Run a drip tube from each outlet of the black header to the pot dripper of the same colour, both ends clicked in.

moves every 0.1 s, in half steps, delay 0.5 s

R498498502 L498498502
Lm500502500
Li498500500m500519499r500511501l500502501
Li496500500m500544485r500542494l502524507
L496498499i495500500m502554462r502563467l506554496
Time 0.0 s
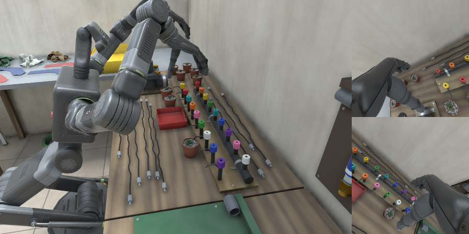C531 R503570447500600500596500529096t515488623i521606624m504606625r487607622l472604602e457572383 L496568571500600500404500470096t515512623i521394624m504394625r487393622l472396602e417563599

Lm502539457r503549448l507560467
Li498500500m502516471l504536455
Ll501509467
Lm500501494l500499486
Lm500500495r500499495l501500495
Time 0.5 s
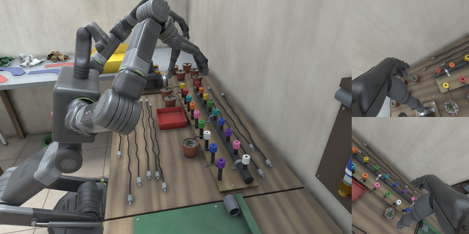C531 R503570447500600500596500529096t515488623i521606624m504606625r487607622l472604602e457572383 L496568571500600500404500470079t515512623i517394624m504441607r488440612l475426609e417563599

Rm500498500 Ll501499497
Ri498500500m500481499r500489501l500498501 Lr500500498
Ri496500500m500456485r500458494l502476507 Lr500500499
Ri495500500m502446462r502437467l506446496
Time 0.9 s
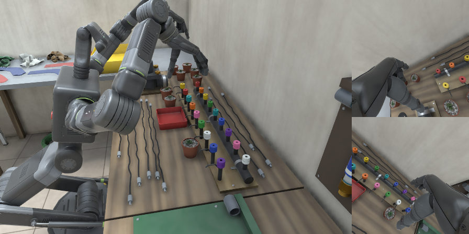C531 R503570447500600500596500529096t515488623i521606624m504606625r487607622l472604602e457572383 L496568571500600500404500470071t515512623i515395624m506457578r490461570l478462563e417563599

Rm502461457r503452448l507440467
Ri498500500m502484471l505464455
Rl501491467
Rm500499494l500501485
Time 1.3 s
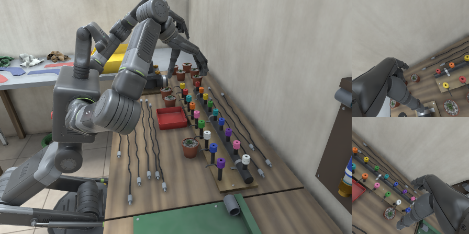C531 R503570447500600500596500529091t515488623i519605624m504582622r487588622l472596606e457572383 L496568571500600500404500470072t515512623i515394624m506457574r490460567l479461560e417563599

Rm500500495r500500498l500501496
Rr500500496l500501497
R497500506502500500500r500500498
R498502516506498503500r500500498
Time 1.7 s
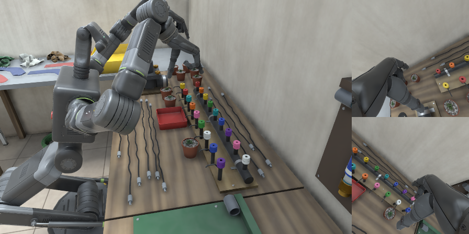C531 R503570447500600500596500529071t515488623i515605624m506543579r490540571l479538566e457572383 L496568571500600500404500470072t515512623i515394624m506457574r490460566l479461560e417563599

R498506528511496506500
R496510542517496509500
R494512552522496513500e509504505
R491514561526494516500e511504508
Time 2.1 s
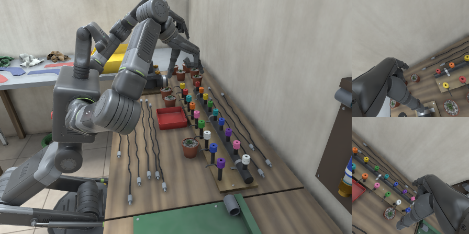C531 R503570447500600501596500529072t515488623i515606624m506543574r490540568l478539560e457572383 L496568571500600500404500470072t515512623i515394624m506457574r490460566l479461560e417563599

R488514569531494521500e513506508
R484516579537496526500e517510511
R481514586542498532500e521514511
R476510592545500539500e522514513
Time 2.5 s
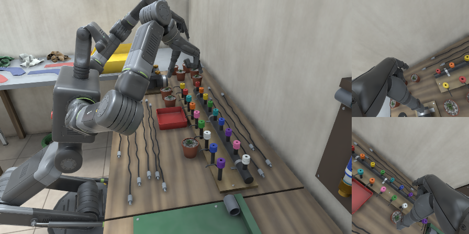C531 R503573455493599511595503532072t515488623i515606624m506543574r490540567l478539559e459572384 L496568571500600500404500470072t515512623i515394624m506457574r490460566l479461560e417563599

R474500595550502546500e522516513
R471494597553504554500e526520516
R474486593553508563500e528524516
R478476592556512573500e528526516
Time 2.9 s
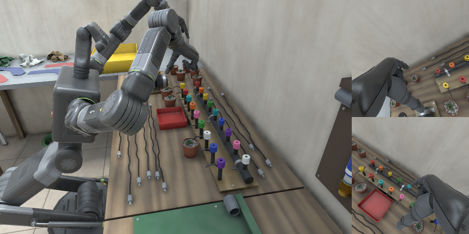C531 R499576472475591534592511537072t515488623i515606624m506543574r490540567l478539559e462574386 L496568571500600500404500470072t515512623i515394624m506457574r490460566l479461560e417563599

R489470585556516583500e528526518
R505464578555520593500e528530518
R524462568552522601500e529534521
R546466559552526611500e529536523
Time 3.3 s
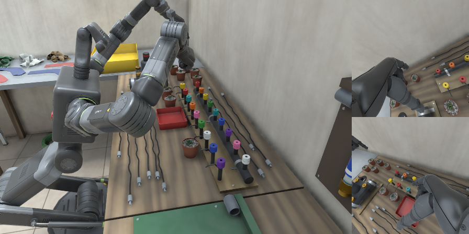C531 R493574492448559562585531542072t515488623i515606624m506543574r490540567l478539559e467578390 L496568571500600500404500470072t515512623i515394624m506457574r490460566l479461560e417563599

R570478547549530619500
R587494539543532620500
R591502538538532613500
R580502546532534600500
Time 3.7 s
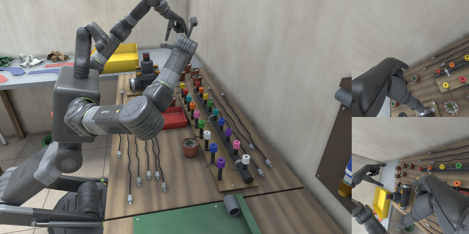C531 R493565509441493580561562550072t515488623i515606624m506543574r490540567l478539559e472583393 L496568571500600500404500470072t515512623i515394624m506457574r490460566l479461560e417563599

R563502550528534585500
R551504550527532579500
R544510545527532575500
R537516538528532571500e515476551
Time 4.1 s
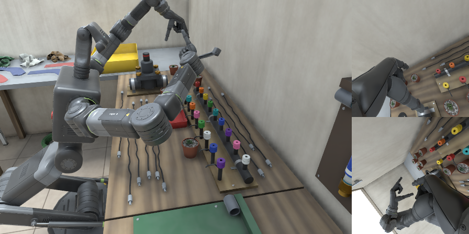C531 R509561518482441579518576562072t515488623i515606624m506543574r490540567l478539559e476589396 L496568571500600500404500470072t515512623i515394624m506457574r490460566l479461560e417563599

R518520531527532565500e515484551
R490524525522530556500e515498547
R466540521508526552500e516508543
R457558514498526554500e516514543
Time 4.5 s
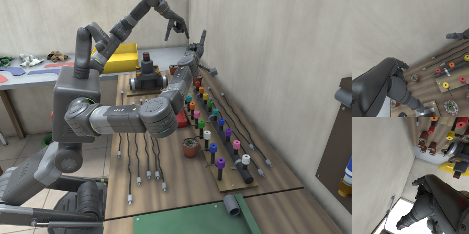C531 R525562527540433563489564576072t515488623i515606624m506543574r490540567l478539559e481589405 L496568571500600500404500470072t515512623i515394624m506457574r490460566l479461560e417563599

R474574500497530564500e512506540
R507574481509542578500e507492537
R536566463524556582500e501478535
R543550454531562575500e497472532
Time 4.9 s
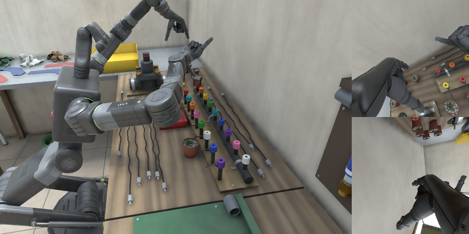C531 R528569533580454538482543588072t515488623i515606624m506543574r490540567l478539559e484586417 L496568571500600500404500470072t515512623i515394624m506457574r490460566l479461560e417563599

R536542451535564566500e495470532
R523538451536566560500e496474530
R513530451535566552500e494472527
R503524454534566545500e494476525
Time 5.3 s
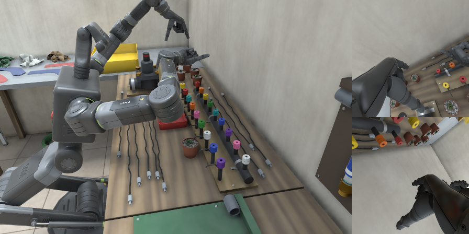C531 R528585530598495517486533593072t515488623i515606624m506543574r490540567l478539559e486587423 L496568571500600500404500470072t515512623i515394624m506457574r490460566l479461560e417563599

R496518457533564537500e492476525 Le498498500
R492514460530564531500e492476527
R489512462526562526500e493480523
R485502465525558522500e493480523
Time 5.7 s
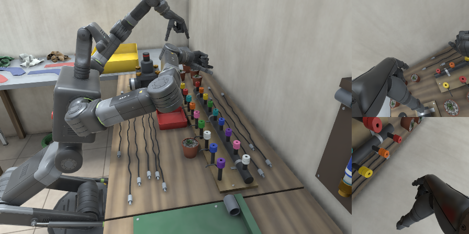C531 R535597518585545473526509596072t515488623i515606624m506543574r490540567l478539559e485580430 L496568571500600500404500470072t515512623i515394624m506457574r490460566l479461560e417563599

R482502469524556518500e493484519
R482498473520552513500e493486517
R483498475517546511500e493486517
R483494479513542508500e494488515
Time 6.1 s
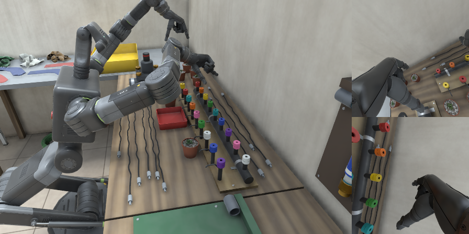C531 R532601509554570454564500577072t515488623i515606624m506543574r490540567l478539559e483575435 L496568571500600500404500470072t515512623i515394624m506457574r490460566l479461560e416563599

R485494482511538506500e494488515
R486492486510532503500e494488515
R486494488508526503500
R490494488506522503500
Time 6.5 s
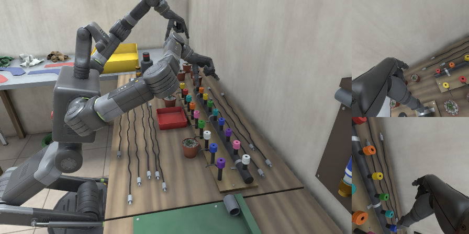C531 R528602503528582450588499548072t515488623i515606624m506543574r490540567l478539559e481571438 L496568571500600500404500470072t515512623i515394624m506457574r490460566l479461560e416563599

R491494491504516503500
R495496493502510500500
hold
R498498498
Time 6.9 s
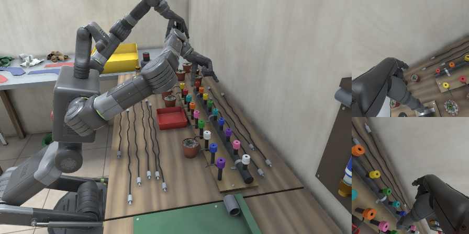C531 R525601500513586451597500526072t515488623i515606624m506543574r490540567l478539559e480569440 L496568571500600500404500470072t515512623i515394624m506457574r490460566l479461560e416563599

hold
hold
hold
hold
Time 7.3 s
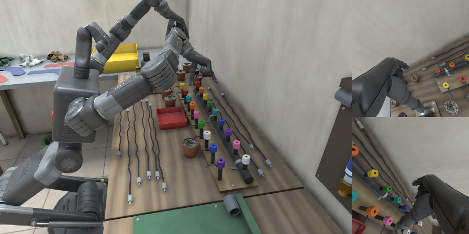C531 R524601499509587452598500517072t515488623i515606624m506543574r490540567l478539559e480569441 L496568571500600500404500470072t515512623i515394624m506457574r490460566l479461560e416563599

R496496497
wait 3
R498500498
Re498494502 L500500498
R498502498e496490501 L500502498e502498502
Re496486501 Le497492506
Re496484501 Le493484507
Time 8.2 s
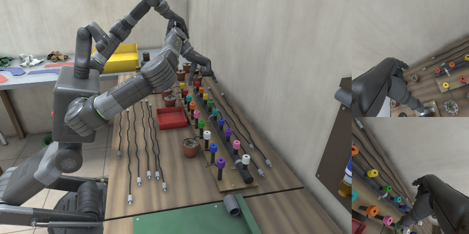C531 R523601499509587452598500518072t515488623i515606624m506543574r490540567l478539559e480568441 L496568571500600500404500470072t515512623i515394624m506457574r490460566l479461560e416563599

Re494478501 Le489476506
Re493476503 Le489476506
Re493476503 Le489476506
Re493476503 Le489474504
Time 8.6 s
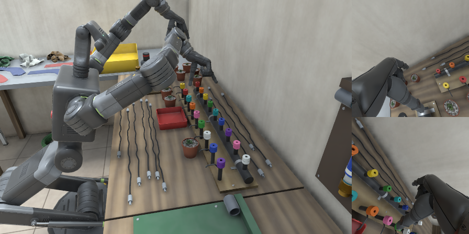C531 R523601499509587452598500518072t515488623i515606624m506543574r490540567l478539559e479566440 L496569571500600500404500470072t515512623i515394624m506457574r490460566l479461560e416562600

R500500498e493478503 L498498500e489474504
R498498498e493480503 Le490478502
R498496498e493484503 L498496498e494482501
R498496498e498490502 Le496488499
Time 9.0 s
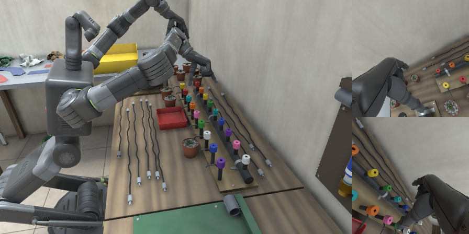C531 R523601499509587452598500518072t515488623i515606624m506543574r490540567l478539559e477561440 L496569571500600500404500470072t515512623i515394624m506457574r490460566l479461560e413556601

Re498494500
L496498497
hold
hold
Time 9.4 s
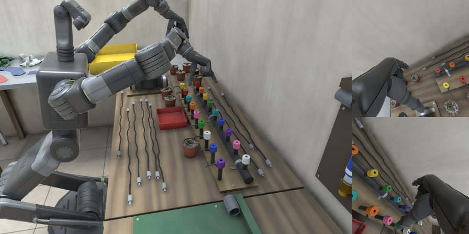C531 R523601499509587452598500518072t515488623i515606624m506543574r490540567l478539559e476557440 L496569571499600500404499470072t515512623i515394624m506457574r490460566l479461560e411552602

hold
B501496498
B504485493
B508470487
R504502488 B511457481
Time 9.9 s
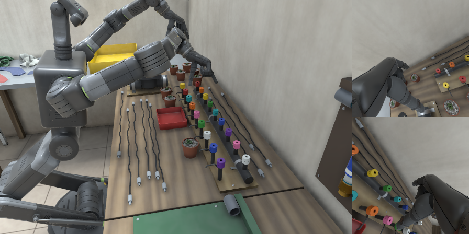C531 R524601499509587452598500518072t515488623i515606624m506543574r490540567l478539559e476556440 L496569571500600500404500470072t515512623i515394624m506457574r490460566l479461560e410550602

B513447477
B514443475
B514444476
R494494506500500500500 B513450478
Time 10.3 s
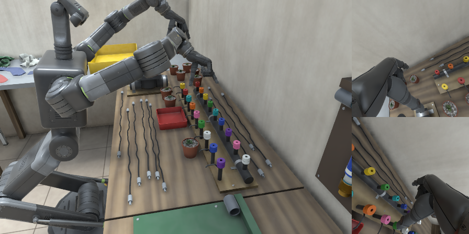C531 R526600492508587451599500516072t515488623i515606624m506543574r490540567l478539559e478556433 L500568565500600499404500472072t515512623i515394624m506457574r490460566l479461560e416550596

B510460482
B507473488
B503487494
hold
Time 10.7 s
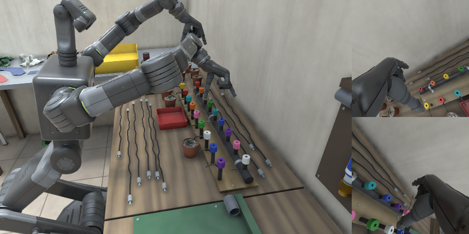C531 R540601458504587452600500509072t515488623i515606624m506543574r490540567l478539559e486556404 L519568532499600500402499479072t515512623i515394624m506457574r490460566l479461560e436550571

hold
hold
hold
hold
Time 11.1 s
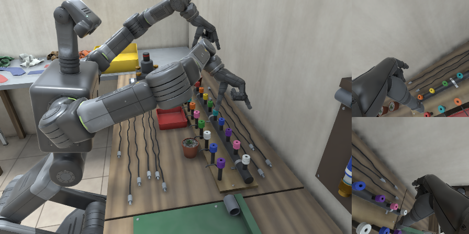C531 R545601440502588452600500505072t515488623i515606624m506543574r490540567l478539559e490556389 L527568514499600500401500483072t515512623i515394624m506457574r490460566l479461560e445550558

hold
hold
hold
hold
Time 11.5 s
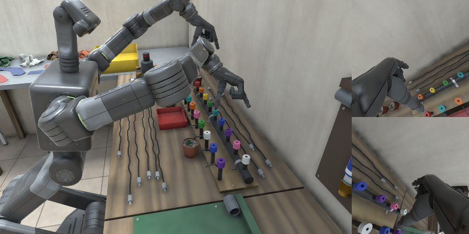C531 R544601442502587451600500505072t515488623i515606624m506543574r490540567l478539559e490556389 L526568517500600500401500483072t515512623i515394624m506457574r490460566l479461560e445550558

hold
R502500498t500504501i500496501 L502504508502500500500t500496501i500504501
R506500498t500510502i500491502 L504512522506498502500t500490502i500509502
R510504500t500512501i500488501 L507524544510498502500t500488501i500512501
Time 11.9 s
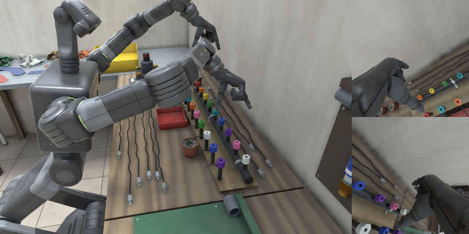C531 R545601441502587451600500505072t515488623i515606624m506543574r490540567l478539559e490556389 L527568516500600500401500483072t515512623i515394624m506457574r490460566l479461560e446550558

R516504500t500511499i500487495 L511532562514498502500t500489499i500513495
R522506500t500509495i500489492 L517542578518496504500t500491495i500511492
R526506500t500510489i500489485 L520548588522494504500t499490489i500511485
R526508498t501512484i501489487 L520552594524496504500t501488484i501511487e494520516
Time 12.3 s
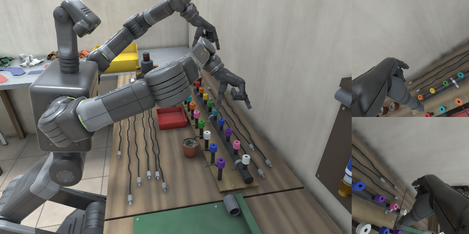C531 R545601441502587451600500505064t515493624i515600625m506543574r490540567l478539559e490556389 L527570518499600501402499483064t515507624i515400625m506457574r490460566l479461560e446551558

R526508500t500510487i501490492 L518554596524496504500t501490487i501510492e494520516
R524508500t500512492i501490497 L518550596522496504500t501488492i501510497e496522514
R526508500t501510497i501494499 L520552596522494504500t501490497i501506499e502526510
R526510498t502509500i501495500 L520554596524494504500i501505500e506524506
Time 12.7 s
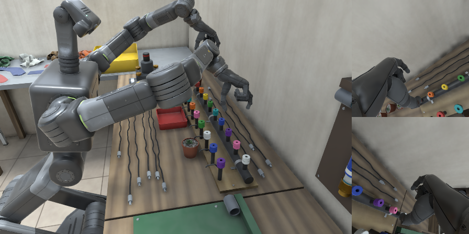C531 R550603441502587451600500505040t516508619i515582616m506543574r490540567l478539559e491558391 L531578534496599513402499480040t515492619i515418616m506457574r490460566l479461560e445555562

R528508501t500499500i500498499r500500499 L522554594524496504500t500501500i501502499
R526506500t500506498i502489496m500500498r500500497l501500498 L520552594524496504500t500494498i502510496m500500498r500499498l500500498
R524510500t500498500i500498500m500500501r500501500l501500500 L518554592522496504500t500501500i500502500m500499500r500499500l500501500
R524518500t501502500m500500501r500500501 L518558586522496502500t500498501m500500501r500500501l500500501
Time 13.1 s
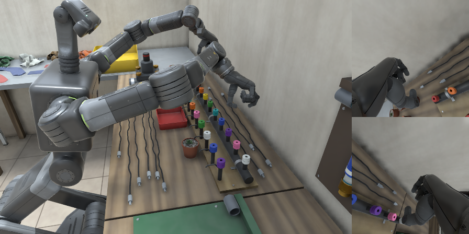C531 R555605442502587451600500505019t516523606i517570608m506543574r490540567l478539559e492560394 L535589555492596528403498477019t517477606i517430608m506457574r490460566l479461560e444560565

R522532498t500504499i500497500m500501500r500501500 L517566574518496502500t500496500i500503500m500500501r499500500l500500501
R516552498t501513495i502488494m500500497r500500497l500500498 L511578554514498502500t501486495i502513494m500500497r500500497l500500498e514532498
R508572498t500501500i500499500m500500501r499500500l500500501 L507588536510498502500t501499499i500501500m500499500r500501500l500500499
R502592498t500496502i499507503m500500502r500500501l500500501e508542504 L502600516t500504502i499493503m500500501r500500501l500500501
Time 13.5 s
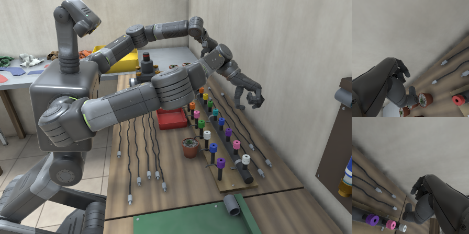C531 R561607442502587451600500504011t517527606i518562606m506543573r490540565l479539558e492563398 L539601575487589543404499473011t517473605i518437606m506457573r490460565l479461559e445565566

R500604496 L500608504
R498598498 L498598500
R496588498 L498586498
R498562498 L498560498
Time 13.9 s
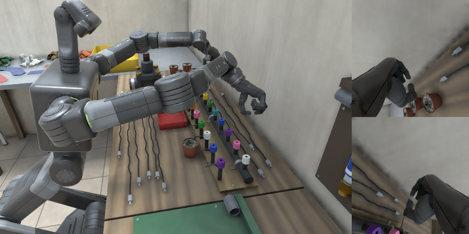C531 R565615443502587451600500505001t518534603i519557604m506543572r490540564l479539558e493567400 L542614588484585551404499472000t518465603i519443604m506456572r490460564l479461558e447570565

R498540498 L498538496
R498516498 L498516498
hold
L496496498
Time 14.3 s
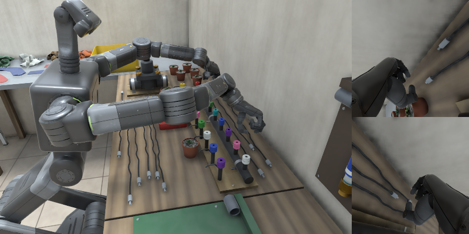C531 R565636443502587451600500505011t517529606i518566608m506544575r490540566l479539560e495576400 L542636590484584552404499471011t517472606i518434608m506456574r490460566l478461560e449579566

R498498498
hold
R500504498 L498504496500500498500
R500516496496502500500 L498514494496502498500e498506500
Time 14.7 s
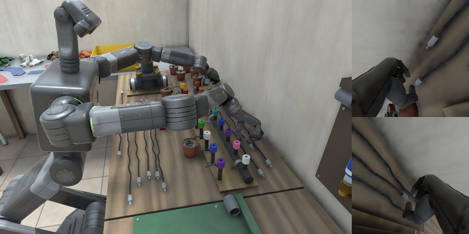C531 R565643443502587451600500505011t518528606i518566608m506544575r490540566l479539560e496582401 L542643589484584552404500471011t517472607i518434608m506457574r490460566l478461560e450584566

R500524496494504500500 L496522494494502498500e500506500
R500524498 L498522498
R502518498 L498518498
R506512496 L498510496
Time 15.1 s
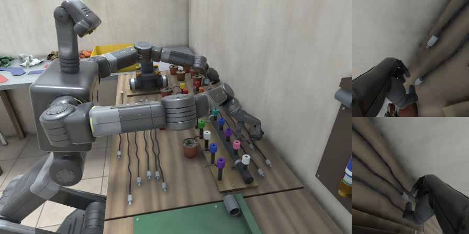C531 R565644443502587451600500505011t518528606i518566608m506544575r490540566l479539560e496582401 L542644589484584552404500471011t517472607i518434608m506457574r490460566l478461560e449584566

R508508496 L498506496
R506508498 L498506498
R504506500 L498506500
R500506500
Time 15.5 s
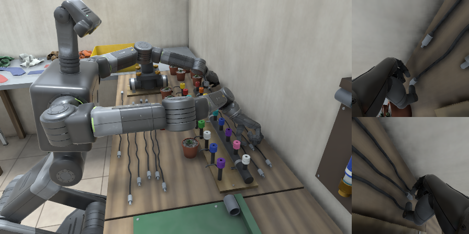C531 R566648443501586449600500503011t518528606i518566608m506544575r490540566l479539560e496585403 L542648589485586550404500472011t517472607i518434608m506457574r490460566l478461560e449585566

hold
Ri500503501
Rt500505500i500497501 Lt500495500i500505500
hold
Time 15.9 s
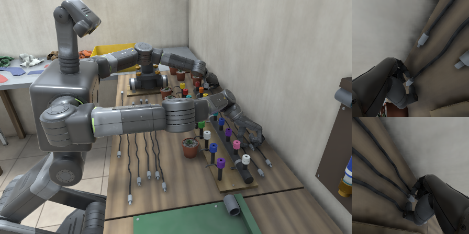C531 R568650442501586449600500503011t518528606i518564607m506544574r490540566l479539560e495587405 L542651589486586550404500472011t517472607i518434608m506457574r490460566l478461560e450587566

Ri500497501 Li500505500
Rt500502500i500496501 Li500505500
Rt500502500 Lt500499500
Rt500502500i500498500 Lt500498500i500505500
Rt500502500i500501500 Lt500500499i500502499l500500499
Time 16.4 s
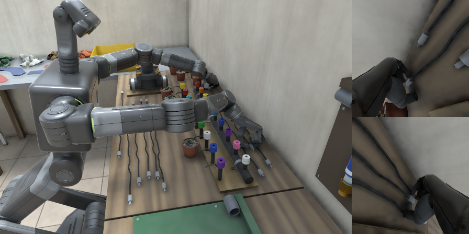C531 R568650442502586449600499503006t518532606i518563607m506544574r490540566l479539560e495587405 L542651589486586550404500472006t517468607i518437608m506457574r490460566l478461560e450587565

Rt500500499i500497499 Lt501495496i501506496m500500498r500500497l501500498
Rt501504497i502493497m500500497r500500498l500500498 Lt501490494i502510494m500500497l501500497
Rt501509495i502488495r500500497 L498498498t501492496i502509496m500500497r500500497
Rt501510495i502488494m500500497l501500497 Lt501494497i502507496m500500497r500500497l501500497
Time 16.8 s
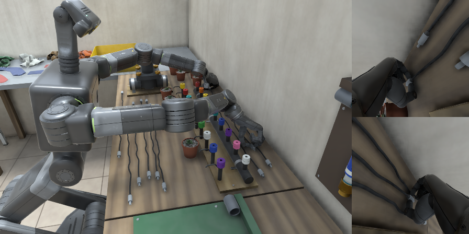C531 R568650442502586449600499503003t517534606i518561608m506544574r490540566l479539560e495587405 L542651589486586550404500472003t517467607i518440608m506457574r490460566l478461560e450587565

R494506500m500500497r500500497 Lt501493497i502508496m500500497r500500497
Rm500500497r500500497l501501498 Lt501492496i501510494m500500497r500500497l500500498
Rm500500497l500500498 Lt501491496m500500497r500500497l500500498
Ri502488494m500500497r500500497l500500498 Li501510495m500500497l500499498
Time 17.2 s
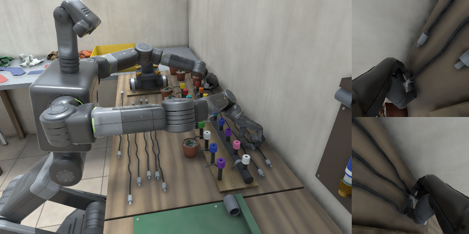C531 R568650442502586449600499502001t518536605i518561607m506544572r490540564l479539558e495587405 L542651589486586550404500472002t518466605i518441607m506457571r490460563l479461557e450587566

Lt500492497i502509496m500500497r500499498l500499498
Rm500500497r499501497l500501498 Lt500491496i502510495r500499498
Lt500489495i502512494m500499498l500499499
Rm500500497l500501498 Lr500499499l500499499
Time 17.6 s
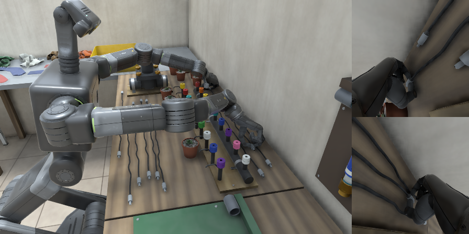C531 R568650442502586449600499503001t518536605i518561607m506544569r491540561l479540556e495587405 L542651589486586550404500472002t518466605i518441607m506457568r490460560l479461554e450587566

Lm500499499
Rm500501499r500501499l500501499 Lr499499499l500499499
hold
hold
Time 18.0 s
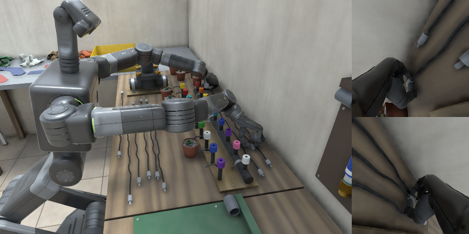C531 R568650442502586449600499503001t518536605i518561607m506544565r490541558l479541553e495587405 L542651589486586550404500472002t518466606i518442607m506456564r490459557l478460552e450587566

Rr500501499 Li503513493r500499500
hold
hold
hold
L498502496500500500500
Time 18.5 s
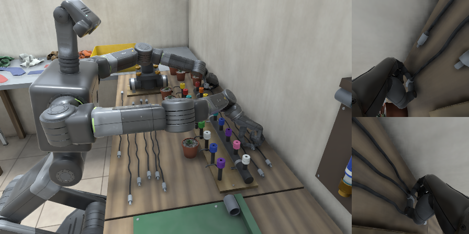C531 R568650442502586449600499503002t518536605i518561607m506545563r490542557l478542551e495587405 L542651589486586550404500472002t518466606i518442608m506455563r490458556l478458551e450587566

hold
hold
hold
hold
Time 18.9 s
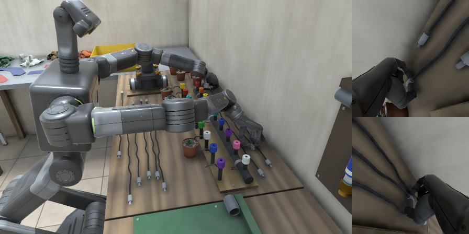C531 R568650442502586449600499503002t518536605i518561607m506545563r490542556l478542551e495587405 L542650589486586550404500472002t517466606i521442608m506455563r490457556l478458551e450587566

hold
hold
Lt502489495i500512492
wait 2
R494498500
R492492500e500490502
R490492498
R488494498
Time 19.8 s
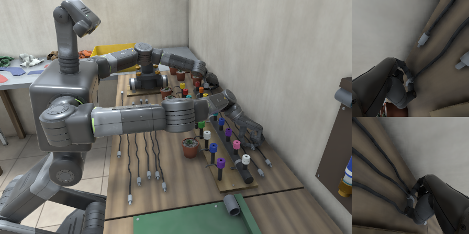C531 R568650442502586449600499503002t518536605i518561607m506545563r490542556l478542551e495587405 L542650589486586550404501472002t517466606i521442608m506455563r490457556l478458551e449587566

R488500498 Lt503489495
R490502498i502488494r500501500
R494506498t501506496i502492496m500500502r500500502l501499501
R496508498t500499499i500499498m500499507r500498506l501498505
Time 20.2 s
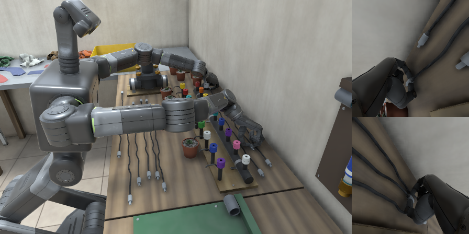C531 R567649443501586449600500503002t518536606i518560607m506545563r490542556l478542551e495586405 L542650589486586550404501472002t517466606i521442608m506455563r490457556l478458551e449587566

R498508498500500500500t499494502i499504500m500499509r500498505l500499505
Rt499493503i499505501m500500506r500499507l500499503
Rt499494501i499505501m500500502r500499505l500500502
Rt500503500i500498501m500500503l501499503
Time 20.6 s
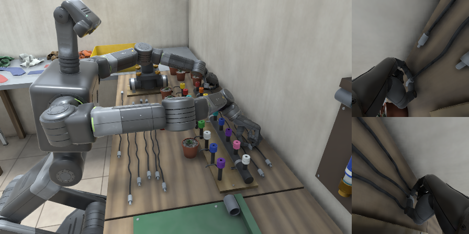C531 R566650442501586449600500503002t518536606i518560608m506545563r490543556l478542551e496585404 L542650589486586550404501472002t518466606i521442608m506455563r490457556l478458551e449587566

hold
Ri501495500
Rt501503500i501495500l500500501
Ri501495500
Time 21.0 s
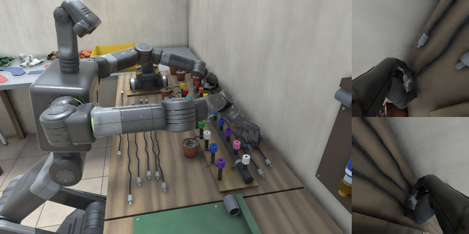C531 R566651443502586449600500503008t517530607i518564607m506544572r490541564l478540556e496586404 L542650589486586549404501472002t519466606i521442608m506455563r490457556l478458551e449587566

Rt500497500i500499500
Rt501503497i501495497m500500499r500500499l500500499
Rt501509495i502490495m500500497r500500497l500500497
Rt501512494i502488494l501500497
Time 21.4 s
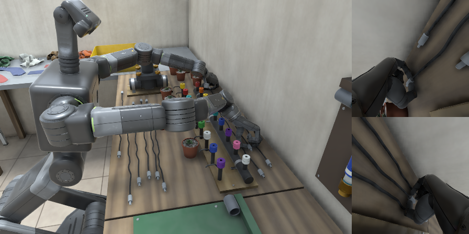C531 R566650442502586449600500503004t517534607i518561608m506543574r490540566l479539559e496586404 L542650589486586550404501472002t519466606i521443608m506455563r490457556l478458551e449587566

Ri502488494m500500497r500500497l501501497
Rm500500497r500500497
Rt501511494m500500497r500500497l500500498
Rm500500497r500500497l500500498
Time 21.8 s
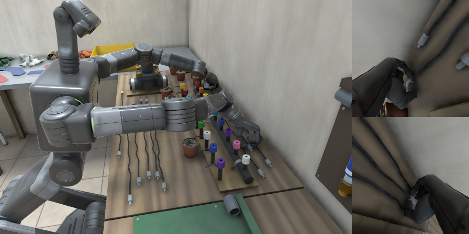C531 R566651442502586449600500503002t518534606i518559607m506543574r490540565l479539559e496586404 L542650589486586550404501472002t519466606i521443608m506455563r490457556l478458551e449587566

Rm500500497r500500497l500500498 Lt503489496
hold
Ri502487493m500500497r500501498l500501498
hold
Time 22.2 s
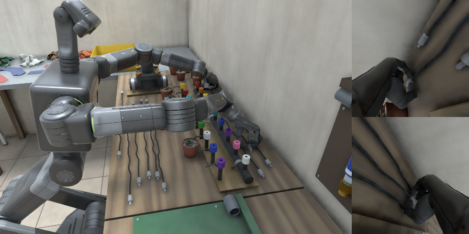C531 R566651443502586449600500503001t518535606i518559608m506544570r490540562l479540555e496586404 L542650589486586549404501472002t519466606i521443608m506455563r490457556l478458551e449587566

Rt501510495i502489494r500501500
R496500496t500504498i501495497m500500504r500500503l501499502
Rt500496502i500503500m500501507r499502505l501498505
R498498496t500494501i500506500m500501508r499499506l500499504
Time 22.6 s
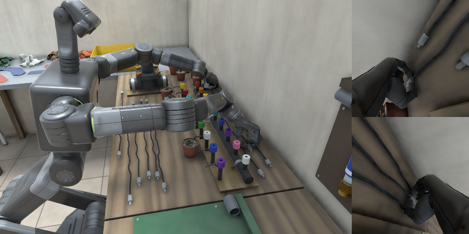C531 R566651443502586449600500503001t518535606i518559608m507544566r490540558l479540553e496586404 L542650589486586549404501472002t520466606i521443607m506455563r490457556l478458551e449587566

R500500494t500493501i499506500m500500502r500499504
R500500490i499505500m500500502r500499503l500500502
R500502490t500498500m500499502r500500502
Rl500500502
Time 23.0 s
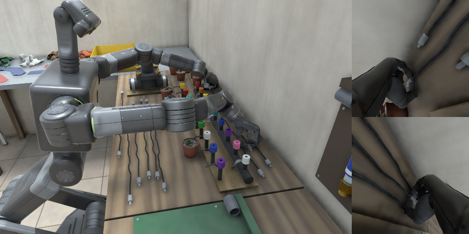C531 R565651442502586449600500503002t518535606i518560608m507543567r491541559l479540553e496586404 L542650589486586549404501472002t520466606i521443607m506455563r490457556l478458551e449587566

Rr500500501l500500502
Rt500503499i500498499
Rt500508498i501493498m500500498r500501498l501500499
Rt501512496i502489496m500500497r500500497l501500497
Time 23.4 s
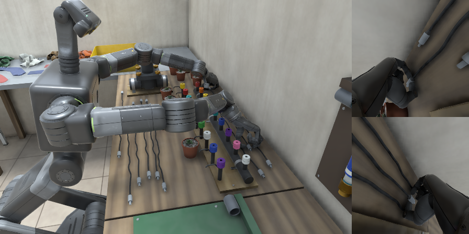C531 R566651441501586449600500503012t518528606i517566607m507544573r490540565l479539558e496586403 L542650589486586549404501472002t520466606i521443607m506455563r490457556l478458551e449587566

Rt501511496i502490496m500500497r500500497
Rt501508497i501492497m500500497r500500497l501500497
Rm500500497r500500497
Rt501509496i502491496m500500497r500500497l500500498
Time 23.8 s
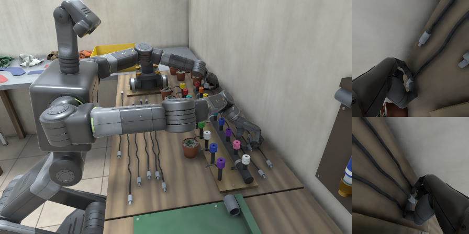C531 R566651441501586449600500503008t517531605i518564606m507543573r490540565l479539559e496586403 L542650589486586549404501472002t520466606i521443607m506455563r490457556l478458551e449587566

Rt501510496i502490496m500500497r500500497l500500498
Rm500500497l500501498
Rt501510495m500500497r500501497l500501498
hold
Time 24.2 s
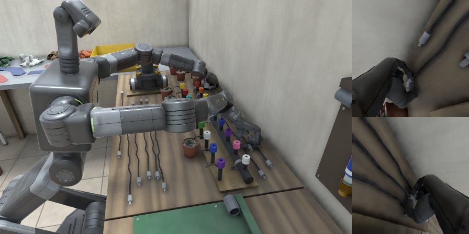C531 R566651441502586449600500503002t518535605i518561606m507543569r490540561l479539555e496586403 L542650589486586549404501472002t520466606i521443607m506455563r490457556l478458551e449587566

Ri502489495m500501498l500501499
hold
Rm500501499r499501499l500501499
hold
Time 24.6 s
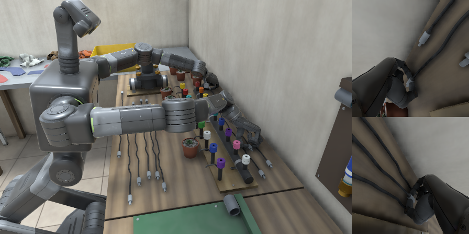C531 R566650441502586449600500503001t518536605i519561607m507543566r490540559l479540553e496586403 L542650589486586549404501472002t520466606i521443607m506455563r490457556l478458551e450587566

hold
Rt501511495r500502499
hold
hold
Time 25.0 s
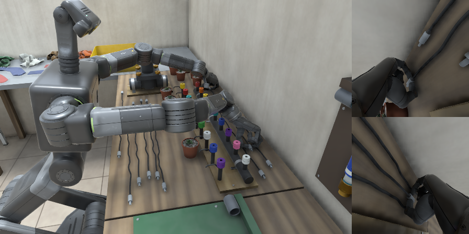C531 R566650441502586449600500503002t518536605i519561607m507544563r490541557l478541551e496586403 L542650589486586549404501472002t520466606i521443607m506455563r490457556l478458551e450587566

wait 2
R496498498504498500500 L498496498496500500500
R496492500508498500500 L498490496492502498500
R498484500514498502500 L498482496488502496500
R498474500518496502500 L498472496484504496500t500493497i499509494r500499499
R496474500516496500500i501488493 L498474496484502496500t499496498i498506497
R496482500512498500500 L498480498490502496500
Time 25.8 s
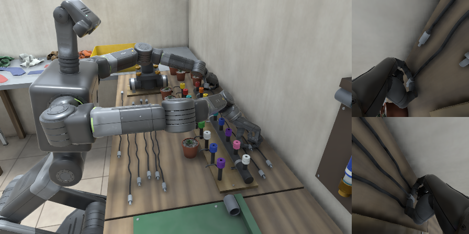C531 R566650441502586450600499503001t518536605i519561608m507545563r490543556l478542551e496586402 L542650589486586549404500472002t520466606i521443607m506455563r490457556l478458551e449587566

L498490498494500498500i501505497
R500496498 L498494498
L498496498500500500500
hold
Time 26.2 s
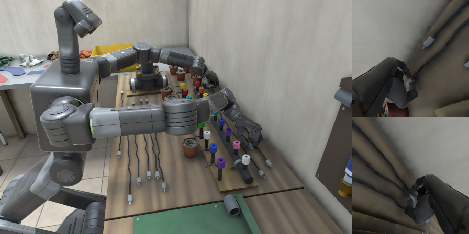C531 R566647442502591459600500505001t517536606i519561608m507545563r490543556l478542551e496583396 L542647588489591540404500473002t520466606i518443607m506455563r490457556l478458551e446585568

hold
hold
hold
R500500496 L498496496
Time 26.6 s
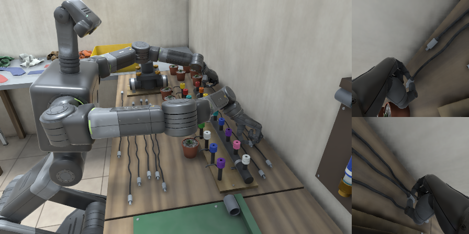C531 R566646442502592461600500505002t518536606i518561608m507545563r490543556l478542551e496583395 L542646588490592538404500474002t520466606i518442607m506455563r490457555l478458551e446585569

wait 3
R498496500506500500500 L496494496494500500500
R496492502512498502500 L498492494488502500500
R496490504522496504500 L498488490480502498500t498495498
R496488506528496507500e499496468 L498486488472504497500
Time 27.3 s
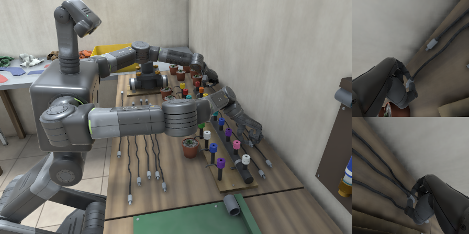C531 R566646442502592461600500505002t518536606i518561608m507545563r490543556l478542551e496583395 L542646588490592538404500474002t520466606i518442607m506455563r490457555l478458551e446585569

R496484510534496509500 L500482488466504497500
R496478512536494509500 L500478486464504495500
R496462512536496509500 L498462484464504495500
R494444510536498509500 L496444482464502497500e500488500
R492420514536498509500 L496420480464500497500e504476496
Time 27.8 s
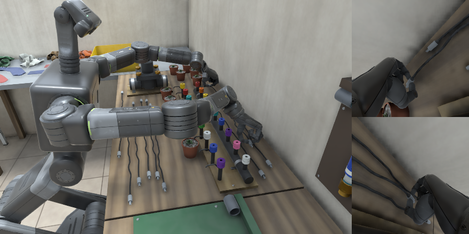C531 R566645443501595468600501507002t518536606i518561608m507545563r490543556l478542551e496583391 L542645586491595531403499475002t519466606i518442607m506455563r490457555l478458551e445585569

R490404514534500509500 L494404478466498497500
R486394514532502509500 L492394476466498497500
R480398512532504509500e494472482 L486396476468496499500
R470402511530506511500e490470478 L477400472468494501500
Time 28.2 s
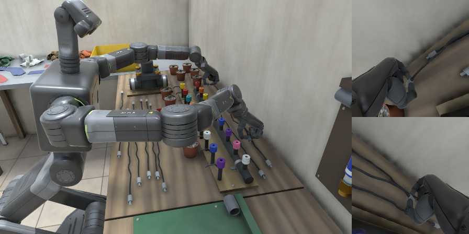C531 R565640447495600495599506511002t518536606i518561608m507545563r490543556l478542551e495582381 L543639582494600504402495479002t518466606i518442608m506455563r490457555l478458551e443585571

R458408509528510511500e488472474 L463406467470490501500
R448416505526514510500 L453414463472486501500
R446424503524514510500 L449424463476486502500
R456444501518512508500 L459444471482488502500t500494498i501507496
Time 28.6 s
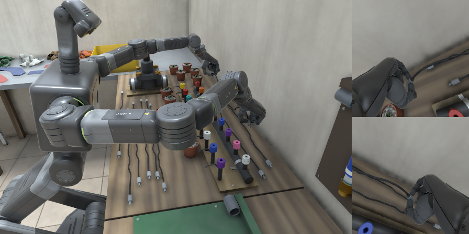C531 R562621451489598518599509512002t518536606i518561608m507545563r490543556l478542551e493577376 L542620578496598479403492479002t518466606i518442608m506455563r490457555l478458551e443579571

R470462499512508506500 L472462481488492502500t501493497i502509495
R484482500 L488480490494496502500t501491497
Lt500496499i501506497
R498498498
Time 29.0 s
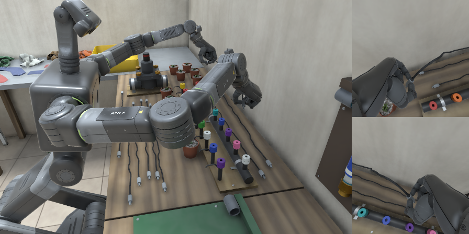C531 R554602454485591538599514507002t518536606i518561608m507545563r490543556l478542551e491572369 L534602570498591460405486474002t518466606i518442608m506455563r490457555l478458551e435574575

hold
hold
hold
hold
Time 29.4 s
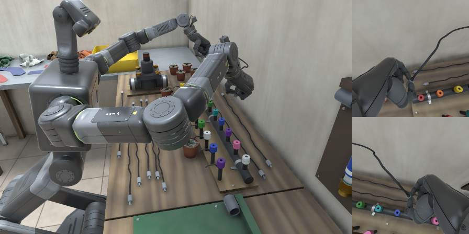C531 R548596455483588545598517503002t518536606i518561608m507545563r490543556l478542551e490571367 L530595567500588453406483470002t519466606i519442608m506455563r490457555l478458551e432574576

hold
hold
hold
hold
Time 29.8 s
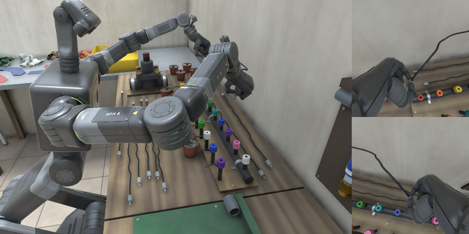C531 R548596455483588545598517503002t518536606i518561608m507545563r490543556l478542551e490571367 L530595567499588453406483470003t518466607i518442608m506455563r490457555l478458551e432574576

hold
hold
B496500500
B485500500
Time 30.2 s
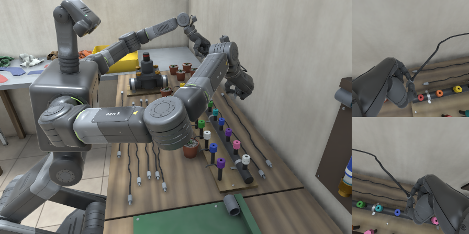C531 R548596455483588545598517503002t518536606i518561608m507545563r490543556l478542551e490571367 L530595567499588453406483470003t518466607i518442608m506455563r490457555l478458551e432574576

B469500499
Rt500511494i502488494 B458500499
B455501499
L494494496 B463501500
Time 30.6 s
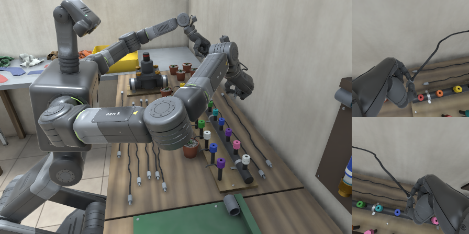C531 R548596455483588545598517503002t518536606i518561608m507545563r490543556l478542551e489571367 L530595567499588453406483470003t518466607i518442608m506455563r490457555l478458551e432574576

B479500500
hold
hold
hold
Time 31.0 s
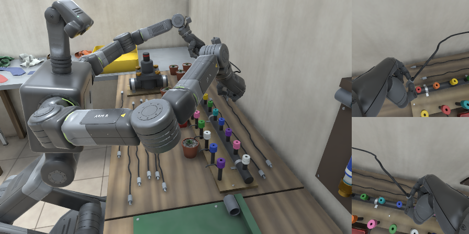C531 R534595452484588545599517503001t517536606i518561608m507545563r490543556l478542551e474570364 L516595564499588453406483470003t518466607i518442608m506455563r490457555l478458551e416573574

hold
hold
hold
hold
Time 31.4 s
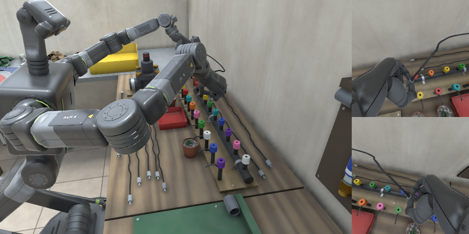C531 R527596451484588545599517503001t516536606i518561608m507545563r490543556l478542551e469571364 L508595563499588453406483470003t518466607i518442608m506455563r490457555l478458551e412574572

Lt499495498
hold
hold
hold
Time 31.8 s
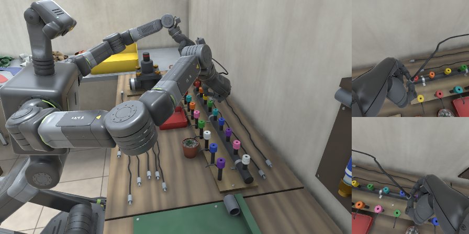C531 R528596451483588545598517503001t516536606i518561608m507545563r490543556l478542551e469570363 L509595563499588453406483470003t518466607i518442608m506455563r490457555l478458551e412574573

hold
hold
L498498496
R488500494502504500500 L490498488498496500500
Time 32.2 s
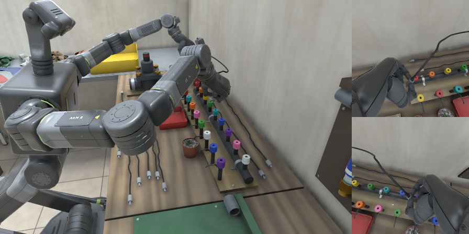C531 R528596451483588545598517503001t516536606i518561608m507545563r490543556l478542551e469571364 L509596563499588453406483470002t518466607i518442608m506455563r490457555l478458551e412574572

R476500490504508500500 L478500480496492498500
R456502483508514500500 L461500465492488496500
R440502477512518500500 L443502451488482494500
R424504473516522498500 L429504435486476494500
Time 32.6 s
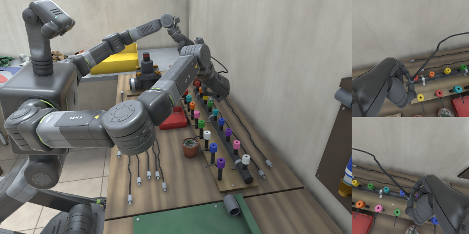C531 R527596451483588545598517503001t516536606i518561608m507545563r490543556l478542551e469571364 L509595563499588453406483470002t518466607i518442608m506455563r490457555l478458551e412574573

R416506471518526498500 L421506427484472494500
R418508473518528498500e467508441 L425508423484472494500i501507496
R428512479518530500500e473502458 L437512425484472492500t500494497i502508495
R450518487518530498500 L459516427486470488500t500493497i502509495
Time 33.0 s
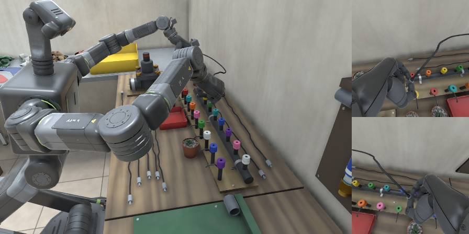C531 R520597448488585551598517495001t516536606i518561608m507545563r490543556l478542551e466572356 L502596557506586448409484463002t518466607i518442608m506455563r490457555l478458551e402576577

R470522498516528494500 L479520432488468486500t499496498i501507496
R488528506514528492500 L499524434490468484500
R500528512514528492500 L511528436490468484500
R506530514514528492500 L517528438492468482500e544500493
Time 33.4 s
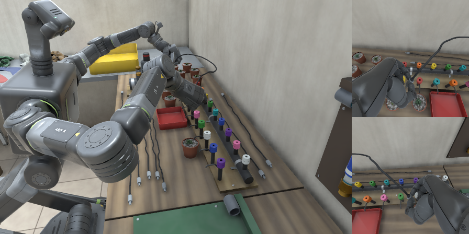C531 R506598444499579561597517480001t516536606i518561608m507545563r490543556l478542551e461573346 L490598544519580443416484449002t518466607i518442608m506455563r490457555l478458551e389579581

R508530514514530490500 L519528438492468482500e558500489
R508530514514530490500 L521524436492468480500e574502483
R508528516514528490500 L521524438492468480500e586508475
R510528516512526490500 L529524442494470482500e597512468
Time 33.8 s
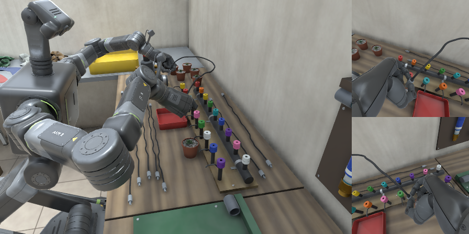C531 R502603445517571569590516461001t516536606i518561608m507545563r490543556l478542551e460577344 L488603528543572445429488430003t517466606i518442608m506455563r490457555l478458551e386582582

R514522518510522490500e523534542 L543520447494474484500e601514456
R520518518506516494500e519544538 L563518453496482488500e595514452
R524512522504510494500e513548534 L579514459498490490500e587512449
R530508522e510544528 L593510467500494494500e575510449
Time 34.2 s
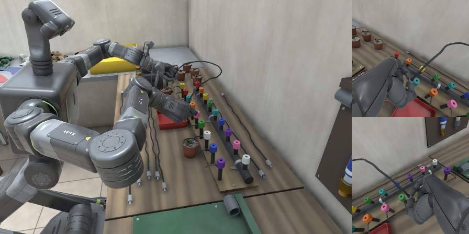C531 R504610448536562570582515444001t516536606i518561608m507545563r490543556l478542551e465582351 L493609516563562453445493417003t517466606i518442608m506455563r490457555l478458551e400582578

R532506523502502496500e508542526 L598508472500498496500t501494498i502508495e569508449
R532508521502500496500e506540522 L596508474502500496500t501493497e561508449
R530512520502500494500e504532520 L590512477t501491497i502510494e553510451
R526512516502500492500e502524516 L574514483504500498500t501490496i502511493e543510457
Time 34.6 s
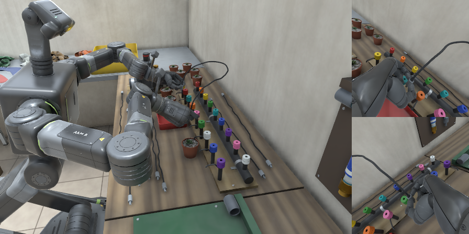C531 R509614452547556568575514436001t516536606i518561608m507545563r490543556l478542551e469590359 L506613507574555461456495410003t517466606i518442608m506455563r490457555l478458551e419585569

R520514512502500492500e500528512 L554516489504500498500t501489495i502512492
R512514506500500494500e498530506 L532514495
R506512504500500494500e496530504 L516510498502500498500t500491496i500511493e508520490
Re496520502 L504504502t500495498i498507495
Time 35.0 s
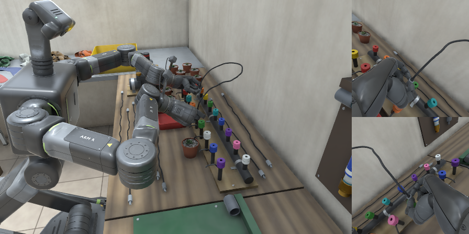C531 R516616457549554568575513435001t516536606i518561608m507545563r490543556l478542551e470597364 L526615502576553462457497410002t518466606i519442608m506455563r490457555l478458551e432587559

Lt501496499i499506496
hold
R498500498
Rt503511494i503487492
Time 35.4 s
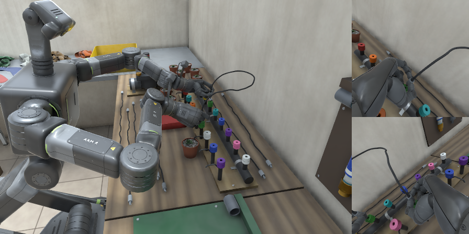C531 R520619459552552568576510435001t516536606i518561608m507545563r490543556l478542551e470603366 L535619500576553463457499410002t517466606i521442608m506455563r490457555l478458551e437589554

hold
hold
R498496500 L498498502
hold
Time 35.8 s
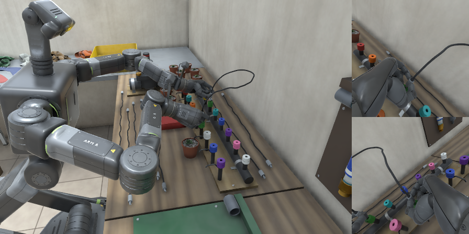C531 R520619459552551568576509435001t516536606i518561608m507545563r490543556l478542551e469604366 L535619500576553463457499410002t518466607i519442608m506455563r490457555l478458551e437590554

hold
hold
hold
hold
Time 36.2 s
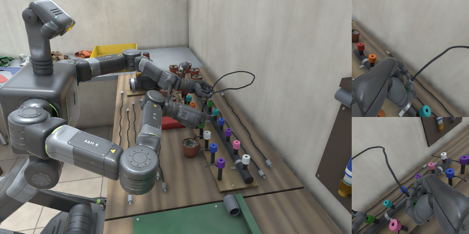C531 R520619459552551568576509435001t518536606i520560608m507545563r490543556l478542551e469604366 L535619500576553463457499410002t518466607i519442608m506455563r490457555l478458551e437590554

hold
R498502502504500498500 L500502500496500502500
R498508504506500498500e494524502 L500510502490500504500
R498510502e494530502 L500512502
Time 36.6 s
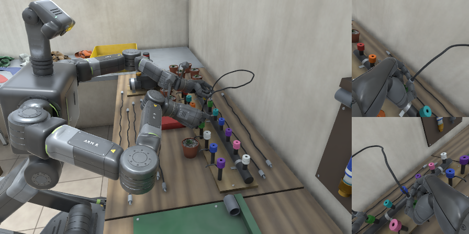C531 R520619459552551568576509435001t518536606i520560608m507545563r490543556l478542551e469604366 L535619501576553463457499410002t518466607i519442608m506455563r490457555l478458551e437590554

R498508500e494526502 L500510502496500502500
R498508500 L498508500
R498508500 L498508500e500518498
R498508500 L498510498e500526496
R498508498 L498510500i501507496e500524496
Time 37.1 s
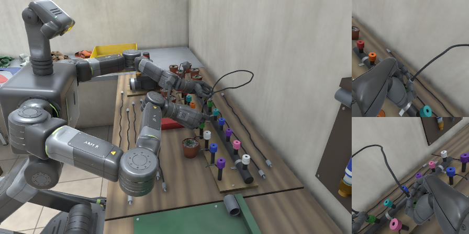C531 R520621460552549570576511435001t518536606i520560608m507545563r490543556l478542551e469608366 L535621501575553461457495410002t518466607i519442608m506455563r490457555l478458551e436591555

R498508498 Lt500493497i501508495e500514498
Lt500492497i502509495
L498506498t500491496i502510494
Lt500490496i502511493
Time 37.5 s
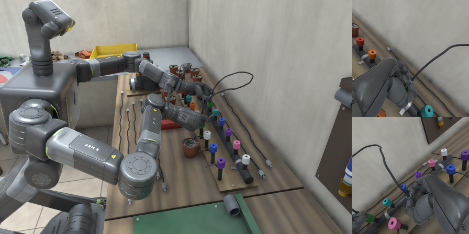C531 R520622460553549570576510435001t518536606i520560608m507545563r490543556l478542551e468610366 L535623501575553461457494410002t518466607i519442607m506455563r490457555l478458551e436594555

Lt499488495i501512492
hold
Li499511493
hold
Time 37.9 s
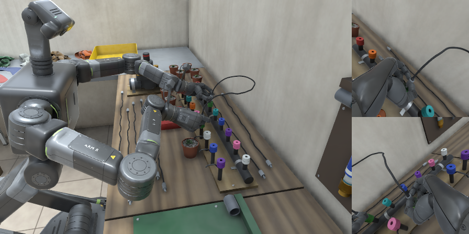C531 R520623460553548570576510436001t519536606i520560608m507545563r490543556l478542551e468610366 L535623501575553461457494410002t519466606i520443607m506455563r490457555l478458551e436596554

L500502504
hold
hold
hold
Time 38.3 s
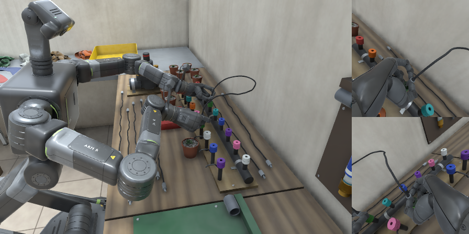C531 R520623459553548570576510436001t519536606i520560608m507545563r490543556l478542551e468610366 L535624500575553460457494410001t519467606i525445606m506455563r490457555l478458551e436596554

Lt501488495
hold
hold
hold
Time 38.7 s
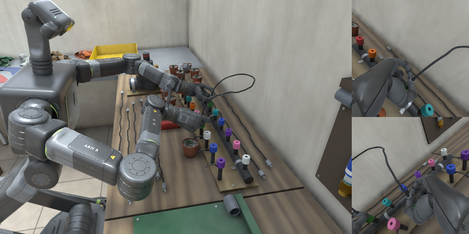C531 R520623459553548570576510436001t519536606i520560608m507545563r490543556l478542551e468610366 L535623500575553460457494410002t519466606i524444607m506455563r490457555l478458551e436596554

hold
hold
R498512500 L498512504
R498520502t501517490i502483489r500500501 L496520504t502481490i499515490r500500501
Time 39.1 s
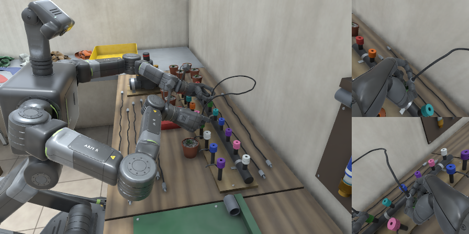C531 R520623459553548570576510436001t519536606i520560608m507545563r490543556l478542551e468610366 L535623500575553461457494410002t519466606i524444607m506455563r490457555l478458551e436596554

R496526502t502521487i503480487 L496524504t502478487i499518487
R496528502i503480486e492524502 L498526502i501519486
Rt501521486r500500499e494524502 L496524498
Rt499516490i503484490 Lt500484492i503516490
R496502502t498505497i500494497r499500500 L494512496t499495498i501506497
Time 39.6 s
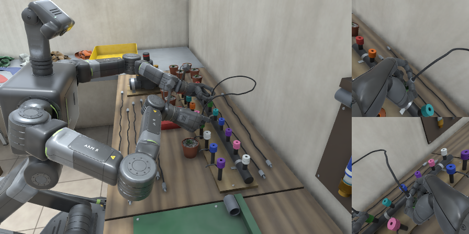C531 R520623459553548570576510436001t519536606i520560608m507545563r490543556l478542551e468611366 L535624501575552461457494410002t520466606i523444607m506455563r490457555l478458551e436596554

R496492502t498499500i499500500r500500501 L494502498t499501500i501500500
R496490502t498498500i499501500 L494496498t498502501i501499500
R496488500500500498500t500497501i500502500 L496492498500500498500t498503501i500499500
R498482502502500490500t500497500i500502500 L498482496502500490500i500498500
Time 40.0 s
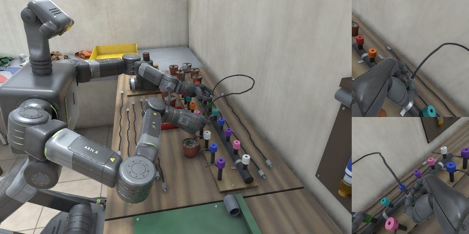C531 R520625459553548570576510435000t522537606i519560607m507545563r490543556l478542551e467613366 L535625501576552461457495410001t522465605i519443607m506455563r490457556l478458551e436597555

R502474504502500484500t500494501i500505500m500500502r500499501l500499501 L500474496502500482500t498506500i499494499m500500502r500501501l500501501e496520498
R502474504502500486500t498494502i499505500m500499506r500498504l501497503 L500472498502500486500t497506501i498492499m500501506r500501502e496520498
R500476500t497495501i499503500m500498507r500500504l501498505 L498476500t497504500i498494500m500500506r500503504l501502505e500506498
Rt497498499m500499507r500499503 Lt497501500i499498501m500500506r500503504l501501503
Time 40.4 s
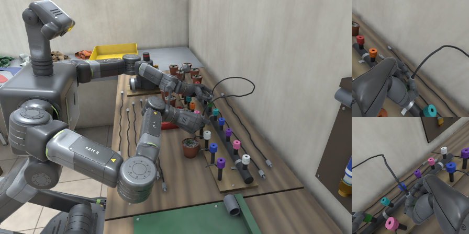C531 R520625460553549569576510435003t521535606i518562608m507545563r490543557l478542551e467613367 L535625501575553461457494410003t523466606i519441608m506455563r490457556l478458551e435597555

R498494498t498499499m500500505r500500502l500500502 L498494498m500500505r500501506l501501506
Rr500500502l500500502 Lm500501504
Rr500500502 Lr500499503l500501504
Rm500501501r500500502l500500502 Lr500500502
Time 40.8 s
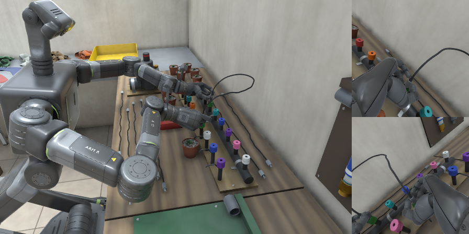C531 R521620460556544570576505436012t520529607i517567608m507544567r490541559l479539553e467612367 L535620501579547462457499410013t520473607i518434607m506456567r490458558l478459552e435599555

Rr500500502 Lm500500501l500500501
Rl501500502
R500498500t500502500i500498500r500499502 L500498500t500498500i500502500
R504500496t500505500i500495500 L502500504t500495500i501505500
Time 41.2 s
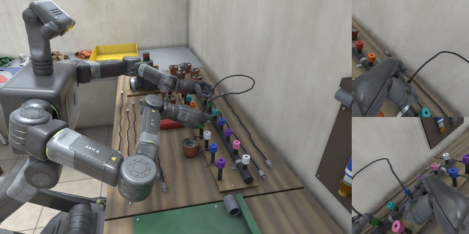C531 R520619460557543570576505436013t517527606i517567608m507543573r490542562l478539556e467612367 L535619501579547462457499410014t518473606i517433608m506456573r490460564l479461558e435599555

R508502494r500499501 L506502508500498500500i501505500
R508502492i500495500 L506502508i501505500
Ri500495500 Li500505500
Rt500501500i500495500 Lt500498500i500505500
Rt500502500i500495500 Lt500497500i500505500
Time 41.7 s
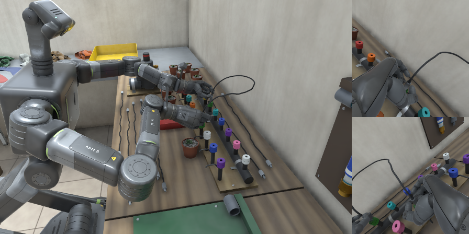C531 R521619460557543570576505436012t517528606i517566608m507544574r490541565l479539559e467612367 L535619501579547462457499410012t517472606i517434608m506457574r490460566l478461560e435599555

Rt500503500i500495500 L496500500t500496500i501505500
R496500500t500504500i500495500 L496500498t500501500i501505500
R496502502t500499500i501495500 L496504498t500500499i500502499
R494506502i501495499 L496506494t500492496i501508495m500500498r500500498l500500498
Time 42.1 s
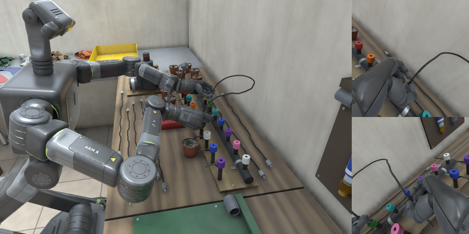C531 R522619459557543570576505436005t517532607i518560608m507544574r490540566l479539559e467612366 L537619502580547462458499409005t518468606i518441608m506457574r490460566l478461560e435599555

R494508502i501495498 L494508494t501483491i503514490m500500497r500500497l501500497
R494508500t500503498 L494508494t502477486i505519486m500500497r500500497
R496508500t501513494i502490493m500500498r500500498l500501498 L494508496t502478486i504518487m500500497r500500497l501499497
Rt502521488i504483487m500500497r500500497l500500497 Lm500500497r500500497
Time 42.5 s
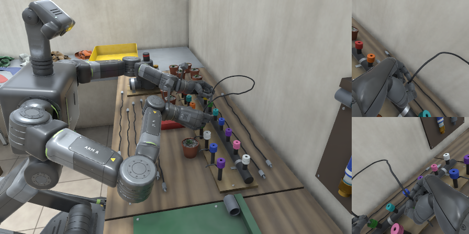C531 R522619459557543570576505436000t517535607i519554608m507544574r490540566l479539560e467612366 L536620502580547462458499409001t518467607i519446608m506457574r490460566l478461560e435599555

R498508500m500500497r500500497 Lm500500497r500500497l500500498
Rt502520489m500500497r500500497l500500498 Lm500500497r500500497l500500498
Ri504483488m500500497r500500497l501501498 Lm500500497l500500498
Rt502521488i504483487m500500497r500500497l501501498 L498508502t502479487m500500497r500499498l500499498
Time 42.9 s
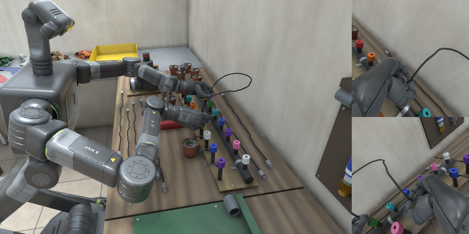C531 R521620460557543570576504436000t518534606i519551608m507544574r490540566l479539559e467613366 L536620501580547462458499409000t519463605i520449606m506457571r490460563l479461557e435600554

Rt502521487m500500497r500500497l500501498 Lm500500497r500499498l500499498
Ri504482486m500500497l500500498 Lm500499498
Rt502522487i504481486m500500497r500501498l500500498 Lr499499499l500499499
Rt502522486i504481485m500500497l500501498 L498508500m500499499
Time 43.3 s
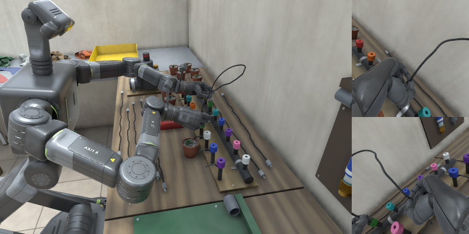C531 R521620460557543570576504436000t519536606i520550607m507544570r490540562l479539556e467613366 L535620501580546462458499409000t518463605i520449606m507457567r490460559l479460554e435600554

Rr499501498 Lr500499499
R498512500m500501498r499501498l500501499 L500512500r500498499
R500520500e498502498 L500520500
R500528500t502522486r500501499e496508498 L500528500e498526496
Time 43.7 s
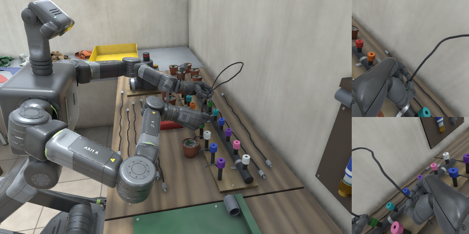C531 R521620460557543570576504436000t519536606i520550606m507544566r491540559l479540553e467613367 L536620501580546462458499409000t518463605i520449606m507456564r490459557l478459552e435600554

R502536500r500501499e492522500 L502536500e496534496
R504540500498500504500i504481486e490532502 L504540502i504518488e496532496
R506542502e490532504 L504542500e498522496
R506534502e492524502 L504542500
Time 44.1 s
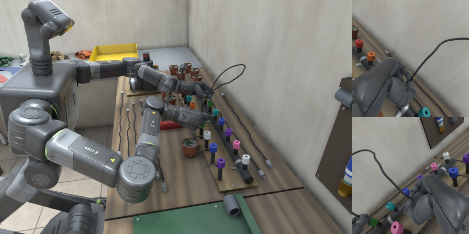C531 R521620460557543570576504436000t519536605i520550606m507545563r490542556l478541551e467613366 L536620501580546462458499409000t518463605i520449606m507455563r490457556l478458551e435600554

R506534502e494518502 L504542500
R506532502 L506534504
R506530502 L506530504
R502520500 L500520504
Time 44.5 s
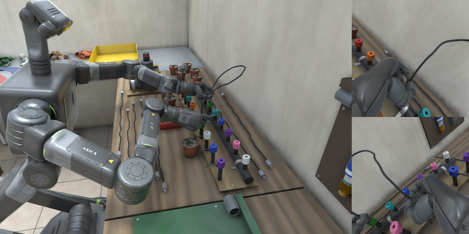C531 R521621460557542571576504436000t519536605i520550606m507545563r490543556l478542551e466616367 L536621501581545462458500409000t519463605i520449605m507455563r490457556l478458551e435604553

R496504500 L494506504
R494498500 L492500502
L494500502
hold
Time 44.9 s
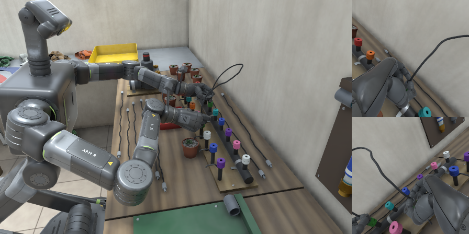C531 R522622460557542571576504436000t519536604i520549605m507545563r490543556l478542551e466617367 L536622501580546462457500410000t519463604i520449605m507455563r490457556l478458551e435604553

hold
R496500498t502521488i504482487 L494500502t502479487i504517488
R496502498t500511499i501492499m500499503r500499502l500500501 L494502502t501489499i501507500m500500502r500501502l500500501
R496500498t499490511i498514510m499499506r500499504l500499503 L494500502t496511512i497486511m500501507r500502506l500501503
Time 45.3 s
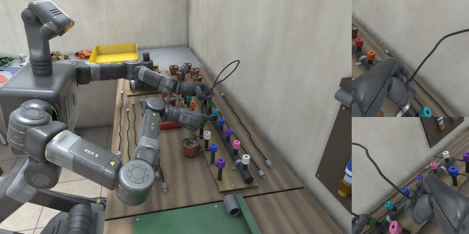C531 R521621460556544570576505436000t519537605i520550606m507545563r490543556l478542551e466616367 L536622501580547462458499409000t518463605i520449606m507455563r490457556l478458551e435604554

R496500498t498473514i496535514m499499509r500498508l500498505 L496500502t497526513i496466514m500503509r500501506l500502505
R496496496t498469511i496537510m500500505 L494496504t496529510i495464510m500501508r500501504
R492486492t497478504m500500505r500500504 L488486506t497523504i498477503m500499505r500500502
R480476484500500500500t497492500i499507500r500500502l501500502 L468474509t498509501i500493500r500500502l501500502
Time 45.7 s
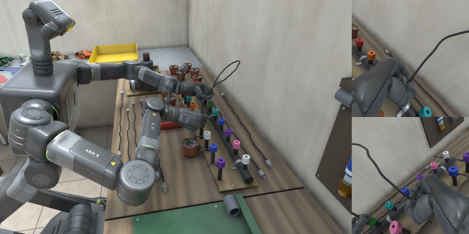C531 R521621459556543570576505436000t519536607i519550607m507545563r490542556l478542551e466616367 L535621501580547462458499409000t518463607i520449607m507455563r490457556l478458551e434604554

R472472478500500502500t499499500r500500502e498484480 L448472513498500500500r500500502e473484532
R466472475500500504500m500500501l500500502e498482480 L426474517498500502500r500500502e461482541
R464474477500500506500l500500502e498484482 L410476521498500504500i500501500l500500502e451484547
R462484481498500506500 L400480520498500506500t501500500r500501501e445488547
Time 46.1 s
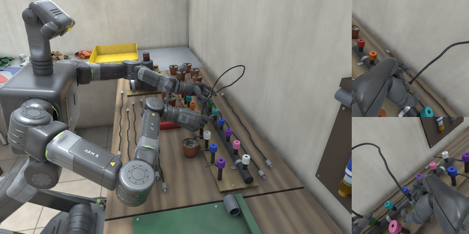C531 R521621459556544570576505436040t516510621i515585621m506544571r490540564l478540556e466616367 L534621502580547462458499409037t514489620i515415621m507457573r490459562l478460556e434604554

R464490483496498508500 L396486520498502506500t502500500r500501501e439488547
R472490482494498508500 L406488522502504508500e441484541
R482488480490496508500 L426488525506506510500e447480535
R498488478482492508500 L456484527514508512500
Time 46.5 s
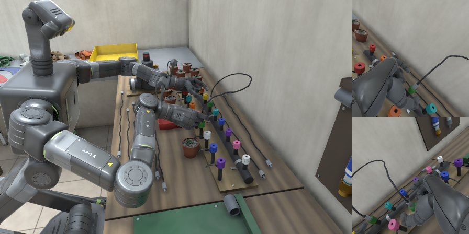C531 R514615454555545570576507436045t515506621i515588621m506544574r490540566l478539559e465613362 L520615505579548462458497409045t513494620i515412621m507456574r490459565l479460558e426600563

R510488474474488508500 L480486530520512516500
R522486472468484507500 L502484530524516518500
R526486472466482507500 L513484532526516520500
R528486472466484507500 L517482532528518518500
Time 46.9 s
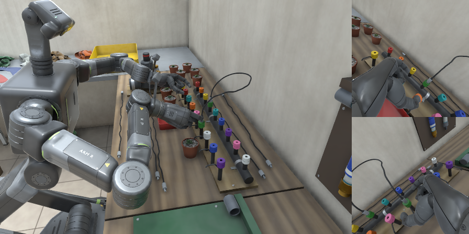C531 R508613450552551569577508436045t515506621i515588621m506544574r490540566l478540559e465611359 L501613510576552461456496410045t515494621i515413621m507456574r490460566l478460559e414597572

R528486472466484507500e500456486 L517482534528518518500
R528486472464484505500 L517484532528516518500
R528486472464484505500 L517484532528516518500
R528488472464482507500 L518488530528518520500
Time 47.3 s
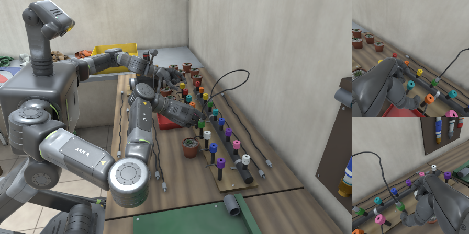C531 R512611445542567561583500444045t515506621i515588621m506544574r490540566l478540559e465603355 L500610516565567463448504415045t515494621i515413621m507456574r490460566l478460559e409592575

R528486472466482507500 L517486532528518520500
R528486472466484505500 L518484530528516518500
R526488474466484505500 L518484530528516518500
R526488474464484505500 L518484530528518518500
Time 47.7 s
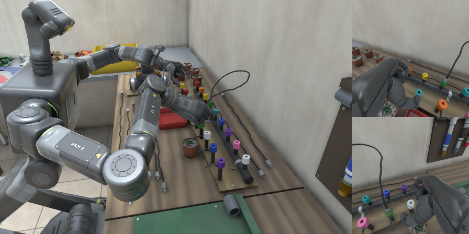C531 R518609439532583546589491455045t515506621i515588621m506544574r490540566l478540559e466595354 L503608524551581471437512423045t515494621i515413621m507456574r490460566l478460559e409587575

R526488474464482507500 L515486532528518518500e518476488
R526488474466482507500 L516486530528516518500e518476488
R526488474466484505500 L518486530528516518500e520478486
R526488474466484505500 L518486530528516518500
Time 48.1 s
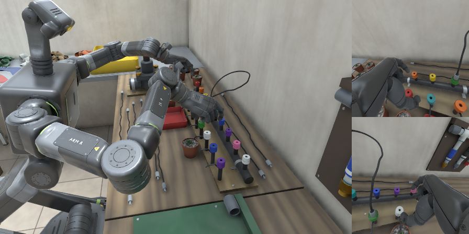C531 R523608433523593528594486469045t515506621i515588621m506544574r490540566l478540559e467589354 L507606531535592482426516435045t515494621i515413621m507456574r490460566l478460559e412583574

R528488474464484505500t500502498i500497496 L518486530528518518500t500501502i500499502
R528490474464484505500t501507490i501491487e506472518 L516488530528518518500
R526490474464482505500t501512486i501488487e504472516 L516486528528518518500
R526490474466482505500t501510489i501489492 L516486528528516518500
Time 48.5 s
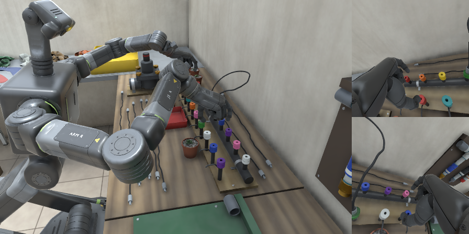C531 R529606427516599506598485485045t515506621i515588621m506544574r490540566l478540559e468583357 L510604538521598497416516447045t515494621i515413621m507456574r490460566l478460559e415578571

R526490474466484507500t501509495i501490498 L516486530528516518500
R524492474464484507500t502509499i501495500 L518488530528518518500
R524490474466484505500t501508500i500495500 L518490530528518518500
R522490476470484506500t499498499i500498499 L514490526526516516500
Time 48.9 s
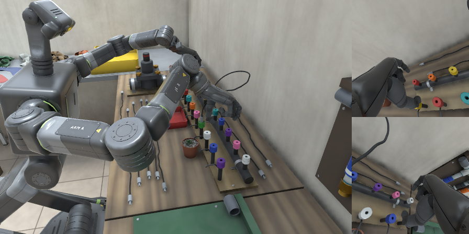C531 R535604421512598482599487500031t516514612i516578609m506544574r490540566l478540559e469578361 L513602545508599514409513462046t515495622i515411623m507456574r490460566l478460559e420575568

R518492478474486504500t500503497i502491496m500500498r500500498l501500498 L510490520522512514500
R512494484480490502500t501500500i500498500m500500501r500499500l501500500 L508492516516508510500
R508496490486494502500t501502501m500500501r500500501 L504494510510506506500
Rt500502500i500498501m500500501r500500501
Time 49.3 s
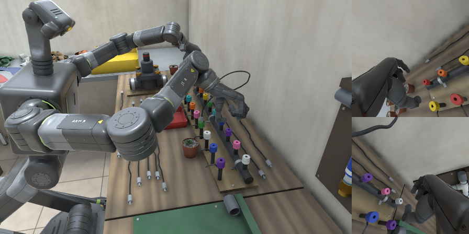C531 R541602415511591460599494514016t517526607i517569608m506544574r490540566l478540559e470574365 L517599553497594533403506475046t515495622i515411623m507456574r490460566l478460559e424572564

Rt501510496i502490496m500500497r500500498l500500498 L498496500502502500500
Rt500501500i500502500m499500500r500501500l500499500
Ri499505502m500500501r500500501
Rr500500501l500500501
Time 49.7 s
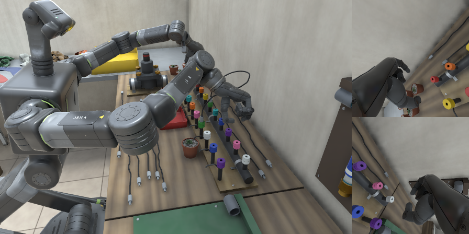C531 R544601412512584448598500522013t518526606i518565607m506544574r490540566l479539559e470572367 L519598557492590544402500482046t515495622i515411623m507456574r490460566l478460559e427570561

B504500500
B514500500
L502500500 B527500500
B538500500
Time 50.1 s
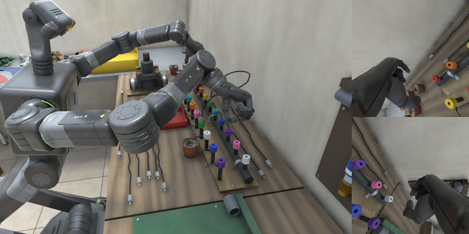C531 R544601412512584447597500522007t518531605i518562606m506543573r490540565l479539559e470572367 L519598557493589545401500483046t515495622i515411623m507456574r490460566l478460559e427570562

B540500500
B536500500
B524500500
R484486496
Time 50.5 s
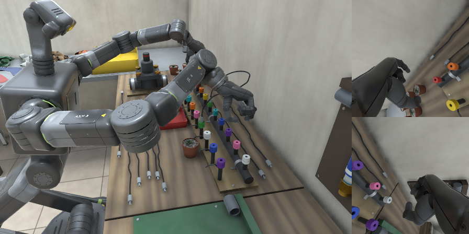C531 R549600412513584447597499522011t517528606i518565608m506543574r490540566l479539559e476572368 L523597558493589545401501483046t515495622i515412623m507456574r490460566l478460559e433570562

hold
hold
hold
hold
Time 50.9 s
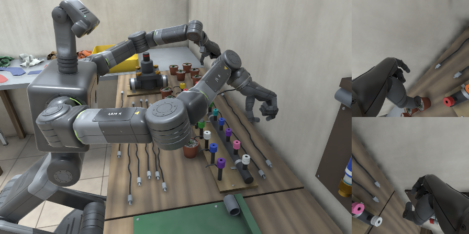C531 R566602415512584447597501522011t517528606i518565608m506544574r490540566l479539559e491572371 L541599561492589545401500483046t515495622i515411623m507456574r490460566l478460559e447570565

hold
hold
hold
hold
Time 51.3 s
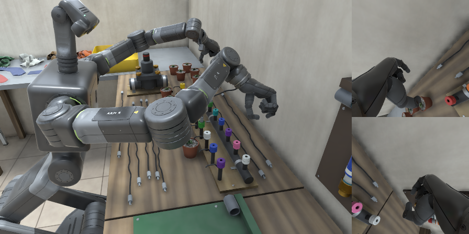C531 R563600415513584447597499522011t517528606i518565608m506544574r490540566l479539559e490572370 L538597560493589545401501483046t515495622i515411623m507456574r490460566l478460559e447570565

hold
R500500498 L500500498
R504510500 L504510500
R508522502 L508522500
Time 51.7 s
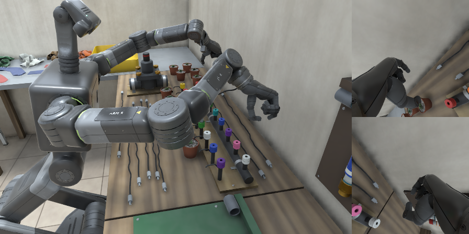C531 R565601415512584447597500522011t517528606i518565608m506544574r490540566l479539559e491572371 L539598561493589545401500483046t515495622i515411623m507456574r490460566l478460559e447570565

R516544502 L518544502
R526562504 L526562502
R536582505 L534582505
R540594507 L540592505
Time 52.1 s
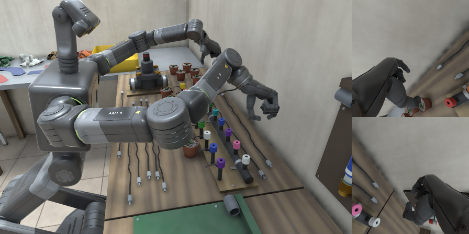C531 R565602415512584447597500522011t517528606i518565608m506544574r490540566l479539559e491573371 L539599561493589545401500483046t515495622i515411623m507456574r490460566l478460559e447570565

R536600507e510546528 L538600507e528540478
R532600507e508544530 L534598505
R524588502 L524588504
R514576502 L514576502
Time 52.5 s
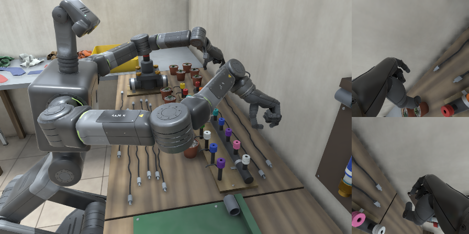C531 R570614416512584447598500522011t517528606i518565608m506544574r490540566l479539559e492579374 L545611561492589545401500483046t515495622i515411623m507456574r490460566l478460559e451576563

R506556500 L506558500
R502536500 L502536498
R498516498 L498514498
hold
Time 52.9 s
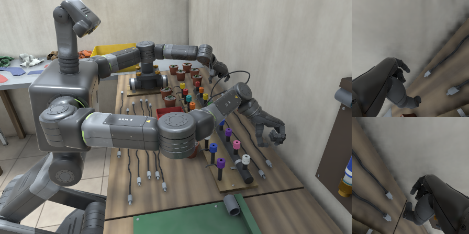C531 R577634417512584447598500522011t517528606i518565608m506544574r490540566l479539559e494588379 L552631563492589545401500483046t515495622i515411623m507456574r490460566l478460559e455584559

hold
hold
L498512500
L498524498500500502500
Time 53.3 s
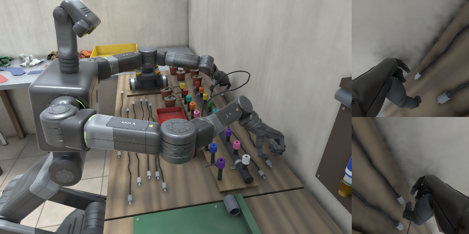C531 R579643418512584447598500522011t517528606i518565608m506544574r490540566l479539559e494593381 L553640563492589545401500483046t515495622i515411623m507456574r490460566l478460559e456588558

L498528498
L498522498
L496516498
L494510496
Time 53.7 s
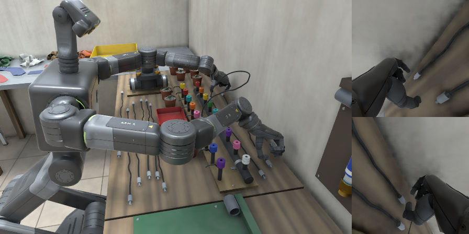C531 R578643417512584447597500522011t517528606i518565608m506543574r490540566l479539559e494593380 L553641563493589545401501483046t515495622i515411623m507456574r490460566l478460559e456589558

L488502496
L482500496
L478498498t499500500
L474498496t498500500
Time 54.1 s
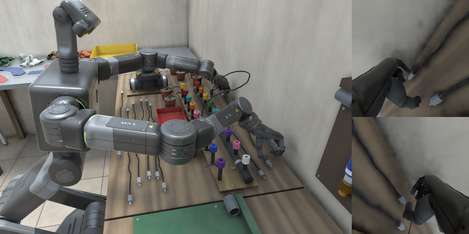C531 R578644418512584447597500522011t517528606i518565608m506544574r490540566l479539559e494593380 L553647563492589545401499483046t515495622i515411623m507456574r490460566l478460559e457592558

L478498496
L482494498t501499498i500503496
L492480498t502494492i500509487e498486502
L498468500t502489485i501511486
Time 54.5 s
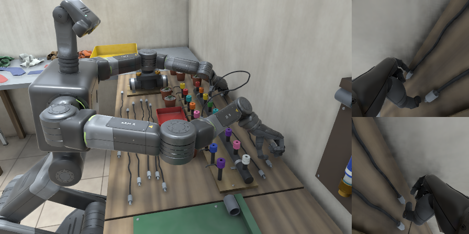C531 R578643417512584447597500522011t517528606i518565608m506544574r490540566l479539559e494593380 L551647562492589545401500483046t515495622i515411623m507456574r490460566l478460559e456592559

L504472498t501489487i501510490
L504488500502500500500t501490492i501510496
L508496502t502491497i501506499
L508500504504500500500t502491499i501505500
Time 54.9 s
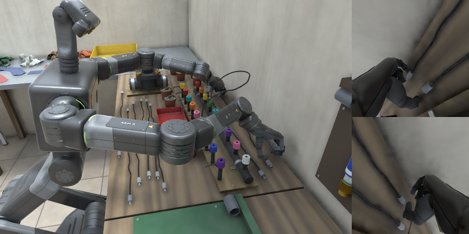C531 R578643418512584447597500522011t517528606i518565608m506544574r490540566l479539559e494593380 L547647562492589545401500483041t515492620i515417617m507456574r490460566l478460559e452591562

L508500502t500496500i500500501
L510500502504498500500t499500499i500505498m500500499r500500499l501500499
L512500504504498500500t499503500i500502500m499500500r500500501l501501500
L514500504506498500500t500498500i500502500r500500501
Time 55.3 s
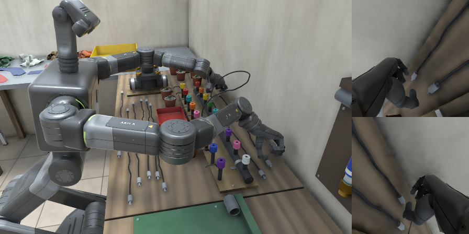C531 R578643417512584447597500522011t517528606i518565608m506544574r490540566l479539559e494593381 L548643562492589546401500483020t517478606i517430607m507456574r490460566l478460559e453589561

L514500504t501496499i501504499r499500500
L512500504504500500500t501487496i502512495m500500497r500500497l500500498
L508500504504500500500t501500500i500500501m501500500r500499500l500499500
L504498502t500503502m500500501r500500501l500500501
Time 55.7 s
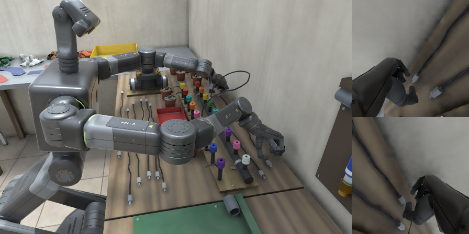C531 R578643418512584447597500522011t517528606i518565608m506543574r490540566l479539559e494593381 L550644563491588547402500482015t517475606i517433607m507456574r490460565l479461559e455590560

Lm500500502
hold
hold
R494502498500512500500 L498498498500486500500
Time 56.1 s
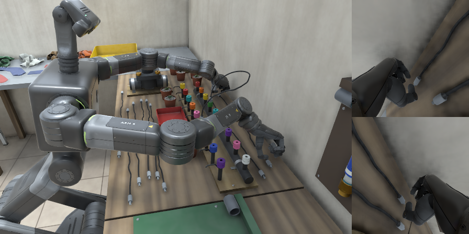C531 R578643418512584447597500522011t517528606i518565608m506543574r490540566l479539559e494593380 L554645564491586550402500482004t517467604i519440605m506456572r490460565l479461558e458591556

R492508498500520500500 L496502498500476500500
R494514500500516500500 L496508496500482500500
R496518500 L496514498
R496518500 L498516498
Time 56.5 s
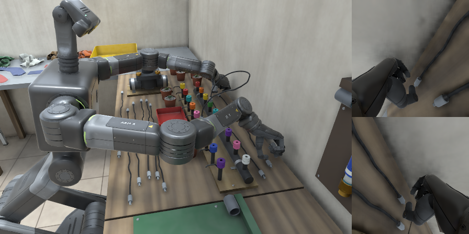C531 R578643418512584447597500522011t517528606i518565608m506544574r490540566l479539559e494593380 L554645565491586550402500482012t517472606i518434608m506456574r490460566l479461560e458591556

R496518500 L498516498
R498514498 L498512500
R500510498t500502500i500497500 L498510500t500497500i500503500
R498508500t500505500i500495500 L498508500t500495500i500505500
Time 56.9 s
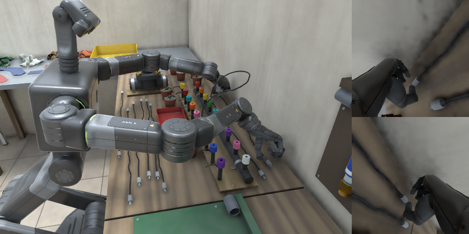C531 R577646417507584446599500512011t517528606i518565608m506543574r490540566l479539559e494595384 L553647565485586549404500471012t517472607i518434608m506456574r490460566l479461560e461592553

R498508500i501495500 L496508498i500505500
Ri501495500 Lt500497500i501505500
Ri501495500 Li500505500
Rt500502500i500495500 Lt500498500i500505500
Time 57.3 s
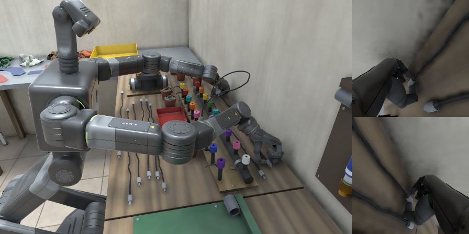C531 R577650417507584446599500512011t517529606i518565608m506543574r490540566l479539559e494597384 L553650565485586549404500471011t517472607i518435608m506456574r490460566l479461560e461594552

Rt500500499i500498499 Lt500500499i500502499
Rt501505497i501494497m500500497r500500497l500500498 Lt501495497i501505497m500500498r500500498l500499498
Rt501510494i502490494 Lt502491494i502509494m500500497r500500497l501500497
Rt501510495m500500497r500500497l501500497 Lt501489494i502510494m500500497r500500497l501500497
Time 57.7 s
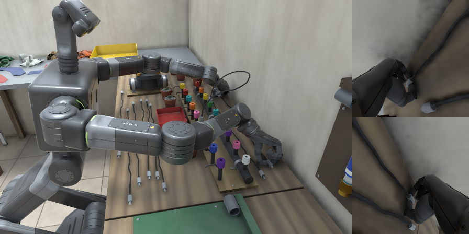C531 R578650417507584446599500513004t517533606i518560608m506543574r490540566l479539559e494597385 L553651564485586549404500471004t517467607i518440608m506456574r490460566l479461560e461594552

Rt501512495i502488494m500500497r500500497 Lt501489495i502512495m500500497r500500497l501499497
Rm500500497r500500497l501501498 L498500498m500500497r500500497l501500497
Rm500500497r500500497l500501498 Lm500500497r500500497l500500498
Rm500500497r500500497l500500498 Lm500500497r500500497l500500498
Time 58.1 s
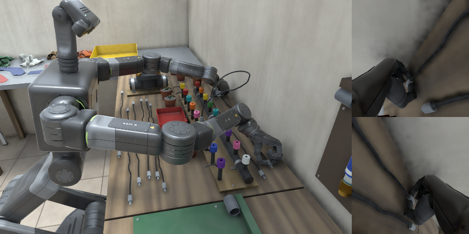C531 R578651417507584446599500513002t518534605i518558607m506544572r490540564l479539558e494597385 L553651565485586549404500471002t518466606i518442607m506456572r490460564l479461558e461594552

Rm500500497l500500498
R496500498502500500500m500500497r500501498l500501498 L496498500498500500500i503512493m500500497r500499497l500499498
R496492500508500502500 L496492498492500500500
R496482502516500504500m500501498r500501498l500501498 L498484494484502498500
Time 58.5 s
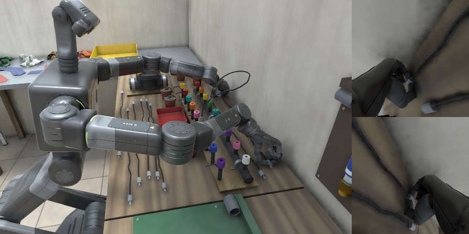C531 R578650417507584446599500513002t518534606i518559608m506544568r490540560l479540555e494597385 L553651564485586549404500471002t518466606i518442608m506456568r490460561l479461555e461594552

R498470504526498504500t501510495i502490494m500501498 L498476492474504496500i495509494m500499498r500499499l500499499
R496468504534498507500t500506497i501493496r499501499l500501499e497484466 L498468492466506493500t503492496i493507495e482486524
R496470508538498509500t500505497i501494497 L498470490462506493500t503496499i494505497m500499498r500499499l500499499e484488522
R496474510540500511500r499502499 L500474486460506493500t503497499i499505497r499499499
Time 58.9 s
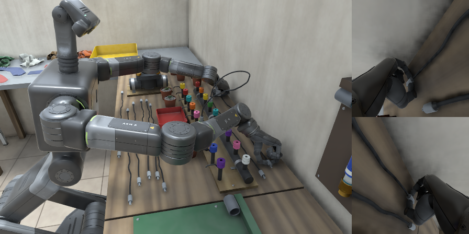C531 R577650418507585448599500513002t518534606i518558608m507544565r490541558l479541552e494597384 L553650565486587547404500470000t517465605i526444607m506456565r490459557l478460552e461594552

R496476512538500511500 L500476486462504495500r499498499
R496464512536500511500 L500462486464504495500
R494440512534500509500 L498438484466502497500
R492414512530502508500 L496412484468500497500
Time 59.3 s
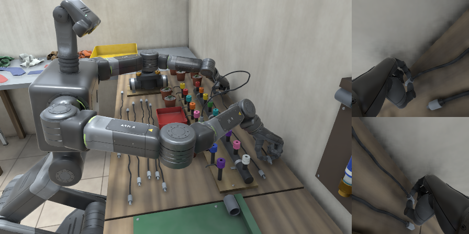C531 R577645420503595468599502514003t518534606i518558608m507545563r490542556l478542551e493594377 L554646562490596528403498474002t517465606i518442608m506455563r490459556l478458551e457592557

R490396512528502508500 L494394484472500498500
R490386512526504508500e502454504 L494386484474500498500
R490384512524504508500e502452510 L494384484474498500500
R486382512524504508500e502452512 L492384482474498500500
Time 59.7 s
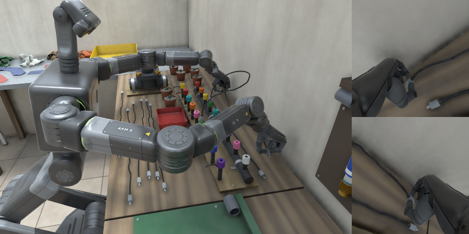C531 R576638423495600493599506515003t518534606i518558608m507545563r490543556l478542551e492594373 L554638558494600502403494478002t518466606i519442608m506455562r490457556l478458551e455591560

R480388512524506508500e500458510 L484388480474496500500
R468390511524508508500e496460500 L472392478476494500500
R454394511522510508500e492462490 L458392475476490502500
R444400509520512508500e490462482 L450398475478488502500
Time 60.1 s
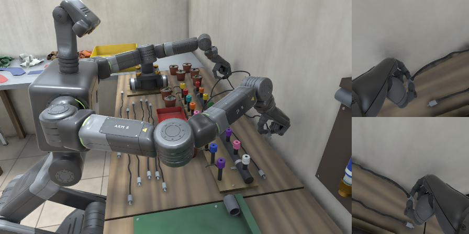C531 R574616427490599511599508514003t518534606i518558608m507545563r490543556l478542551e493585373 L554616555495598483403491478002t519466606i519442608m506455562r490457556l478458551e455583559

R444406509520514508500e490466484 L448404475478486502500
R452422507518512508500e494478492 L456422479482488502500t500496498
R466442505512508506500e496480498 L468442483486492502500i501506497
R478468504506504504500t500504498e498488500 L482468490492496502500e494486500
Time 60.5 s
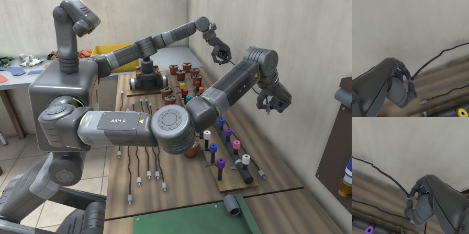C531 R568594430485595528599512510003t518534606i518558608m507545563r490543556l478542551e492577372 L549594550496594466404487476002t519466606i519442608m506455562r490457556l478458551e454574560

R490486502 L492486494e494488500
Le498496498
R498498498 L496498498500500500500
hold
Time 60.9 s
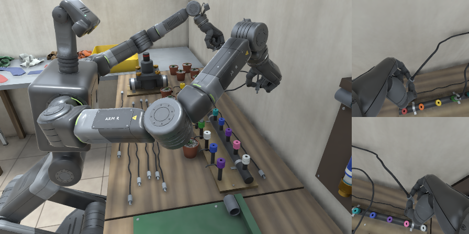C531 R559578432483590540599516504003t518534606i518558608m507545563r490543556l478542551e490571369 L541578545499589454406483470002t519466606i519442608m506455562r490457556l478458551e449570563

hold
hold
hold
B498500500
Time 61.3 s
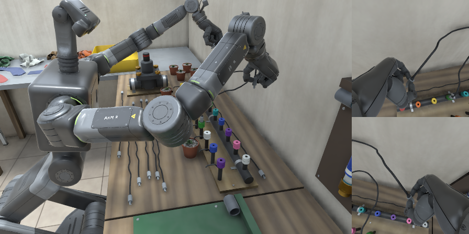C531 R558576433483590541598517503003t518534606i518558608m507545563r490543556l478542551e490570369 L540576544499588452406482470002t519466606i519442608m506455562r490457556l478458551e448568563

B488500500
B473500500
L488492498 B458500500
B450500500
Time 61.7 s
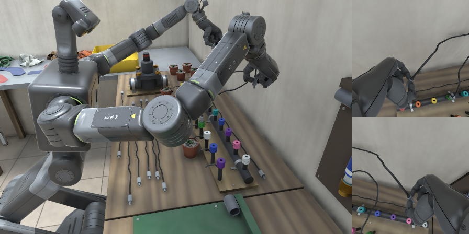C531 R558576433483590541598517503003t518534606i518558608m507545563r490543556l478542551e490570369 L540576544499588452406482470002t519466606i519442608m506455562r490457556l478458551e448568563

B450500500
B460500500
B474500500
hold
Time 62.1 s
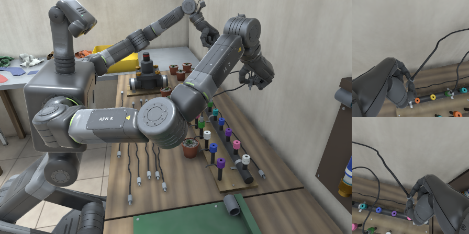C531 R549576431483590541598518503003t518534606i518558608m507545563r490543556l478542551e479570366 L531576543499588452406482470002t519466606i519442608m506455562r490457556l478458551e438568562

hold
hold
hold
hold
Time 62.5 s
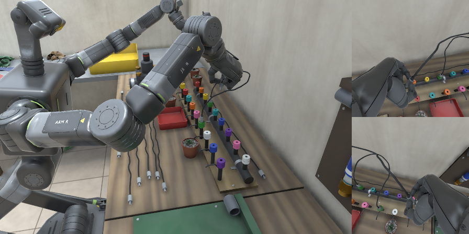C531 R528575428484590541599517503003t518534606i518558608m507545563r490543556l478542551e462570364 L511575540500588452406483470002t519466606i519442608m506455562r490457556l478458551e421568558

hold
Lt499497499
hold
hold
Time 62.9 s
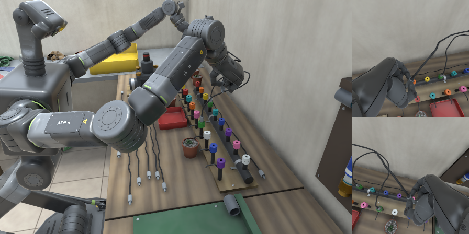C531 R532577428482590541598518503003t518534606i518558608m507545563r490543556l478542551e462570364 L514577540498588452406482470002t519466606i519442608m506455562r490457556l478458551e422568558

hold
hold
hold
hold
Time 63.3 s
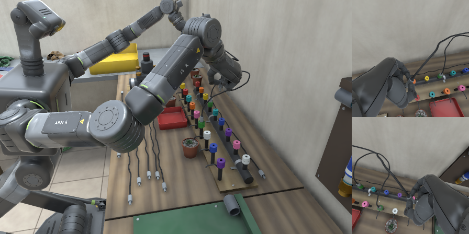C531 R530576428483590541598517503003t518534606i518558608m507545563r490543556l478542551e462570364 L512576540499588452406483470003t518466606i519442608m506455562r490457556l478458551e421568559

hold
R494498502504502500500 L494496494496498498500
R486494508510504498500 L488494488492496496500
R476492516516506496500 L480492480486494492500
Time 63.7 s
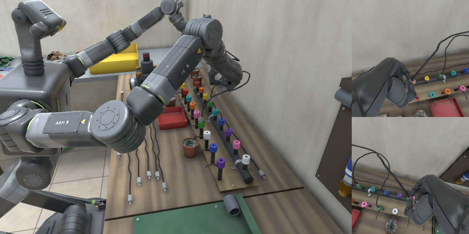C531 R530576428483590541598517503003t518534606i518558608m507545563r490543556l478542551e462570364 L512576540499588452406482470003t518466606i519442608m506455562r490457556l478458551e421568559

R468488523522508496500 L474488470480492488500
R458488529530510496500 L467486461474490486500
R451488533534512495500 L461488457470488484500
R445496535532516495500 L455494457470484484500
R439502535530520494500 L451500457474480484500
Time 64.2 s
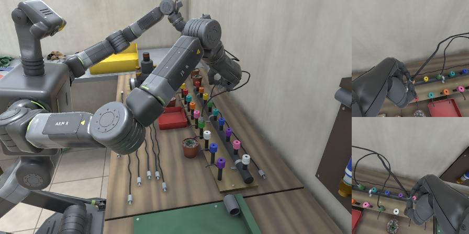C531 R529575430484588545599516502003t518534606i518558608m507545563r490543556l478542551e462572361 L511576538502586449407483468003t518466606i519442608m506455562r490457556l478458551e418570562

R431510535528524494500 L443510457476474486500
R427518535524528494500 L439518459480472488500
R427530535518532496500 L441530463484470490500
R433542535514534498500e502512504 L445540467486468492500
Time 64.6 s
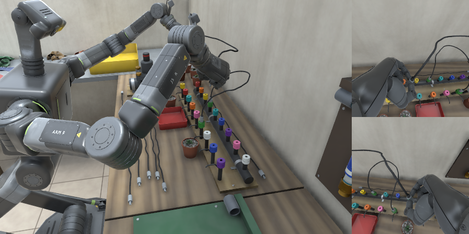C531 R521573437492577563599513497003t518534606i518558608m507545563r490543556l478542551e459579354 L505573530515575435408487464003t518466606i519442608m506455562r490457556l478458551e408578570

R445552533510536498500e512510520 L454552475490464496500
R455562533506536500500e521512540 L464560481494464498500e472508506
R469568534502538500500 L478570488498466500500
R483564532498538500500 L490572494498468498500
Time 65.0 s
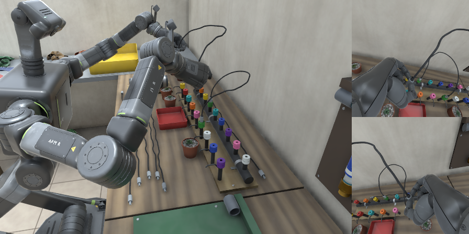C531 R508576445508565576598510481003t518534606i518558608m507545563r490543556l478542551e457585349 L495576522535562430415490449003t518466606i519442608m506455562r490457556l478458551e394583577

R500564530496538500500i502493496 L506578500498472498500
R514560530496538498500t500505498 L518578502498476494500
R529556532496536496500t500504498e521514580 L530576504498480492500
R543548535494532496500e517508576 L536568505500484492500
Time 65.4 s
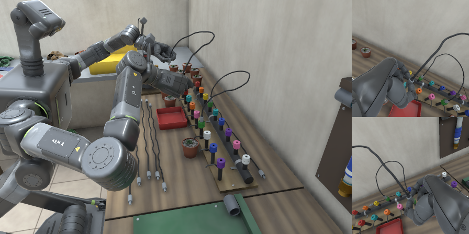C531 R498586451525560576591511461003t518534606i518558608m507545563r490543556l478542551e459587353 L487585518552557436428489432003t518466606i519442608m506455562r490457556l478458551e388585579

R557536539496524498500i500494496e511506572 L540552501500488492500
R567528545498518498500t500505498i500493496e507508568 L540538495500492494500
R577518551500510496500t500506497i501492495e505504564 L540522491500496496500
R583512555t500507497i502491495e503500562 L538510489500498496500
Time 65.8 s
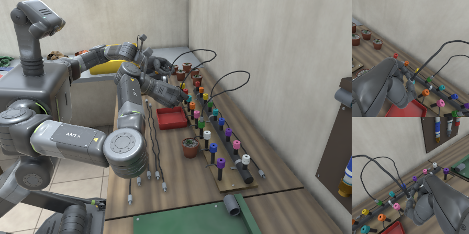C531 R500600458547561564576509435003t518534606i519558608m507545563r490543556l478542551e466592372 L489603518566554448444490418003t518466606i519442608m506455562r490457556l478458551e391592578

R587510557500500496500t500509496i502490494e501500562 L538504487
R585510553500498496500t501511495i502488494e497500562 L536504489502500496500
R569518543502498494500t501513494i502487493e495506552 L532508491502500494500
R554524531502498494500 L526512492502500494500
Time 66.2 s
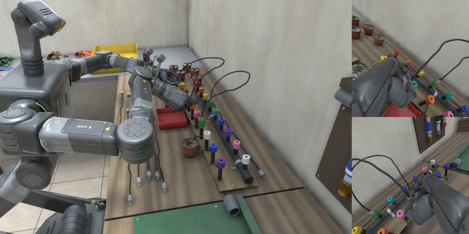C531 R511608465557561554565506424003t518534606i518558608m507545563r490543556l478542551e467592383 L497613519572551453449492414003t518466606i519442608m506455562r490457556l478458551e396596576

R534534519502500492500 L516516494500500494500
R520532508502500494500 L510512496500500494500
R510526502502500494500t502510495i499489493 L506508498502498494500
R504516498t502505497i498492495 L502504498
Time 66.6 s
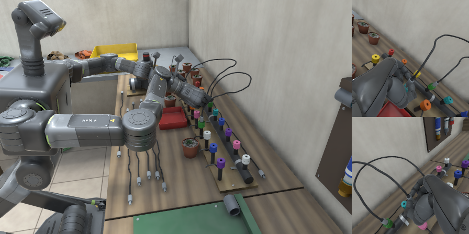C531 R530611478560560553564504423003t517534606i518558608m507545563r490543556l478542551e467593398 L506615517574549453450494414003t518466606i519442608m506455562r490457556l478458551e404600572

R500508496t502504498i499493496 L500502498500500498500
hold
R498498498
hold
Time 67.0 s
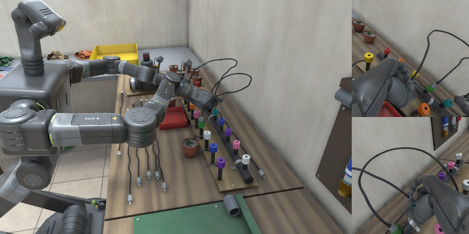C531 R537618482562557554564502423001t516535606i521558609m507545563r490543556l478542551e466597402 L510619516576546454450496414003t518466606i519442608m506455562r490457556l478458551e405602570

L498498498
hold
hold
L498498496
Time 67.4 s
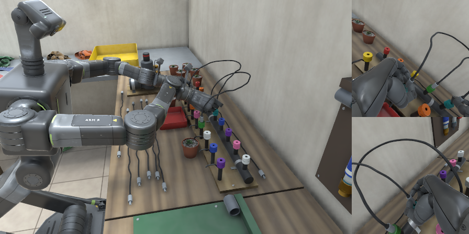C531 R538620482563556554564502423002t517534606i518558609m507545563r490543556l478542551e466598402 L511619516576545454450497414003t518466606i519442608m506455562r490457556l478458551e405603570

Le504494500
hold
hold
L498496498
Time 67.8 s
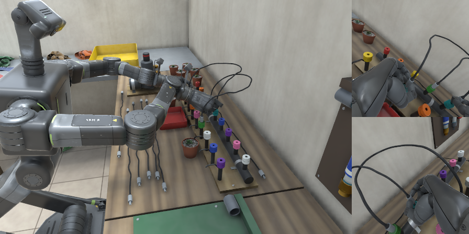C531 R538620482563556554564502423002t517534606i518558609m507545563r490543556l478542551e466598402 L511620517576545454450497414003t518466606i519442608m506455562r490457556l478458551e405603570

hold
hold
hold
hold
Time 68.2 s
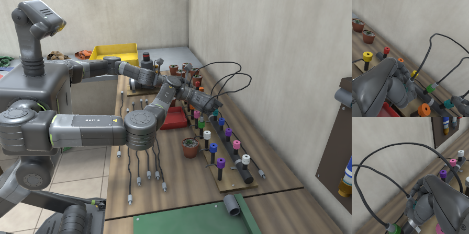C531 R538620482563556554564502423002t517534606i518558609m507545563r490543556l478542551e466598402 L511620516576545454450497414003t518466606i519442608m506455562r490457556l478458551e405602570

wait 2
R502498498502500496500t499505497 L500500500504500506500
R506500500504500494500 L500502502506500510500
R506504500 L500500500504500508500
L498502498
R498504498 L498504498
R496506498 L496506498
R498508498 L498508498
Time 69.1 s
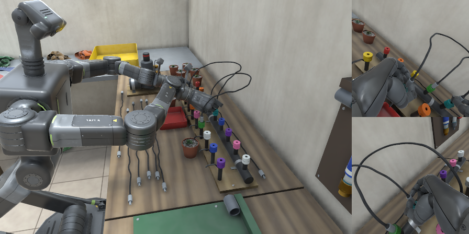C531 R538620482564555554564501423002t517534606i518558609m507545563r490543556l478542551e466598402 L511620517575548455450497414003t518466606i519442608m506455562r490457556l478458551e406601570

R498508496 L498508498
R498508496 L498508498
R498508496 L498508496
Rt500506497i502492495e500498502 Lt500495498i501507496
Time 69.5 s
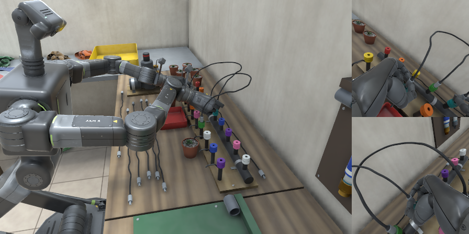C531 R539621483564554555564501423002t516534606i518558609m507545563r490543556l478542551e466599402 L511621517574550455450496413003t518466606i519442608m506455562r490457556l478458551e406602570

R500506498t499507497i502491495 Lt500494497i501508495
Rt499509496i502490494 Lt500492497i502509495
Rt499510495i502489493 Lt500491496i502510494
Rt499511495i502488493 Lt500490495i502511493
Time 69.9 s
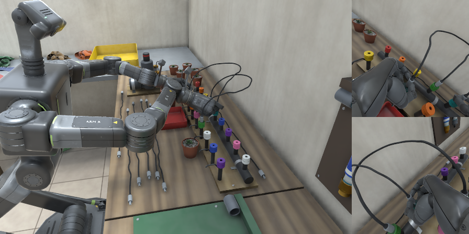C531 R539623483564553555564501423002t517534606i518558608m507545563r490543556l478542551e466600402 L510623517574550455450496413003t518467606i519442608m506455562r490457556l478458551e406602570

Rt499512494i502487492 Lt500489495i502512493
L498504496
hold
hold
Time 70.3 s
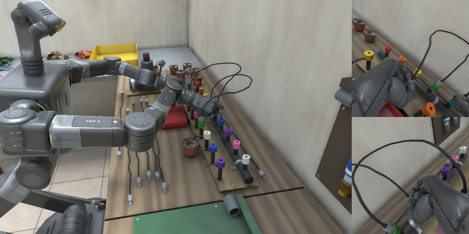C531 R539623483564553555564501423002t517534606i519557608m507545563r490543556l478542551e466600402 L511623517574550455450497413003t518466606i519443607m506455562r490457556l478458551e406603570

Ri500489493
hold
Ri500488493
R500502494t501519489i501482488 Lt501482490i504518487m500500501
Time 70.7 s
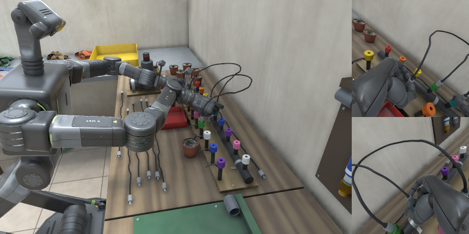C531 R538623483564553555564501423002t517534606i521557608m507545563r490543556l478542551e466600402 L511623517574550455450496413002t519466606i519443607m506455562r490457556l478458551e406603570

R498504492t502521487i502480486 L498506496t501479488i504520485
R496504490t502522486i503479484 Lt502478487i505521485
R494506490
R496512492 L498510496
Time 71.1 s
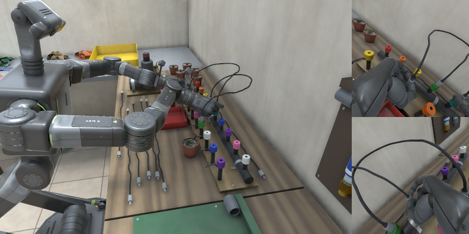C531 R538623483564553555564501423001t517534606i521557608m507545563r490543556l478542551e466600402 L511623517574550455450496413002t519466606i519443607m506455562r490457556l478458551e406603570

R496518492 L498516496
R496524492 L498522494
R498526492 L498526494
R498526492 L498524494
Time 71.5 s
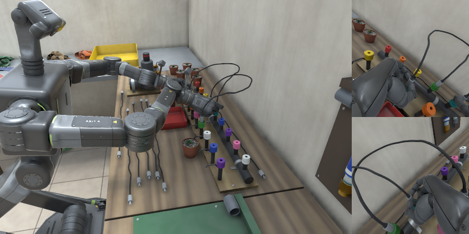C531 R538623483564553555564501423001t516534606i519557608m507545563r490543556l478542551e466600402 L511623517574550455450497413002t519466606i518442607m506455563r490457556l478458551e406603570

Rt501520488i504480486 Lt499482489i505520486
R498514494t500510495i502490494 L498512494t498492496i502510495
R496504494t499500500i500499500 L496502494t499501500i500501500
R496496494t498499500i499501500 L496496494t499502500i500499500
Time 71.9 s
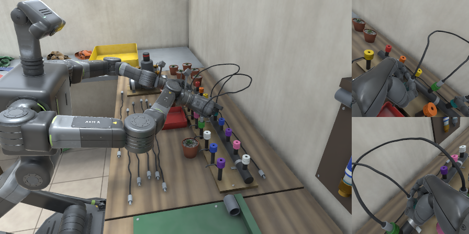C531 R538624483565552555564501423001t517535606i519557608m507545563r490543556l478542551e466601402 L511624517575549455450497413001t522465606i518442607m506455563r490457556l478458551e406604570

R498494496500500500500t498498500i499502500 L498494494t499502500i500498500
R500488498502500492500t499497500i500502500 L498486494502500492500t500502501i500498500
R502476500502500482500t499496501i500503500e500492500 L498476494502500484500t499504500i499497500e496500502
R500472500502500484500t499492500i498508499m500499505r500498504l500498504 L498472494502500484500t497506500i498492500m500501505r500502504l501502504e496496502
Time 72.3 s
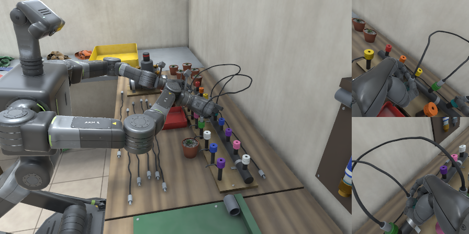C531 R538625482565553555564501423002t519534606i521557608m507545563r490543556l478542551e466601402 L511625517574550455450497413001t523465606i519442607m506455563r490457556l478458551e406604570

R498472500t499495500m500498507r500499504l500499503 L498472496t496504501i499492500m500500506r500501504l500501503
R498482498t500499499m500498507r500498507l501498505 L498480498t497502501i500495500m500500506r500502506l501502505
Rt500501500i499501500m500500506l500500503 Lt498501500i500499500m500500505r500500504l500500503
Rm500501504r500501503l500500503 L500498498i500501500m500501505r500500504l500500503
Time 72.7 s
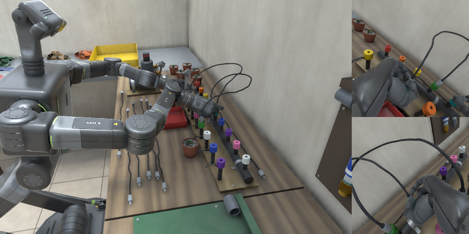C531 R538623482567550555564499423007t518531606i519561609m507545563r490543556l478542551e466601401 L511623517576547456450500413007t522469606i518439608m506455563r490457556l478458551e405604570

Rm500501503r500500502l500500502 Lr500500502l500500502
R498496498r500500502 Li500501500r500500502
Rl501500501 Ll501500501
Rr500500501l501500501 Lr500500501l501500501
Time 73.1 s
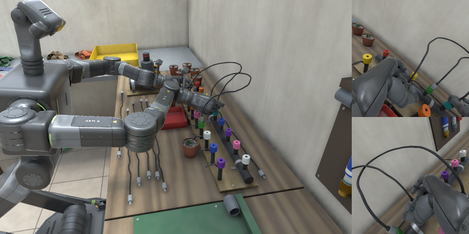C531 R538619482569547555564497423014t517527606i517568608m507542571r490540563l478540556e466599401 L511619516578545456450502413014t518473607i517431608m506456571r490459562l478460556e405602570

Lr500501501
Rl500499501
Lr500501501l500501501
hold
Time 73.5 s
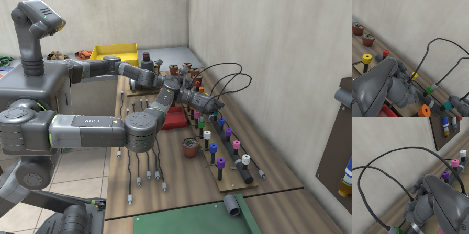C531 R539619482569547555564497423014t517526606i517567608m507543574r490541565l478540558e466599401 L511619516578545456450502413014t518474606i517433608m506456574r490459565l478460558e405603570

hold
R500500494t501504500i501496500l501500500 L502500502500500498500t500496500i501504500
R502504490502500498500t501505500i501495500 L506502506t500495500i501505500
Ri500495500 Li501505500
Ri500495500 Li500505500
Rt500501500i501495500 L498496498t500499500i500505500
Rt500502500i501495500 Lt500498500i500505500
R498498498t500503500i501495500 L498498498t500497500i501505500
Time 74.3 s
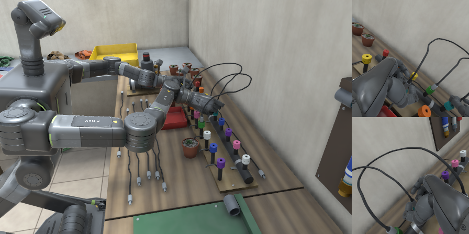C531 R539619482569547555564497423009t518529606i518564608m507543574r490541566l479539559e466599400 L512619517578544456450502413009t518471606i518436608m506456574r490460566l478461560e405603570

R498500498t499504500i500495500 L498500498t500496500i501505500
R498502500t499499500i500495500 L496502496t500496500i501505500
R498504502t500502498i501497498 L496506496t499501500i500505500
R496508502t501510495i502491494m500500498r500500498l500500498 L496508494i500505499
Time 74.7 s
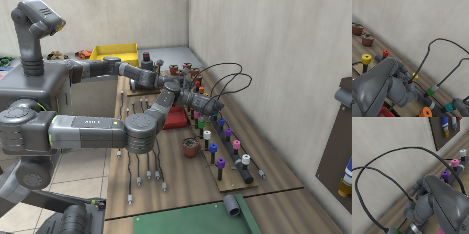C531 R539619481569546556564497423004t518532607i519558608m507543574r490541566l479539559e466600400 L512619518578544456450502413003t518468606i518442608m506456574r490460566l478461560e405603570

R496510502t501518490i503485489m500500497r500500497l500500497 L496510494i501505498
Rt502522487i504482486m500500497r500500497l501500497 L496510496t500495498i501504498
Ri504483488m500500497r500500497l501501497 L496510498t500493497i501504497m500500499r500499498l501499498
Rm500500497r500500497 Li501504497m500500497
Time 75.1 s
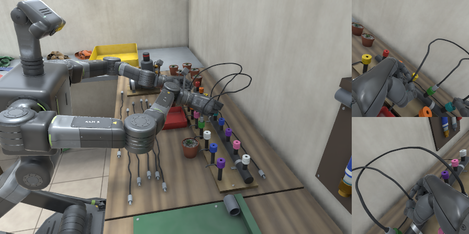C531 R539620482569546556564497423000t518534606i519553608m507543574r490541566l479539559e466600400 L511619517578544456450502413000t518466607i519447609m506456574r490460566l478461560e405603570

Ri504483489m500500497l500500498 Lt500492496i501506497r500500497l501500498
Rt501518488m500500497r500501497l500500498 Lm500500497r500500498l500500498
Rt501519488i504483488m500500497l500500498 Lt499492497i500506497r500500498
Rt501520487i504482487m500500497r500501497l500501498 Lt499491496i500507496r500499498
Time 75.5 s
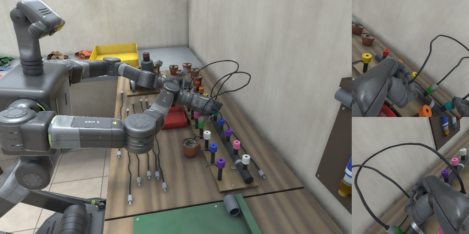C531 R538620482569546556564497423000t520540604i520550605m507543570r490540562l479539556e466600401 L511620517579543456450502413000t519466607i520449607m506456574r490460566l479461559e405604570

Rm500500497 Lt499490496m500500499l500500499
Rm500501498r500501498l500501499 Lt499490495i501508495
Rl500501499 Lt500489495i502509495m500500499r500500499
Rm500501499r500501499 Lt500489494l501499499
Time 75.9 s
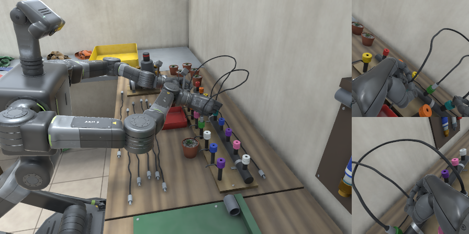C531 R539620482569546556564497423000t520540605i520549605m507544566r490541559l479540553e466600401 L511620517578543456450502414000t520465606i521450607m506456570r490460563l479460556e405604570

Lt500488494i502510494m500500499
hold
Lt500487493i502511493m500500499r500500499l500500499
Lt500486493
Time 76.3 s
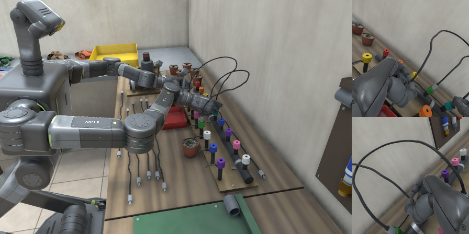C531 R539620482569546556564497423000t520540605i520549606m507544563r490542557l478541552e466600401 L511620517578543456450502413000t519465606i519450607m507456569r490459561l478460556e405604570

R500506498 L498506500t500486492i502512492m500500499r500499499
R502506496 L498506502t500485492
R504512496 L500512502t500484491i502513491
R504520496 L500520500m500499499r500500499l500500499
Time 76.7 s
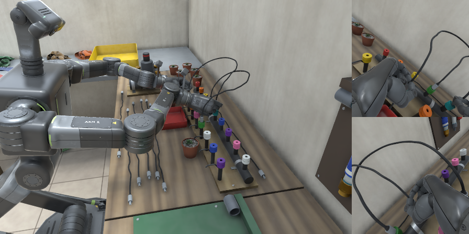C531 R539620482569546556564497423000t520540605i520549606m507545563r490543556l478542551e466600401 L511620517578543456450502413000t519465606i520450607m507456568r490459560l479460555e405604570

R502528498e494526504 L502528500i503514491
R504536498e494534504 L504536502t500483490m500500499
R504540500e494532504 L504542500t500482490i503515490m500500499
R506542500 L504542500r500499499l500499499
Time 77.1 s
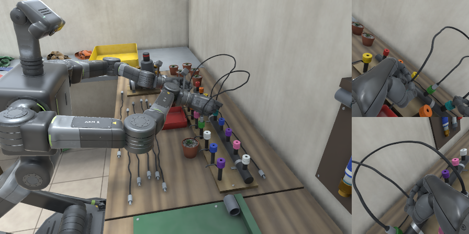C531 R539620482569546556564497423000t520540605i520549606m507545563r490543556l478542551e466600401 L511620517578543456450502413000t519464606i520450606m507456567r490458559l479460554e405604570

R508540500 L506542500t500481489m500500499
R510534500 L508534502i503516490
R510532500 L508532502t501481489m500500499
R510530500 L506528502t501480488i504516489r499500499
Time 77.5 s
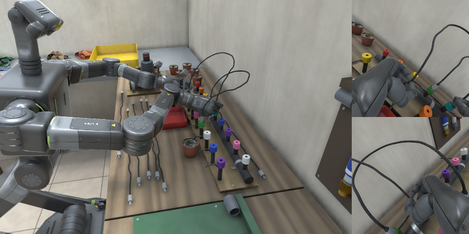C531 R539621482570545556564497423000t520540604i520549605m507545563r490543556l478542551e465604402 L511621517579542456450503414000t520464606i520450606m507456566r490458559l478460553e405605570

R504516500 L502516500i504517489
R496502500 L496502498t501479488m500500499
R494498500 L496498498t501479487i504518488l501500499
L496498498t501478486i504518487r500499499
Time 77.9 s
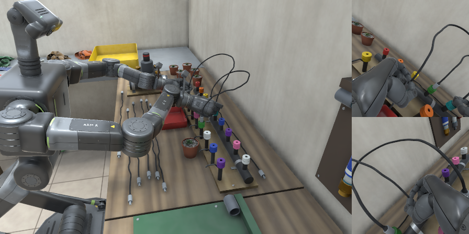C531 R539622482569545556564497423000t520540604i520549605m507545563r490543556l478542551e465604402 L511622517579542456450503414000t520464605i520451605m507456565r490457558l478459552e405605570

Lt501477485i504519486
Lm500499499
hold
Li505519485
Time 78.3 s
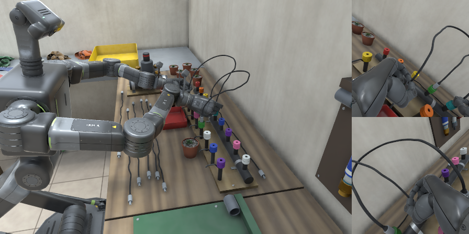C531 R539621482569546556564497423000t520540605i520549606m507545563r490543556l478542551e465604401 L511621517578544456450502413000t519464606i520451606m507456564r490458557l478459552e405605570

Ll500499500
Lt502477485r500500499
Rt500514495i502488495m500500502r500500501l500500501 L498500498t501483493i503513494m500501501r500501501l500500501
R496500498t498493510i498509509m500499505r500499504l500500503 L496502500t499502507i498491509m500503504r500500503
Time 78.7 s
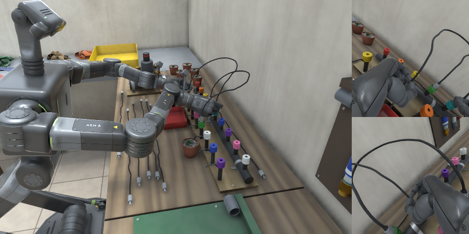C531 R539621482569546556564497423000t520540605i520550606m507545563r490543556l478542551e465604401 L511621517578544456450502413000t519464606i520451606m507455563r490457556l479459551e405605570

Rt496473514i496531514m499500507r500498508l500499505 L498500500t497522513i496471513m499501509r500502508l501503505
R498502500t496469512i495539513m499499508r500499505l501498506 L500502498t498530511i496462511m500500506r500501505l501502504
R500498498t492463507i498529505m500500506l501498505 L502500498t496527506i497468506m500500506l500501503e502492502
R496482494t495484502i499510501r500500502 L494490500t497512501i499487501m500500504r500500502l500500502
R486464488t498496500i500501500m500500502 L484480504t498503500i500498500
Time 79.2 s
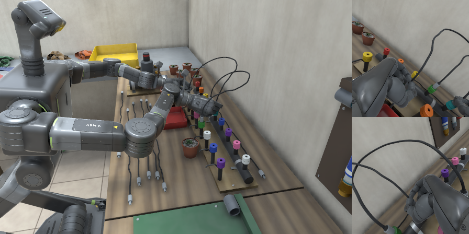C531 R538621482569546556564497423000t520540609i519550609m507544565r490542558l478542552e465604401 L511621517578544456450502413000t519464609i519449610m507456564r490458558l478458552e404605570

R478452484t500503500r500500502l500500501e506476482 L478476506r500500502l500500502
R466446475r500500502 L476476508
R455450465502500500500 L472476508500500502500r500501501l501500502
R437460457 L468480507500500506500t501500500l501500501
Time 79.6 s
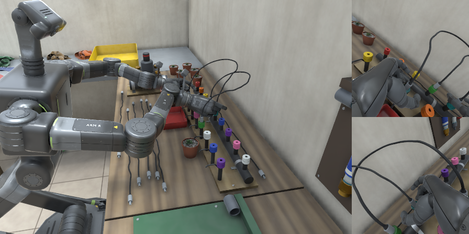C531 R538620482569546556564497423048t513503621i515589621m506544573r490541563l479539559e465604400 L511621517578544456450502413045t515494620i515411621m506457573r490459563l478460556e404603571

R423468449504500500500e501496444 L464482503500502508500r500501501
R413480445504500500500t501500500e499500442 L464488503500502508500
R411486441504498500500t502500500e495504442 L464488503500500508500
R425492441498496504500e495502444 L472490508504502510500
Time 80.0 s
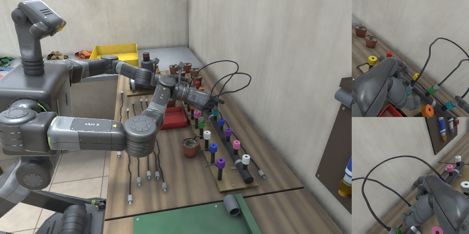C531 R532610477569546556564497423045t513506621i515588622m506544574r490541566l478539560e467600394 L506617519578544456450502413045t514494620i515412621m506456574r490459565l478461559e400601573

R449492443492494506500e493492446 L482488512508506512500
R479492446484490508500 L496486520514510514500
R503488448476488510500 L506484528520512514500
R521490450470486514500 L513484532522514516500
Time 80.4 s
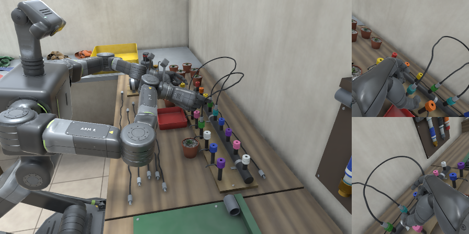C531 R515605467569544558565499424045t514506621i515588622m506544574r490541566l478539560e467599383 L499614520575548455450499414045t515494620i515412621m506456574r490460566l479461559e395598576

R531492454468484513500 L517484534524514516500
R535490453468482513500 L519484536524516518500
R533492453468482513500e489462458 L517484532524516518500
R533490451466482513500 L517482534526516516500
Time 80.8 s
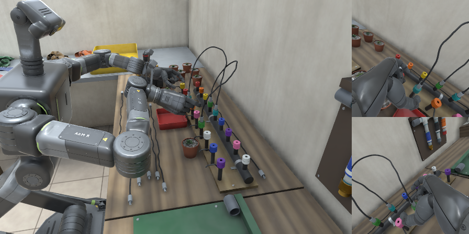C531 R509604456563554556569495428045t515506621i515588622m506544574r490541566l478539560e465597371 L497612525568559456445501417045t515494620i515412621m506456574r490460566l479461559e392593577

R533490453466484513500 L517484532526516516500
R533490455468484513500 L517484534526516516500
R535492455468482513500 L517484534524516516500
R535492455468482513500 L517484534524514516500
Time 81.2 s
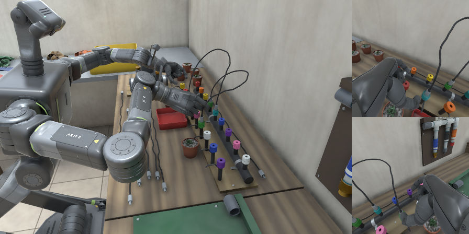C531 R516603446550572549578486439045t515506621i515588622m506544574r490541566l478539560e463590362 L500610532554574460435507424045t515494620i515412621m506456574r490460566l479461559e393589577

R533492455466482513500 L517484532526514518500
R533492455466484513500 L517484532526516518500e528474486
R533492455466484513500 L517486532526516516500
R533492457468482511500 L517486534526516516500
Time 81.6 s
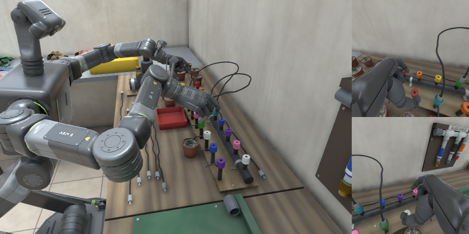C531 R522603436537586535587482453045t515506621i515588622m506544574r490541566l478539560e461584357 L504608540541586468426511434045t515494620i515412621m506456574r490460566l479461559e397586576

R531494456468482511500t500499501i500501501 L517486532526514516500t500501501i500500502
R533494455466482513500e502472512 L519484532524516516500t500501502
R533494455466484513500t500499501 L519486532524516516500
R533492457468484511500 L517486534526514516500
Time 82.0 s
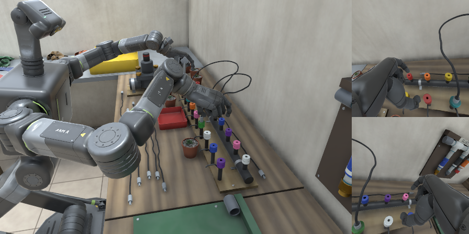C531 R529602427525595517593481469045t515506621i515588622m506544574r490541566l478539560e460579356 L507605548526594481418511444045t515494620i515412621m506456574r490460566l479461559e402581573

R531494458468482511500 L517486532526514516500
R531494456466482513500 L517486532526516516500
R531496456466482513500 L517486532526516516500
R529496458470484512500 L514488528524514514500
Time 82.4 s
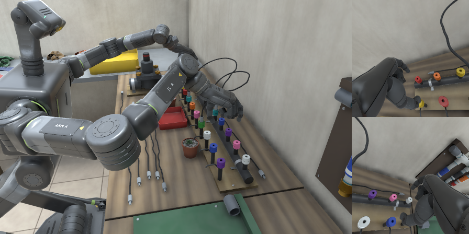C531 R536601417514599496598485485046t515505622i515589623m506544574r490541566l478539560e461574358 L511603555513599495411509456046t515495622i515412623m506456574r490460566l479461559e409578570

R525494464474486510500 L512490524520512514500
R516496472480490508500 L508492518514508510500
R510498482486494504500 L506492512510506506500
R504498490
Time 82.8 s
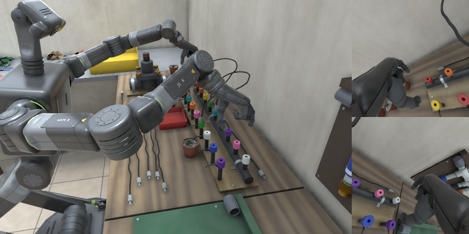C531 R543600408507596474600493500046t515505622i515589623m506544574r490541566l478539560e462571362 L514601563501599512406505467046t515495622i515412623m506456574r490460566l479461559e416574565

hold
hold
R498498498
hold
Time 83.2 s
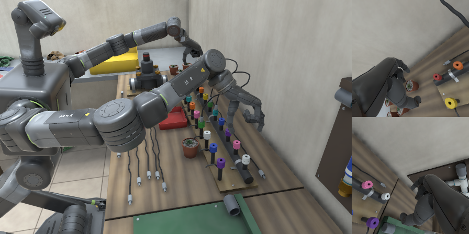C531 R547600402504592462600499508046t515505622i515589623m506544574r490541566l478539560e463570366 L516600568495597522404501473046t515495622i515412623m506456574r490460566l479461559e419573561

hold
R498500498
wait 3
B502500500
B511500500
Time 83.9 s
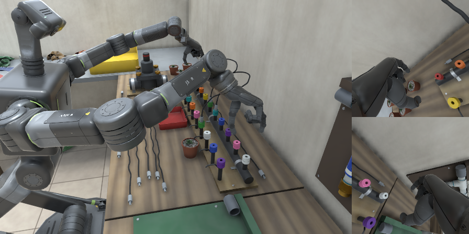C531 R547600401504592460600499508046t515505622i515589623m506544574r490541566l478539560e463570366 L516599568494597523403500474046t515495622i515412623m506456574r490460566l479461559e420572561

B524500500
L506502500 B536500500
B542500500
B544500500
B539500500
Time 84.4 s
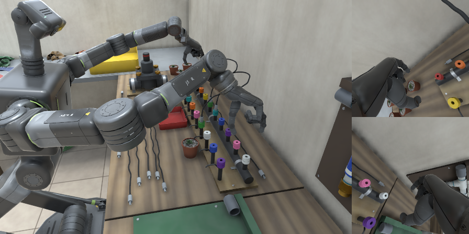C531 R547599401504592460600499508046t515505622i515589623m506544574r490541566l478539560e463570366 L517599568494597523403501474046t515495622i515412623m506456574r490460566l479461559e420572561

B530500500
B517500500
hold
hold
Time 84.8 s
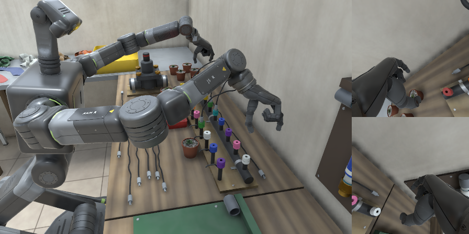C531 R566601404504592460600500508046t515505622i515589623m506544574r490541566l478539560e481570370 L536600572494597523403500474046t515495622i515412623m506456574r490460566l479461559e439572563

hold
hold
hold
hold
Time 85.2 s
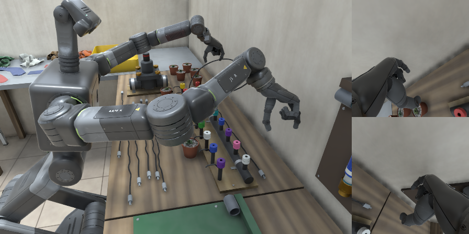C531 R574600406504591460600500508046t515505622i515589623m506544574r490541566l478539560e489570370 L544600573494597523403500474046t515495622i515412623m506456574r490460566l479461559e446572566

hold
hold
hold
hold
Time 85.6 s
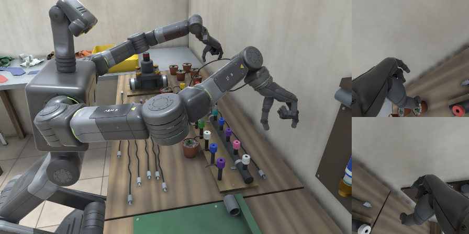C531 R574600405504592460600499508046t515505622i515589623m506544574r490541566l478539560e489570371 L543599573494597523403500474046t515495622i515412623m506456574r490460566l479461559e446572565

R498508500 L498510498
R498520502498500500500 L498524498502500500500
R498540502496500500500 L498546500504500500500
R498554504496500500500 L498564500506500502500
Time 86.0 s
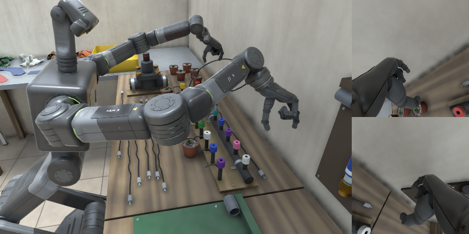C531 R573600405504592460600499508046t515505622i515589623m506544574r490541566l478539560e489570371 L543599573494597523403501474046t515495622i515412623m506456574r490460566l479461559e446572565

R498570506494500500500 L498586500508500502500
R498578508494500498500 L500596500508500502500
R496582508494500498500 L498598498508500502500e502536502
R496578506494500500500 L500592492508500502500e508532496
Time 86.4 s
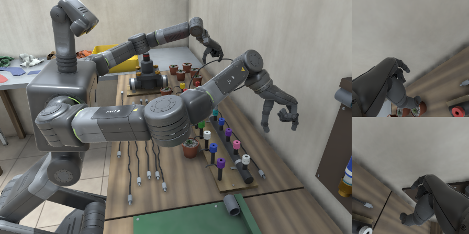C531 R574604406504591459600499508046t515505622i515589623m506544574r490541566l478539560e489572371 L543604573494597524403501474046t515495622i515412623m506456574r490460566l479461559e446574566

R498568504494500500500 L500576478508500502500e510528492
R498556504e504520510 L505556466508500500500e516524486
R498542502 L507536452508500500500e522514480
R498530500 L507524440506500502500
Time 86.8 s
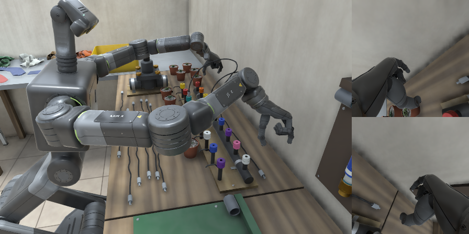C531 R573620407505589455600499508046t515505622i515589623m506544574r490541566l478539560e491579371 L543623573492595530403500474046t515495622i515412623m506456574r490460566l479461559e445582567

R498528498500500500500 L509516432506500502500
R498526498 L511512432506500502500
R498522500 L509510438506500502500
R498516498 L507508448506500500500
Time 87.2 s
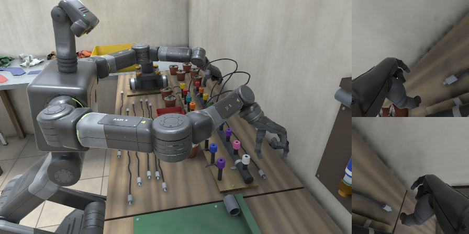C531 R573632408505588452600499508046t515505622i515589623m506544574r490541566l478539560e491584372 L544636568491593535403501474046t515495622i515412623m506456574r490460566l479461559e448587566

R498512498 L503504462504500500500
R498506498 L500502474
R498502500
L500498496
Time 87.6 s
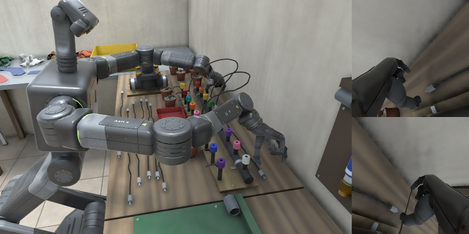C531 R573638408504588452600499508046t515505622i515589623m506544574r490541566l478539560e491587372 L546640555490592539403500474046t515495622i515412623m506456574r490460566l479461559e454588560

hold
hold
hold
hold
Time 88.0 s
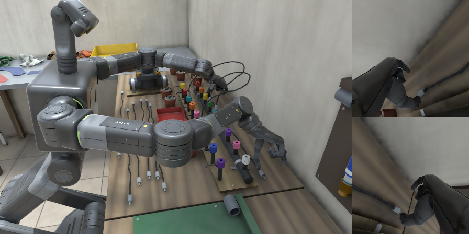C531 R573640408504588452600499508046t515505622i515589623m506544574r490541566l478539560e491588372 L547641549490591541403501474046t515495622i515412623m506456574r490460566l479461559e456589557

hold
R498496500 L498496502
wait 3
R496514498 L496510502
R494530498 L496522504
R496536498 L496526504
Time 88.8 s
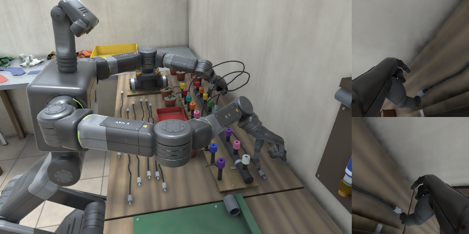C531 R573640408504588452600499508046t515505622i515589623m506544574r490541566l478539560e491588373 L547641549490591540403501474046t515495622i515412623m506456574r490460566l479461559e456589557

R498528500 L500522502e504506494
R500516500 L500516500
R502510500 L502508498
R508504500 L510502500
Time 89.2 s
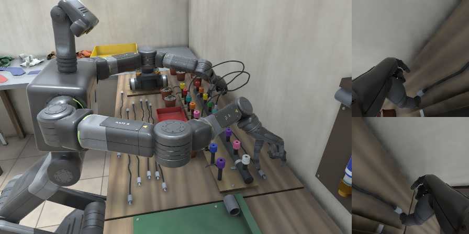C531 R573643408504588452600499508046t515505622i515589623m506544574r490541566l478539560e491589372 L547643550490591540403500474046t515495622i515412623m506456574r490460566l479461559e456590557

R516500502t499500500 L520500504
R524500504t499501500 L528498504
R526500504 L528498502t499500500
R524498502 L526498504
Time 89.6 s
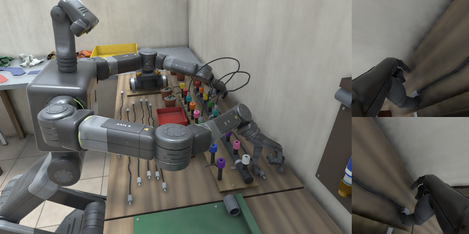C531 R574647408504588452600499508047t515505622i515589623m506544574r490541566l478539560e491592373 L547647550490591540403501474046t515495622i515412623m506456574r490460566l479461559e456591556

R520498502 L524498504t500499500
R516498502 L518496502t499499500
R510494502t502502498i501497496 L510494500t500498498i500502496
R500482500t502506493i500492488 L502480500t501494492i500508487
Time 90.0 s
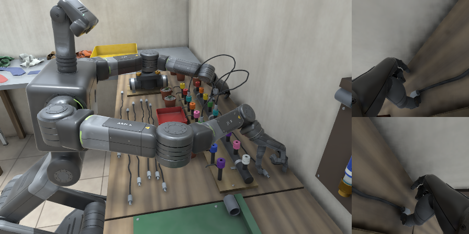C531 R577648409504588452600500508046t513505622i515589623m506544574r490541566l478539560e492592376 L552647551489591540403500474046t515495622i515412623m506456574r490460566l479461559e459592553

R494468498t503511485i501489486 L494466498t502489485i501511486
R490472496t502511487i501490490 L490472500502500500500t502489487i502510490
R490488496t501510492i501490496 L488488500t502490493i502510497
R490500494498502500500t501509498i501494500 L490500502502498500500t501491498i501506500
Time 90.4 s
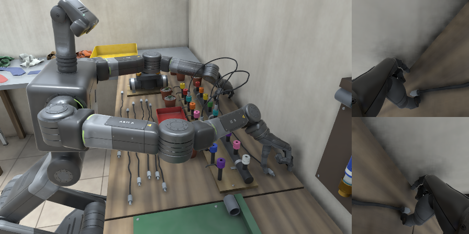C531 R582648410504588452600500508045t513506622i515587622m506544574r490541566l478539560e493593382 L557647552489591540403500474045t514494622i515413622m506456574r490460566l479461559e462592548

R490500494t501509499i501495500 L490500502504498500500t501491499i501505500
R488500494t500504500i500499500e500494496 L486502502504498502500t500498499i500502499
R486498492498500500500t500503498i501492497m500500498r500500498l500500499 L484500502504496502500t500496498i501509496m500500498r500500498l500500499
R484498492498502500500t500497500i500498500m500499500r500499500l501500500 L482500502504496500500t500503500i500503500m500500501r500499500l500500501
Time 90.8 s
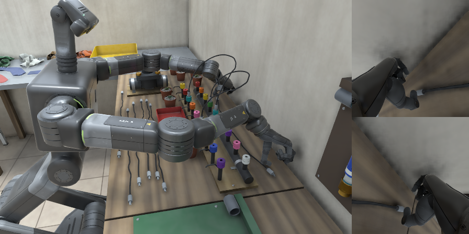C531 R581643409505588452600499508024t516519607i517573607m506544574r490541566l478539560e493591380 L556643552489591541403500474024t517481607i517427608m506456574r490460566l479461559e462590550

R484500492498502500500t500501501i500499501m500500501 L482500500504496500500t500498500i500500501m500500501r500500501l500500501
R486502492498502500500t501506498i501494498m500500499r500500499l500500499 L482502502504498502500t501495499i501504499m500500499r500500499l500500499
R488500492498502500500t500501500i500500501m500501500r499500500l500500501 L484500502504498502500t500499500i500499500m500499500r500501500l501500500
R488498494498502500500t500500501i500502501r500500501l500500501 L488500502t500500501m500500501r500500501
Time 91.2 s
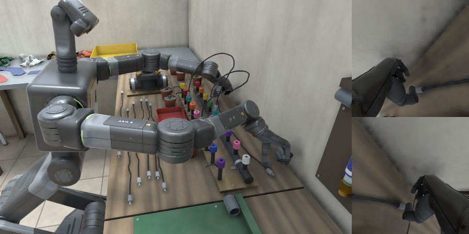C531 R579644408504587451600499507014t517527606i517567607m506544574r490541566l478539559e493590378 L553644552488589543404500472014t517474606i517434606m506456574r490460566l479461559e461590551

R490498496t500498501m500500501r500500501 L492498502502498500500m500500501r500500501l500500501
L494498500
R498498498 Li500500501
hold
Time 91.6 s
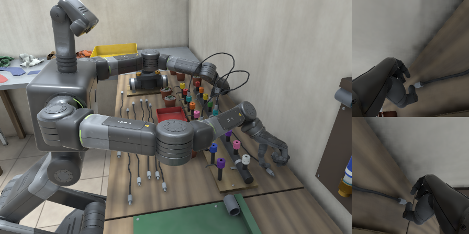C531 R576644406504586450600500506008t517530605i518563606m506543573r490540565l479539559e492590376 L551644553487588545404501471009t518471605i518437606m506456573r490460565l478461559e460591552

hold
hold
R496498502502488500500 L496498498500506500500
R494498502506476500500 L496500496500510500500
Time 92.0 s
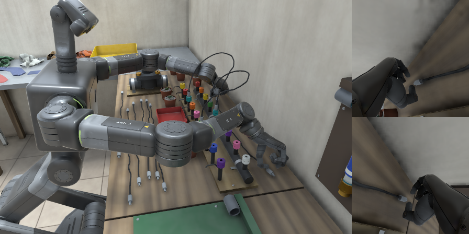C531 R575645406503586449600500505012t517528606i518566608m506544574r490540566l479539560e492590375 L549644553486588546405501470012t517472607i518434607m506456574r490460566l479461560e459591553

R494498500508470502500 L494500496500514500500e494494510
R494498500508470502500 L494498496500514500500
R494500502508470502500 L496498498500514500500
R494500502508472502500 L496502498500512502500
R496506500504482500500 L496506498500508502500
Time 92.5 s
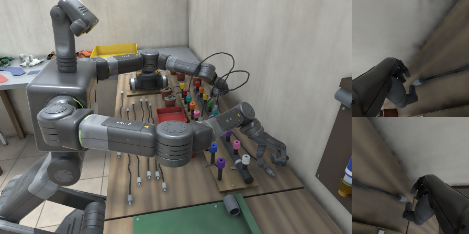C531 R575645406506587450599500511012t517528606i518566608m506544574r490540566l479539560e491590371 L549645553487588546404500472012t517472607i518434608m506456574r490460566l479461560e458591554

R498514500 L498512500500504500500
R498520500 L498518500
R500518500 L498520500
R498512500 L498514500
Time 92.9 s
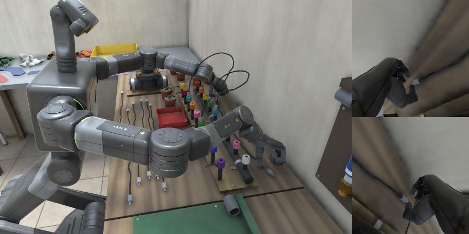C531 R575645407514589457595500532012t517528606i518566608m506544574r490540566l479539560e488591364 L549645552491588548402500482012t517472607i518434608m506456574r490460566l479461560e457590556

R498510498t500502501i500497500 L498508500t500497500i500503500
R498508498t500505501i500495500 L498506500t500495500i500505500
R498508500t500504500i500495500 L498508500i500505500
R498504500t500503500i500495500 Li500505500
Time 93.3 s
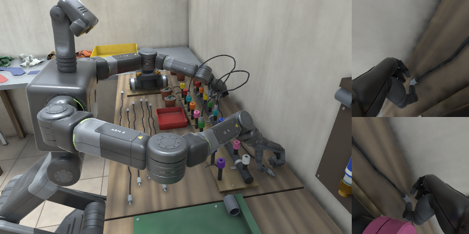C531 R575648407517590459593500537012t517528606i518566608m506544574r490540566l479539560e488592363 L549648552492588548401500484012t517472607i518434608m506456574r490460566l479461560e456592556

Ri501495500 Li501505500
Rt500502500i501495500 Lt500498500i500505500
R498502500500500502500t500499500i500499500 Lt500500498i500502498r500500499
Rt501503498i501496498m500500499r500500499l500500499 Lt501495496i501506496m500500497r500500497l500500498
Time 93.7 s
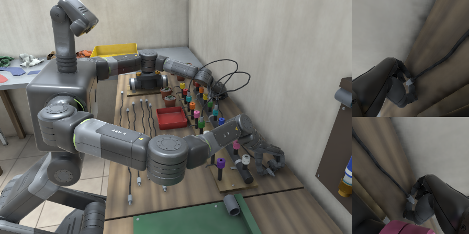C531 R575651407517590459593499536007t517531607i518563608m506543574r490540566l479539560e488594363 L549651552492587548401500484006t517468607i518438608m506456574r490460566l479461560e456593556

Rt501508496i501492496m500500497r500500497l500500497 Lt501490494i502510494l501500497
R496502500t502511494i502490494l501500497 Li502510495m500500497r500500497
Rt501510495m500500497r500500497 Lt501490496i502512495m500500497r500500497l501499497
Rt501511495i502488495m500500497r500500497l501501497 Lt501490496m500500497r500500497
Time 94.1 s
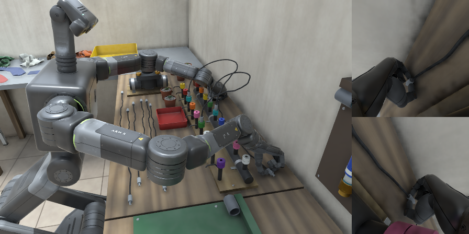C531 R575651407517590459593499536003t517533607i518559608m506543574r490540566l479539560e488594363 L549651552493588548401500484004t517467607i518441608m506456574r490460566l479461560e457593556

Rm500500497r500500497 Lt501489496i502512494m500500497r500500497l500500498
Rm500500497r500500497l500500498 Lt501489495m500500497r500500497l500500498
Ri503488493m500500497r500500497l500500498
L496502500m500500497r500499498l500499498
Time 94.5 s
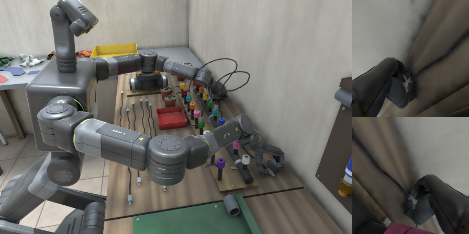C531 R575651407516590459593500536002t518534606i518558607m506543572r490540564l479539558e488594364 L549651552492588548401500484002t518466605i518441607m506456571r490460563l479461557e457593556

Rm500500497r500501498l500501498
Ri495491495l500501498
Lm500499498r500499499l500499498
Rt504511495i497490495m500501499r499501499l500501499
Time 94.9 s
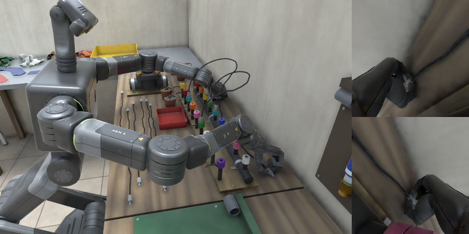C531 R575651407516590459593500537002t518534606i519558608m506544567r490540560l479540554e488594363 L549651552493588548401500484002t518466606i518442608m507456567r490460559l479460554e457593556

hold
Li503512493r499499499
Rm500501499r500502499
hold
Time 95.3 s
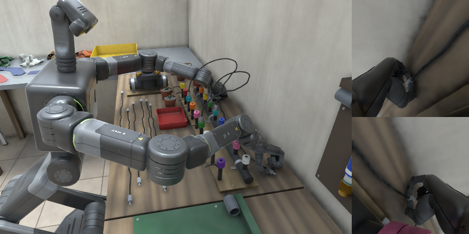C531 R575651407516590460593499537001t516535605i521557607m506544564r490541557l479541552e488594363 L549651552493588548401500484002t518466606i518442608m507456564r490459558l478459552e457593556

hold
hold
hold
hold
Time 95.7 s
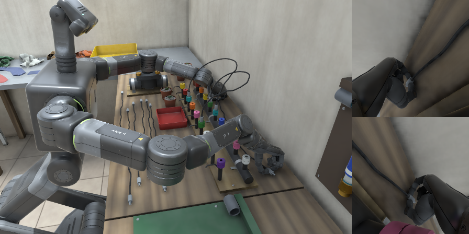C531 R575650407517590459593499536001t518535605i522557607m506545563r490541557l478542551e488594363 L549650552493587548401500484001t518465605i522442608m507455563r490458556l478458551e456593556

hold
R498502504502504502500e504494508 L498504500498500502500t503491496i496511493r500499500
R500496508504508504500 L500498504494500502500
R504488514508516506500 L506490512490498502500
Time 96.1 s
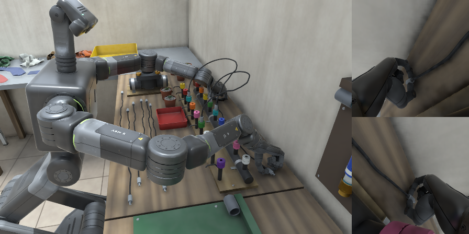C531 R575650407517590459593499536002t518535605i522557607m506545562r490543556l478542551e488594363 L549650552493588548401501484000t517465605i524443607m507455563r490458556l478458551e456593556

R506478520512522508500 L510478522486498502500t503492497i498510494
R508472526516524510500t503507497i498492495 L510472528482498504500t502496499i498507496r500499499
R505472534518520510500t502504499i497495497 L505472534480498504500t502497499i500505497
R503478546518514512500 L505478540478498504500
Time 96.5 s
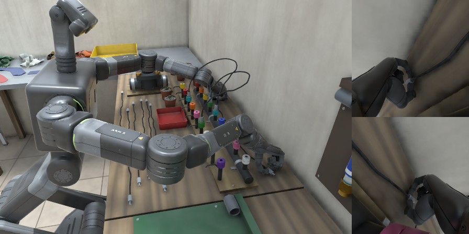C531 R575650407515590460594500534002t518535606i522557607m506545562r490543556l478542551e488593364 L549650552492588547401500484001t517465605i523443607m507455563r490457556l478458551e456593556

R501482554518506514500i500495498 L505482544478498506500
R499484560522504514500 L503484546476498506500
R499482560524504512500 L501482540472498504500
R495484554528504512500 L497482536470498502500
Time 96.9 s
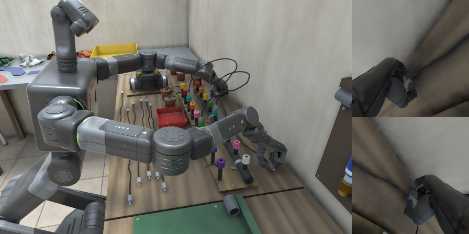C531 R576646413503595469598504519002t519534606i519557608m506545562r490543556l478542551e491591372 L551646557489593535402495483002t520466606i518442608m507455563r490456556l478458550e456591557

R493482550528502512500 L496482530470496502500
R493488536522502508500 L496486520478496502500
R496490526516502504500 L498490512484498502500t499496498i500506497
R496496510508502502500 L498494504t499496499
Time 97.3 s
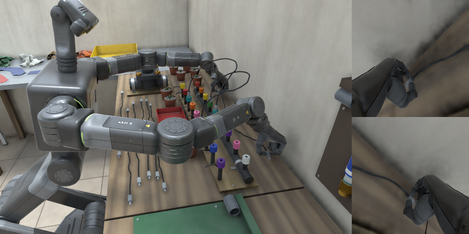C531 R576643425492598483598511516003t519534607i518558608m506545562r490543556l478542551e493591381 L552644566485597518402489482002t520466606i519442608m507455563r490456556l478458550e456591557

Li501505497
hold
R498496498 L496496498
hold
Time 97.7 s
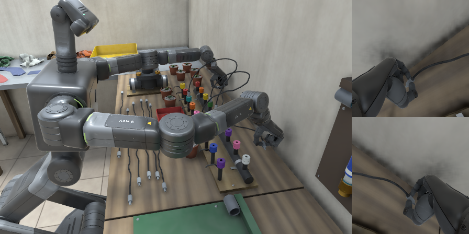C531 R575641434485599499597515517003t519534607i518558608m506545562r490543556l478542551e494592385 L552641570484599501403484483002t520466606i519442608m507455563r490456556l478458550e458590554

hold
hold
hold
L494498496
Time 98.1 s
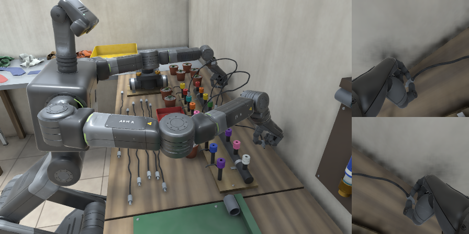C531 R575641435485599500597515517003t519534607i518558608m506545562r490543556l478542551e494592385 L552641571484599500403484483003t519467606i519442608m507455563r490456556l478458550e459590554

hold
L496498496
hold
Rt499505498i501495497
L496496498
R496492500502502500500 L496490496498498500500
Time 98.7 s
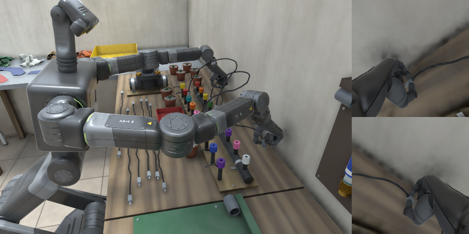C531 R575641435485599500597515517003t519534607i518558608m506545562r490543556l478542551e494592385 L552641570484599500403484483003t519467606i519442608m507455563r490456556l478458550e458590554

R496482502506506502500 L496480494494494498500
R496462502512512502500e502482498 L498460488488488498500
R496442504518520502500e500474494 L498440484482480498500
R494424506524524502500e500470490 L500424476478474496500
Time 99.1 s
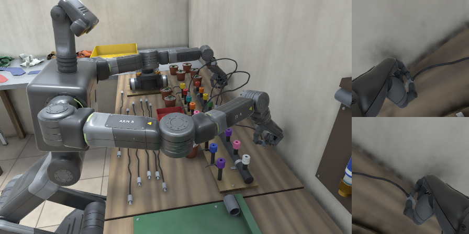C531 R575641435485599500597515517003t518533607i518558608m506545562r490543556l478542551e494592385 L552641570484599500403484483003t519467606i519442608m507455563r490456556l478458550e458590554

R494414508526526504500 L500414472476472494500
R494412506528526504500 L498410470474474494500
R494410504528526500500 L498410470472476494500e496464502
R494424502524520500500 L500422472476480494500
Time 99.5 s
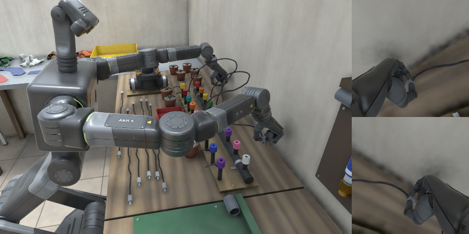C531 R575634436484598508598516509003t518533607i518557608m506545562r490543556l478542551e494588384 L552634568485598491404484476003t519467607i519442608m507455563r490456556l478458550e458588555

R496442502518514500500 L498442480484484494500
R496464502510508500500 L498464486490492496500
R496484500504504500500 L498484494
hold
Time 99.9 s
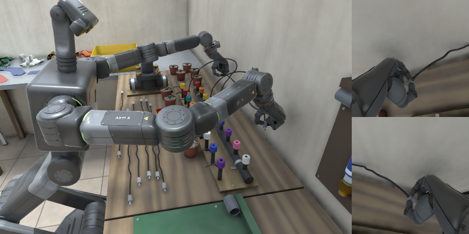C531 R574617438485594530598517494003t518533607i518557608m506545562r490543556l478542551e493583380 L553617562494595471409482462003t519467607i519442607m507455563r490456556l478458550e457581556

L498498498500500500500
hold
hold
hold
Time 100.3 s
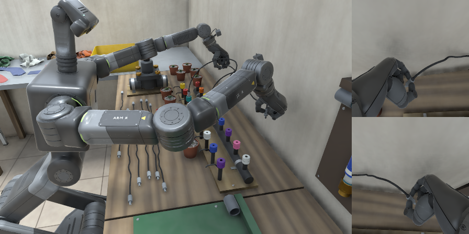C531 R574608439488591539598518489003t518533607i518557608m506545562r490543556l478542551e493580379 L553609559499593463412481457003t519467607i519442607m507455563r490456556l478458550e456578557

hold
R498484496 L496484494
R496466492 L494466492
R494440488502498498500 L494438486500500498500
R492422482 L492420482498500496500
R490408478504498498500e494452504 L490406476498502496500
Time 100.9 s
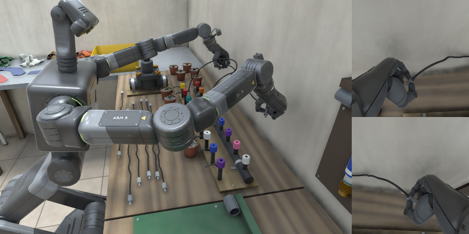C531 R574608439488591539598518489003t518533607i518557608m506545562r490543556l478542551e493581378 L553609559499593463412481457003t519467607i519442607m507455563r490456556l478458550e456578557

R486404478504498498500e492448504 L488404476t499495497
R482404476504498498500 L482404474498502498500
R476406476504498498500 L476406472496502496500
R468406475504498498500 L468406471496502496500
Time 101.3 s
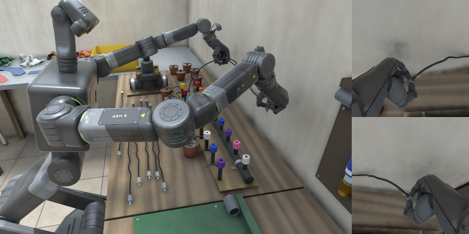C531 R574598437488591539598517490003t518533607i518557608m506545562r490543556l478542551e492576379 L553598557500593462412482457003t519467607i519442607m507455563r490456556l478458550e456573555

R462408475506498498500 L464408471496504496500
R462412475506498498500 L462412471494504496500
R466420475506498498500 L464418471t500496499i501506497e490458488
R474438482 L474436480496500498500e494464486
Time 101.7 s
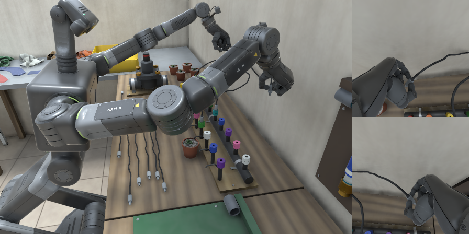C531 R571581433488590542598517491003t518533607i518557608m506545562r490543556l478542551e491568378 L551581553501592461411483458002t518466606i519442608m507455563r490456556l478458550e457566552

R482458488502498498500 L482458486e494474490
R490478494 L490480494e502488492
L494492498500502500500e502496494
hold
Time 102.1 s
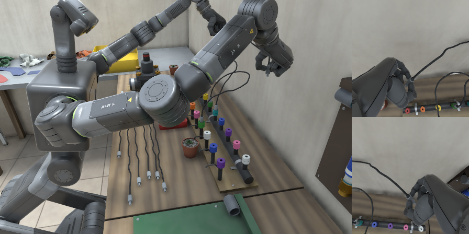C531 R564561428489589545599515493003t518533607i518557608m506545562r490543556l478542551e487559375 L544561546503591458409484461002t518466606i519442608m507455563r490456556l478458550e453556551

hold
hold
hold
hold
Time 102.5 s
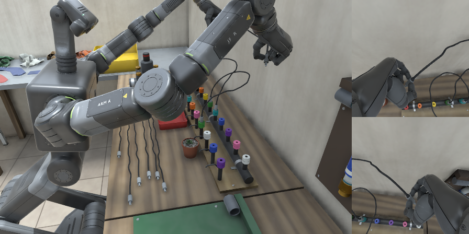C531 R562556426490588546599515494003t518533607i518557608m506545562r490543556l478542551e486556375 L541556545503590457409484461002t518466606i519442608m507455563r490456556l478458550e453553550

R496500500
L498498498
hold
hold
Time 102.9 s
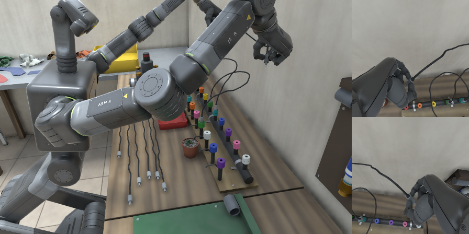C531 R562556426490588546599515494003t518533607i518557608m506545562r490543556l478542551e486556375 L541556544503590457409485461002t518466606i519442608m507455563r490456556l478458550e452553550

hold
hold
B497498500
B488492500
B476484501
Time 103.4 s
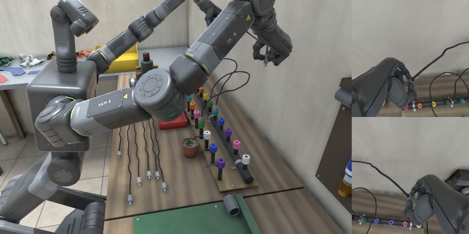C531 R562556427490588546599515494003t518533607i518557608m506545562r490543556l478542551e486556374 L542556544503590457409484461002t518466606i519442608m507455563r490456556l478458550e452553550

B465476501
B456470501
B452466501
B452467501
B457470501
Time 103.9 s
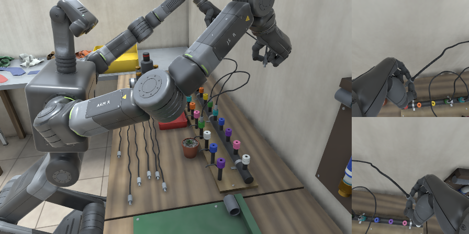C531 R559557424489588545599515494003t518533607i518557608m506545562r490543556l478542551e482556370 L539557542502590456409484461002t518466606i519442608m507455563r490456556l478458550e448553546

R506504506 B465476501
B475482501
B486491501
hold
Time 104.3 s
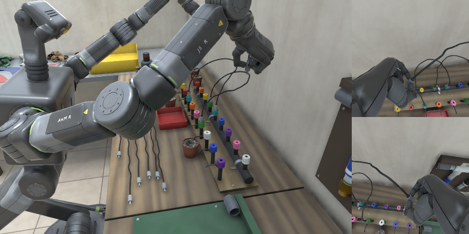C531 R539555406490588546599514495003t518533607i518557608m506545562r490543556l478542551e465556353 L519555523504590457409485461002t518466606i519442608m507455563r490456556l478458550e430552530

hold
hold
hold
hold
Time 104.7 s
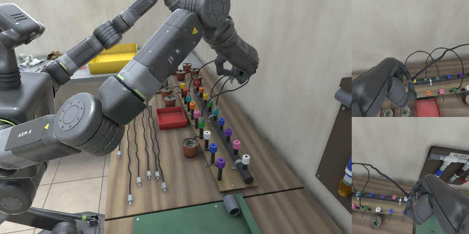C531 R530556396489588546599514495003t518533607i518557608m506545562r490543556l478542551e455556345 L509556514503590457409485461002t518466606i519442608m507455563r490456556l478458550e421553519

hold
L496498498
hold
hold
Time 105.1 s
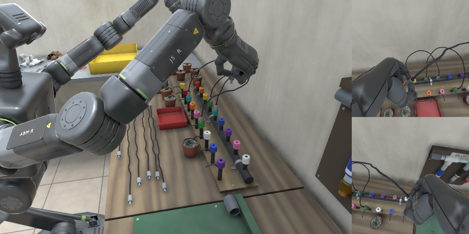C531 R531557398489588546599515495003t518533607i518557608m506545562r490543556l478542551e455556345 L510557516503590457409484461002t518466606i519442608m507455563r490456556l478458550e420553520

hold
hold
R492500496504500498500 L492500486496500498500
R488504494510502498500 L493504472492498496500
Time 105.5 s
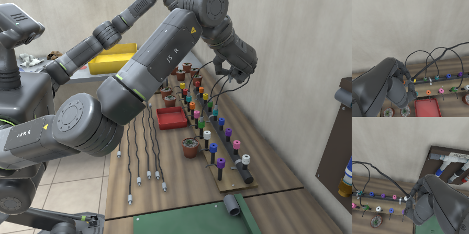C531 R530556397489588546599515495003t518533607i518557608m506545562r490543556l478542551e455556344 L509556515503590457409485461002t518466606i519442608m507455563r490456556l478458550e420553520

R482512490518502498500 L491512450484498492500
R476516485526504497500 L488514428478498487500
R468522481532506495500 L484522408470496483500
R464526479536506495500 L480524396468494481500t500494498i501508496e477554545
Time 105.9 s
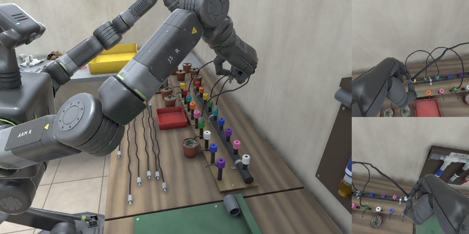C531 R530556397490588547599514495003t518533607i518557608m506545562r490543556l478542551e455557344 L509556514504590456409485461002t518466606i519442608m507455563r490456556l478458550e420553521

R462532479536510495500 L479530389466490483500t500493497i501509495
R463534477534514495500t500505497i501494497 L479534387468488483500t500491496i502510494
R463540477530518495500i501495497 L481542390472482483500t500490495i502510493
R465544477528524493500 L481544392476476485500t500492496i502509494
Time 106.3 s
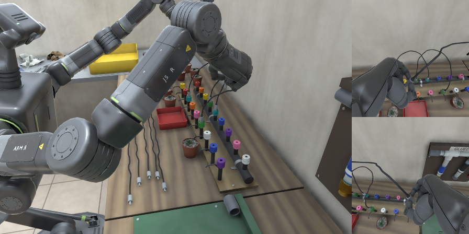C531 R526559395494579561599513494003t518533607i518557608m506545562r490543556l478542551e454567330 L508559500512582444409487461002t518466606i519442608m507455563r490456556l478458550e416562530

R466550481522528495500 L480548396480472488500t500496498i501506496e510518496
R468552483518530496500 L480554404484470490500t500497499i501505497
R472560489514532498500 L484560414488466494500
R476564495510536498500e469518473 L488562426490464496500i501506497
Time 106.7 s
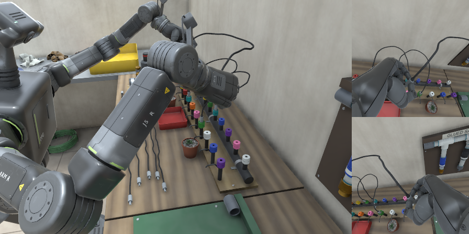C531 R520565392502565576599511489003t518534606i518557608m506545562r490543556l478542551e448577317 L505565480525568431411489456002t518466606i518443608m507455563r490456556l478458550e412570536

R482572504504536498500e484516488 L493568440496462498500
R488576508502536498500 L497570450498460498500
R496580510502530498500 L503570460500458496500
R504582512504526496500 L509568470502458496500e554522427
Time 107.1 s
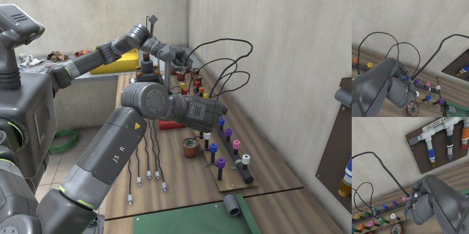C531 R514577388523551583594510468003t518534606i518558608m506545562r490543556l478542551e436589302 L502577457547556432422489438002t518466606i518442608m507455563r490456556l478458550e416576534

R510584514506520492500 L517564478502460494500e548522427
R516580514508516490500 L524558485502464492500e540524431
R522568519506510492500 L540550489502470492500e534534435
R526552521504508492500 L558540491502476492500e530550437
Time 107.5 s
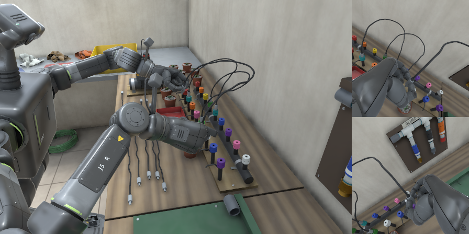C531 R513593389543549576584510446003t518534606i518558608m506545562r490543556l478542551e434593301 L503592447565554446442490419002t518466606i518442608m507455563r490456556l478458550e427580522

R531536525502506494500 L582530492502484494500e523562439
R535520527502504494500 L596520494502492496500t500495498i502507496
R535508527 L604514494500498496500t500494497i502508495
R533508527498500498500 L600514496500500496500t500492497i502509495
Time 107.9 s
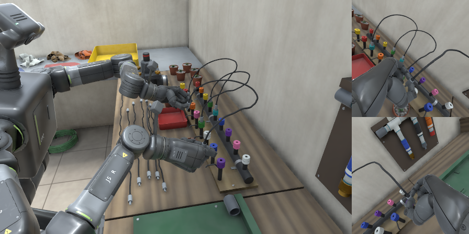C531 R516609391554542573578509437003t518534606i518558608m506545562r490543556l478542551e435602304 L509604443579551466464494407002t518466606i518442608m507455563r490456556l478458550e436585509

R529508523496500498500 L588518496502502500500t500491496i501510494e513500442
R526510519494500500500 L570524498504502502500t501490496i502511493e511498446
R518512512492500500500 L546528501504502504500t501489495
R512512508490500502500 L524530503504500506500t501489495i500513492
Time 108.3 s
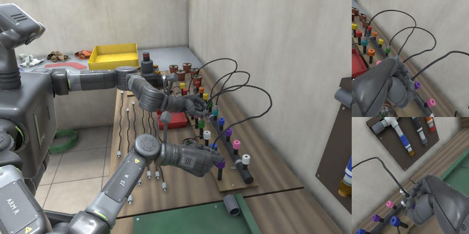C531 R524615396558539572576507435003t518534606i518558608m506545562r490543556l478542551e440608311 L528610442583549473471496404002t518466606i519442608m507455563r490456556l478458550e440594496

R506510506 L512524502504500506500t502489495i496511493
R502506504496500502500 L504516500t503493497i495508495
L500508502502500502500t504496499i496506496
R498498502498500500500 Li498506496
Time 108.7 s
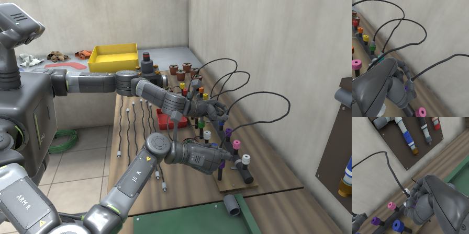C531 R530618400557542571576504435003t518534606i518558608m506545562r490543556l478542551e444609316 L544615441582551473470497404001t517465606i525444607m507455563r490456556l478458550e442595486

hold
Lt500495498i501506497
Rt499504499
hold
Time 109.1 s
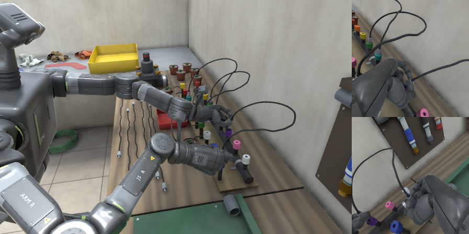C531 R531620401557545569576503435003t518534606i518558608m506545562r490543556l478542551e445610317 L545620441580554475471498404002t517466606i519443608m507455563r490456556l478458550e443596483

hold
R498496504 L498496504
L498496506
hold
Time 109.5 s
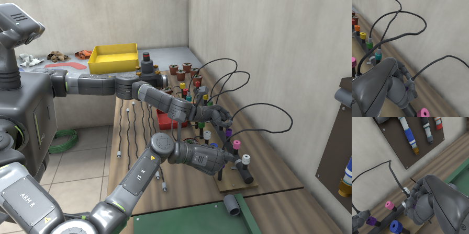C531 R531620401557545569576502435003t518534606i518558608m506545562r490543556l478542551e445610317 L545620441580554475471499404003t519467607i518443608m507455563r490456556l478458550e443596483

hold
hold
hold
hold
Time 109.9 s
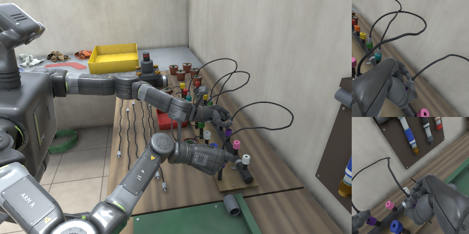C531 R531620401557545569576502435003t517533607i518558608m506545562r490543556l478542551e445610317 L545620441580554475471499404003t519467607i518443608m507455563r490456556l478458550e443596483

hold
hold
hold
R500498500 L500502502500500498500
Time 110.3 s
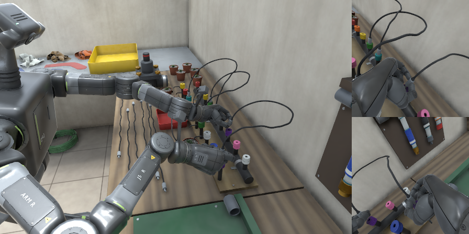C531 R531620401557545569576502435003t517533607i518558608m506545562r490543556l478542551e445610318 L545620442580554475471499404003t519467607i518443608m507455563r490456556l478458550e443596483

R502502498502498502500 L502506502
R502506498 L502510502
R498506500500500500500 L500508502
R496508502 L498508502
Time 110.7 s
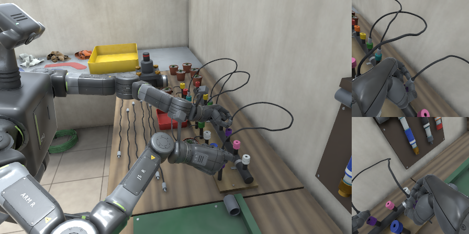C531 R531620401557545569576502435003t517533607i518558608m506545562r490543556l478542551e445610318 L545620442580554475471499404003t519467607i518443608m507455563r490456556l478458550e443596483

R496508504t501505498 L498508502
R498508502 L498508502
R498508502e502498500 L496508500
Ri501494497
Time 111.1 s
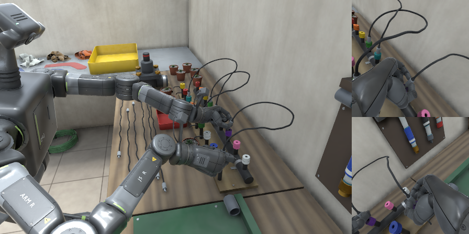C531 R532621400556545569577504436003t517533607i518558608m506545562r490543556l478542551e445610317 L546622442581554475471499404003t519467607i518443608m507455563r490456556l478458550e442597483

Rt500507497i501493496 L498506502500502500500t499493497i501507496
Rt500508496i502492495 L498504502t500492496i502508495
Rt500509496i502491495 Lt500490496i502510495
Rt500510495i502490494 Lt500489495i502511494
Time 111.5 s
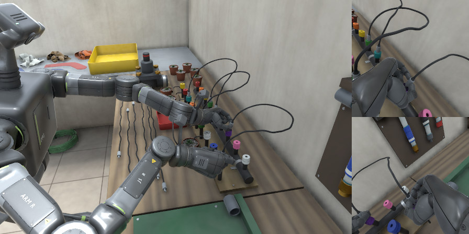C531 R531623400556545569577503436003t518533607i518558607m506545562r490543556l478542551e444611317 L546623442581553475471499404003t519467607i518443608m507455563r490456556l478458550e442598482

R498502502t501511495i502489494 Lt500488495
Rt500511495 Li503512493
hold
hold
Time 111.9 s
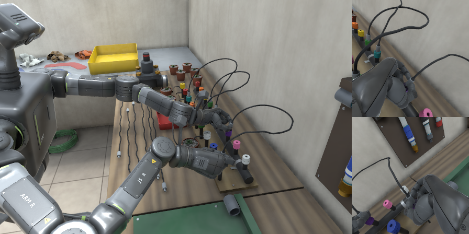C531 R531623400556545569577503436002t518534606i519557607m506545562r490543556l478542551e445610317 L546624442581553474470499405002t519466606i519443607m507455563r490456556l478458550e442599483

hold
hold
R500500498t501514493i499487492 L496504500t500486493i503515491r500501500
R498502498t502520488i500482487m500500501 L494504502t501480488i505520486l500500501
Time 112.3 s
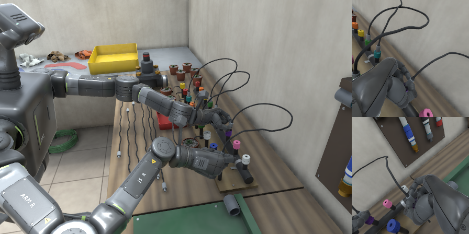C531 R531624401556545569577503436002t519534606i522557607m506545562r490543556l478542551e445610317 L546624442581553474470499405001t519466606i518443608m507455563r490456556l478458550e442599483

Rt502521488i502481486 L492504502t501479487i505521485
R494504500t502522487i504479485 L492506502t501479487
R494510498 L492512502
R494516500m500500499 L492520502
R496522500 L494526502
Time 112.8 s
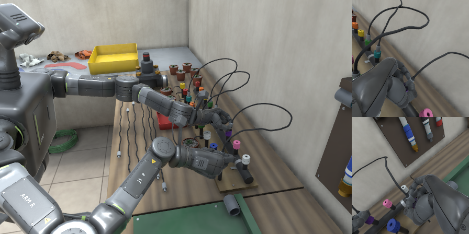C531 R531623400556545569577503436002t519534606i520557607m506545562r490543556l478542551e444610317 L546624442581553474470499405001t519465606i519443608m507455563r490457556l478458550e442599483

R496526500 L496528500e500508494
L496526500
Rt500516491i503483489 L496524500t499484491i503517490
R496512502t500506497i501494497 L496508502t499495498i501507497
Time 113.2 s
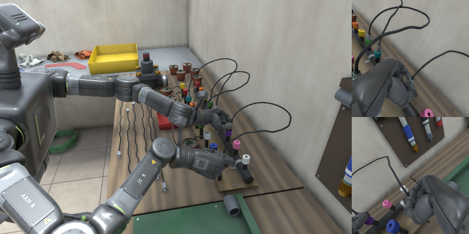C531 R531624400557544570577503436001t519535606i519557608m506545563r490543556l478542551e444611317 L546624442581553474470499405001t520465606i518443608m507455563r490457556l478458551e442599484

R496502500t500499500i500500501 L496498502t499501501i499500500
R496498502t499499500i499501500 L498496502t499502501i500499500
R498494502t499498500i500502500 L498492502500500498500t499502501i500499500
R498482504498500494500t499497501i500502500 L498480502500498490500t499503500i500498499
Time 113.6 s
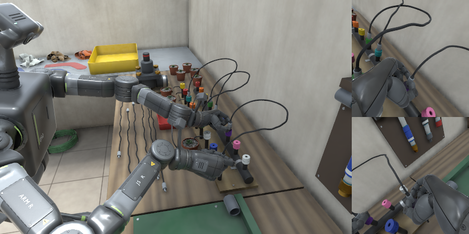C531 R531624400557544570577502436001t521535606i519557607m506545562r490543556l478542551e444611317 L545625442581553474470500405000t522464605i518442608m507455563r490457556l478458551e442600483

R500470504494500490500t499494501i500506500m500499502r500499501l500499501 L498468500502500482500t499506500i499494499m500500502r500501501l500501501
R498466504496500490500t498492501i499507500m500499506r500500503l500500503 L498466500502500486500t498508501i499492499m500501506r500503503l500500503
R498472504t498496500r500499504l500499504 L496474502t497504500i499495500r500502506l500501504
R498484502t498500500m500500506r500497504l501497504 L498484502500500498500t497501500m500500506l501501503
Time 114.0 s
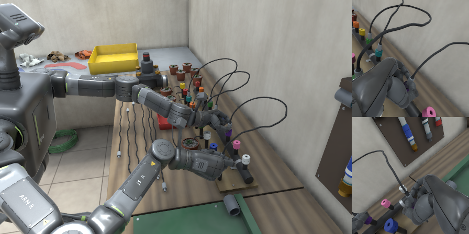C531 R531625400556545569577503436004t521533606i519559608m506545562r490543556l478542551e444611317 L545625442580554474470499405003t522466606i518441608m507455563r490457556l478458551e442599484

Ri499501500m500500506r500498505l501498504 Lm500500506r500500503l501502504
Rm500499505r500499505l501499504 Lr500500502
Rr500501503 Lr500500502l501501503
Rm500500501r500500502 Lr500500502
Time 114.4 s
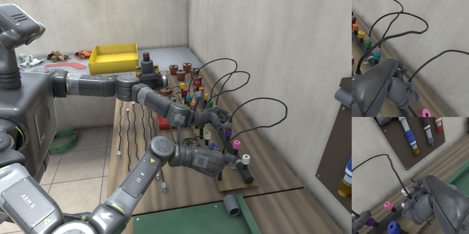C531 R531620400558544568577498436014t519526607i518566608m506544566r490543558l478541553e444610317 L546620442585547475470503405014t520474606i517434607m507456567r490460558l478459553e442598485

Rt499500500l500500501 Lr500500502
Lr500500502l500500501
L496500502
hold
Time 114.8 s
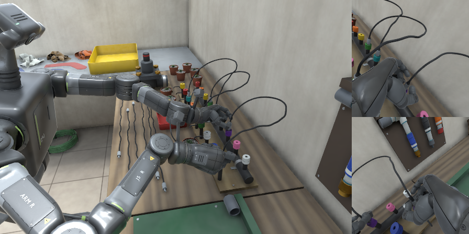C531 R531619400559543568577498436013t518527607i517567608m506543573r490540564l479539558e445610317 L546619442585547475470503405014t517474606i517433607m507456573r490460563l478461558e442598485

hold
hold
R500502498t501505500i501495500 L500500506t500495500i500505500
R500504494498500500500 L502502508500498500500
Ri500495500 L500502508i500505500
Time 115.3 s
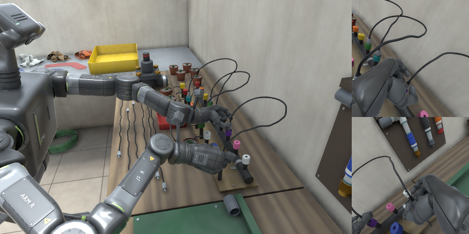C531 R531619400559543568577498436013t517527607i517567608m506544574r490540566l479539560e445610317 L545619442585547475470503405014t517474606i517433607m507456574r490460566l479461560e442598485

Ri501495500 Li500505500
R498498502i501495500 Lt500499500i501505500
Rt499502500i500495500 Lt500498500i501505500
Rt499503500i500495500 L498500500t500497500i501505500
R498500502t499499500i500495500 Lt500496500i500505500
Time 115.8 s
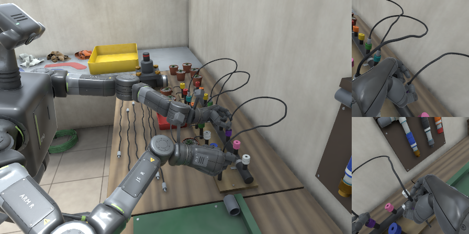C531 R532620399559544568577498436007t518531607i518562608m506544574r490540566l479539560e444610317 L546620443585547476471503404007t517469606i518438608m507456574r490460566l479461560e442599485

R496504504t500498499i501495499 L496502500t500496500i500505500
R496506504t500506497i501495497m500500499r500500499l500500499 L496504500t500497500i501505499
R496508506t501515492i502489492m500500497r500500497l501500498e502498502 L498506500t500497500i501505499
R496508506t502522487i504483487m500500497l501500497 L498508500t499496500i500501500
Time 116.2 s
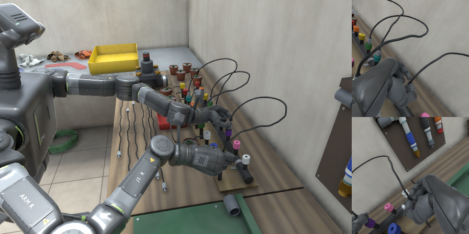C531 R532620399559544568577497436002t518533607i518556608m506544574r490540566l479539560e444610317 L546620443585547476471503404001t517467606i519444608m507456574r490460566l479461560e442599485

R498508502t503523486i504482487m500500497r500500497 Lt499496500
Rm500500497r500500497l501500497 Lt499495499
Rm500500497r500500497 Lt499495499i500501499
Rm500500497r500500497l500501498 Lt499495499
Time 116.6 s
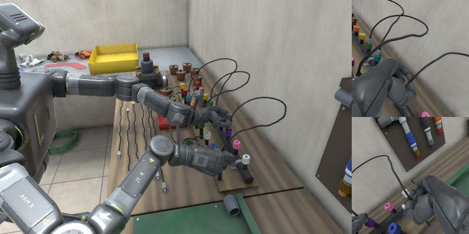C531 R531620400559544568577497436000t518534606i520552606m506544572r490540564l479539559e444610317 L546620442585547476471503404000t518464607i519448608m507456574r490460566l479461560e442599485

Rm500500497r500501497l500500498
Rt502522486m500500497l500500498 Lt498495499
Rm500500497r500501498l500501498
Lt499495499
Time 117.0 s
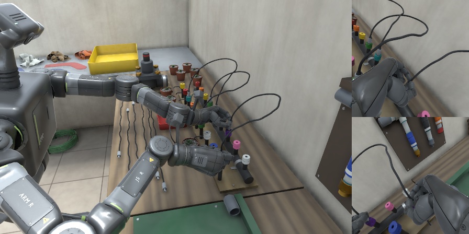C531 R531620400559543568577497436000t519536605i520551605m507544568r490540561l479539555e444610317 L545620442585546476471503404000t519462607i519446609m507456574r490460566l479461560e442599484

Rm500501498r499501499 Lt499498498i501503498
Rl500501499 Lt500489493i502512493m500500498r500500498l500500498
Rr500501499 Lt501481487i504519487m500500497r500500497l501500497
R500508502r500501499l500501499 Lt502477484i504521483m500500497r500500497
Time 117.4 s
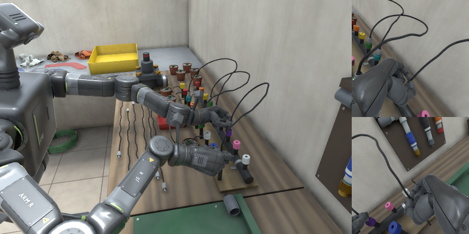C531 R531620400559543568577497436000t519536606i520551605m507544565r490541558l479540553e444610317 L545620442585546476471503404000t519461607i519445609m507456574r490460566l479461560e442599484

R502506502r500501499 L498504506i503520484m500500497r500500497l501499497
R504512504 L498510506m500500497r500500497
R504518502 L500516506t502480486m500500497r500500497l500500498e500502500
R502526502 L502526506m500500497r500500497l500500498e500504498
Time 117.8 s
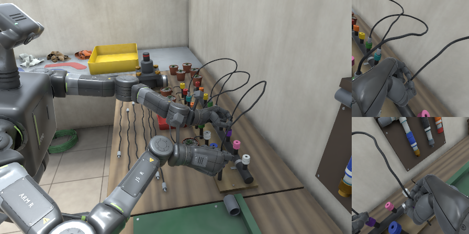C531 R531620400559543568577497436000t519536606i520551605m507545563r490542557l478541551e444610317 L545620442585547476471503404000t520461606i521447608m507456572r490460564l479461558e442599484

R504536502 L504534506i504519486m500500497l500500498
R504540502 L504538506m500500497r500499498l500499498
R506534502i504483489 L506534506m500500497r500499498l500499498
R508536502 L508536506m500499498
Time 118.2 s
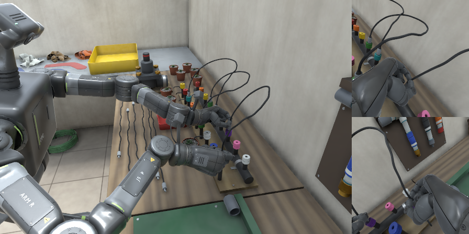C531 R532620401559543568577497436000t519536606i520551605m507545563r490543556l478542551e445610318 L545620442585546476471503404000t520459605i519448607m507456568r490460560l479460555e442599484

R510536502 Lr500499499l500499499
R510534502 L510534508t501480487m500499499
R508532502 L508532508r499499499
R504520500 L506520506r499499499
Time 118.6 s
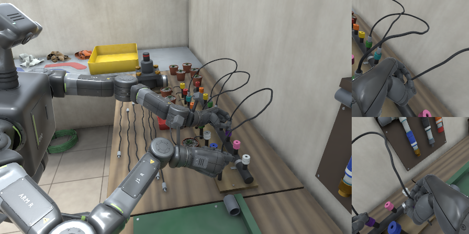C531 R532622401559543568577497436000t519536605i520551605m507545563r490543556l478542551e445611318 L545621442586545475471504404000t520459605i520448606m507456565r490460558l479460553e442599484

R496506498 L502506504r500498499
R492500498 L500500504
L498500504r500499500
Ri504482488
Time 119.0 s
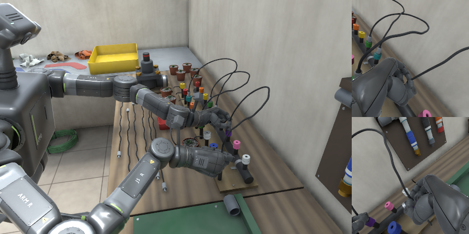C531 R532622401559543568577497436000t519536605i520551604m507545563r490543556l478542551e445612318 L546621442586545475471504405000t520459604i520448606m507455563r490458556l478459551e442600483

hold
hold
R496502500t502523485
hold
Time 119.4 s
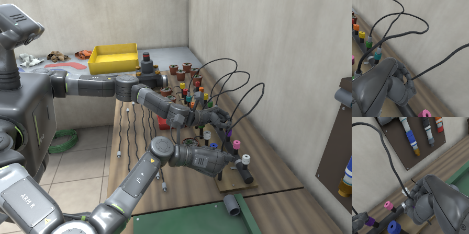C531 R532621401558544568577498436000t519536606i520551605m507545563r490543556l478542551e445611317 L546621442585547476471503404000t520459605i519448607m507455563r490457556l478458551e442599484

Ri504481487
hold
hold
L500500504
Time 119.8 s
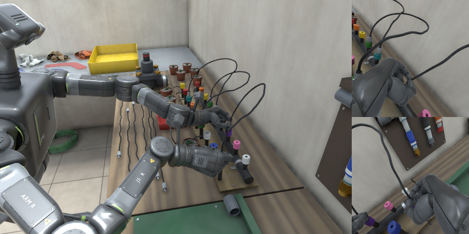C531 R531621400559544568577497436000t519536606i520551606m507545563r490543556l478542551e444611317 L545621442585547476471503404000t520459605i519448607m507455563r490457556l478458551e442599485

hold
hold
hold
hold
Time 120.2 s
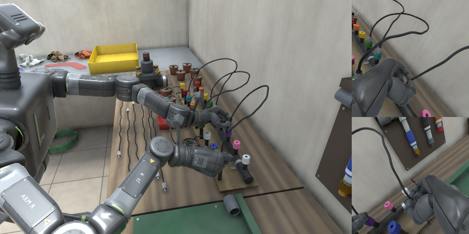C531 R531621400559544568577498436000t519536606i520551606m507545563r490543556l478542551e444611317 L545621442585547476471503404000t520459605i519448607m507455563r490457556l478458551e442599485

Rt501521489i503484491m500500501r500500501l500500501 L498502504t501483490i503516490m500500501
R496504498t499505504i499501506m500499505r500500503l501499503 Lt498499505i499500505m500501505r500500503l500500502
R496502498t498482512i497524513m500499509r500498508l501498507 L498500506t496522515i497479512m500502510r500502505l501503505
R498502500t497473511i496535512m500499506r500498505l500498504 L498500504t498532513i497469511m500500506r500503508l500502504
R498500502t495469508i497534507m499500506r500499502 L500496504t497535508i497466507m500500502r500502506l500501503
R494488498500500500500t495483503i498516502r500500502l500500502 L494480502t497518502i498482503m499500504r500501505
R486480492t497495501i500504501m500500503 L482462506t498505500i499494501r500500502l501500502
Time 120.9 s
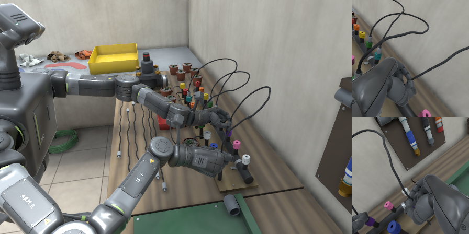C531 R531621400559544568577497436000t518536608i519551607m507545563r490542556l478542551e444611317 L545621442585547476471503404000t520460606i519448608m507455563r490457556l478458551e442599485

R482476488i500499500e492482484 L474454507t499499500i500501500e499476522
R480476484502500500500r500500502l501500501 L464448511498500498500l500500502
R478476483l501500501 L452450513t500499500i500501500l500500502
R474482483504500500500t501500499 L434462516496500498500
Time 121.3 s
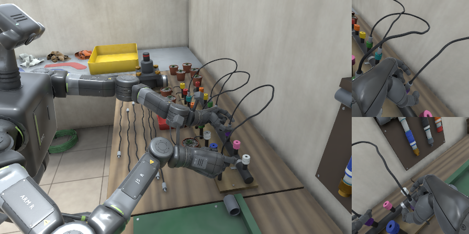C531 R531622400558544568577498436043t514508621i515587621m506543572r490541562l478539556e444611316 L546621443585547476471503404044t516494621i515414621m507456571r490460564l478461556e442599486

R470484487506500498500t502500499 L420470520496500496500
R466490489506500500500t502500500 L407482522494500494500t501500500e477528559
R468490489508500500500 L401488522494500492500e473556551
R470492489508500500500t501500500 L408492520494500492500e471572537
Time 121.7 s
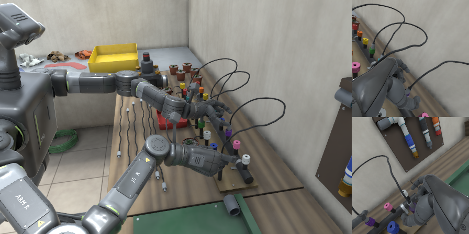C531 R528617397559544568576498436044t512506621i515588621m506543574r490541565l479539559e442608312 L540612444585546475471503404045t514494621i515413621m506456575r490460566l478461558e441594492

R474494491506500500500 L422494518496500494500e473558529
R480496494 L442494513496500496500e482536520
R488496496502500498500 L460496509e488524512
L480500506
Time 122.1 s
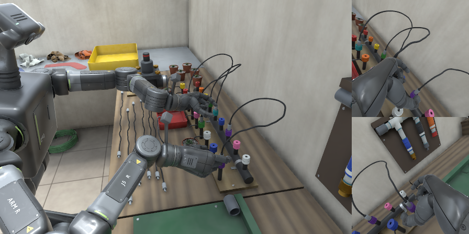C531 R522614394559541570576501435044t514506621i515588621m506543574r490541566l479539559e438607308 L523606448587542474471501404044t515494621i515413621m506456575r490460566l479461559e437599505

hold
R498498502
hold
hold
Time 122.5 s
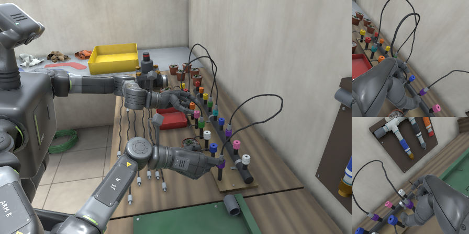C531 R518613392559538571576503436044t515506620i515588621m506543574r490541566l479539559e435607305 L509605450588539473470500404044t515494621i515413621m506456575r490460566l479461559e433607509

hold
B497501500
B486503500
R494496502500500500500 B471506500
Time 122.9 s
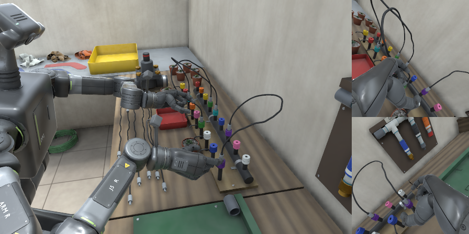C531 R517613392559537572576503436044t515506620i515588621m506543574r490541566l479539559e435607305 L507605451588538473471499404044t515494621i515413621m506456575r490460566l479461559e432609509

B457509500
B448511500
R494494502 L492494502500500498500 B445511500
L502500502 B449511500
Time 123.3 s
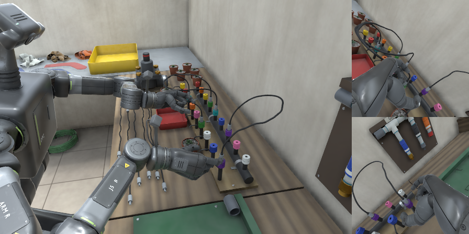C531 R517614392559538572576503436044t515506620i515588621m506543574r490541566l479539559e433607305 L507605451588539473471499404044t515494621i515413621m506456575r490460566l479461559e430609509

B460509500
B474506500
B489502500
hold
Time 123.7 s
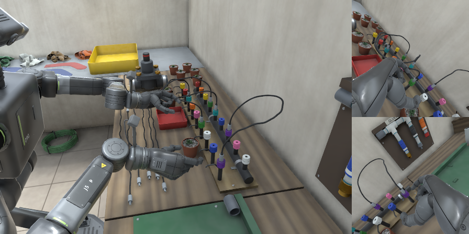C531 R496613392559537572576503436044t515506620i515588621m506543574r490541566l479539559e411607305 L486604451588538473471499404044t515494621i515413621m506456575r490460566l479461559e409608510

hold
hold
hold
hold
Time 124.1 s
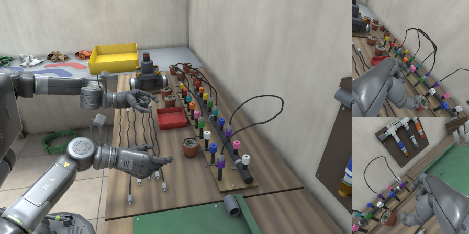C531 R480613393559537572576503436044t515506620i515588621m506543574r490541566l479539559e399607306 L470604452589538473471500404044t515494621i515413621m506456575r490460566l479461559e396609511

hold
hold
hold
hold
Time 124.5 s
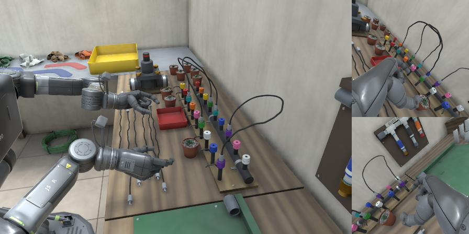C531 R482614393559538572576503436044t515506620i515588621m506543574r490541566l479539559e399607306 L472605452588538473471499404044t515494621i515413621m506456575r490460566l479461559e396609511

hold
hold
hold
hold
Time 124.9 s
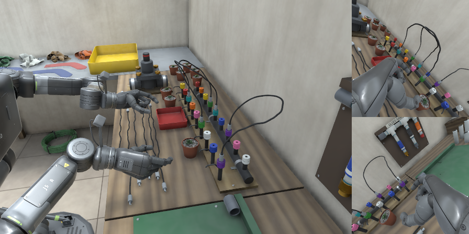C531 R481613393559537572576503436044t515506620i515588621m506543574r490541566l479539559e399607306 L471605452588538473471499404044t515494621i515413621m506456575r490460566l479461559e396609511

hold
R494496506494498502500t500501498i500497496 L498496510500502500500t500498498i500503496
R488496512488496502500t500507490i500491487 L499494522500506500500t500493490i501508487
R480496520480492504500t501512486i501489487 L501492538500510500500t501488486i502511487
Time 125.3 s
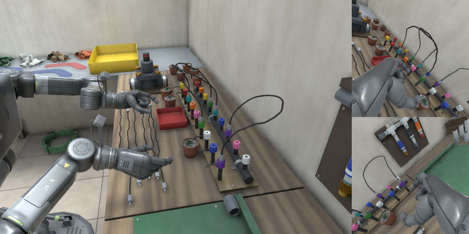C531 R481613393559537572576503436044t515506620i515588621m506543574r490541566l479539559e399607306 L471605452588538473471499404044t515494621i515413621m506456575r490460566l479461559e396609511

R471498527474488507500t501511489i502490492 L503490550500514500500t501490489i502510492
R467496531468488509500t501509495i501490498 L503486560500516500500t501491495i501510498e458488567
R467498531464488509500t502509499i501495500 L503486562500518502500t501491499i500505500e452484569
R467498533464486509500t501508500i500495500 L503484562502518502500t501492500i500505500e450484567
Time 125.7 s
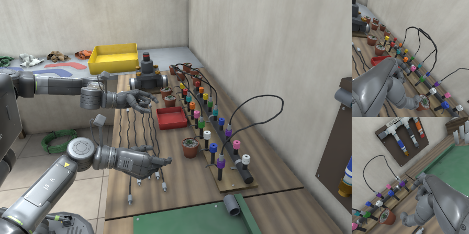C531 R481613394558541571577501436038t515509617i515582616m506543574r490541566l479539559e400606307 L471604453588538471469500405038t516490617i515418615m506456575r490460566l479461559e395609513

R467498533464486509500t500498500i501498499 L503486560502518502500t500502499m500500499e449486561
R465498533464486509500t500503498i502491496m500500497r500500498l500500498 L503486562500518500500t500497497i502509496m500500497r500500498l500500498e447486557
R467496533464486509500t500500499i500498500m500501500r500500501l500499500 L504486564500518500500t500499500i500502500m501500500r500500501l501500500e445484553
R467500533466486509500t500502500m500500501l500500501 L503488562500518500500m500500501r500500501l500500501
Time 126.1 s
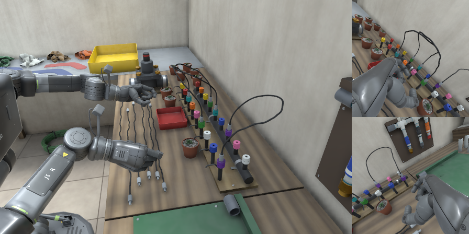C531 R474614399549558565582493444018t517523606i517570608m506543574r490541566l479539559e404603310 L472602464584539462459500409019t517477607i517430608m506456575r490460566l479461559e387607525

R467498533466486509500t500504499i500497500m500500501r500500501l500500501 L505486562500518500500t500498500i500502500m500500501r500500501l500500501
R465500533464486509500t501512496i502488495m500500497r500500497l500500498 L503486560502518502500t501490496i502510495m500500497r500500497l500500498
R467500533464486509500t501500501i500502501m499500500r500499500l501500500 L507486558502518502500t500499500i500499500m500500501r499500500l501500500
R467504533464486509500t500496502m500500501r500500501l500500501e533468555 L515486552500516500500i499495502r500500501l500500501
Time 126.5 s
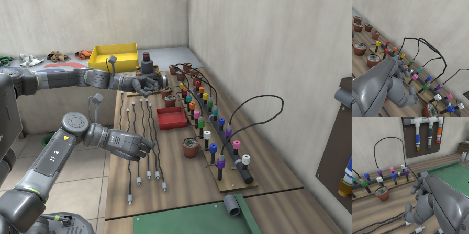C531 R468615404540574554587486453012t517526606i518564605m506543573r490541565l479539558e409599314 L473600475579539453449500414012t517474605i518436606m506456573r490460565l478461558e379604534

R467508533464486509500m500500502 L527490545500512500500t500505502m500500502
R467514531466488509500 L541492533500508500500e508486498
R467518531466488509500 L553492523500508498500e524486489
R467522533464486509500 L562496517498506498500e534490481
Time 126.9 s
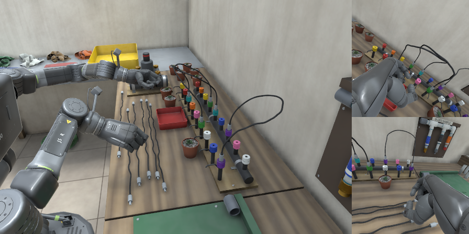C531 R462615411531588537592482466002t518534604i519558604m506544572r490540564l479539558e415595323 L474598487572541444438500421004t518468604i519441604m506457572r490460565l479461558e368601543

R465522533464486509500e520472567 L564496516498506498500
R465522533466486509500e514458566 L564494516
R465522533466486509500e512454568 L562496515500504500500
R465524533466486509500e508454574 L562494515500506498500
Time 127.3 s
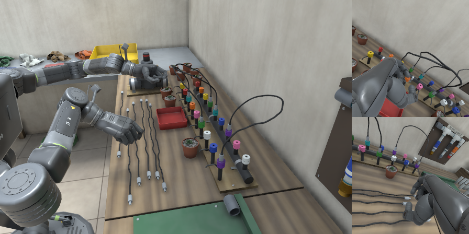C531 R454619417521597513596481482012t517528606i518566608m506543574r490540566l478539560e423588337 L482596496566540437431500427011t517472606i517434607m506457574r490460566l478461560e367598545

R465526531464486509500e504456580 L562498515500506498500
R467522531466488509500e500460576 L562492515500504498500
R465524531466488509500e496464580 L562496515500504500500
R467528531466486509500e490466584 L562494515500504500500
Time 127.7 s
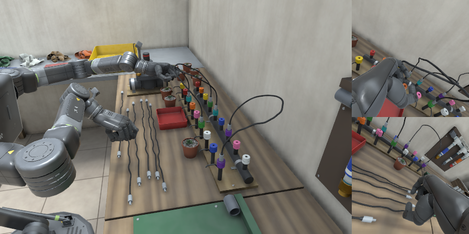C531 R448623423516599493599484494012t517528606i518566608m506543574r490540566l478539560e425584347 L494596499564539434429499430012t518472606i517434607m506457574r490460566l478461560e372596541

R469532529468486509500e486468582 L560494515500504498500
R473542523476490507500e486484572 L548494511500504498500
R482552516482494506500e493510554 L532500507
R490550508e497524536 L516496502
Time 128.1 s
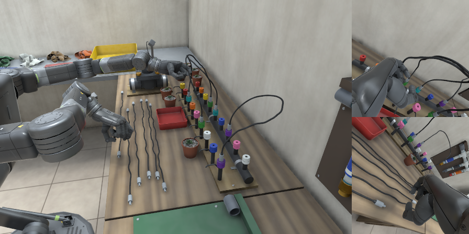C531 R441629429511595469599491507012t517528606i518566608m506543574r490540566l478539560e426574363 L507596503562539431426500433012t518472606i517434607m506457574r490460566l478461560e381593535

R494540500498498500500 L504498498500500500500
R496522498
L496496498
hold
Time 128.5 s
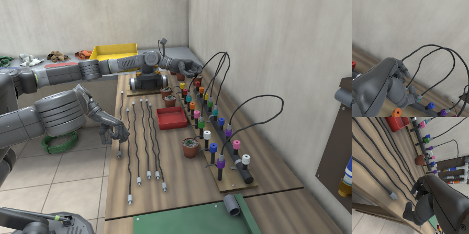C531 R435638434509586450599499517012t517528606i518566608m506543574r490540566l478539560e424569382 L519595506559538429423499436012t518472606i517434607m506457574r490460566l478461560e394591521

R500498498
hold
hold
L496496496
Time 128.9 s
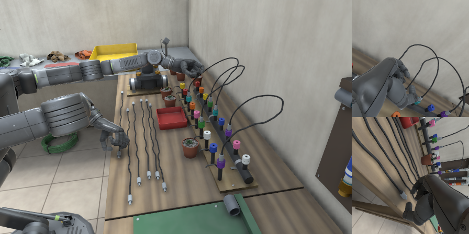C531 R434644435509585449598500517012t517528606i518566608m506543574r490540566l478539560e424573384 L520595506559538429423499436012t518472606i517434607m506457574r490460566l478461560e395591519

R498498496 L496496492
R500498494 L496496492
L496496494
hold
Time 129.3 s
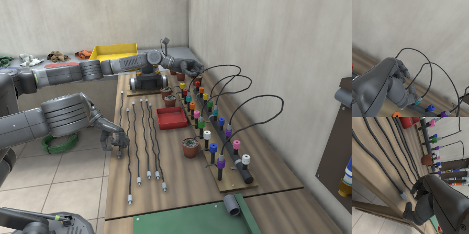C531 R434644435509585449598500517012t517528606i518566608m506543574r490540566l478539560e424573384 L520595506559538429423499436012t518472606i517434607m506457574r490460566l478461560e395591519

hold
hold
hold
hold
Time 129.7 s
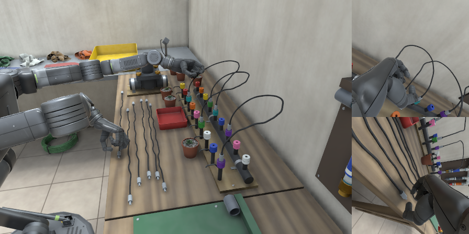C531 R435644434509585449598500517012t517528606i518566608m506543574r490540566l478539560e424573383 L520595506559538429423499436012t518472606i517434607m506457574r490460566l478461560e395591519

hold
hold
R498508502 L484496498504502502500
R496520504500500502500 L470498499508504504500
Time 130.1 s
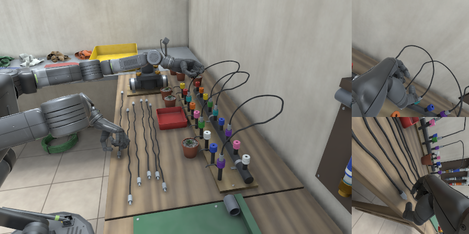C531 R435644434509585449598500517012t517528606i518566608m506543574r490540566l478539560e424573383 L520595506559538429423499436012t518472606i517434607m506457574r490460566l478461560e395591519

R496524504 L448498503514506508500
R500520500 L428498504520508514500
R504514498 L408498506528510519500
R506510498 L396500506532514521500
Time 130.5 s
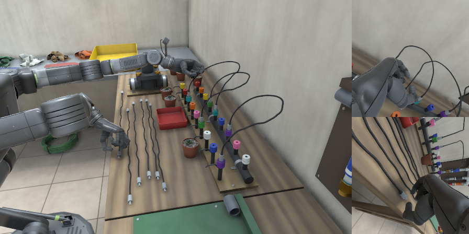C531 R435644434509585449598499517012t517528606i518566608m506543574r490540566l478539560e424573384 L519595505559539429423499436012t518472606i517434607m506457574r490460566l478461560e394591520

R508508498 L392502505531516523500e437474557
R508508498t500503500i500497500 L394504507533516523500
R504504498t500505500i500495500 L402506512534514521500
Ri500495500 L410510518536512521500
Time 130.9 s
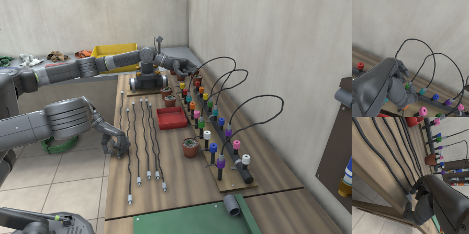C531 R435649435509585449598501517012t517528606i518566608m506543574r490540566l478539560e424576385 L505596507551553432420501440012t518472606i517434607m506457574r490460566l478461560e384589532

R498502498i500495500 L419516526536512519500
Ri501495500 L427518530538512517500
Rt500502500i500495500 L433522534538512515500
Rt500502500i500495500 L437522537538512515500
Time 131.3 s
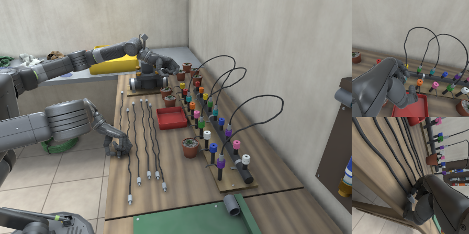C531 R436651435509585449598500517008t517530606i518564608m506543574r490540566l478539560e424577385 L484599510536574443415501448012t518472606i517434607m506457574r490460566l478461560e371585543

Rt500499500i500499500 L439524537538510515500
Rt501504498i501495498m500500499r500500499l501500499 L439524535538510515500e464490515
Rt501509495i502490495m500500497r500500497l501500497 L437526535538510515500
Rt502512494i503487494 L437524537538510515500
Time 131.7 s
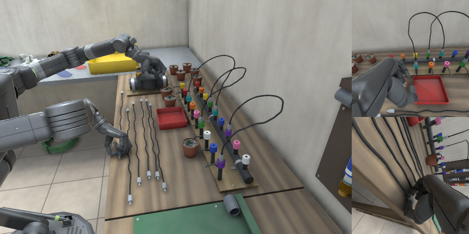C531 R437651436509585449599500517004t517533606i518560608m506543574r490540566l478539560e424577385 L468604517523590462411504455012t518472606i517434607m506457574r490460566l478461560e362583548

Rm500500497r500500497l501500497 L437526537540510515500
Rm500500497r500500497 L437526537540510513500
Ri499488493m500500497r500500497l500500498 L439528537538510513500
Rt501511494i499488493m500500497r500500497l500500498 L439530539538510515500
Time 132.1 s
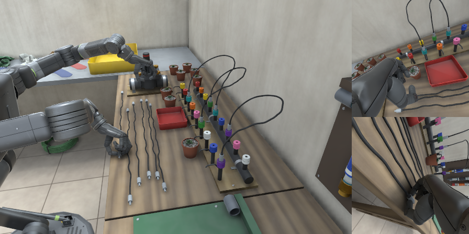C531 R437651436509586449599500517002t518535606i518559608m506543573r490540565l479539558e424577385 L455610526511598486407505463012t518472606i517434607m506457574r490460566l478461560e355581551

Rm500500497r500500497l500500498 L437528537538510515500
L437528535538510515500
Rt501512494m500500497r499501498l500501498 L437530533536508513500
L439538533534508513500
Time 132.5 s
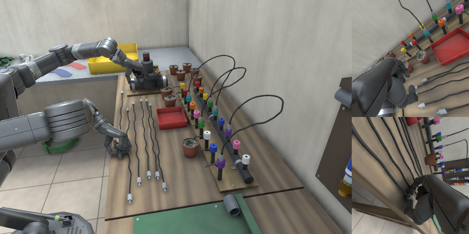C531 R437650436509586449599499517001t518535606i520559608m506544569r490540561l479539555e424577385 L442616535502599513405506471012t518472606i517434607m506457574r490460566l478461560e347582554

L443550527530508511500
Rm500501499r500501499l500501499 L452564519522506509500
L460572509514502504500
L470570501506500502500
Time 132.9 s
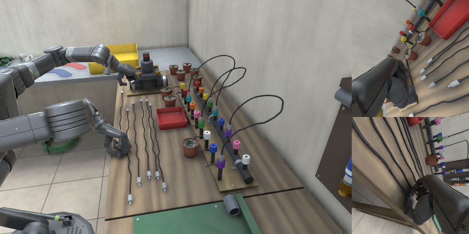C531 R437650435509586449599500517001t518535606i519559608m506544565r490540558l479540553e424577385 L429622543494592538402503478012t518472606i517434607m506457574r490460566l478461560e338584556

Rm500501499r500501499l500501499 L480554498
L486536496
L494516496
hold
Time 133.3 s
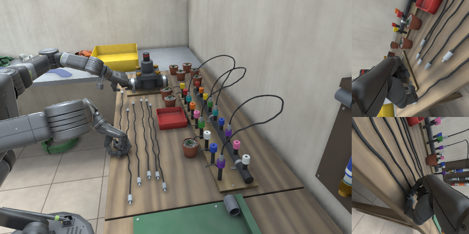C531 R437650435509586449599500517002t518535606i519559608m506544563r490542557l478541551e424577385 L419634549491584553402500482012t518472606i517434607m506457574r490460566l478461560e330587556

L500498498
hold
hold
hold
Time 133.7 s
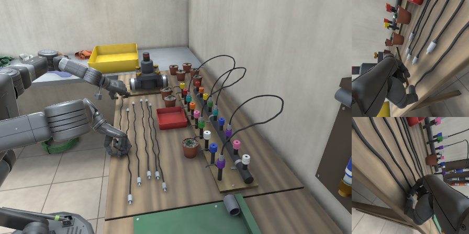C531 R437650435509586449599500517002t518535606i519559608m506545562r490542556l478542551e424577385 L416643548490584553402500482012t518472606i517434607m506457574r490460566l478461560e329589557

hold
L500496500
L502496500
L500496500502500500500
L500498498
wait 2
R498494496
R498486492
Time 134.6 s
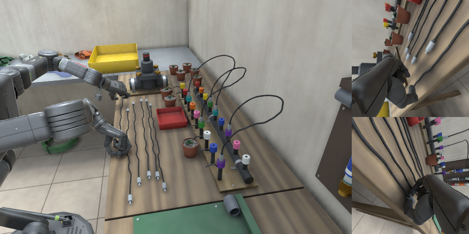C531 R437650435509586449599500517002t518535606i519559608m506545562r490542556l478542551e424577385 L416643549490584553402500482012t518472606i517434607m506457574r490460566l478461560e329589557

R501482472
R505482450t501508496i501491495r500501500
R512488424t500505498i500494497e508478432
R514494406e506478418
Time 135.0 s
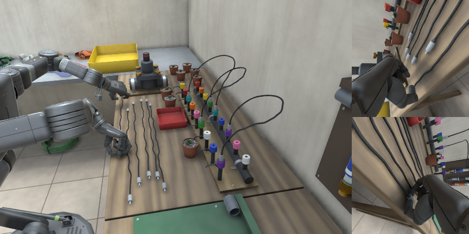C531 R437650435509586449599500517002t518535606i519559608m506545562r490542556l478542551e424577384 L416643549490584554402500482012t518472606i517434607m506457574r490460566l478461560e329589557

R514496398e502482408
R514498402e498488408
R512498418e494488424
R510500434
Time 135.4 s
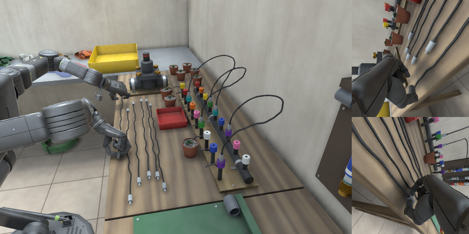C531 R438648429509586449598500517002t518535606i519559608m506545562r490543556l478542551e426574375 L416643549490584554402500482012t518472606i517434607m506457574r490460566l478461560e329589557

R507500456
R505502472
R500500486
hold
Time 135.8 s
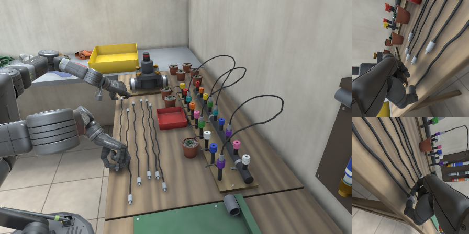C531 R440647411509586449598500518002t518535606i518559608m506545562r490543556l478542551e426571361 L417643548490584554402500482012t518472606i517434607m506457574r490460566l478461560e329588556

hold
hold
L498510494500502500500
L498524492
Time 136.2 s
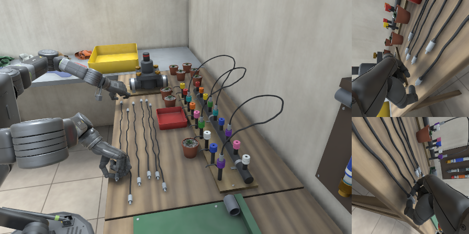C531 R442648401509585449598500517002t518535606i518559608m506545562r490543556l478542551e425570351 L416643549490584554402500482012t518472606i517434607m506457574r490460566l478461560e329588556

L498528494
L500520498
L500514498
L498510498t500498500i500502500
L498508498t500495500i501504500
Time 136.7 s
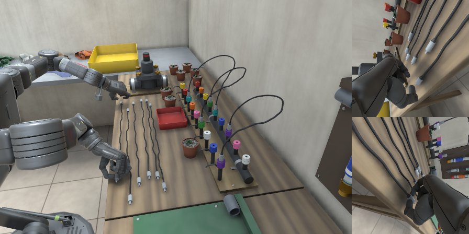C531 R442648401509585449598500517002t518535606i518559608m506545562r490543556l478542551e425570351 L416645548490584554401500483012t518472606i517434607m506457574r490460566l478461560e329589556

L498508498498500498500i501504500
Li500505500
L498500498500500500500t500498500i500504500
Li500504500
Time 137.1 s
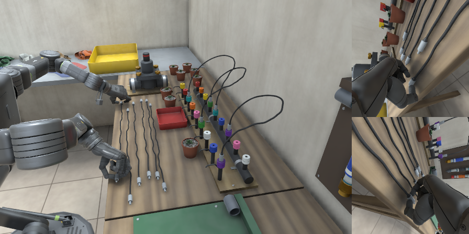C531 R442648401509585449598500517002t518535606i518559608m506545562r490543556l478542551e424570351 L417649548490584554401500483012t518472606i517434607m506457574r490460566l478461560e330590556

Lt500498500i500504500
Lt500500499i500502499r500500499
Lt501495497i501506497m500500497r500500497l501500498
Lt502490495i502509495
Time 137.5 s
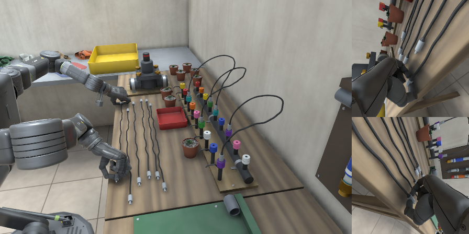C531 R442648401509585449598500517002t518535606i518559608m506545562r490543556l478542551e424570351 L417651548491584553401501483004t517467606i518439607m506457574r490460566l478461560e330590556

Li502510495m500500497r500500497l501500497
R500498498502500500500 Lt501489495i502511495m500500497r500500497
R500496500506500502500 L498494498494500502500m500500497r500500497l501500497
R498492500512500504500 L498486498488500502500m500500497r500500497
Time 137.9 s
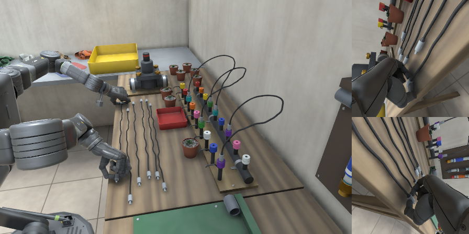C531 R442648401509585449598500517002t518535606i518559608m506545562r490543556l478542551e425570351 L417651548491584553401500483003t517467606i518441607m506457574r490460566l478461560e330590556

R498488502520500508500 L498476496480498502500t501490495i502510495m500500497r500500497l500500498
R498484502528502513500 L500468492472498501500t500494497i501506497m500500497r500499497l500500498
R498484506534502515500 L500468490466498503500t500495498i501505498m500500497l500500498
R496484508534504517500 L500474488462498503500m500500497l500499498
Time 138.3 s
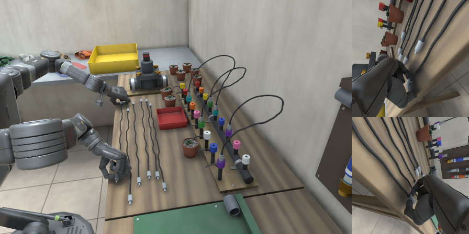C531 R442648401508586449598500517002t518535606i518559608m506545562r490543556l478542551e424571350 L417651548491584553401500483002t518466606i518441607m506457570r490460562l479461556e330590556

R498486510534504517500e481502446 L502480486462498503500i501505497m500499498r499499499
R498484512536504517500 L504480486462496503500r499499499
R502478512536506513500 L506478482462494503500
R504474512534510513500 L511472476464490501500m500499499r500499499l500499499
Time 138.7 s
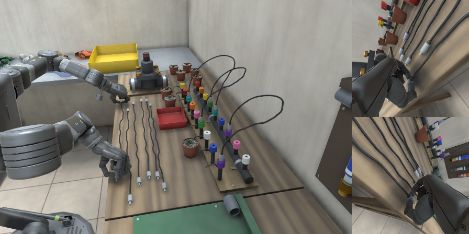C531 R442646402503592460598504517002t518535606i518559608m506545562r490543556l478542551e423571343 L417648547489590541402496483002t518466606i519442608m506457566r491460559l479461554e328589557

R508468514534514511500 L517466468466486499500
R512462518534518509500 L521460462466482497500
R514460518534518507500 L523460461466482497500
R514460518534520507500 L523458461466482497500
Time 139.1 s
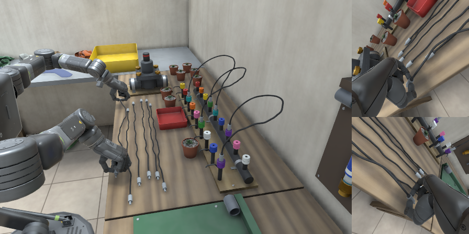C531 R441643406490599487598512516002t518535606i518559608m506545562r490543556l478542551e418572330 L417643543486598512402488482002t517466606i518442608m506456563r490459557l479460552e325587557

R514460516534520509500 L523458461466482497500
R514458516532520509500 L523458459468480495500e516490500
R516456512532518505500e488500482 L525456457468480493500
R518452508532520501500 L529452451470480491500
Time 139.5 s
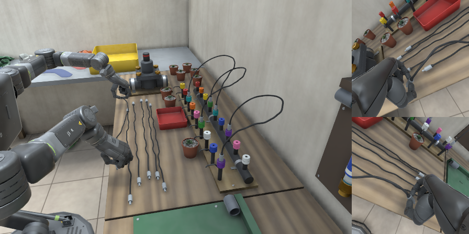C531 R443637410483598511598516509002t518535606i518559608m506545562r490543556l478542551e415574324 L421637536487598487404484476003t517466606i518442608m506455562r490458556l478459551e328586557

R522446501532522497500 L533446443472478487500
R526442495530524495500 L536440435474478485500
R528440489530524493500 L538438433474478483500
R528440489530522493500 L540438431474476483500
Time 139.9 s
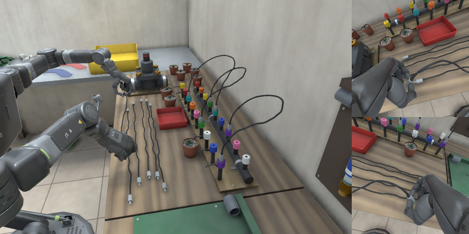C531 R446628415481591536598521500002t518535606i518559608m506545562r490543556l478542551e413575320 L427629527493593463408480467003t517466606i518442608m506455562r490458556l478459551e331585556

R528444491528522493500 L538440433474476483500
R526446493526522493500e488496488 L536444437476478483500e530488495
R520458492520516494500 L525458451482484488500e526490495
R512470494514510494500 L517470466488490492500e518492496
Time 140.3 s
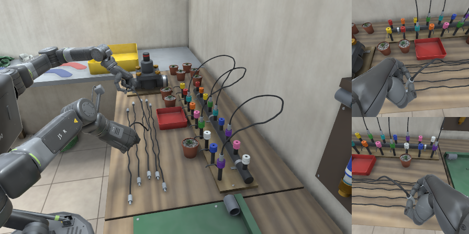C531 R452617416490581557597520489002t518535606i518559608m506545562r490543556l478542551e409576314 L434617514508583445412481457003t517466606i518442608m506455562r490458556l478459551e335584556

L506486484494494496500
R500494500
R498498500500502500500
L498498500
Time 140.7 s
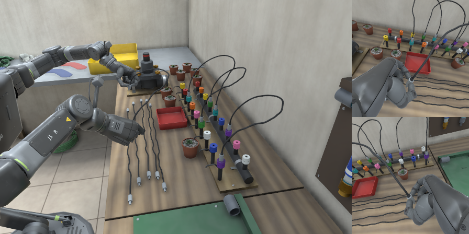C531 R458605415504569572596518478002t518535606i518559608m506545562r490543556l478542551e407576311 L443605501526571435417482447003t517466606i518442608m506455562r490458556l478459551e341582555

R498498498500500500500
hold
B503500500
B513498500
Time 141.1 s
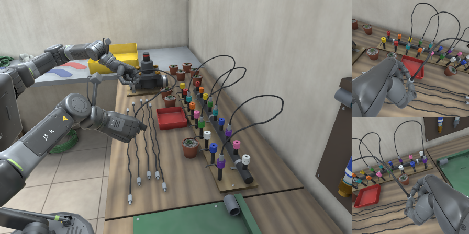C531 R460603415507566575595517476002t518535606i518559608m506545562r490543556l478542551e406576311 L445603498531568433419482445003t517466606i518442608m506455562r490458556l478459551e342582555

B528497500
B540495499
B547494499
B546494499
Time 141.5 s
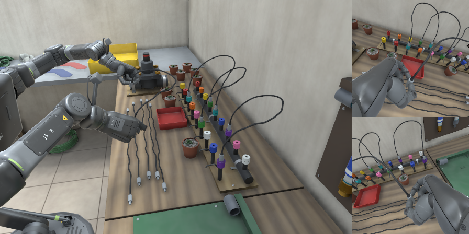C531 R460603415508566575595518475002t518535606i518559608m506545562r490543556l478542551e407576311 L445603498531568433419482445003t517466606i518442608m506455562r490458556l478459551e342582555

B540496500
B526497500
B511499500
hold
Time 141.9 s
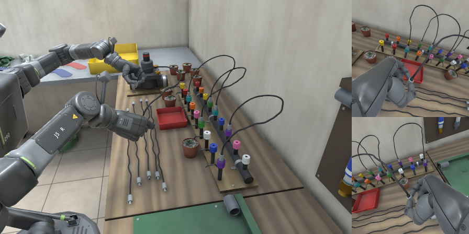C531 R472603416508566575595517475002t518535606i518559608m506545562r490543556l478542551e422576312 L457603499531568433418483445003t517466606i518442608m506455562r490458556l478459551e358582556

L492494498
hold
hold
hold
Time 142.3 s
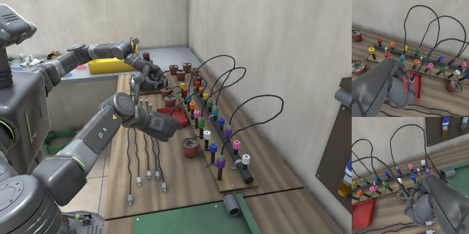C531 R488604416507566575595518475002t518535606i518559608m506545562r490543556l478542551e434576312 L474604499530568433419482445003t517466606i518442608m506455562r490458556l478459551e370582556

hold
hold
hold
hold
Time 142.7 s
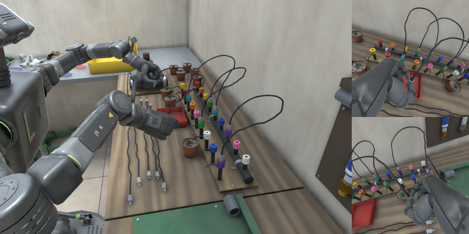C531 R486603416508566575595517475002t518535606i518559608m506545562r490543556l478542551e433576312 L472602499531568433418483445003t517466606i518442608m506455562r490458556l478459551e370582556

hold
hold
hold
hold
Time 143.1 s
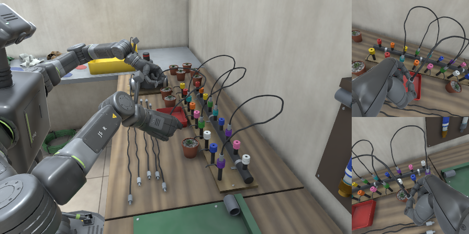C531 R487603416508566575595518475002t518535606i518559608m506545562r490543556l478542551e433576312 L473603499530568433418482445003t517466606i518442608m506455562r490458556l478459551e370582556

hold
hold
hold
hold
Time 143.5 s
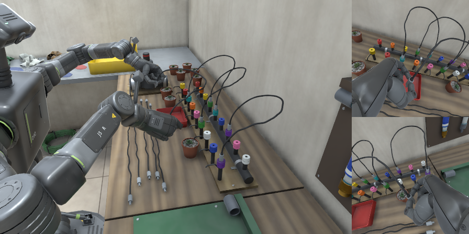C531 R487603416508566575595518475002t518535606i518559608m506545562r490543556l478542551e433576312 L473603499530568433418482445003t517466606i518442608m506455562r490458556l478459551e370582556

hold
hold
hold
hold
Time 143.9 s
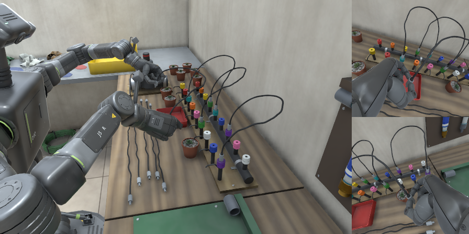C531 R487603416508566575595518475002t518535606i518559608m506545562r490543556l478542551e433576312 L473603499530568433418482445003t517466606i518442608m506455562r490458556l478459551e370582556

hold
hold
hold
hold
Lt501496498r500499500
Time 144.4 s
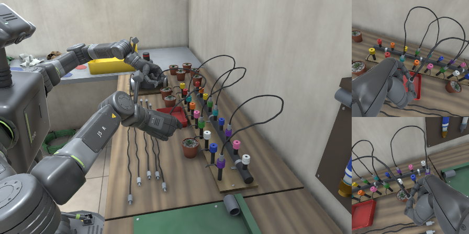C531 R487603416508566575595518475002t518535606i518559608m506545562r490543556l478542551e433576312 L473603499530568433418482445003t517466606i518442608m506455562r490458556l478459551e370582556

R500498498 L500498496500498500500
R506496496502504498500 L506496486500496498500
R514496492502510496500 L517496472498490496500
R524496487504518494500 L531496457498482492500
R536496485506524492500 L543496441498476490500
R546498481508528492500 L554496429496470490500
R550504483508532490500 L560498423496466490500
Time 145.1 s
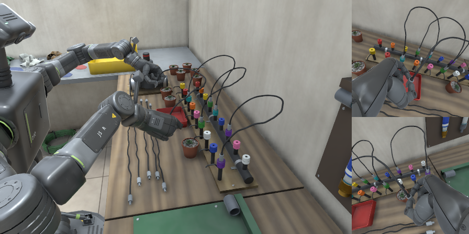C531 R487603416508566575595518475002t518535606i518559608m506545562r490543556l478542551e433576312 L473603499531568434419482444003t518466606i519442607m506455562r490457556l478459551e370582556

R552514485506532490500 L560506427498464490500e609496442
R552526491504530490500i501493497 L561516433500464490500i501506497e607496432
R552538497502526492500t499505498 L563522443502466492500
R548542505502522492500 L567526449502468494500t501494498
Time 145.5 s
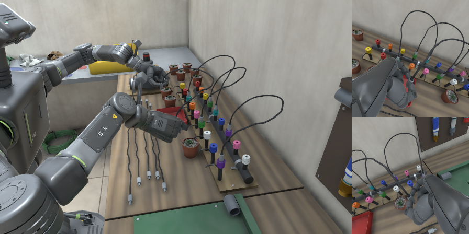C531 R494602414521562575592515463002t518535606i518559608m506545562r490543556l478542551e434577313 L481602490543565437426486434003t518466606i519442607m506455562r490457556l478459551e379581554

R546538509500516494500e525518535 L575526456502474494500t500496498i501505497
R542528513500512496500e523512537 L581522464502482494500t500494498i501506497
R538516519500508496500e521508534 L591514468502490496500t500495498
R534508523500504496500 L595508472502496496500t501494497i502507496
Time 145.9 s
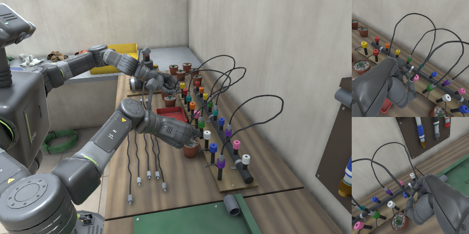C531 R508607411542557570581511443003t518534606i518558608m506545562r490543556l478542551e439581319 L496605475563561452446490417003t518466606i518442607m506455562r490457556l478459551e405581539

R531506525500500496500 L599508474t501492497i502508495e546508425
R530506523502500496500 L596510478500500496500t501491496i502509494e542508423
R526508519502500494500 L584514482500500494500t500489495i501511495e533512431
R522512516500500494500 L568522487502500492500t501488494i502512494e525518441
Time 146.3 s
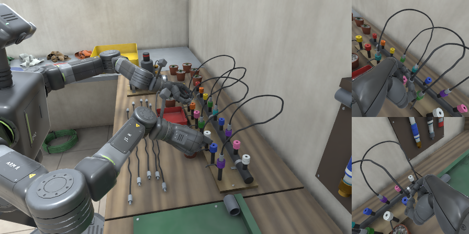C531 R517614414550555566576508436003t517534606i518558608m506545562r490543556l478542551e444585326 L514610467571560462458493410003t518466606i518442607m506455562r490457556l478459551e420584524

R518516512500500494500 L546524493502500492500
R512512508500500492500 L528522499500500492500t501487494i500512493
R506512504502500494500 L512520500t501489495i495510494
R502506502502500496500 L504514502500500496500t502493497i496507496r500500499l500499500
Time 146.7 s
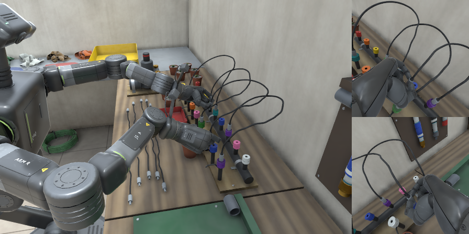C531 R524616418552553567576507435003t517534606i518558608m506545562r490543556l478542551e447586332 L534613462572558463458494409002t518466606i519442607m506455562r490457556l478459551e429586509

Lt502494498i501507497
hold
hold
hold
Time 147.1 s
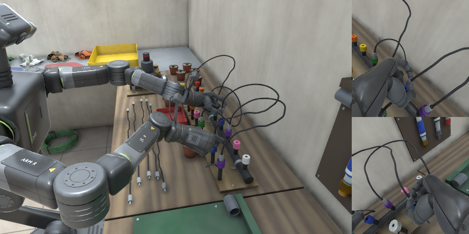C531 R527619420554551567576504436003t517534606i518558608m506545562r490543556l478542551e448589334 L541618461575555463458497409001t516465606i521442608m506455562r490457556l478459551e431588503

hold
R498496502 L498498504
R498496504
hold
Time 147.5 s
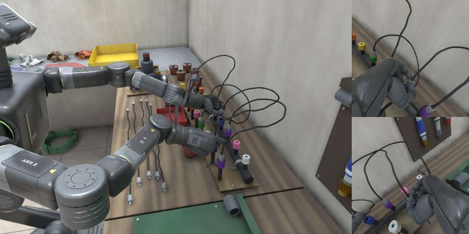C531 R527620420554550567576504436003t517534606i518558608m506545562r490543556l478542551e448590334 L541619461575555463458497409002t517466606i518442609m506455562r490457556l478458551e431590502

hold
hold
hold
R498498500 L498498500500490498500
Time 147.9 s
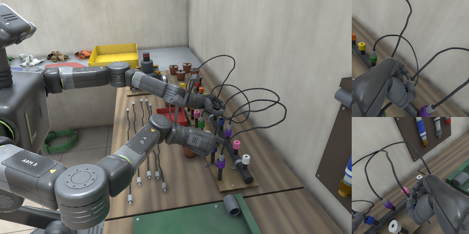C531 R527620420554550567576504436003t517534606i518558608m506545562r490543556l478542551e448590334 L541619461575555463458497409002t517466607i518442609m506455562r490457556l478458551e431590502

R498500500502500502500 L498500500500482498500
R498502498504500504500 L498502498500476498500
R498500498506502504500t501505497 L500502498500476498500
R498500498
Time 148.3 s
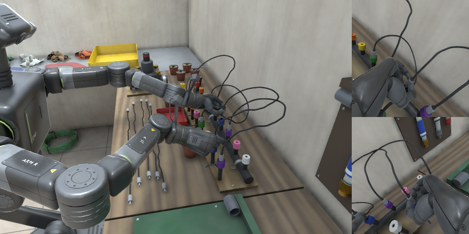C531 R528620420554550567576504436003t517534606i518558608m506545562r490543556l478542551e448590334 L541619461575555463458497409002t517466607i518442609m506455562r490457556l478458551e431590503

R498500500 L498502500
R496504502 L498504504
R496506504 L498508502
R498508502e500518502 L498508502
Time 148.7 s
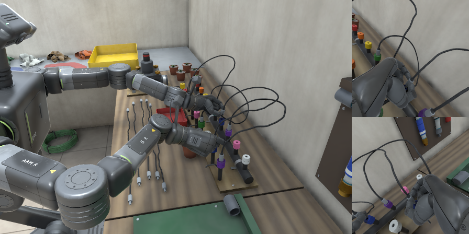C531 R528620420554550568576507435003t517534606i518558608m506545562r490543556l478542551e448590334 L542620462580554475471498404002t517466607i518442609m506455562r490457556l478458551e433591496

R498508500e498524502 L496508500
R498510500 L496508502
R498508502t501506497 L496508500t501493497i502508496
R498508502t501508497i502492496 L498510500t501491496i502509495
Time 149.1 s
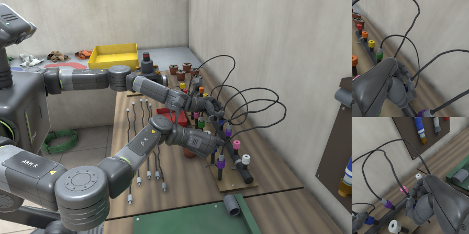C531 R527621420554549568576507435003t517534606i518558608m506545562r490543556l478542551e448591334 L542621462581554476473498404002t517466607i518442609m506455562r490457556l478458551e433592495

Rt500509497i502491495 Lt501490495i502510494
Rt500510496i502490494 L498506500500498500500t501489495i502511494
Rt500511495i502489493 Lt501488494i502512493
Rt500512494i502488493 Lt501487493i502513492
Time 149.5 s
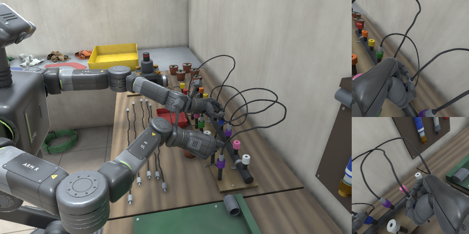C531 R528623420554549568576507435003t518534606i518558608m506545562r490543556l478542551e448595334 L542622462581554476473498404002t518466607i518442609m506455562r490457556l478458551e433593495

hold
hold
R498504500 L496504500
hold
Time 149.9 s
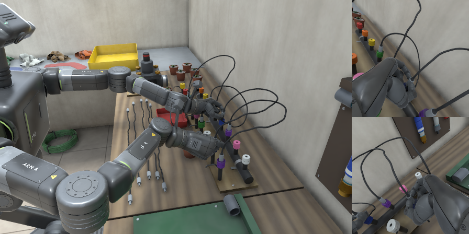C531 R528623420554549568576507435002t519535606i520558608m506545562r490543556l478542551e448595334 L542623461581554477474498403002t518465606i521443608m506455562r490457556l478458551e433593494

hold
hold
hold
R498512498 L496512500
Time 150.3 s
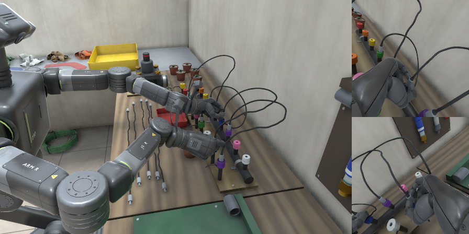C531 R527623420554549568576507435002t519535606i521558608m506545562r490543556l478542551e448595334 L542623462581553477474498403002t518465606i518442608m506455562r490457556l478458551e433593494

R498520498t501518490i501483489m500500501l500500501 L494520500t502481489i504518488m500500501r500500501
R498524498t502521487i502480486 L494526500t502478486i505521485
R498526500 L496528500t502477486r499500500
Rl501500500
Rt501516491i503484490 Lt500478486
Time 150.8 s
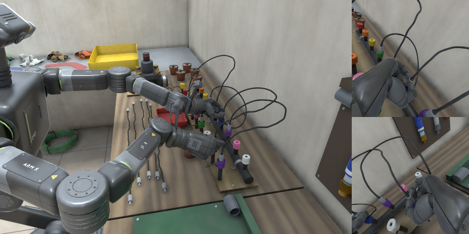C531 R527623420554549569576507435002t519535606i521558608m506545562r490543556l478542551e447595334 L542623462581553477474498403002t518465606i518442608m506455562r490457556l478458551e433593494

R496512500t499506498i501494497l500500499 L496512498t499485491i503515490m500501502r500501502l501501502e502498500
R494502500t499499500i501500500l499500500 L496504498t497497498i500502497m500500506r500501504
R494498500t499498500i501501500 L496500498t497507500i499492499m500502508r501503507l501502507
R496494502t499498500i500502500 L496496498500500498500t496510501i498491500m500501508r500501507l500501504
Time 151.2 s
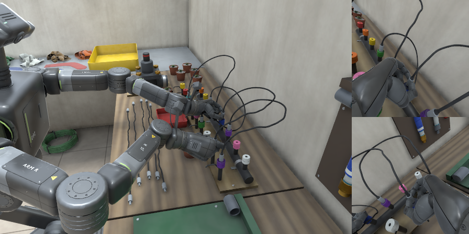C531 R528624420555548569576506435001t520535605i519558608m506545563r490543556l478542551e447596334 L542624462582553477474498403001t521464606i519442608m506455563r490457556l478458551e433594494

R498482502502498490500t499497500i499502500 L496486500502500490500t497510502i499491501m500501504
R498472504502498482500t499494502i499506500m500499502r500499501l501500501e494522498 L496474500502500482500t498507501i500497501m500500502r500500502l500500502
R498470502502500486500t498493501i499507500m500499505r500500503l501499503 L496472500502500484500m500500501r500500502e496512506
R498476502t498497501i499505500m500498507r500499504l501498505 L498476500i500501500e498514502
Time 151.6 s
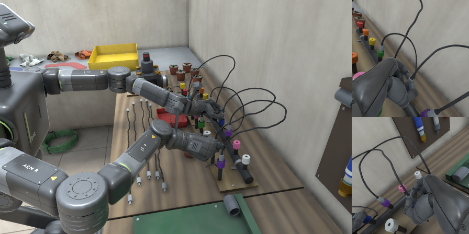C531 R527625420554549568576507435002t521535605i519559608m506545563r490543556l478542551e447596334 L542624462581554477474498403001t521464606i519442608m506456566r490458558l478459553e433593494

Rm500499507l501499503 L498486502t500499500
R498494502m500500505r500497504l501498503 Lt501497500l501501501
Rr500498504l501498503
Rm500500502r500499505
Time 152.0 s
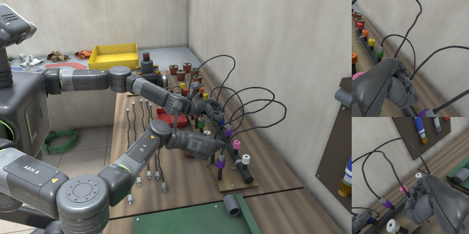C531 R527621420556545569577503436010t519529606i519564608m506545565r490543557l478542552e447598333 L542621462585548478474501403016t517476607i517432608m506457573r490460565l478460558e433593496

Rr500500502l500500502
Rr500500502
hold
hold
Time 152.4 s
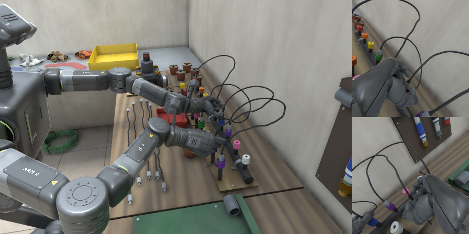C531 R528619420557544569576502436013t518527607i518567608m506544573r490540562l479539556e447598333 L542619462585547478474502403015t517475607i517433608m506457574r490460566l479461559e433594496

hold
R498498500i500499500 Lt500501500i500501500
R500498496t500505500i500495500 L500500506t500496500i500505500
R500500494i500495500 L502502512
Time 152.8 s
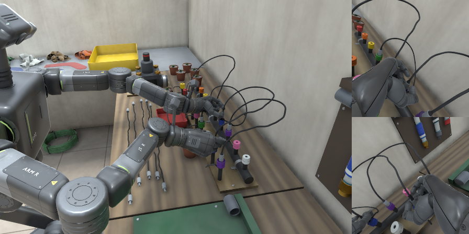C531 R528619420557544569576502436013t518527607i518567608m506543574r490540566l479539559e447598333 L542619462586547478474502403014t517474607i517433608m506457574r490460567l479461560e433594496

Ri501495500 L502502512t500496500i501505500
R498498500i501495500 Lt500497500i501505500
Rt500501500i501495500 Li501505500
Rt500502500i500495500 Lt500498500i500505500
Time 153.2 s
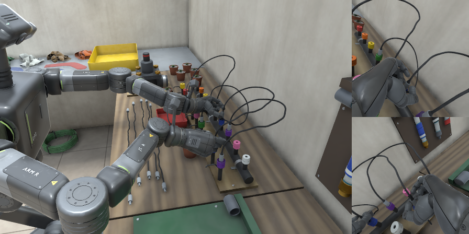C531 R528619420557544569576502436013t518527607i518566608m506543574r490540566l479539559e447598333 L542619462585547478474502403014t517474607i517433608m506457574r490460567l479461560e433594496

Rt500503500i500495500 L496500500t500497499i500505500
R498500502t500504500i500495500 Lt500496499i500505500
R498504504t500504499i501495499 L496502498t500501499i501505499
R498506506t500503499i501496499 L496504498i501505499
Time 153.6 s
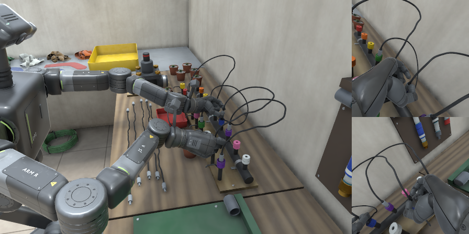C531 R528619419557544569576502436004t518532607i519560608m506543574r490540566l479539559e446598332 L543620463585547478474502403005t517469607i518440608m506457574r490460567l479461560e433595496

R498508506t500503499i501495498 L496508496i501505499
R498510504t499504500i500499500 L498508496i500504499
Rt499505500 L498510496t499495499i500503498r500500499
Rt500505497i501495497 Lt501486494i502510493m500500498r500500497l500500498
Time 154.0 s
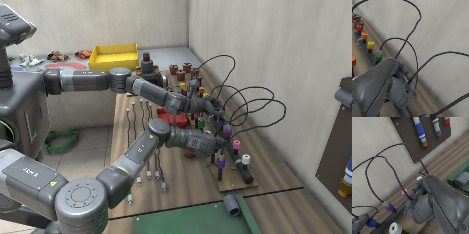C531 R528619419557544569576502436000t518536607i519554608m506543574r490540566l479539559e447598332 L542620463586547478474502403000t518466607i519446608m506457574r490460567l479461560e433595496

Rt501513492i503486491m500500497r500500498l500501498 Lt502478488i504517487m500500497
Rt502520485i504479484r500500497l501500497 Lt503477486i505519485m500500497r500500497l501500497
Rt502522484i505479483m500500497r500500497l501501497 Lm500500497r500500497
Ri505479484m500500497r500500497l501501498 Lm500500497r500500497l501499498
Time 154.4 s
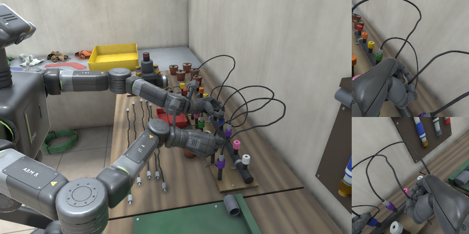C531 R528620420557543569577502436000t519537607i519553609m506543574r490540566l479539559e447599333 L542620462586547478474502403000t518469606i519450607m506457574r490460567l479461560e433595496

Rm500500497r500500497l500500498 Li505519485m500500497r500500497l500500498
Rm500500497r500500497l500500498 Lm500500497r500500497l500500498
Rm500500497r500500497l500500498 Li505520485m500500497l500500498
Rm500500497r500501497l500501498 Lm500500497r500499497l500499498
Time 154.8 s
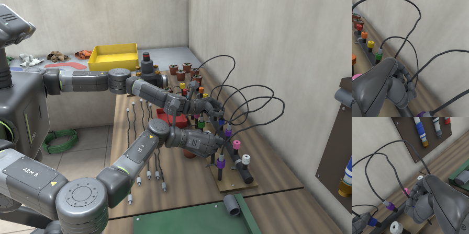C531 R528620420557544569577502436000t519538606i519552608m506543572r490540564l479539557e447599333 L542620462586547478474502403000t518465605i520450606m507457571r490460563l479461557e433595495

Rm500500497l500501498 Lt503478487m500500497l500499498
Rm500500497r500501498 Lm500499498
Rm500501498l500501499 Lr500499499l500499499
Rr499501499l500501499 Lt503478486i505520484m500499499
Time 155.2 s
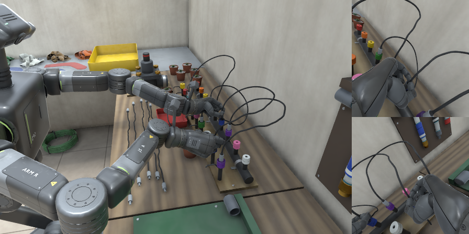C531 R528620420557544569577502436000t519538606i519552608m507544568r490540560l479540554e447599333 L542620462586546478474502403000t518464605i520450606m507457567r490460560l479460554e433596495

Rm500501499 L498508504r500499499l500499499
R504508502r499501499 L500506504r499499499
R506510502r500502499 L502508506r499499499
R506516502 L502514506
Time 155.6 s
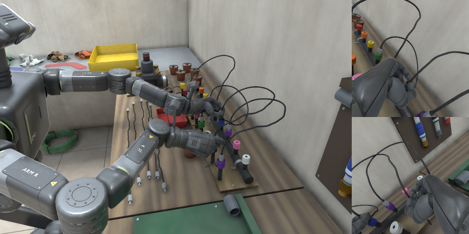C531 R528620420557544569577502436000t519538606i519552608m507544564r491541557l478541552e447599333 L542620462586546478474502403000t518464605i520450607m507456563r490459557l478459552e433595495

R504524502e498520506 L500522506r500499500
R504532502e496532506 L502532504
R506540500e496534506 L504540504
R506542500i505480485 L504542504
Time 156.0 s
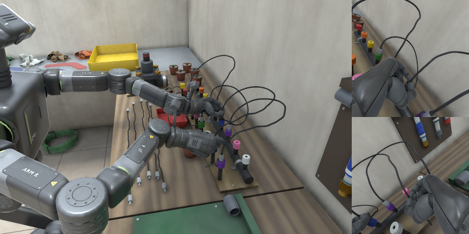C531 R528620420557544569577502436000t519538606i519552607m507545563r490542556l478542551e447599334 L543620462586547478474502403000t518464605i520450607m507455563r490458556l478458551e433596495

R506544502 L506542504
R508544502t501521486 L508536506
L508534506
R506540500 L508532508
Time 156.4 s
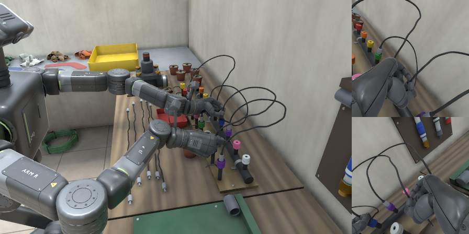C531 R529620420558542570577501436000t519538605i519551607m507545563r490543556l478542551e447602335 L543621462586545478474502403000t518464605i520450606m507455563r490457556l478458551e433596494

R504534498i504481487 L506526506
R496520496 L498512504500500502500
R488508496 L494500502
R488508498i504481486 L492498502
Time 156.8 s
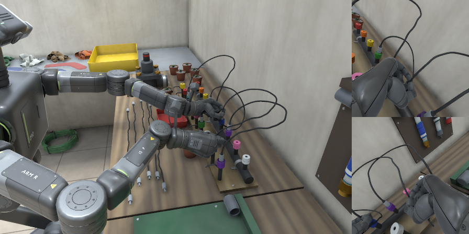C531 R529620421558542570577501436000t520538605i520551606m507545563r490543556l478542551e447603335 L543622462586546478474502404000t518464605i520451606m507455563r490457556l478458551e433597493

hold
R492510500
hold
R494510500 L496500502
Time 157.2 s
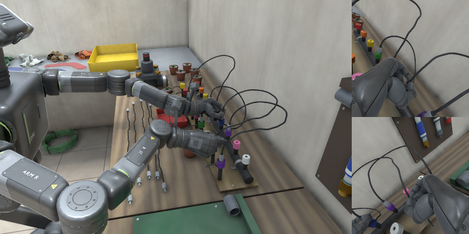C531 R529620420557544569576502436000t519538605i520551606m507545563r490543556l478542551e447602334 L543621462585547478474502404000t518464605i520450606m507455563r490457556l478458551e433597495

hold
R496510500t502521486
R500508500
R502508502
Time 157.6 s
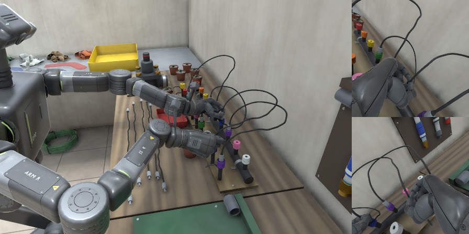C531 R528620420557544569576502436000t519539605i520551607m507545563r490543556l478542551e446602334 L542621462585547478474502404000t518464605i520450607m507455563r490457556l478458551e433596496

R502514502
R500524502
R500534500
R502544500e498514506
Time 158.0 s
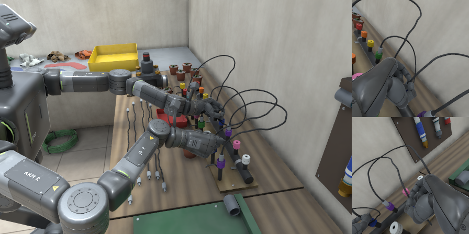C531 R528620420557544569576502436000t519539605i520551607m507545563r490543556l478542551e446602333 L542621462585547478474502403000t518464606i520450607m507455563r490457556l478458551e433596496

R502546500
R502548500 Lt503477485
hold
R502546500
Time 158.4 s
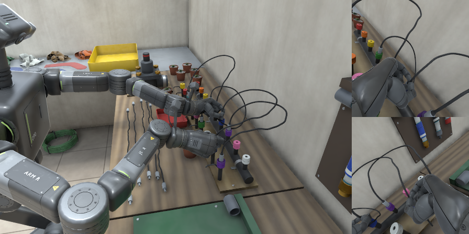C531 R529620420558543570577501436000t520538605i520551606m507545563r490543556l478542551e446603334 L542621462586547478474502404000t518464606i519450607m507455563r490457556l478458551e433596495

R500542500
R496534498
R490520496
R486508496
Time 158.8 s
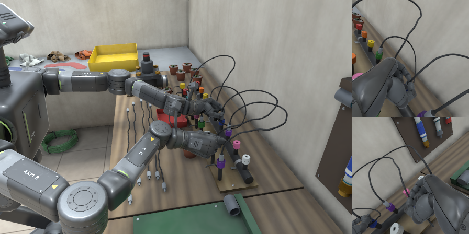C531 R529620420558542570577501436000t520538605i520550606m507545563r490543556l478542551e446603334 L542621462586547478474502404000t518464606i519450607m507455563r490457556l478458551e433596495

R486508498
R490508500
hold
hold
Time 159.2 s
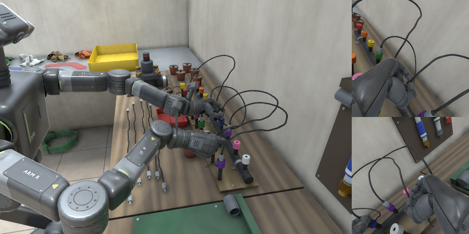C531 R529620420558543569577502436000t520539605i520550606m507545563r490543556l478542551e446602334 L542621462586547477474502404000t518464606i519450607m507455563r490457556l478458551e433596495

hold
hold
R494506500
R494502500t500517489i503485489m500500501r500499501l500500501
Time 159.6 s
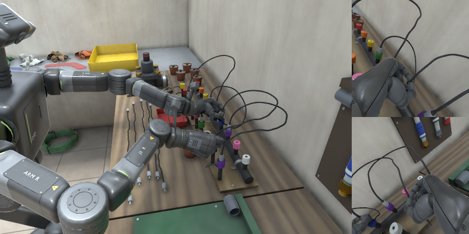C531 R528620420557544569576502435000t520539605i520551607m507545563r490543556l478542551e446602334 L542621462585547478474502404000t518464606i519450607m507455563r490457556l478458551e433596495

R494500500t499505497i500499497m500499506r500499502
Rt498492500i498513500m500499509r500497506l501497505
R496504504t498488502i498516501m500499508r500498506l501498505
R498506506t497486503i498515501m500500505l500499503
R498498506t498491501i499507501r500500502l500500502
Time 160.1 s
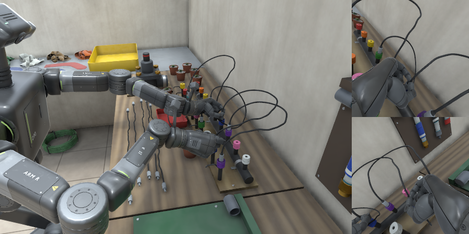C531 R528620420557544569576502436000t520539606i520551607m507545563r490543556l478542551e446602333 L542621462586547478474502404000t518464606i519450607m507455563r490457556l478458551e433596495

R498486502t499498499i500501500m500500502r500500502l500500502
R498486502t500501499i500498500r500500502
Rr500500502l500500502
R498498502r500500502
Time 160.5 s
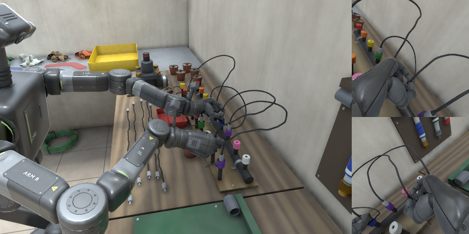C531 R528620420557544569576502436009t518530607i518565607m507543572r490540562l479539556e446603333 L542621462586547478474502404000t518464606i519450607m507455563r490457556l478458551e433596496

Rl501500501
hold
hold
hold
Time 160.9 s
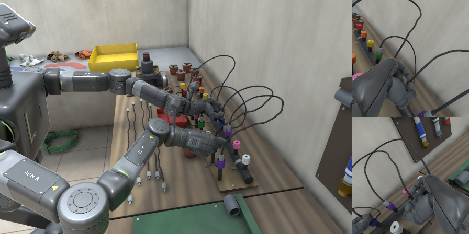C531 R528619420557544569576502436015t517526606i517568607m507543574r490540564l478540558e446602334 L542621462586547478474502404000t518464606i519450607m507455563r490457556l478458551e433596496

hold
hold
hold
R500498496t501504500i501496500e500494496
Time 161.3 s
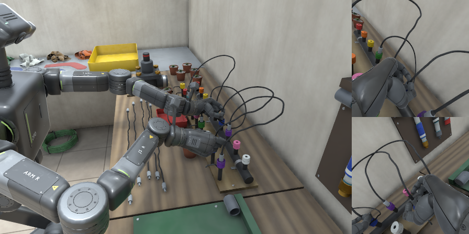C531 R528619420557544569576502436014t517526606i517567607m507543574r490540566l479539559e446602334 L542621462586547478474502404000t518464606i519450607m507455563r490457556l478458551e433596496

R502500494t501505500i501495500e500494494
Ri500495500
Ri500495500
R498496500t500502500i501495500
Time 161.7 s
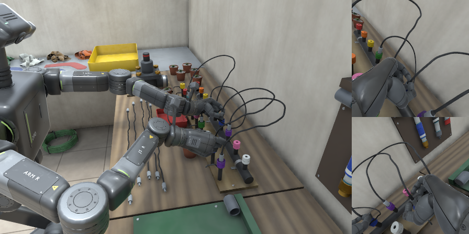C531 R528619420557544569576502436014t517526606i517567607m507543574r490540566l479539559e446602334 L542621462586547478474502404000t518464606i519450607m507455563r490457556l478458551e433596496

Rt500502500i501495500
R498498502t500503500i501495500
R496500504t500503500i500495500
R496502506t500503500i500495500
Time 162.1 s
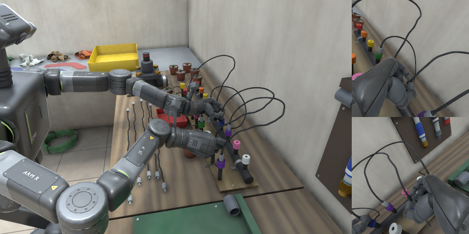C531 R528619419557544569576502436007t518531606i518562608m507543574r490540566l479539559e446601333 L542621462586547478474502404000t518464606i519450607m507455563r490457556l478458551e433596496

R496506506t499503500i500495500
R496508506t499504500i501495499
R496510504500500500500i501495498
Rt499505499i500499499
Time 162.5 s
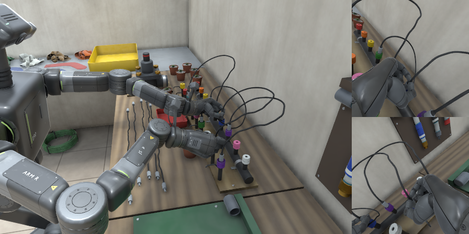C531 R528619419557544569576502436000t518535606i519555608m507543574r490540566l479539559e446601333 L542621462586547478474502404000t518464606i519450607m507455563r490457556l478458551e433596496

Rt500509495i502491495m500500499r500500499l500500499
Rt501517489i504484488m500500497r500500497l500500497
Rt502523484i505479483
Rt502522484i505479483m500500497r500500497l501500497
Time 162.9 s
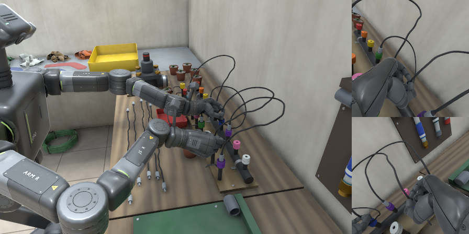C531 R528619420557543569576502436000t519536607i519552609m507543574r490540566l479539559e446602333 L542621462586547478474502404000t518464606i519450607m507455563r490457556l478458551e433596496

Rm500500497r500500497
Rm500500497r500500497l500501498
Rm500500497r500500497l500500498
Rm500500497r500500497l500500498
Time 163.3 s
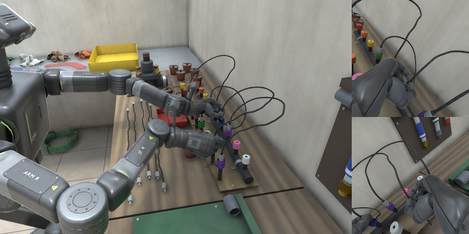C531 R528620420557543570577502436000t519538606i519552608m507543572r490540564l479540557e446602333 L542621462586547478474502404000t518464606i519450607m507455563r490457556l478458551e433596496

Rm500500497l500501498
R498510502m500500497r500501498l500501498
R496518502m500500497
R498526502m500501498l500501499
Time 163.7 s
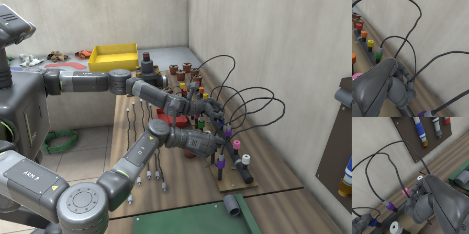C531 R528620420557543570577502436000t519538606i519552608m507544568r490540560l479540554e446602333 L542621462586547478474502404000t518464606i519450607m507455563r490457556l478458551e433596496

R498536502r499501499
R500544502t502521486m500501499
R500546502r500501499
R500540502i505480485r500502499
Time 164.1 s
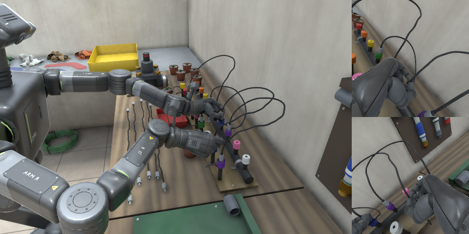C531 R528620420558543570577502436000t519538606i519552608m507544564r490541557l479541552e446602333 L542621462586547478474502404000t518464606i519450607m507455563r490457556l478458551e433596496

R502540502
R502538502
R500534502
R500526502
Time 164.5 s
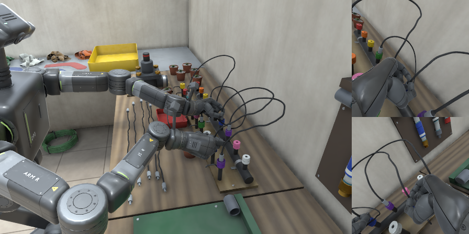C531 R528621420558542570577501436000t519538605i520551606m507545563r490542557l478542551e446604334 L542621462586547478474502404000t518464606i519450607m507455563r490457556l478458551e433597495

R496512500e500496498
R494500500e500490496
R494500500
hold
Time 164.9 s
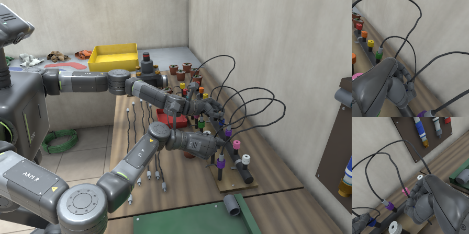C531 R528621420558542570577501436000t519538604i519551606m507545563r490543556l478542551e446604334 L542621462586547478474502404000t518464606i519450607m507455563r490457556l478458551e433597495

hold
hold
L494502504
R496502500t501517493i503484492m500500501r500499501l500500501 Lt502482493i503515491m500500501r500500501l500501501
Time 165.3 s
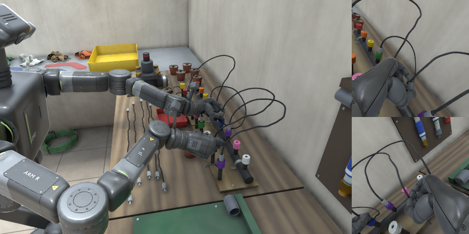C531 R528621420557544569577502436000t519538605i519552607m507545563r490543556l478542551e446602333 L542621462585547478474502404000t518464606i519450607m507455563r490457556l478458551e433596495

R496500500t498498508i499504507m500500502r500499502l501499504 Lt500500507i499494507m500501505r500502504l500500503
R496498500t497480513i496529514m499499506r500497506l501498506 L494498504t498522514i496471513m499501510r500503508l501502507
R496496498t497472511i497533510m499499510r500498505l501498506 L492494504t497525511i496463511m499499508r500501505l501502505
R494492496t495469507i497531505m500499508 L490486506t495530507i497470506m500500506r500500502l500501503
R484480488t497484502i499513500m500500505r500500502l500499502 L474470507t495522501i499488501r500500502l500500502e493482528
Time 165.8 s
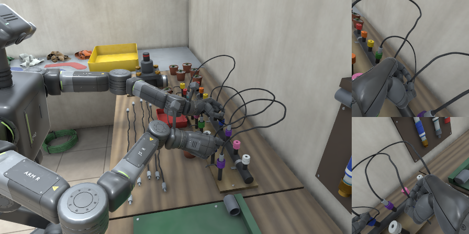C531 R528621420557544569577502436000t519538606i519552607m507545563r490543556l478542551e446602333 L542621462586547478474502404000t518464606i519450607m507455563r490457556l478458551e433596496

R474474483500500500500t498495500i500503500r500500502l500500502 L454460511t496515499r500501503e489480542
R468472479500500502500i500499500r500500502l500500501 L432458515498500500500t499503500r500500502e481500556
R466474479500500504500t500501500r500500502 L416466518498500502500t501494501r500500502l501500501e473514565
R466482483498500508500r500500502 L401476524498500502500t501492501r500500501e467530569
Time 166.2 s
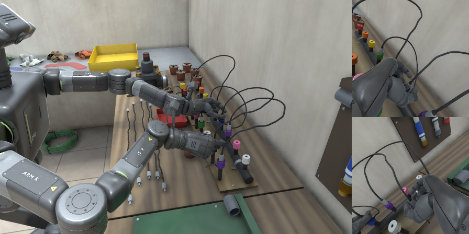C531 R527621419557544569576502436031t516516619i516580621m506544571r490540562l479539558e446602332 L541621462585547478474502404033t516486620i515418621m506456572r490459563l478460557e432596497

R466488487498500508500t501500500 L395482526498500502500t501494500
R468490489498500508500t502500500 L399488524496500502500
R470492489500500506500 L412490518
R478494492500500504500 L436494513498500502500
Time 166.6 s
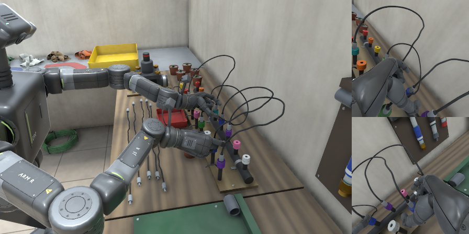C531 R523616416557544569576503436045t513506620i515588621m506544574r490540564l479539560e444600328 L533614464586547478474502403053t511503620i515412621m506457574r490460565l478460559e430594505

R486498496 L460496509
R494498498498500502500 L480498506t501500500e492496512
L492500502t502500500
hold
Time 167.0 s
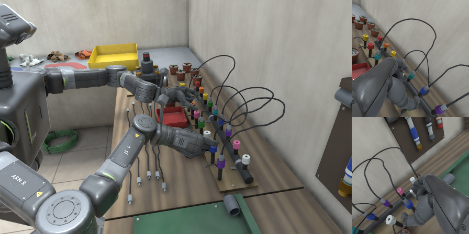C531 R516614412554548569576506435044t515506620i515588621m506544574r490540566l479539559e442597323 L511610469585547477474499403044t513494621i515412621m506457574r490460566l479460559e421599521

hold
R498498502
hold
B499500500
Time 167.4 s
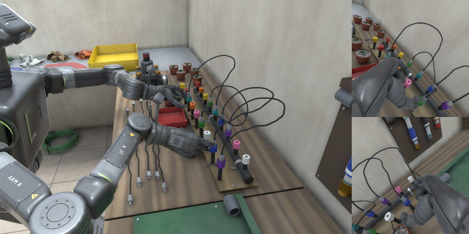C531 R514613411554549569576507435044t515507620i515588621m506544574r490540566l479539560e441597322 L503609471584548476474498404044t513494621i515412621m506457574r490460566l479460559e419599524

B491500500
B480499499
B474499499
B478499499
hold
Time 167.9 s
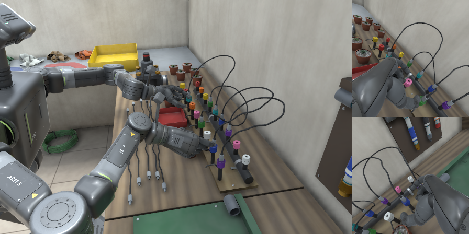C531 R514613411554549568576507435044t515507620i515588621m506544574r490540566l479539560e441597322 L503610471584548476474498403044t515494621i515412621m506457574r490460566l479460559e419598524

hold
hold
hold
hold
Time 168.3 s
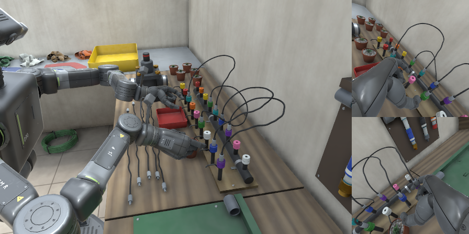C531 R503612409554549568576507435044t515507620i515588621m506544574r490540566l479539559e432597320 L493608468585548476474499404044t515494621i515412621m506457574r490460566l479460559e410598522

hold
hold
hold
hold
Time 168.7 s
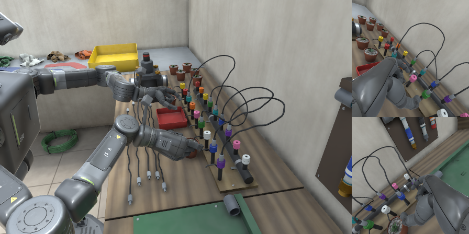C531 R506614409553550568576508435044t515507620i515588621m506544574r490540566l479539560e432597321 L496611468584549476474498404044t515494621i515412621m506457574r490460566l479460559e410598522

hold
R494498498496498500500t500501498i500498497 L492498506502502502500t500499498i500503497
R488498496492496502500t500506491i500492488 L484500512506504506500t500494491i500508488
R482502492484494504500t501512486i501488487 L476504522512508510500t501488486i501511487
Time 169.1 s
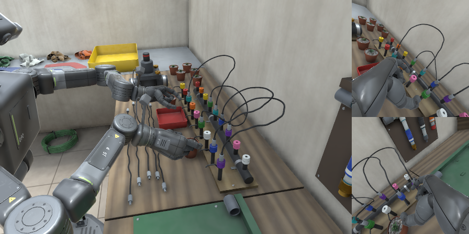C531 R504613409554549568576507435044t515507620i515588621m506544574r490540566l479539560e432597320 L494609468584548476474498404044t515494621i515412621m506457574r490460566l479460559e410598522

R476504488478490506500t501511489i502489491 L467506527518512514500t501489489i501510491
R470506483472488507500t501509494i501490497 L461508537522516518500t502490494i502510497
R466506481468486507500t501509499i500495500 L455510541526518522500t502491498i501505499
R464510481464484507500t501508500i500495500 L451512545528518525500t501492499i501505500e457474547
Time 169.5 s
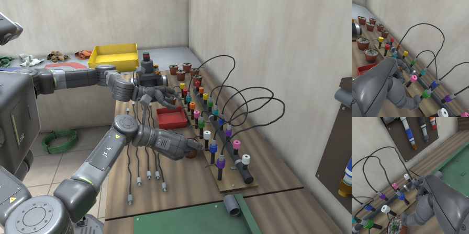C531 R504614409553552568577506436039t515509617i515583616m506544574r490540566l479539560e432596320 L493610469583550476472500404039t515491618i515417616m506457574r490460566l479460559e409598523

R464510479464484509500t500499500i500498499 L451512543528518525500t499500500i500502500e457472543
R466510481466484509500t500503498i501491497m500500498r500500498l500500498 L453512543526518524500t499498498i501509497m500500498r500500498l500500499e455476541
R466510481466484509500t501500500i500498500m500500501r499500500l501500500 L451514543526518524500t500503500i500502500m499500500r500499500l500501500e455480537
R464510481464484507500t501502500m500500501r500500501l500500501 L451514543528520525500t501498501m500500501r500500501
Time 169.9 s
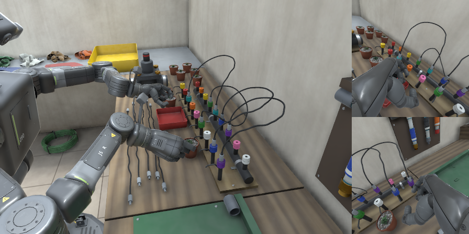C531 R498616405545566561581498442019t516523606i517570608m506544574r490540566l479539559e430593317 L486613476573564476462509408019t517477606i517430607m506457574r490460566l479460559e403595532

R464510481464484507500t501505499i501496499m500500499r500501500l501500500e498476498 L451512541528520525500t501493498i501506498m500500499r500500499l500500499
R464510481464484509500t500501500i500501500m500501500r500500501l500500501e500474502 L453512541528518525500t500499500i500499500m500500501r500501500l500500501
R464510481466486509500i500502501m500500501 L453514541526518524500t500500501m500500501l500500501
R464510483466486509500m500500501 L453514539526518524500i499496502r500500501
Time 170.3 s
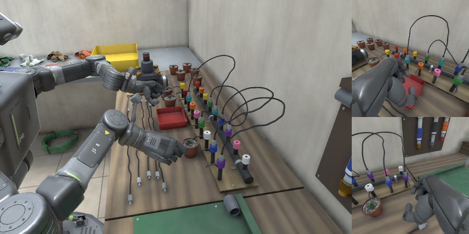C531 R491619401534582547588490453012t517527606i518564606m506544573r490540565l479539559e429589315 L475616485558579481448518416013t516474605i518436606m506457573r490460565l479461559e393590540

R464512483466484507500 L453514541526518522500
R464510483466484507500l500500499 L453514539528518523500
R464512481464484509500r500500499 L451516541528518525500
R464512481464484509500 L451514539528518525500
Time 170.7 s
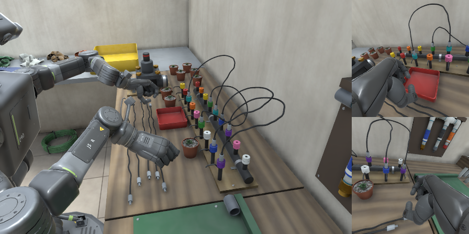C531 R484622396525593528593485466011t518529606i518565607m506544574r490540566l479539560e428584314 L465620494541591491434523428011t517472606i518435607m506457574r490460566l479461560e384587546

R464514481466484509500 L451516541528518525500
R464514481466486507500e508484514 L451516539528520525500
R464514481464486507500e510482514 L451516539528520525500
R464512483464484509500 L451516539526518524500
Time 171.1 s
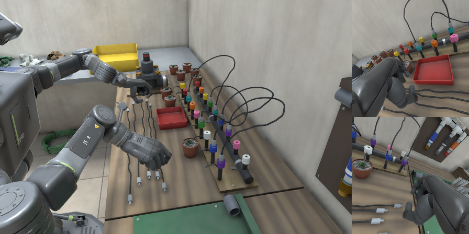C531 R476625392518598506597484481012t518528606i518566608m506544574r490540566l478539560e429582315 L455624503525597504422523442012t517472607i517434608m506457574r490460566l478461560e375586550

R464514483466484509500 L453516539526518524500
R462514481466484509500 L453516539528518525500
R462518481466486507500 L451518537528518523500e462496507
R464524483468486507500 L453526535526516522500
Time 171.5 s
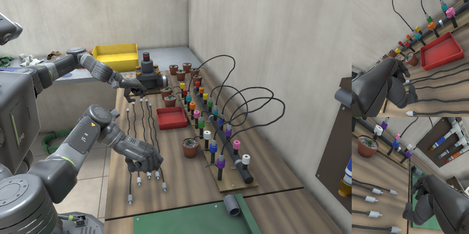C531 R469628387513598483599486495012t518528606i518566608m506544574r490540566l478539559e430579317 L445627512510597521411518458012t517472607i517434608m506457574r490460566l478461560e367585553

R470532485472488507500 L459532531522514520500
R476542488478490506500 L470542523516512516500
R484544490484494504500 L480544516512508510500
R490540494 L488540508
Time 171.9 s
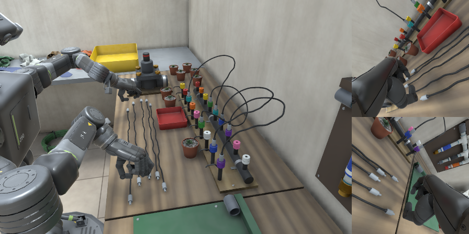C531 R463631383510593464599492507012t518528606i518566608m506544574r490540566l478539559e432578320 L436631520499593536405510471012t517472607i517434608m506457574r490460566l478461560e361585555

R496530496 L494530502502502502500
R498516498500500500500 L496516500
L498504498
hold
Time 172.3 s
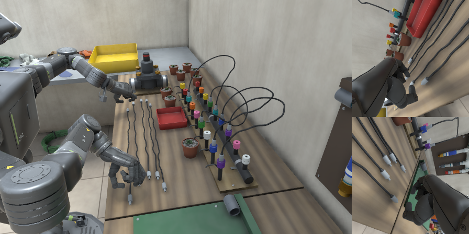C531 R457638380510585448599498516012t518528606i518566608m506544574r490540566l478539559e434579324 L428638526491587549402501481012t517472607i517434608m506457574r490460566l478461560e355586556

hold
hold
hold
R500500498 L500496496
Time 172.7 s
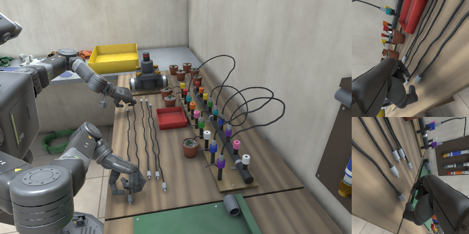C531 R456643379510583446599500517012t518528606i518566608m506544574r490540566l478539559e435582325 L427644527491586551402500482012t517472607i517434608m506457574r490460566l478461560e354588556

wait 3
R498510500502498500500 L496512496502502498500
R498522502502498502500e502508500 L496524494502504498500
R498526502e504510506 L496526494
R498520500e504508506 L500520498500502500500
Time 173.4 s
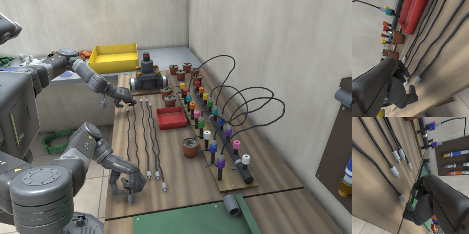C531 R457643379510584446599499517012t518528606i518566608m506544574r490540566l478539559e435582325 L427644527491586550402500482012t517472607i517434608m506457574r490460566l478461560e355588556

R498516500 L504514500
R498512498 L506510500
R498508498 L506508500
R498508498 L506508498
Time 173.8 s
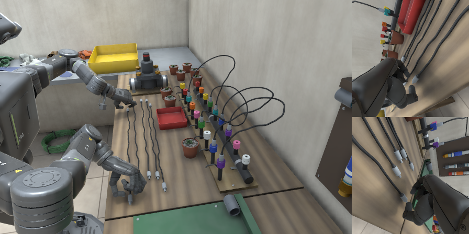C531 R457647380509584447598500518012t518528606i518566608m506544574r490540566l478539559e436584326 L427647526492585551401501484012t517472607i517434608m506457574r490460566l478461560e355589555

hold
hold
hold
Rt500505500i500495500 Lt501495500i501505500
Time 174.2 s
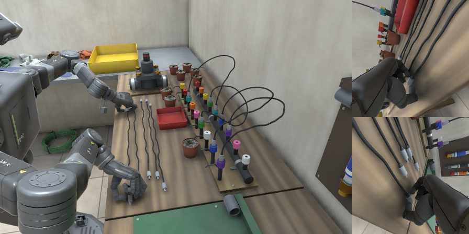C531 R457650380509584447598500518012t518528606i518566608m506544574r490540566l478539559e436585326 L428650527492585551401500484012t517472607i517434608m506457574r490460566l478461560e356590555

hold
L498502500
Ri500496500 Li500505500
Rt500501500i500496500 Lt500499500
Rt500502501i500496501 Lt500498500i500505500
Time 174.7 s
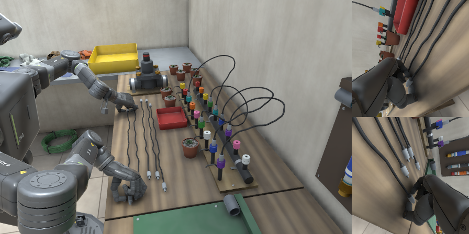C531 R457651380510584447598500518012t518528606i518566607m506544574r490540566l478539559e436586326 L429651527493586551401501484011t517472607i517434608m506457574r490460566l478461560e357590555

R498502498t500503501i500498501 Lt500497500i500505500
Rt501502498i501497498m500500499 Lt500500499i500502499
Rt501507496i501493496m500500497r500500497l501500497 Lt501495497i501507497m500500498r500499498l501500498
Rt502510494i502489494m500500497 Lt501490494i502511494m500500497r500500497l501500497
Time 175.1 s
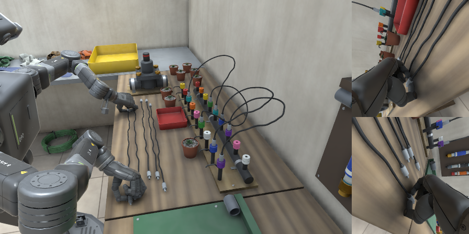C531 R457651380510584447598500518004t517533606i518561607m506544574r490540566l478539559e436586326 L429651527493586551401501485004t517467606i518439608m506457574r490460566l478461560e357590555

Ri502490495m500500497r500500497 Lt502488494i503512494m500500497r500500497
Rt501511495i502489495m500500497r500500497l501501498 Lm500500497r500500497l501500497
Rm500500497l501501498 Li502512494m500500497r500500497
Rm500500497r500500497l500501498 Lm500500497r500500497l501500498
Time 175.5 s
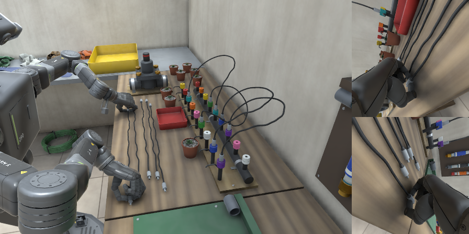C531 R457651380510584447598500518002t517534606i518559607m506544573r490540566l478539559e436586326 L429651527493586551401501484003t517466606i518440608m506457574r490460566l478461560e357590555

Lm500500497r500500497l500500498
Rm500500497r500501497l500500498
Li500512493m500500497r500499497l500499498
R498500498m500500497r500501498l500501498 L496504498
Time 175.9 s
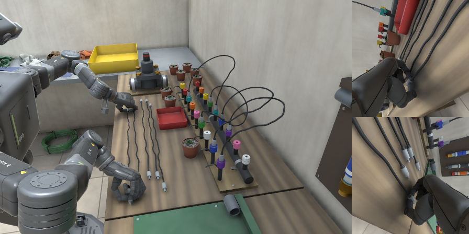C531 R457651380510584447598500518002t518535606i518559607m506544569r490540561l479540555e436586326 L429650527493585551401502484001t517465605i521441608m506457570r490460562l479461556e356590555

R498496498504500502500 L496498498496500502500m500500497l500499498
R498488498510500504500 L498490500490500504500
R498478500520500508500t501509495i502490495m500501499r500501499l500501499 L498478498480498504500m500499498r499499499l500499499
R496472504526500512500t501505497i501494497 L498470494470498503500t501492496i502509496
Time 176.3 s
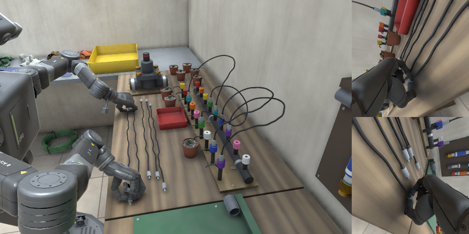C531 R457651380510584447598500518002t518535606i518559607m506544566r490540558l479540553e436586326 L429650527493586551401502484001t517465606i520441608m506457567r490460559l479461554e356590555

R496472508532502515500t501504498i501495498m500501499r500501499 L500470490464498503500t500495498i501506498m500499499r500499499l500499499
R498474510536504517500r499502499 L502474488462498503500r500498499
R498478510538504517500t500504498e463492453 L502478486460496503500
R498480510536504517500 L502480484460494503500i501506497
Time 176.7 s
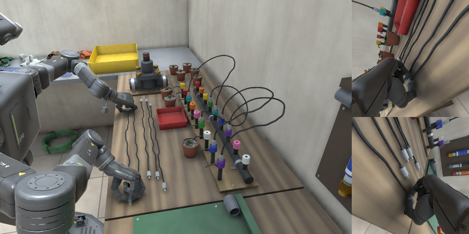C531 R457650380508587451598501518002t518535606i518559608m506544563r490541557l478541552e434585322 L429650526492588547401499485001t518465606i518441607m506457563r490459557l479460551e354589556

R500478514536508515500 L506476482460492503500
R504474516536512513500 L512472476462488501500
R506466520536516511500 L519464470464484499500
R508462520536518511500 L521460466466482497500
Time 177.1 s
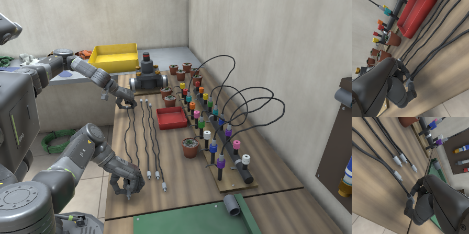C531 R456645383497596472598508517003t518534606i518559608m506545562r490543556l478542551e427583313 L429645524489597523402493484002t518465606i518441608m506455562r490457556l478458551e347587556

R508458522536518509500 L523458464464480495500
R510458522534520509500 L523458464464480495500
R510458524534520507500 L525458464466480495500
R512456522534520507500t500505498i501494497 L527456464466480495500
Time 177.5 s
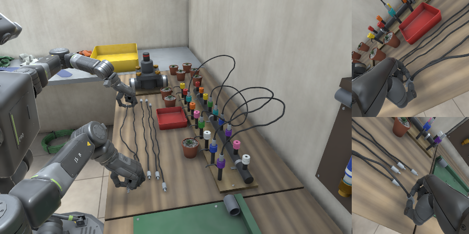C531 R456640387486599497598514514003t518534606i518559608m506545562r490543556l478542551e422583307 L431640518487599495403486480002t517465606i518441608m506455562r490457556l478458550e346586556

R518454518534522505500 L533452461468478491500e516488500
R526450516532522501500 L537450459470478489500
R534446515532524497500e494494496 L543446457472478485500
R540442513530524493500e494492494 L549442455472476483500
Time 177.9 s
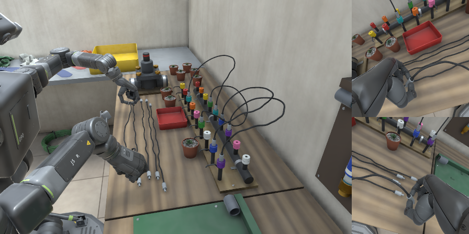C531 R458632393481595523598518504003t518534606i518559608m506545562r490543556l478542551e419583304 L437632510492595469406483470002t517465606i518441608m506455562r490457556l478458550e348586556

R544440511530526491500e498492500 L553440453474474482500
R544440511530526491500 L555440453474474482500
R550446509528528491500 L559446455476472482500
R556456507524530490500 L565454459480470482500
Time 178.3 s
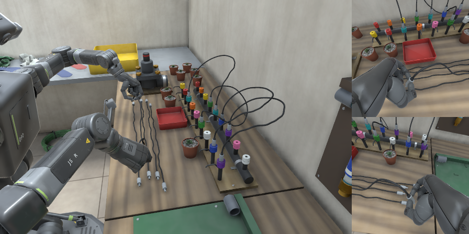C531 R462622398485587548598521494003t518534606i518559608m506545562r490543556l478542551e417583303 L444622502504585448410480460002t517465606i518441608m506455562r490457556l478458550e352584556

R566470503518532490500 L573468463486468484500
R574478499514536488500 L581480466490464484500
R580488493508538488500t501506498 L585488470494464486500t501494497i502507496
R582494494506538488500e535500539 L583492474496464488500t501492496i502508495e591494458
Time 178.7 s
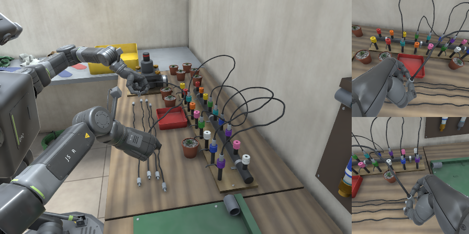C531 R471611401498577564597518482003t518534606i518559608m506545562r490543556l478542551e417582302 L455611493522575437415483450002t517465606i518441608m506455562r490457556l478458550e358582555

R578498499504538490500e539498545 L574498477496466488500t501491496i502509495
R570502503502540490500t501507497i502492496e543502553 L564504481498472488500t501490495i501511495
R560508509498540492500t501508496i502491495e547504565 L550514489498480490500t501489494i501512494
R556512515496540492500t501510495i502490494e547504571 L542516495498486492500t501490495i501510494
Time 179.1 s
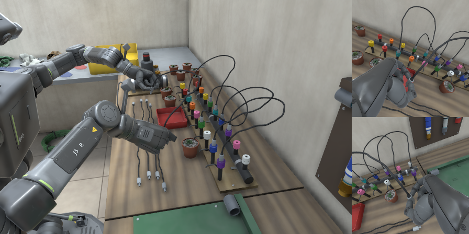C531 R488604402521566572590515460003t518534606i518559608m506545562r490543556l478542551e423583308 L473604485547563439428486431002t517465606i518441608m506455562r490457556l478458550e378582549

R554514519496538492500t500508496i501491495 L536520497498490492500t501494497i502507496
R556518519496536494500t500510496i501490495 L534522495498492494500t500495498i501506497
R570514521496530494500t501511495i502489494 L538524493500494494500t500495497
R582510524498520494500t501512494i502488493e531504579 L542522491500494494500
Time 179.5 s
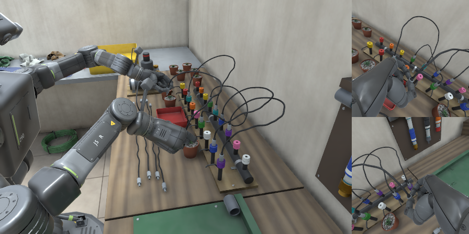C531 R505604402545562565577511437002t518534606i519558608m506545562r490543556l478542551e431583318 L489604481563558449443490418002t518465606i518441608m506455562r490457556l478458550e392582541

R592508524500510494500i502488492e525504576 L546522491
R598508526500504494500e522506580 L548518491500500496500
R591510530500500494500t502513493i503488493e518510582 L546516489500500496500
R577514535500500494500e514512584 L544516489500500496500
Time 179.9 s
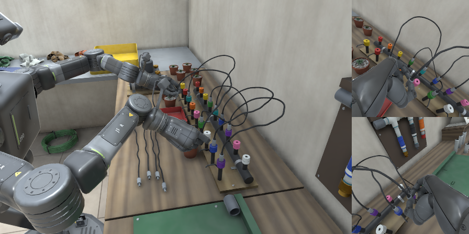C531 R516607405561561551561506421002t518534606i518558608m506545562r490543556l478542551e438584330 L497608480569555453448491415002t518465606i519442608m506455562r490457556l478458550e396585538

R555518541502500494500 L536508491500500494500
R533526545502498494500 L528510495502500492500
R513528542502498494500 L518510498502500492500
R503528536500500494500t502507497i496492496 L510514498502500494500
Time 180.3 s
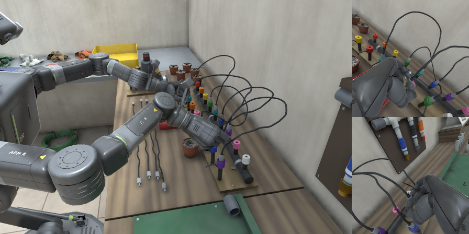C531 R535609410568559544553504415002t518535606i518558608m506545562r490543556l478542551e443586346 L507613478572553454450493414002t517466606i518442608m506455562r490457556l478458550e402588532

R498524522t501504498i495495497 L504512498500500494500
R498516510i497494497 L502510500
R498508502 Le502498496
hold
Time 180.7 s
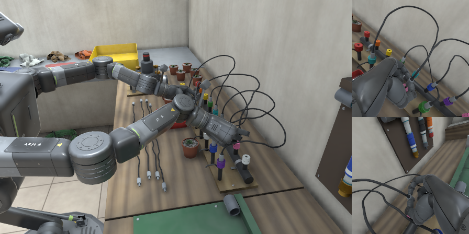C531 R548615419570556545553502415000t517536605i524558608m506545562r490543556l478542551e445590364 L516616477574550455450496414002t517466606i518442608m506455562r490457556l478458550e407592527

L498496498
hold
hold
hold
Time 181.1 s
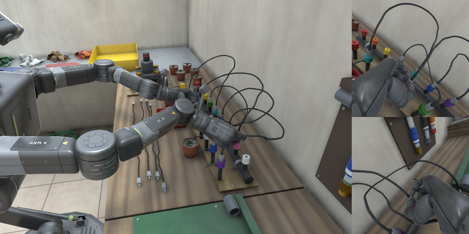C531 R548619423571555545553501415002t517535606i518558608m506545562r490543556l478542551e445592367 L517619477575548455450497414002t517466606i518442608m506455562r490457556l478458550e407594526

R496496498500500498500
hold
R496496498
hold
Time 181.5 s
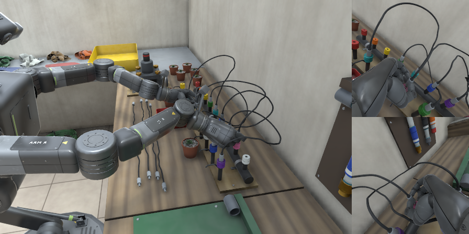C531 R548620423571555545553501415002t517535606i518558608m506545562r490543556l478542551e445592368 L517619477575548455450497414002t517466606i518442608m506455562r490457556l478458550e407593526

R498496500
hold
hold
hold
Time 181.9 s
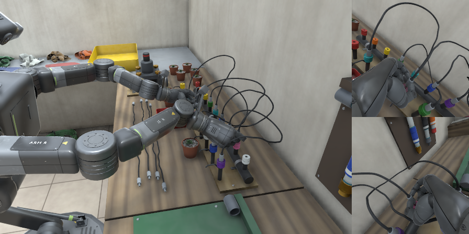C531 R548619423571554545553501415002t517535606i518558608m506545562r490543556l478542551e445592367 L517619477575548455450497414002t517466606i518442608m506455562r490457556l478458550e407593526

hold
hold
hold
R504502500502500500500 L500498500502500502500
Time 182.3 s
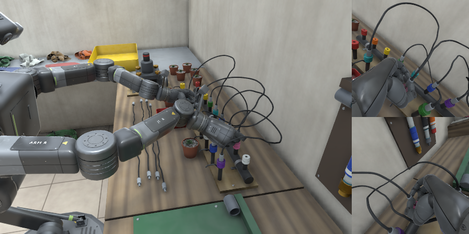C531 R548619423571554545553501415002t517535606i518558608m506545562r490543556l478542551e445592367 L517619477575548455450497414002t517466606i518442608m506455562r490457556l478458550e407593526

R508506500 L500500500502498504500
R506506500502502500500 L500502500
R500504500
R498504500 L498504500
R498506498 L498506498
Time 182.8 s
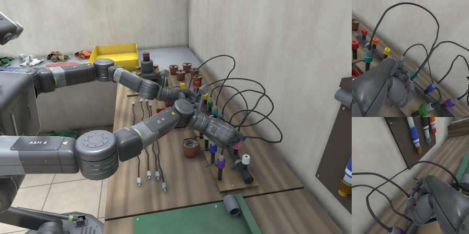C531 R548619423571554545553501415002t517535606i518558608m506545562r490543556l478542551e445592368 L517619477575548455450497414002t517466606i518442608m506455562r490457556l478458550e408593526

R498508498 L498508498
R498510498 L498508498
R498510498 L498508498
R498510498t501507498i501493497 L498508498
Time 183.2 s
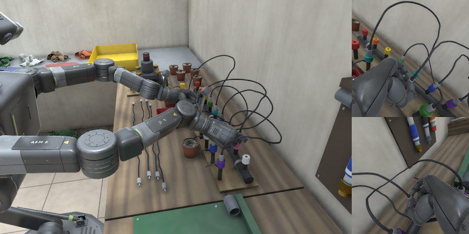C531 R549621424571554545553502415002t517535606i518558608m506545562r490543556l478542551e445593369 L517620477575549456450497413002t517466606i518442608m506455562r490457556l478458550e408593526

Rt501508497i502492496
Rt501509496i502491495 Lt501493497i502507496
Rt501510495i502490494 Lt501492497i502508496
Rt501512495i502489494 Lt501491496i502509495
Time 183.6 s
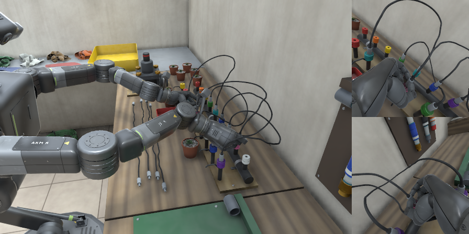C531 R550623424571554545553502415002t517535606i518558608m506545562r490543556l478542551e445594369 L517622477575549456451497413002t517466606i518442608m506455562r490457556l478458550e408594526

Rt501513494i502488493 Lt500490495i501510494
Lt500489494i501511493
Lt501488494i502512493
Ri496489494
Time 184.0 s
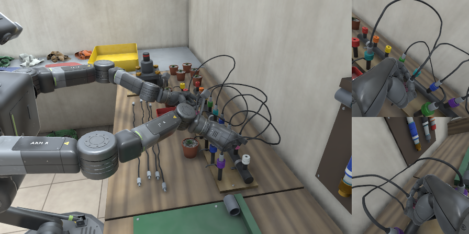C531 R550623424571554545553502415002t518535606i519558608m506545562r490543556l478542551e445594370 L517623477575549456450497413002t518466606i519442608m506455562r490457556l478458550e408595525

L498502498t500488494
R500502496
hold
hold
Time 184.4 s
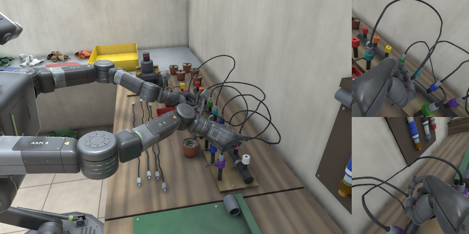C531 R549624424571554545553502415001t519535606i525557607m506545562r490543556l478542551e445594370 L517623477575549456451497413002t519465606i519442608m506455562r490457556l478458550e408595525

hold
hold
hold
hold
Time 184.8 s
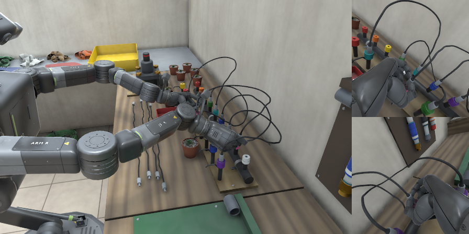C531 R550623423571554545552502415001t519535606i518558608m506545562r490543556l478542551e445594370 L517623477575549455450497413001t519465606i522443607m506455562r490457556l478458550e408595525

hold
hold
hold
Lt501488494
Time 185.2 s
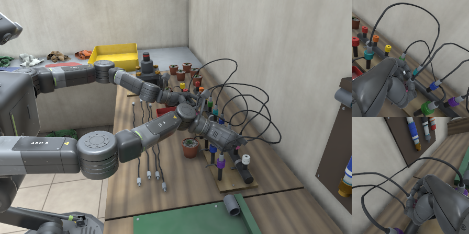C531 R550623423571554545552502415001t519535606i518558608m506545562r490543556l478542551e445594370 L517623477575549455450497413001t519465606i522443607m506455562r490457556l478458550e408595525

Rt501516492i503485491m500500501 Lt502485492i499513492m500500501l500500501
R496504498t502521487i505480486r500500501 Lt502479487i500518487
R494506498t502522486i505479485 L498502502t503478487i502519487
R492506496 Lt503478486i504520486
Rr500500499 L496504498
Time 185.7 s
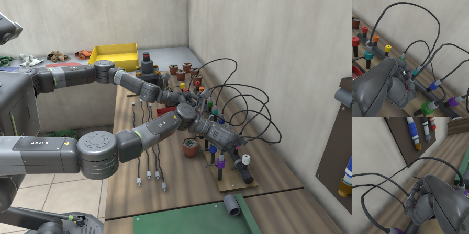C531 R550623423571554545552502415001t519535606i518558608m506545562r490543556l478542551e445594370 L517623477575549455450497413001t519465606i522443607m506455562r490457556l478458550e408595525

R492514498 L496512498
R492522498 L494518496
R494526498 L494522496
R494528498 L496524494
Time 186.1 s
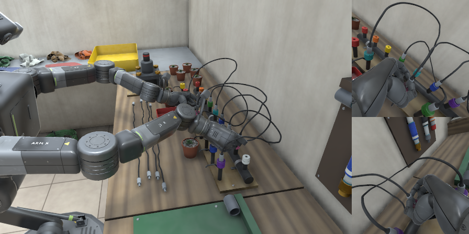C531 R550623423571554545553502415001t519536606i518558608m506545563r490543556l478542551e445594369 L518623477575549456451497413001t520465606i518442608m506455563r490457556l478458551e408595525

L496524494
R496520500i505479486 L496520494t498485492i503516491
R496510500t498513493i503486491m500499502r500499502l500499501 L496510494t499495498i501505498
R496502498t497500499i501499497m500498507r500499504l501498505 L494500494t499501500i499500500
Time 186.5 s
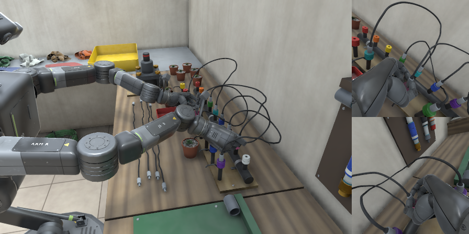C531 R549624423572553545553502415001t520536606i518558608m506545563r490543556l478542551e445595369 L517624478575549456451498413000t522464606i518442608m506455563r490457556l478458551e408596526

R496498498t496491502i499508500m500500508r500498509l501497506e502492494 L496496494t499502500i499499500e502490502
R496494498500500498500t496490502i499509500m500500506r500499505l501498506 L498492494500502498500t499502500i499499500
R498482498502500488500t496490502i498508501m500500505 L500482494502502490500t500502500i500498500
R498470500504500482500t498494500i499503500r500500502 L498472496504500484500t499506501i499493500m500501502r500501502l500500501e496516500
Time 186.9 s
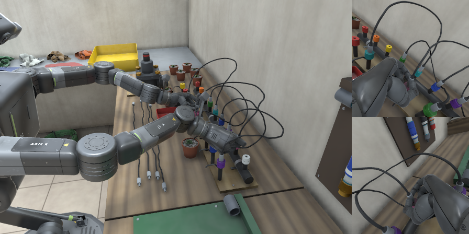C531 R549625423572553545553502415000t521537605i518558608m506545563r490543556l478542551e445596369 L517624478576548456451498413000t523464606i519442608m506455563r490457556l478458551e408596525

R496470500504498486500l500500502 L498468496502500486500t497507500i499492499m500501506r500503503l501502503e498518498
R496474498i500499500r500500502 L498476498t496505501m500501507r500502507l500501503e498512498
R498486498500500498500t500501500r500499501 L498486500t497502500i500499500m500500506r500500505l501501505e500504498
Rt501503500r500499501 Lt498500500m500500505r500500503e502502496
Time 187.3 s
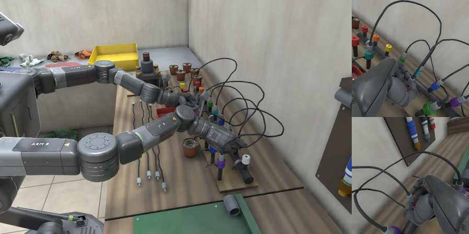C531 R549624423571554545552502415012t518528607i518566608m506544572r490541563l479539558e445594368 L517624477575549455450498413004t522466606i518440608m506455563r490457556l478458551e408595526

Lr500500502l500500503
Lt499500500r500500502l500500502
R498498498 Lm500500501r500500502
hold
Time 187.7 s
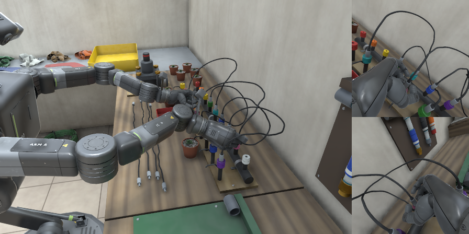C531 R549619423575547546553499415017t516524606i517568608m506543574r490541565l478539560e445593366 L518618477578544456450503414014t519473607i517432607m506457571r490459562l478460555e407597526

Lr500501501
R498498498 Lr500501501l501501501
hold
hold
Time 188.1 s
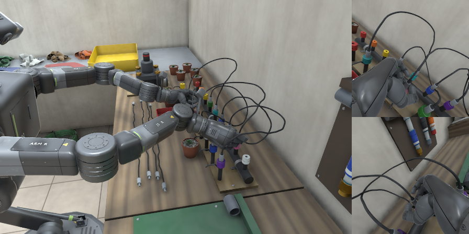C531 R549619423575547546553499415014t517526606i517567608m506543574r490540566l478539560e445593366 L518619477578544456450503413013t517473606i517433608m506457574r490459565l478460559e407598526

hold
R500502492t500502500i500497500 L502500504t500497500i500503500
R500504486t501504500i501495500 L506502508t500495500i500505500
R500502488i501495500 L504502506
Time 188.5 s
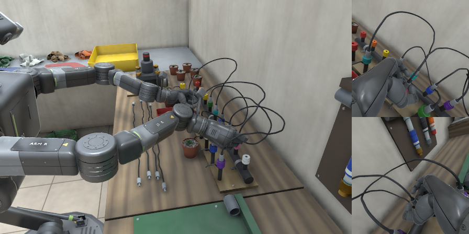C531 R549619423575547546553499415014t517526606i517567608m506543574r490540566l478539560e445593366 L518619477578544456450503414014t517473606i517433608m506457574r490460566l479461559e407598526

Rt500503500i500495500 Li501505500
Rt499499500i500495500 L498498500i501505500
Rt499497500i500495500 Lt500498500i501505500
Ri501495500 L498500498t500497500i500505500
R498500500i501495500 L496500498t500497500i500505500
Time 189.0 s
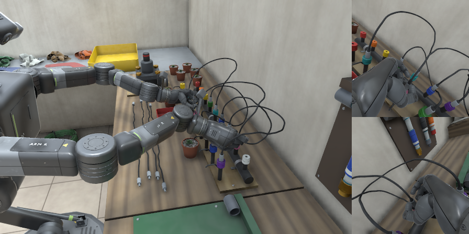C531 R549620422575547546553499415010t518529607i518564608m506543574r490540566l478539560e445594365 L519619478578544456450503413008t517470606i518436608m506457574r490460566l479461560e407598526

R496502502i500495500 L496502496t500496500i501505500
R496504504i500495500 L496506496i501505500
R496504504i500498500 L494508494t499496500i500505499
R496506502t501507498i501495497m500500499r500500499l501500499 L494510496t499501499i500503499
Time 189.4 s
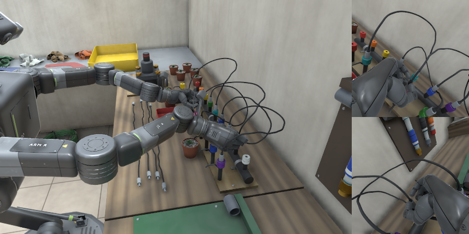C531 R550620422575547546553499415007t517529607i518559608m506543574r490540566l478539560e445594365 L519619478578544456450503414004t518468607i519441608m506457574r490460566l479461560e407598526

R496504502t502515494i503488491m500500497r500500497l501500497 Lt499496497i501505497m500500499r500500499l500500499
Rt503522489i505482485 L498510498500500502500t499495497m500500498
R498504500t502523487i505478483m500500497r500500497l501500497 Lt499494497r500499498l500499498
Rt502523486i506477482m500500497r500500497l501501497 Lt499495498m500500498r500499498
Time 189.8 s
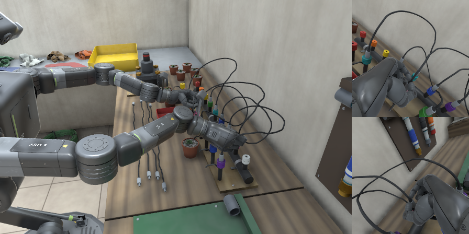C531 R549620422575547546553499415006t517527607i519552609m507543574r490540566l478539560e445594366 L518619478579543456450503413000t519465607i519447609m506457574r490460566l479461560e407598526

Rt502523485i506477481m500500497r500500497 Li501504498
Rt502523484i506476480m500500497r500500497l500500498 Lt499494497i501505497m500500498r500500499l500500499
Rm500500497r500501497l500500498
Lt499493497i501506497r500500498l500500499
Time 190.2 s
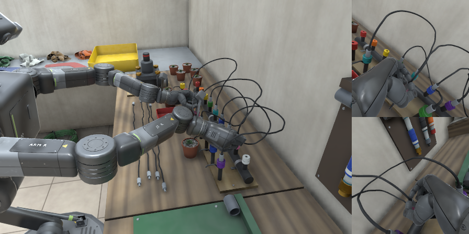C531 R549620422575547546553499415002t519532607i519553609m507543572r490540563l479539557e445594366 L518620477578543456450502413000t519465607i519448607m507457573r490460565l479461559e407599526

Rt502523484i506475479m500500497r500501498l500501498 Lt499494497m500500499
Lt499496498i500503498r500500499
Lm500500501
Rm500501498r499501499l500501499 Lr500500501
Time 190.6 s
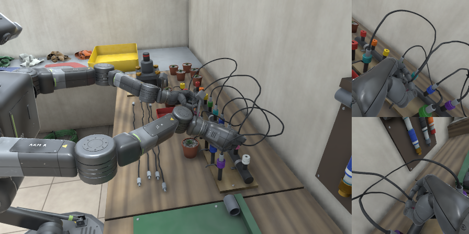C531 R549620422575547546553499415001t519533608i519554610m507544568r490540559l479539554e445594366 L518620477578544456450502413000t519465606i520448607m507457570r490459563l479460557e407599526

hold
Li500504499
Rr500502499
L500506502
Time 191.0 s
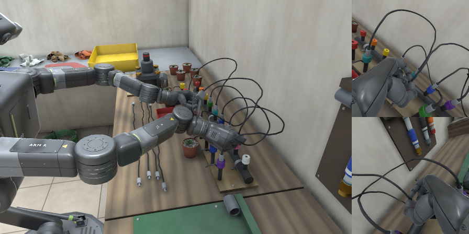C531 R549620422575547546553499415000t519533608i519554610m507544565r490541557l479540552e445594366 L518620477578544456450502413000t520465606i521449607m507457569r490459562l479460556e407599526

R500506502 L500510502t499495498i500504498
R500514502 L500516500
R500522502 L500526500t499493497i501505497m500500499
R502530500 L502534500r500500499
R502536500 L504540500t499492496i501506497
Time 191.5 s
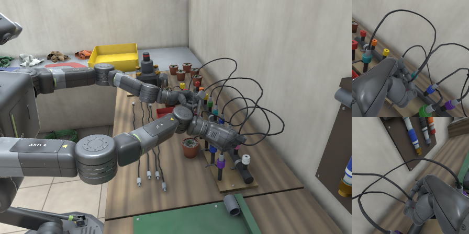C531 R549620422575547546553499415001t519534608i519554610m507545563r490543556l478541551e445594366 L518620477578544456450502413000t519465606i520449607m507457571r490459563l479460556e407599526

R502538504 L504540502t498494498i500505499
R504538504 L504540502t498496499i500503500e500524496
L506542502e498530494
R504536504 L506540502t498495498i500504499e498528494
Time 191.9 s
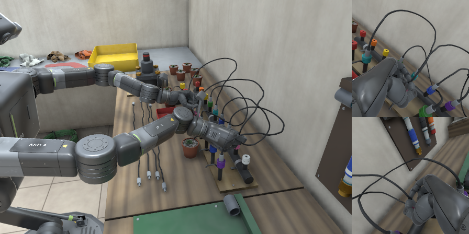C531 R550621422576546546553498415000t520534607i519553610m507545563r490543556l478541551e445595367 L518620477579543456450503414000t520464606i520449607m507457570r490459563l479460556e407600525

R504532504 L504538502
R500524504 L500530502
R494510504 L494514500
R490500506 L490506500
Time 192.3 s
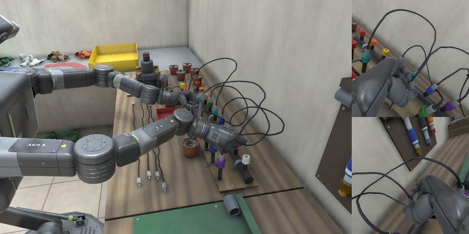C531 R550621422576545546553498415000t522535606i519553609m507545563r490543556l478541551e445596368 L519621477579542456450503414000t520464606i520449606m507457570r490459562l479460556e407601525

L490506500t499493497i501505498
hold
Lt499492496i501506497
Lm500500499l500500499
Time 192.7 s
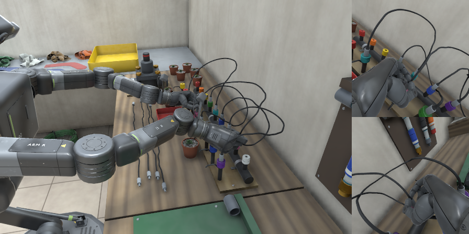C531 R550621422576546546553498415000t522535606i519553609m507545563r490543556l478541551e445596367 L519621477579543456450503414000t520464606i519449606m507457570r490459562l479460556e407602525

Lt499491496i501507497
Rt499520487 Li501507496r500499499
L498508498t499490495i501508496
Lt499490495i500509495m500499499
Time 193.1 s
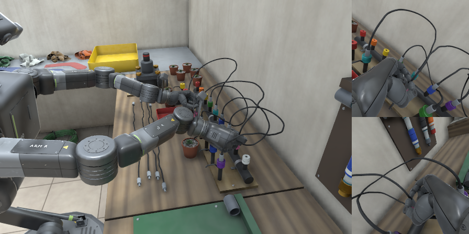C531 R550621422575547546553499415000t521535606i519553609m507545563r490543556l478541551e445595366 L518620477578544456450502413000t520464606i520449607m507457570r490459562l479460556e407602526

Lt499489495l501500499
Lt499488494i501510494r499500499
Lt500487493m500500499
Ri505478481 Li502511493l500499499
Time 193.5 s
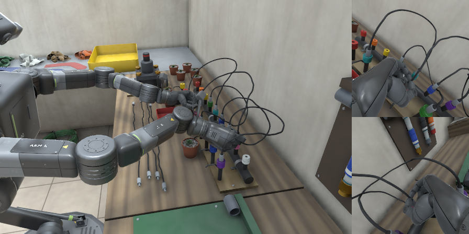C531 R549621422575547546553499415000t522536605i519551608m507545563r490543556l478541551e445595366 L518620477578544456450502413000t520463606i522450607m507457569r490459561l478460555e406602526

Rt499517491i504482485m500500501r500499501l500500501 L500512500t500486492r500500499
R494504498t497506498i501497495m500499506r500499502l500500503 L502518500i503512492m500500499
Rt496494502i498512499r500498505l501498507 L504528500t500485492
R496502498t496491502i498516499m500498508r500498508l501499504 L502538500i503512492
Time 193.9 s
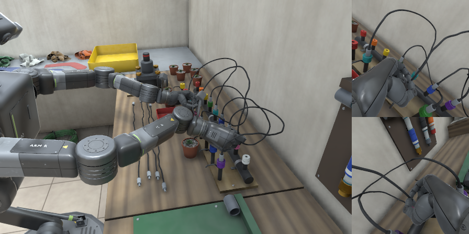C531 R549621422575547546553499415000t522536605i519551608m507545563r490543556l478541551e445595366 L518620477578544456450502413000t520462606i520450607m507456568r490459560l479460555e406602526

R500500500t496488503i498516500m499500506 L502544500t500485492i503513492m500500499r500499499l500500499
R502496502t496491502i499507501m499501505r500500505l500500502 L502546500t500484491i503513491
R502492504t497494500i500501501m500501502r500500502
R502488502t498497499 L502544500i503514491r500500499
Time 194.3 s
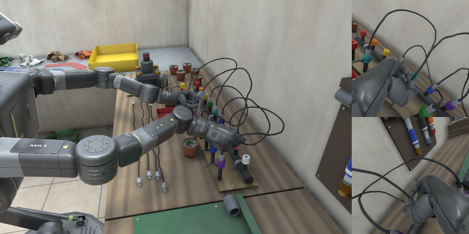C531 R549621423575547546553499415000t521537605i519553608m507544566r490542558l478541553e445595366 L518620477579543456450503413000t520462606i520451606m507456567r490459559l478459554e407603525

Rt500500499l500500501 L502542502t500483491m500500499
Rt502503499i500499500 L500536502e502504498
Rt502504500 L496524502t500482490i503515490
Rt501503500l501499501 L492510502
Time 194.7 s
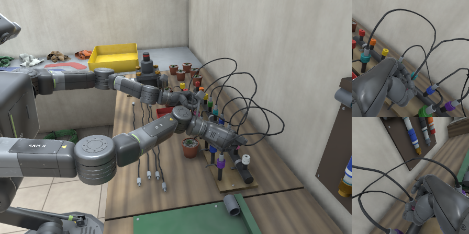C531 R548621423575547546553499415016t517525608i517569607m506543573r490540565l478540557e445595367 L519621477579542456450503414000t520461605i520452605m507456566r490458559l478459553e407604524

L492504500t500481489i503516489m500500499r500499499l500499499
L492504500t500481488
R496494500 Lt501480487i504517487m500499499
Li504518486r500500499
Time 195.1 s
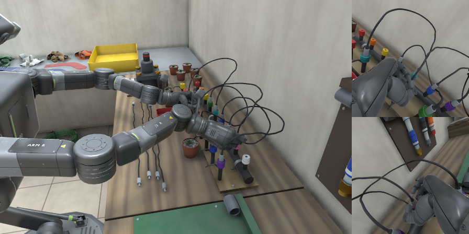C531 R548619423575547546553499415016t517525607i517567608m506544574r490540566l478540559e445595366 L519621477579543456450503414000t520461605i520452605m507456565r490458558l478459553e407602525

Lt501479486l501500499
Lm500500499
hold
R498502500
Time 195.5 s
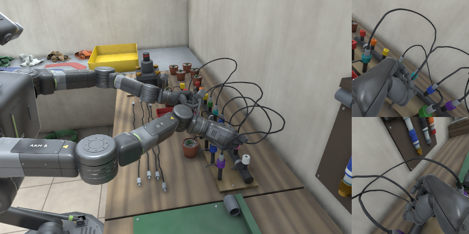C531 R549619423575547546553499415014t517527607i517567608m506544574r490540566l479539560e445594366 L518620477578544456450502413000t520460605i520451606m507456564r490457557l478458552e407602525

Lr500499499
hold
hold
hold
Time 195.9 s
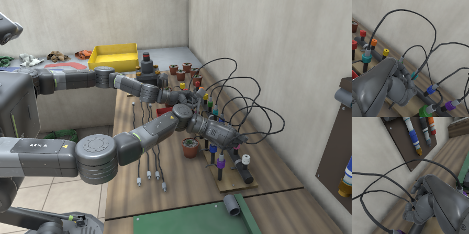C531 R549619423575547546553499415014t517527607i517567608m506544574r490540566l479539560e445594366 L518620477578544456450502413000t520460605i520451606m507455563r490457557l478458551e407602525

hold
hold
hold
L496514500
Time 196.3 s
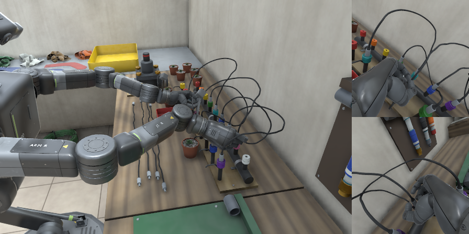C531 R549619423575547546553499415014t517527607i517567608m506544574r490540566l479539560e445594366 L518620477578544456450502413000t520460605i520451606m507455563r490457556l478458551e407602525

L496520498
L498532498
L500542498
L500546498
L498546498
R502502500 L498546498
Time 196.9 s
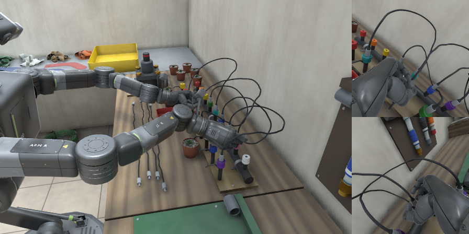C531 R549619423575547546553499415014t517527607i517567608m506544574r490540566l479539560e445594366 L518620477579543456450503413000t520460605i520451606m507455563r490457556l478458551e407602526

hold
Li504519486
hold
hold
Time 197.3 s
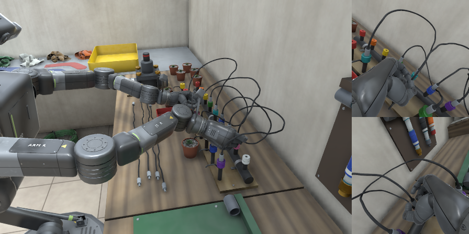C531 R548619423575547546553499415014t517527607i517567608m506544574r490540566l479539560e445594367 L518621477579542456450503414000t520460605i520451606m507455563r490457556l478458551e407603525

hold
L494528500
L492514500e500496504
Re502492500 L490506498e500492504
L490502498
hold
Li504519485
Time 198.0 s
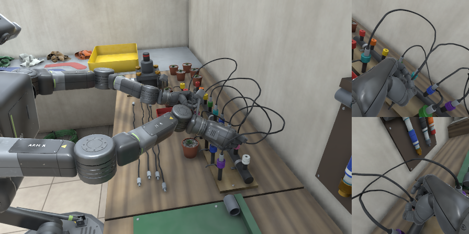C531 R548619423575547546553499415014t517527607i517567608m506544574r490540566l479539560e445595367 L519621477579542456450503414000t520460605i520451606m507455563r490457556l478458551e407603525

L496512498
L498520498
L498532498
L498542498
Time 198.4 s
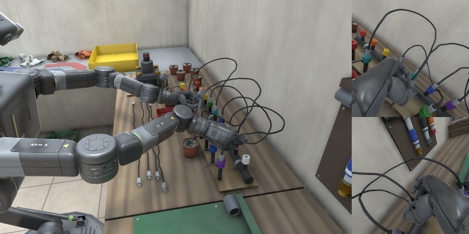C531 R549620423575547546553499415014t517527607i517567608m506544574r490540566l479539560e445594366 L518620477578544456450502413000t520460605i520451606m507455563r490457556l478458551e407602526

L498546498
L498546498
hold
hold
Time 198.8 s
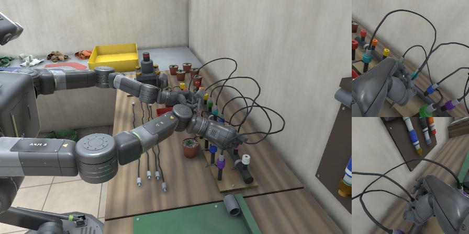C531 R549619423575547546553499415014t517527607i517567608m506544574r490540566l479539560e445593366 L518620477579543456450503413000t520460605i520451606m507455563r490457556l478458551e406602526

L498534498
L498526498
L496514498
L496500498
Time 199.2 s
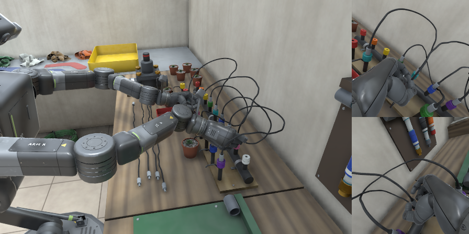C531 R549619423575547546553499415014t517527607i517567608m506544574r490540566l479539560e445594366 L518621477579542456450503414000t520460605i520451606m507455563r490457556l478458551e406603525

L496498498
hold
hold
hold
hold
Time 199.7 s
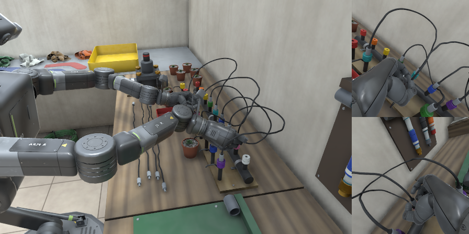C531 R549620423575547546553499415014t517527607i517567608m506544574r490540566l479539560e445594367 L518621477578544456450503413000t520460605i520451606m507455563r490457556l478458551e407603525

hold
R494498496500508500500t500503500i500495500
R492498492500514500500
R494498494500516500500t501503500i501495500
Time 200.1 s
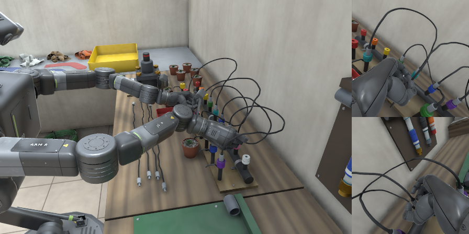C531 R549619423575547546553499415014t517527607i517567608m506544574r490540566l479539560e445594366 L518621477578544456450502413000t520460605i520451606m507455563r490457556l478458551e406603526

R496498496500516500500t501503500i501495500
Rt500503500i501495500
Rt500503500i501495500
R498500500500502500500t499503500i500495500
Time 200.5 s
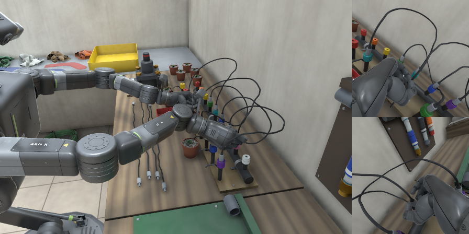C531 R548619422577547543549499413010t517529607i518563608m506544574r490540566l479539560e445593367 L518621477578544456450502413000t520460605i520451606m507455563r490457556l478458551e406603526

R498502500t500503500i500495500
R500504502t500503499i500495499
R500506500t500503499i501495499
R500510502t500504500i501495499
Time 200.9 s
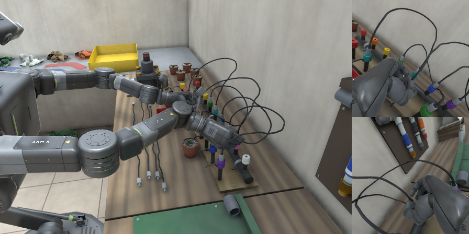C531 R548619422580547537542499409003t518533607i519558608m506544574r490540566l479539560e445594371 L518621477578544456450502413000t520460605i520451606m507455563r490457556l478458551e406603526

R500510500i500499500
R500510500t499500499i500499499
R500510498500500500500t500509495i502491494m500500499r500500499l500500499
Rt501517489i504483488m500500497r500500497l500500497
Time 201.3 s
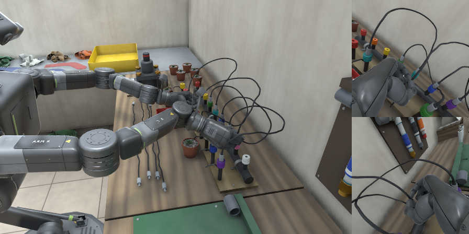C531 R549619422581547536542499409000t518535607i519553608m507544574r490540566l479539560e445594372 L518621477578544456450502413000t520460605i520451606m507455563r490457556l478458551e406603526

Rt502523485i505479484l501500497
Rt502521486m500500497r500500497
Ri504481486m500500497r500500497l501501497
Rm500500497
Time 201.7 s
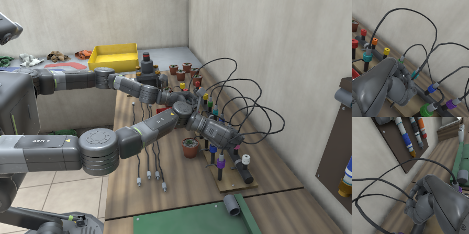C531 R549620423581547536542499409000t519536606i519552608m507544574r490540566l479539560e445594373 L517621477578544456450502413000t520460606i520451606m507455563r490457556l478458551e406603526

Rm500500497r500500497l500500498
Rm500500497r500500497l500500498
Rm500500497l500500498
Rm500500497r500501498l500501498
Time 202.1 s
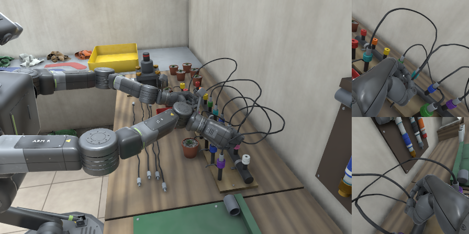C531 R549620423581546536542499409000t519538605i520550606m507544570r490540562l479539556e445594373 L517621477578544456450502413000t520460606i520451606m507455563r490457556l478458551e406603525

hold
R498514498m500501498r500501499l500501499
R498522498r499501499l500501499
R500532498
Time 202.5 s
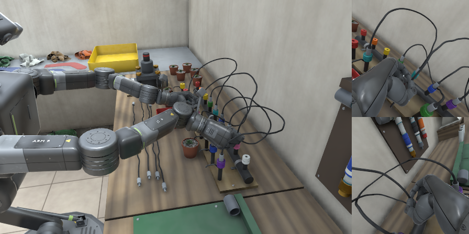C531 R549620423581546536542499409000t519538605i520551606m507544566r490540559l479540553e445594373 L517621477578544456450502413000t520460606i520451606m507455563r490457556l478458551e406603525

R500542496t502521487r500501499
R500544496r500502499
R502540496 Lt501479485
hold
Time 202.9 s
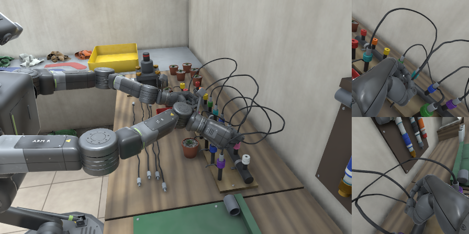C531 R549620423581546537542499409000t519538605i520550606m507544563r490541557l478541552e445595373 L517621477578544456450502413000t520460606i520451606m507455563r490457556l478458551e406603525

hold
R502536496
R500530496
R500518496
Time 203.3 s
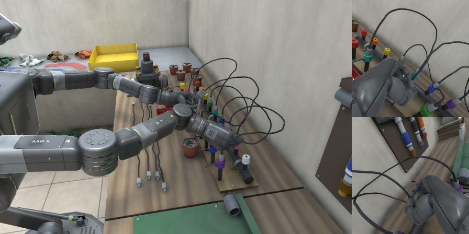C531 R549621423581546537542498409000t519538604i520550605m507545563r490543556l478541551e444596374 L517621477578544456450502413000t520460606i520451606m507455563r490457556l478458551e407603525

R500504496
R498500496
R498500498
hold
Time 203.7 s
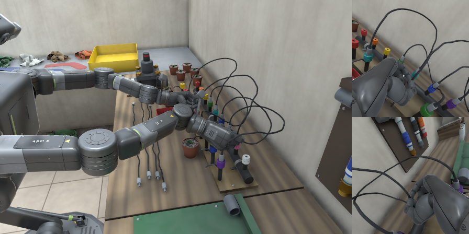C531 R549621423581546537542499409000t519538604i520550605m507545563r490543556l478541551e444596374 L517621477578544456450502413000t520460606i520451607m507455563r490457556l478458551e407603525

hold
hold
hold
hold
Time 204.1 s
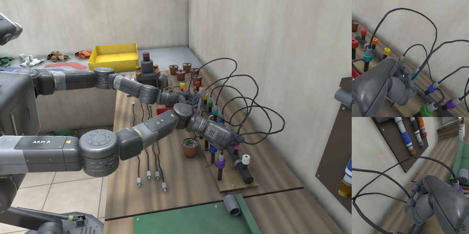C531 R549621422580547536542499409000t519538605i520551606m507545563r490543556l478541551e445596373 L517621477578544456450502413000t520460606i520451606m507455563r490457556l478458551e406603526

R498502498t502518490i503484490m500500501r500500501l500500501 L498502500t500482490i503516489m500500501r500501501l500500501
R496502498t499502505i499501505m500499505r500499502l500500503e500496502 Lt498499505i499499505m500501505l501501503
Rt497481514i496524514m499501507r500499505l501498507 L498502500t497522514i496476513m499501509r500501505l501502507
R498502500t497475512i496535513m499499509r500499506l500498504 L498502500t497530512i496465512m499501509r500502506l500501505
R500498498t496468509i497533507r500499504l500499502 L498502500t496536509i497461508l500501503
R494482496t496482503i499516501m500499504l500500502 L494496496t493537504i499481502m500500503r500500502l500500502e502490502
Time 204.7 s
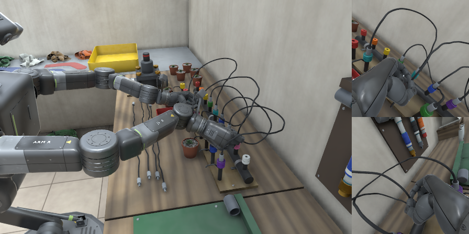C531 R549621422581547536542499409000t518538605i520551606m507545563r490543556l478541551e444595373 L517621477578544456450502413000t520460606i520451606m507455563r490457556l478458551e406603526

R482468490t498493501i500504500r500500502 L486488492t492535501i500495501r500500502
R474460483r500500502 L480482488t488532498l500500502
R462458477502498500500r500500502l501500501 L472478485t490529496i500502500r500500502
R451458471502496500500l501500501 L470470505500498502500t498497500
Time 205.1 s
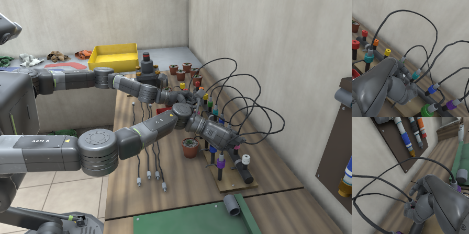C531 R549621423581547536542499409029t515517619i515579621m506544572r490542562l478540556e445595373 L517621479579544456451502413017t521472616i516423620m506457572r490459562l479460557e405603527

R437468469502494498500t502500500r500499501 L468478509500500504500t502486503r500501502
R429478465502492498500r500499501e489514414 L468484507500500506500t504485502
R421486459504490498500e482534408 L468488503498500506500
R419490455504490498500e476534412 L468488499498500506500
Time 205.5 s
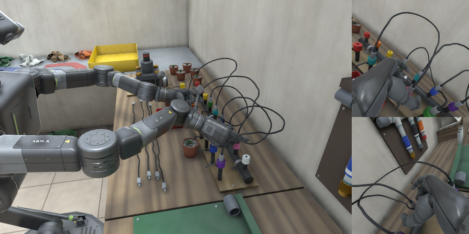C531 R545615421581547536542499409045t513506621i515588621m506543574r490541564l478540558e445592365 L514619479578544456450502414058t511508619i515412621m506457574r490459564l478460559e404600529

R425492457504490498500e475524424 L470490499500500506500t501499500
R435494465504492498500e475530438 L474492500500500506500t500499500
R452496475502494500500e481526458 L482496502
R468498485500496500500 L488496502
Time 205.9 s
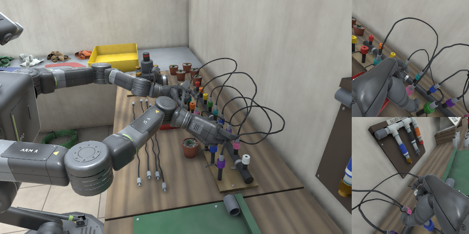C531 R532609414579545541546500411045t515506621i515588621m506543574r490540566l479540559e443593347 L508615480577546456450500413046t513496621i515413621m506456574r490460566l478460559e401598533

R484498494500498500500 Lt501500500
hold
R498498500
hold
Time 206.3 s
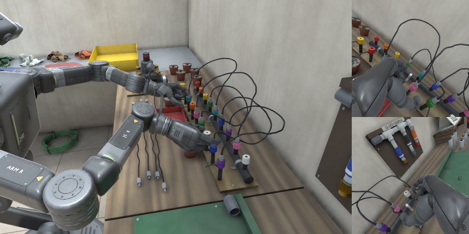C531 R519607407577543546551501414045t515506621i515588621m506543574r490540566l479540559e440597336 L503613480575549456450498413044t514494620i515413621m506456574r490460566l478460559e399597535

hold
hold
hold
R498496500
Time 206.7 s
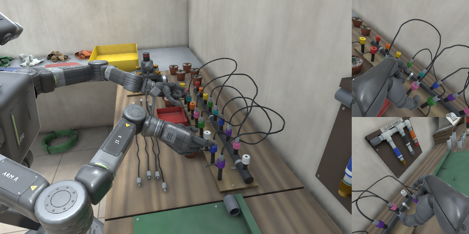C531 R515607405576543548552502415045t515506621i515588621m506543574r490540566l479540559e438599332 L501613481575549456450497413044t515494620i515413621m506456574r490460566l478460559e398597536

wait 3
R494498500496498500500t500504494i500494491 L492500504502502502500t500496495i500505492
R490502498492494502500t501512486i501489486 L486500510506504506500t501489486i501511486
R482504496486492506500t501512487i501489489 L476502520512506508500t501489487i501511488
R474506496480490510500t501510492i501490495 L469504527518508512500t501491492i501510495
R468510495474486512500t501508498 L461506537522510514500t501492498e465474529
R464512497470482513500t501508500i501495500 L455506541526512518500t501491499i501505500
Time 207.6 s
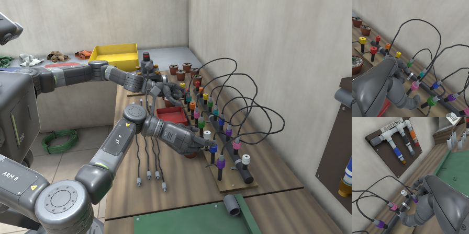C531 R515607405576544548553501415042t515507619i515585619m506543574r490540566l479540559e438599332 L501613481574550455450497413041t515492619i515415619m506456574r490460566l478460559e398597536

R462512497468482515500t501506500i501495500 L451508541526514518500t500495500
R462512495468484515500t500500499i501495498m500500499r500500499 L453510541526514518500t500500499i501506498m500500499r500499499l500500499
R462514497468482515500t500497500i500498500m501500500r500500501e498476490 L453510543526514518500t500503500i500502500m500500501r499500500l500501500
R464514497468482513500t500501500m500500501r500500501 L453508541528514521500t501499500i500501500m500500501
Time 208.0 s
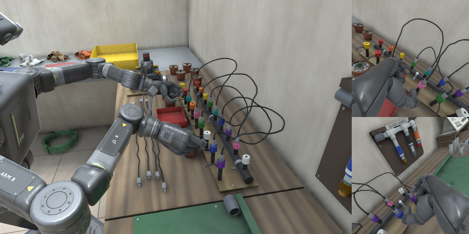C531 R510609404570554547559493420020t516522607i517571608m506543574r490540566l479540559e437597329 L495615487568560458446502416021t517479607i517429608m506456574r490460566l478460559e393593540

R464512495468482513500t501506498i501494498m500500499r500500499l500500499 L453508541528514521500t500496499i500504499m500500499r500500499l501500500
R462512497468482515500t500501500i500499500m500501500r500500499l500499500 L453508541528514519500t501488496i502512495m500500497r500500497l501499498
R462512497468482515500t500500501i500501501 L453510541526514518500t500499500i500501500m500499500r500499500l501500500e464482515
R462514499468482513500t500499501m500500501r500500501l500500501 L453510541526514518500i499495502m500500502r500500501l500500501
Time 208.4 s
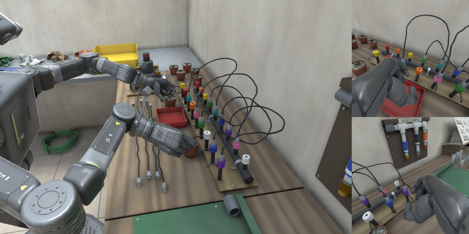C531 R502613404558571541570483431014t517525606i518566607m506543574r490540566l479540559e436593327 L485618496555575464437510423015t517475606i518434607m506457574r490460566l478461559e384589546

R462514499468484513500 L455508539528512519500m500500502
R462516497468484515500 L453510539528512519500t500502501
R464514497468482515500 L453510539528514519500
R462516497468482515500 L453510541526514520500
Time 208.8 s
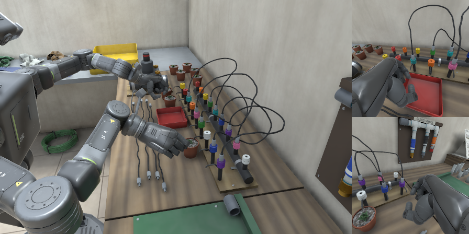C531 R495616403547583531579477443011t517528606i518564607m506544574r490540565l479539559e436590326 L476620504542587474429514431004t518468604i519441604m506457572r490460564l479460558e378587549

R462514499468482513500e506480512 L453510539526514518500
R462516499468482513500e508480516 L453512539528514519500
R462514499468484513500e510482520 L455512539528512519500
R462518497468484515500 L453512539528512521500
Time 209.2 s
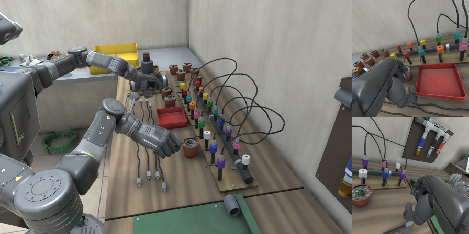C531 R487620402534593513588474462012t517528607i518566608m506544574r490540566l478539560e436587327 L465624514527596490420516442012t517472606i517434607m506457574r490460566l479461559e369584553

R462516497468482515500 L453510539526512518500
R462516497468482515500 L453510537526514518500
R462516499468482513500e509482528 L453512539528514519500
R462516499468482513500e507462532 L453512539528514519500
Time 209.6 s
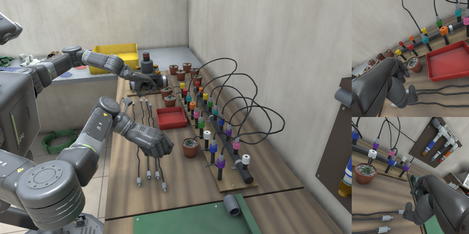C531 R478624401524597495595475479012t517528607i518566608m506544574r490540566l478539560e438583330 L455627523513599507413515453012t517472606i517434607m506457574r490460566l479461559e362584554

R460518499468482515500e505444536 L453514539526512518500
R460518497468484515500e505444540 L453514539526512518500
R464526497470484513500e505454544 L455524535524512518500
R470534497474486512500e505466542 L461530529522512514500
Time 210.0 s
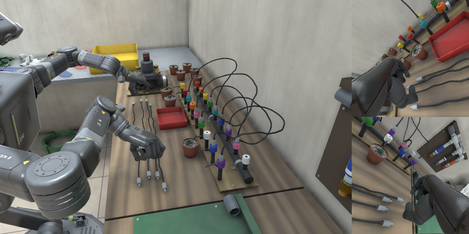C531 R471628400516595474598482496012t517528607i518566608m506544574r490540566l478539560e440580334 L446629532502597525407511464012t517472606i517434607m506457574r490460566l479461559e355584556

R476542498482490510500e505480540 L470538523518508512500
R482546498488494506500e507500532 L478542516512506508500
R490540498494496504500e508516518 L488538506506502504500
R496532498498498502500e506516510 L496528500
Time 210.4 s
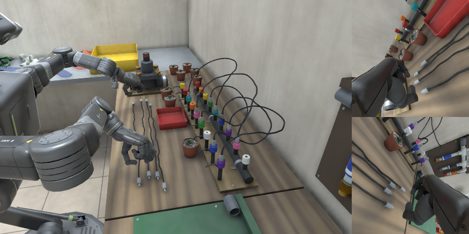C531 R463632400511589455599493511012t517528607i518566608m506544574r490540566l478539560e441570342 L436633541493591542403504474012t517472606i517434607m506457574r490460566l479461559e348585556

R498518498 L498516498
hold
hold
hold
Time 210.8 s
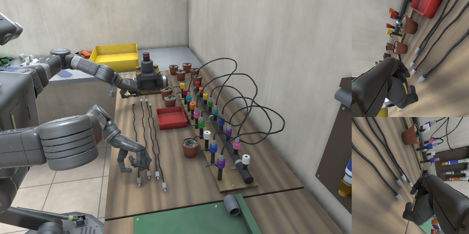C531 R459641399510584446599499517012t517528607i518566608m506544574r490540566l478539560e442569349 L431641545489586550402500479012t517472606i517434607m506457574r490460566l479461559e345587556

hold
hold
R500498496 L500496496
hold
hold
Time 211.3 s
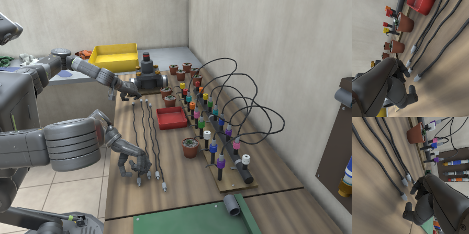C531 R459643399510584446599500517012t517528607i518566608m506544574r490540566l478539560e442570349 L431644545489586550402500479012t517472606i517434607m506457574r490460566l479461559e346587556

L500496498
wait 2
R498502496500508500500 L498500498502508500500
R498504496500518500500 L498504498502514500500
R498506496500522500500 L498506498500516500500
R498506496500520500500e504500518 L500506498500514500500
R498510496500514500500e502492518 L500510498
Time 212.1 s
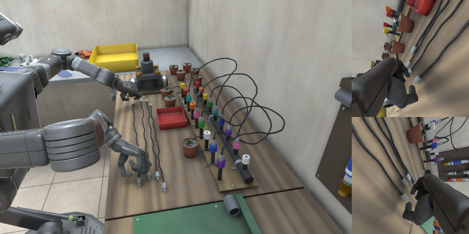C531 R459643399509584446599500517012t517528607i518566608m506544574r490540566l478539560e442570349 L431643545489586550402500479012t517472606i517434607m506457574r490460566l479461559e346587556

R498514496e500486520 L498514498500504500500
R498516498e500494514 L498516498
R494516498e502506508 L500514498
R490512498 L504510498
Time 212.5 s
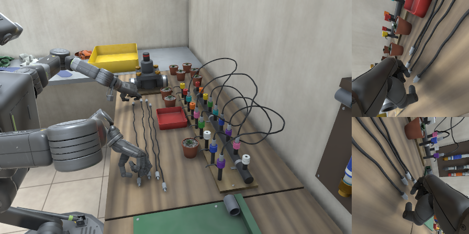C531 R459645399503584446600500506012t517528607i518566608m506544574r490540566l478539560e443572352 L432645545493586551401500487012t517472606i517434607m506457574r490460566l479461559e343588556

R488512498 L504510498
R492506498 L504504498
R492504498 L504502500
R494504498 L504502500
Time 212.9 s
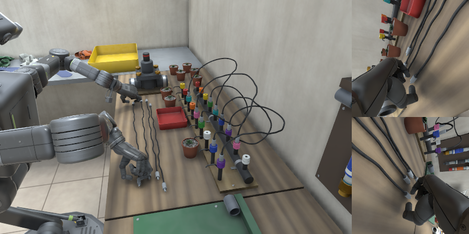C531 R459648398501584445600500501012t517528607i518566608m506544574r490540566l478539560e443570355 L432648545495586551400500490012t517472606i517434607m506457574r490460566l479461559e343587556

R500506498i499500500 L502504498
R508504498 L502502498
R514504498 L502500498
hold
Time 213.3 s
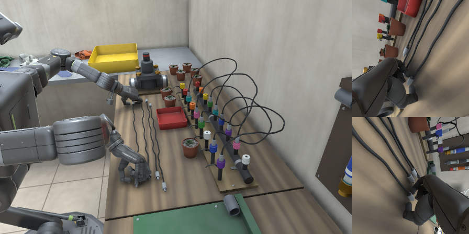C531 R457650398501584445600500501012t517528607i518566608m506544574r490540566l478539560e444572355 L433650545494586551400499490012t517472606i517434607m506457574r490460566l479461559e345588556

Li500500501
R502502496i500502501
Rt501505500i501496501 Lt500495500i500504501
Li500505500
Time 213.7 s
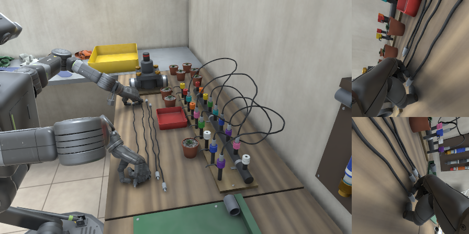C531 R458651398501584445600500501011t517528606i518565607m506543574r490540566l478539560e444573355 L433651545495586551401500490012t517472606i517434607m506457574r490460566l479461559e346588556

Ri500496501
Rt500502500i500496500 Lt500498500i500505500
Rt500502500i500496500 Li500505500
Rt500502500i500496500 Lt500498500
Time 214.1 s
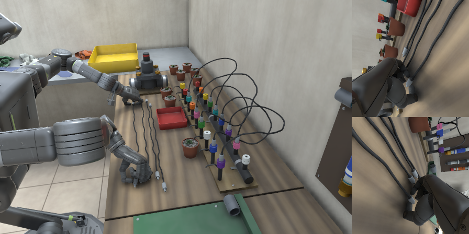C531 R459651398501584445600500501011t517528606i518565607m506543574r490540566l478539560e444573355 L434651545495586551400500490011t517472606i517435607m506457574r490460566l479461559e346588556

Rt500500499i500499500 Lt500502500i500501500
Rt501504497i501495497m500500498r500500498l500500498 Lt501497498i501504498m500500498r500500499l500500499
Rt502509495i502491495m500500497r500500497l501500497 Lt501492496i501508496m500500497r500500497l500500497
Rt501510495i502490495m500500497r500500497 Lt502489494i502510494m500500497l501500497
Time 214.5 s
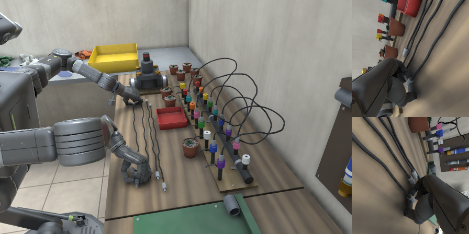C531 R459651398501584445600500501004t517533606i518560607m506543574r490540566l478539560e444573355 L434651545495586551400500490004t517467606i518440608m506457574r490460566l479461559e346588556

Rt501510496i502489495m500500497r500500497l501501497 Lt501490495i502510495m500500497r500500497
Rm500500497r500500497 Lt501489495i502511495m500500497r500500497l501499498
Ri502488495m500500497r500500497l500500498 Lm500500497l501499498
Rm500500497r500500497l500500498 Lm500500497r500500497l500500498
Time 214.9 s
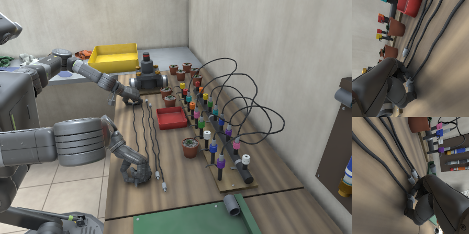C531 R459651398501584445600500501002t518534605i518559606m506543573r490540564l479539558e444573355 L434651545495586551400500490002t518466606i518441607m506457572r490460565l478461558e346588556

Lm500500497l500500498
Rm500500497r500501497l500501498 Lt501489494m500500497r500499497l500500498
hold
Rm500500497l500501498 Li502512494m500499498l500499498
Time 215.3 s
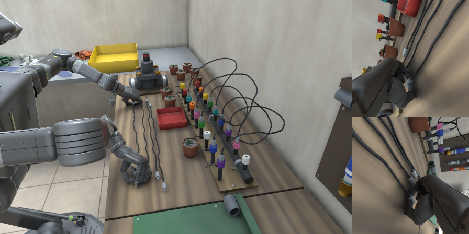C531 R459651398501584445600500501002t518535605i518559607m506544569r490540561l479540555e444573355 L434651545495586551400500490002t518466606i518441607m506456569r490460561l479460555e346588556

R496498498504498502500m500501498r499501499 L498494498496500500500
R496490500510498504500 L498488498490498502500m500499498r500499499
R496480502520496506500 L498478496480496504500t501491496i502510495l500499499
R498470502528496507500t500507497i502492496m500501499r500501499l500501499 L500468494472496503500t500494497i501506496
R498472504532496511500t499504498i501495497 L500468490466496503500t500496498i501505497r499499499
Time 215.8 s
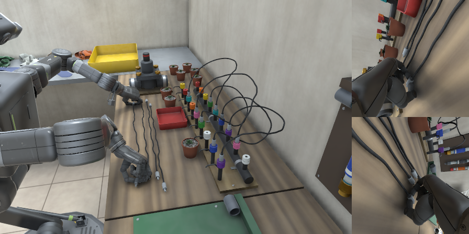C531 R459651398501584445600500501002t518535606i518559607m507544565r490541558l479541552e444573355 L434651545495586551400500490002t518466606i518441607m506456565r490459558l479460553e346588556

R498476508536496513500r500502499 L500472486462494505500
R498480510538496513500e479502436 L502478486462494505500r500499499
R498480510538496513500e477504438 L502480484462492505500
R500478508536500513500e475504440 L504480478462490503500
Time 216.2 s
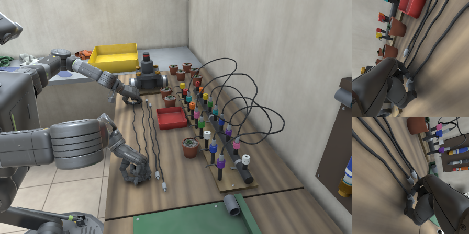C531 R459649399500587451600502503002t518534606i518559608m506545563r490542557l478541551e443572351 L434649545493589545401498489002t518466606i518442608m506455563r490459557l478459551e344588556

R504472508536504511500 L509472470462488501500
R506468506536508509500 L515466458464484499500
R508464504536512509500 L517464452466482499500
R510460504534514507500 L519460448466480497500
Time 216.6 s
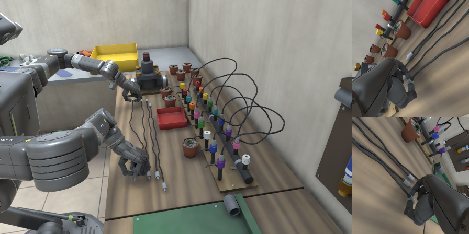C531 R458644402492597477599510508003t517534606i518559608m506545562r490543556l478542550e438571334 L434644541488598517401491486003t518466606i518442608m506455563r490457556l478458551e342587556

R512458502534516507500 L521458446466478497500
R510460502534516507500 L519458444466478497500
R512458502534516507500 L521458442468480497500
R516458496534516505500 L525456438468480493500
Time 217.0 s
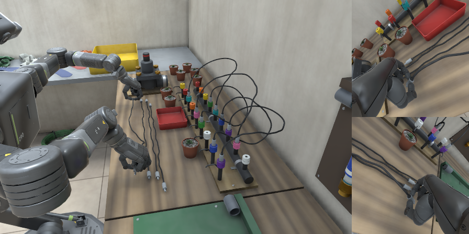C531 R459639405485599502599515508003t517534606i518559608m506545562r490544556l478542550e433573323 L436639534487599490403485480003t518466606i518442608m506455563r490457556l478458550e344585556

R522454490532518501500 L531454433470478491500e522490500
R528452483530520497500e469502463 L537452427472478489500e530486499
R534448477530522495500 L544448419474478486500
R539446471528522493500 L548446417476478484500
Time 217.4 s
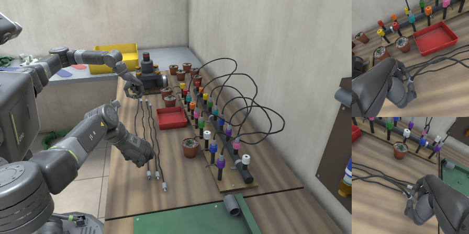C531 R461631407482595527598519501003t517534606i518559608m506545562r490544556l478542550e428575315 L441630522492593465407481470003t518466606i518442608m506455563r490457556l478458550e347585556

R539446471528524493500 L548446415476476484500
R541448471526524492500 L550448415478476484500
R543450471526524492500 L552450415478476484500e570482481
R547458469522524492500t501504499 L556458415480476484500e578480475
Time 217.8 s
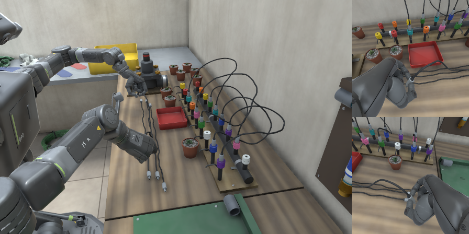C531 R467621406487586549598520492003t517534606i518559608m506545562r490544556l478542550e422576308 L449621507505584446411480460003t518466606i518442608m506455563r490457556l478458550e353582556

R547468469516522492500 L553468421484476486500
R530482479510514494500 L535482449492484492500t500495498i501506497
L514490480t500496498i501505497
hold
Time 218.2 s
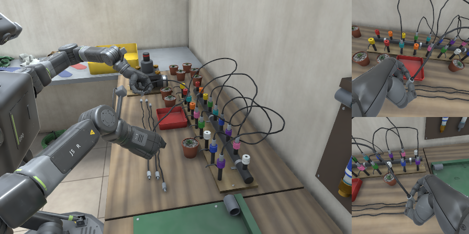C531 R476610401500575566596518479003t517534606i518559608m506545562r490544556l478542550e416577302 L460610490524574436416483449003t518466606i518442608m506455563r490457556l478458550e366580553

hold
hold
hold
hold
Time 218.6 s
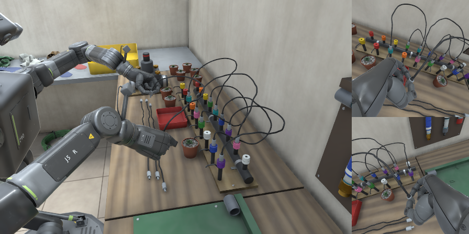C531 R484605396512568573594516469003t518534606i518558608m506545562r490544556l478542550e415578301 L470605476537566435422484439003t518466606i518442608m506455563r490457556l478458550e377578549

R498498502 L496500502
L496500502
hold
hold
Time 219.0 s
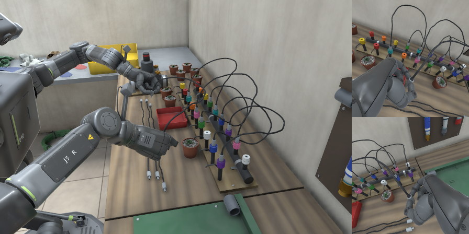C531 R484604396512568573594516469003t518534606i518558608m506545562r490544556l478542550e415578301 L470604477538566435422484439003t518466606i518442607m506455563r490457556l478458550e377578549

hold
R524496484502512496500 L529496467498488496500
R553494469504522494500e506498506 L557494433496478492500
R569494459506528492500e506500504 L576496411498474490500t500495498i501506497
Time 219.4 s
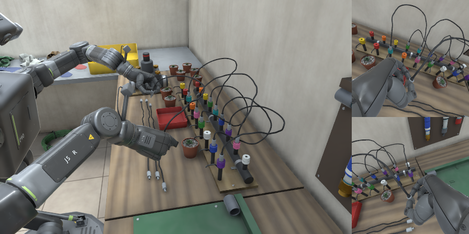C531 R484604396512568573594516469003t518534606i518558608m506545562r490544556l478542550e415578301 L470605477538566435422484439003t518466606i518442607m506455563r490457556l478458550e377578549

R569496457506528492500e508500506 L578496411498472490500
R565500463504530490500i501494496 L574502415498470490500t500494498i501507496
R563502471504532490500t500503499 L569508423498470490500t501493497i502508495e594504402
R558512479502534490500t500504498 L567522429500470490500t501491496i502509494e584510398
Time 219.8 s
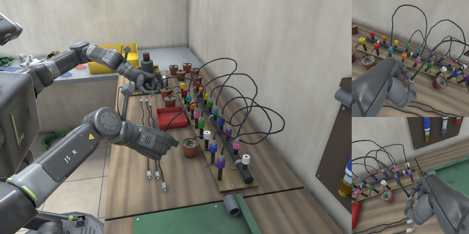C531 R487604394517567572592515464003t518534606i518558608m506545562r490544556l478542550e415578301 L474604473542564436425485436003t518466606i518442607m506455563r490457556l478458550e386577545

R558520487500536490500 L565534437500470490500t501490496i502510494e572520397
R562526493500534492500 L559538447502474490500t501489495i502511493e560534401
R570524499500530492500t500504499 L555534457502478492500e546550413
R582520504498522494500i501495497 L547526469500484494500e531556431
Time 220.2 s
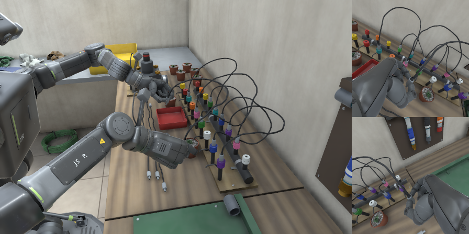C531 R503604386535563570584511447003t518534606i518558607m506545562r490544556l478542550e418579303 L490605456558560445438488422002t517466606i518442608m506455563r490457556l478458550e407577526

R594512508498512496500t500505498i501494496 L540516479500490496500e521548446
R602510512500506496500t500506498i501493496 L534508487500496496500t501491496i502510495
R602510516t501508497i502491495 L532506491500498496500t500495498i501506497
R592516526500500494500t501509496i502490494e542514581 L532502493500500494500t500496498i501505497
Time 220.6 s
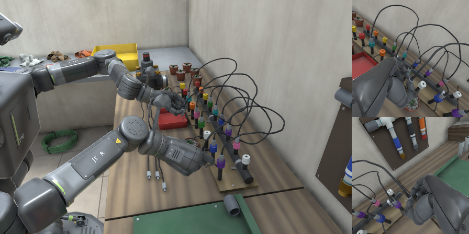C531 R517609383554559560570508429003t518534606i518558607m506545562r490544556l478542550e426581312 L504611444571557458454493412002t518466606i518442607m506455563r490457556l478458550e420583507

R575524537500500492500t501510495i502489493e536516583 L532502491502500492500
R551528551500500490500 L530504493502500490500
R531528561500500492500t501512495i503488493 L524506494502500490500
R511518568500500494500 L516506498
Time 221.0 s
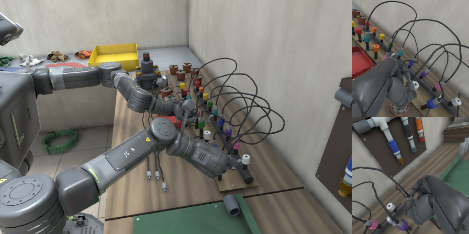C531 R534612384560558555564506423003t518534606i518558607m506545562r490544556l478542550e433583321 L513615440574555463459494409002t518466606i518442607m506455563r490457556l478458550e423590499

R497506568t500507498i500491495 L508504498500500496500
R489500560t501503499i494495496 L504504500
R489498546500500498500t502504498i495495498e507500532 L502506502
R494498522 L502508504
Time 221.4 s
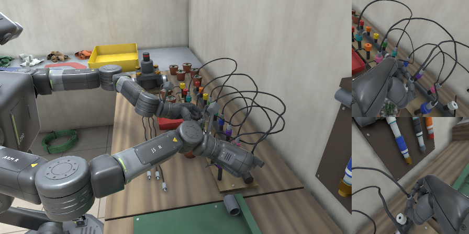C531 R551618392563555555564503423003t518534606i518558607m506545562r490544556l478542550e442588340 L521616438578551463459497409002t518466606i518442607m506455563r490457556l478458550e424592493

R498496500t501506497 L502510502e500518496
R500496486 L502508502e498522494
R500496482 L500504500e498520494
hold
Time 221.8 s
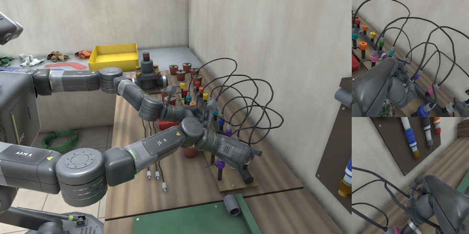C531 R551620405564554555564502423003t517534606i519558607m506545562r490544556l478542550e444589348 L523618437579550464459498409003t518466606i518442607m506455563r490457556l478458550e425593491

L498500502
R498498502
hold
hold
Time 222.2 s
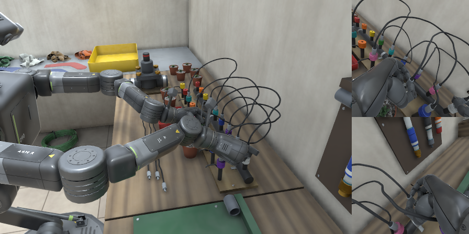C531 R552620405564553555564502423003t518534606i519558608m506545562r490544556l478542550e444589348 L524620437579550464459498409003t518466606i518442607m506455563r490457556l478458550e424596491

hold
R496496502
R494494504 L496494502
hold
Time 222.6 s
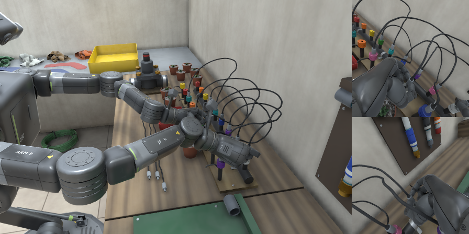C531 R552620403564553555564502423003t518534606i519558608m506545562r490544556l478542550e444589347 L524620437579550464459498409003t518466606i518442607m506455563r490457556l478458550e424597491

hold
hold
hold
hold
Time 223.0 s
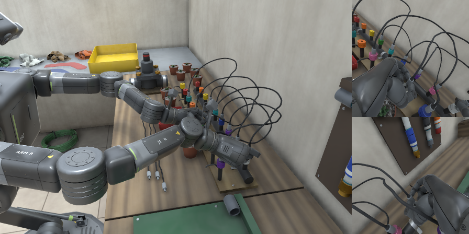C531 R552620404564553555564502423003t518534606i519558608m506545562r490544556l478542550e444589347 L524620437579550464459498409003t518466606i518442607m506455563r490457556l478458550e424597491

R500500502 L498498504502500502500
R504504504 L500500506504500504500
R502506504 L500502506
R500506502 L500506502
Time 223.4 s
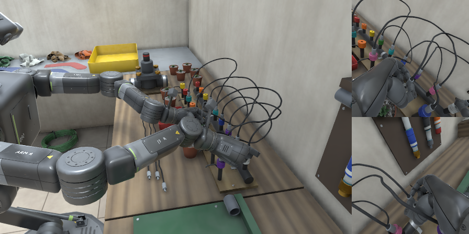C531 R552620404564553555564501423003t518534606i519558608m506545562r490544556l478542550e444589347 L524620437579550464459498409003t518466606i518442607m506455563r490457556l478458550e424596491

R498508500 L498508500
R496508500 L496508500
R496508502 L496508502
R496506502 L498508502
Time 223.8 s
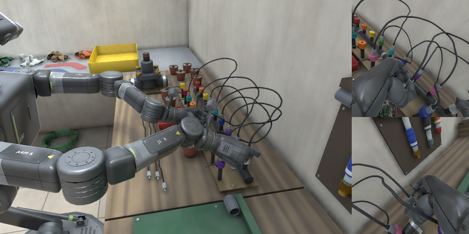C531 R552621404564553555564502423003t518534606i519558608m506545562r490544556l478542550e444589348 L524620438578552465459499409003t518466606i518442607m506455563r490457556l478458550e424596491

R498506502t500507498i501493497
Rt500508497i501492496 Li501506497
Rt500509496i501491495 Lt500494498i502508496
Rt501510495i502490494 Lt500493497i502509495
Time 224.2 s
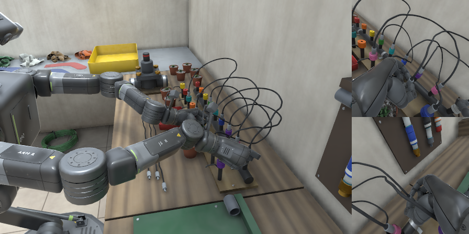C531 R552622404564553555564501423002t518534606i519558608m506545562r490544556l478542550e444591348 L524623438578552465459499409003t518466606i518442607m506455563r490457556l478458550e424597490

Rt501512495i502489494 Lt500492497i502510495
Rt501513494i502487493 Lt500490496i501510494
R496508500t502518490i504482489m500500501r500499501l500499501 L498506502t501484492i502516490m500500501r499500501l500500501
R494516498t502522486i503479485 L498516502t502480488i504519486
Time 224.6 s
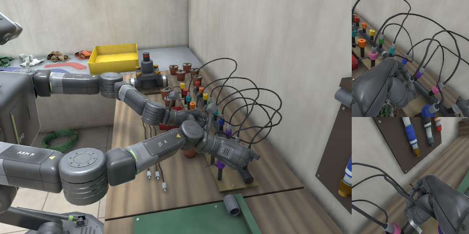C531 R552623404564553555564501423002t518535606i518558608m506545562r490544556l478542550e444591349 L524623438578552465459499409003t518466606i518442607m506455563r490457556l478458550e424598490

R496520496 L498524500t501479488
R496526498r500501499 L498526500500500502500t501478487i504521485r500499499
R496526498 L496526498m500500499
hold
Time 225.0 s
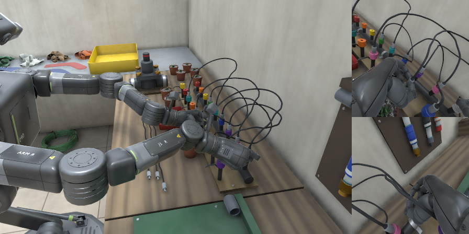C531 R552623404564553555564501424001t519535606i522557608m506545562r490543556l478542550e444591349 L524623438578552465459499409002t518466606i519442607m506455563r490457556l478458550e424598490

R496516498t501520488i503481487m500499500r500500501 L498514498t498489495i502512494
R496506498t499509495i501491494m500499504r500498503l501499503 L498502498t499500500i500501500m500500501r500501500
R496500498t498497500i499504498m500500506r500499505l501498507 L498494498t498502500i498499500
R494496498t498491503i498509500m500499508r500498505l500499505 L500492500t498502500
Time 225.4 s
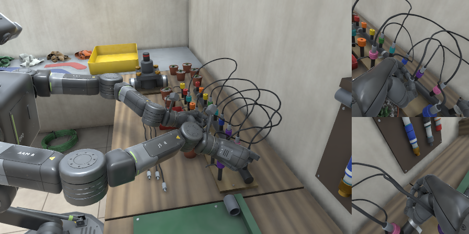C531 R552624404565553555564501423001t519536606i519558608m506545563r490543556l478541551e444592349 L524625439578551465459500409002t521465606i519442607m506455563r489457556l478458551e424599490

R494490500500500494500t498490503i498510500m500499507r500499503l500500502 L498486500500500494500t499503501i499498500
R498476502502500484500t499493501m500499504r500500502l501500502e498496496 L498476498502500486500t500503500i500497500
R498472504502500484500t500498499i500501500m500500502r500500502l501500502 L498470498502500484500t499507500i499492500m500501504r500502502l501502502
R496470504502500490500r500500502 L496470500t498504500i499494500m500500506r500502506l500501503e500506498
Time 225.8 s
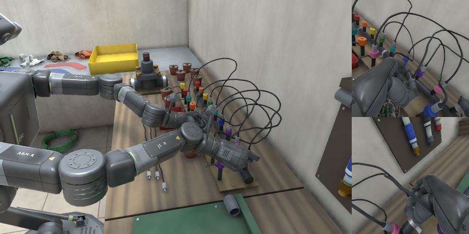C531 R552624404564553555564501424001t519535605i519558608m506544566r490542558l478540553e444592348 L524625438578552464459499409002t522466606i520442607m506455563r490457556l478458551e424599490

R496480502t500500499r500500502l500500501 L496478502500500496500t497502500m500500506r500500505l501502505e500510498
R498488500t500500499r500500502 Lm500500506r500500503
Lt498500500r500500502l500500502
Rr500499501 Lm500501503r500500502l500500502
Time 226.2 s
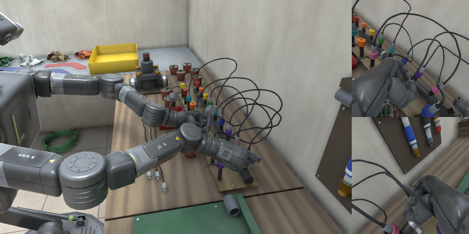C531 R552622404567549555564498423015t517526607i517569607m506543573r490541563l479540558e443591347 L525622438580548465459502409008t521470606i519438607m506455564r490458556l478458551e424599491

Rt499501500 L498498502r500500502
Lr500500502
Lr500500502l501500501
Ll501500501
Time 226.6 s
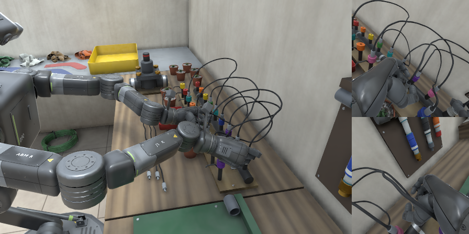C531 R552619404569547556564497423014t517526606i517567607m506543574r490541565l478540559e443591346 L524619438582546465459504409013t518473606i518433607m506456572r490459562l478461556e424600491

L498500502r500501501
Ll500500501
Rt501500500
L498498502
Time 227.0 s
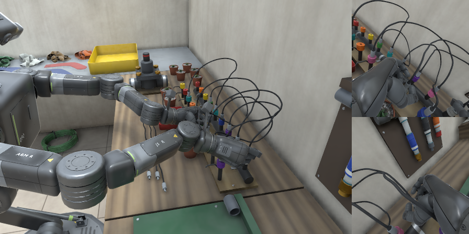C531 R552619404569547556564497423014t517527606i517567607m506543574r490540566l478540559e443591346 L525619438582546465459504409013t517473606i518433607m506457574r490459564l478461558e424600491

hold
Rt500502500i500498500 Lt500497500i500502500
R496500500t500505500i500495500 L500498506t500495500i500504500
R496502496498500500500 L500500508i500504500
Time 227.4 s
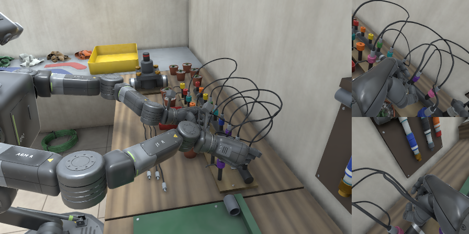C531 R552619404569547556564497423013t517527606i517567607m506543574r490540566l478540559e443591346 L525619438582546465459504409013t517473606i518433607m506457574r490460566l479461560e424600491

Ri500495500 Li500504500
Ri501495500 Li500505500
Rt500501500i501495500 Lt500498500
Rt500502500i501495500 Lt500498500i500505500
Rt500503500i500495500 L498498502t500497500i500505500
R498498502t500503500i500495500 L498500502t500497500i500505500
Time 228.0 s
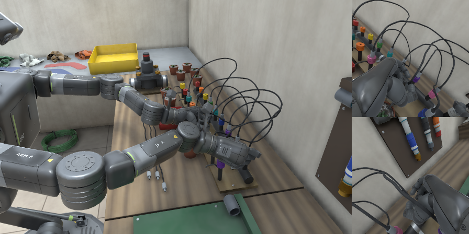C531 R552619403569547555564497423007t517531606i518563608m507543574r490540566l478540559e443591346 L525619439582546465459504409007t517469606i518437607m506457574r490460566l479461560e424600491

R498502504t500498500i500495500 L496502500t500497500i500505500
R498504504t500498500i501495499 L496504498t500497500i500505500
R498508502i501495499 L496506498t500497500i501505499
R498510502i501495498 L498508500t500496499i501505498
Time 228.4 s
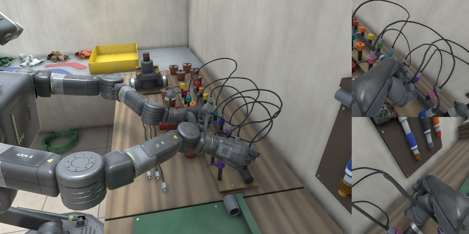C531 R552619403569547555564496423001t517534606i519556608m507543574r490540566l478540559e443591346 L525619439582546465459504409001t517466606i518443608m506457574r490460566l479461560e424600491

Rt500509496i501492495m500500499r500500499l500500499 L498508500t499495499i500501499
Rt501518491i503485489m500500497r500500497l500500498
Rt502524485i503481483l501500497 Lt499495499
Rt501524486i502481484m500500497r500500497 Lt499495499i500501499
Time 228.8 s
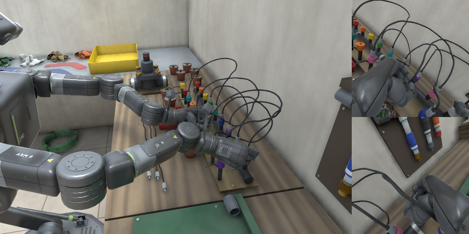C531 R552620404569547555564496423000t518532607i519552608m507543574r490540566l478540559e443591346 L525619438582545465459504409000t518464607i519447609m506457574r490460566l479461560e424600491

Rt502523486i504481484m500500497r500500497l501501498 Lt499495499
R498508500m500500497r500500497l500500498
Rt502523485i505480483m500500497r500500497l500500498 Lt498495499i500501499
Rm500500497r500500497l500500498
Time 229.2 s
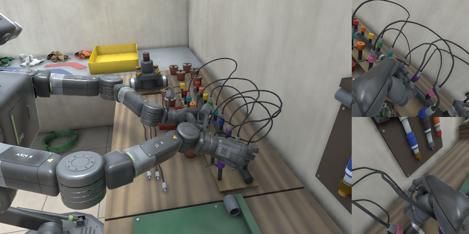C531 R552620404569547556564496424000t519535606i520549607m507544571r490540563l479540557e443592347 L524620438582545465459504409000t519462607i519446609m506457574r490460566l479461560e424601491

Rm500500497l500501498
Rt502524484 L500508504t499495499
R498506500t501521487i504483486l500500499 L500512504i500502499
R496504500t500509495i501497494m500499503r500500503l500500502 L498518504t499495499
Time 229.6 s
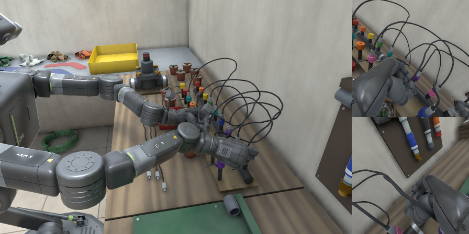C531 R552620404569547555564496424000t519536606i520549608m507544568r490540560l479540554e443592347 L524620438582545465459504409000t519461607i518445609m506457574r490460566l479461560e424601491

R496502500t499496499i499513499m500500507l500499503 L498528504i500502499
R498500500t499491501i498517500r500500507l501498504 L498538504502498502500t498495499
R500496502t498488503i498517501m499501504l501498503 L498544504t498500499i500502499
R502494506t498489503i499507501m499500503l501499503 L500546504t499491494i502511495m500500499r500499499l500500499
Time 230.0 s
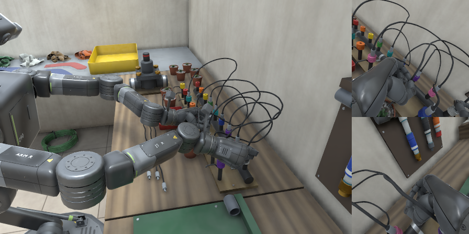C531 R552620404569547555564496424000t519536606i519549608m507544565r490540558l478541553e443592347 L524620438582545465459504409000t519459608i518444609m506457574r490460566l479461560e424601491

R504494510t498494500l500500502 L500546504t501484488i504518489m500500497r500500497l500500497
R506494508t499497499 Lt501478484i504522485l501500497
R506494506i500499500l500501501 L498540504t501479486i504521487m500500497r500500497
R504496504t500501499 L500532504i504520489m500500497r500500497l501499498
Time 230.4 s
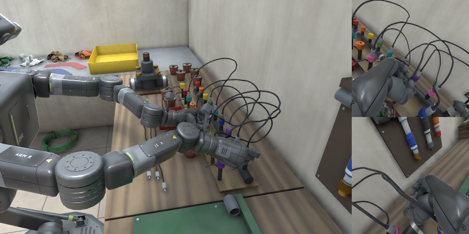C531 R552620403569547555564496423011t518529607i518566607m506544572r491540565l479539557e443592346 L525620438583544466459505409000t520458607i518442608m506457574r490460566l479461560e424602490

L502514506m500500497l501500498
Rt501502499 L500500506m500500497r500500497l500500498e502492502
Rt501502500 L500496504i504519488m500500497l500500498
Rt501502500 L500496504t501479485m500500497r500499497l500500498
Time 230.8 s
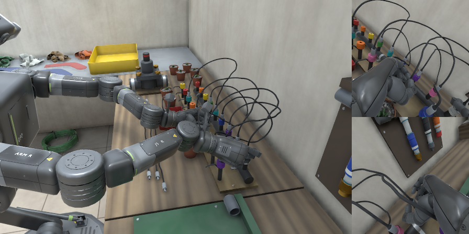C531 R552619404569547555564496423018t516523607i517568608m506543574r491540566l479539559e444592348 L524622438582545465459505409000t521458604i520445605m506457571r490460563l479461557e423603490

Rt500502500 Lm500500497l500499498
Lr500499498l500499498
Rt500501500 Lm500499498
Lr500499499l500499499
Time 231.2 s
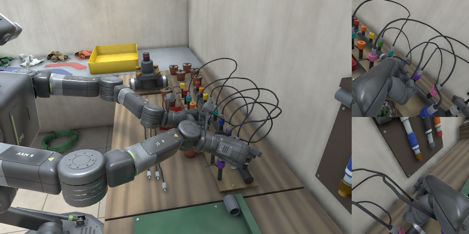C531 R553619405569547555564496423016t517525606i517567608m506543574r491540566l479539559e444592348 L524621438582546466459505409000t520458606i519445607m507457567r490460559l479460554e424601490

Rt500503500i500497500 Lt501479485
R498500502t500504500i500495500 L498500504t500488491i503511492m500500503r500500501l500500501
R498502502 Lt498502498i500498498m500500506r500501506l501501503
Rt500503500i500495500 Lt497514501i499489500m500500507r500501505l501502507
Ri500495500 L498496504t497515502i498488501l500501504
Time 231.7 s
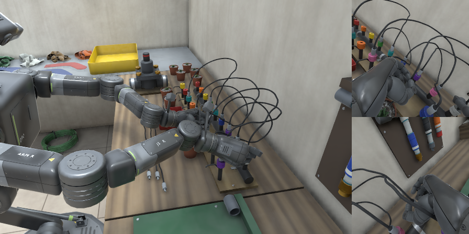C531 R553619405569547555564496423013t517527606i517567608m506543574r491540566l479539559e444591347 L524621438582546466459505409000t520458606i519445607m507456563r490459557l478459551e424601491

Ri500495500 L498490502t497515503i498490502r500500502
Rt501502500i501495500 L500484498t498506500i499497501m500501504r500500502l500500502
R496498500t501503500i501495500 L500484498t500500499
R496500500t500503500i501494499 L498488500i500501500r500500502
R496504498t500503500i501495499 Lr500500502l500500501
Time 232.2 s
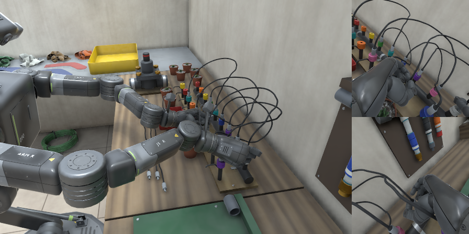C531 R553619405569547555564496423006t517532606i518562608m506543574r491540566l479539559e444591348 L524621438582546466460505409004t519466606i518438607m507456570r490460562l479460556e424601491

R496506498t499503500i500495499 L498496502t500499500
R494506498t499498500i500495499
R496508498 L498498500
R496510498i501495499 Ll501501500
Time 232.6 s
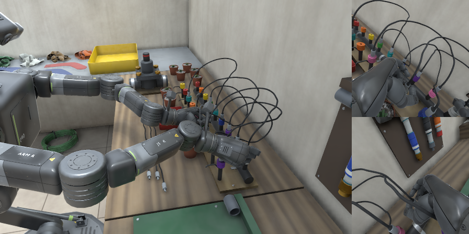C531 R553619405569547555564496423001t518534606i519557608m506543574r491540566l479539559e444591347 L525619438582546466459504409015t517475607i517432608m507457573r490460564l478460558e424600490

Rt500506497i501496497
Rt501516493i502489492m500500498r499501498l500500498
Rt502523487i504482486m500500497r500500497
Rt502523486i504481485m500500497r500500497l501500497
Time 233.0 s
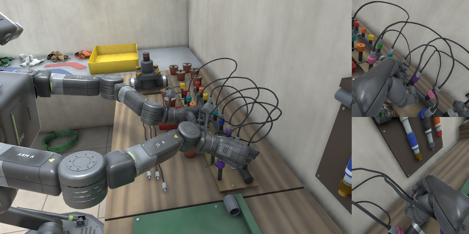C531 R552620404569547555564496423000t518534607i519552608m506543574r491540566l479539559e443592347 L525618438582546466459504409014t517474607i517433608m507457574r490460565l478460559e424600490

Rm500500497r500500497
Rm500500497r500500497l501501498
Rt502522486m500500497r500500497l500500498 L498498498
Rm500500497r500500497l500500498
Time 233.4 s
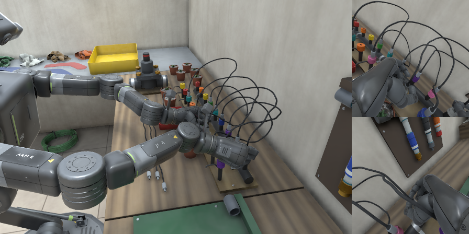C531 R552620404569547556564496424000t519535606i520550607m506543572r490540564l479539558e443592347 L525619438582546466459504409013t517473607i517433608m507457574r490460565l479461559e424600490

Rm500500497l500500498
Rm500500497r500501498l500501498
Rl500501498
Rt502522486m500501498r499501498
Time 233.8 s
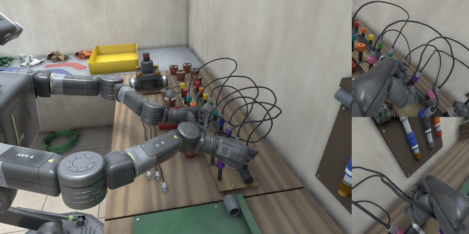C531 R552620404569547556564496424000t519536606i520550607m506543568r490540561l479540555e443592347 L525619438582546466459504409013t517473607i517433608m507457574r490460565l479461559e424600490

R498506496r499501499l500501499
R500506492m500501499
R500510490r500502499
R500518492
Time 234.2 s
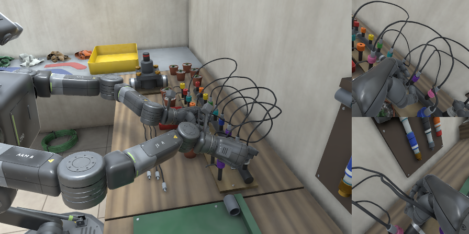C531 R552620404569547556564496424000t519536606i520550607m506543564r491541558l479541552e443592347 L525619438582546466459504409013t517473607i517433608m507457574r490460565l479461559e424600490

R498528494e500510506
R498538496e500514508
R500544496e500518508
R500546496 L502502500
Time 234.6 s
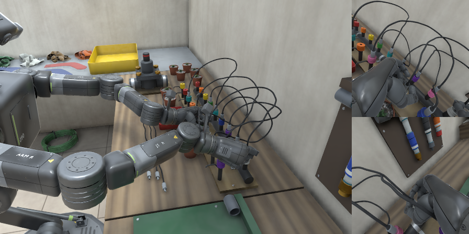C531 R552620404569547556565496424000t519536606i520550607m506545563r490542556l478542551e443592346 L525619438582546466459504409013t517473607i517433608m507457574r490460565l479461559e424600490

hold
R500538494498502502500i504481487
R500534494
R500528496
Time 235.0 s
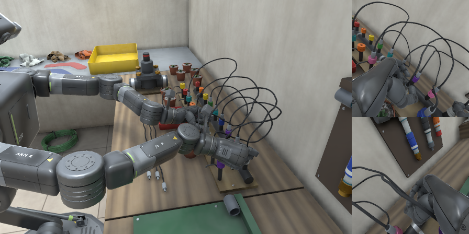C531 R552620404569546556564496424000t519536605i520550606m506545563r490543556l478542551e443592347 L524618438582546466460505409013t517473607i517433608m507457574r490460565l479461559e424600490

R498518496
R498504496
R498498496
hold
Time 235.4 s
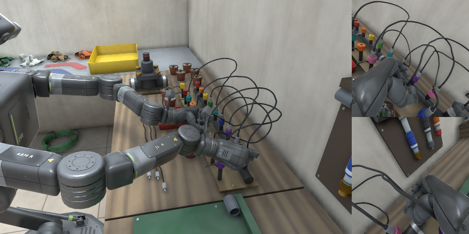C531 R553622404569546556564496423000t520537605i520550605m506545563r490543556l478542551e443593348 L524619438582546466459504409013t517473607i517433608m507457574r490460565l479461559e424600490

R498498496
hold
hold
R496500496t501522487 L496500502t500503500i500497500
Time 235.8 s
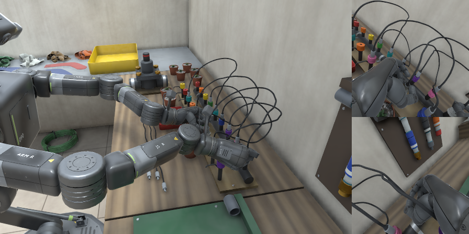C531 R553621404569547555564496423000t519536605i520550606m506545563r490543556l478542551e443593347 L525619438582546466459504409013t517473607i517433608m507457574r490460565l479461559e424600490

Rt500512499i501492499m500500502r500499502l500500501 Lt499509501i499491500
Rt499490511i497517512m500499507r500498506l501499503 Lt498514504i498486504
R496498496t498473514i496532513m500500507r500499506l501498507 L496496500t497515511i498484512
R496496496t496471511i496537510m500500506r500499504l500499504 L494494502t499511512i499492511
R492484496t493474504i498522503m500500505r500500502 L490488506t499505508i500495507
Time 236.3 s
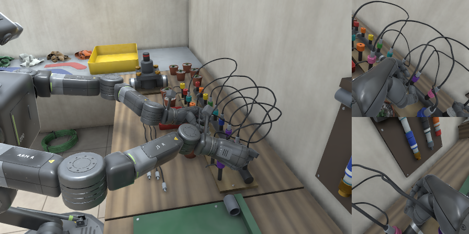C531 R553621403569547555564496423000t519536606i520550607m506545563r490543556l478542551e443592346 L525618438582546466459504409013t517473607i517433608m507457574r490460565l479461559e424600490

R476468488t495490500i499508500r500500502l500500502 L480482510
R460460479t498498500i500501500r500500502e489476456 L470476511498500500500t499501501
R443460467502500500500r500500502e479474436 L464478513498500504500t501502500
R429464459t500501500e471478423 L462480509
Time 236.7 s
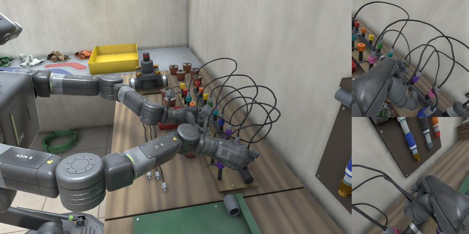C531 R552621402569547555564496423024t518520619i516574620m506544570r490541562l479540556e443592345 L524618438582546466459505409038t515489615i515415617m507457574r490460565l479461559e424600491

R415474452504498502500t500501499r500499501l500499501e462488413 L462488507500500506500e496490524
R405482448504498504500t501501499r500499501e454492411 L460494505498500508500e496492522
R399486450t503500499e448494415 L454496505498500508500e494496520
R397486456502500502500t501499499e445496423 L446496503500500506500e492500520
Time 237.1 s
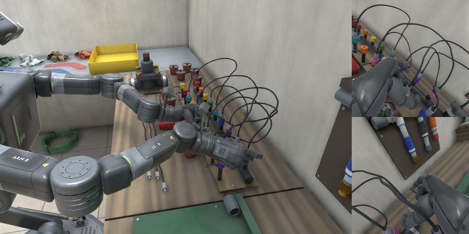C531 R547616399569547555564496423046t512505621i515588621m506544574r490541564l478540558e440588336 L520615440582546466459504409043t514493621i515413621m507457574r490460565l479461559e423599496

R397488464500498502500t499499499l501500500e445496433 L434496501502500506500e492500522
R403492470496496502500t498499500e447496441 L426496501502502508500e492500524
R416496478490494504500t500500501e455494453 L426496507506504510500e489496530
R428500485484490506500e461492463 L428498517512508512500e487492534
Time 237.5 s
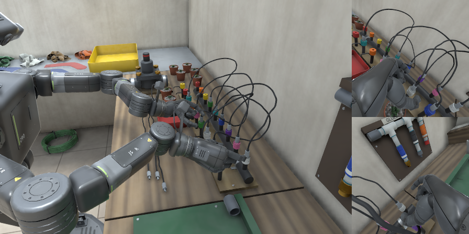C531 R530611389569546556564499423044t514507620i515588622m506544574r490540566l478539560e431586318 L512613441579550465459501409044t515494620i515413621m507457574r490460565l479461559e422597501

R444504489476486508500 L437502531518510516500e483484540
R456506489470484509500 L447504543522512518500
R464508489468482511500 L455504547526512520500
R468508489468480511500 L457508547526514522500
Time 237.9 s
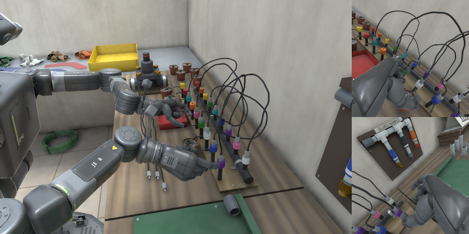C531 R509609381567548556565499424045t514506620i515588622m506544574r490540566l479539560e420585305 L499613441577554465458500409044t515494620i515413621m507457574r490460565l479461559e420597506

R468508489466482511500 L459506547526514522500
R468508489466482509500 L459506549526514522500e475474542
R468510491466482509500 L457506551526512522500e475472538
R468510491466480509500 L457508549526512522500e475476534
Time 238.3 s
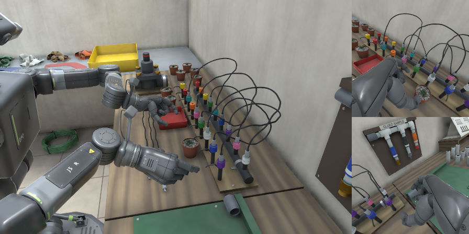C531 R498611378559561553572490431045t515506620i515588622m506544574r490540566l479539560e415582300 L486614447568566468452507413044t515494620i515413621m507457574r490460565l479461559e415594515

R468508491466482511500 L459508547526514522500e473480534
R466508489466482511500 L459508547526514524500e473480532
R466508491466482511500 L459508549526514524500e473480530
R466510491466482509500t500501498i500497496 L459508547524512522500t500498498i500503496
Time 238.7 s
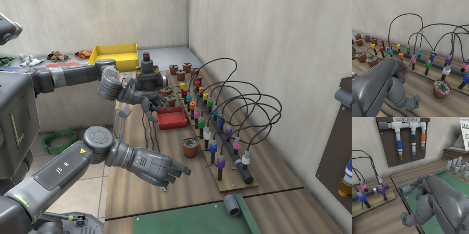C531 R492613375548577543581481445044t515507620i515588622m506544574r490540566l479539560e411581298 L477616457553581475442514420044t515494620i515413621m507457574r490460565l479461559e410589523

R468512491466482509500t501507490i501491487 L457508547524512522500t500493491i501508488
R468510491468482511500t501512486i501488487 L457508545526514522500t501488487i501511487
R466510491468482511500t501511490i501490492 L457510547526514522500t501489490i501510492
R466510491466482509500t501509495i501490498 L459510547526514522500t501490495i501510498
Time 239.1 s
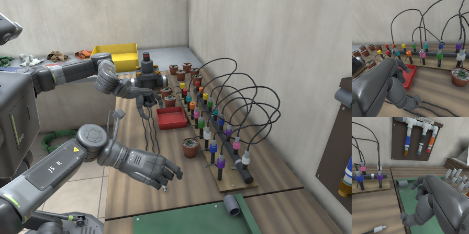C531 R485616372537588529589476461044t515507620i515588622m506544574r490540566l479539560e409579297 L468619467537592487432517429044t515494620i515413621m507457574r490460565l479461559e405584530

R466512491466482509500t502509499i501495500 L459508547526514522500t501491498i501506499
R466512491466482511500t501508500i501495500e504486504 L457510545526514522500t501492499i501505499e476484518
R466512491466482511500t499498499i500497499e506482506 L457510545526512522500t500502499
R466512491466482509500t500503497i502491496m500500498r500501498l500501498 L457510545526512522500t500496498i501509497m500500498r500500498l500499498
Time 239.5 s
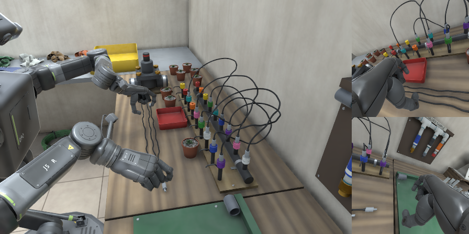C531 R479619370528595513594475477032t516514611i516578610m506544574r490540566l479539560e409578296 L461621476523597499424517437032t516486612i516422610m507457574r490460565l479461559e401583534

R466512491468482509500t501500500i500498500m500500501r500500501l500501500 L459510545526514522500t500500501i500501500m499500500r500500501l500500501
R466514491466482511500t501502501m500500501r500500501l500500501 L457512545526514522500t501498500i500499501l500500501
R466512491466482511500t500502500i500498500m500500501r500500501l500499501 L459512545524512520500t500497499i500502500r500500501l500500501
R466514491468482511500t500501500i500501500 L457512545524512520500t501490496i502511496m500500497r500500497l500500498e474488516
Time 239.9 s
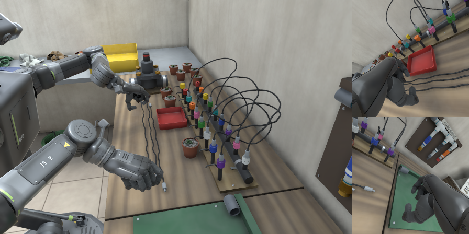C531 R471622366520598491598479497014t517527607i517568608m506544574r490540566l479539560e410575297 L451623487506598517415514450014t517474606i517432607m507457574r490460565l479461559e394579539

R468512491470484509500 L461510541524512520500t500500501i500499501m500500501r499500500l500499500e478476512
R474510492474486508500 L467506533520510518500l500500501e484480506
R482506494482490506500 L476504524514508512500r500500502l500500501
R486504496488494504500 L484504516508504508500
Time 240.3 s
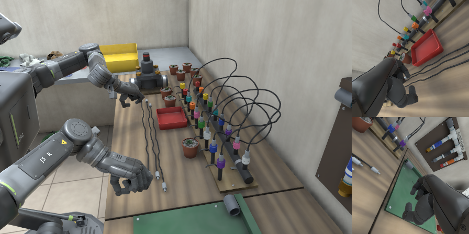C531 R464625364516594470598488514012t518527606i518565607m506544574r490540566l479539560e411574299 L442626497494594535409509460012t518473606i518435607m506457574r491460566l479461560e388579543

L492502508504502504500t500501500
hold
L498498500
hold
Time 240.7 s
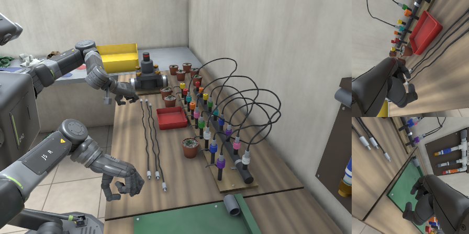C531 R459627361515587453596498526012t518528606i518566607m506544574r490540566l479539560e413573300 L434628506485586549405501468010t518471606i518435608m506457574r490460566l479461560e384575545

hold
hold
hold
R500500500
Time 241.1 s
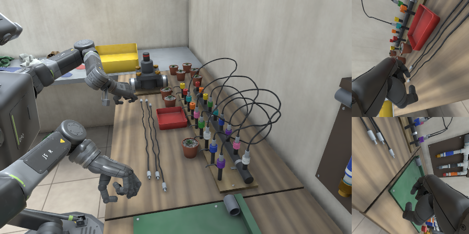C531 R458628361514585450596500528012t518528606i518566607m506544574r490540566l479539560e414573301 L433628507483584552405500470011t518472606i518434608m506457575r490460566l479461560e384576546

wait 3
B501503500
B505513500
B510527501
B516541501
B519550501
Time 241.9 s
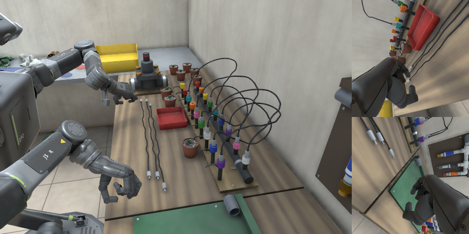C531 R458628361514586450596500528012t518528606i518566607m506544574r490540566l479539560e414573301 L433628507483584552405500470011t518472606i518434608m506457575r490460566l479461560e384576546

B521554501
B521555501
B520551501
B516544501
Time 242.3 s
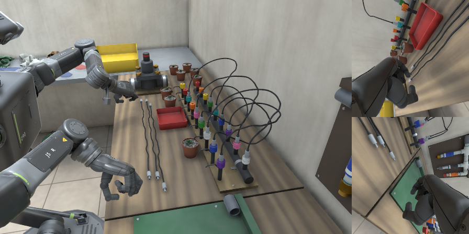C531 R459628368515586451596500528012t518528606i518566607m506544574r490540566l479539560e417573312 L434628514483584552405500470011t518472606i518434608m506457575r490460566l479461560e385576557

B512533501
B507520501
hold
hold
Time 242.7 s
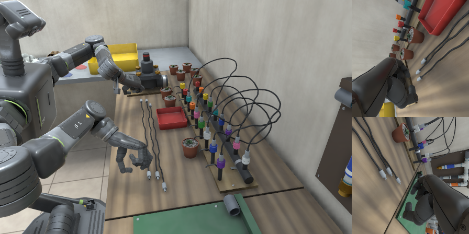C531 R464628391515585450596500528012t518528606i518566607m506544574r490540566l479539560e420573331 L438629537483584551405500469011t518472606i518434608m506457575r490460566l479461560e389576575

hold
hold
hold
hold
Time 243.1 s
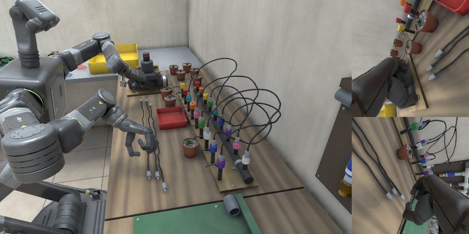C531 R467628408515585450596500529012t518528606i518566607m506544574r490540566l479539560e423573346 L441629554483584551405499469011t518472606i518434608m506457575r490460566l479461560e392575591

hold
hold
R498512498 L498510498
R498528500 L498528500
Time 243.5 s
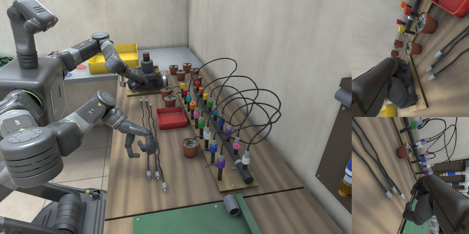C531 R467628406515586451596500529012t518528606i518566607m506544574r490540566l479539560e423573346 L441628552483584552405500469011t518472606i518434608m506457575r490460566l479461560e391576591

R500550500 L500552500
R500564498 L500562498
R498558498 L500556498
R498540500 L498540498
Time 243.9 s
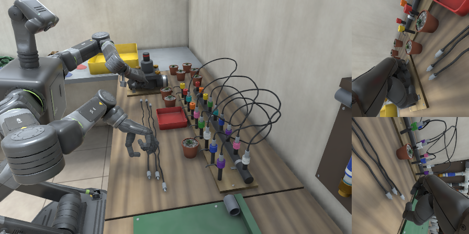C531 R467628407515585450596500529012t518528606i518566607m506544574r490540566l479539560e423574346 L441628553483584551405500469011t518472606i518434608m506457575r490460566l479461560e391576591

R498518500 L496520500
hold
R498498500
L498498500
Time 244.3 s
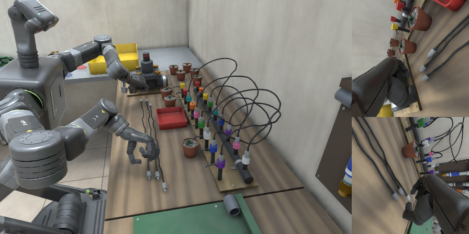C531 R467637407515585450596500529012t518528606i518566607m506544574r490540566l479539560e425578347 L441638553483584551405500469011t518472606i518434608m506457575r490460566l479461560e393580590

hold
R498506498500496500500 L500506500500498500500
R498520496502488500500 L500520502500496500500e510504492
R496528496502486500500 L498528502502494500500
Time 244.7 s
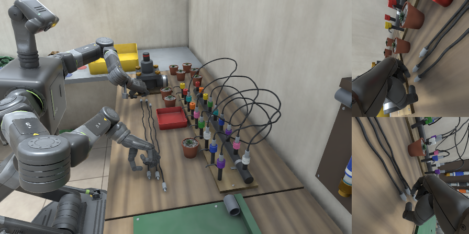C531 R467643406515585450596500529012t518528606i518566607m506544574r490540566l479539560e426580347 L441643552483584551405500469011t518472606i518434608m506457575r490460566l479461560e394583590

R496522496e490504490 L496522500
R492514496500496500500 L490516498
R488510498 L486512498
R484508498 L484508496
R488506496 L488508498
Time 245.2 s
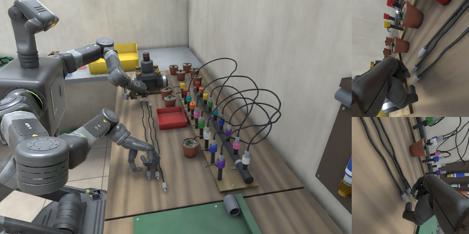C531 R467646406517586452594500533012t518528606i518566607m506544574r490540566l479539560e424582345 L441646553482584551406500467011t518472606i518434608m506457575r490460566l479461560e395584589

R492506498i500500501 L492506498
R496506498 L496508500
R502508500 L502508502
R508508502 L510506504i500499500
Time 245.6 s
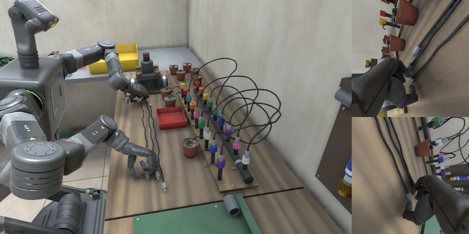C531 R466649405519586452593500536012t518528606i518566607m506544574r490540566l479539560e423583345 L439649552482584552406500466011t518472606i518434608m506457575r490460566l479461560e396586589

R512504506 L512504506
Ri499501501 Li499498501
Li499498500
Li499498501
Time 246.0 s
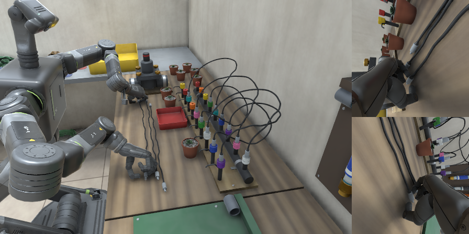C531 R465650405519586452593500536013t518528606i517567608m506544574r490540566l479539560e423583344 L438650552482584552406501466011t518472606i518435608m506457575r490460566l479461560e396586589

Rt500505500i500496501 Lt500495501i500504501
hold
R500502500 Lt501496500
Rt501503500i501496501 Li501505500
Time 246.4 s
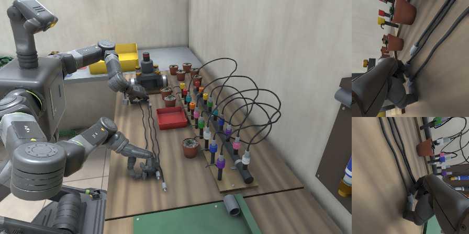C531 R466651406519586452593500536011t517528606i518564607m506544574r490540566l479539560e424583345 L440651552482584552406501466011t517472606i518435607m506457575r490460566l479461560e396587589

Ri500496501 Lt501499500i501505500
Rt500499500i500500501 Lt500498500
Rt501502498i501497498m500500499r500500499l500500499 Lt500497500i500505500
Rt501507496i501492496m500500497r500500497l501500497 Lt500500499i500502499m500499500
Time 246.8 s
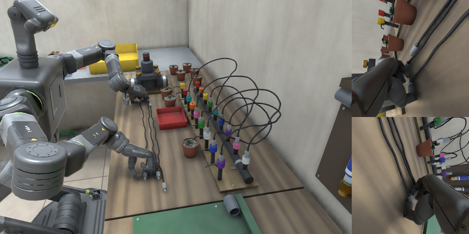C531 R467651406519586452593499536006t517532606i518562607m506544574r490540566l479539560e424583345 L440651553482584552406500466006t517468607i518437608m506457574r490460566l479461560e396586589

Rt501510495i502490495 Lt501495497i501506497m500500498r500500497l500500498
Rm500500497r500500497l501501497 Lt502490494i502510494m500500497l501500497
Rt502511495i502490496m500500497r500500497 Li502511495m500500497r500500497
Rm500500497r500500497l500500498 Lt501490495i502512494m500500497r500500497l501499497
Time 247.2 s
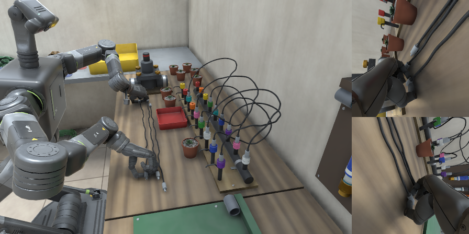C531 R467651406519586452593499536005t517533606i518560607m506544574r490540566l479539560e424583345 L440651553482584552406500466003t517466606i518440608m506457574r490460566l479461560e396586589

Rm500500497r500500497l500500498 Lm500500497r500500497
Ri501489495m500500497r500500497l500500498 Lm500500497r500500497l500500498
Lm500500497r500500497l500500498
Ri502489495m500500497r500501498l500501498
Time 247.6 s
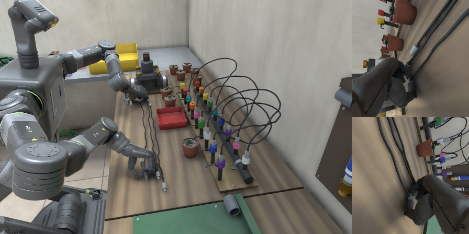C531 R467651406519586452593500536002t517534605i519559606m506544570r490540562l479539556e424583345 L440651553482584552406500466001t518465605i518441607m506457572r490460564l479461557e396587589

Lm500500497r500499497l500499498
L496502500498500500500
R498496500504502502500m500501499r499501499l500501499 L496496500494502500500
R498490500510504506500 L498490498490502500500m500499498r499499499l500499499
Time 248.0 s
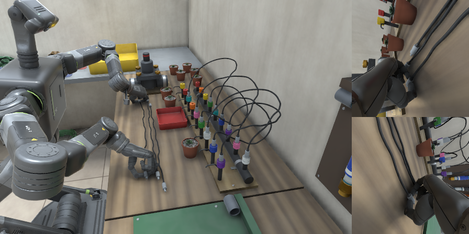C531 R467651406519586452593500536002t517534606i518559607m506544567r490540559l479540554e424583345 L440651553482584552406500466001t518465605i518441607m506457569r490460560l479460555e396587589

R498480502516506510500 L498480496482504500500
R498472504524506515500t500508496i501493497m500501499r500501499 L498472496474504499500t500493497i502508496r499499499l500499499
R498468508530508519500t500505498i501496499 L498470494466506499500t499496499i501505498m500499499r500499499
R498474510531512521500r500501499 L500474490462506499500r500498499
R498478512533512521500i501496498 L502480488462504499500
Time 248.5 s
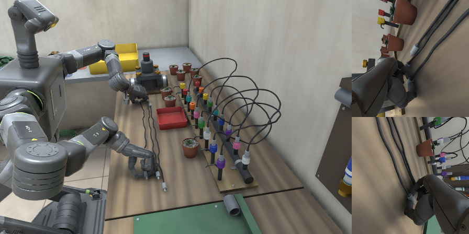C531 R466651406517587454594500535002t518534606i518558607m506544563r490541557l478541551e422583344 L440651552482585549406499467001t518465605i518441607m506457565r491459557l479459552e394586590

R498482514533512521500 L502482488462504499500i501506497
R498480516534514517500 L502480488462502499500e450492515
R499474520532516515500 L504474488464498497500
R499468524532520513500 L506468486464492497500
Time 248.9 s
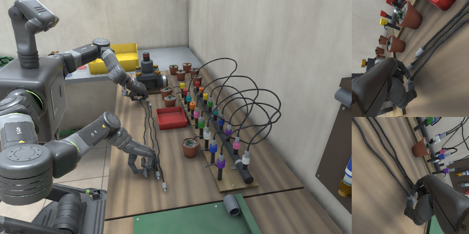C531 R466646407505595469595505531003t517534606i519558608m506545562r490542556l478541551e416581340 L440646551484593533405494470002t518466606i519441608m506455563r490458556l478458551e383584595

R499464530532522511500 L508464484464488495500
R499462534534524511500e496490498 L510460482464486495500
R501460534532524511500 L508460484466486495500
R501458536532524509500 L508458482466486495500
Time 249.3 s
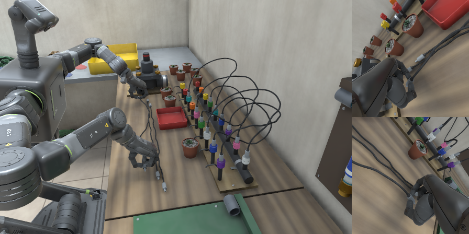C531 R465642411489599492596512524003t517534606i519558607m506546562r490543556l478541551e412581338 L441642547485599507404487475002t517466606i518441608m506455562r490457555l478458551e373583599

R499460536532524507500 L510460484466484495500
R501458540532524507500 L514456486468484493500
R507454546532524505500 L516454490468482491500
R512448558532524499500 L522448497470478487500
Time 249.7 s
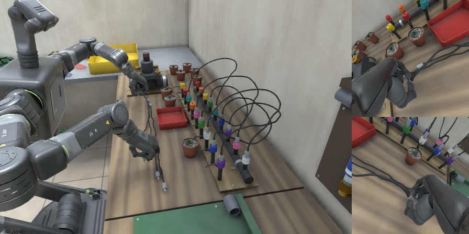C531 R465635419482597518598516512003t517534606i519558607m506546562r490543556l478541551e411580337 L443635543488597481406483471002t517466606i518441608m506455562r490457555l478458551e367583600

R514444566530524495500 L526446501472476485500
R516442570530526493500 L530442505474476483500
R520440573530526491500e543474535 L532440507474474481500
R524442577530528491500 L534442507474472481500
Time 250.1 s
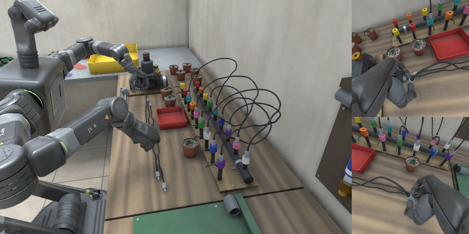C531 R465626428482589541598520499003t517534606i519558607m506546562r490543556l478541551e412579338 L446626539496591458409480465002t517466606i518441608m506455562r490457555l478458551e363583600

R526448579528528491500 L538448507476472481500
R532460579524530491500 L544460513482470482500
R542470583518534488500 L552472517486468484500
R550484587514536488500 L561484522490464484500e538492493
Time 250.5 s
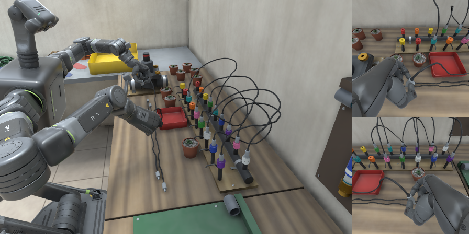C531 R469615442494578562597519485003t517534606i519558607m506546562r490543556l478541551e420576343 L453615538513581442413481454002t517466606i518441608m506455562r490457555l478458551e360583601

R554494589510538488500t502505497i501495497e581486622 L565494524494462486500
R554508585508538488500t502507497i501494497e573502626 L565506522498462486500t501495498i501507496
R554518581508538486500t502508496i501493496e565536628 L566516518500462488500t501493497i501508495
R552534571508536486500t501509496i501492496e553578617 L564530512500462490500t501492497i502509495
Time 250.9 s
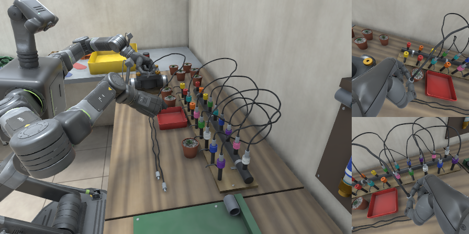C531 R476605459513566574594516469003t517534606i519558607m506546562r490543556l478541551e433571356 L462605541536568436422484439002t517466606i518441608m506455562r490457555l478458551e362583601

R550540563506532486500t501510495i501491495e537596609 L566534504502464490500t501491496i502510494
R547540553506526488500t502512494i502490495e524598593 L576536496502470490500t501489495i502512493
R543530543504518492500e510582572 L586526488502480492500i503513493
R539520533502510494500i502489494e503562552 L597518479502488494500i502512493
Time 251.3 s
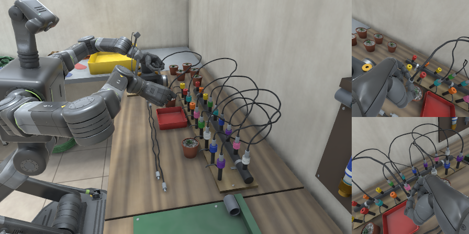C531 R489605477537559572584512447003t518534606i519558607m506546562r490543556l478541551e449573382 L477605546558562446439488421002t517466606i518442608m506455562r490457555l478458551e373582599

R537510527e497548538 L605510473t502488494i503512492
R535506523502500494500t501510495i502490495e495542530 L607510471500498496500
R533508521502500494500t500506497i501494497l500501500e495540528 L603510471500500496500t501488494
R528514519500500492500t500505498i501495498e493540524 L587514476502500494500i496511493
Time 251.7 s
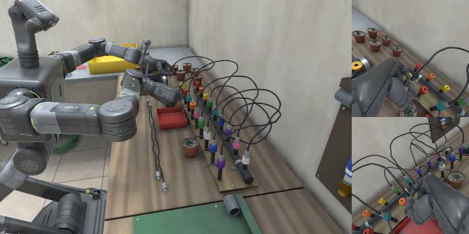C531 R500612490556552565572508431002t518534606i518558607m506546562r490543556l478541551e454591401 L493612548572558462458492410002t517466606i518442608m506455562r490457555l478458551e390585592

R524518513500500492500e494532518 L566518484502500494500
R516516506502500492500 L542516491502500494500t504490496i495511493
R510514502502500494500 L520514497502500494500
L506506498t504492497i497511493
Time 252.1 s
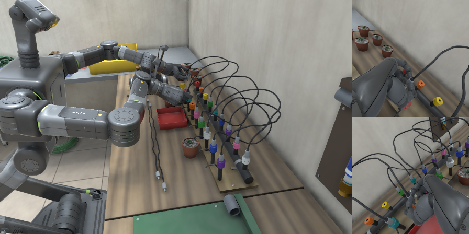C531 R508615496559549563570506429002t518534606i518558607m506546562r490543556l478541551e453600408 L515615543575556465461494408000t517464605i526443607m506455562r490457555l478458551e407586581

R500502500500500498500 Lt503496499i497508495
R498498498 Lt503497499i498506496
hold
Lt501495498i501505497
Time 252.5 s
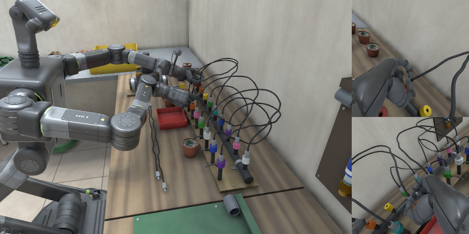C531 R513619499562546564570503429003t518534606i519558607m506546562r490543556l478542551e452605410 L527619540577554465461497408000t516464605i523442608m506455562r490457555l478458551e414589574

hold
hold
R498498496 L498496496
hold
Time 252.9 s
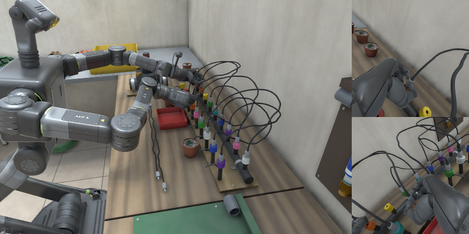C531 R513620499562545564570502429003t518534606i519558607m506546562r490543556l478542551e452605411 L528620540577553466461497408002t519466607i518442608m506455562r490457555l478458551e414590574

hold
R498496498
hold
hold
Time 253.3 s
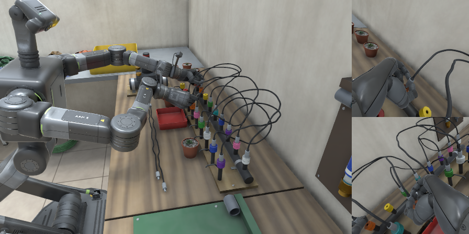C531 R514620499562545564570503429003t518534606i519558607m506546562r490543556l478542551e452605410 L528620540577553466461497408003t520466607i518442607m506455562r490457555l478458551e414590574

hold
R500500498492500498500 L498502500508502498500
R500504496486498496500 L500506502514502496500t499494498
R500506498490498496500 L500510502510500496500
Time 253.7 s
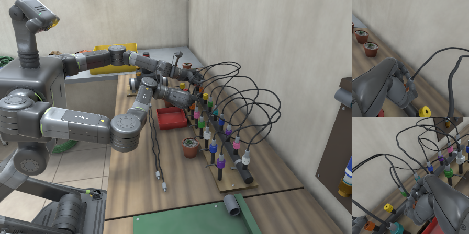C531 R514620499562545564570503429003t518534606i519558607m506546562r490543556l478542551e452605410 L528620540577553466461497408003t520466607i518442607m506455562r490457555l478458551e414590574

R500508496 L498508500
R498508498 L498508498
R498510498 L498508498
R498508498 L498508498
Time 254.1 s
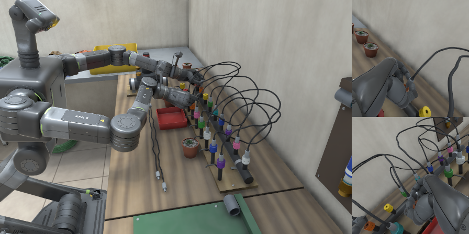C531 R514620499563547562571500429003t518534606i519558607m506546562r490543556l478542551e452605411 L528620540578554467460501408003t520466607i518442607m506455562r490457555l478458551e414590574

R498508498 L498510498i501506497
Lt499493497i501508496
Ri501494497 Lt499492496i502509495
R500502500t500508497i501493497 Lt499491496i502510495
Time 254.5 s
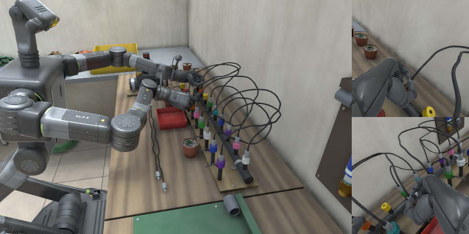C531 R514622499563548561571497430003t518534606i519558607m506546562r490543556l478542551e452606411 L528623541578554468460504408002t519466607i518442607m506455562r490457555l478458551e414592573

Rt500509496i501492496 Lt499489495i502511494
Rt501510495i502491495 Lt499488494i502512493
Rt501511494i502489494 L498506498
Rt501512494i502488494
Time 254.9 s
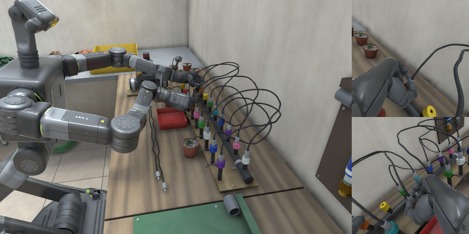C531 R514623498563548561571496430003t518534606i519558607m506546562r490543556l478542551e452607411 L528623541579553469460504408002t520466606i518442607m506455562r490457555l478458551e414592573

R498502500t501514493i503487493m500499501 Lt499487493i503514492
R498510500t502521487i504481487l501499500 L498514498t500480488i504519487m500500501r500500501
R496518500t502522486i505480486e500504502 L498520498t501479487i505520486
R498522498t502522486 L498526498
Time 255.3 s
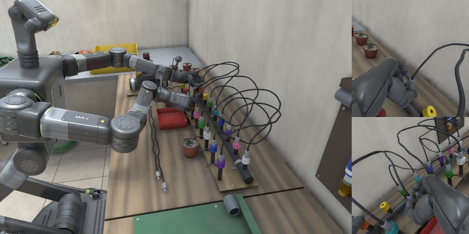C531 R514623498563548561571497430003t518534606i519558607m506546562r490543556l478542551e452607411 L528623541579553468460504408002t520465606i518442607m506455562r490457555l478458551e414592573

R498524498 L498526498t500479487
Ri505479486 L498526498
Rt500517490i504483490 Lt499483490i504517489m500500499r500500499
R496510500t499507497i501493497 L498514496t498493497i501507497m500500499r500500499
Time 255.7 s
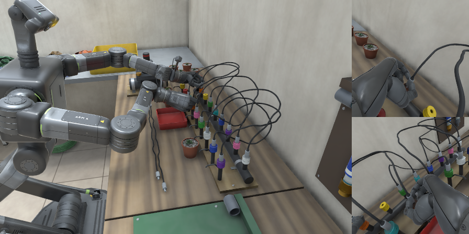C531 R514624499563548561571497430001t519535606i518558607m506545563r490543556l478542551e452607411 L528624541579553469460504408002t520465606i519442607m506455563r490457556l478458551e414593573

R496500500t499499500i500500501 L496504496t499501500i500500501m500500501r500500501
R496496500t499498500i500501500 L496498496t499502500i500499500m500500501r500500501
R498492500t499498500i500502500 L498496498500500500500t499503501i500499500
R498480500500500492500t500498501i500502500 L498484496502500490500t500503500i500498499
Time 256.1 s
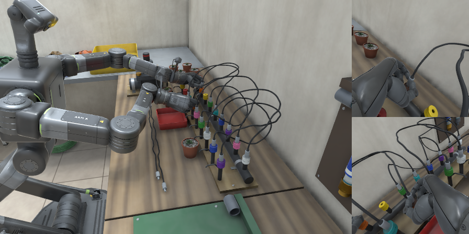C531 R514625498563547561571496430001t521536606i518558607m506545563r490543556l478541551e452607411 L528625541579552469460504408001t522464606i518442607m506455563r490457556l478458551e414594573

R496468500500500484500t499495501i499505500m500500501r500500501l500500501 L496472494502500482500t499505501i499495500m500500501l500500501
R496466500t498493500i499507500m500499505r500500503l500499503e502486502 L494468494502500484500t497506501i499493500m500501505r500501502l500502504
R498472498500500494500t497496500i499505500m500500506r500499503l501497504e504484502 L496472498t496504500m500502507r500503504l500501503e496508502
R498482498m500500506r500498506l501498505 L498482498m500501507r500501503l501502505e498508500
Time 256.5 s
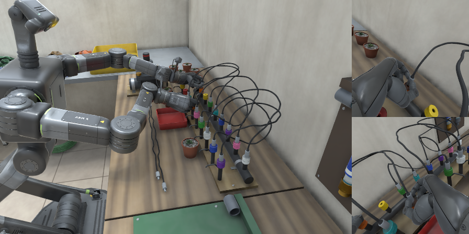C531 R514625498563548561571497430003t521534606i518559608m506545563r490543556l478541551e452607411 L528625541578554469460504408003t523466606i518441608m506455564r490457557l478458551e414593573

Rt499500500m500500506r500499504 Lt498500500m500500505r500503504l500500503
Rr500500504l500500502 Lm500500503r500502504l500500502
Rr500500502l500500502 Lm500500502l500500502
Rm500500501r500500502 Li500500501r500500502
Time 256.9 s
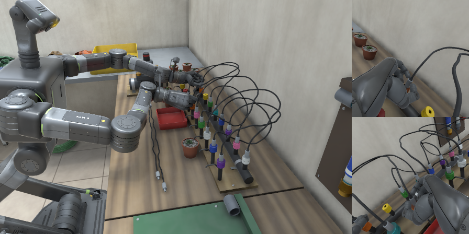C531 R514619499566544561571492430013t519527606i517566607m506544566r490542558l478541553e452605411 L528620540583547469461509408012t520472607i517434607m506456567r490458558l478459553e413594574

R500500496t500505500i501495500m500500501r500499502l500500502 L500498500t500495500i501504501r500499502l501501502
R500502492500502500500r500499502e498512500 L506500506
R502502490i501495500e496516498 L508500508i500505500
Rt500502500i500495500 Li500505500
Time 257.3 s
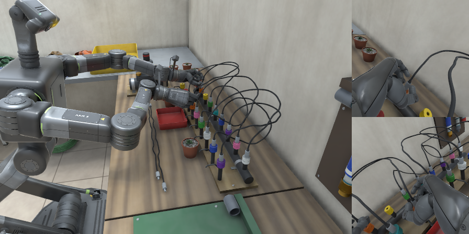C531 R514618499566543561571491430014t518527606i517567608m506544573r490541563l479539557e453604411 L528619540583547469461509408013t518473606i517433607m506457573r490461563l478460557e413595574

Ri500495500 Lt500499500i500505500
Rt500502500i500495500 Lt500498500i501506500
R498500498t500503500i501495500 L498500498t500497500i501506500
R498500500t500503500i501495500e498512502 L498500498t500497500i501506500
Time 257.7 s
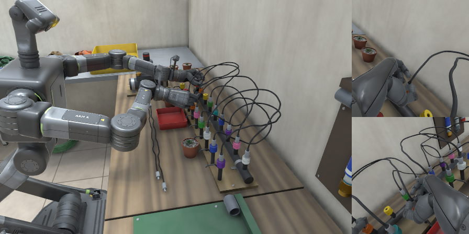C531 R514619498567544561570491429007t518531606i518563608m506544574r490540566l478539559e452605410 L529619541583547469461509408007t518469606i518436608m506457574r490460566l479461559e413595574

R498502500t500503500i501495500e496516504 L496502496t500497499i501506499
R498504500t500503500i500495500 L496504496t500496498i501505497
R498506502t500504500i500495499 L494508494t500488493i502512492m500500497r500499498l500500498
R498508502i500499499 L494510494t500488493i502512492r500500497
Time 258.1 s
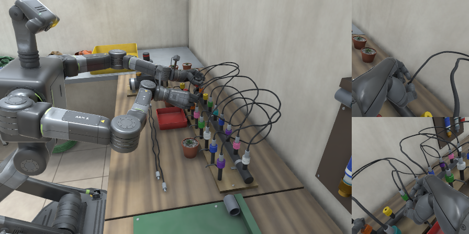C531 R514619498567544560570491429001t518534606i519556608m506544574r490540566l478539559e452606410 L529619542583547469461509408001t518467607i519443609m506457574r490460566l479461559e413595574

R498510500t500505499 L496510496t500488494m500500497r500500497l500500497
Rt499505499 L498510500500500500500t500488494i502512493m500500497r500500497
R502508498t499505499 Lt500487493m500500497r500500497l501499498
Rt499505499i500499499 Lt500486493i502513492m500500497r500499498l501499498
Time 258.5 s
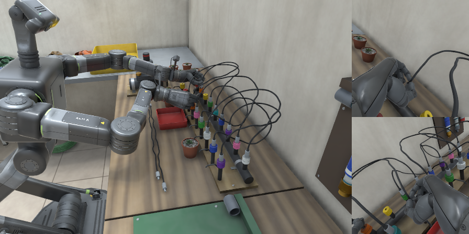C531 R514619498567543561570491429000t518536607i519552609m506544574r490540566l478539559e451608411 L529620541583547469461509408000t519464605i520448607m506457573r490460565l479461559e413596574

Rt499501499 Lt500486493i502512493m500500497r500499498l500499498
Rt500508495i502491495m500500499r500500499l501500499 Li502512492m500499498
Rt501516489i504483489m500500497r500500497l501500497 Lt500485492i502513491r499499498l500499499
Rt502522484i505479484 Lt501484491i503514490m500499499
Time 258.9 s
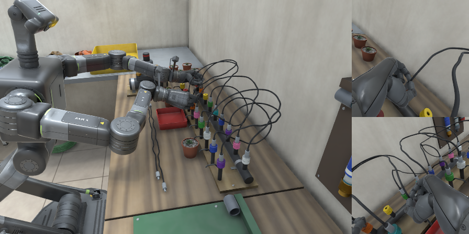C531 R514619498567543561570491429000t519538607i519554609m506544574r490540566l478539559e451609411 L528620540583546469461509408000t519462605i520450606m506457569r490460562l479461556e413596574

Rm500500497r500500497l501500497 Li503515490l500500499
Rm500500497r500500497 Lt502483490m500500499r500499499
Rm500500497r500500497l501501498 Lt502482489i503516489
Rm500500497r500500497l500500498 Li504516488m500500499r500499499
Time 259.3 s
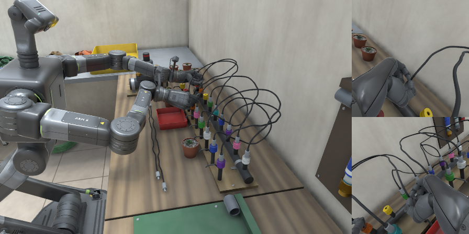C531 R514620498567543561570491429000t520539606i520553608m506544573r490540565l479539558e451609411 L528620540583546469461509408000t518461605i520450606m506456566r490459559l479459554e413596574

Rm500500497r500500497l500500498 Lt502481488i504517488l500500499
Rm500500497l500500498 Lt502480488i504517487m500500499
Rm500500497r500501498l500501498 Lt502480487i504518487r500500499
Rm500500497 Lt503479487i504518486m500500499l501499499
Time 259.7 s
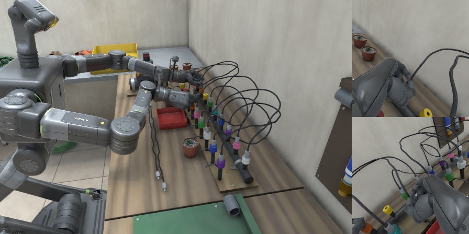C531 R514620498567543561570491429000t519540606i519553608m507544569r490540561l480539555e451609411 L528620540583546469461509408000t518461605i520451606m506455565r490458558l478459553e413596574

R500508498m500501498l500501499 L498514500t503479486
R498516498r499501499l500501499 L498520500
R498524500m500501499 L498530500i504519485r500499499
R500534500r500501499l500501500 L500540500
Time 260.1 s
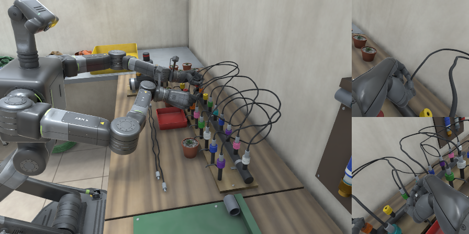C531 R514620498567543561570491429000t519540606i519553608m507544565r491540558l479540552e451609411 L528620540583546469461509408000t518461605i520451606m506455564r490457557l478459552e413596574

R502540500r500502499l500501500 L502546502
R504540500 L502546504500500504500
R506536500 L504546508
hold
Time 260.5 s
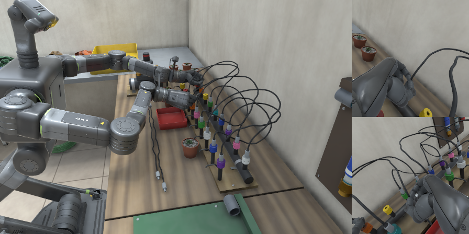C531 R514620498567542561570491429000t520540605i519553608m507545563r490541557l478541551e451609411 L528620540583545469461509408000t518461605i520451606m506455563r490457556l478458551e413597574

R506534500 L504536506
R506528500 L504532506
R506518500 L502522506
R504504498e502492498 L502508506
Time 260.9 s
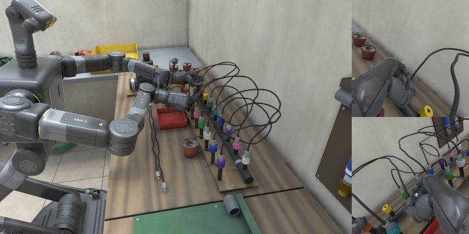C531 R513621498567541561570490429000t520540605i519553607m507545562r490543556l478542551e451611411 L528621539584545468460509409000t519461605i520451606m506455563r490457556l478458551e413598573

R504498498e504488496 L502500504
R504496498
hold
R500498498
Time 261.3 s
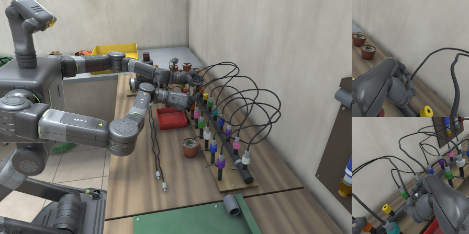C531 R513621498567542561570491429000t520540605i519553607m507545562r490543556l478542551e451611412 L528621540583545468460509409000t519461605i520451606m506455563r490457556l478458551e413598574

hold
L498502500t503478486
Rt502521486i505481485 Lt503479486l499500500
R498500498t500512497i502489496m500500502r500499502l500499501 L498502500t501487497i501509497m500500502r500501502l500501501
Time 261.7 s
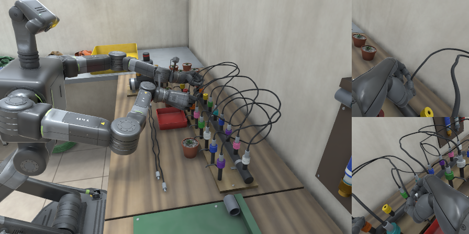C531 R514621499567544561570491429000t520540606i519553608m507545562r490543556l478542551e452609411 L528621540583547469460508409000t518461605i520451606m506455563r490457556l478458551e413597574

R498502496t497489510i498511508m500498506r500499504l501499503 L496502502t497508510i497486511m500502504r500501503l500501503
Rt495469514i496531513m500497508r500497507l501497506 L498500500t496527514i495464514m500499508r500502508l501502507
R500500498t494468511i497534510m500499508r500498507l501498507 L500500500t497533511i495461510m500500506r500501505l501501504
R498494496t495473505i498523504m500501506 L496496500t497528505i498474503m500500506
R488482490t498490501i500508500l500500502 L482484504t499511501i500493500r500500502l500500502e490486512
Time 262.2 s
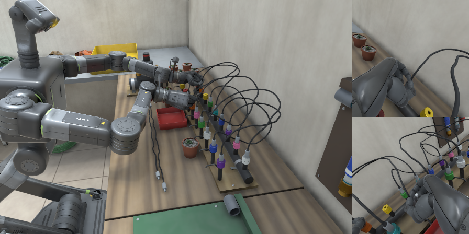C531 R514621498567543560570491429000t520540607i519553609m507545563r490543556l478542551e451609411 L528621540583546469461509409000t518461606i520451607m506455564r490457556l478458551e413597574

R476478483t500498500r500500502l500500501 L462476507500500500500t499502500
R471474479500500502500 L444472513t500498500i500502500r500500502
R469478475500500504500 L426474518498500502500r500501501l500500501
R467480477500500506500t501500500 L411476520498500504500r500501501e439484552
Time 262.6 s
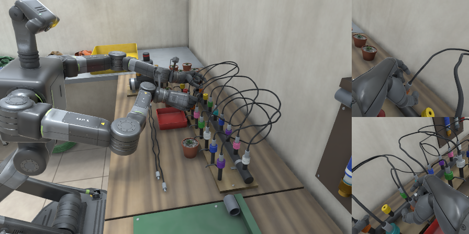C531 R514621498567544560570491429041t514508620i515586621m507543573r490540564l479539559e451609410 L528621541583547469461508409044t515493620i515412621m506456572r490459563l479460556e412597575

R465486479500500506500 L397482521498500504500t501500500r500501501e429484554
R460488481500500506500 L389484519498502504500t500501500l501501501e421486552
R452490483502500506500i500499500 L388488513498502504500t501500500e419490546
R444490481500500506500 L390488507498502504500e423488538
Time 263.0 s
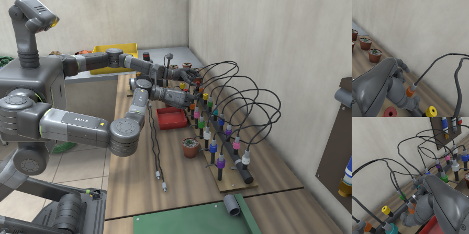C531 R509616494566544560570492429045t514506620i515588621m507544574r490540566l479539560e452608407 L517616544583547469461508408044t514494621i515412621m506456574r490459565l478460559e405594582

R441494474494498506500e500496482 L402492499502502506500
R441496466488494506500e501492476 L416496496508506508500
R451498459482492506500e499486464 L436498494516510512500
R465504451476488507500e497482456 L456504497520512517500
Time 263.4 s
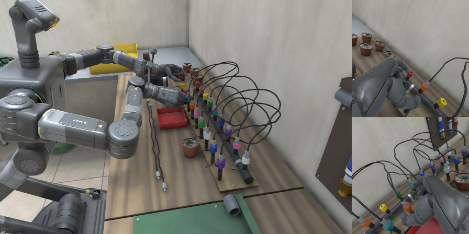C531 R502614491564547560570495429045t515506621i515588621m507544574r490540566l479539560e452607404 L499613547581548467460505408045t515494621i515412621m506456574r490460566l479461560e393592590

R481506444470486509500e493476446 L470506499524514519500
R490508440468486511500e492474442 L478510501525514521500
R492508440466484511500e490472442 L482508502527516523500
R492508442466484511500e489472444 L482508502527516523500
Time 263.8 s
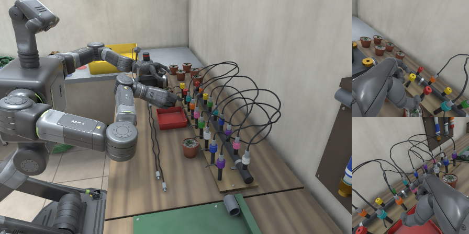C531 R489613484560554559573493432045t515506621i515587621m507544574r490540566l479539560e451606398 L478612548577554467457507410044t515494621i515412621m506456574r490460566l479461560e377589598

R494510440466484511500e485472444 L482508502529516523500
R494508440466484511500 L482510500527516523500
R492508440466484511500 L482510500527516523500
R492510440464484511500 L482510500527516523500
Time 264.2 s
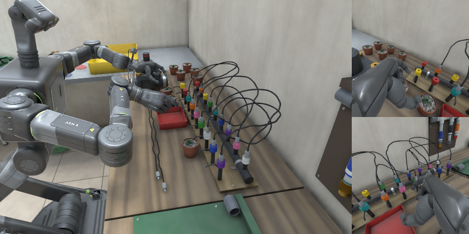C531 R486615473550570551580484443045t515506621i515587621m507544574r490540566l479539560e450601386 L473615548565570471446515417044t515494621i515412621m506456574r490460566l479461560e374586598

R492510442466484509500 L482510500527516521500
R494510442466484509500 L484510500527516521500
R492510442466484511500 L482510500527516521500
R492510442466484511500t500502498i500497496e479474463 L482510502527516523500t500499498i500503496
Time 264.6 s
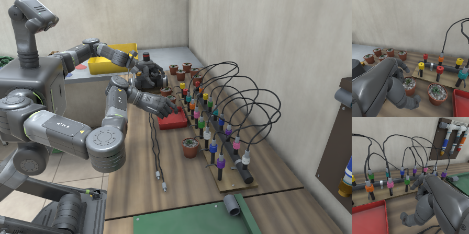C531 R484618460539584537588478457045t515506621i515587621m507544574r490540566l479539560e447595375 L469618549550584480434521428044t515494621i515412621m506456574r490460566l479461560e374584598

R492510442466484511500t500507490i500492487 L482512500527516523500t500493490i501508487
R492512442466484511500t501512486i501489487 L482512500527514523500t500488486i501511487
R492512442466484511500t501510489i501490492 L482512500529514521500t501489489i501510492
R491512444466484509500t502509495i502490498 L482512500527516521500t501491495i501510498
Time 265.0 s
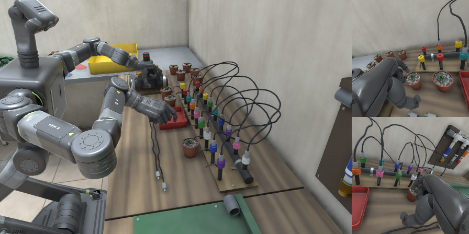C531 R482621447530594518593476473045t515506621i515587621m507544574r490540566l479539560e442592367 L465621550534594492423523440044t515494621i515412621m506456574r490460566l479461560e376582598

R491512444466484509500t502509499i501495500 L482512500527516523500t502491499i501505500
R491512444464486511500t501508500i500495500 L482512500527516523500t501492500i501505500e522486491
R491512444464486511500t499499499i500498499r500500499 L482512500527516521500t500501499i501502499e522482489
R491512444466484509500t500503498i502491497m500500498r500501498l500500498 L482514502527516521500t500497498i502509497m500500498r500499498l500499498e522488489
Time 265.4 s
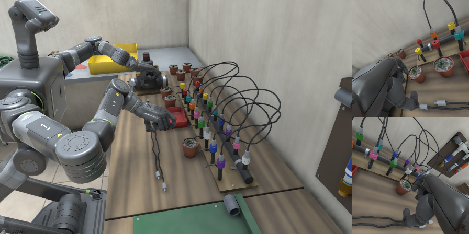C531 R481624436522598500597478488029t516516609i516576608m507544574r490540566l479539560e439588361 L461623551521598506415521452028t516484609i516423608m506456574r490460566l479461560e378581597

R489514444466484509500t501500500i500498500m499500500r500501500l501500500 L480514499527516523500t500501500i500502500m500500501r500499500l500499500
R489516444468484511500t501502501r500500501l500500501 L480516499527514523500t500498500m500500501r500500501
R491526452470486509500t500503499i500497500r499500500l500500501 L484526500524512519500t500496499i500504499m499500500r500501500l500501500
R493538458474488507500t500501500i500501501r500500501e486504488 L486540500520512515500t501488496i502511495m500500497r500500497l500500497
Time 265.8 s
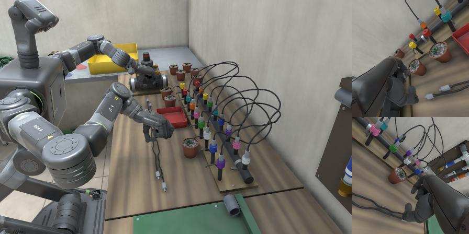C531 R479626424516596478599484504015t517526607i517568608m507544574r490540566l479539560e435587356 L457626551507597524407515466014t517473607i517432608m506456574r490460566l479461560e382579595

R493550470482492506500e490512492 L488550500514508510500t500500501i499498501m500500501r499500500l500501500
R494550482488496504500e496516496 L492552500510506508500m500500502r500500501l500500501
R496546492e500516498 L496546500r500500502
R498534498r500500499 L498536500
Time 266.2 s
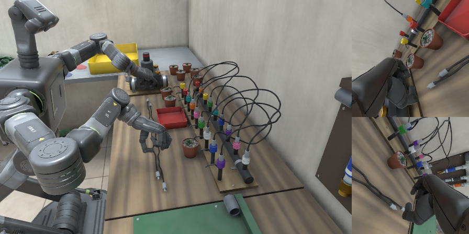C531 R477631410513588455598495519011t518528606i518564607m506544574r490540566l479539560e429586350 L453630552495590544402505479011t517472606i518436607m506456574r490460566l479461559e388578593

R498518500 L498518502
hold
hold
hold
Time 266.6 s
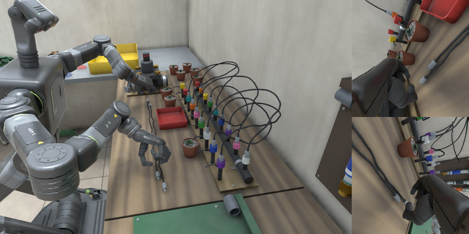C531 R476641406512584447597500523012t518528606i518566608m506544574r490540567l479539560e428588349 L451641553492586551401500484011t517471606i517434608m506457575r490460566l478461559e392581591

hold
hold
hold
R500498502
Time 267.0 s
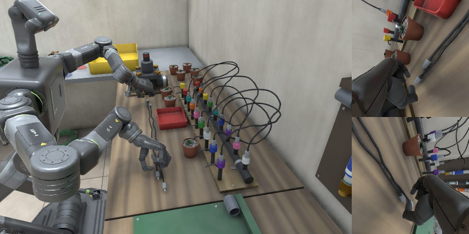C531 R476643406512584447597500523012t518528606i518566608m506544574r490540566l479539560e428589349 L451643553492586551401500484011t517472607i517434608m506457575r490460566l478461559e392582591

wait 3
R492510496500498500500 L500500500
R486522494500496500500 L500502500500502500500
R486526496500494500500 L500504500
R492518500500492498500 L500504500500504500500
R492512500500492500500 L500504502
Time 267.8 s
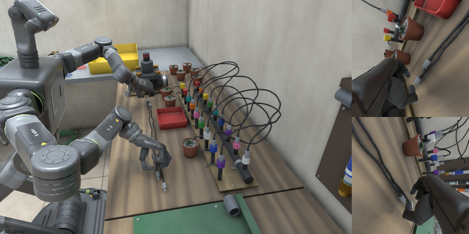C531 R477643406512584447597500523012t518528606i518566608m506544574r490540566l479539560e429590350 L451643553492586550401500484011t517472607i517434608m506457575r490460566l478461559e392582591

R486504498500494500500 L500504502500504500500
R478500495500494500500 L500504500
R472498495500492500500 L500504500500504500500
R470498495500490500500 L500502500
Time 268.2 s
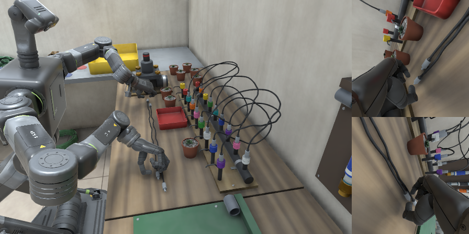C531 R475648405515584447596500527012t518528606i518566608m506544574r490540566l479539560e427591348 L452644553493586551401500486011t517472607i517434608m506457575r490460566l478461559e392583591

R472498495500490500500 L500502500500502500500
R482496498500490500500 L500502500500502498500
R496492500500490500500 L500502500
R506486500 L500500500500502500500
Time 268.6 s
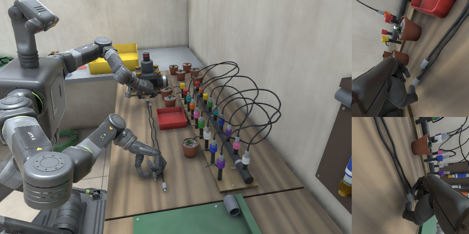C531 R472649405517584448595500531012t518528606i518566608m506544574r490540566l479539560e425592346 L452645553493586551401500488011t517472607i517434608m506457575r490460566l478461559e391583592

R508484500
R504486500
hold
hold
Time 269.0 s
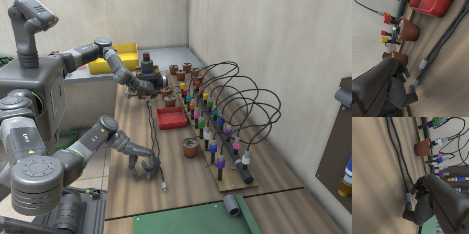C531 R468648404521584450592500538012t518528606i518566608m506544574r490540566l479539560e420591343 L452646553495586551401500489011t517472607i517434608m506457575r490460566l478461559e391584592

hold
R498500502500510500500 L498498500500498500500
R498500502500518500500 L498500500
R498502502500522500500e529500523 L498502500500498500500
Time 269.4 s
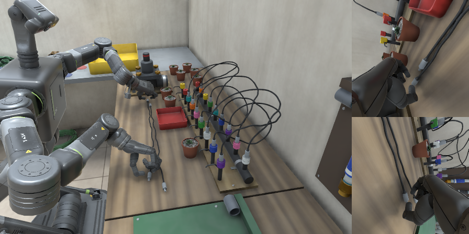C531 R469646404521584450592500539012t518528606i518566608m506544574r490540566l479539560e420591342 L453646553495586551400500490011t517472607i517434608m506457575r490460566l478461559e391584592

R496500502500522500500
R496500502500524500500 L498500500500496500500
R496500502500524500500
R496502502500522500500 L498500500
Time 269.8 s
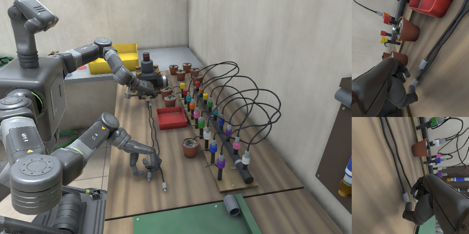C531 R469646404518584449594500533012t518528606i518566608m506544574r490540566l479539560e422591344 L453646553494586551401500489011t517472607i517434608m506457575r490460566l478461559e391584592

R496502502500520500500 L498502500502498500500
R498506500500514498500 L498506500
R500510500 L498510500
R502512500 L498512500
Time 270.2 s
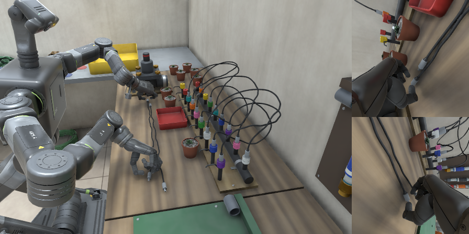C531 R468647405509584447598500517012t518528606i518566608m506544574r490540566l479539560e428592349 L452647553493586551401500487011t517472607i517434608m506457575r490460566l478461559e392584591

R506510500 L498510500
R508510500 L498508500
R506508500 L498508500
R502504500 L498506500
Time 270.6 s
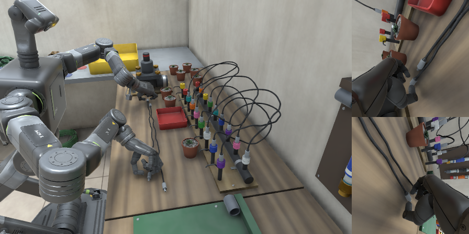C531 R468648405505584446600499507012t518528606i518566608m506544574r490540566l479539560e430593352 L452648553493585551401500486011t517472607i517434608m506457575r490460566l478461559e393585591

R500502502
hold
R500502500500500502500t500503500i500498500 L500502500500500500500t500497500i500503500
R498502500t500505500i500496500 Lt501495500i501505500
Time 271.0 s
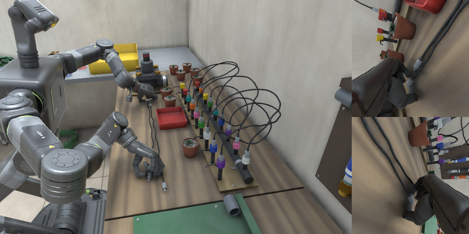C531 R470651405505584446600499507012t517528606i518565607m506544574r490540566l479539560e431594352 L452651553493585551401500486011t517472607i517434608m506457575r490460566l478461559e393586591

hold
Ri500496500 Li500505500
Rt500502500i500496500 Li500504500
Ri500496500 Lt500499500i500504501
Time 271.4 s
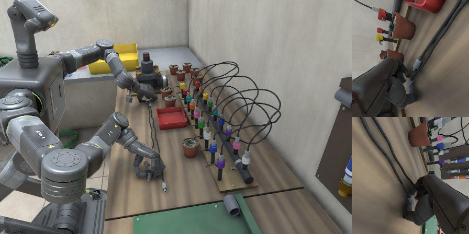C531 R470651405505584446600499507011t517528606i518565607m506544574r490540566l479539560e431594352 L452651553493585551401500486011t517471606i517434607m506457575r490460566l478461559e393586591

Rt500502501i500496501 Lt500498500i500504500
Rt500503501i500496501 Lt500500499i500501499
Rt501500499i500499499 L494502500t501495497i501505497m500500498r500500498l501500498
Rt501505496i501495496m501500498r500500498l500501498 Lt502491495i502509495m500500497r500500497
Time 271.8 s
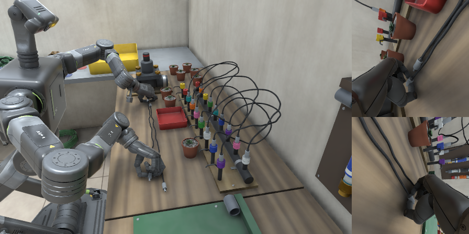C531 R470651405504584446600499507005t517533606i518562607m506544574r490540566l479539560e431594352 L453651553493586551401501486004t517467606i518439607m506457574r490460566l478461559e393586591

Rt502509494i502490494m501500497r500500497l501500497 Lt502490495i502510495m500500497r500500497l501500497
Rt502510495m500500497r500500497l501500497 Lt501489495i502511495m500500497r500500497
Rt502511495i502489496m500500497r500500497l501501497 Lm500500497r500500497l501500498
Rm500500497r500500497l501500498 Lm500500497r500500497l500500498
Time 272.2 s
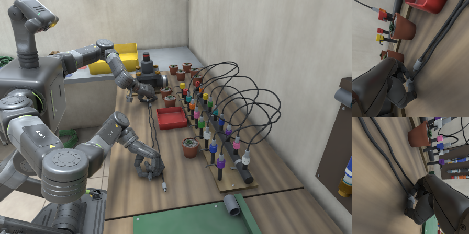C531 R470650405504584446600499507003t517534607i518560608m506544574r490540566l479539560e431594352 L453651553493586551401500486002t517466605i518441607m506457574r490460566l479461559e393586591

Rm500500497r500500497l500500498 Lm500500497r500500497l500500498
Rm500500497r500500497l500500498
Lm500500497r500499497l500499498
Rm500500497r500501498l500501498
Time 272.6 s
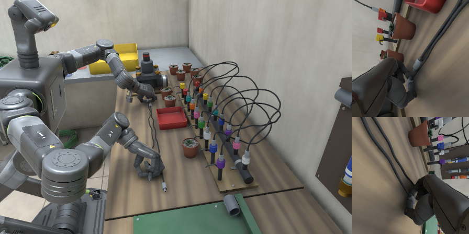C531 R470651405504584446600500507002t517535605i518560607m506544570r490540562l479540556e431594352 L453651553493586551401500486001t518465606i519441607m506457570r490460562l479461556e393586591

Lm500500497l500499498
hold
R496498500502500502500m500501498r499501498l500501499 L498498500496500500500i502512494m500499498r499499499l500499499
R496492500506498502500 L498490500490500502500e490488504
R498482502516498506500 L498480498482498502500
R498472504526498509500t501508496i501493496r500502499 L498470496474498503500t500493497i501508496m500499500r500498499
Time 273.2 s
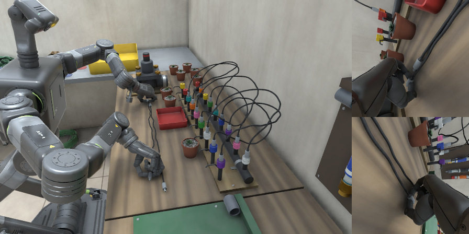C531 R470651405504584446600500507002t517535606i519559607m507544565r491541558l479540552e431594352 L453651553493586551401500486001t518465606i519441607m506456565r490459557l479460552e393586591

R498468508532498511500t501504498i501496498 L498470492466498503500t500496498i501505497
R496472510536498513500e461478465 L500472490462496505500l500499500
R498478512538498515500 L500478488460494505500
R500480514538500515500i500496498 L500480488460494505500
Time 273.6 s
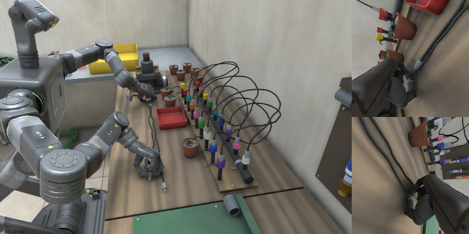C531 R470650405503587450600502508002t517535606i519559607m506545563r490542556l478542551e429593350 L453649553492589546401499486002t518465606i518441608m506456563r490458556l478459551e391584592

R500478518538502513500 L498478486460492503500
R499474522538506511500 L496474486460488501500
R501466528536510511500 L496468486462484499500
R503460536536514509500 L494462484464482497500
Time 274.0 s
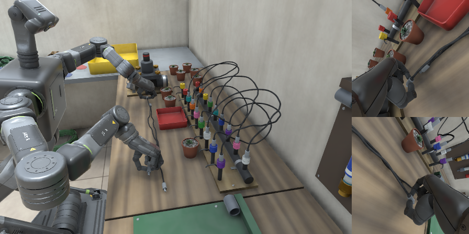C531 R469645408495596473599508511003t518534606i519559607m506545563r490543556l478542551e421590343 L452645550488597521402492484003t518466606i518441607m506455563r490457556l478458551e383583596

R503458540536516507500 L494458482464480497500
R503458540536518507500 L492456482464480497500e472492505
R503458540534518507500 L492456484466480495500
R503456542534518507500 L494456486466478495500
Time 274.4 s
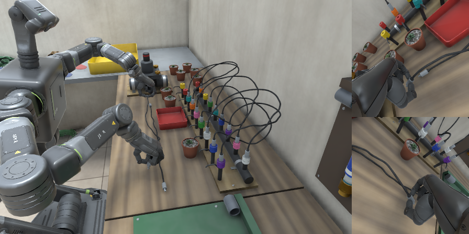C531 R469640414486599499598514510003t518534606i518559607m506545563r490543556l478542551e417588340 L452640546487599493403486480003t518466606i518441607m506455563r490457556l478458551e376583598

R503454550534518505500t500506498i501495498 L498456490466478493500
R502450560534520501500 L504450496468478491500
R504446574532522497500 L510446504470476487500
R506442582532524493500e541492531 L516442510472476483500
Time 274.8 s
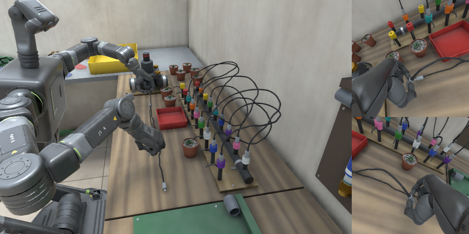C531 R470631423482595525598518502003t518534606i518559607m506545563r490543556l478542551e417587340 L452631541492594467406482470003t518466606i518441607m506455563r490457556l478458551e370582599

R506442588530526491500e549490537 L518440512474474481500
R506440588530526491500e555490549 L518440514474474481500
R508442592530528491500e562492562 L522442517476474481500
R511450596526530491500e572492578 L526452519480472481500
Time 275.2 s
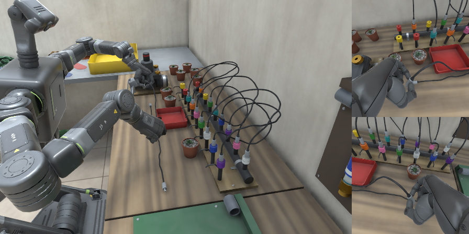C531 R471621436486586549598520492002t517535606i518559608m506545563r490543556l478542551e421587343 L453621539505584447411480459003t518466606i518441607m506455563r490457556l478458551e363583600

R517464600520532491500e579492600 L529464523484468484500
R523476603514536488500e581494624 L535476527490464486500
R529484605510538488500e572488640 L541484531494462486500
R531488605508538488500t500506497i501494497 L543490531498462488500i501506497
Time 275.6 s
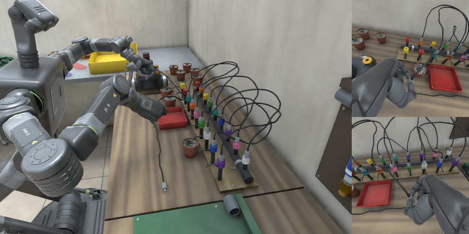C531 R473609455502574567596517479002t517535606i518559608m506545563r490543556l478542551e432585353 L458609542526572436417483447003t518466606i518441607m506455563r490457556l478458551e358583601

R539494603506540488500t500505497 L545498529498462488500i501505497
R547502599504540490500t500506497i501493497 L551508523500462488500
R562506590502538490500t501508496i502492496e516496638 L558520518500464488500i501506497
R576510578500534492500t501509495i502491495e503494624 L562526512500468488500e568506486
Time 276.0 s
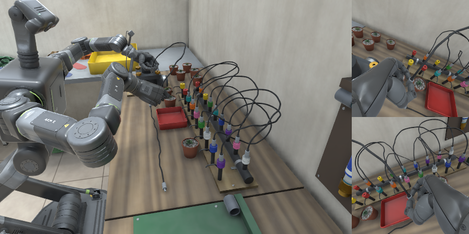C531 R479603477524565572589514457002t517535606i518559608m506545563r490543556l478542551e448583376 L467603548549563439430486429003t518466606i518441607m506455563r490457556l478458551e359583601

R590508562500528492500t502510495i502490495e495498606 L560528508500476490500e564506484
R599504547500522494500t502512494i502489494e492502586 L554522503502484492500i501505498e554506483
R603506535498516494500i502488493e488506574 L546522501502492496500
R601508529498510496500e486506568 L542516497502496496500i501505497
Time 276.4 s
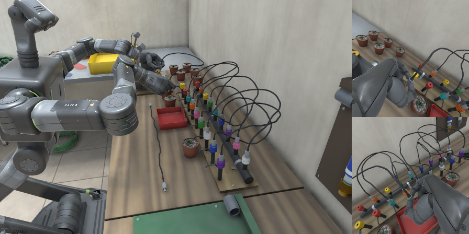C531 R490603498547561564576509435002t517535606i518559608m506545563r490543556l478542551e454582407 L478605554568558455450491414003t518466606i518441607m506455563r490457556l478458551e369583600

R591518524500506496500e484512560 L540516497500498496500
R577532522502504496500e485520556 L538520497500500496500
R559538522502500494500 L536518497502500494500
R543542523502494494500 L530518497502500494500
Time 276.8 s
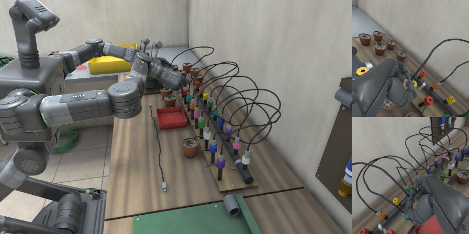C531 R510605509560559554564506423002t517535606i521558608m506545563r490543556l478542551e453582426 L490610556576554464461494408003t518466606i518441608m506455563r490457556l478458551e381585596

R529540525502488494500 L522518497500500494500
R517538526502484494500 L516518498500500494500
R509532524502486494500 L510516498502500494500
R505526520504488496500 L508510500
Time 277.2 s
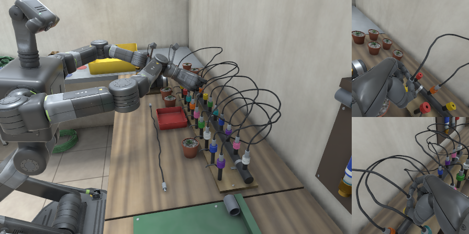C531 R526611515564557552561504421001t517535606i522558608m506545563r490543556l478542551e450586438 L499615556578552465461495408003t518466606i518442607m506455563r490457556l478458551e387587594

R504512510504492498500 L504506500
R500502500502496498500t501510495i498490495
Rt501507497i497493497
Rt501506497i498494496
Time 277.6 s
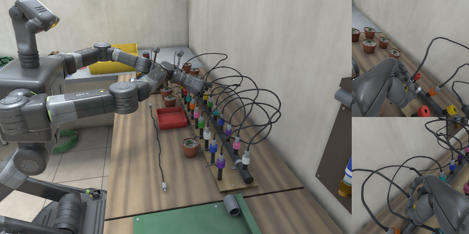C531 R531618521561554558568502427001t517535606i522558608m506545563r490543556l478542551e448591442 L503618556580549465461498408003t518466606i518442607m506455563r490457556l478458551e390590592

R498498498t502508496i501492496
Rt502510495i502491495
Rt501508496i501492496
Rt501506497i501494497
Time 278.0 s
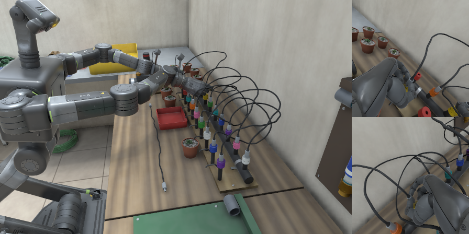C531 R531620522559553561570503429002t517535606i519559608m506545563r490543556l478542551e448592442 L503620556580549465461498408003t518466606i518442607m506455563r490457556l478458551e390591592

R498498496 L498496496
hold
hold
hold
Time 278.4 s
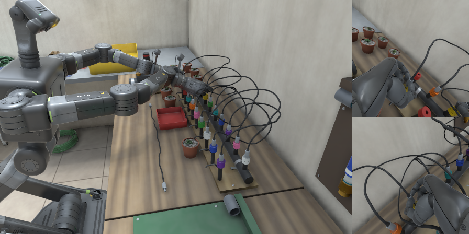C531 R531620522559553561571503429002t517535606i518559608m506545563r490543556l478542551e448592442 L503620556580549465461498408003t518466606i518442607m506455563r490457556l478458551e390591592

hold
hold
hold
hold
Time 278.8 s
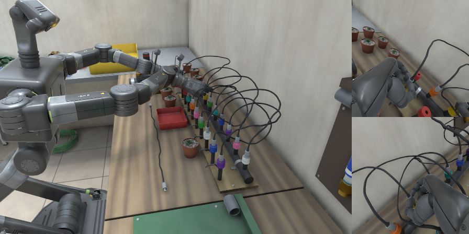C531 R531620522559553561571503429002t518535606i518559608m506545563r490543556l478542551e448592442 L503620556580549465461498408003t518466606i518442607m506455563r490457556l478458551e390591592

hold
hold
hold
hold
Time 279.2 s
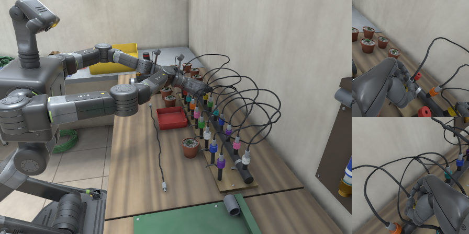C531 R531620522559553561571502429002t518535606i518559608m506545563r490543556l478542551e448592442 L503620556580549465461498408003t518466606i518442607m506455563r490457556l478458551e390591592

R498498498496500496500 L500500498502500504500
R498500496492500494500 L500504498502500510500
R498504498492500494500 L500506498
R498506498e494518508 L500506498
R496508498 L500510498t500497499
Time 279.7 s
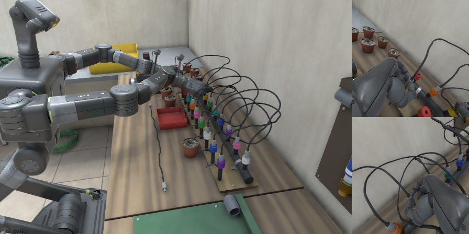C531 R531620522559553561571502429002t518535606i518559608m506545563r490543556l478542551e448592442 L503620556580549465461498408003t518466606i518442607m506455563r490457556l478458551e390591592

R498510496t500507497i501493497 L498508498
R498510496t501509496i502492496 L498508498
R498508498t501510495i502491495 L498506498
Rt501511495i502490495
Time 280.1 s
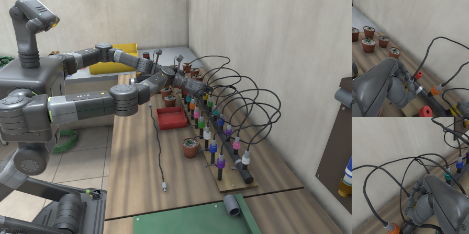C531 R531621522561553559571497429002t518535606i518559608m506545563r490543556l478542551e447593443 L504621556578553465461497408003t518466606i518442607m506455563r490457556l478458551e391590592

Rt501512494i502489494 L498504496t500495498i501506496
Rt501513493i502488493 Lt500493498i502507496
Lt500492497i502508495
Lt500491496i502510495
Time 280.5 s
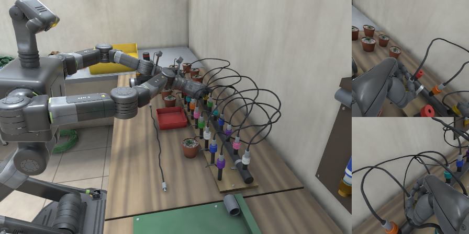C531 R531623522561553559571497429002t518535606i519558608m506545563r490543556l478542551e447595443 L504623556578552465461497408003t518466606i518442607m506455563r490457556l478458551e391591592

Lt500490496i501511494
Lt500490495
hold
hold
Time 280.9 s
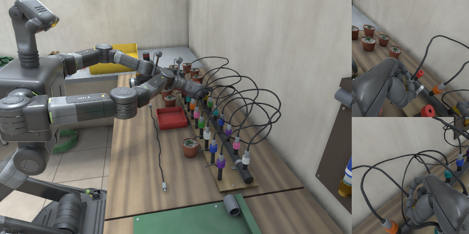C531 R531623523561553559571497429001t519535606i524557608m506545563r490543556l478542551e447596443 L503623556578552465461497408002t518466606i519442607m506455563r490457556l478458551e391591592

hold
hold
hold
hold
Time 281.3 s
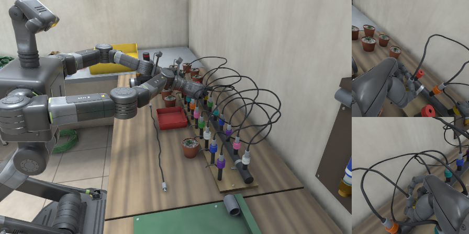C531 R531623523561553559571497429001t519535606i525557607m506545563r490543556l478542551e447596443 L504623556578552465461497408002t518466606i518442607m506455563r490457556l478458551e391591592

hold
hold
hold
hold
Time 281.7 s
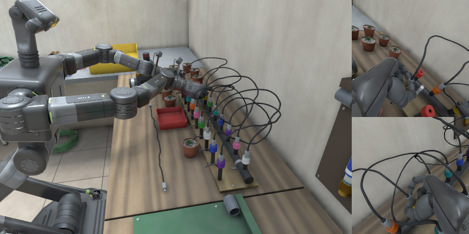C531 R531623523561553559571497429001t519535606i525557607m506545563r490543556l478542551e447596443 L504623556578552465461497408002t518466606i518442607m506455563r490457556l478458551e391591592

hold
hold
hold
R500500492t500516492i496488493 Lt500487494i503514492
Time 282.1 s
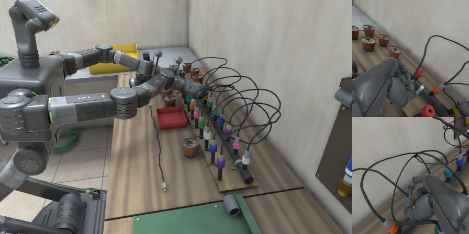C531 R531623523561553559571497429001t519535606i525557607m506545563r490543556l478542551e447596443 L504623556578552465461497408002t518466606i518442607m506455563r490457556l478458551e391591592

R500500490t502522487i498482488 L498504496t501481489i504519487
Rt502523486i498481487 Lt502480488i505520486
R498504492i502480485 Lt502478487i505521486
R496512494t503523485i504479485 L498512496
R496518494 L498518496
R496524496 L498524496e504504498
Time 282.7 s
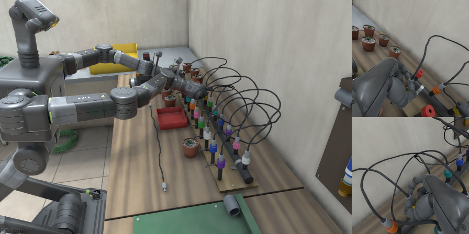C531 R531623522561553559571497429001t518535606i521558608m506545563r490543556l478542551e447596443 L504623556578552465461497408002t518466606i518442607m506455563r490457556l478458551e391591592

R494526498 L498526496
R494524500 L498524496
R496520502 L498520496t499484491i504517489
R496510502t498515490i503485490m500499503r500499502l500500501 L498510496t499494497i501506497
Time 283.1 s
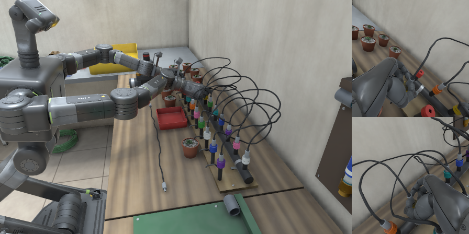C531 R531624521562553558570496429001t520536607i518558608m506545563r490543556l478542551e447596442 L504624556578552465461497408002t519465606i518442607m506455563r490457556l478458551e391592592

R496502500t496502497i501498497m500499506r500497506l501497503 L498502496t500501500i500500501
R496498500t495492500i499507499m500498508r500498506l501498507 L498498496t500502500i500499500
R496494500502500500500t494490501i498509500m500499508 L498494496500500500500t500502500i500498500
R498482500502498490500t495490502i498509501m500500506r500500502l500500504 L496480496502500490500t500502501i500498500
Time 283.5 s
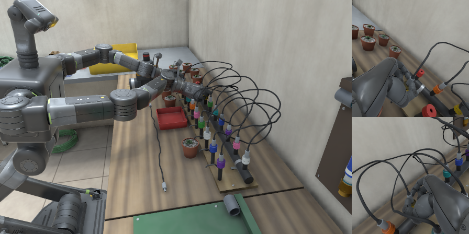C531 R531625521562552559570496429000t523536606i518558608m506545563r490543556l478542551e447597442 L504625556579551466461498408001t520465606i518441607m506455563r490457556l478458551e391592591

R500468498504500482500t498496501i499503501r500500502 L496470496504500482500t499506502i499494500m500501502r500501501l500501501
R500466498502500486500r500500502l500500502 L496468496502500486500t498506500i499494500m500501505r500501502l501502504
R498474498t501501499r500500502l500500501 L498474496t497504500m500500506r500502506l500501503
R498484498r500500502 L500482498m500500506r500501504l501502505
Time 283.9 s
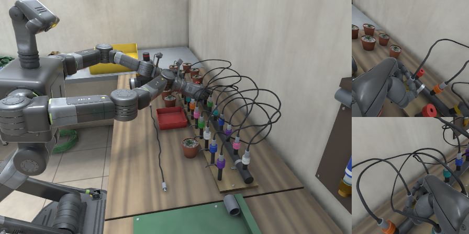C531 R531625522561553559571497429009t519530606i518564607m506543571r490541562l479539557e447597442 L504625556578553465461497408004t521467606i518440607m506455563r490457556l478458551e391591592

Lt499500500m500500505r500501506l500500503
R498496498r500499501 L498498498m500501505r500501505l500500503
Rt500501500e498494504 Lr500501503l500500502
Lr500500502
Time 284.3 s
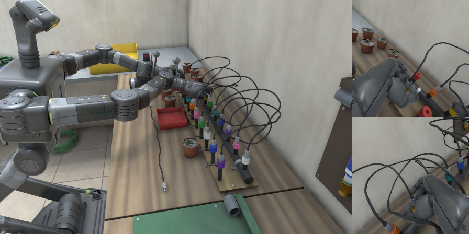C531 R531619522565547560570492429014t517526607i517568608m506543575r490541564l478539560e448596441 L504619556582546466461502408013t519473607i517434608m506456567r490458559l478459554e390592592

hold
Ll501500501
hold
Rt500499501
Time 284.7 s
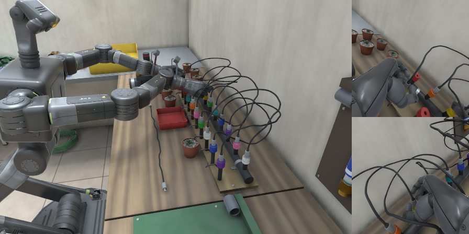C531 R531619522565547560570492429013t517527606i517568608m506543575r490540566l478539560e448595441 L504619556582546466461502408013t518473607i517433608m506457574r490460565l478460558e390591592

Ll500501501
R498500494502500500500t501504500i501495500 L500498500t500495500i501505500
R500502490 L502500504
R502502486t500504500i500495500 L502502504i501505500
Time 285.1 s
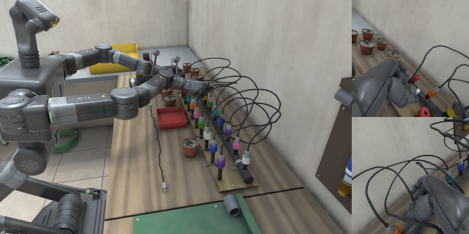C531 R532618522565547560570492429013t517527606i517568608m506543575r490540566l478539560e448595441 L504619556582547466461502408013t518473607i517433608m506457574r490460566l479460559e390591592

Ri501495500 Lt500498500i500505500
Rt500501500i501495500 L500498500i500505500
Rt500502500i501495500 Lt500498500i500505500
Rt500503500i500495500 L498498498t500497500i501505500
R498500500t500504500i500495500 Lt500497500i501505500
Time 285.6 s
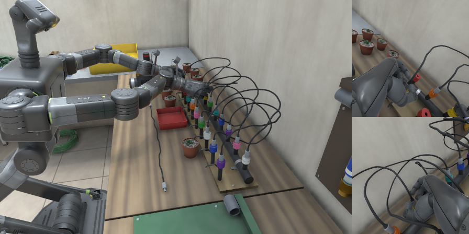C531 R532619521565547560570493429007t518531606i518563608m507543575r490540566l478539560e448595439 L504619557582547466461501408006t518468607i518438608m506457574r490460566l478461560e390592592

R498502500i501495500 L498500496t500497500i501505500
R496504502t500504499i501495499 L498502496t500497499i501505499
R496508504t499504499i500495499 L498506496t500496500i501505499
R496510504t499504499i500499499 L498508496502500500500i500501499
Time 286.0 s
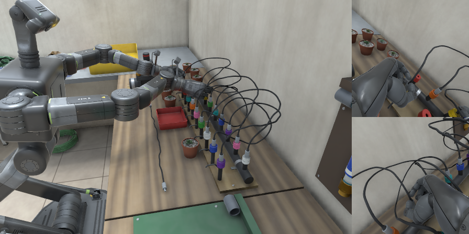C531 R532619520565547560570493429002t518533607i519556608m507543575r490540566l478539560e448595439 L504619557582547466461501408001t518466607i519444608m506457574r490460566l478461560e390592592

R498510502t499504499 L498508496t499495499
Rt499505499 Lt499495499
Ri500499500 Lt499495499i500501499
Rt499505500i500499500 L500508500t499495499
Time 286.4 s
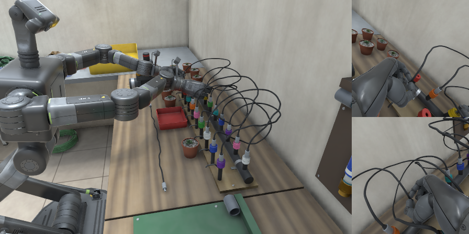C531 R532619521565547560570492429000t519536607i519553608m507543575r490540566l478539560e448596440 L504620557582546466461502408000t518464607i520448609m506457574r490460566l478461560e390592592

Ri500499500 Lt499495499
Rt498505499 Lt499495499i500501499
Rt498505499 Lt499495499
Rt498506499i500498499 Lt499495497i501506497l501500499
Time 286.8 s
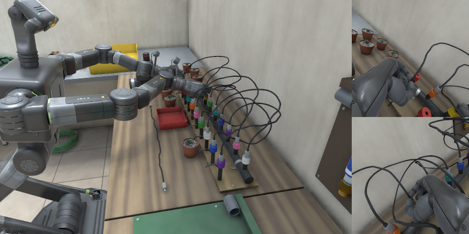C531 R531619522565546560570492429000t519538607i519554608m507543575r490540566l478539560e448596441 L504620556582546466461502408000t519462607i519446609m506457574r490460566l478461560e390592592

Lt500487491i502514491m500500497r500500497l501499498
Ri500498499 Lt502480485i504521485l501500497
Rt498506498 Lt502478483i504521483m500500497r500500497l501500497
R500508498 Lt502480485i504518486m500500497r500500497
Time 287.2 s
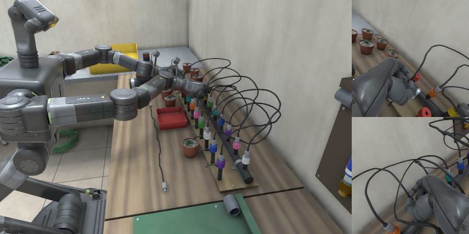C531 R531620522565547560570493429000t519539608i519556609m507543575r490540566l478539560e448596441 L504620556582546466461502408000t519460607i519444609m506457574r490460566l478461560e390592592

Rt498504498 Li504518487m500500497r500500497l500500497
Rt499509494i502490495m500500498r500500499l501500499 Lm500500497r500500497
Rt501517487i504483488m500500497r500500497l501500497 Lm500500497r500500497l500500498
Rt502523481i505478483m500500497 Lm500500497r500499497l500499498
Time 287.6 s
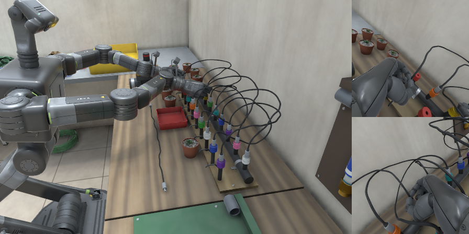C531 R531619522565547560571493429000t519541608i518558609m507543575r490540566l478539560e448596441 L504620556582546466461502408000t518458605i520448606m506456571r490460563l479461557e390592592

Rt502521484i505480486m500500497r500500497l501500497 Lm500500497
Rm500500497r500500497 Lm500500497l500499498
Rm500500497r500500497l500500498 Lm500499498r499499499
R498504498m500500497r500500497l500500498 L496508500l500499499
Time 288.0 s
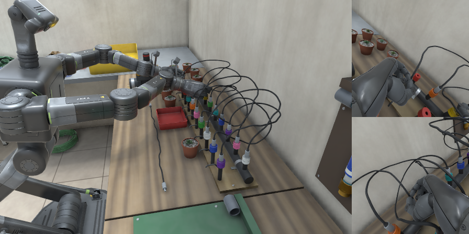C531 R531620522565547560570493429000t520543606i519555607m507543573r490540565l479539558e448596441 L504620556582546466461502408000t518459605i519448606m506456567r490460559l479461554e390592592

Rm500500497r500500497l500500498 L494510500m500499499r500499499
R498512498m500500497l500501498 L496516498r500499499l500499499
R498520498m500500497r500501498l500501498 L498524498r500499499
R498530498 L498534500
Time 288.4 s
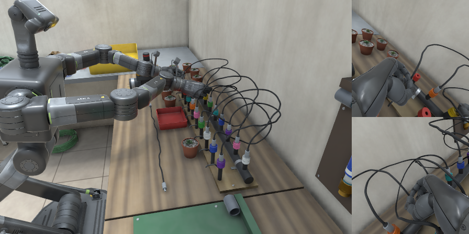C531 R531620522565547560570493429000t521544605i519555607m507544569r490540561l479539555e448596441 L504620556582546466461502408000t518459605i519448606m506456564r490459557l479460552e390592592

R500540500m500501498l500501499e492532506 L500544502
R502542502r499501499 L502546502
R504544504500500504500m500501499l500501499 L504540504r500499500e500522498
Rt500519487i504480487r500502499 Lt503480486e498522500
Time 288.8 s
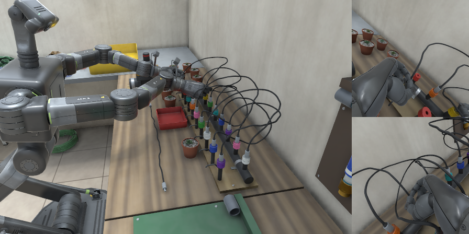C531 R531620521565546560570492429000t521544605i519555607m507544565r490540558l479540552e448596441 L503620556582546466461503408000t518459605i519448606m506455563r490458556l478458551e390593592

L506538506
R504538504 L506534506
R504532504 L504528506
R504518504 L502514506
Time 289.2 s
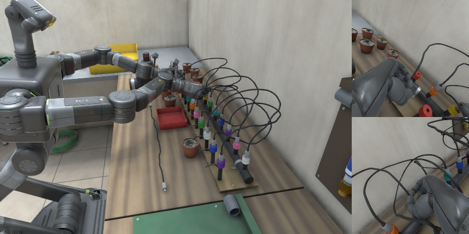C531 R531620521566545560570492429000t522544604i519555606m507545563r490541557l478541551e447599442 L503621555583545466461503408000t518459605i520448606m506455563r490457556l478458550e390594592

R502506504 L502502506
R502504502 L502500504
hold
hold
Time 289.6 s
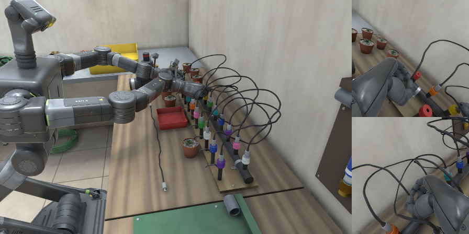C531 R531621521566545560570492429000t522544604i520555606m507545563r490542556l478541551e447599441 L503621556582545466460503408000t518459605i520448605m506455563r490457556l478458550e390595592

hold
Ri504480486 L498502502500500500500
Lt504479485
hold
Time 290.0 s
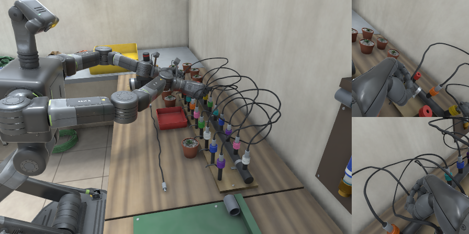C531 R531620522565547560570493429000t522544605i519555607m507545563r490542556l478541551e448599441 L503621556582547466461502408000t518459605i519448606m506455563r490457556l478458550e390595592

R498506498
hold
hold
R498504498r499501500
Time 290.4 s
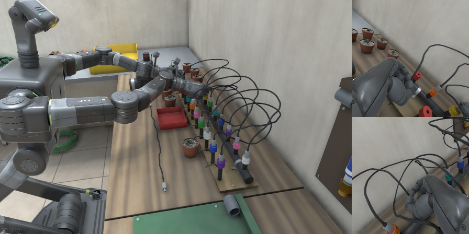C531 R531620522565546560570493429000t522544605i519555607m507545563r490542556l478541551e447598441 L503621556582546466461502408000t517459606i519448607m506455563r490457556l478458550e390595592

Rt499514490i503485490m500500501r499500501l500500501 L498502502t503484489i503513490m500500502r500501501l500501501
R498500496t497499499i501498497m500499506r500499503l501498503 L498500502t501498497i500500498m500501505r500502503l501501503
R498498496t496486501i499509500m499499510r500498508l501498505 L498498502t500511501i498487501m500500507r500504507l500501505
R498494500t495482503i498512501l501498507 L500490500t500515502i498485501m500501508r500502508l501502507
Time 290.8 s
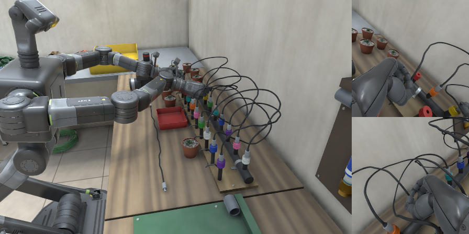C531 R531620522565546560570493429000t522544605i519555607m507545563r490542556l478541551e447598441 L503621556582546466460502408000t517459606i519448607m506455563r490457556l478458550e390595592

R500488500t496483503i498511501m500500505 L502482496t499515503i498486501
R498488500t498490501i499505501r500500502l500500503 Lt499506500i499495500m500501504r500499503l501501504
Rt500497499i500501500r500500502 Lt500500499m500500502
Ri500499500 Li500501500
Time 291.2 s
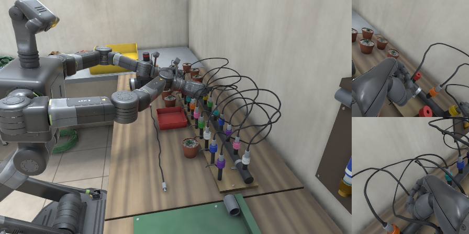C531 R531620521565547560570493429000t521542605i519556607m507544567r490542558l479540553e448598440 L503621556582546466460502408000t518460605i519447606m506456566r490458558l478459553e389595592

Rt500501499
Rt500502499
Li500501500
hold
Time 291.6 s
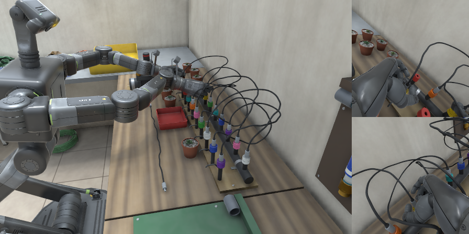C531 R531619522565547560570493429017t517524607i517568608m506544574r490541565l479539559e448598441 L504619556582547466461502408015t517474607i517432607m506457574r490460566l479461560e390594592

Rt500501500
hold
Rt501501501
hold
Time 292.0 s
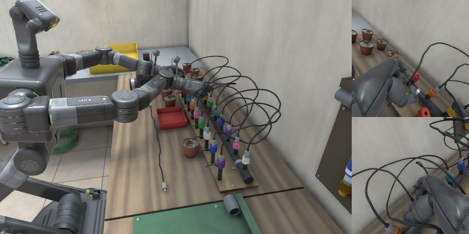C531 R532619522565547560570493429015t517526606i517567608m506544574r490541566l479539559e448598441 L504619556582546466461502408014t517473606i517432607m506457574r490460566l479461560e390594592

hold
hold
R500500496t500504500i501495500
R500502494
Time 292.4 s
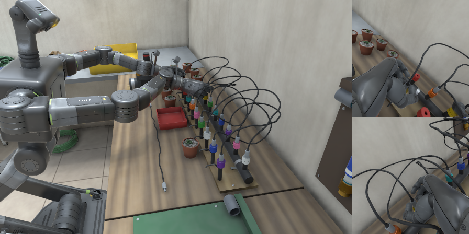C531 R532619522565547560570493429013t517527606i517567608m506544574r490541566l479539559e448598441 L504619556582547466461502408013t517473606i517433607m506457574r490460566l479461560e390594592

Ri501495500
Rt500502500i500495500
Rt500502500i500495500
Rt500502500i500495500
Rt500503500i501495500
R498500498t500503500i501495500
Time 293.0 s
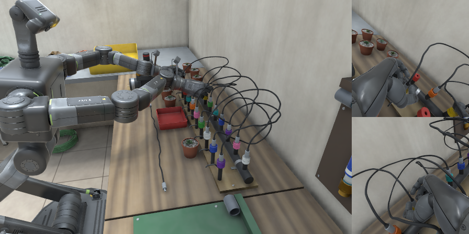C531 R532619522565547560570493429008t517531607i518563608m506544574r490541566l479539559e448598440 L504619556582547466461502408013t517473606i517433607m506457574r490460566l479461560e390594592

R496502500t500503500i501495500
R494504500t500503500i500495499
R494506500t500504499i501495498
R496510500t500504499i500499499
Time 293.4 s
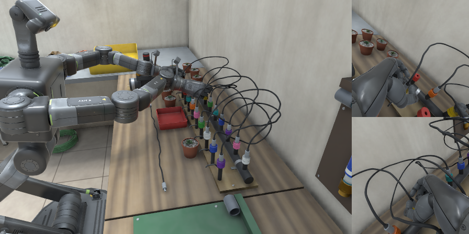C531 R532619521565547560570493429002t517534607i518557608m507544574r490541566l479539559e448598440 L504619556582547466461502408013t517473606i517433607m506457574r490460566l479461560e390594592

Rt500505499
Rt500508495i501492495m500500499r500500499l500500499
Rt501516490i503484489m500500497r500500497l501500497
Rt502521485i505479484
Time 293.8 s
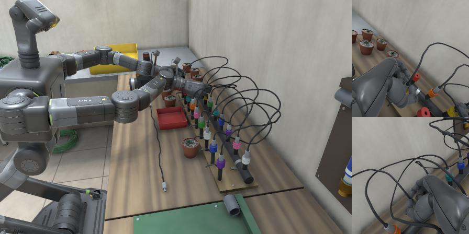C531 R531619522565546560570493429000t518536607i519553609m507544574r490541566l479539559e447598441 L504619556582546466461502408013t517473606i517433607m506457574r490460566l479461560e390594592

Rm500500497r500500497l501501497
Ri504482487m500500497r500500497
Rm500500497l500500498
Rm500500497r500500497l500500498
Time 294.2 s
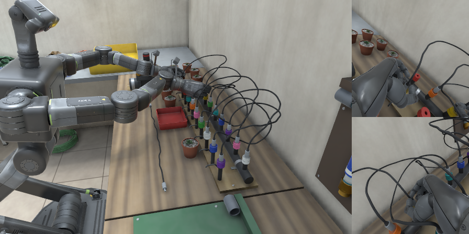C531 R531620522565546560570493429000t519538606i519553608m507544574r490541566l478539559e447598441 L504619556582546466461502408013t517473606i517433607m506457574r490460566l479461560e390594592

Rt502521486m500500497l500500498 L500498498
Rm500500497r500501497l500501498
Rm500500497l500501498
Rr500501498
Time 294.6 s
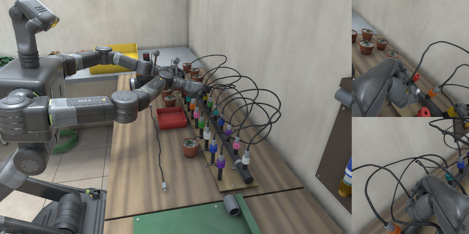C531 R531620522565546560570493429000t519538605i520551606m507544570r490541562l479540556e447598441 L504619556582547466461502408013t517473606i517433607m506457574r490460566l479461560e390594592

R498508498m500501498r500501498l500501499
R498516498l500501499
R498524498r499501499
R498534496
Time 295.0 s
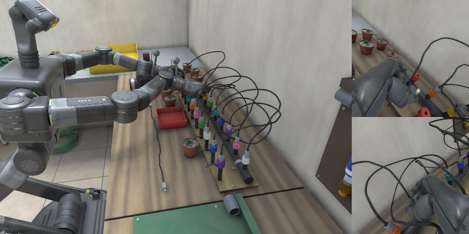C531 R531620522565546560570493429000t519538605i520551606m507544565r490541558l478540553e447598441 L504619556582547466461502408013t517473606i517433607m506457574r490460566l479461560e390594592

R500542494
R502544494t502521487
R504544496
R504544496i504482488
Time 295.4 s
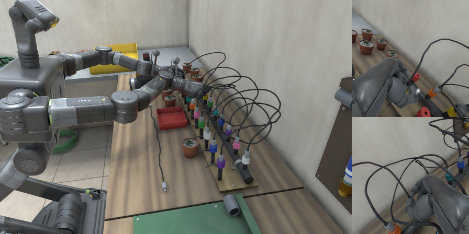C531 R531620522565546560570493429000t519538605i520551606m507545563r490542556l478542551e447599441 L504619556582546466461502408013t517473606i517433607m506457574r490460566l479461560e390594592

R504542494
R504538494e498506502
R504528494
R502514494
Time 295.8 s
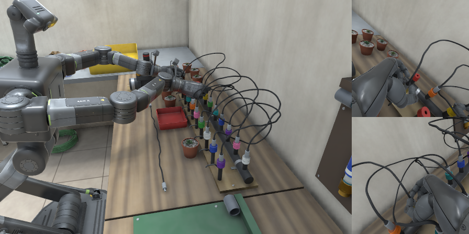C531 R531620522566545561571492430000t519538604i520550605m507545563r489543556l478542551e447600442 L503619556582546466461502408013t517473606i517433607m506457574r490460566l479461560e390594592

R502506494
R502506494
hold
R498506496
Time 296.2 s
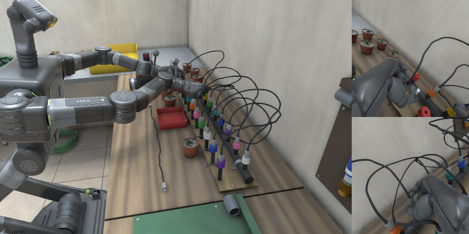C531 R531620522565546561571492430000t519538604i520550605m507545563r489543556l478542551e447598442 L503619556582546466461502408013t517473606i517433607m506457574r490460566l479461560e390594592

hold
hold
hold
hold
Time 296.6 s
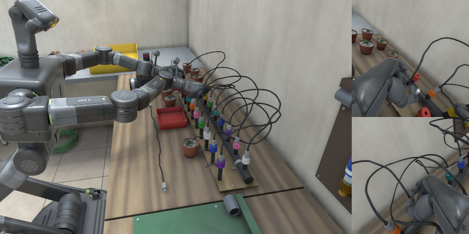C531 R531620522565547560571493429000t519538605i520550606m507545563r489543556l478542551e447598441 L504619556582547466461502408013t517473606i517433607m506457574r490460566l479461560e390594592

hold
hold
hold
hold
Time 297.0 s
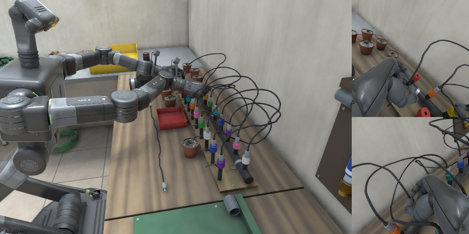C531 R531620522565546560570493429000t519538605i520551606m507545563r489543556l478542551e447598441 L504619556582546466461502408013t517473606i517433607m506457574r490460566l479461560e390594592

hold
R500506496
R502504496
R502504494
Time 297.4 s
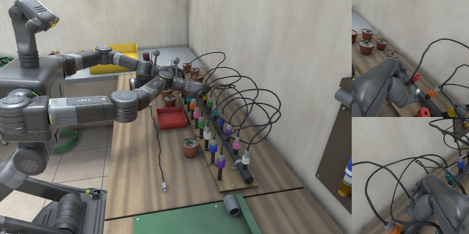C531 R531620522565546560570493429000t519538605i520551606m507545563r489543556l478542551e447598441 L504619556582546466461502408013t517473606i517433607m506457574r490460566l479461560e390594592

R502504494
hold
hold
hold
R502506496
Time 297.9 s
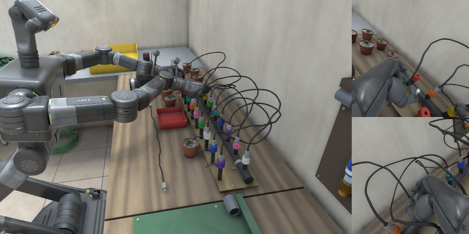C531 R531620522565546560570493429000t519538605i520551606m507545563r489543556l478542551e447598441 L504619556582546466461502408013t517473606i517433607m506457574r490460566l479461560e390594592

R502512496
R502522496
R502532498
R502542496 L500500498
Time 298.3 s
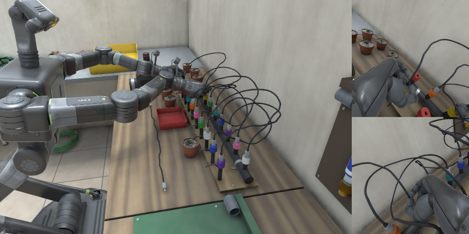C531 R532620522565546560570493429000t518538605i520551606m507545563r489543556l478542551e447598441 L504619556582547466461502408013t517473606i517433607m506457574r490460566l479461560e390594592

R504544494
R504538494
hold
R506536494
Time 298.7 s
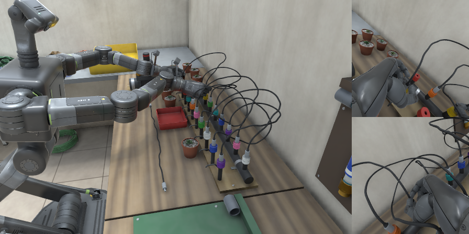C531 R532620522565546561571493430000t519538605i520550606m507545563r489543556l478542551e447598441 L504619556582546466461502408013t517473606i517433607m506457574r490460566l479461560e390594592

R506532492
R506524492
R504512492
R504500492
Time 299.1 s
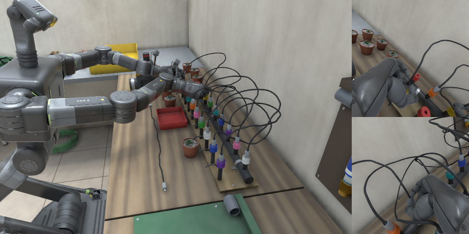C531 R531621522565545561571493430000t519538604i520550605m507545563r489543556l478542551e447599442 L503619556582546466461502408013t517473606i517433607m506457574r490460566l479461560e390594592

R502498494
hold
hold
R500500496
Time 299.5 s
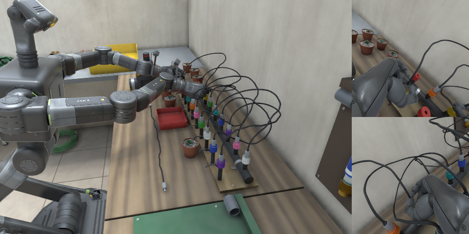C531 R532621522565546561571493430000t519538604i520550605m507545563r489543556l478542551e447599442 L504619556582546466461502408013t517473606i517433607m506457574r490460566l479461560e390594592

hold
hold
hold
R498502496 L498502498t500503500i500497500
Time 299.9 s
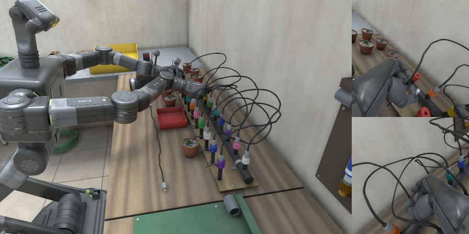C531 R532621522565547560570493429000t518537606i519551606m507545563r489543556l478542551e447599441 L504619556582547466461502408013t517473606i517433607m506457574r490460566l479461560e390594592

Rt502515492i503489492m500500502r500500502l500499501 L496504498t499506500i499494500
R498500496t499499498i499506499m500497504r501498506l501497503
R498498496t498487501i497520501m499499509l501498507 L498496498
R496492496t499483501i497522502m499500506r500499507l501499504 L496490500
R492480494t498483502m500500503l500500502e504486494 L490484502t500501500
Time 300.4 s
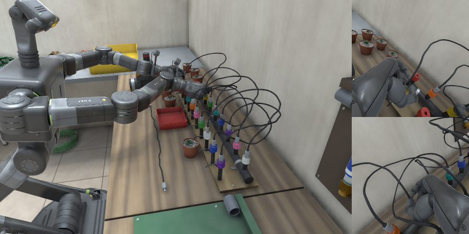C531 R532621522565547560570493429000t518537606i519551606m507545563r489543556l478542551e447599441 L504619556582546466461502408014t517474606i517432607m506457574r490460566l479461560e390594592

R484466486500500500500t499492500m500500504r500500502l500500502 L480480505
R475458473500502502500t500498500i500501500r500500502 L470476507500500502500
R457454463498504508500 L458474501500500508500
R439456456498508514500t500501500r500500501l501500501 L448474495498500514500
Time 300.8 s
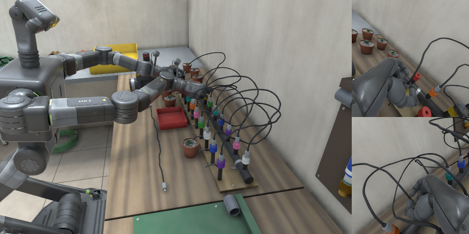C531 R532621521565547560570493429014t517527606i517568607m506543571r490541563l479539557e447599441 L503619556582547466461502408022t516479606i517427607m506456574r490460566l479461560e389594592

R419458454498508516500t500501500e515476456 L440478486498500516500e470474513
R405466456496506516500l500500501e511478458 L436484482498500516500
R397480461496500512500e509490458 L441490478500500512500
R397492461498496508500e507502456 L449496479502502508500
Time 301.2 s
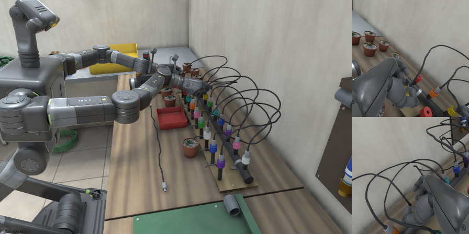C531 R527614517565548559569494428024t517519607i516574608m506543574r490540566l478539558e450595434 L498615557581548466461501408023t517479606i517427607m506456574r490460566l479461560e385592595

R411502454494492506500e507504450 L459500479506504508500
R431504444488488506500t500503500i500497500 L464502481512508510500t500497500i500503500
R456508429478484507500t501505500i501495500 L472504483518512514500t501495500i501505500
R478510421472482511500i501495500 L480504485524516519500
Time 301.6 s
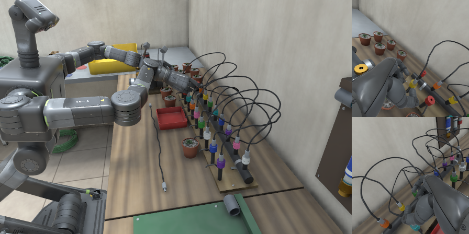C531 R508607508562556555567499426023t517520607i517574608m506543574r490540566l479539559e453591424 L485612554576556465461495408023t517479606i517427607m506456574r490460566l479461560e379587597

R488512416468482511500t500503500i500495500e498480420 L484506488527518521500t500497500i500504500
R492514416468482511500t500502500i500497500e494476422 L486508488529518521500t500498500i500503500
R492514414466482511500t500502500e490478422 L484508488529518521500t500498500
R492512414466482511500t500498500e486482424 L484508486529518523500t500501499i500502499
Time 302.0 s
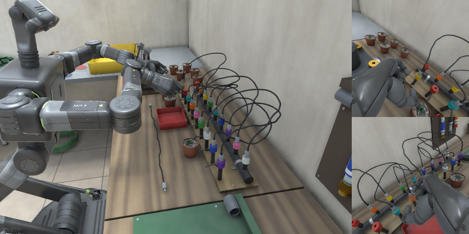C531 R494608497555563555573496431019t517523607i517571608m506543574r490540566l478539560e454592412 L478613551569563466457499410019t517477606i517430607m506456574r490460566l479461560e376586598

R492514414466482511500t500502498i501495498m500500499r500500499l500500499e482482426 L484508486529518523500t500495498i501507498m500500498r500500498l500499498
R492514414468484511500t500501500i500499500m500501500l501500500 L486508486529518521500t500500499i500501500m499500500r500501500l500499500
R492514414466484511500t500503499i500497499m500500499 L486508488529518521500t501495499i501504499m500500499r500500499l500500499
R492512416466482511500t500500501i499502501m500500501 L484508486529518523500t500501501i499496501m500500501r500500501l500500501
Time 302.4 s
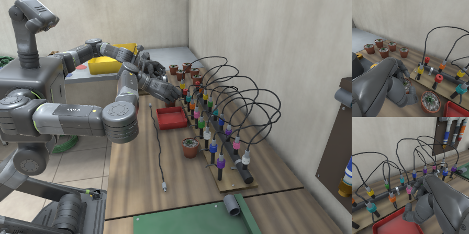C531 R492612480543578545581487443013t517527607i517566608m506543574r490540566l478539560e453588395 L474616549555579472445509417013t517473606i517434607m506456574r490460566l479461560e378584597

R492512416466482511500 L484508486529518523500
R492514414468482511500i500502501e468484437 L484510486529518523500e524482487
R492516416468484511500e466484441 L484510486527518521500e526480487
R492514416468482511500e463488443 L484508486527518521500
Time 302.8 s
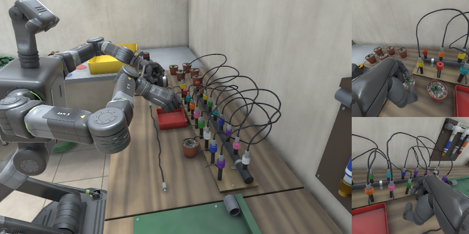C531 R490615462532590529589482457011t517528606i518564607m506543574r490540566l479539559e449585380 L471618547539591484433516428009t517471605i518437607m506457573r490460565l479461559e382582596

R492516416466482511500e465494451 L484510486529518523500
R492514418466482511500e465494453 L484510486529518523500
R490516416466484511500e463496455 L484512486529518523500
R490516416466484511500e461500453 L484512486529518521500
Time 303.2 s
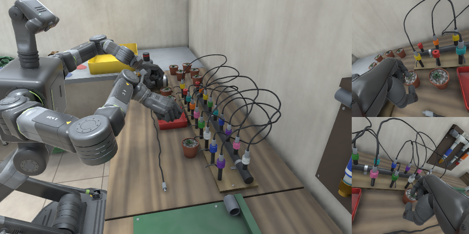C531 R488619444523597510594481474012t517528607i518566608m506543575r490540566l479539559e443582367 L467621545523597500422518441011t517472606i517434607m506457574r490460566l479461560e388578593

R490516416466482511500e461498459 L484512486529518521500
R490516418466482511500 L482514486529518523500
R490516418466482511500 L482510486529518523500
R490518420468482511500 L482514486527518521500
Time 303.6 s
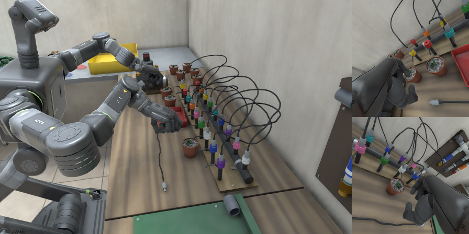C531 R486622426515598489598484490012t517528607i518566608m506543575r490540566l479539559e435581356 L464624543508598518412515455012t517472606i517434607m506457574r490460566l479461560e394575589

R492526426470484509500 L484524488526518519500
R492538438474486507500 L486536490522514517500
R493556458482492506500 L490554494516510512500e527514481
R495570474490494504500 L494568498508506506500e522524483
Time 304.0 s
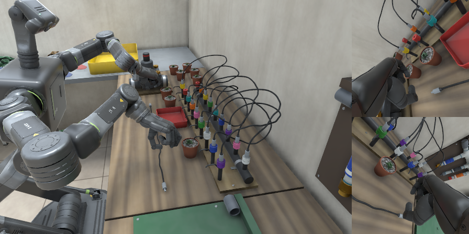C531 R485626408510594467599491506012t517528607i518566608m506543575r490540566l479539559e427581348 L460626541496592538405509470012t517472606i517434607m506457574r490460566l479461560e401573584

R498562490 L496564500
R498544498498500500500 L498544502500500500500
R498520502 L498522502
R496506502
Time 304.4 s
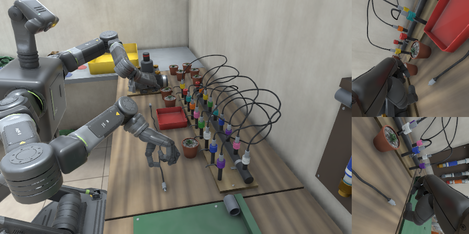C531 R483634394509587451599499516012t517528607i518566608m506543575r490540566l479539559e420584343 L458633539491585553402501480012t517472606i517434607m506457574r490460566l479461560e407574580

R498498502
L498498500
hold
hold
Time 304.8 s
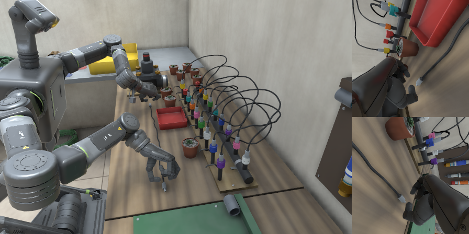C531 R483644392508586449599501517012t517528607i518566608m506543575r490540566l479539559e420587343 L457643539490584554402500481012t517472606i517434607m506457574r490460566l479461560e409578579

hold
R498496504 L498498502
L498498504
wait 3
R498510498e502496502 L498512502500502500500
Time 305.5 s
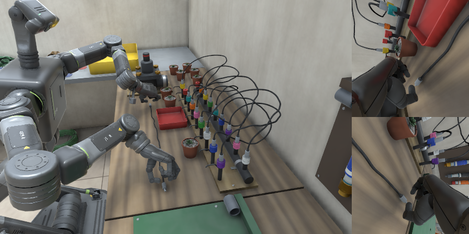C531 R483644392508586450599500517012t517528607i518566608m506543575r490540566l479539559e420587343 L457644539490584554402500481012t517472606i517434607m506457574r490460566l479461560e409579579

R498520498500502498500 L498524502
R498522498 L498528504
R498518500 L498520502
R498512500 L498512500
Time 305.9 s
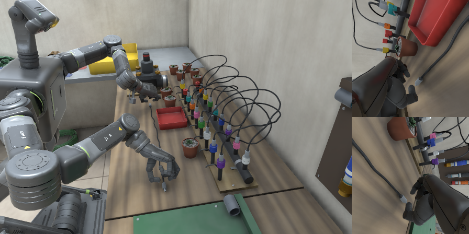C531 R483644393508586450599500517012t517528607i518566608m506543575r490540566l479539559e421587343 L457644539490584554402500481012t517472606i517434607m506457574r490460566l479461560e409579579

R498510502 L498508500
R498508502 L498508500
R498508502 L498510502
R498504500
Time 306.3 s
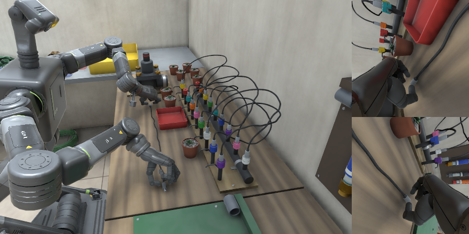C531 R483648392509586450599499516012t517528607i518566608m506543575r490540566l479539559e421588343 L457649540490584554402500482012t517472606i517434607m506457574r490460566l479461560e409581579

hold
hold
Rt501503500i500497500 Lt500498501i500502501
Rt500505500i500495500 Lt500496501i500504501
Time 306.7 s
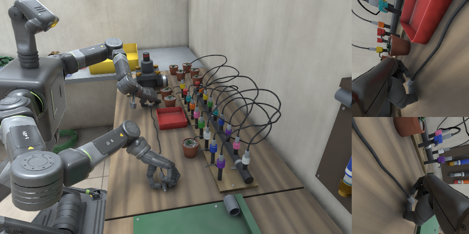C531 R483651393509586450599499516012t517528607i518566608m506543575r490540566l479539559e421589344 L457651540491584554402500482012t517472606i517434607m506457574r490460566l479461560e409583579

hold
Ri500495500 Lt501497500i501505500
Ri501495500 Li501505500
Rt501502500 Lt501498500i501505500
Rt501503500i501495501 Lt500498500i500505500
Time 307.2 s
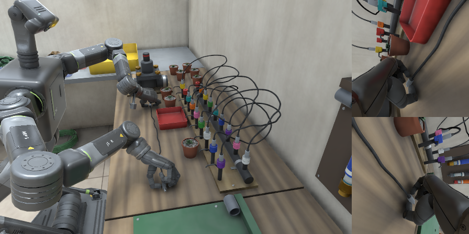C531 R483651392509586450599499516010t517529606i518565608m506543575r490540566l479539559e421589343 L457651540491584554402501482010t517471606i517434608m506457574r490460566l479461560e409583579

Rt501502498i500497498m500500499 Lt501500500i500502500
Rt501507496i501493496m500500497r500500497l500500498 Lt501498498i501503498m500500499r500500499l500500499
Rt501511494i502490494 Lt501493496i501507496m500500497r500500497l500500497
Rt501510495m500500497r500500497l501500497 Lt501489494i502510494m500500497l501500497
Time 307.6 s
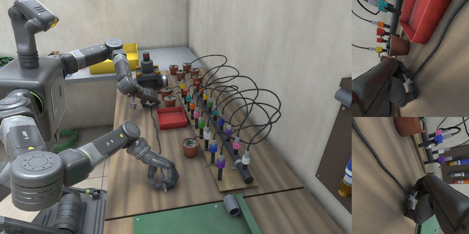C531 R483651392509586450599499516004t517533607i518559608m506543575r490540566l479539559e421589344 L458651540491584554402501482004t517467607i518440608m506457574r490460566l479461560e409583579

Rt501512494i502488494m500500497r500500497 Lt501490495m500500497r500500497
Rm500500497r500500497l501500498 Lt501489495i502512495m500500497r500500497l501499498
Rm500500497r500500497l500500498 Lm500500497l500500498
Lm500500497r500500497l500500498
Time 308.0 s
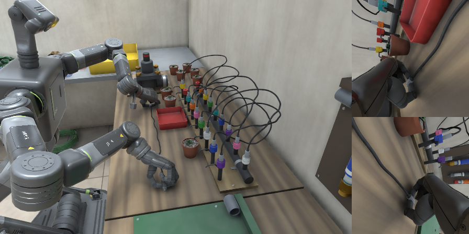C531 R483651392509586450599499516002t518534606i519558607m506543572r490540563l479539558e421589343 L458651540491584554402501482002t518466605i518441607m506457572r490460565l478461558e409583579

Rm500500497r500501497l500500498 Lm500500497l500500498
Lm500500497r500499497l500499498
Rm500500497l500501498
R498498500502500502500r499501498 L496498500498500502500i502511493m500499498l500499498
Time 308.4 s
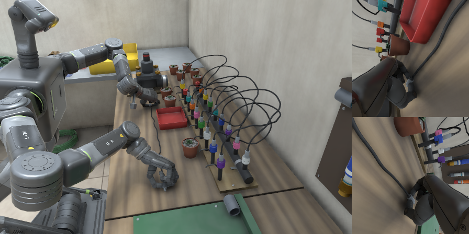C531 R483651392509586450599499516002t518534606i518558607m506543568r490540560l479539555e421589343 L458651540491584554402501482002t518466606i518442607m506457568r490460561l479460555e409583579

R498492502506500504500 L496492500492500502500m500499498r499499498
R496482504514500506500m500501499r499501499l500501499 L498482498484500502500
R496472504522502511500t501508497i502491496m500501499r500502499 L500472498474500501500t501492497i502508496m500499499r500499499l500499499
R496468508530502513500t500504498i501494497m500501499l500501499 L498470494468498503500t500496498i501505498r500498499
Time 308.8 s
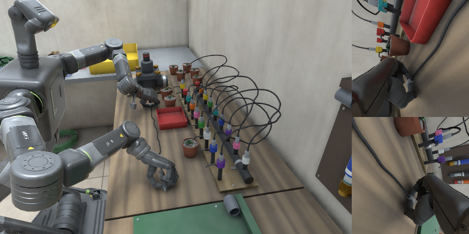C531 R483651392509586450599499516002t518534606i518558607m506543566r491541558l479539553e421589343 L458651540491584554402501482002t518466606i518442608m506456565r490459558l479460553e409583579

R498472510534502515500m500501499 L500472492464498503500e459490531
R498476514538502517500 L502476490460498503500i501505497e459492527
R498480514538502517500 L502480490460496503500
R495480520536504515500 L498480490460494503500
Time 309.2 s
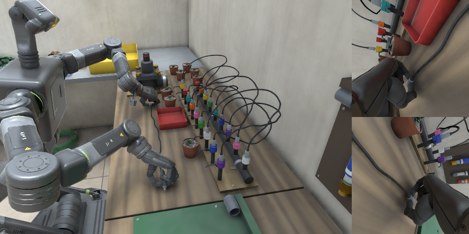C531 R483649393506590456599502516002t518534606i518558608m506544564r490542556l478541551e420588342 L458649539490588547402498482002t518466606i518442607m506455563r490458556l478459551e407582581

R491474526536508513500 L496478494462492503500
R489468536536512511500 L496470496462488499500
R485462546534516509500 L496462498464484497500
R485460552534518509500 L494458500466482497500
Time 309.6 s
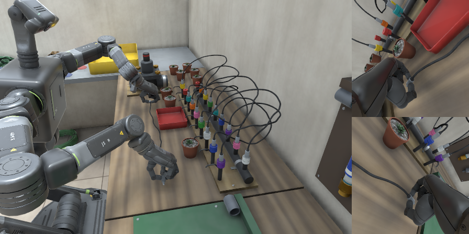C531 R482644397493598482598510516003t517534606i518558608m506545562r490543556l478542551e414586338 L458644536487597519402490482003t518466606i519442608m506455563r490457555l478458551e397580588

R483458554534518509500 L492458500466480497500
R483458554534520509500 L492458500464480495500
R483458556532520507500 L492460500466480495500
R486456562532520505500 L496458506468480495500
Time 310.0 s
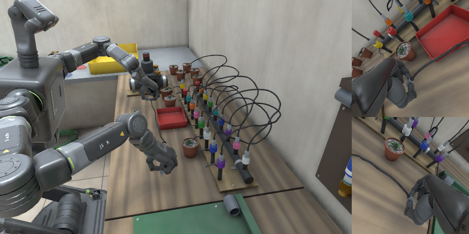C531 R480638404485599507598515511003t517534606i518558608m506545562r490543556l478542551e412585337 L457638533486599492404485478003t518466606i519442608m506455563r490457555l478458551e389581593

R490454570532520503500e514488506 L500454512470480493500
R494454580530520501500 L505452520472480489500e456496513
R500450590528520497500 L511450528474478485500
R504448594526522493500 L515448532476478485500
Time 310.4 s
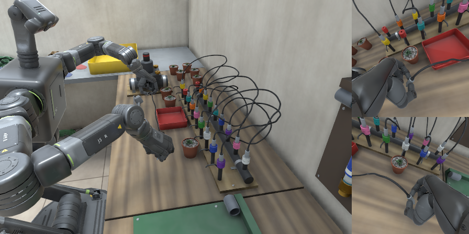C531 R477631415482594530598519503003t517534606i518558608m506545562r490543556l478542551e412585338 L457631532491595469407482470003t517466606i519442608m506455563r490457555l478458551e382582596

R503448598526522493500 L515448534476478485500
R503450598526522493500 L515450534478478485500
R503450598526522493500 L515450532478478483500
R505454600524524493500e568488572 L517456534480476483500
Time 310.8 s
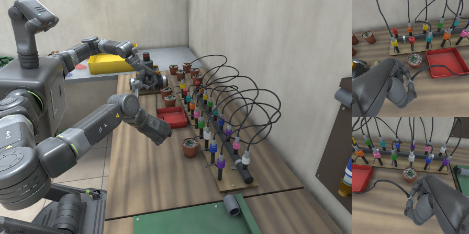C531 R476621431486585551598520493003t517534606i518558608m506545562r490543556l478542551e416583340 L458621534503587450410480460003t517466606i519442608m506455563r490457555l478458551e374582598

R507462604520526491500e572482584 L519464537484476486500
R511474606516528490500 L523474539490474488500
R515486608512528490500 L527484541494472488500
R517492610508528492500 L527492541496472488500
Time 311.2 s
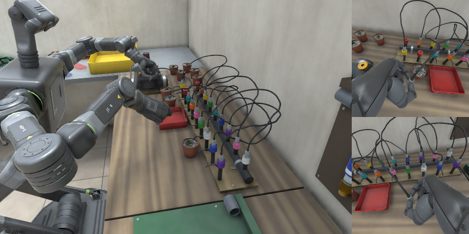C531 R478610454501573568596517480003t517534606i518558608m506545562r490543556l478542551e430581351 L463609542523575438416482448003t518466606i519442608m506455563r490457555l478458551e364582600

R517494612508530492500t500506498i502493496e554490645 L527494541496470488500
R515498612506530490500t500504498i501494496e540488649 L529496539498470490500
R517504608506526490500t500506498i501493496e528516645 L531502535498472490500
R519516607506522490500t500507497i501492495e516542636 L535508531500474490500
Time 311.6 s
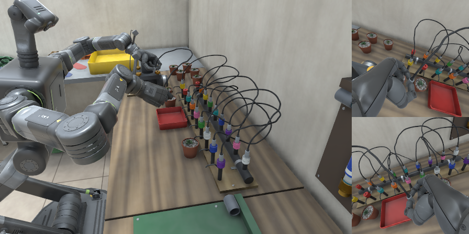C531 R481604476519564575592515464003t517534606i518558608m506545562r490543556l478542551e445578372 L468604550541567438426485435003t518466606i519442608m506455563r490457555l478458551e361583601

R523528603506518492500t500506498i501493496e505558628 L537516525500474492500
R525534601506516490500t501507497i502492495e493558622 L541518521500476492500
R526536593506514492500t501508496i502491494e483556610 L545522521500478492500
R524528579504510492500t501510496i502490494e478548593 L557520523502482492500
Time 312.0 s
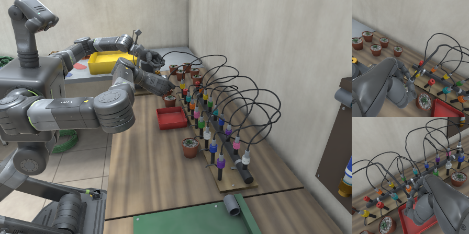C531 R485603497535560572585512449003t517534606i518558608m506545562r490543556l478542551e452577394 L474603558556562445437488423003t518466606i519442608m506455563r490457555l478458551e362583601

R524520561504506494500t501511495i502489493e478536571 L573516524502488494500
R525514545502504496500i503488493 L589514524500494496500
R527508533502502496500 L601512525t501495498i501507496e579502472
R527506527500500496500 L604516519502498496500t501493497i501508495e581504466
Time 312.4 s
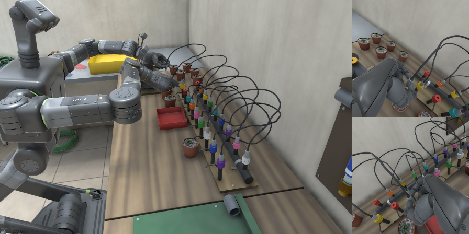C531 R491610521548554569578509438003t517534606i519558608m506545562r490543556l478542551e453589426 L484608565569558457453491412003t518466606i519442608m506455563r490457555l478458551e370585599

R527508523502500494500t502507498i493494496 L594518506t501492497i502509495e579508462
R525508521502498492500t503503499i493497497 L580524486504500494500t501491496i502510494e569516462
R526514517502500490500 L561528468504500492500t501490495i502511493
R524512513502500490500 L545524453t501489495i502512493
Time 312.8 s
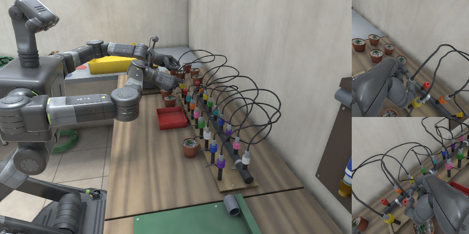C531 R497614532552551568576508435000t516535606i527555607m506545562r490543556l478542551e449594438 L503612571573556461457492410003t518466606i519442608m506455563r490457555l478458551e383586595

R518514510 L529516449502500496500
R512510504 L515508454t500493497i501508495
R506506502500500498500 L505502466t500496499i499505497
R502502500 L501498480
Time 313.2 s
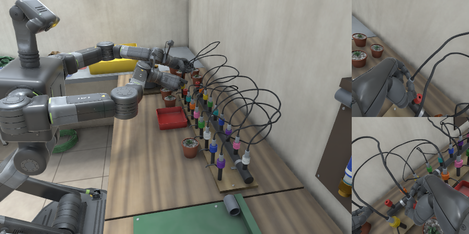C531 R503616537555548569576505436003t518534607i519558608m506545562r490543556l478542551e447595443 L520617570575554462457496410003t518466606i518442607m506455563r490457555l478458551e398589588

Lt500494497
L498498496
hold
hold
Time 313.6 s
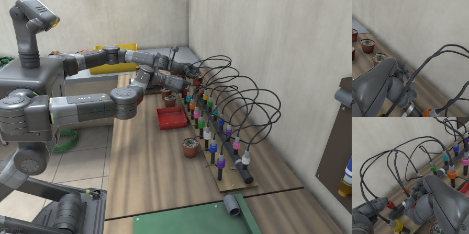C531 R506619539556546569576503436003t518534607i519558608m506545562r490543556l478542551e446597445 L524620561576553463457498410003t518466606i518442608m506455563r490457555l478458551e403592584

hold
R498496496
R498496494 L498496496
R498496492 L498496494
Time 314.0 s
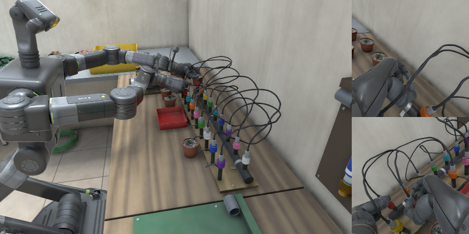C531 R506619539556546569577503436003t518534607i519558608m506545562r490543556l478542551e445597445 L524620560576553463457498410003t518466606i518442608m506455563r490457555l478458551e404592583

hold
hold
L498496498
hold
hold
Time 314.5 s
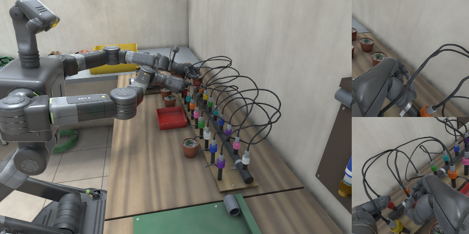C531 R506619538556546569577503436003t518534607i519558608m506545562r490543556l478542551e446597445 L524620560576553463457497410003t518466606i518442608m506455563r490457555l478458551e404592583

hold
R500500498494500502500 L496500498502498504500
R502504498488500502500 L496504500504498508500
R502504498 L496506498
R500506498496500500500 L498506500e502496498
R498508498 L498508498
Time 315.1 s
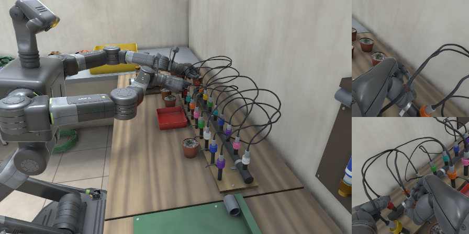C531 R506619538556546569577503436003t518534607i519558608m506545562r490543556l478542551e446597445 L524620560576553462457498410003t518466606i518442608m506455563r490457555l478458551e404592583

R498510498 L498506498
R498510498 L498508498
R498506498 L498506498
R498504498 L498506498i501507497
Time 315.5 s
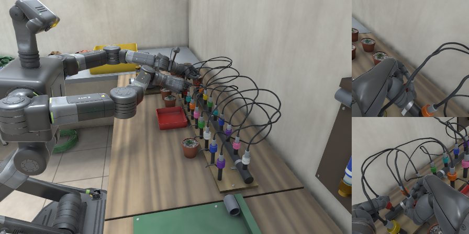C531 R507621538556550566576500436003t518534607i519558608m506545562r490543556l478542551e445597446 L524622560574557464458497409003t518466606i518442608m506455563r490457555l478458551e404591583

Rt500505498i501493496 L498506498t500492497i501508497
R498502498t499506497i501492495 Lt500491496i502509496
Rt499508497i501491495 Lt500490496i502510495
Rt500509496i502490494 Lt500489495i502511494
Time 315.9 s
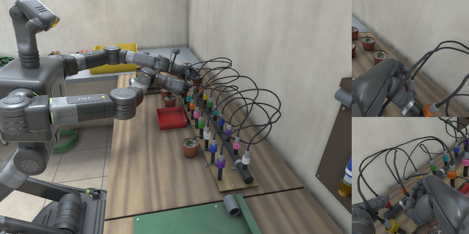C531 R507623538556550566577500436003t518534607i519558607m506545562r490543556l478542551e445598446 L524623560574556464458497409003t518466606i518442608m506455563r490457555l478458551e405591583

Rt500511495i502489493 Lt500487494i502512493
Ri502488493
hold
hold
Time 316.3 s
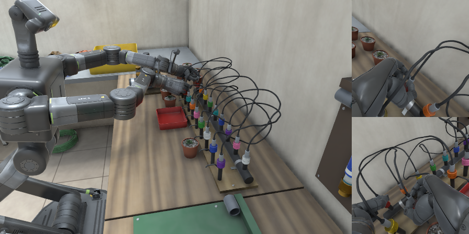C531 R507623538556550566576500436003t518534606i518558607m506545562r490543556l478542551e445598446 L524623560574556464458497409002t518466606i519442608m506455563r490457555l478458551e405592583

hold
hold
hold
hold
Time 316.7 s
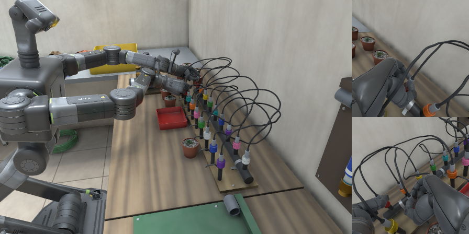C531 R507623538556550566577500436002t518534606i518558607m506545562r490543556l478542551e445598446 L524623560574556464458497409002t519466606i518442608m506455563r490457555l478458551e405592583

hold
L498498498504500494500
L498492498506502490500
L500496498506502490500
L500500496t500489495i502511494
L498506496t500493497i501508496
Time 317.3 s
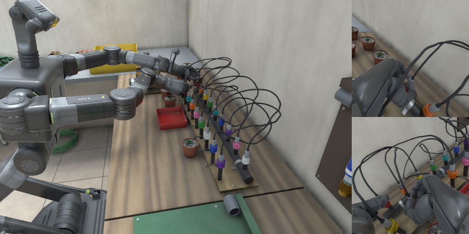C531 R507623538556550566577500436002t518534606i519558607m506545562r490543556l478542551e445598446 L524623560574556464458497409002t519466606i518442608m506455563r490457555l478458551e405592583

L496508498t500494497i501507497
L496512498
L498514498t500492496i501508496
Lt500491496i502510495
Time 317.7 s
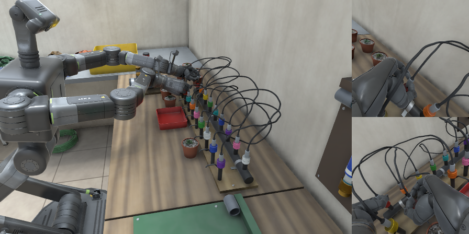C531 R507623538556550566577500436002t518534606i519558607m506545562r490543556l478542551e445598446 L524623560577554465457503410002t518466606i518442608m506455563r490457555l478458551e404593583

Lt500490495
Lt500488494i502512494
Lt500487494i503513493
hold
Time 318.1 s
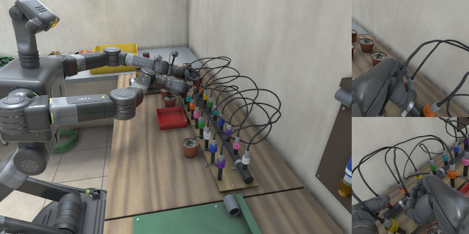C531 R507623538556550566577500436002t518534606i519558607m506545562r490543556l478542551e445598446 L524624560577553465457503410002t519466606i518442608m506455563r490457555l478458551e404594583

hold
hold
hold
hold
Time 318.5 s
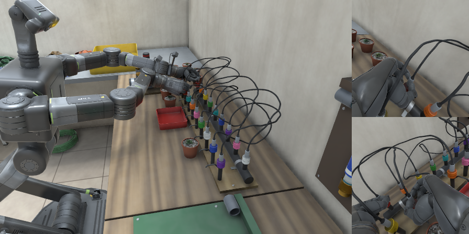C531 R507623538556550566577500436002t518534606i519558607m506545562r490543556l478542551e445598446 L524624560577553465457503410002t519466606i518442608m506455563r490457555l478458551e404594583

hold
R498510498 L498518496
R498518498t501516491i504483488m500500501r500500501 L498528496t501482489i504518489r500500501
R498524498t501520488i504480485 L496534496t501478486i505521486
R498524498t501521488i505479485 L498534496i505521485
Li505522485
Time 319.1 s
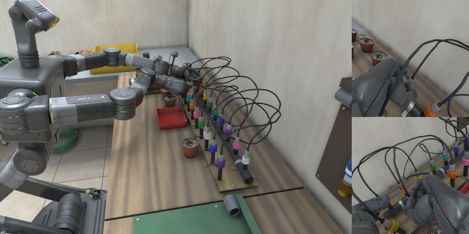C531 R507623538556550566577500436002t518534606i519558607m506545562r490543556l478542551e445598446 L524624560577553465457503410002t520466606i518442608m506455563r490457555l478458551e404594583

Rt499515492i503483489 L498526496t498484491i503517490
R498508498t499505498i501494497 L498518496t499494497i501506497e500498500
R498500498t499499500i501500500 L498508496t499501500i499500500
R498496498t499498500i500501500 L498502496t499502500i499499500
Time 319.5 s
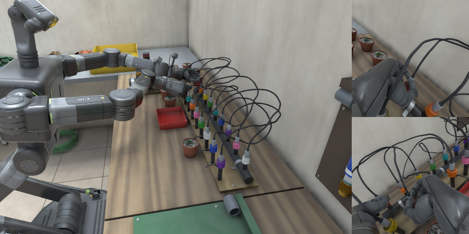C531 R507625538556550566577499436001t520535605i519558607m506545563r490543556l478542551e444600447 L524626560578552465457504410001t523464606i518442608m506455563r490457556l478458551e404596583

R498492498t500498500i500502500 L498498496500500500500t499503501i500498501
R498480500502500490500t499497501i499502500 L500480496500500490500t500503501i500498500
R496468500504500482500t499494501i499506500m500499502r500499501l500499501 L498466496502500482500t499506502i499494500m500501502r500501501l500501501
R496466498502500484500t498494501i499507500m500499505r500499502 L498464496502500486500t497506500i499493499m500501505r500501502
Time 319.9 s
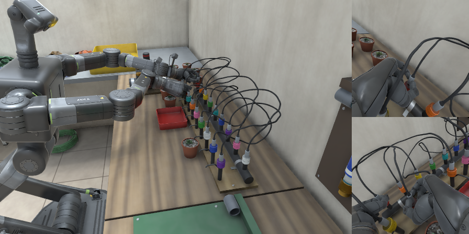C531 R507625538556550566577500436003t520534605i519558607m506545563r490543556l478542551e444600447 L524626560577553465457503410001t524464605i518441608m506455563r490457556l478458551e404595583

R498472498t498497500m500499507r500499503l500499504 L498472496t495504500i499495500m500500506r500503504l501502505
R498484498m500499507r500498507 L500482498t495502499m500500506r500502506l500501503
Ri499500501m500500505l501499506 Lt496501500m500500506r500500504l501501505
Rm500500503r500499505 L498498498m500501505r500500502l501501504
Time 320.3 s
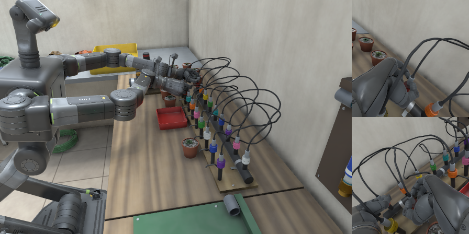C531 R507622538558547567576496436009t520530606i518562607m506545564r490543557l478541551e445599446 L525623560580549465457506410008t523469607i518438608m506455563r490457557l478458551e403596583

Rl501499504 Lr500500502l501501504
Rm500500501 Lr500500502l500500502
Lt501499500r500500502l500500501
Rt500502500i501497500 Lt501498500i500503500r500500502
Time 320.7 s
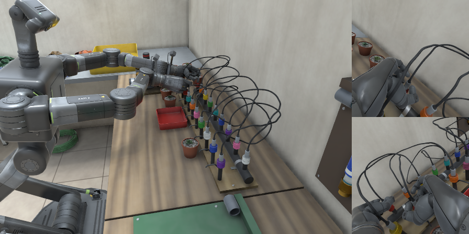C531 R507618538560545567576494436014t518527606i518567607m506543572r490541563l478540556e445598446 L525620560581547466458507410014t517474606i517433608m506456571r490460562l478460556e403595584

R498500492502500500500t500505500i501495500 L500496502500500498500t501495500i501505500
R498504488i501495500 L502494506i501505500
Ri500495500 Li501505500
Rt500502500i500495500 Lt500498500i500505500
Ri501495500 Lt500498500i500505500
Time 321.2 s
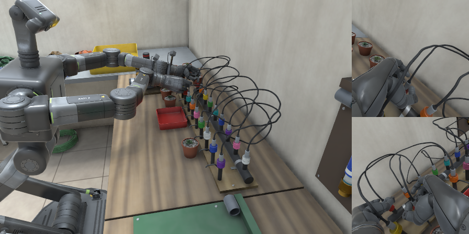C531 R507618538560545567576494436013t518527606i517566608m506544574r490540566l479539560e445598446 L525620560581547466458507410013t517473606i517433608m506457574r490460565l479461559e403595584

Rt500502500i501494500 Lt500498500i500505500
Rt500503500i501494500 Lt500497500i501505500
R498500498t500504500i500495499 L498500498t500496500i501506500
R500502498t500504500i501495499 L498502496t500496500i501506499
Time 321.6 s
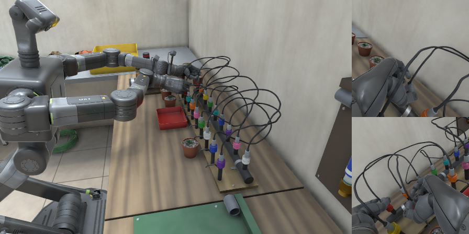C531 R507619537560544567576494436004t518532606i518560608m506544574r490540566l479539560e446599445 L525619561581547466458508410005t517468606i518440608m506457574r490460566l479461559e403595584

R500504500i501495499 L496504496i501506498
R500506502t500504499i501495498 L498508494t500500499i500501499
R502508502t500502498 L498510496t500492495i501508495m500500499r500500499l500500499
Rt501512493i502488491m500500498r500500498l500501498 L500510496t501484490i503516489m500500497r500500497l500500497
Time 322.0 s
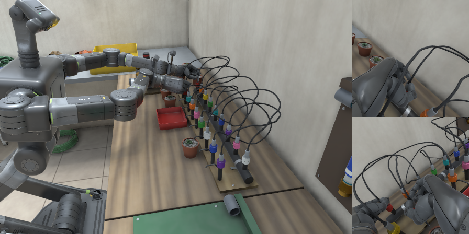C531 R507619537560544567576494436000t518535607i519553608m506544574r490540566l479539560e445599445 L525619561582547466458508410000t518466607i519445609m506457574r490460566l479461559e403595584

Rt502519487i504482485m500500497r500500497l501500497 Lt502478485i505521484l501500497
Rt503523485i505479483m500500497r500500497l501500497 Lt502478486i505520484m500500497r500500497
Rm500500497r500500497l501500497 Lm500500497r500500497l501499498
Rt503522486m500500497r500500497 Lm500500497r500500497l500500498
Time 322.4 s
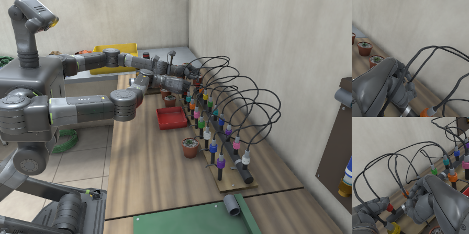C531 R507620538560544567576494436000t518536607i520551609m506544574r490540566l479539560e445599445 L525620560582546466458508410000t519464606i519448608m506457574r490460566l479461559e403596584

Rm500500497r500500497l500500498 Lm500500497r500500497l500500498
Rm500500497r500500497l500500498 Lm500500497r500500497l500500498
Rm500500497l500500498 Lm500500497l500499498
Rm500500497r500501498l500501498 Lm500500497r500499498l500499498
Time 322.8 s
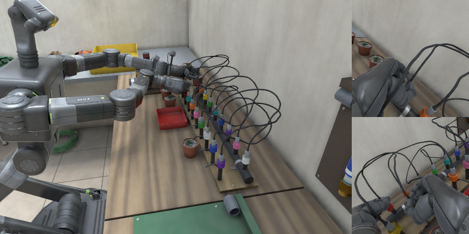C531 R507620538560544567576494436000t518537605i519551608m506544570r490540562l479539556e445599446 L525620560582546465457508410000t519463605i519449607m507456570r490460562l479461556e403596583

Rm500500497
R500510498r499501498l500501499 L498510500m500499498r499499498l500499499
R500516500m500501498r499501499l500501499 L498518500r499499499l500499499e500502500
R500524500 L498526500m500499499
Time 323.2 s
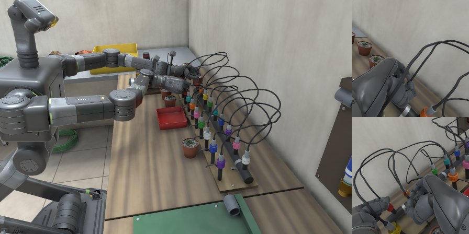C531 R507620538560544567576494436000t518537606i519551608m507544566r491540559l479539553e445599446 L525620560582546465457508410000t519463605i519449607m507456566r490460559l479460553e403596583

R500536500r500502499l500501499e492530502 L500536500t502479487i504518487r500498499
R504542498e492534502 L502542500
R506538498 L502544502
Ri505480484 L504544504
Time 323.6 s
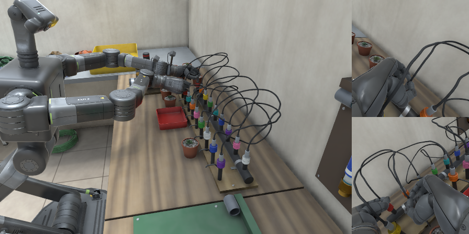C531 R507620538560544567576494436000t518537606i519551608m507544563r490541557l479541552e445599446 L525620560582546465457508410000t519462605i520451605m507456563r490459557l478459551e403596583

R508538498
R508536498
R508530498 L502530504
R508522498 L502520504
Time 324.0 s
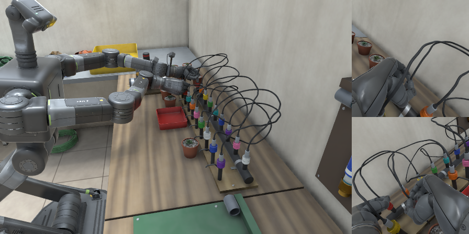C531 R506621538560542568576494436000t518537605i519551607m507545563r490543556l478542551e444602446 L524621559582545465457508410000t519462605i520451605m507455563r490457556l478459551e403597583

R506508498 L500506504
R506500498 L500498504
R504498498
Lt502479487i504518486
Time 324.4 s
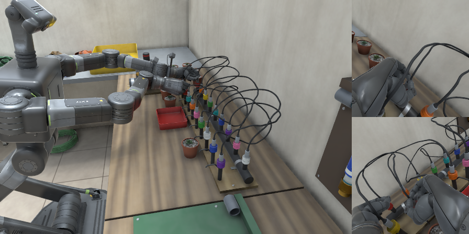C531 R506621538560543568576494436000t518537605i519551607m507545563r490543556l478542551e444603446 L525621559582545465457508410000t519462605i520451605m507455563r490457556l478459551e404597583

hold
hold
Lt502479486
L498500502
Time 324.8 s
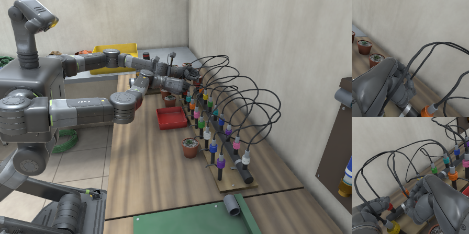C531 R507621538560544567576495436000t518537605i519551607m507545563r490543556l478542551e444602446 L525621560581547465457508410000t519461605i520452606m507455563r490457556l478459551e403596583

hold
Rt502516490i503487489m500500502r500499502l500499501 Lt501485491i503511491m500500502r500501502l500500501
R498502496t500502498i500503497m500500504r500497504l501499503 L496502502t499499499i499495499m500500504r500504504l501502505
R498500496t499490502i498516500m500497508r500499506l501497506 Lt498511502i497481502m500503508r500502508
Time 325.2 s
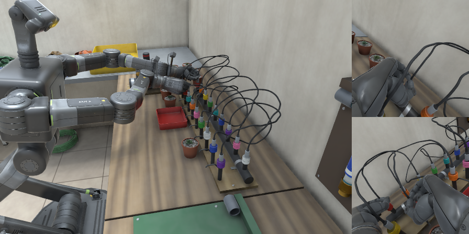C531 R507621538560544567576494436000t518537606i519551608m507545563r490543556l478542551e444602446 L525621560581547465457508410000t519461605i520452606m507455563r490457556l478459551e403596583

R500498498t499487501i498518500m500499508r500499507l500499505 L498498502t498513500i497479502m499501509r500501505l500502506
R500490500t499486501i498514501l500499503 L498490500t498516502i498481501
R498482502t499494500i499505500m500501504r500499503l500500502 L498480498t499507501m500499503r500500502l500500503
R496484500t500499500r500500502 L498480494t500502501i500499500m500500502r500500502
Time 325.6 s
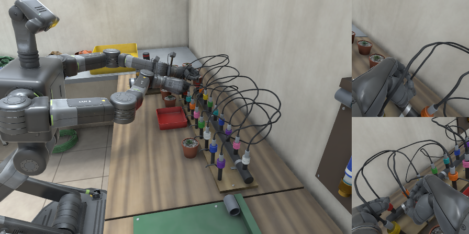C531 R507621538560544567576494436000t518537605i519552607m507545565r490541558l478541552e444602446 L525621560581547465457508410000t519461605i520451605m507455565r490459558l478459553e403596584

Rl501500502 L498490494i500503500m500500501r500500502
Rt500501500
Lr500500501
hold
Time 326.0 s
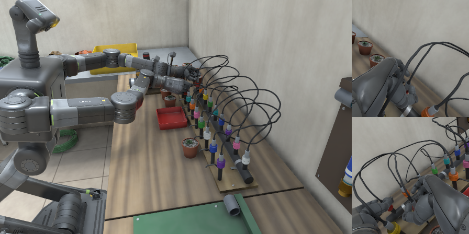C531 R507619538560544567576494436019t517523606i517570607m507544573r490540565l478539557e445601446 L525620560581547466458508410019t517476606i517428607m506456573r490460564l478461559e403596584

hold
hold
hold
R498500496
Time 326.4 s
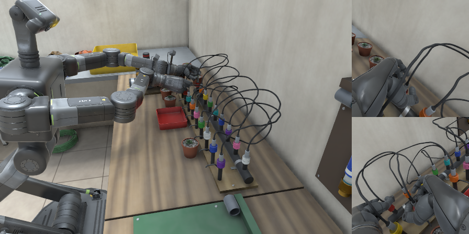C531 R507618538560544567576494436018t517524606i517570607m507544574r490541566l479539559e445601446 L525619560582547466458508410017t517476607i517431607m506457574r490460566l478461560e403595584

hold
hold
R498498498
hold
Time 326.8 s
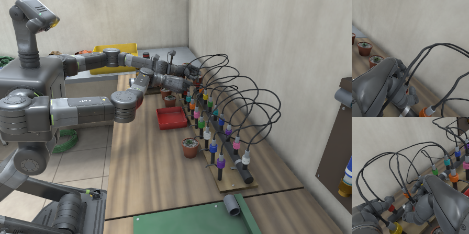C531 R507619538560544567576494436017t517524606i517570607m507544574r490541566l479539559e445601446 L525619560581547466458508410017t517475606i517431607m506457574r490460566l478461560e403595584

hold
R492492492 L492496504
R484486482500500502500 L482492514e486490512
R469476467502500506500 L467484531498498506500
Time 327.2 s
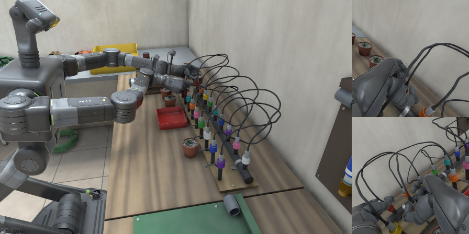C531 R507619538560544567576494436017t517524606i517570607m507544574r490541566l479539559e445601446 L525619560581547466458508410017t517475606i517431607m506457574r490460566l478461560e403595584

R455472457502500512500e521490457 L455474545494498510500
R443470447501498520500e523484447 L443470549492500516500
R440472436497496526500e526476439 L431468544489500520500
R444472423491492528500e524476427 L419466520492500518500
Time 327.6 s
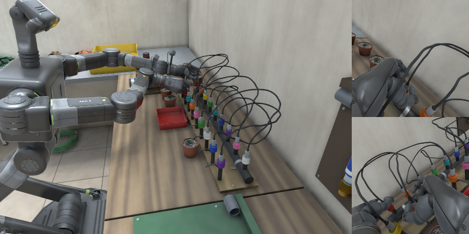C531 R506618537560544567576495436017t517524606i517570607m507544574r490541566l479539559e445601444 L523619561581547466458508410017t517475606i517431607m506457574r490460566l478461560e401594585

R450478413487486526500e520482418 L408474496496502512500
R456478405483484522500e516484412 L403474477498502508500
R459484403482482518500e512486412 L401478469500504506500
R462490413484482514500e508492416 L409480462502508508500
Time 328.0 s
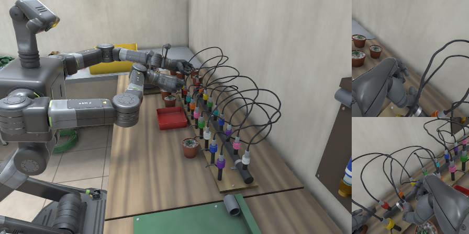C531 R495612527553551568577505436017t517524606i517570607m507544574r490541566l479539559e450598433 L512613571577553464458498409017t517475606i517431607m506457574r490460566l478461560e391588592

R466496421490480508500e500498418 L419480458506516512500
R470502433496482500500e496506422 L433478454508522516500
R474506441500482494500e492510424 L441480450507528520500
R473510445500482492500 L443484449507530520500
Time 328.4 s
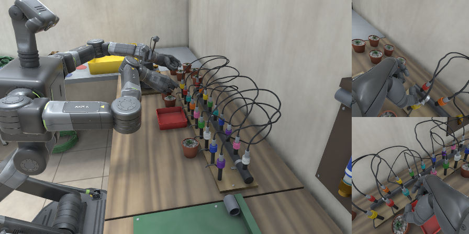C531 R486609509537565566582510444017t517524606i517570607m507544574r490541566l479539559e454595416 L493609568573557461458493410017t517475606i517431607m506457574r490460566l478461560e377585598

R473508445502482492500 L445486445508532516500
R473508445502484492500 L442498440508530508500
R473508445502484492500 L442508432504528496500
R473508447502484492500 L442520428500526486500
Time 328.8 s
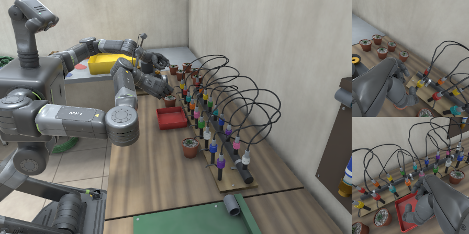C531 R480609496529568567588509453017t517524606i517570607m507544574r490541566l479539559e454595403 L479606560563564456449492415017t517475606i517431607m506457574r490460566l478461560e369583599

R475508453502484494500 L446526433497522480500
R481506463502488494500e473500443 L457524445496516482500
R487502476500492496500e481496461 L471516463498512488500
R494500486 L487508480
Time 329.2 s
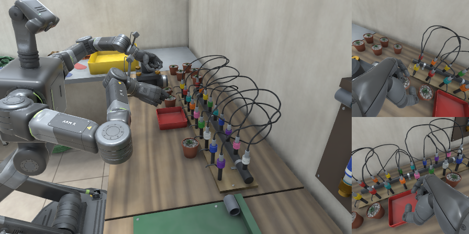C531 R474612484524566571594504465017t517524606i517570607m507544574r490541566l479539559e449599383 L466606546546571447430492429017t517475606i517431607m506457574r490460566l478461560e363583600

L494502494
hold
hold
hold
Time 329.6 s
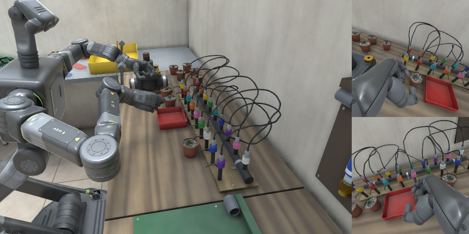C531 R470613477520564574596500474017t517524606i517570607m507544574r490541566l479539559e444600371 L457610535547565440422500438017t517475606i517431607m506457574r490460566l478461560e357585601

hold
hold
hold
hold
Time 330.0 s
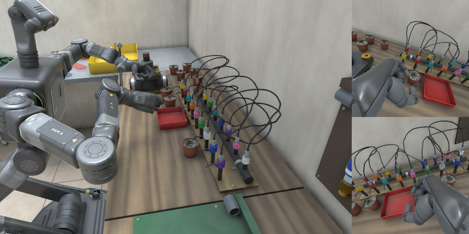C531 R470613476520564574597500474017t517524606i517570607m507544574r490541566l479539559e444600371 L457611534547565440421500439017t517475606i517431607m506457574r490460566l478461560e356585601

hold
hold
hold
hold
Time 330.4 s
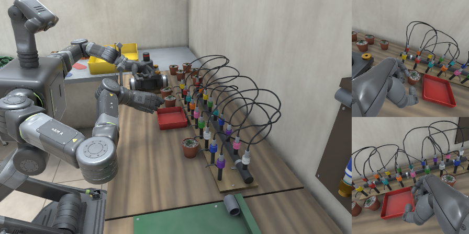C531 R470613476520564574597500474017t517524606i517570607m507544574r490541566l479539559e444600371 L457611535547565440421500438017t517475606i517431607m506457574r490460566l478461560e356585601

hold
hold
hold
hold
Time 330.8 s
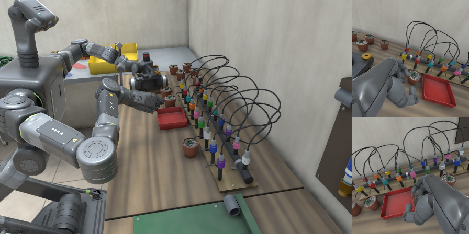C531 R470613476520564574597500474017t517524606i517570607m507544574r490541566l479539559e444600371 L457611535547565440421500438017t517475606i517431607m506457574r490460566l478461560e356585601

done
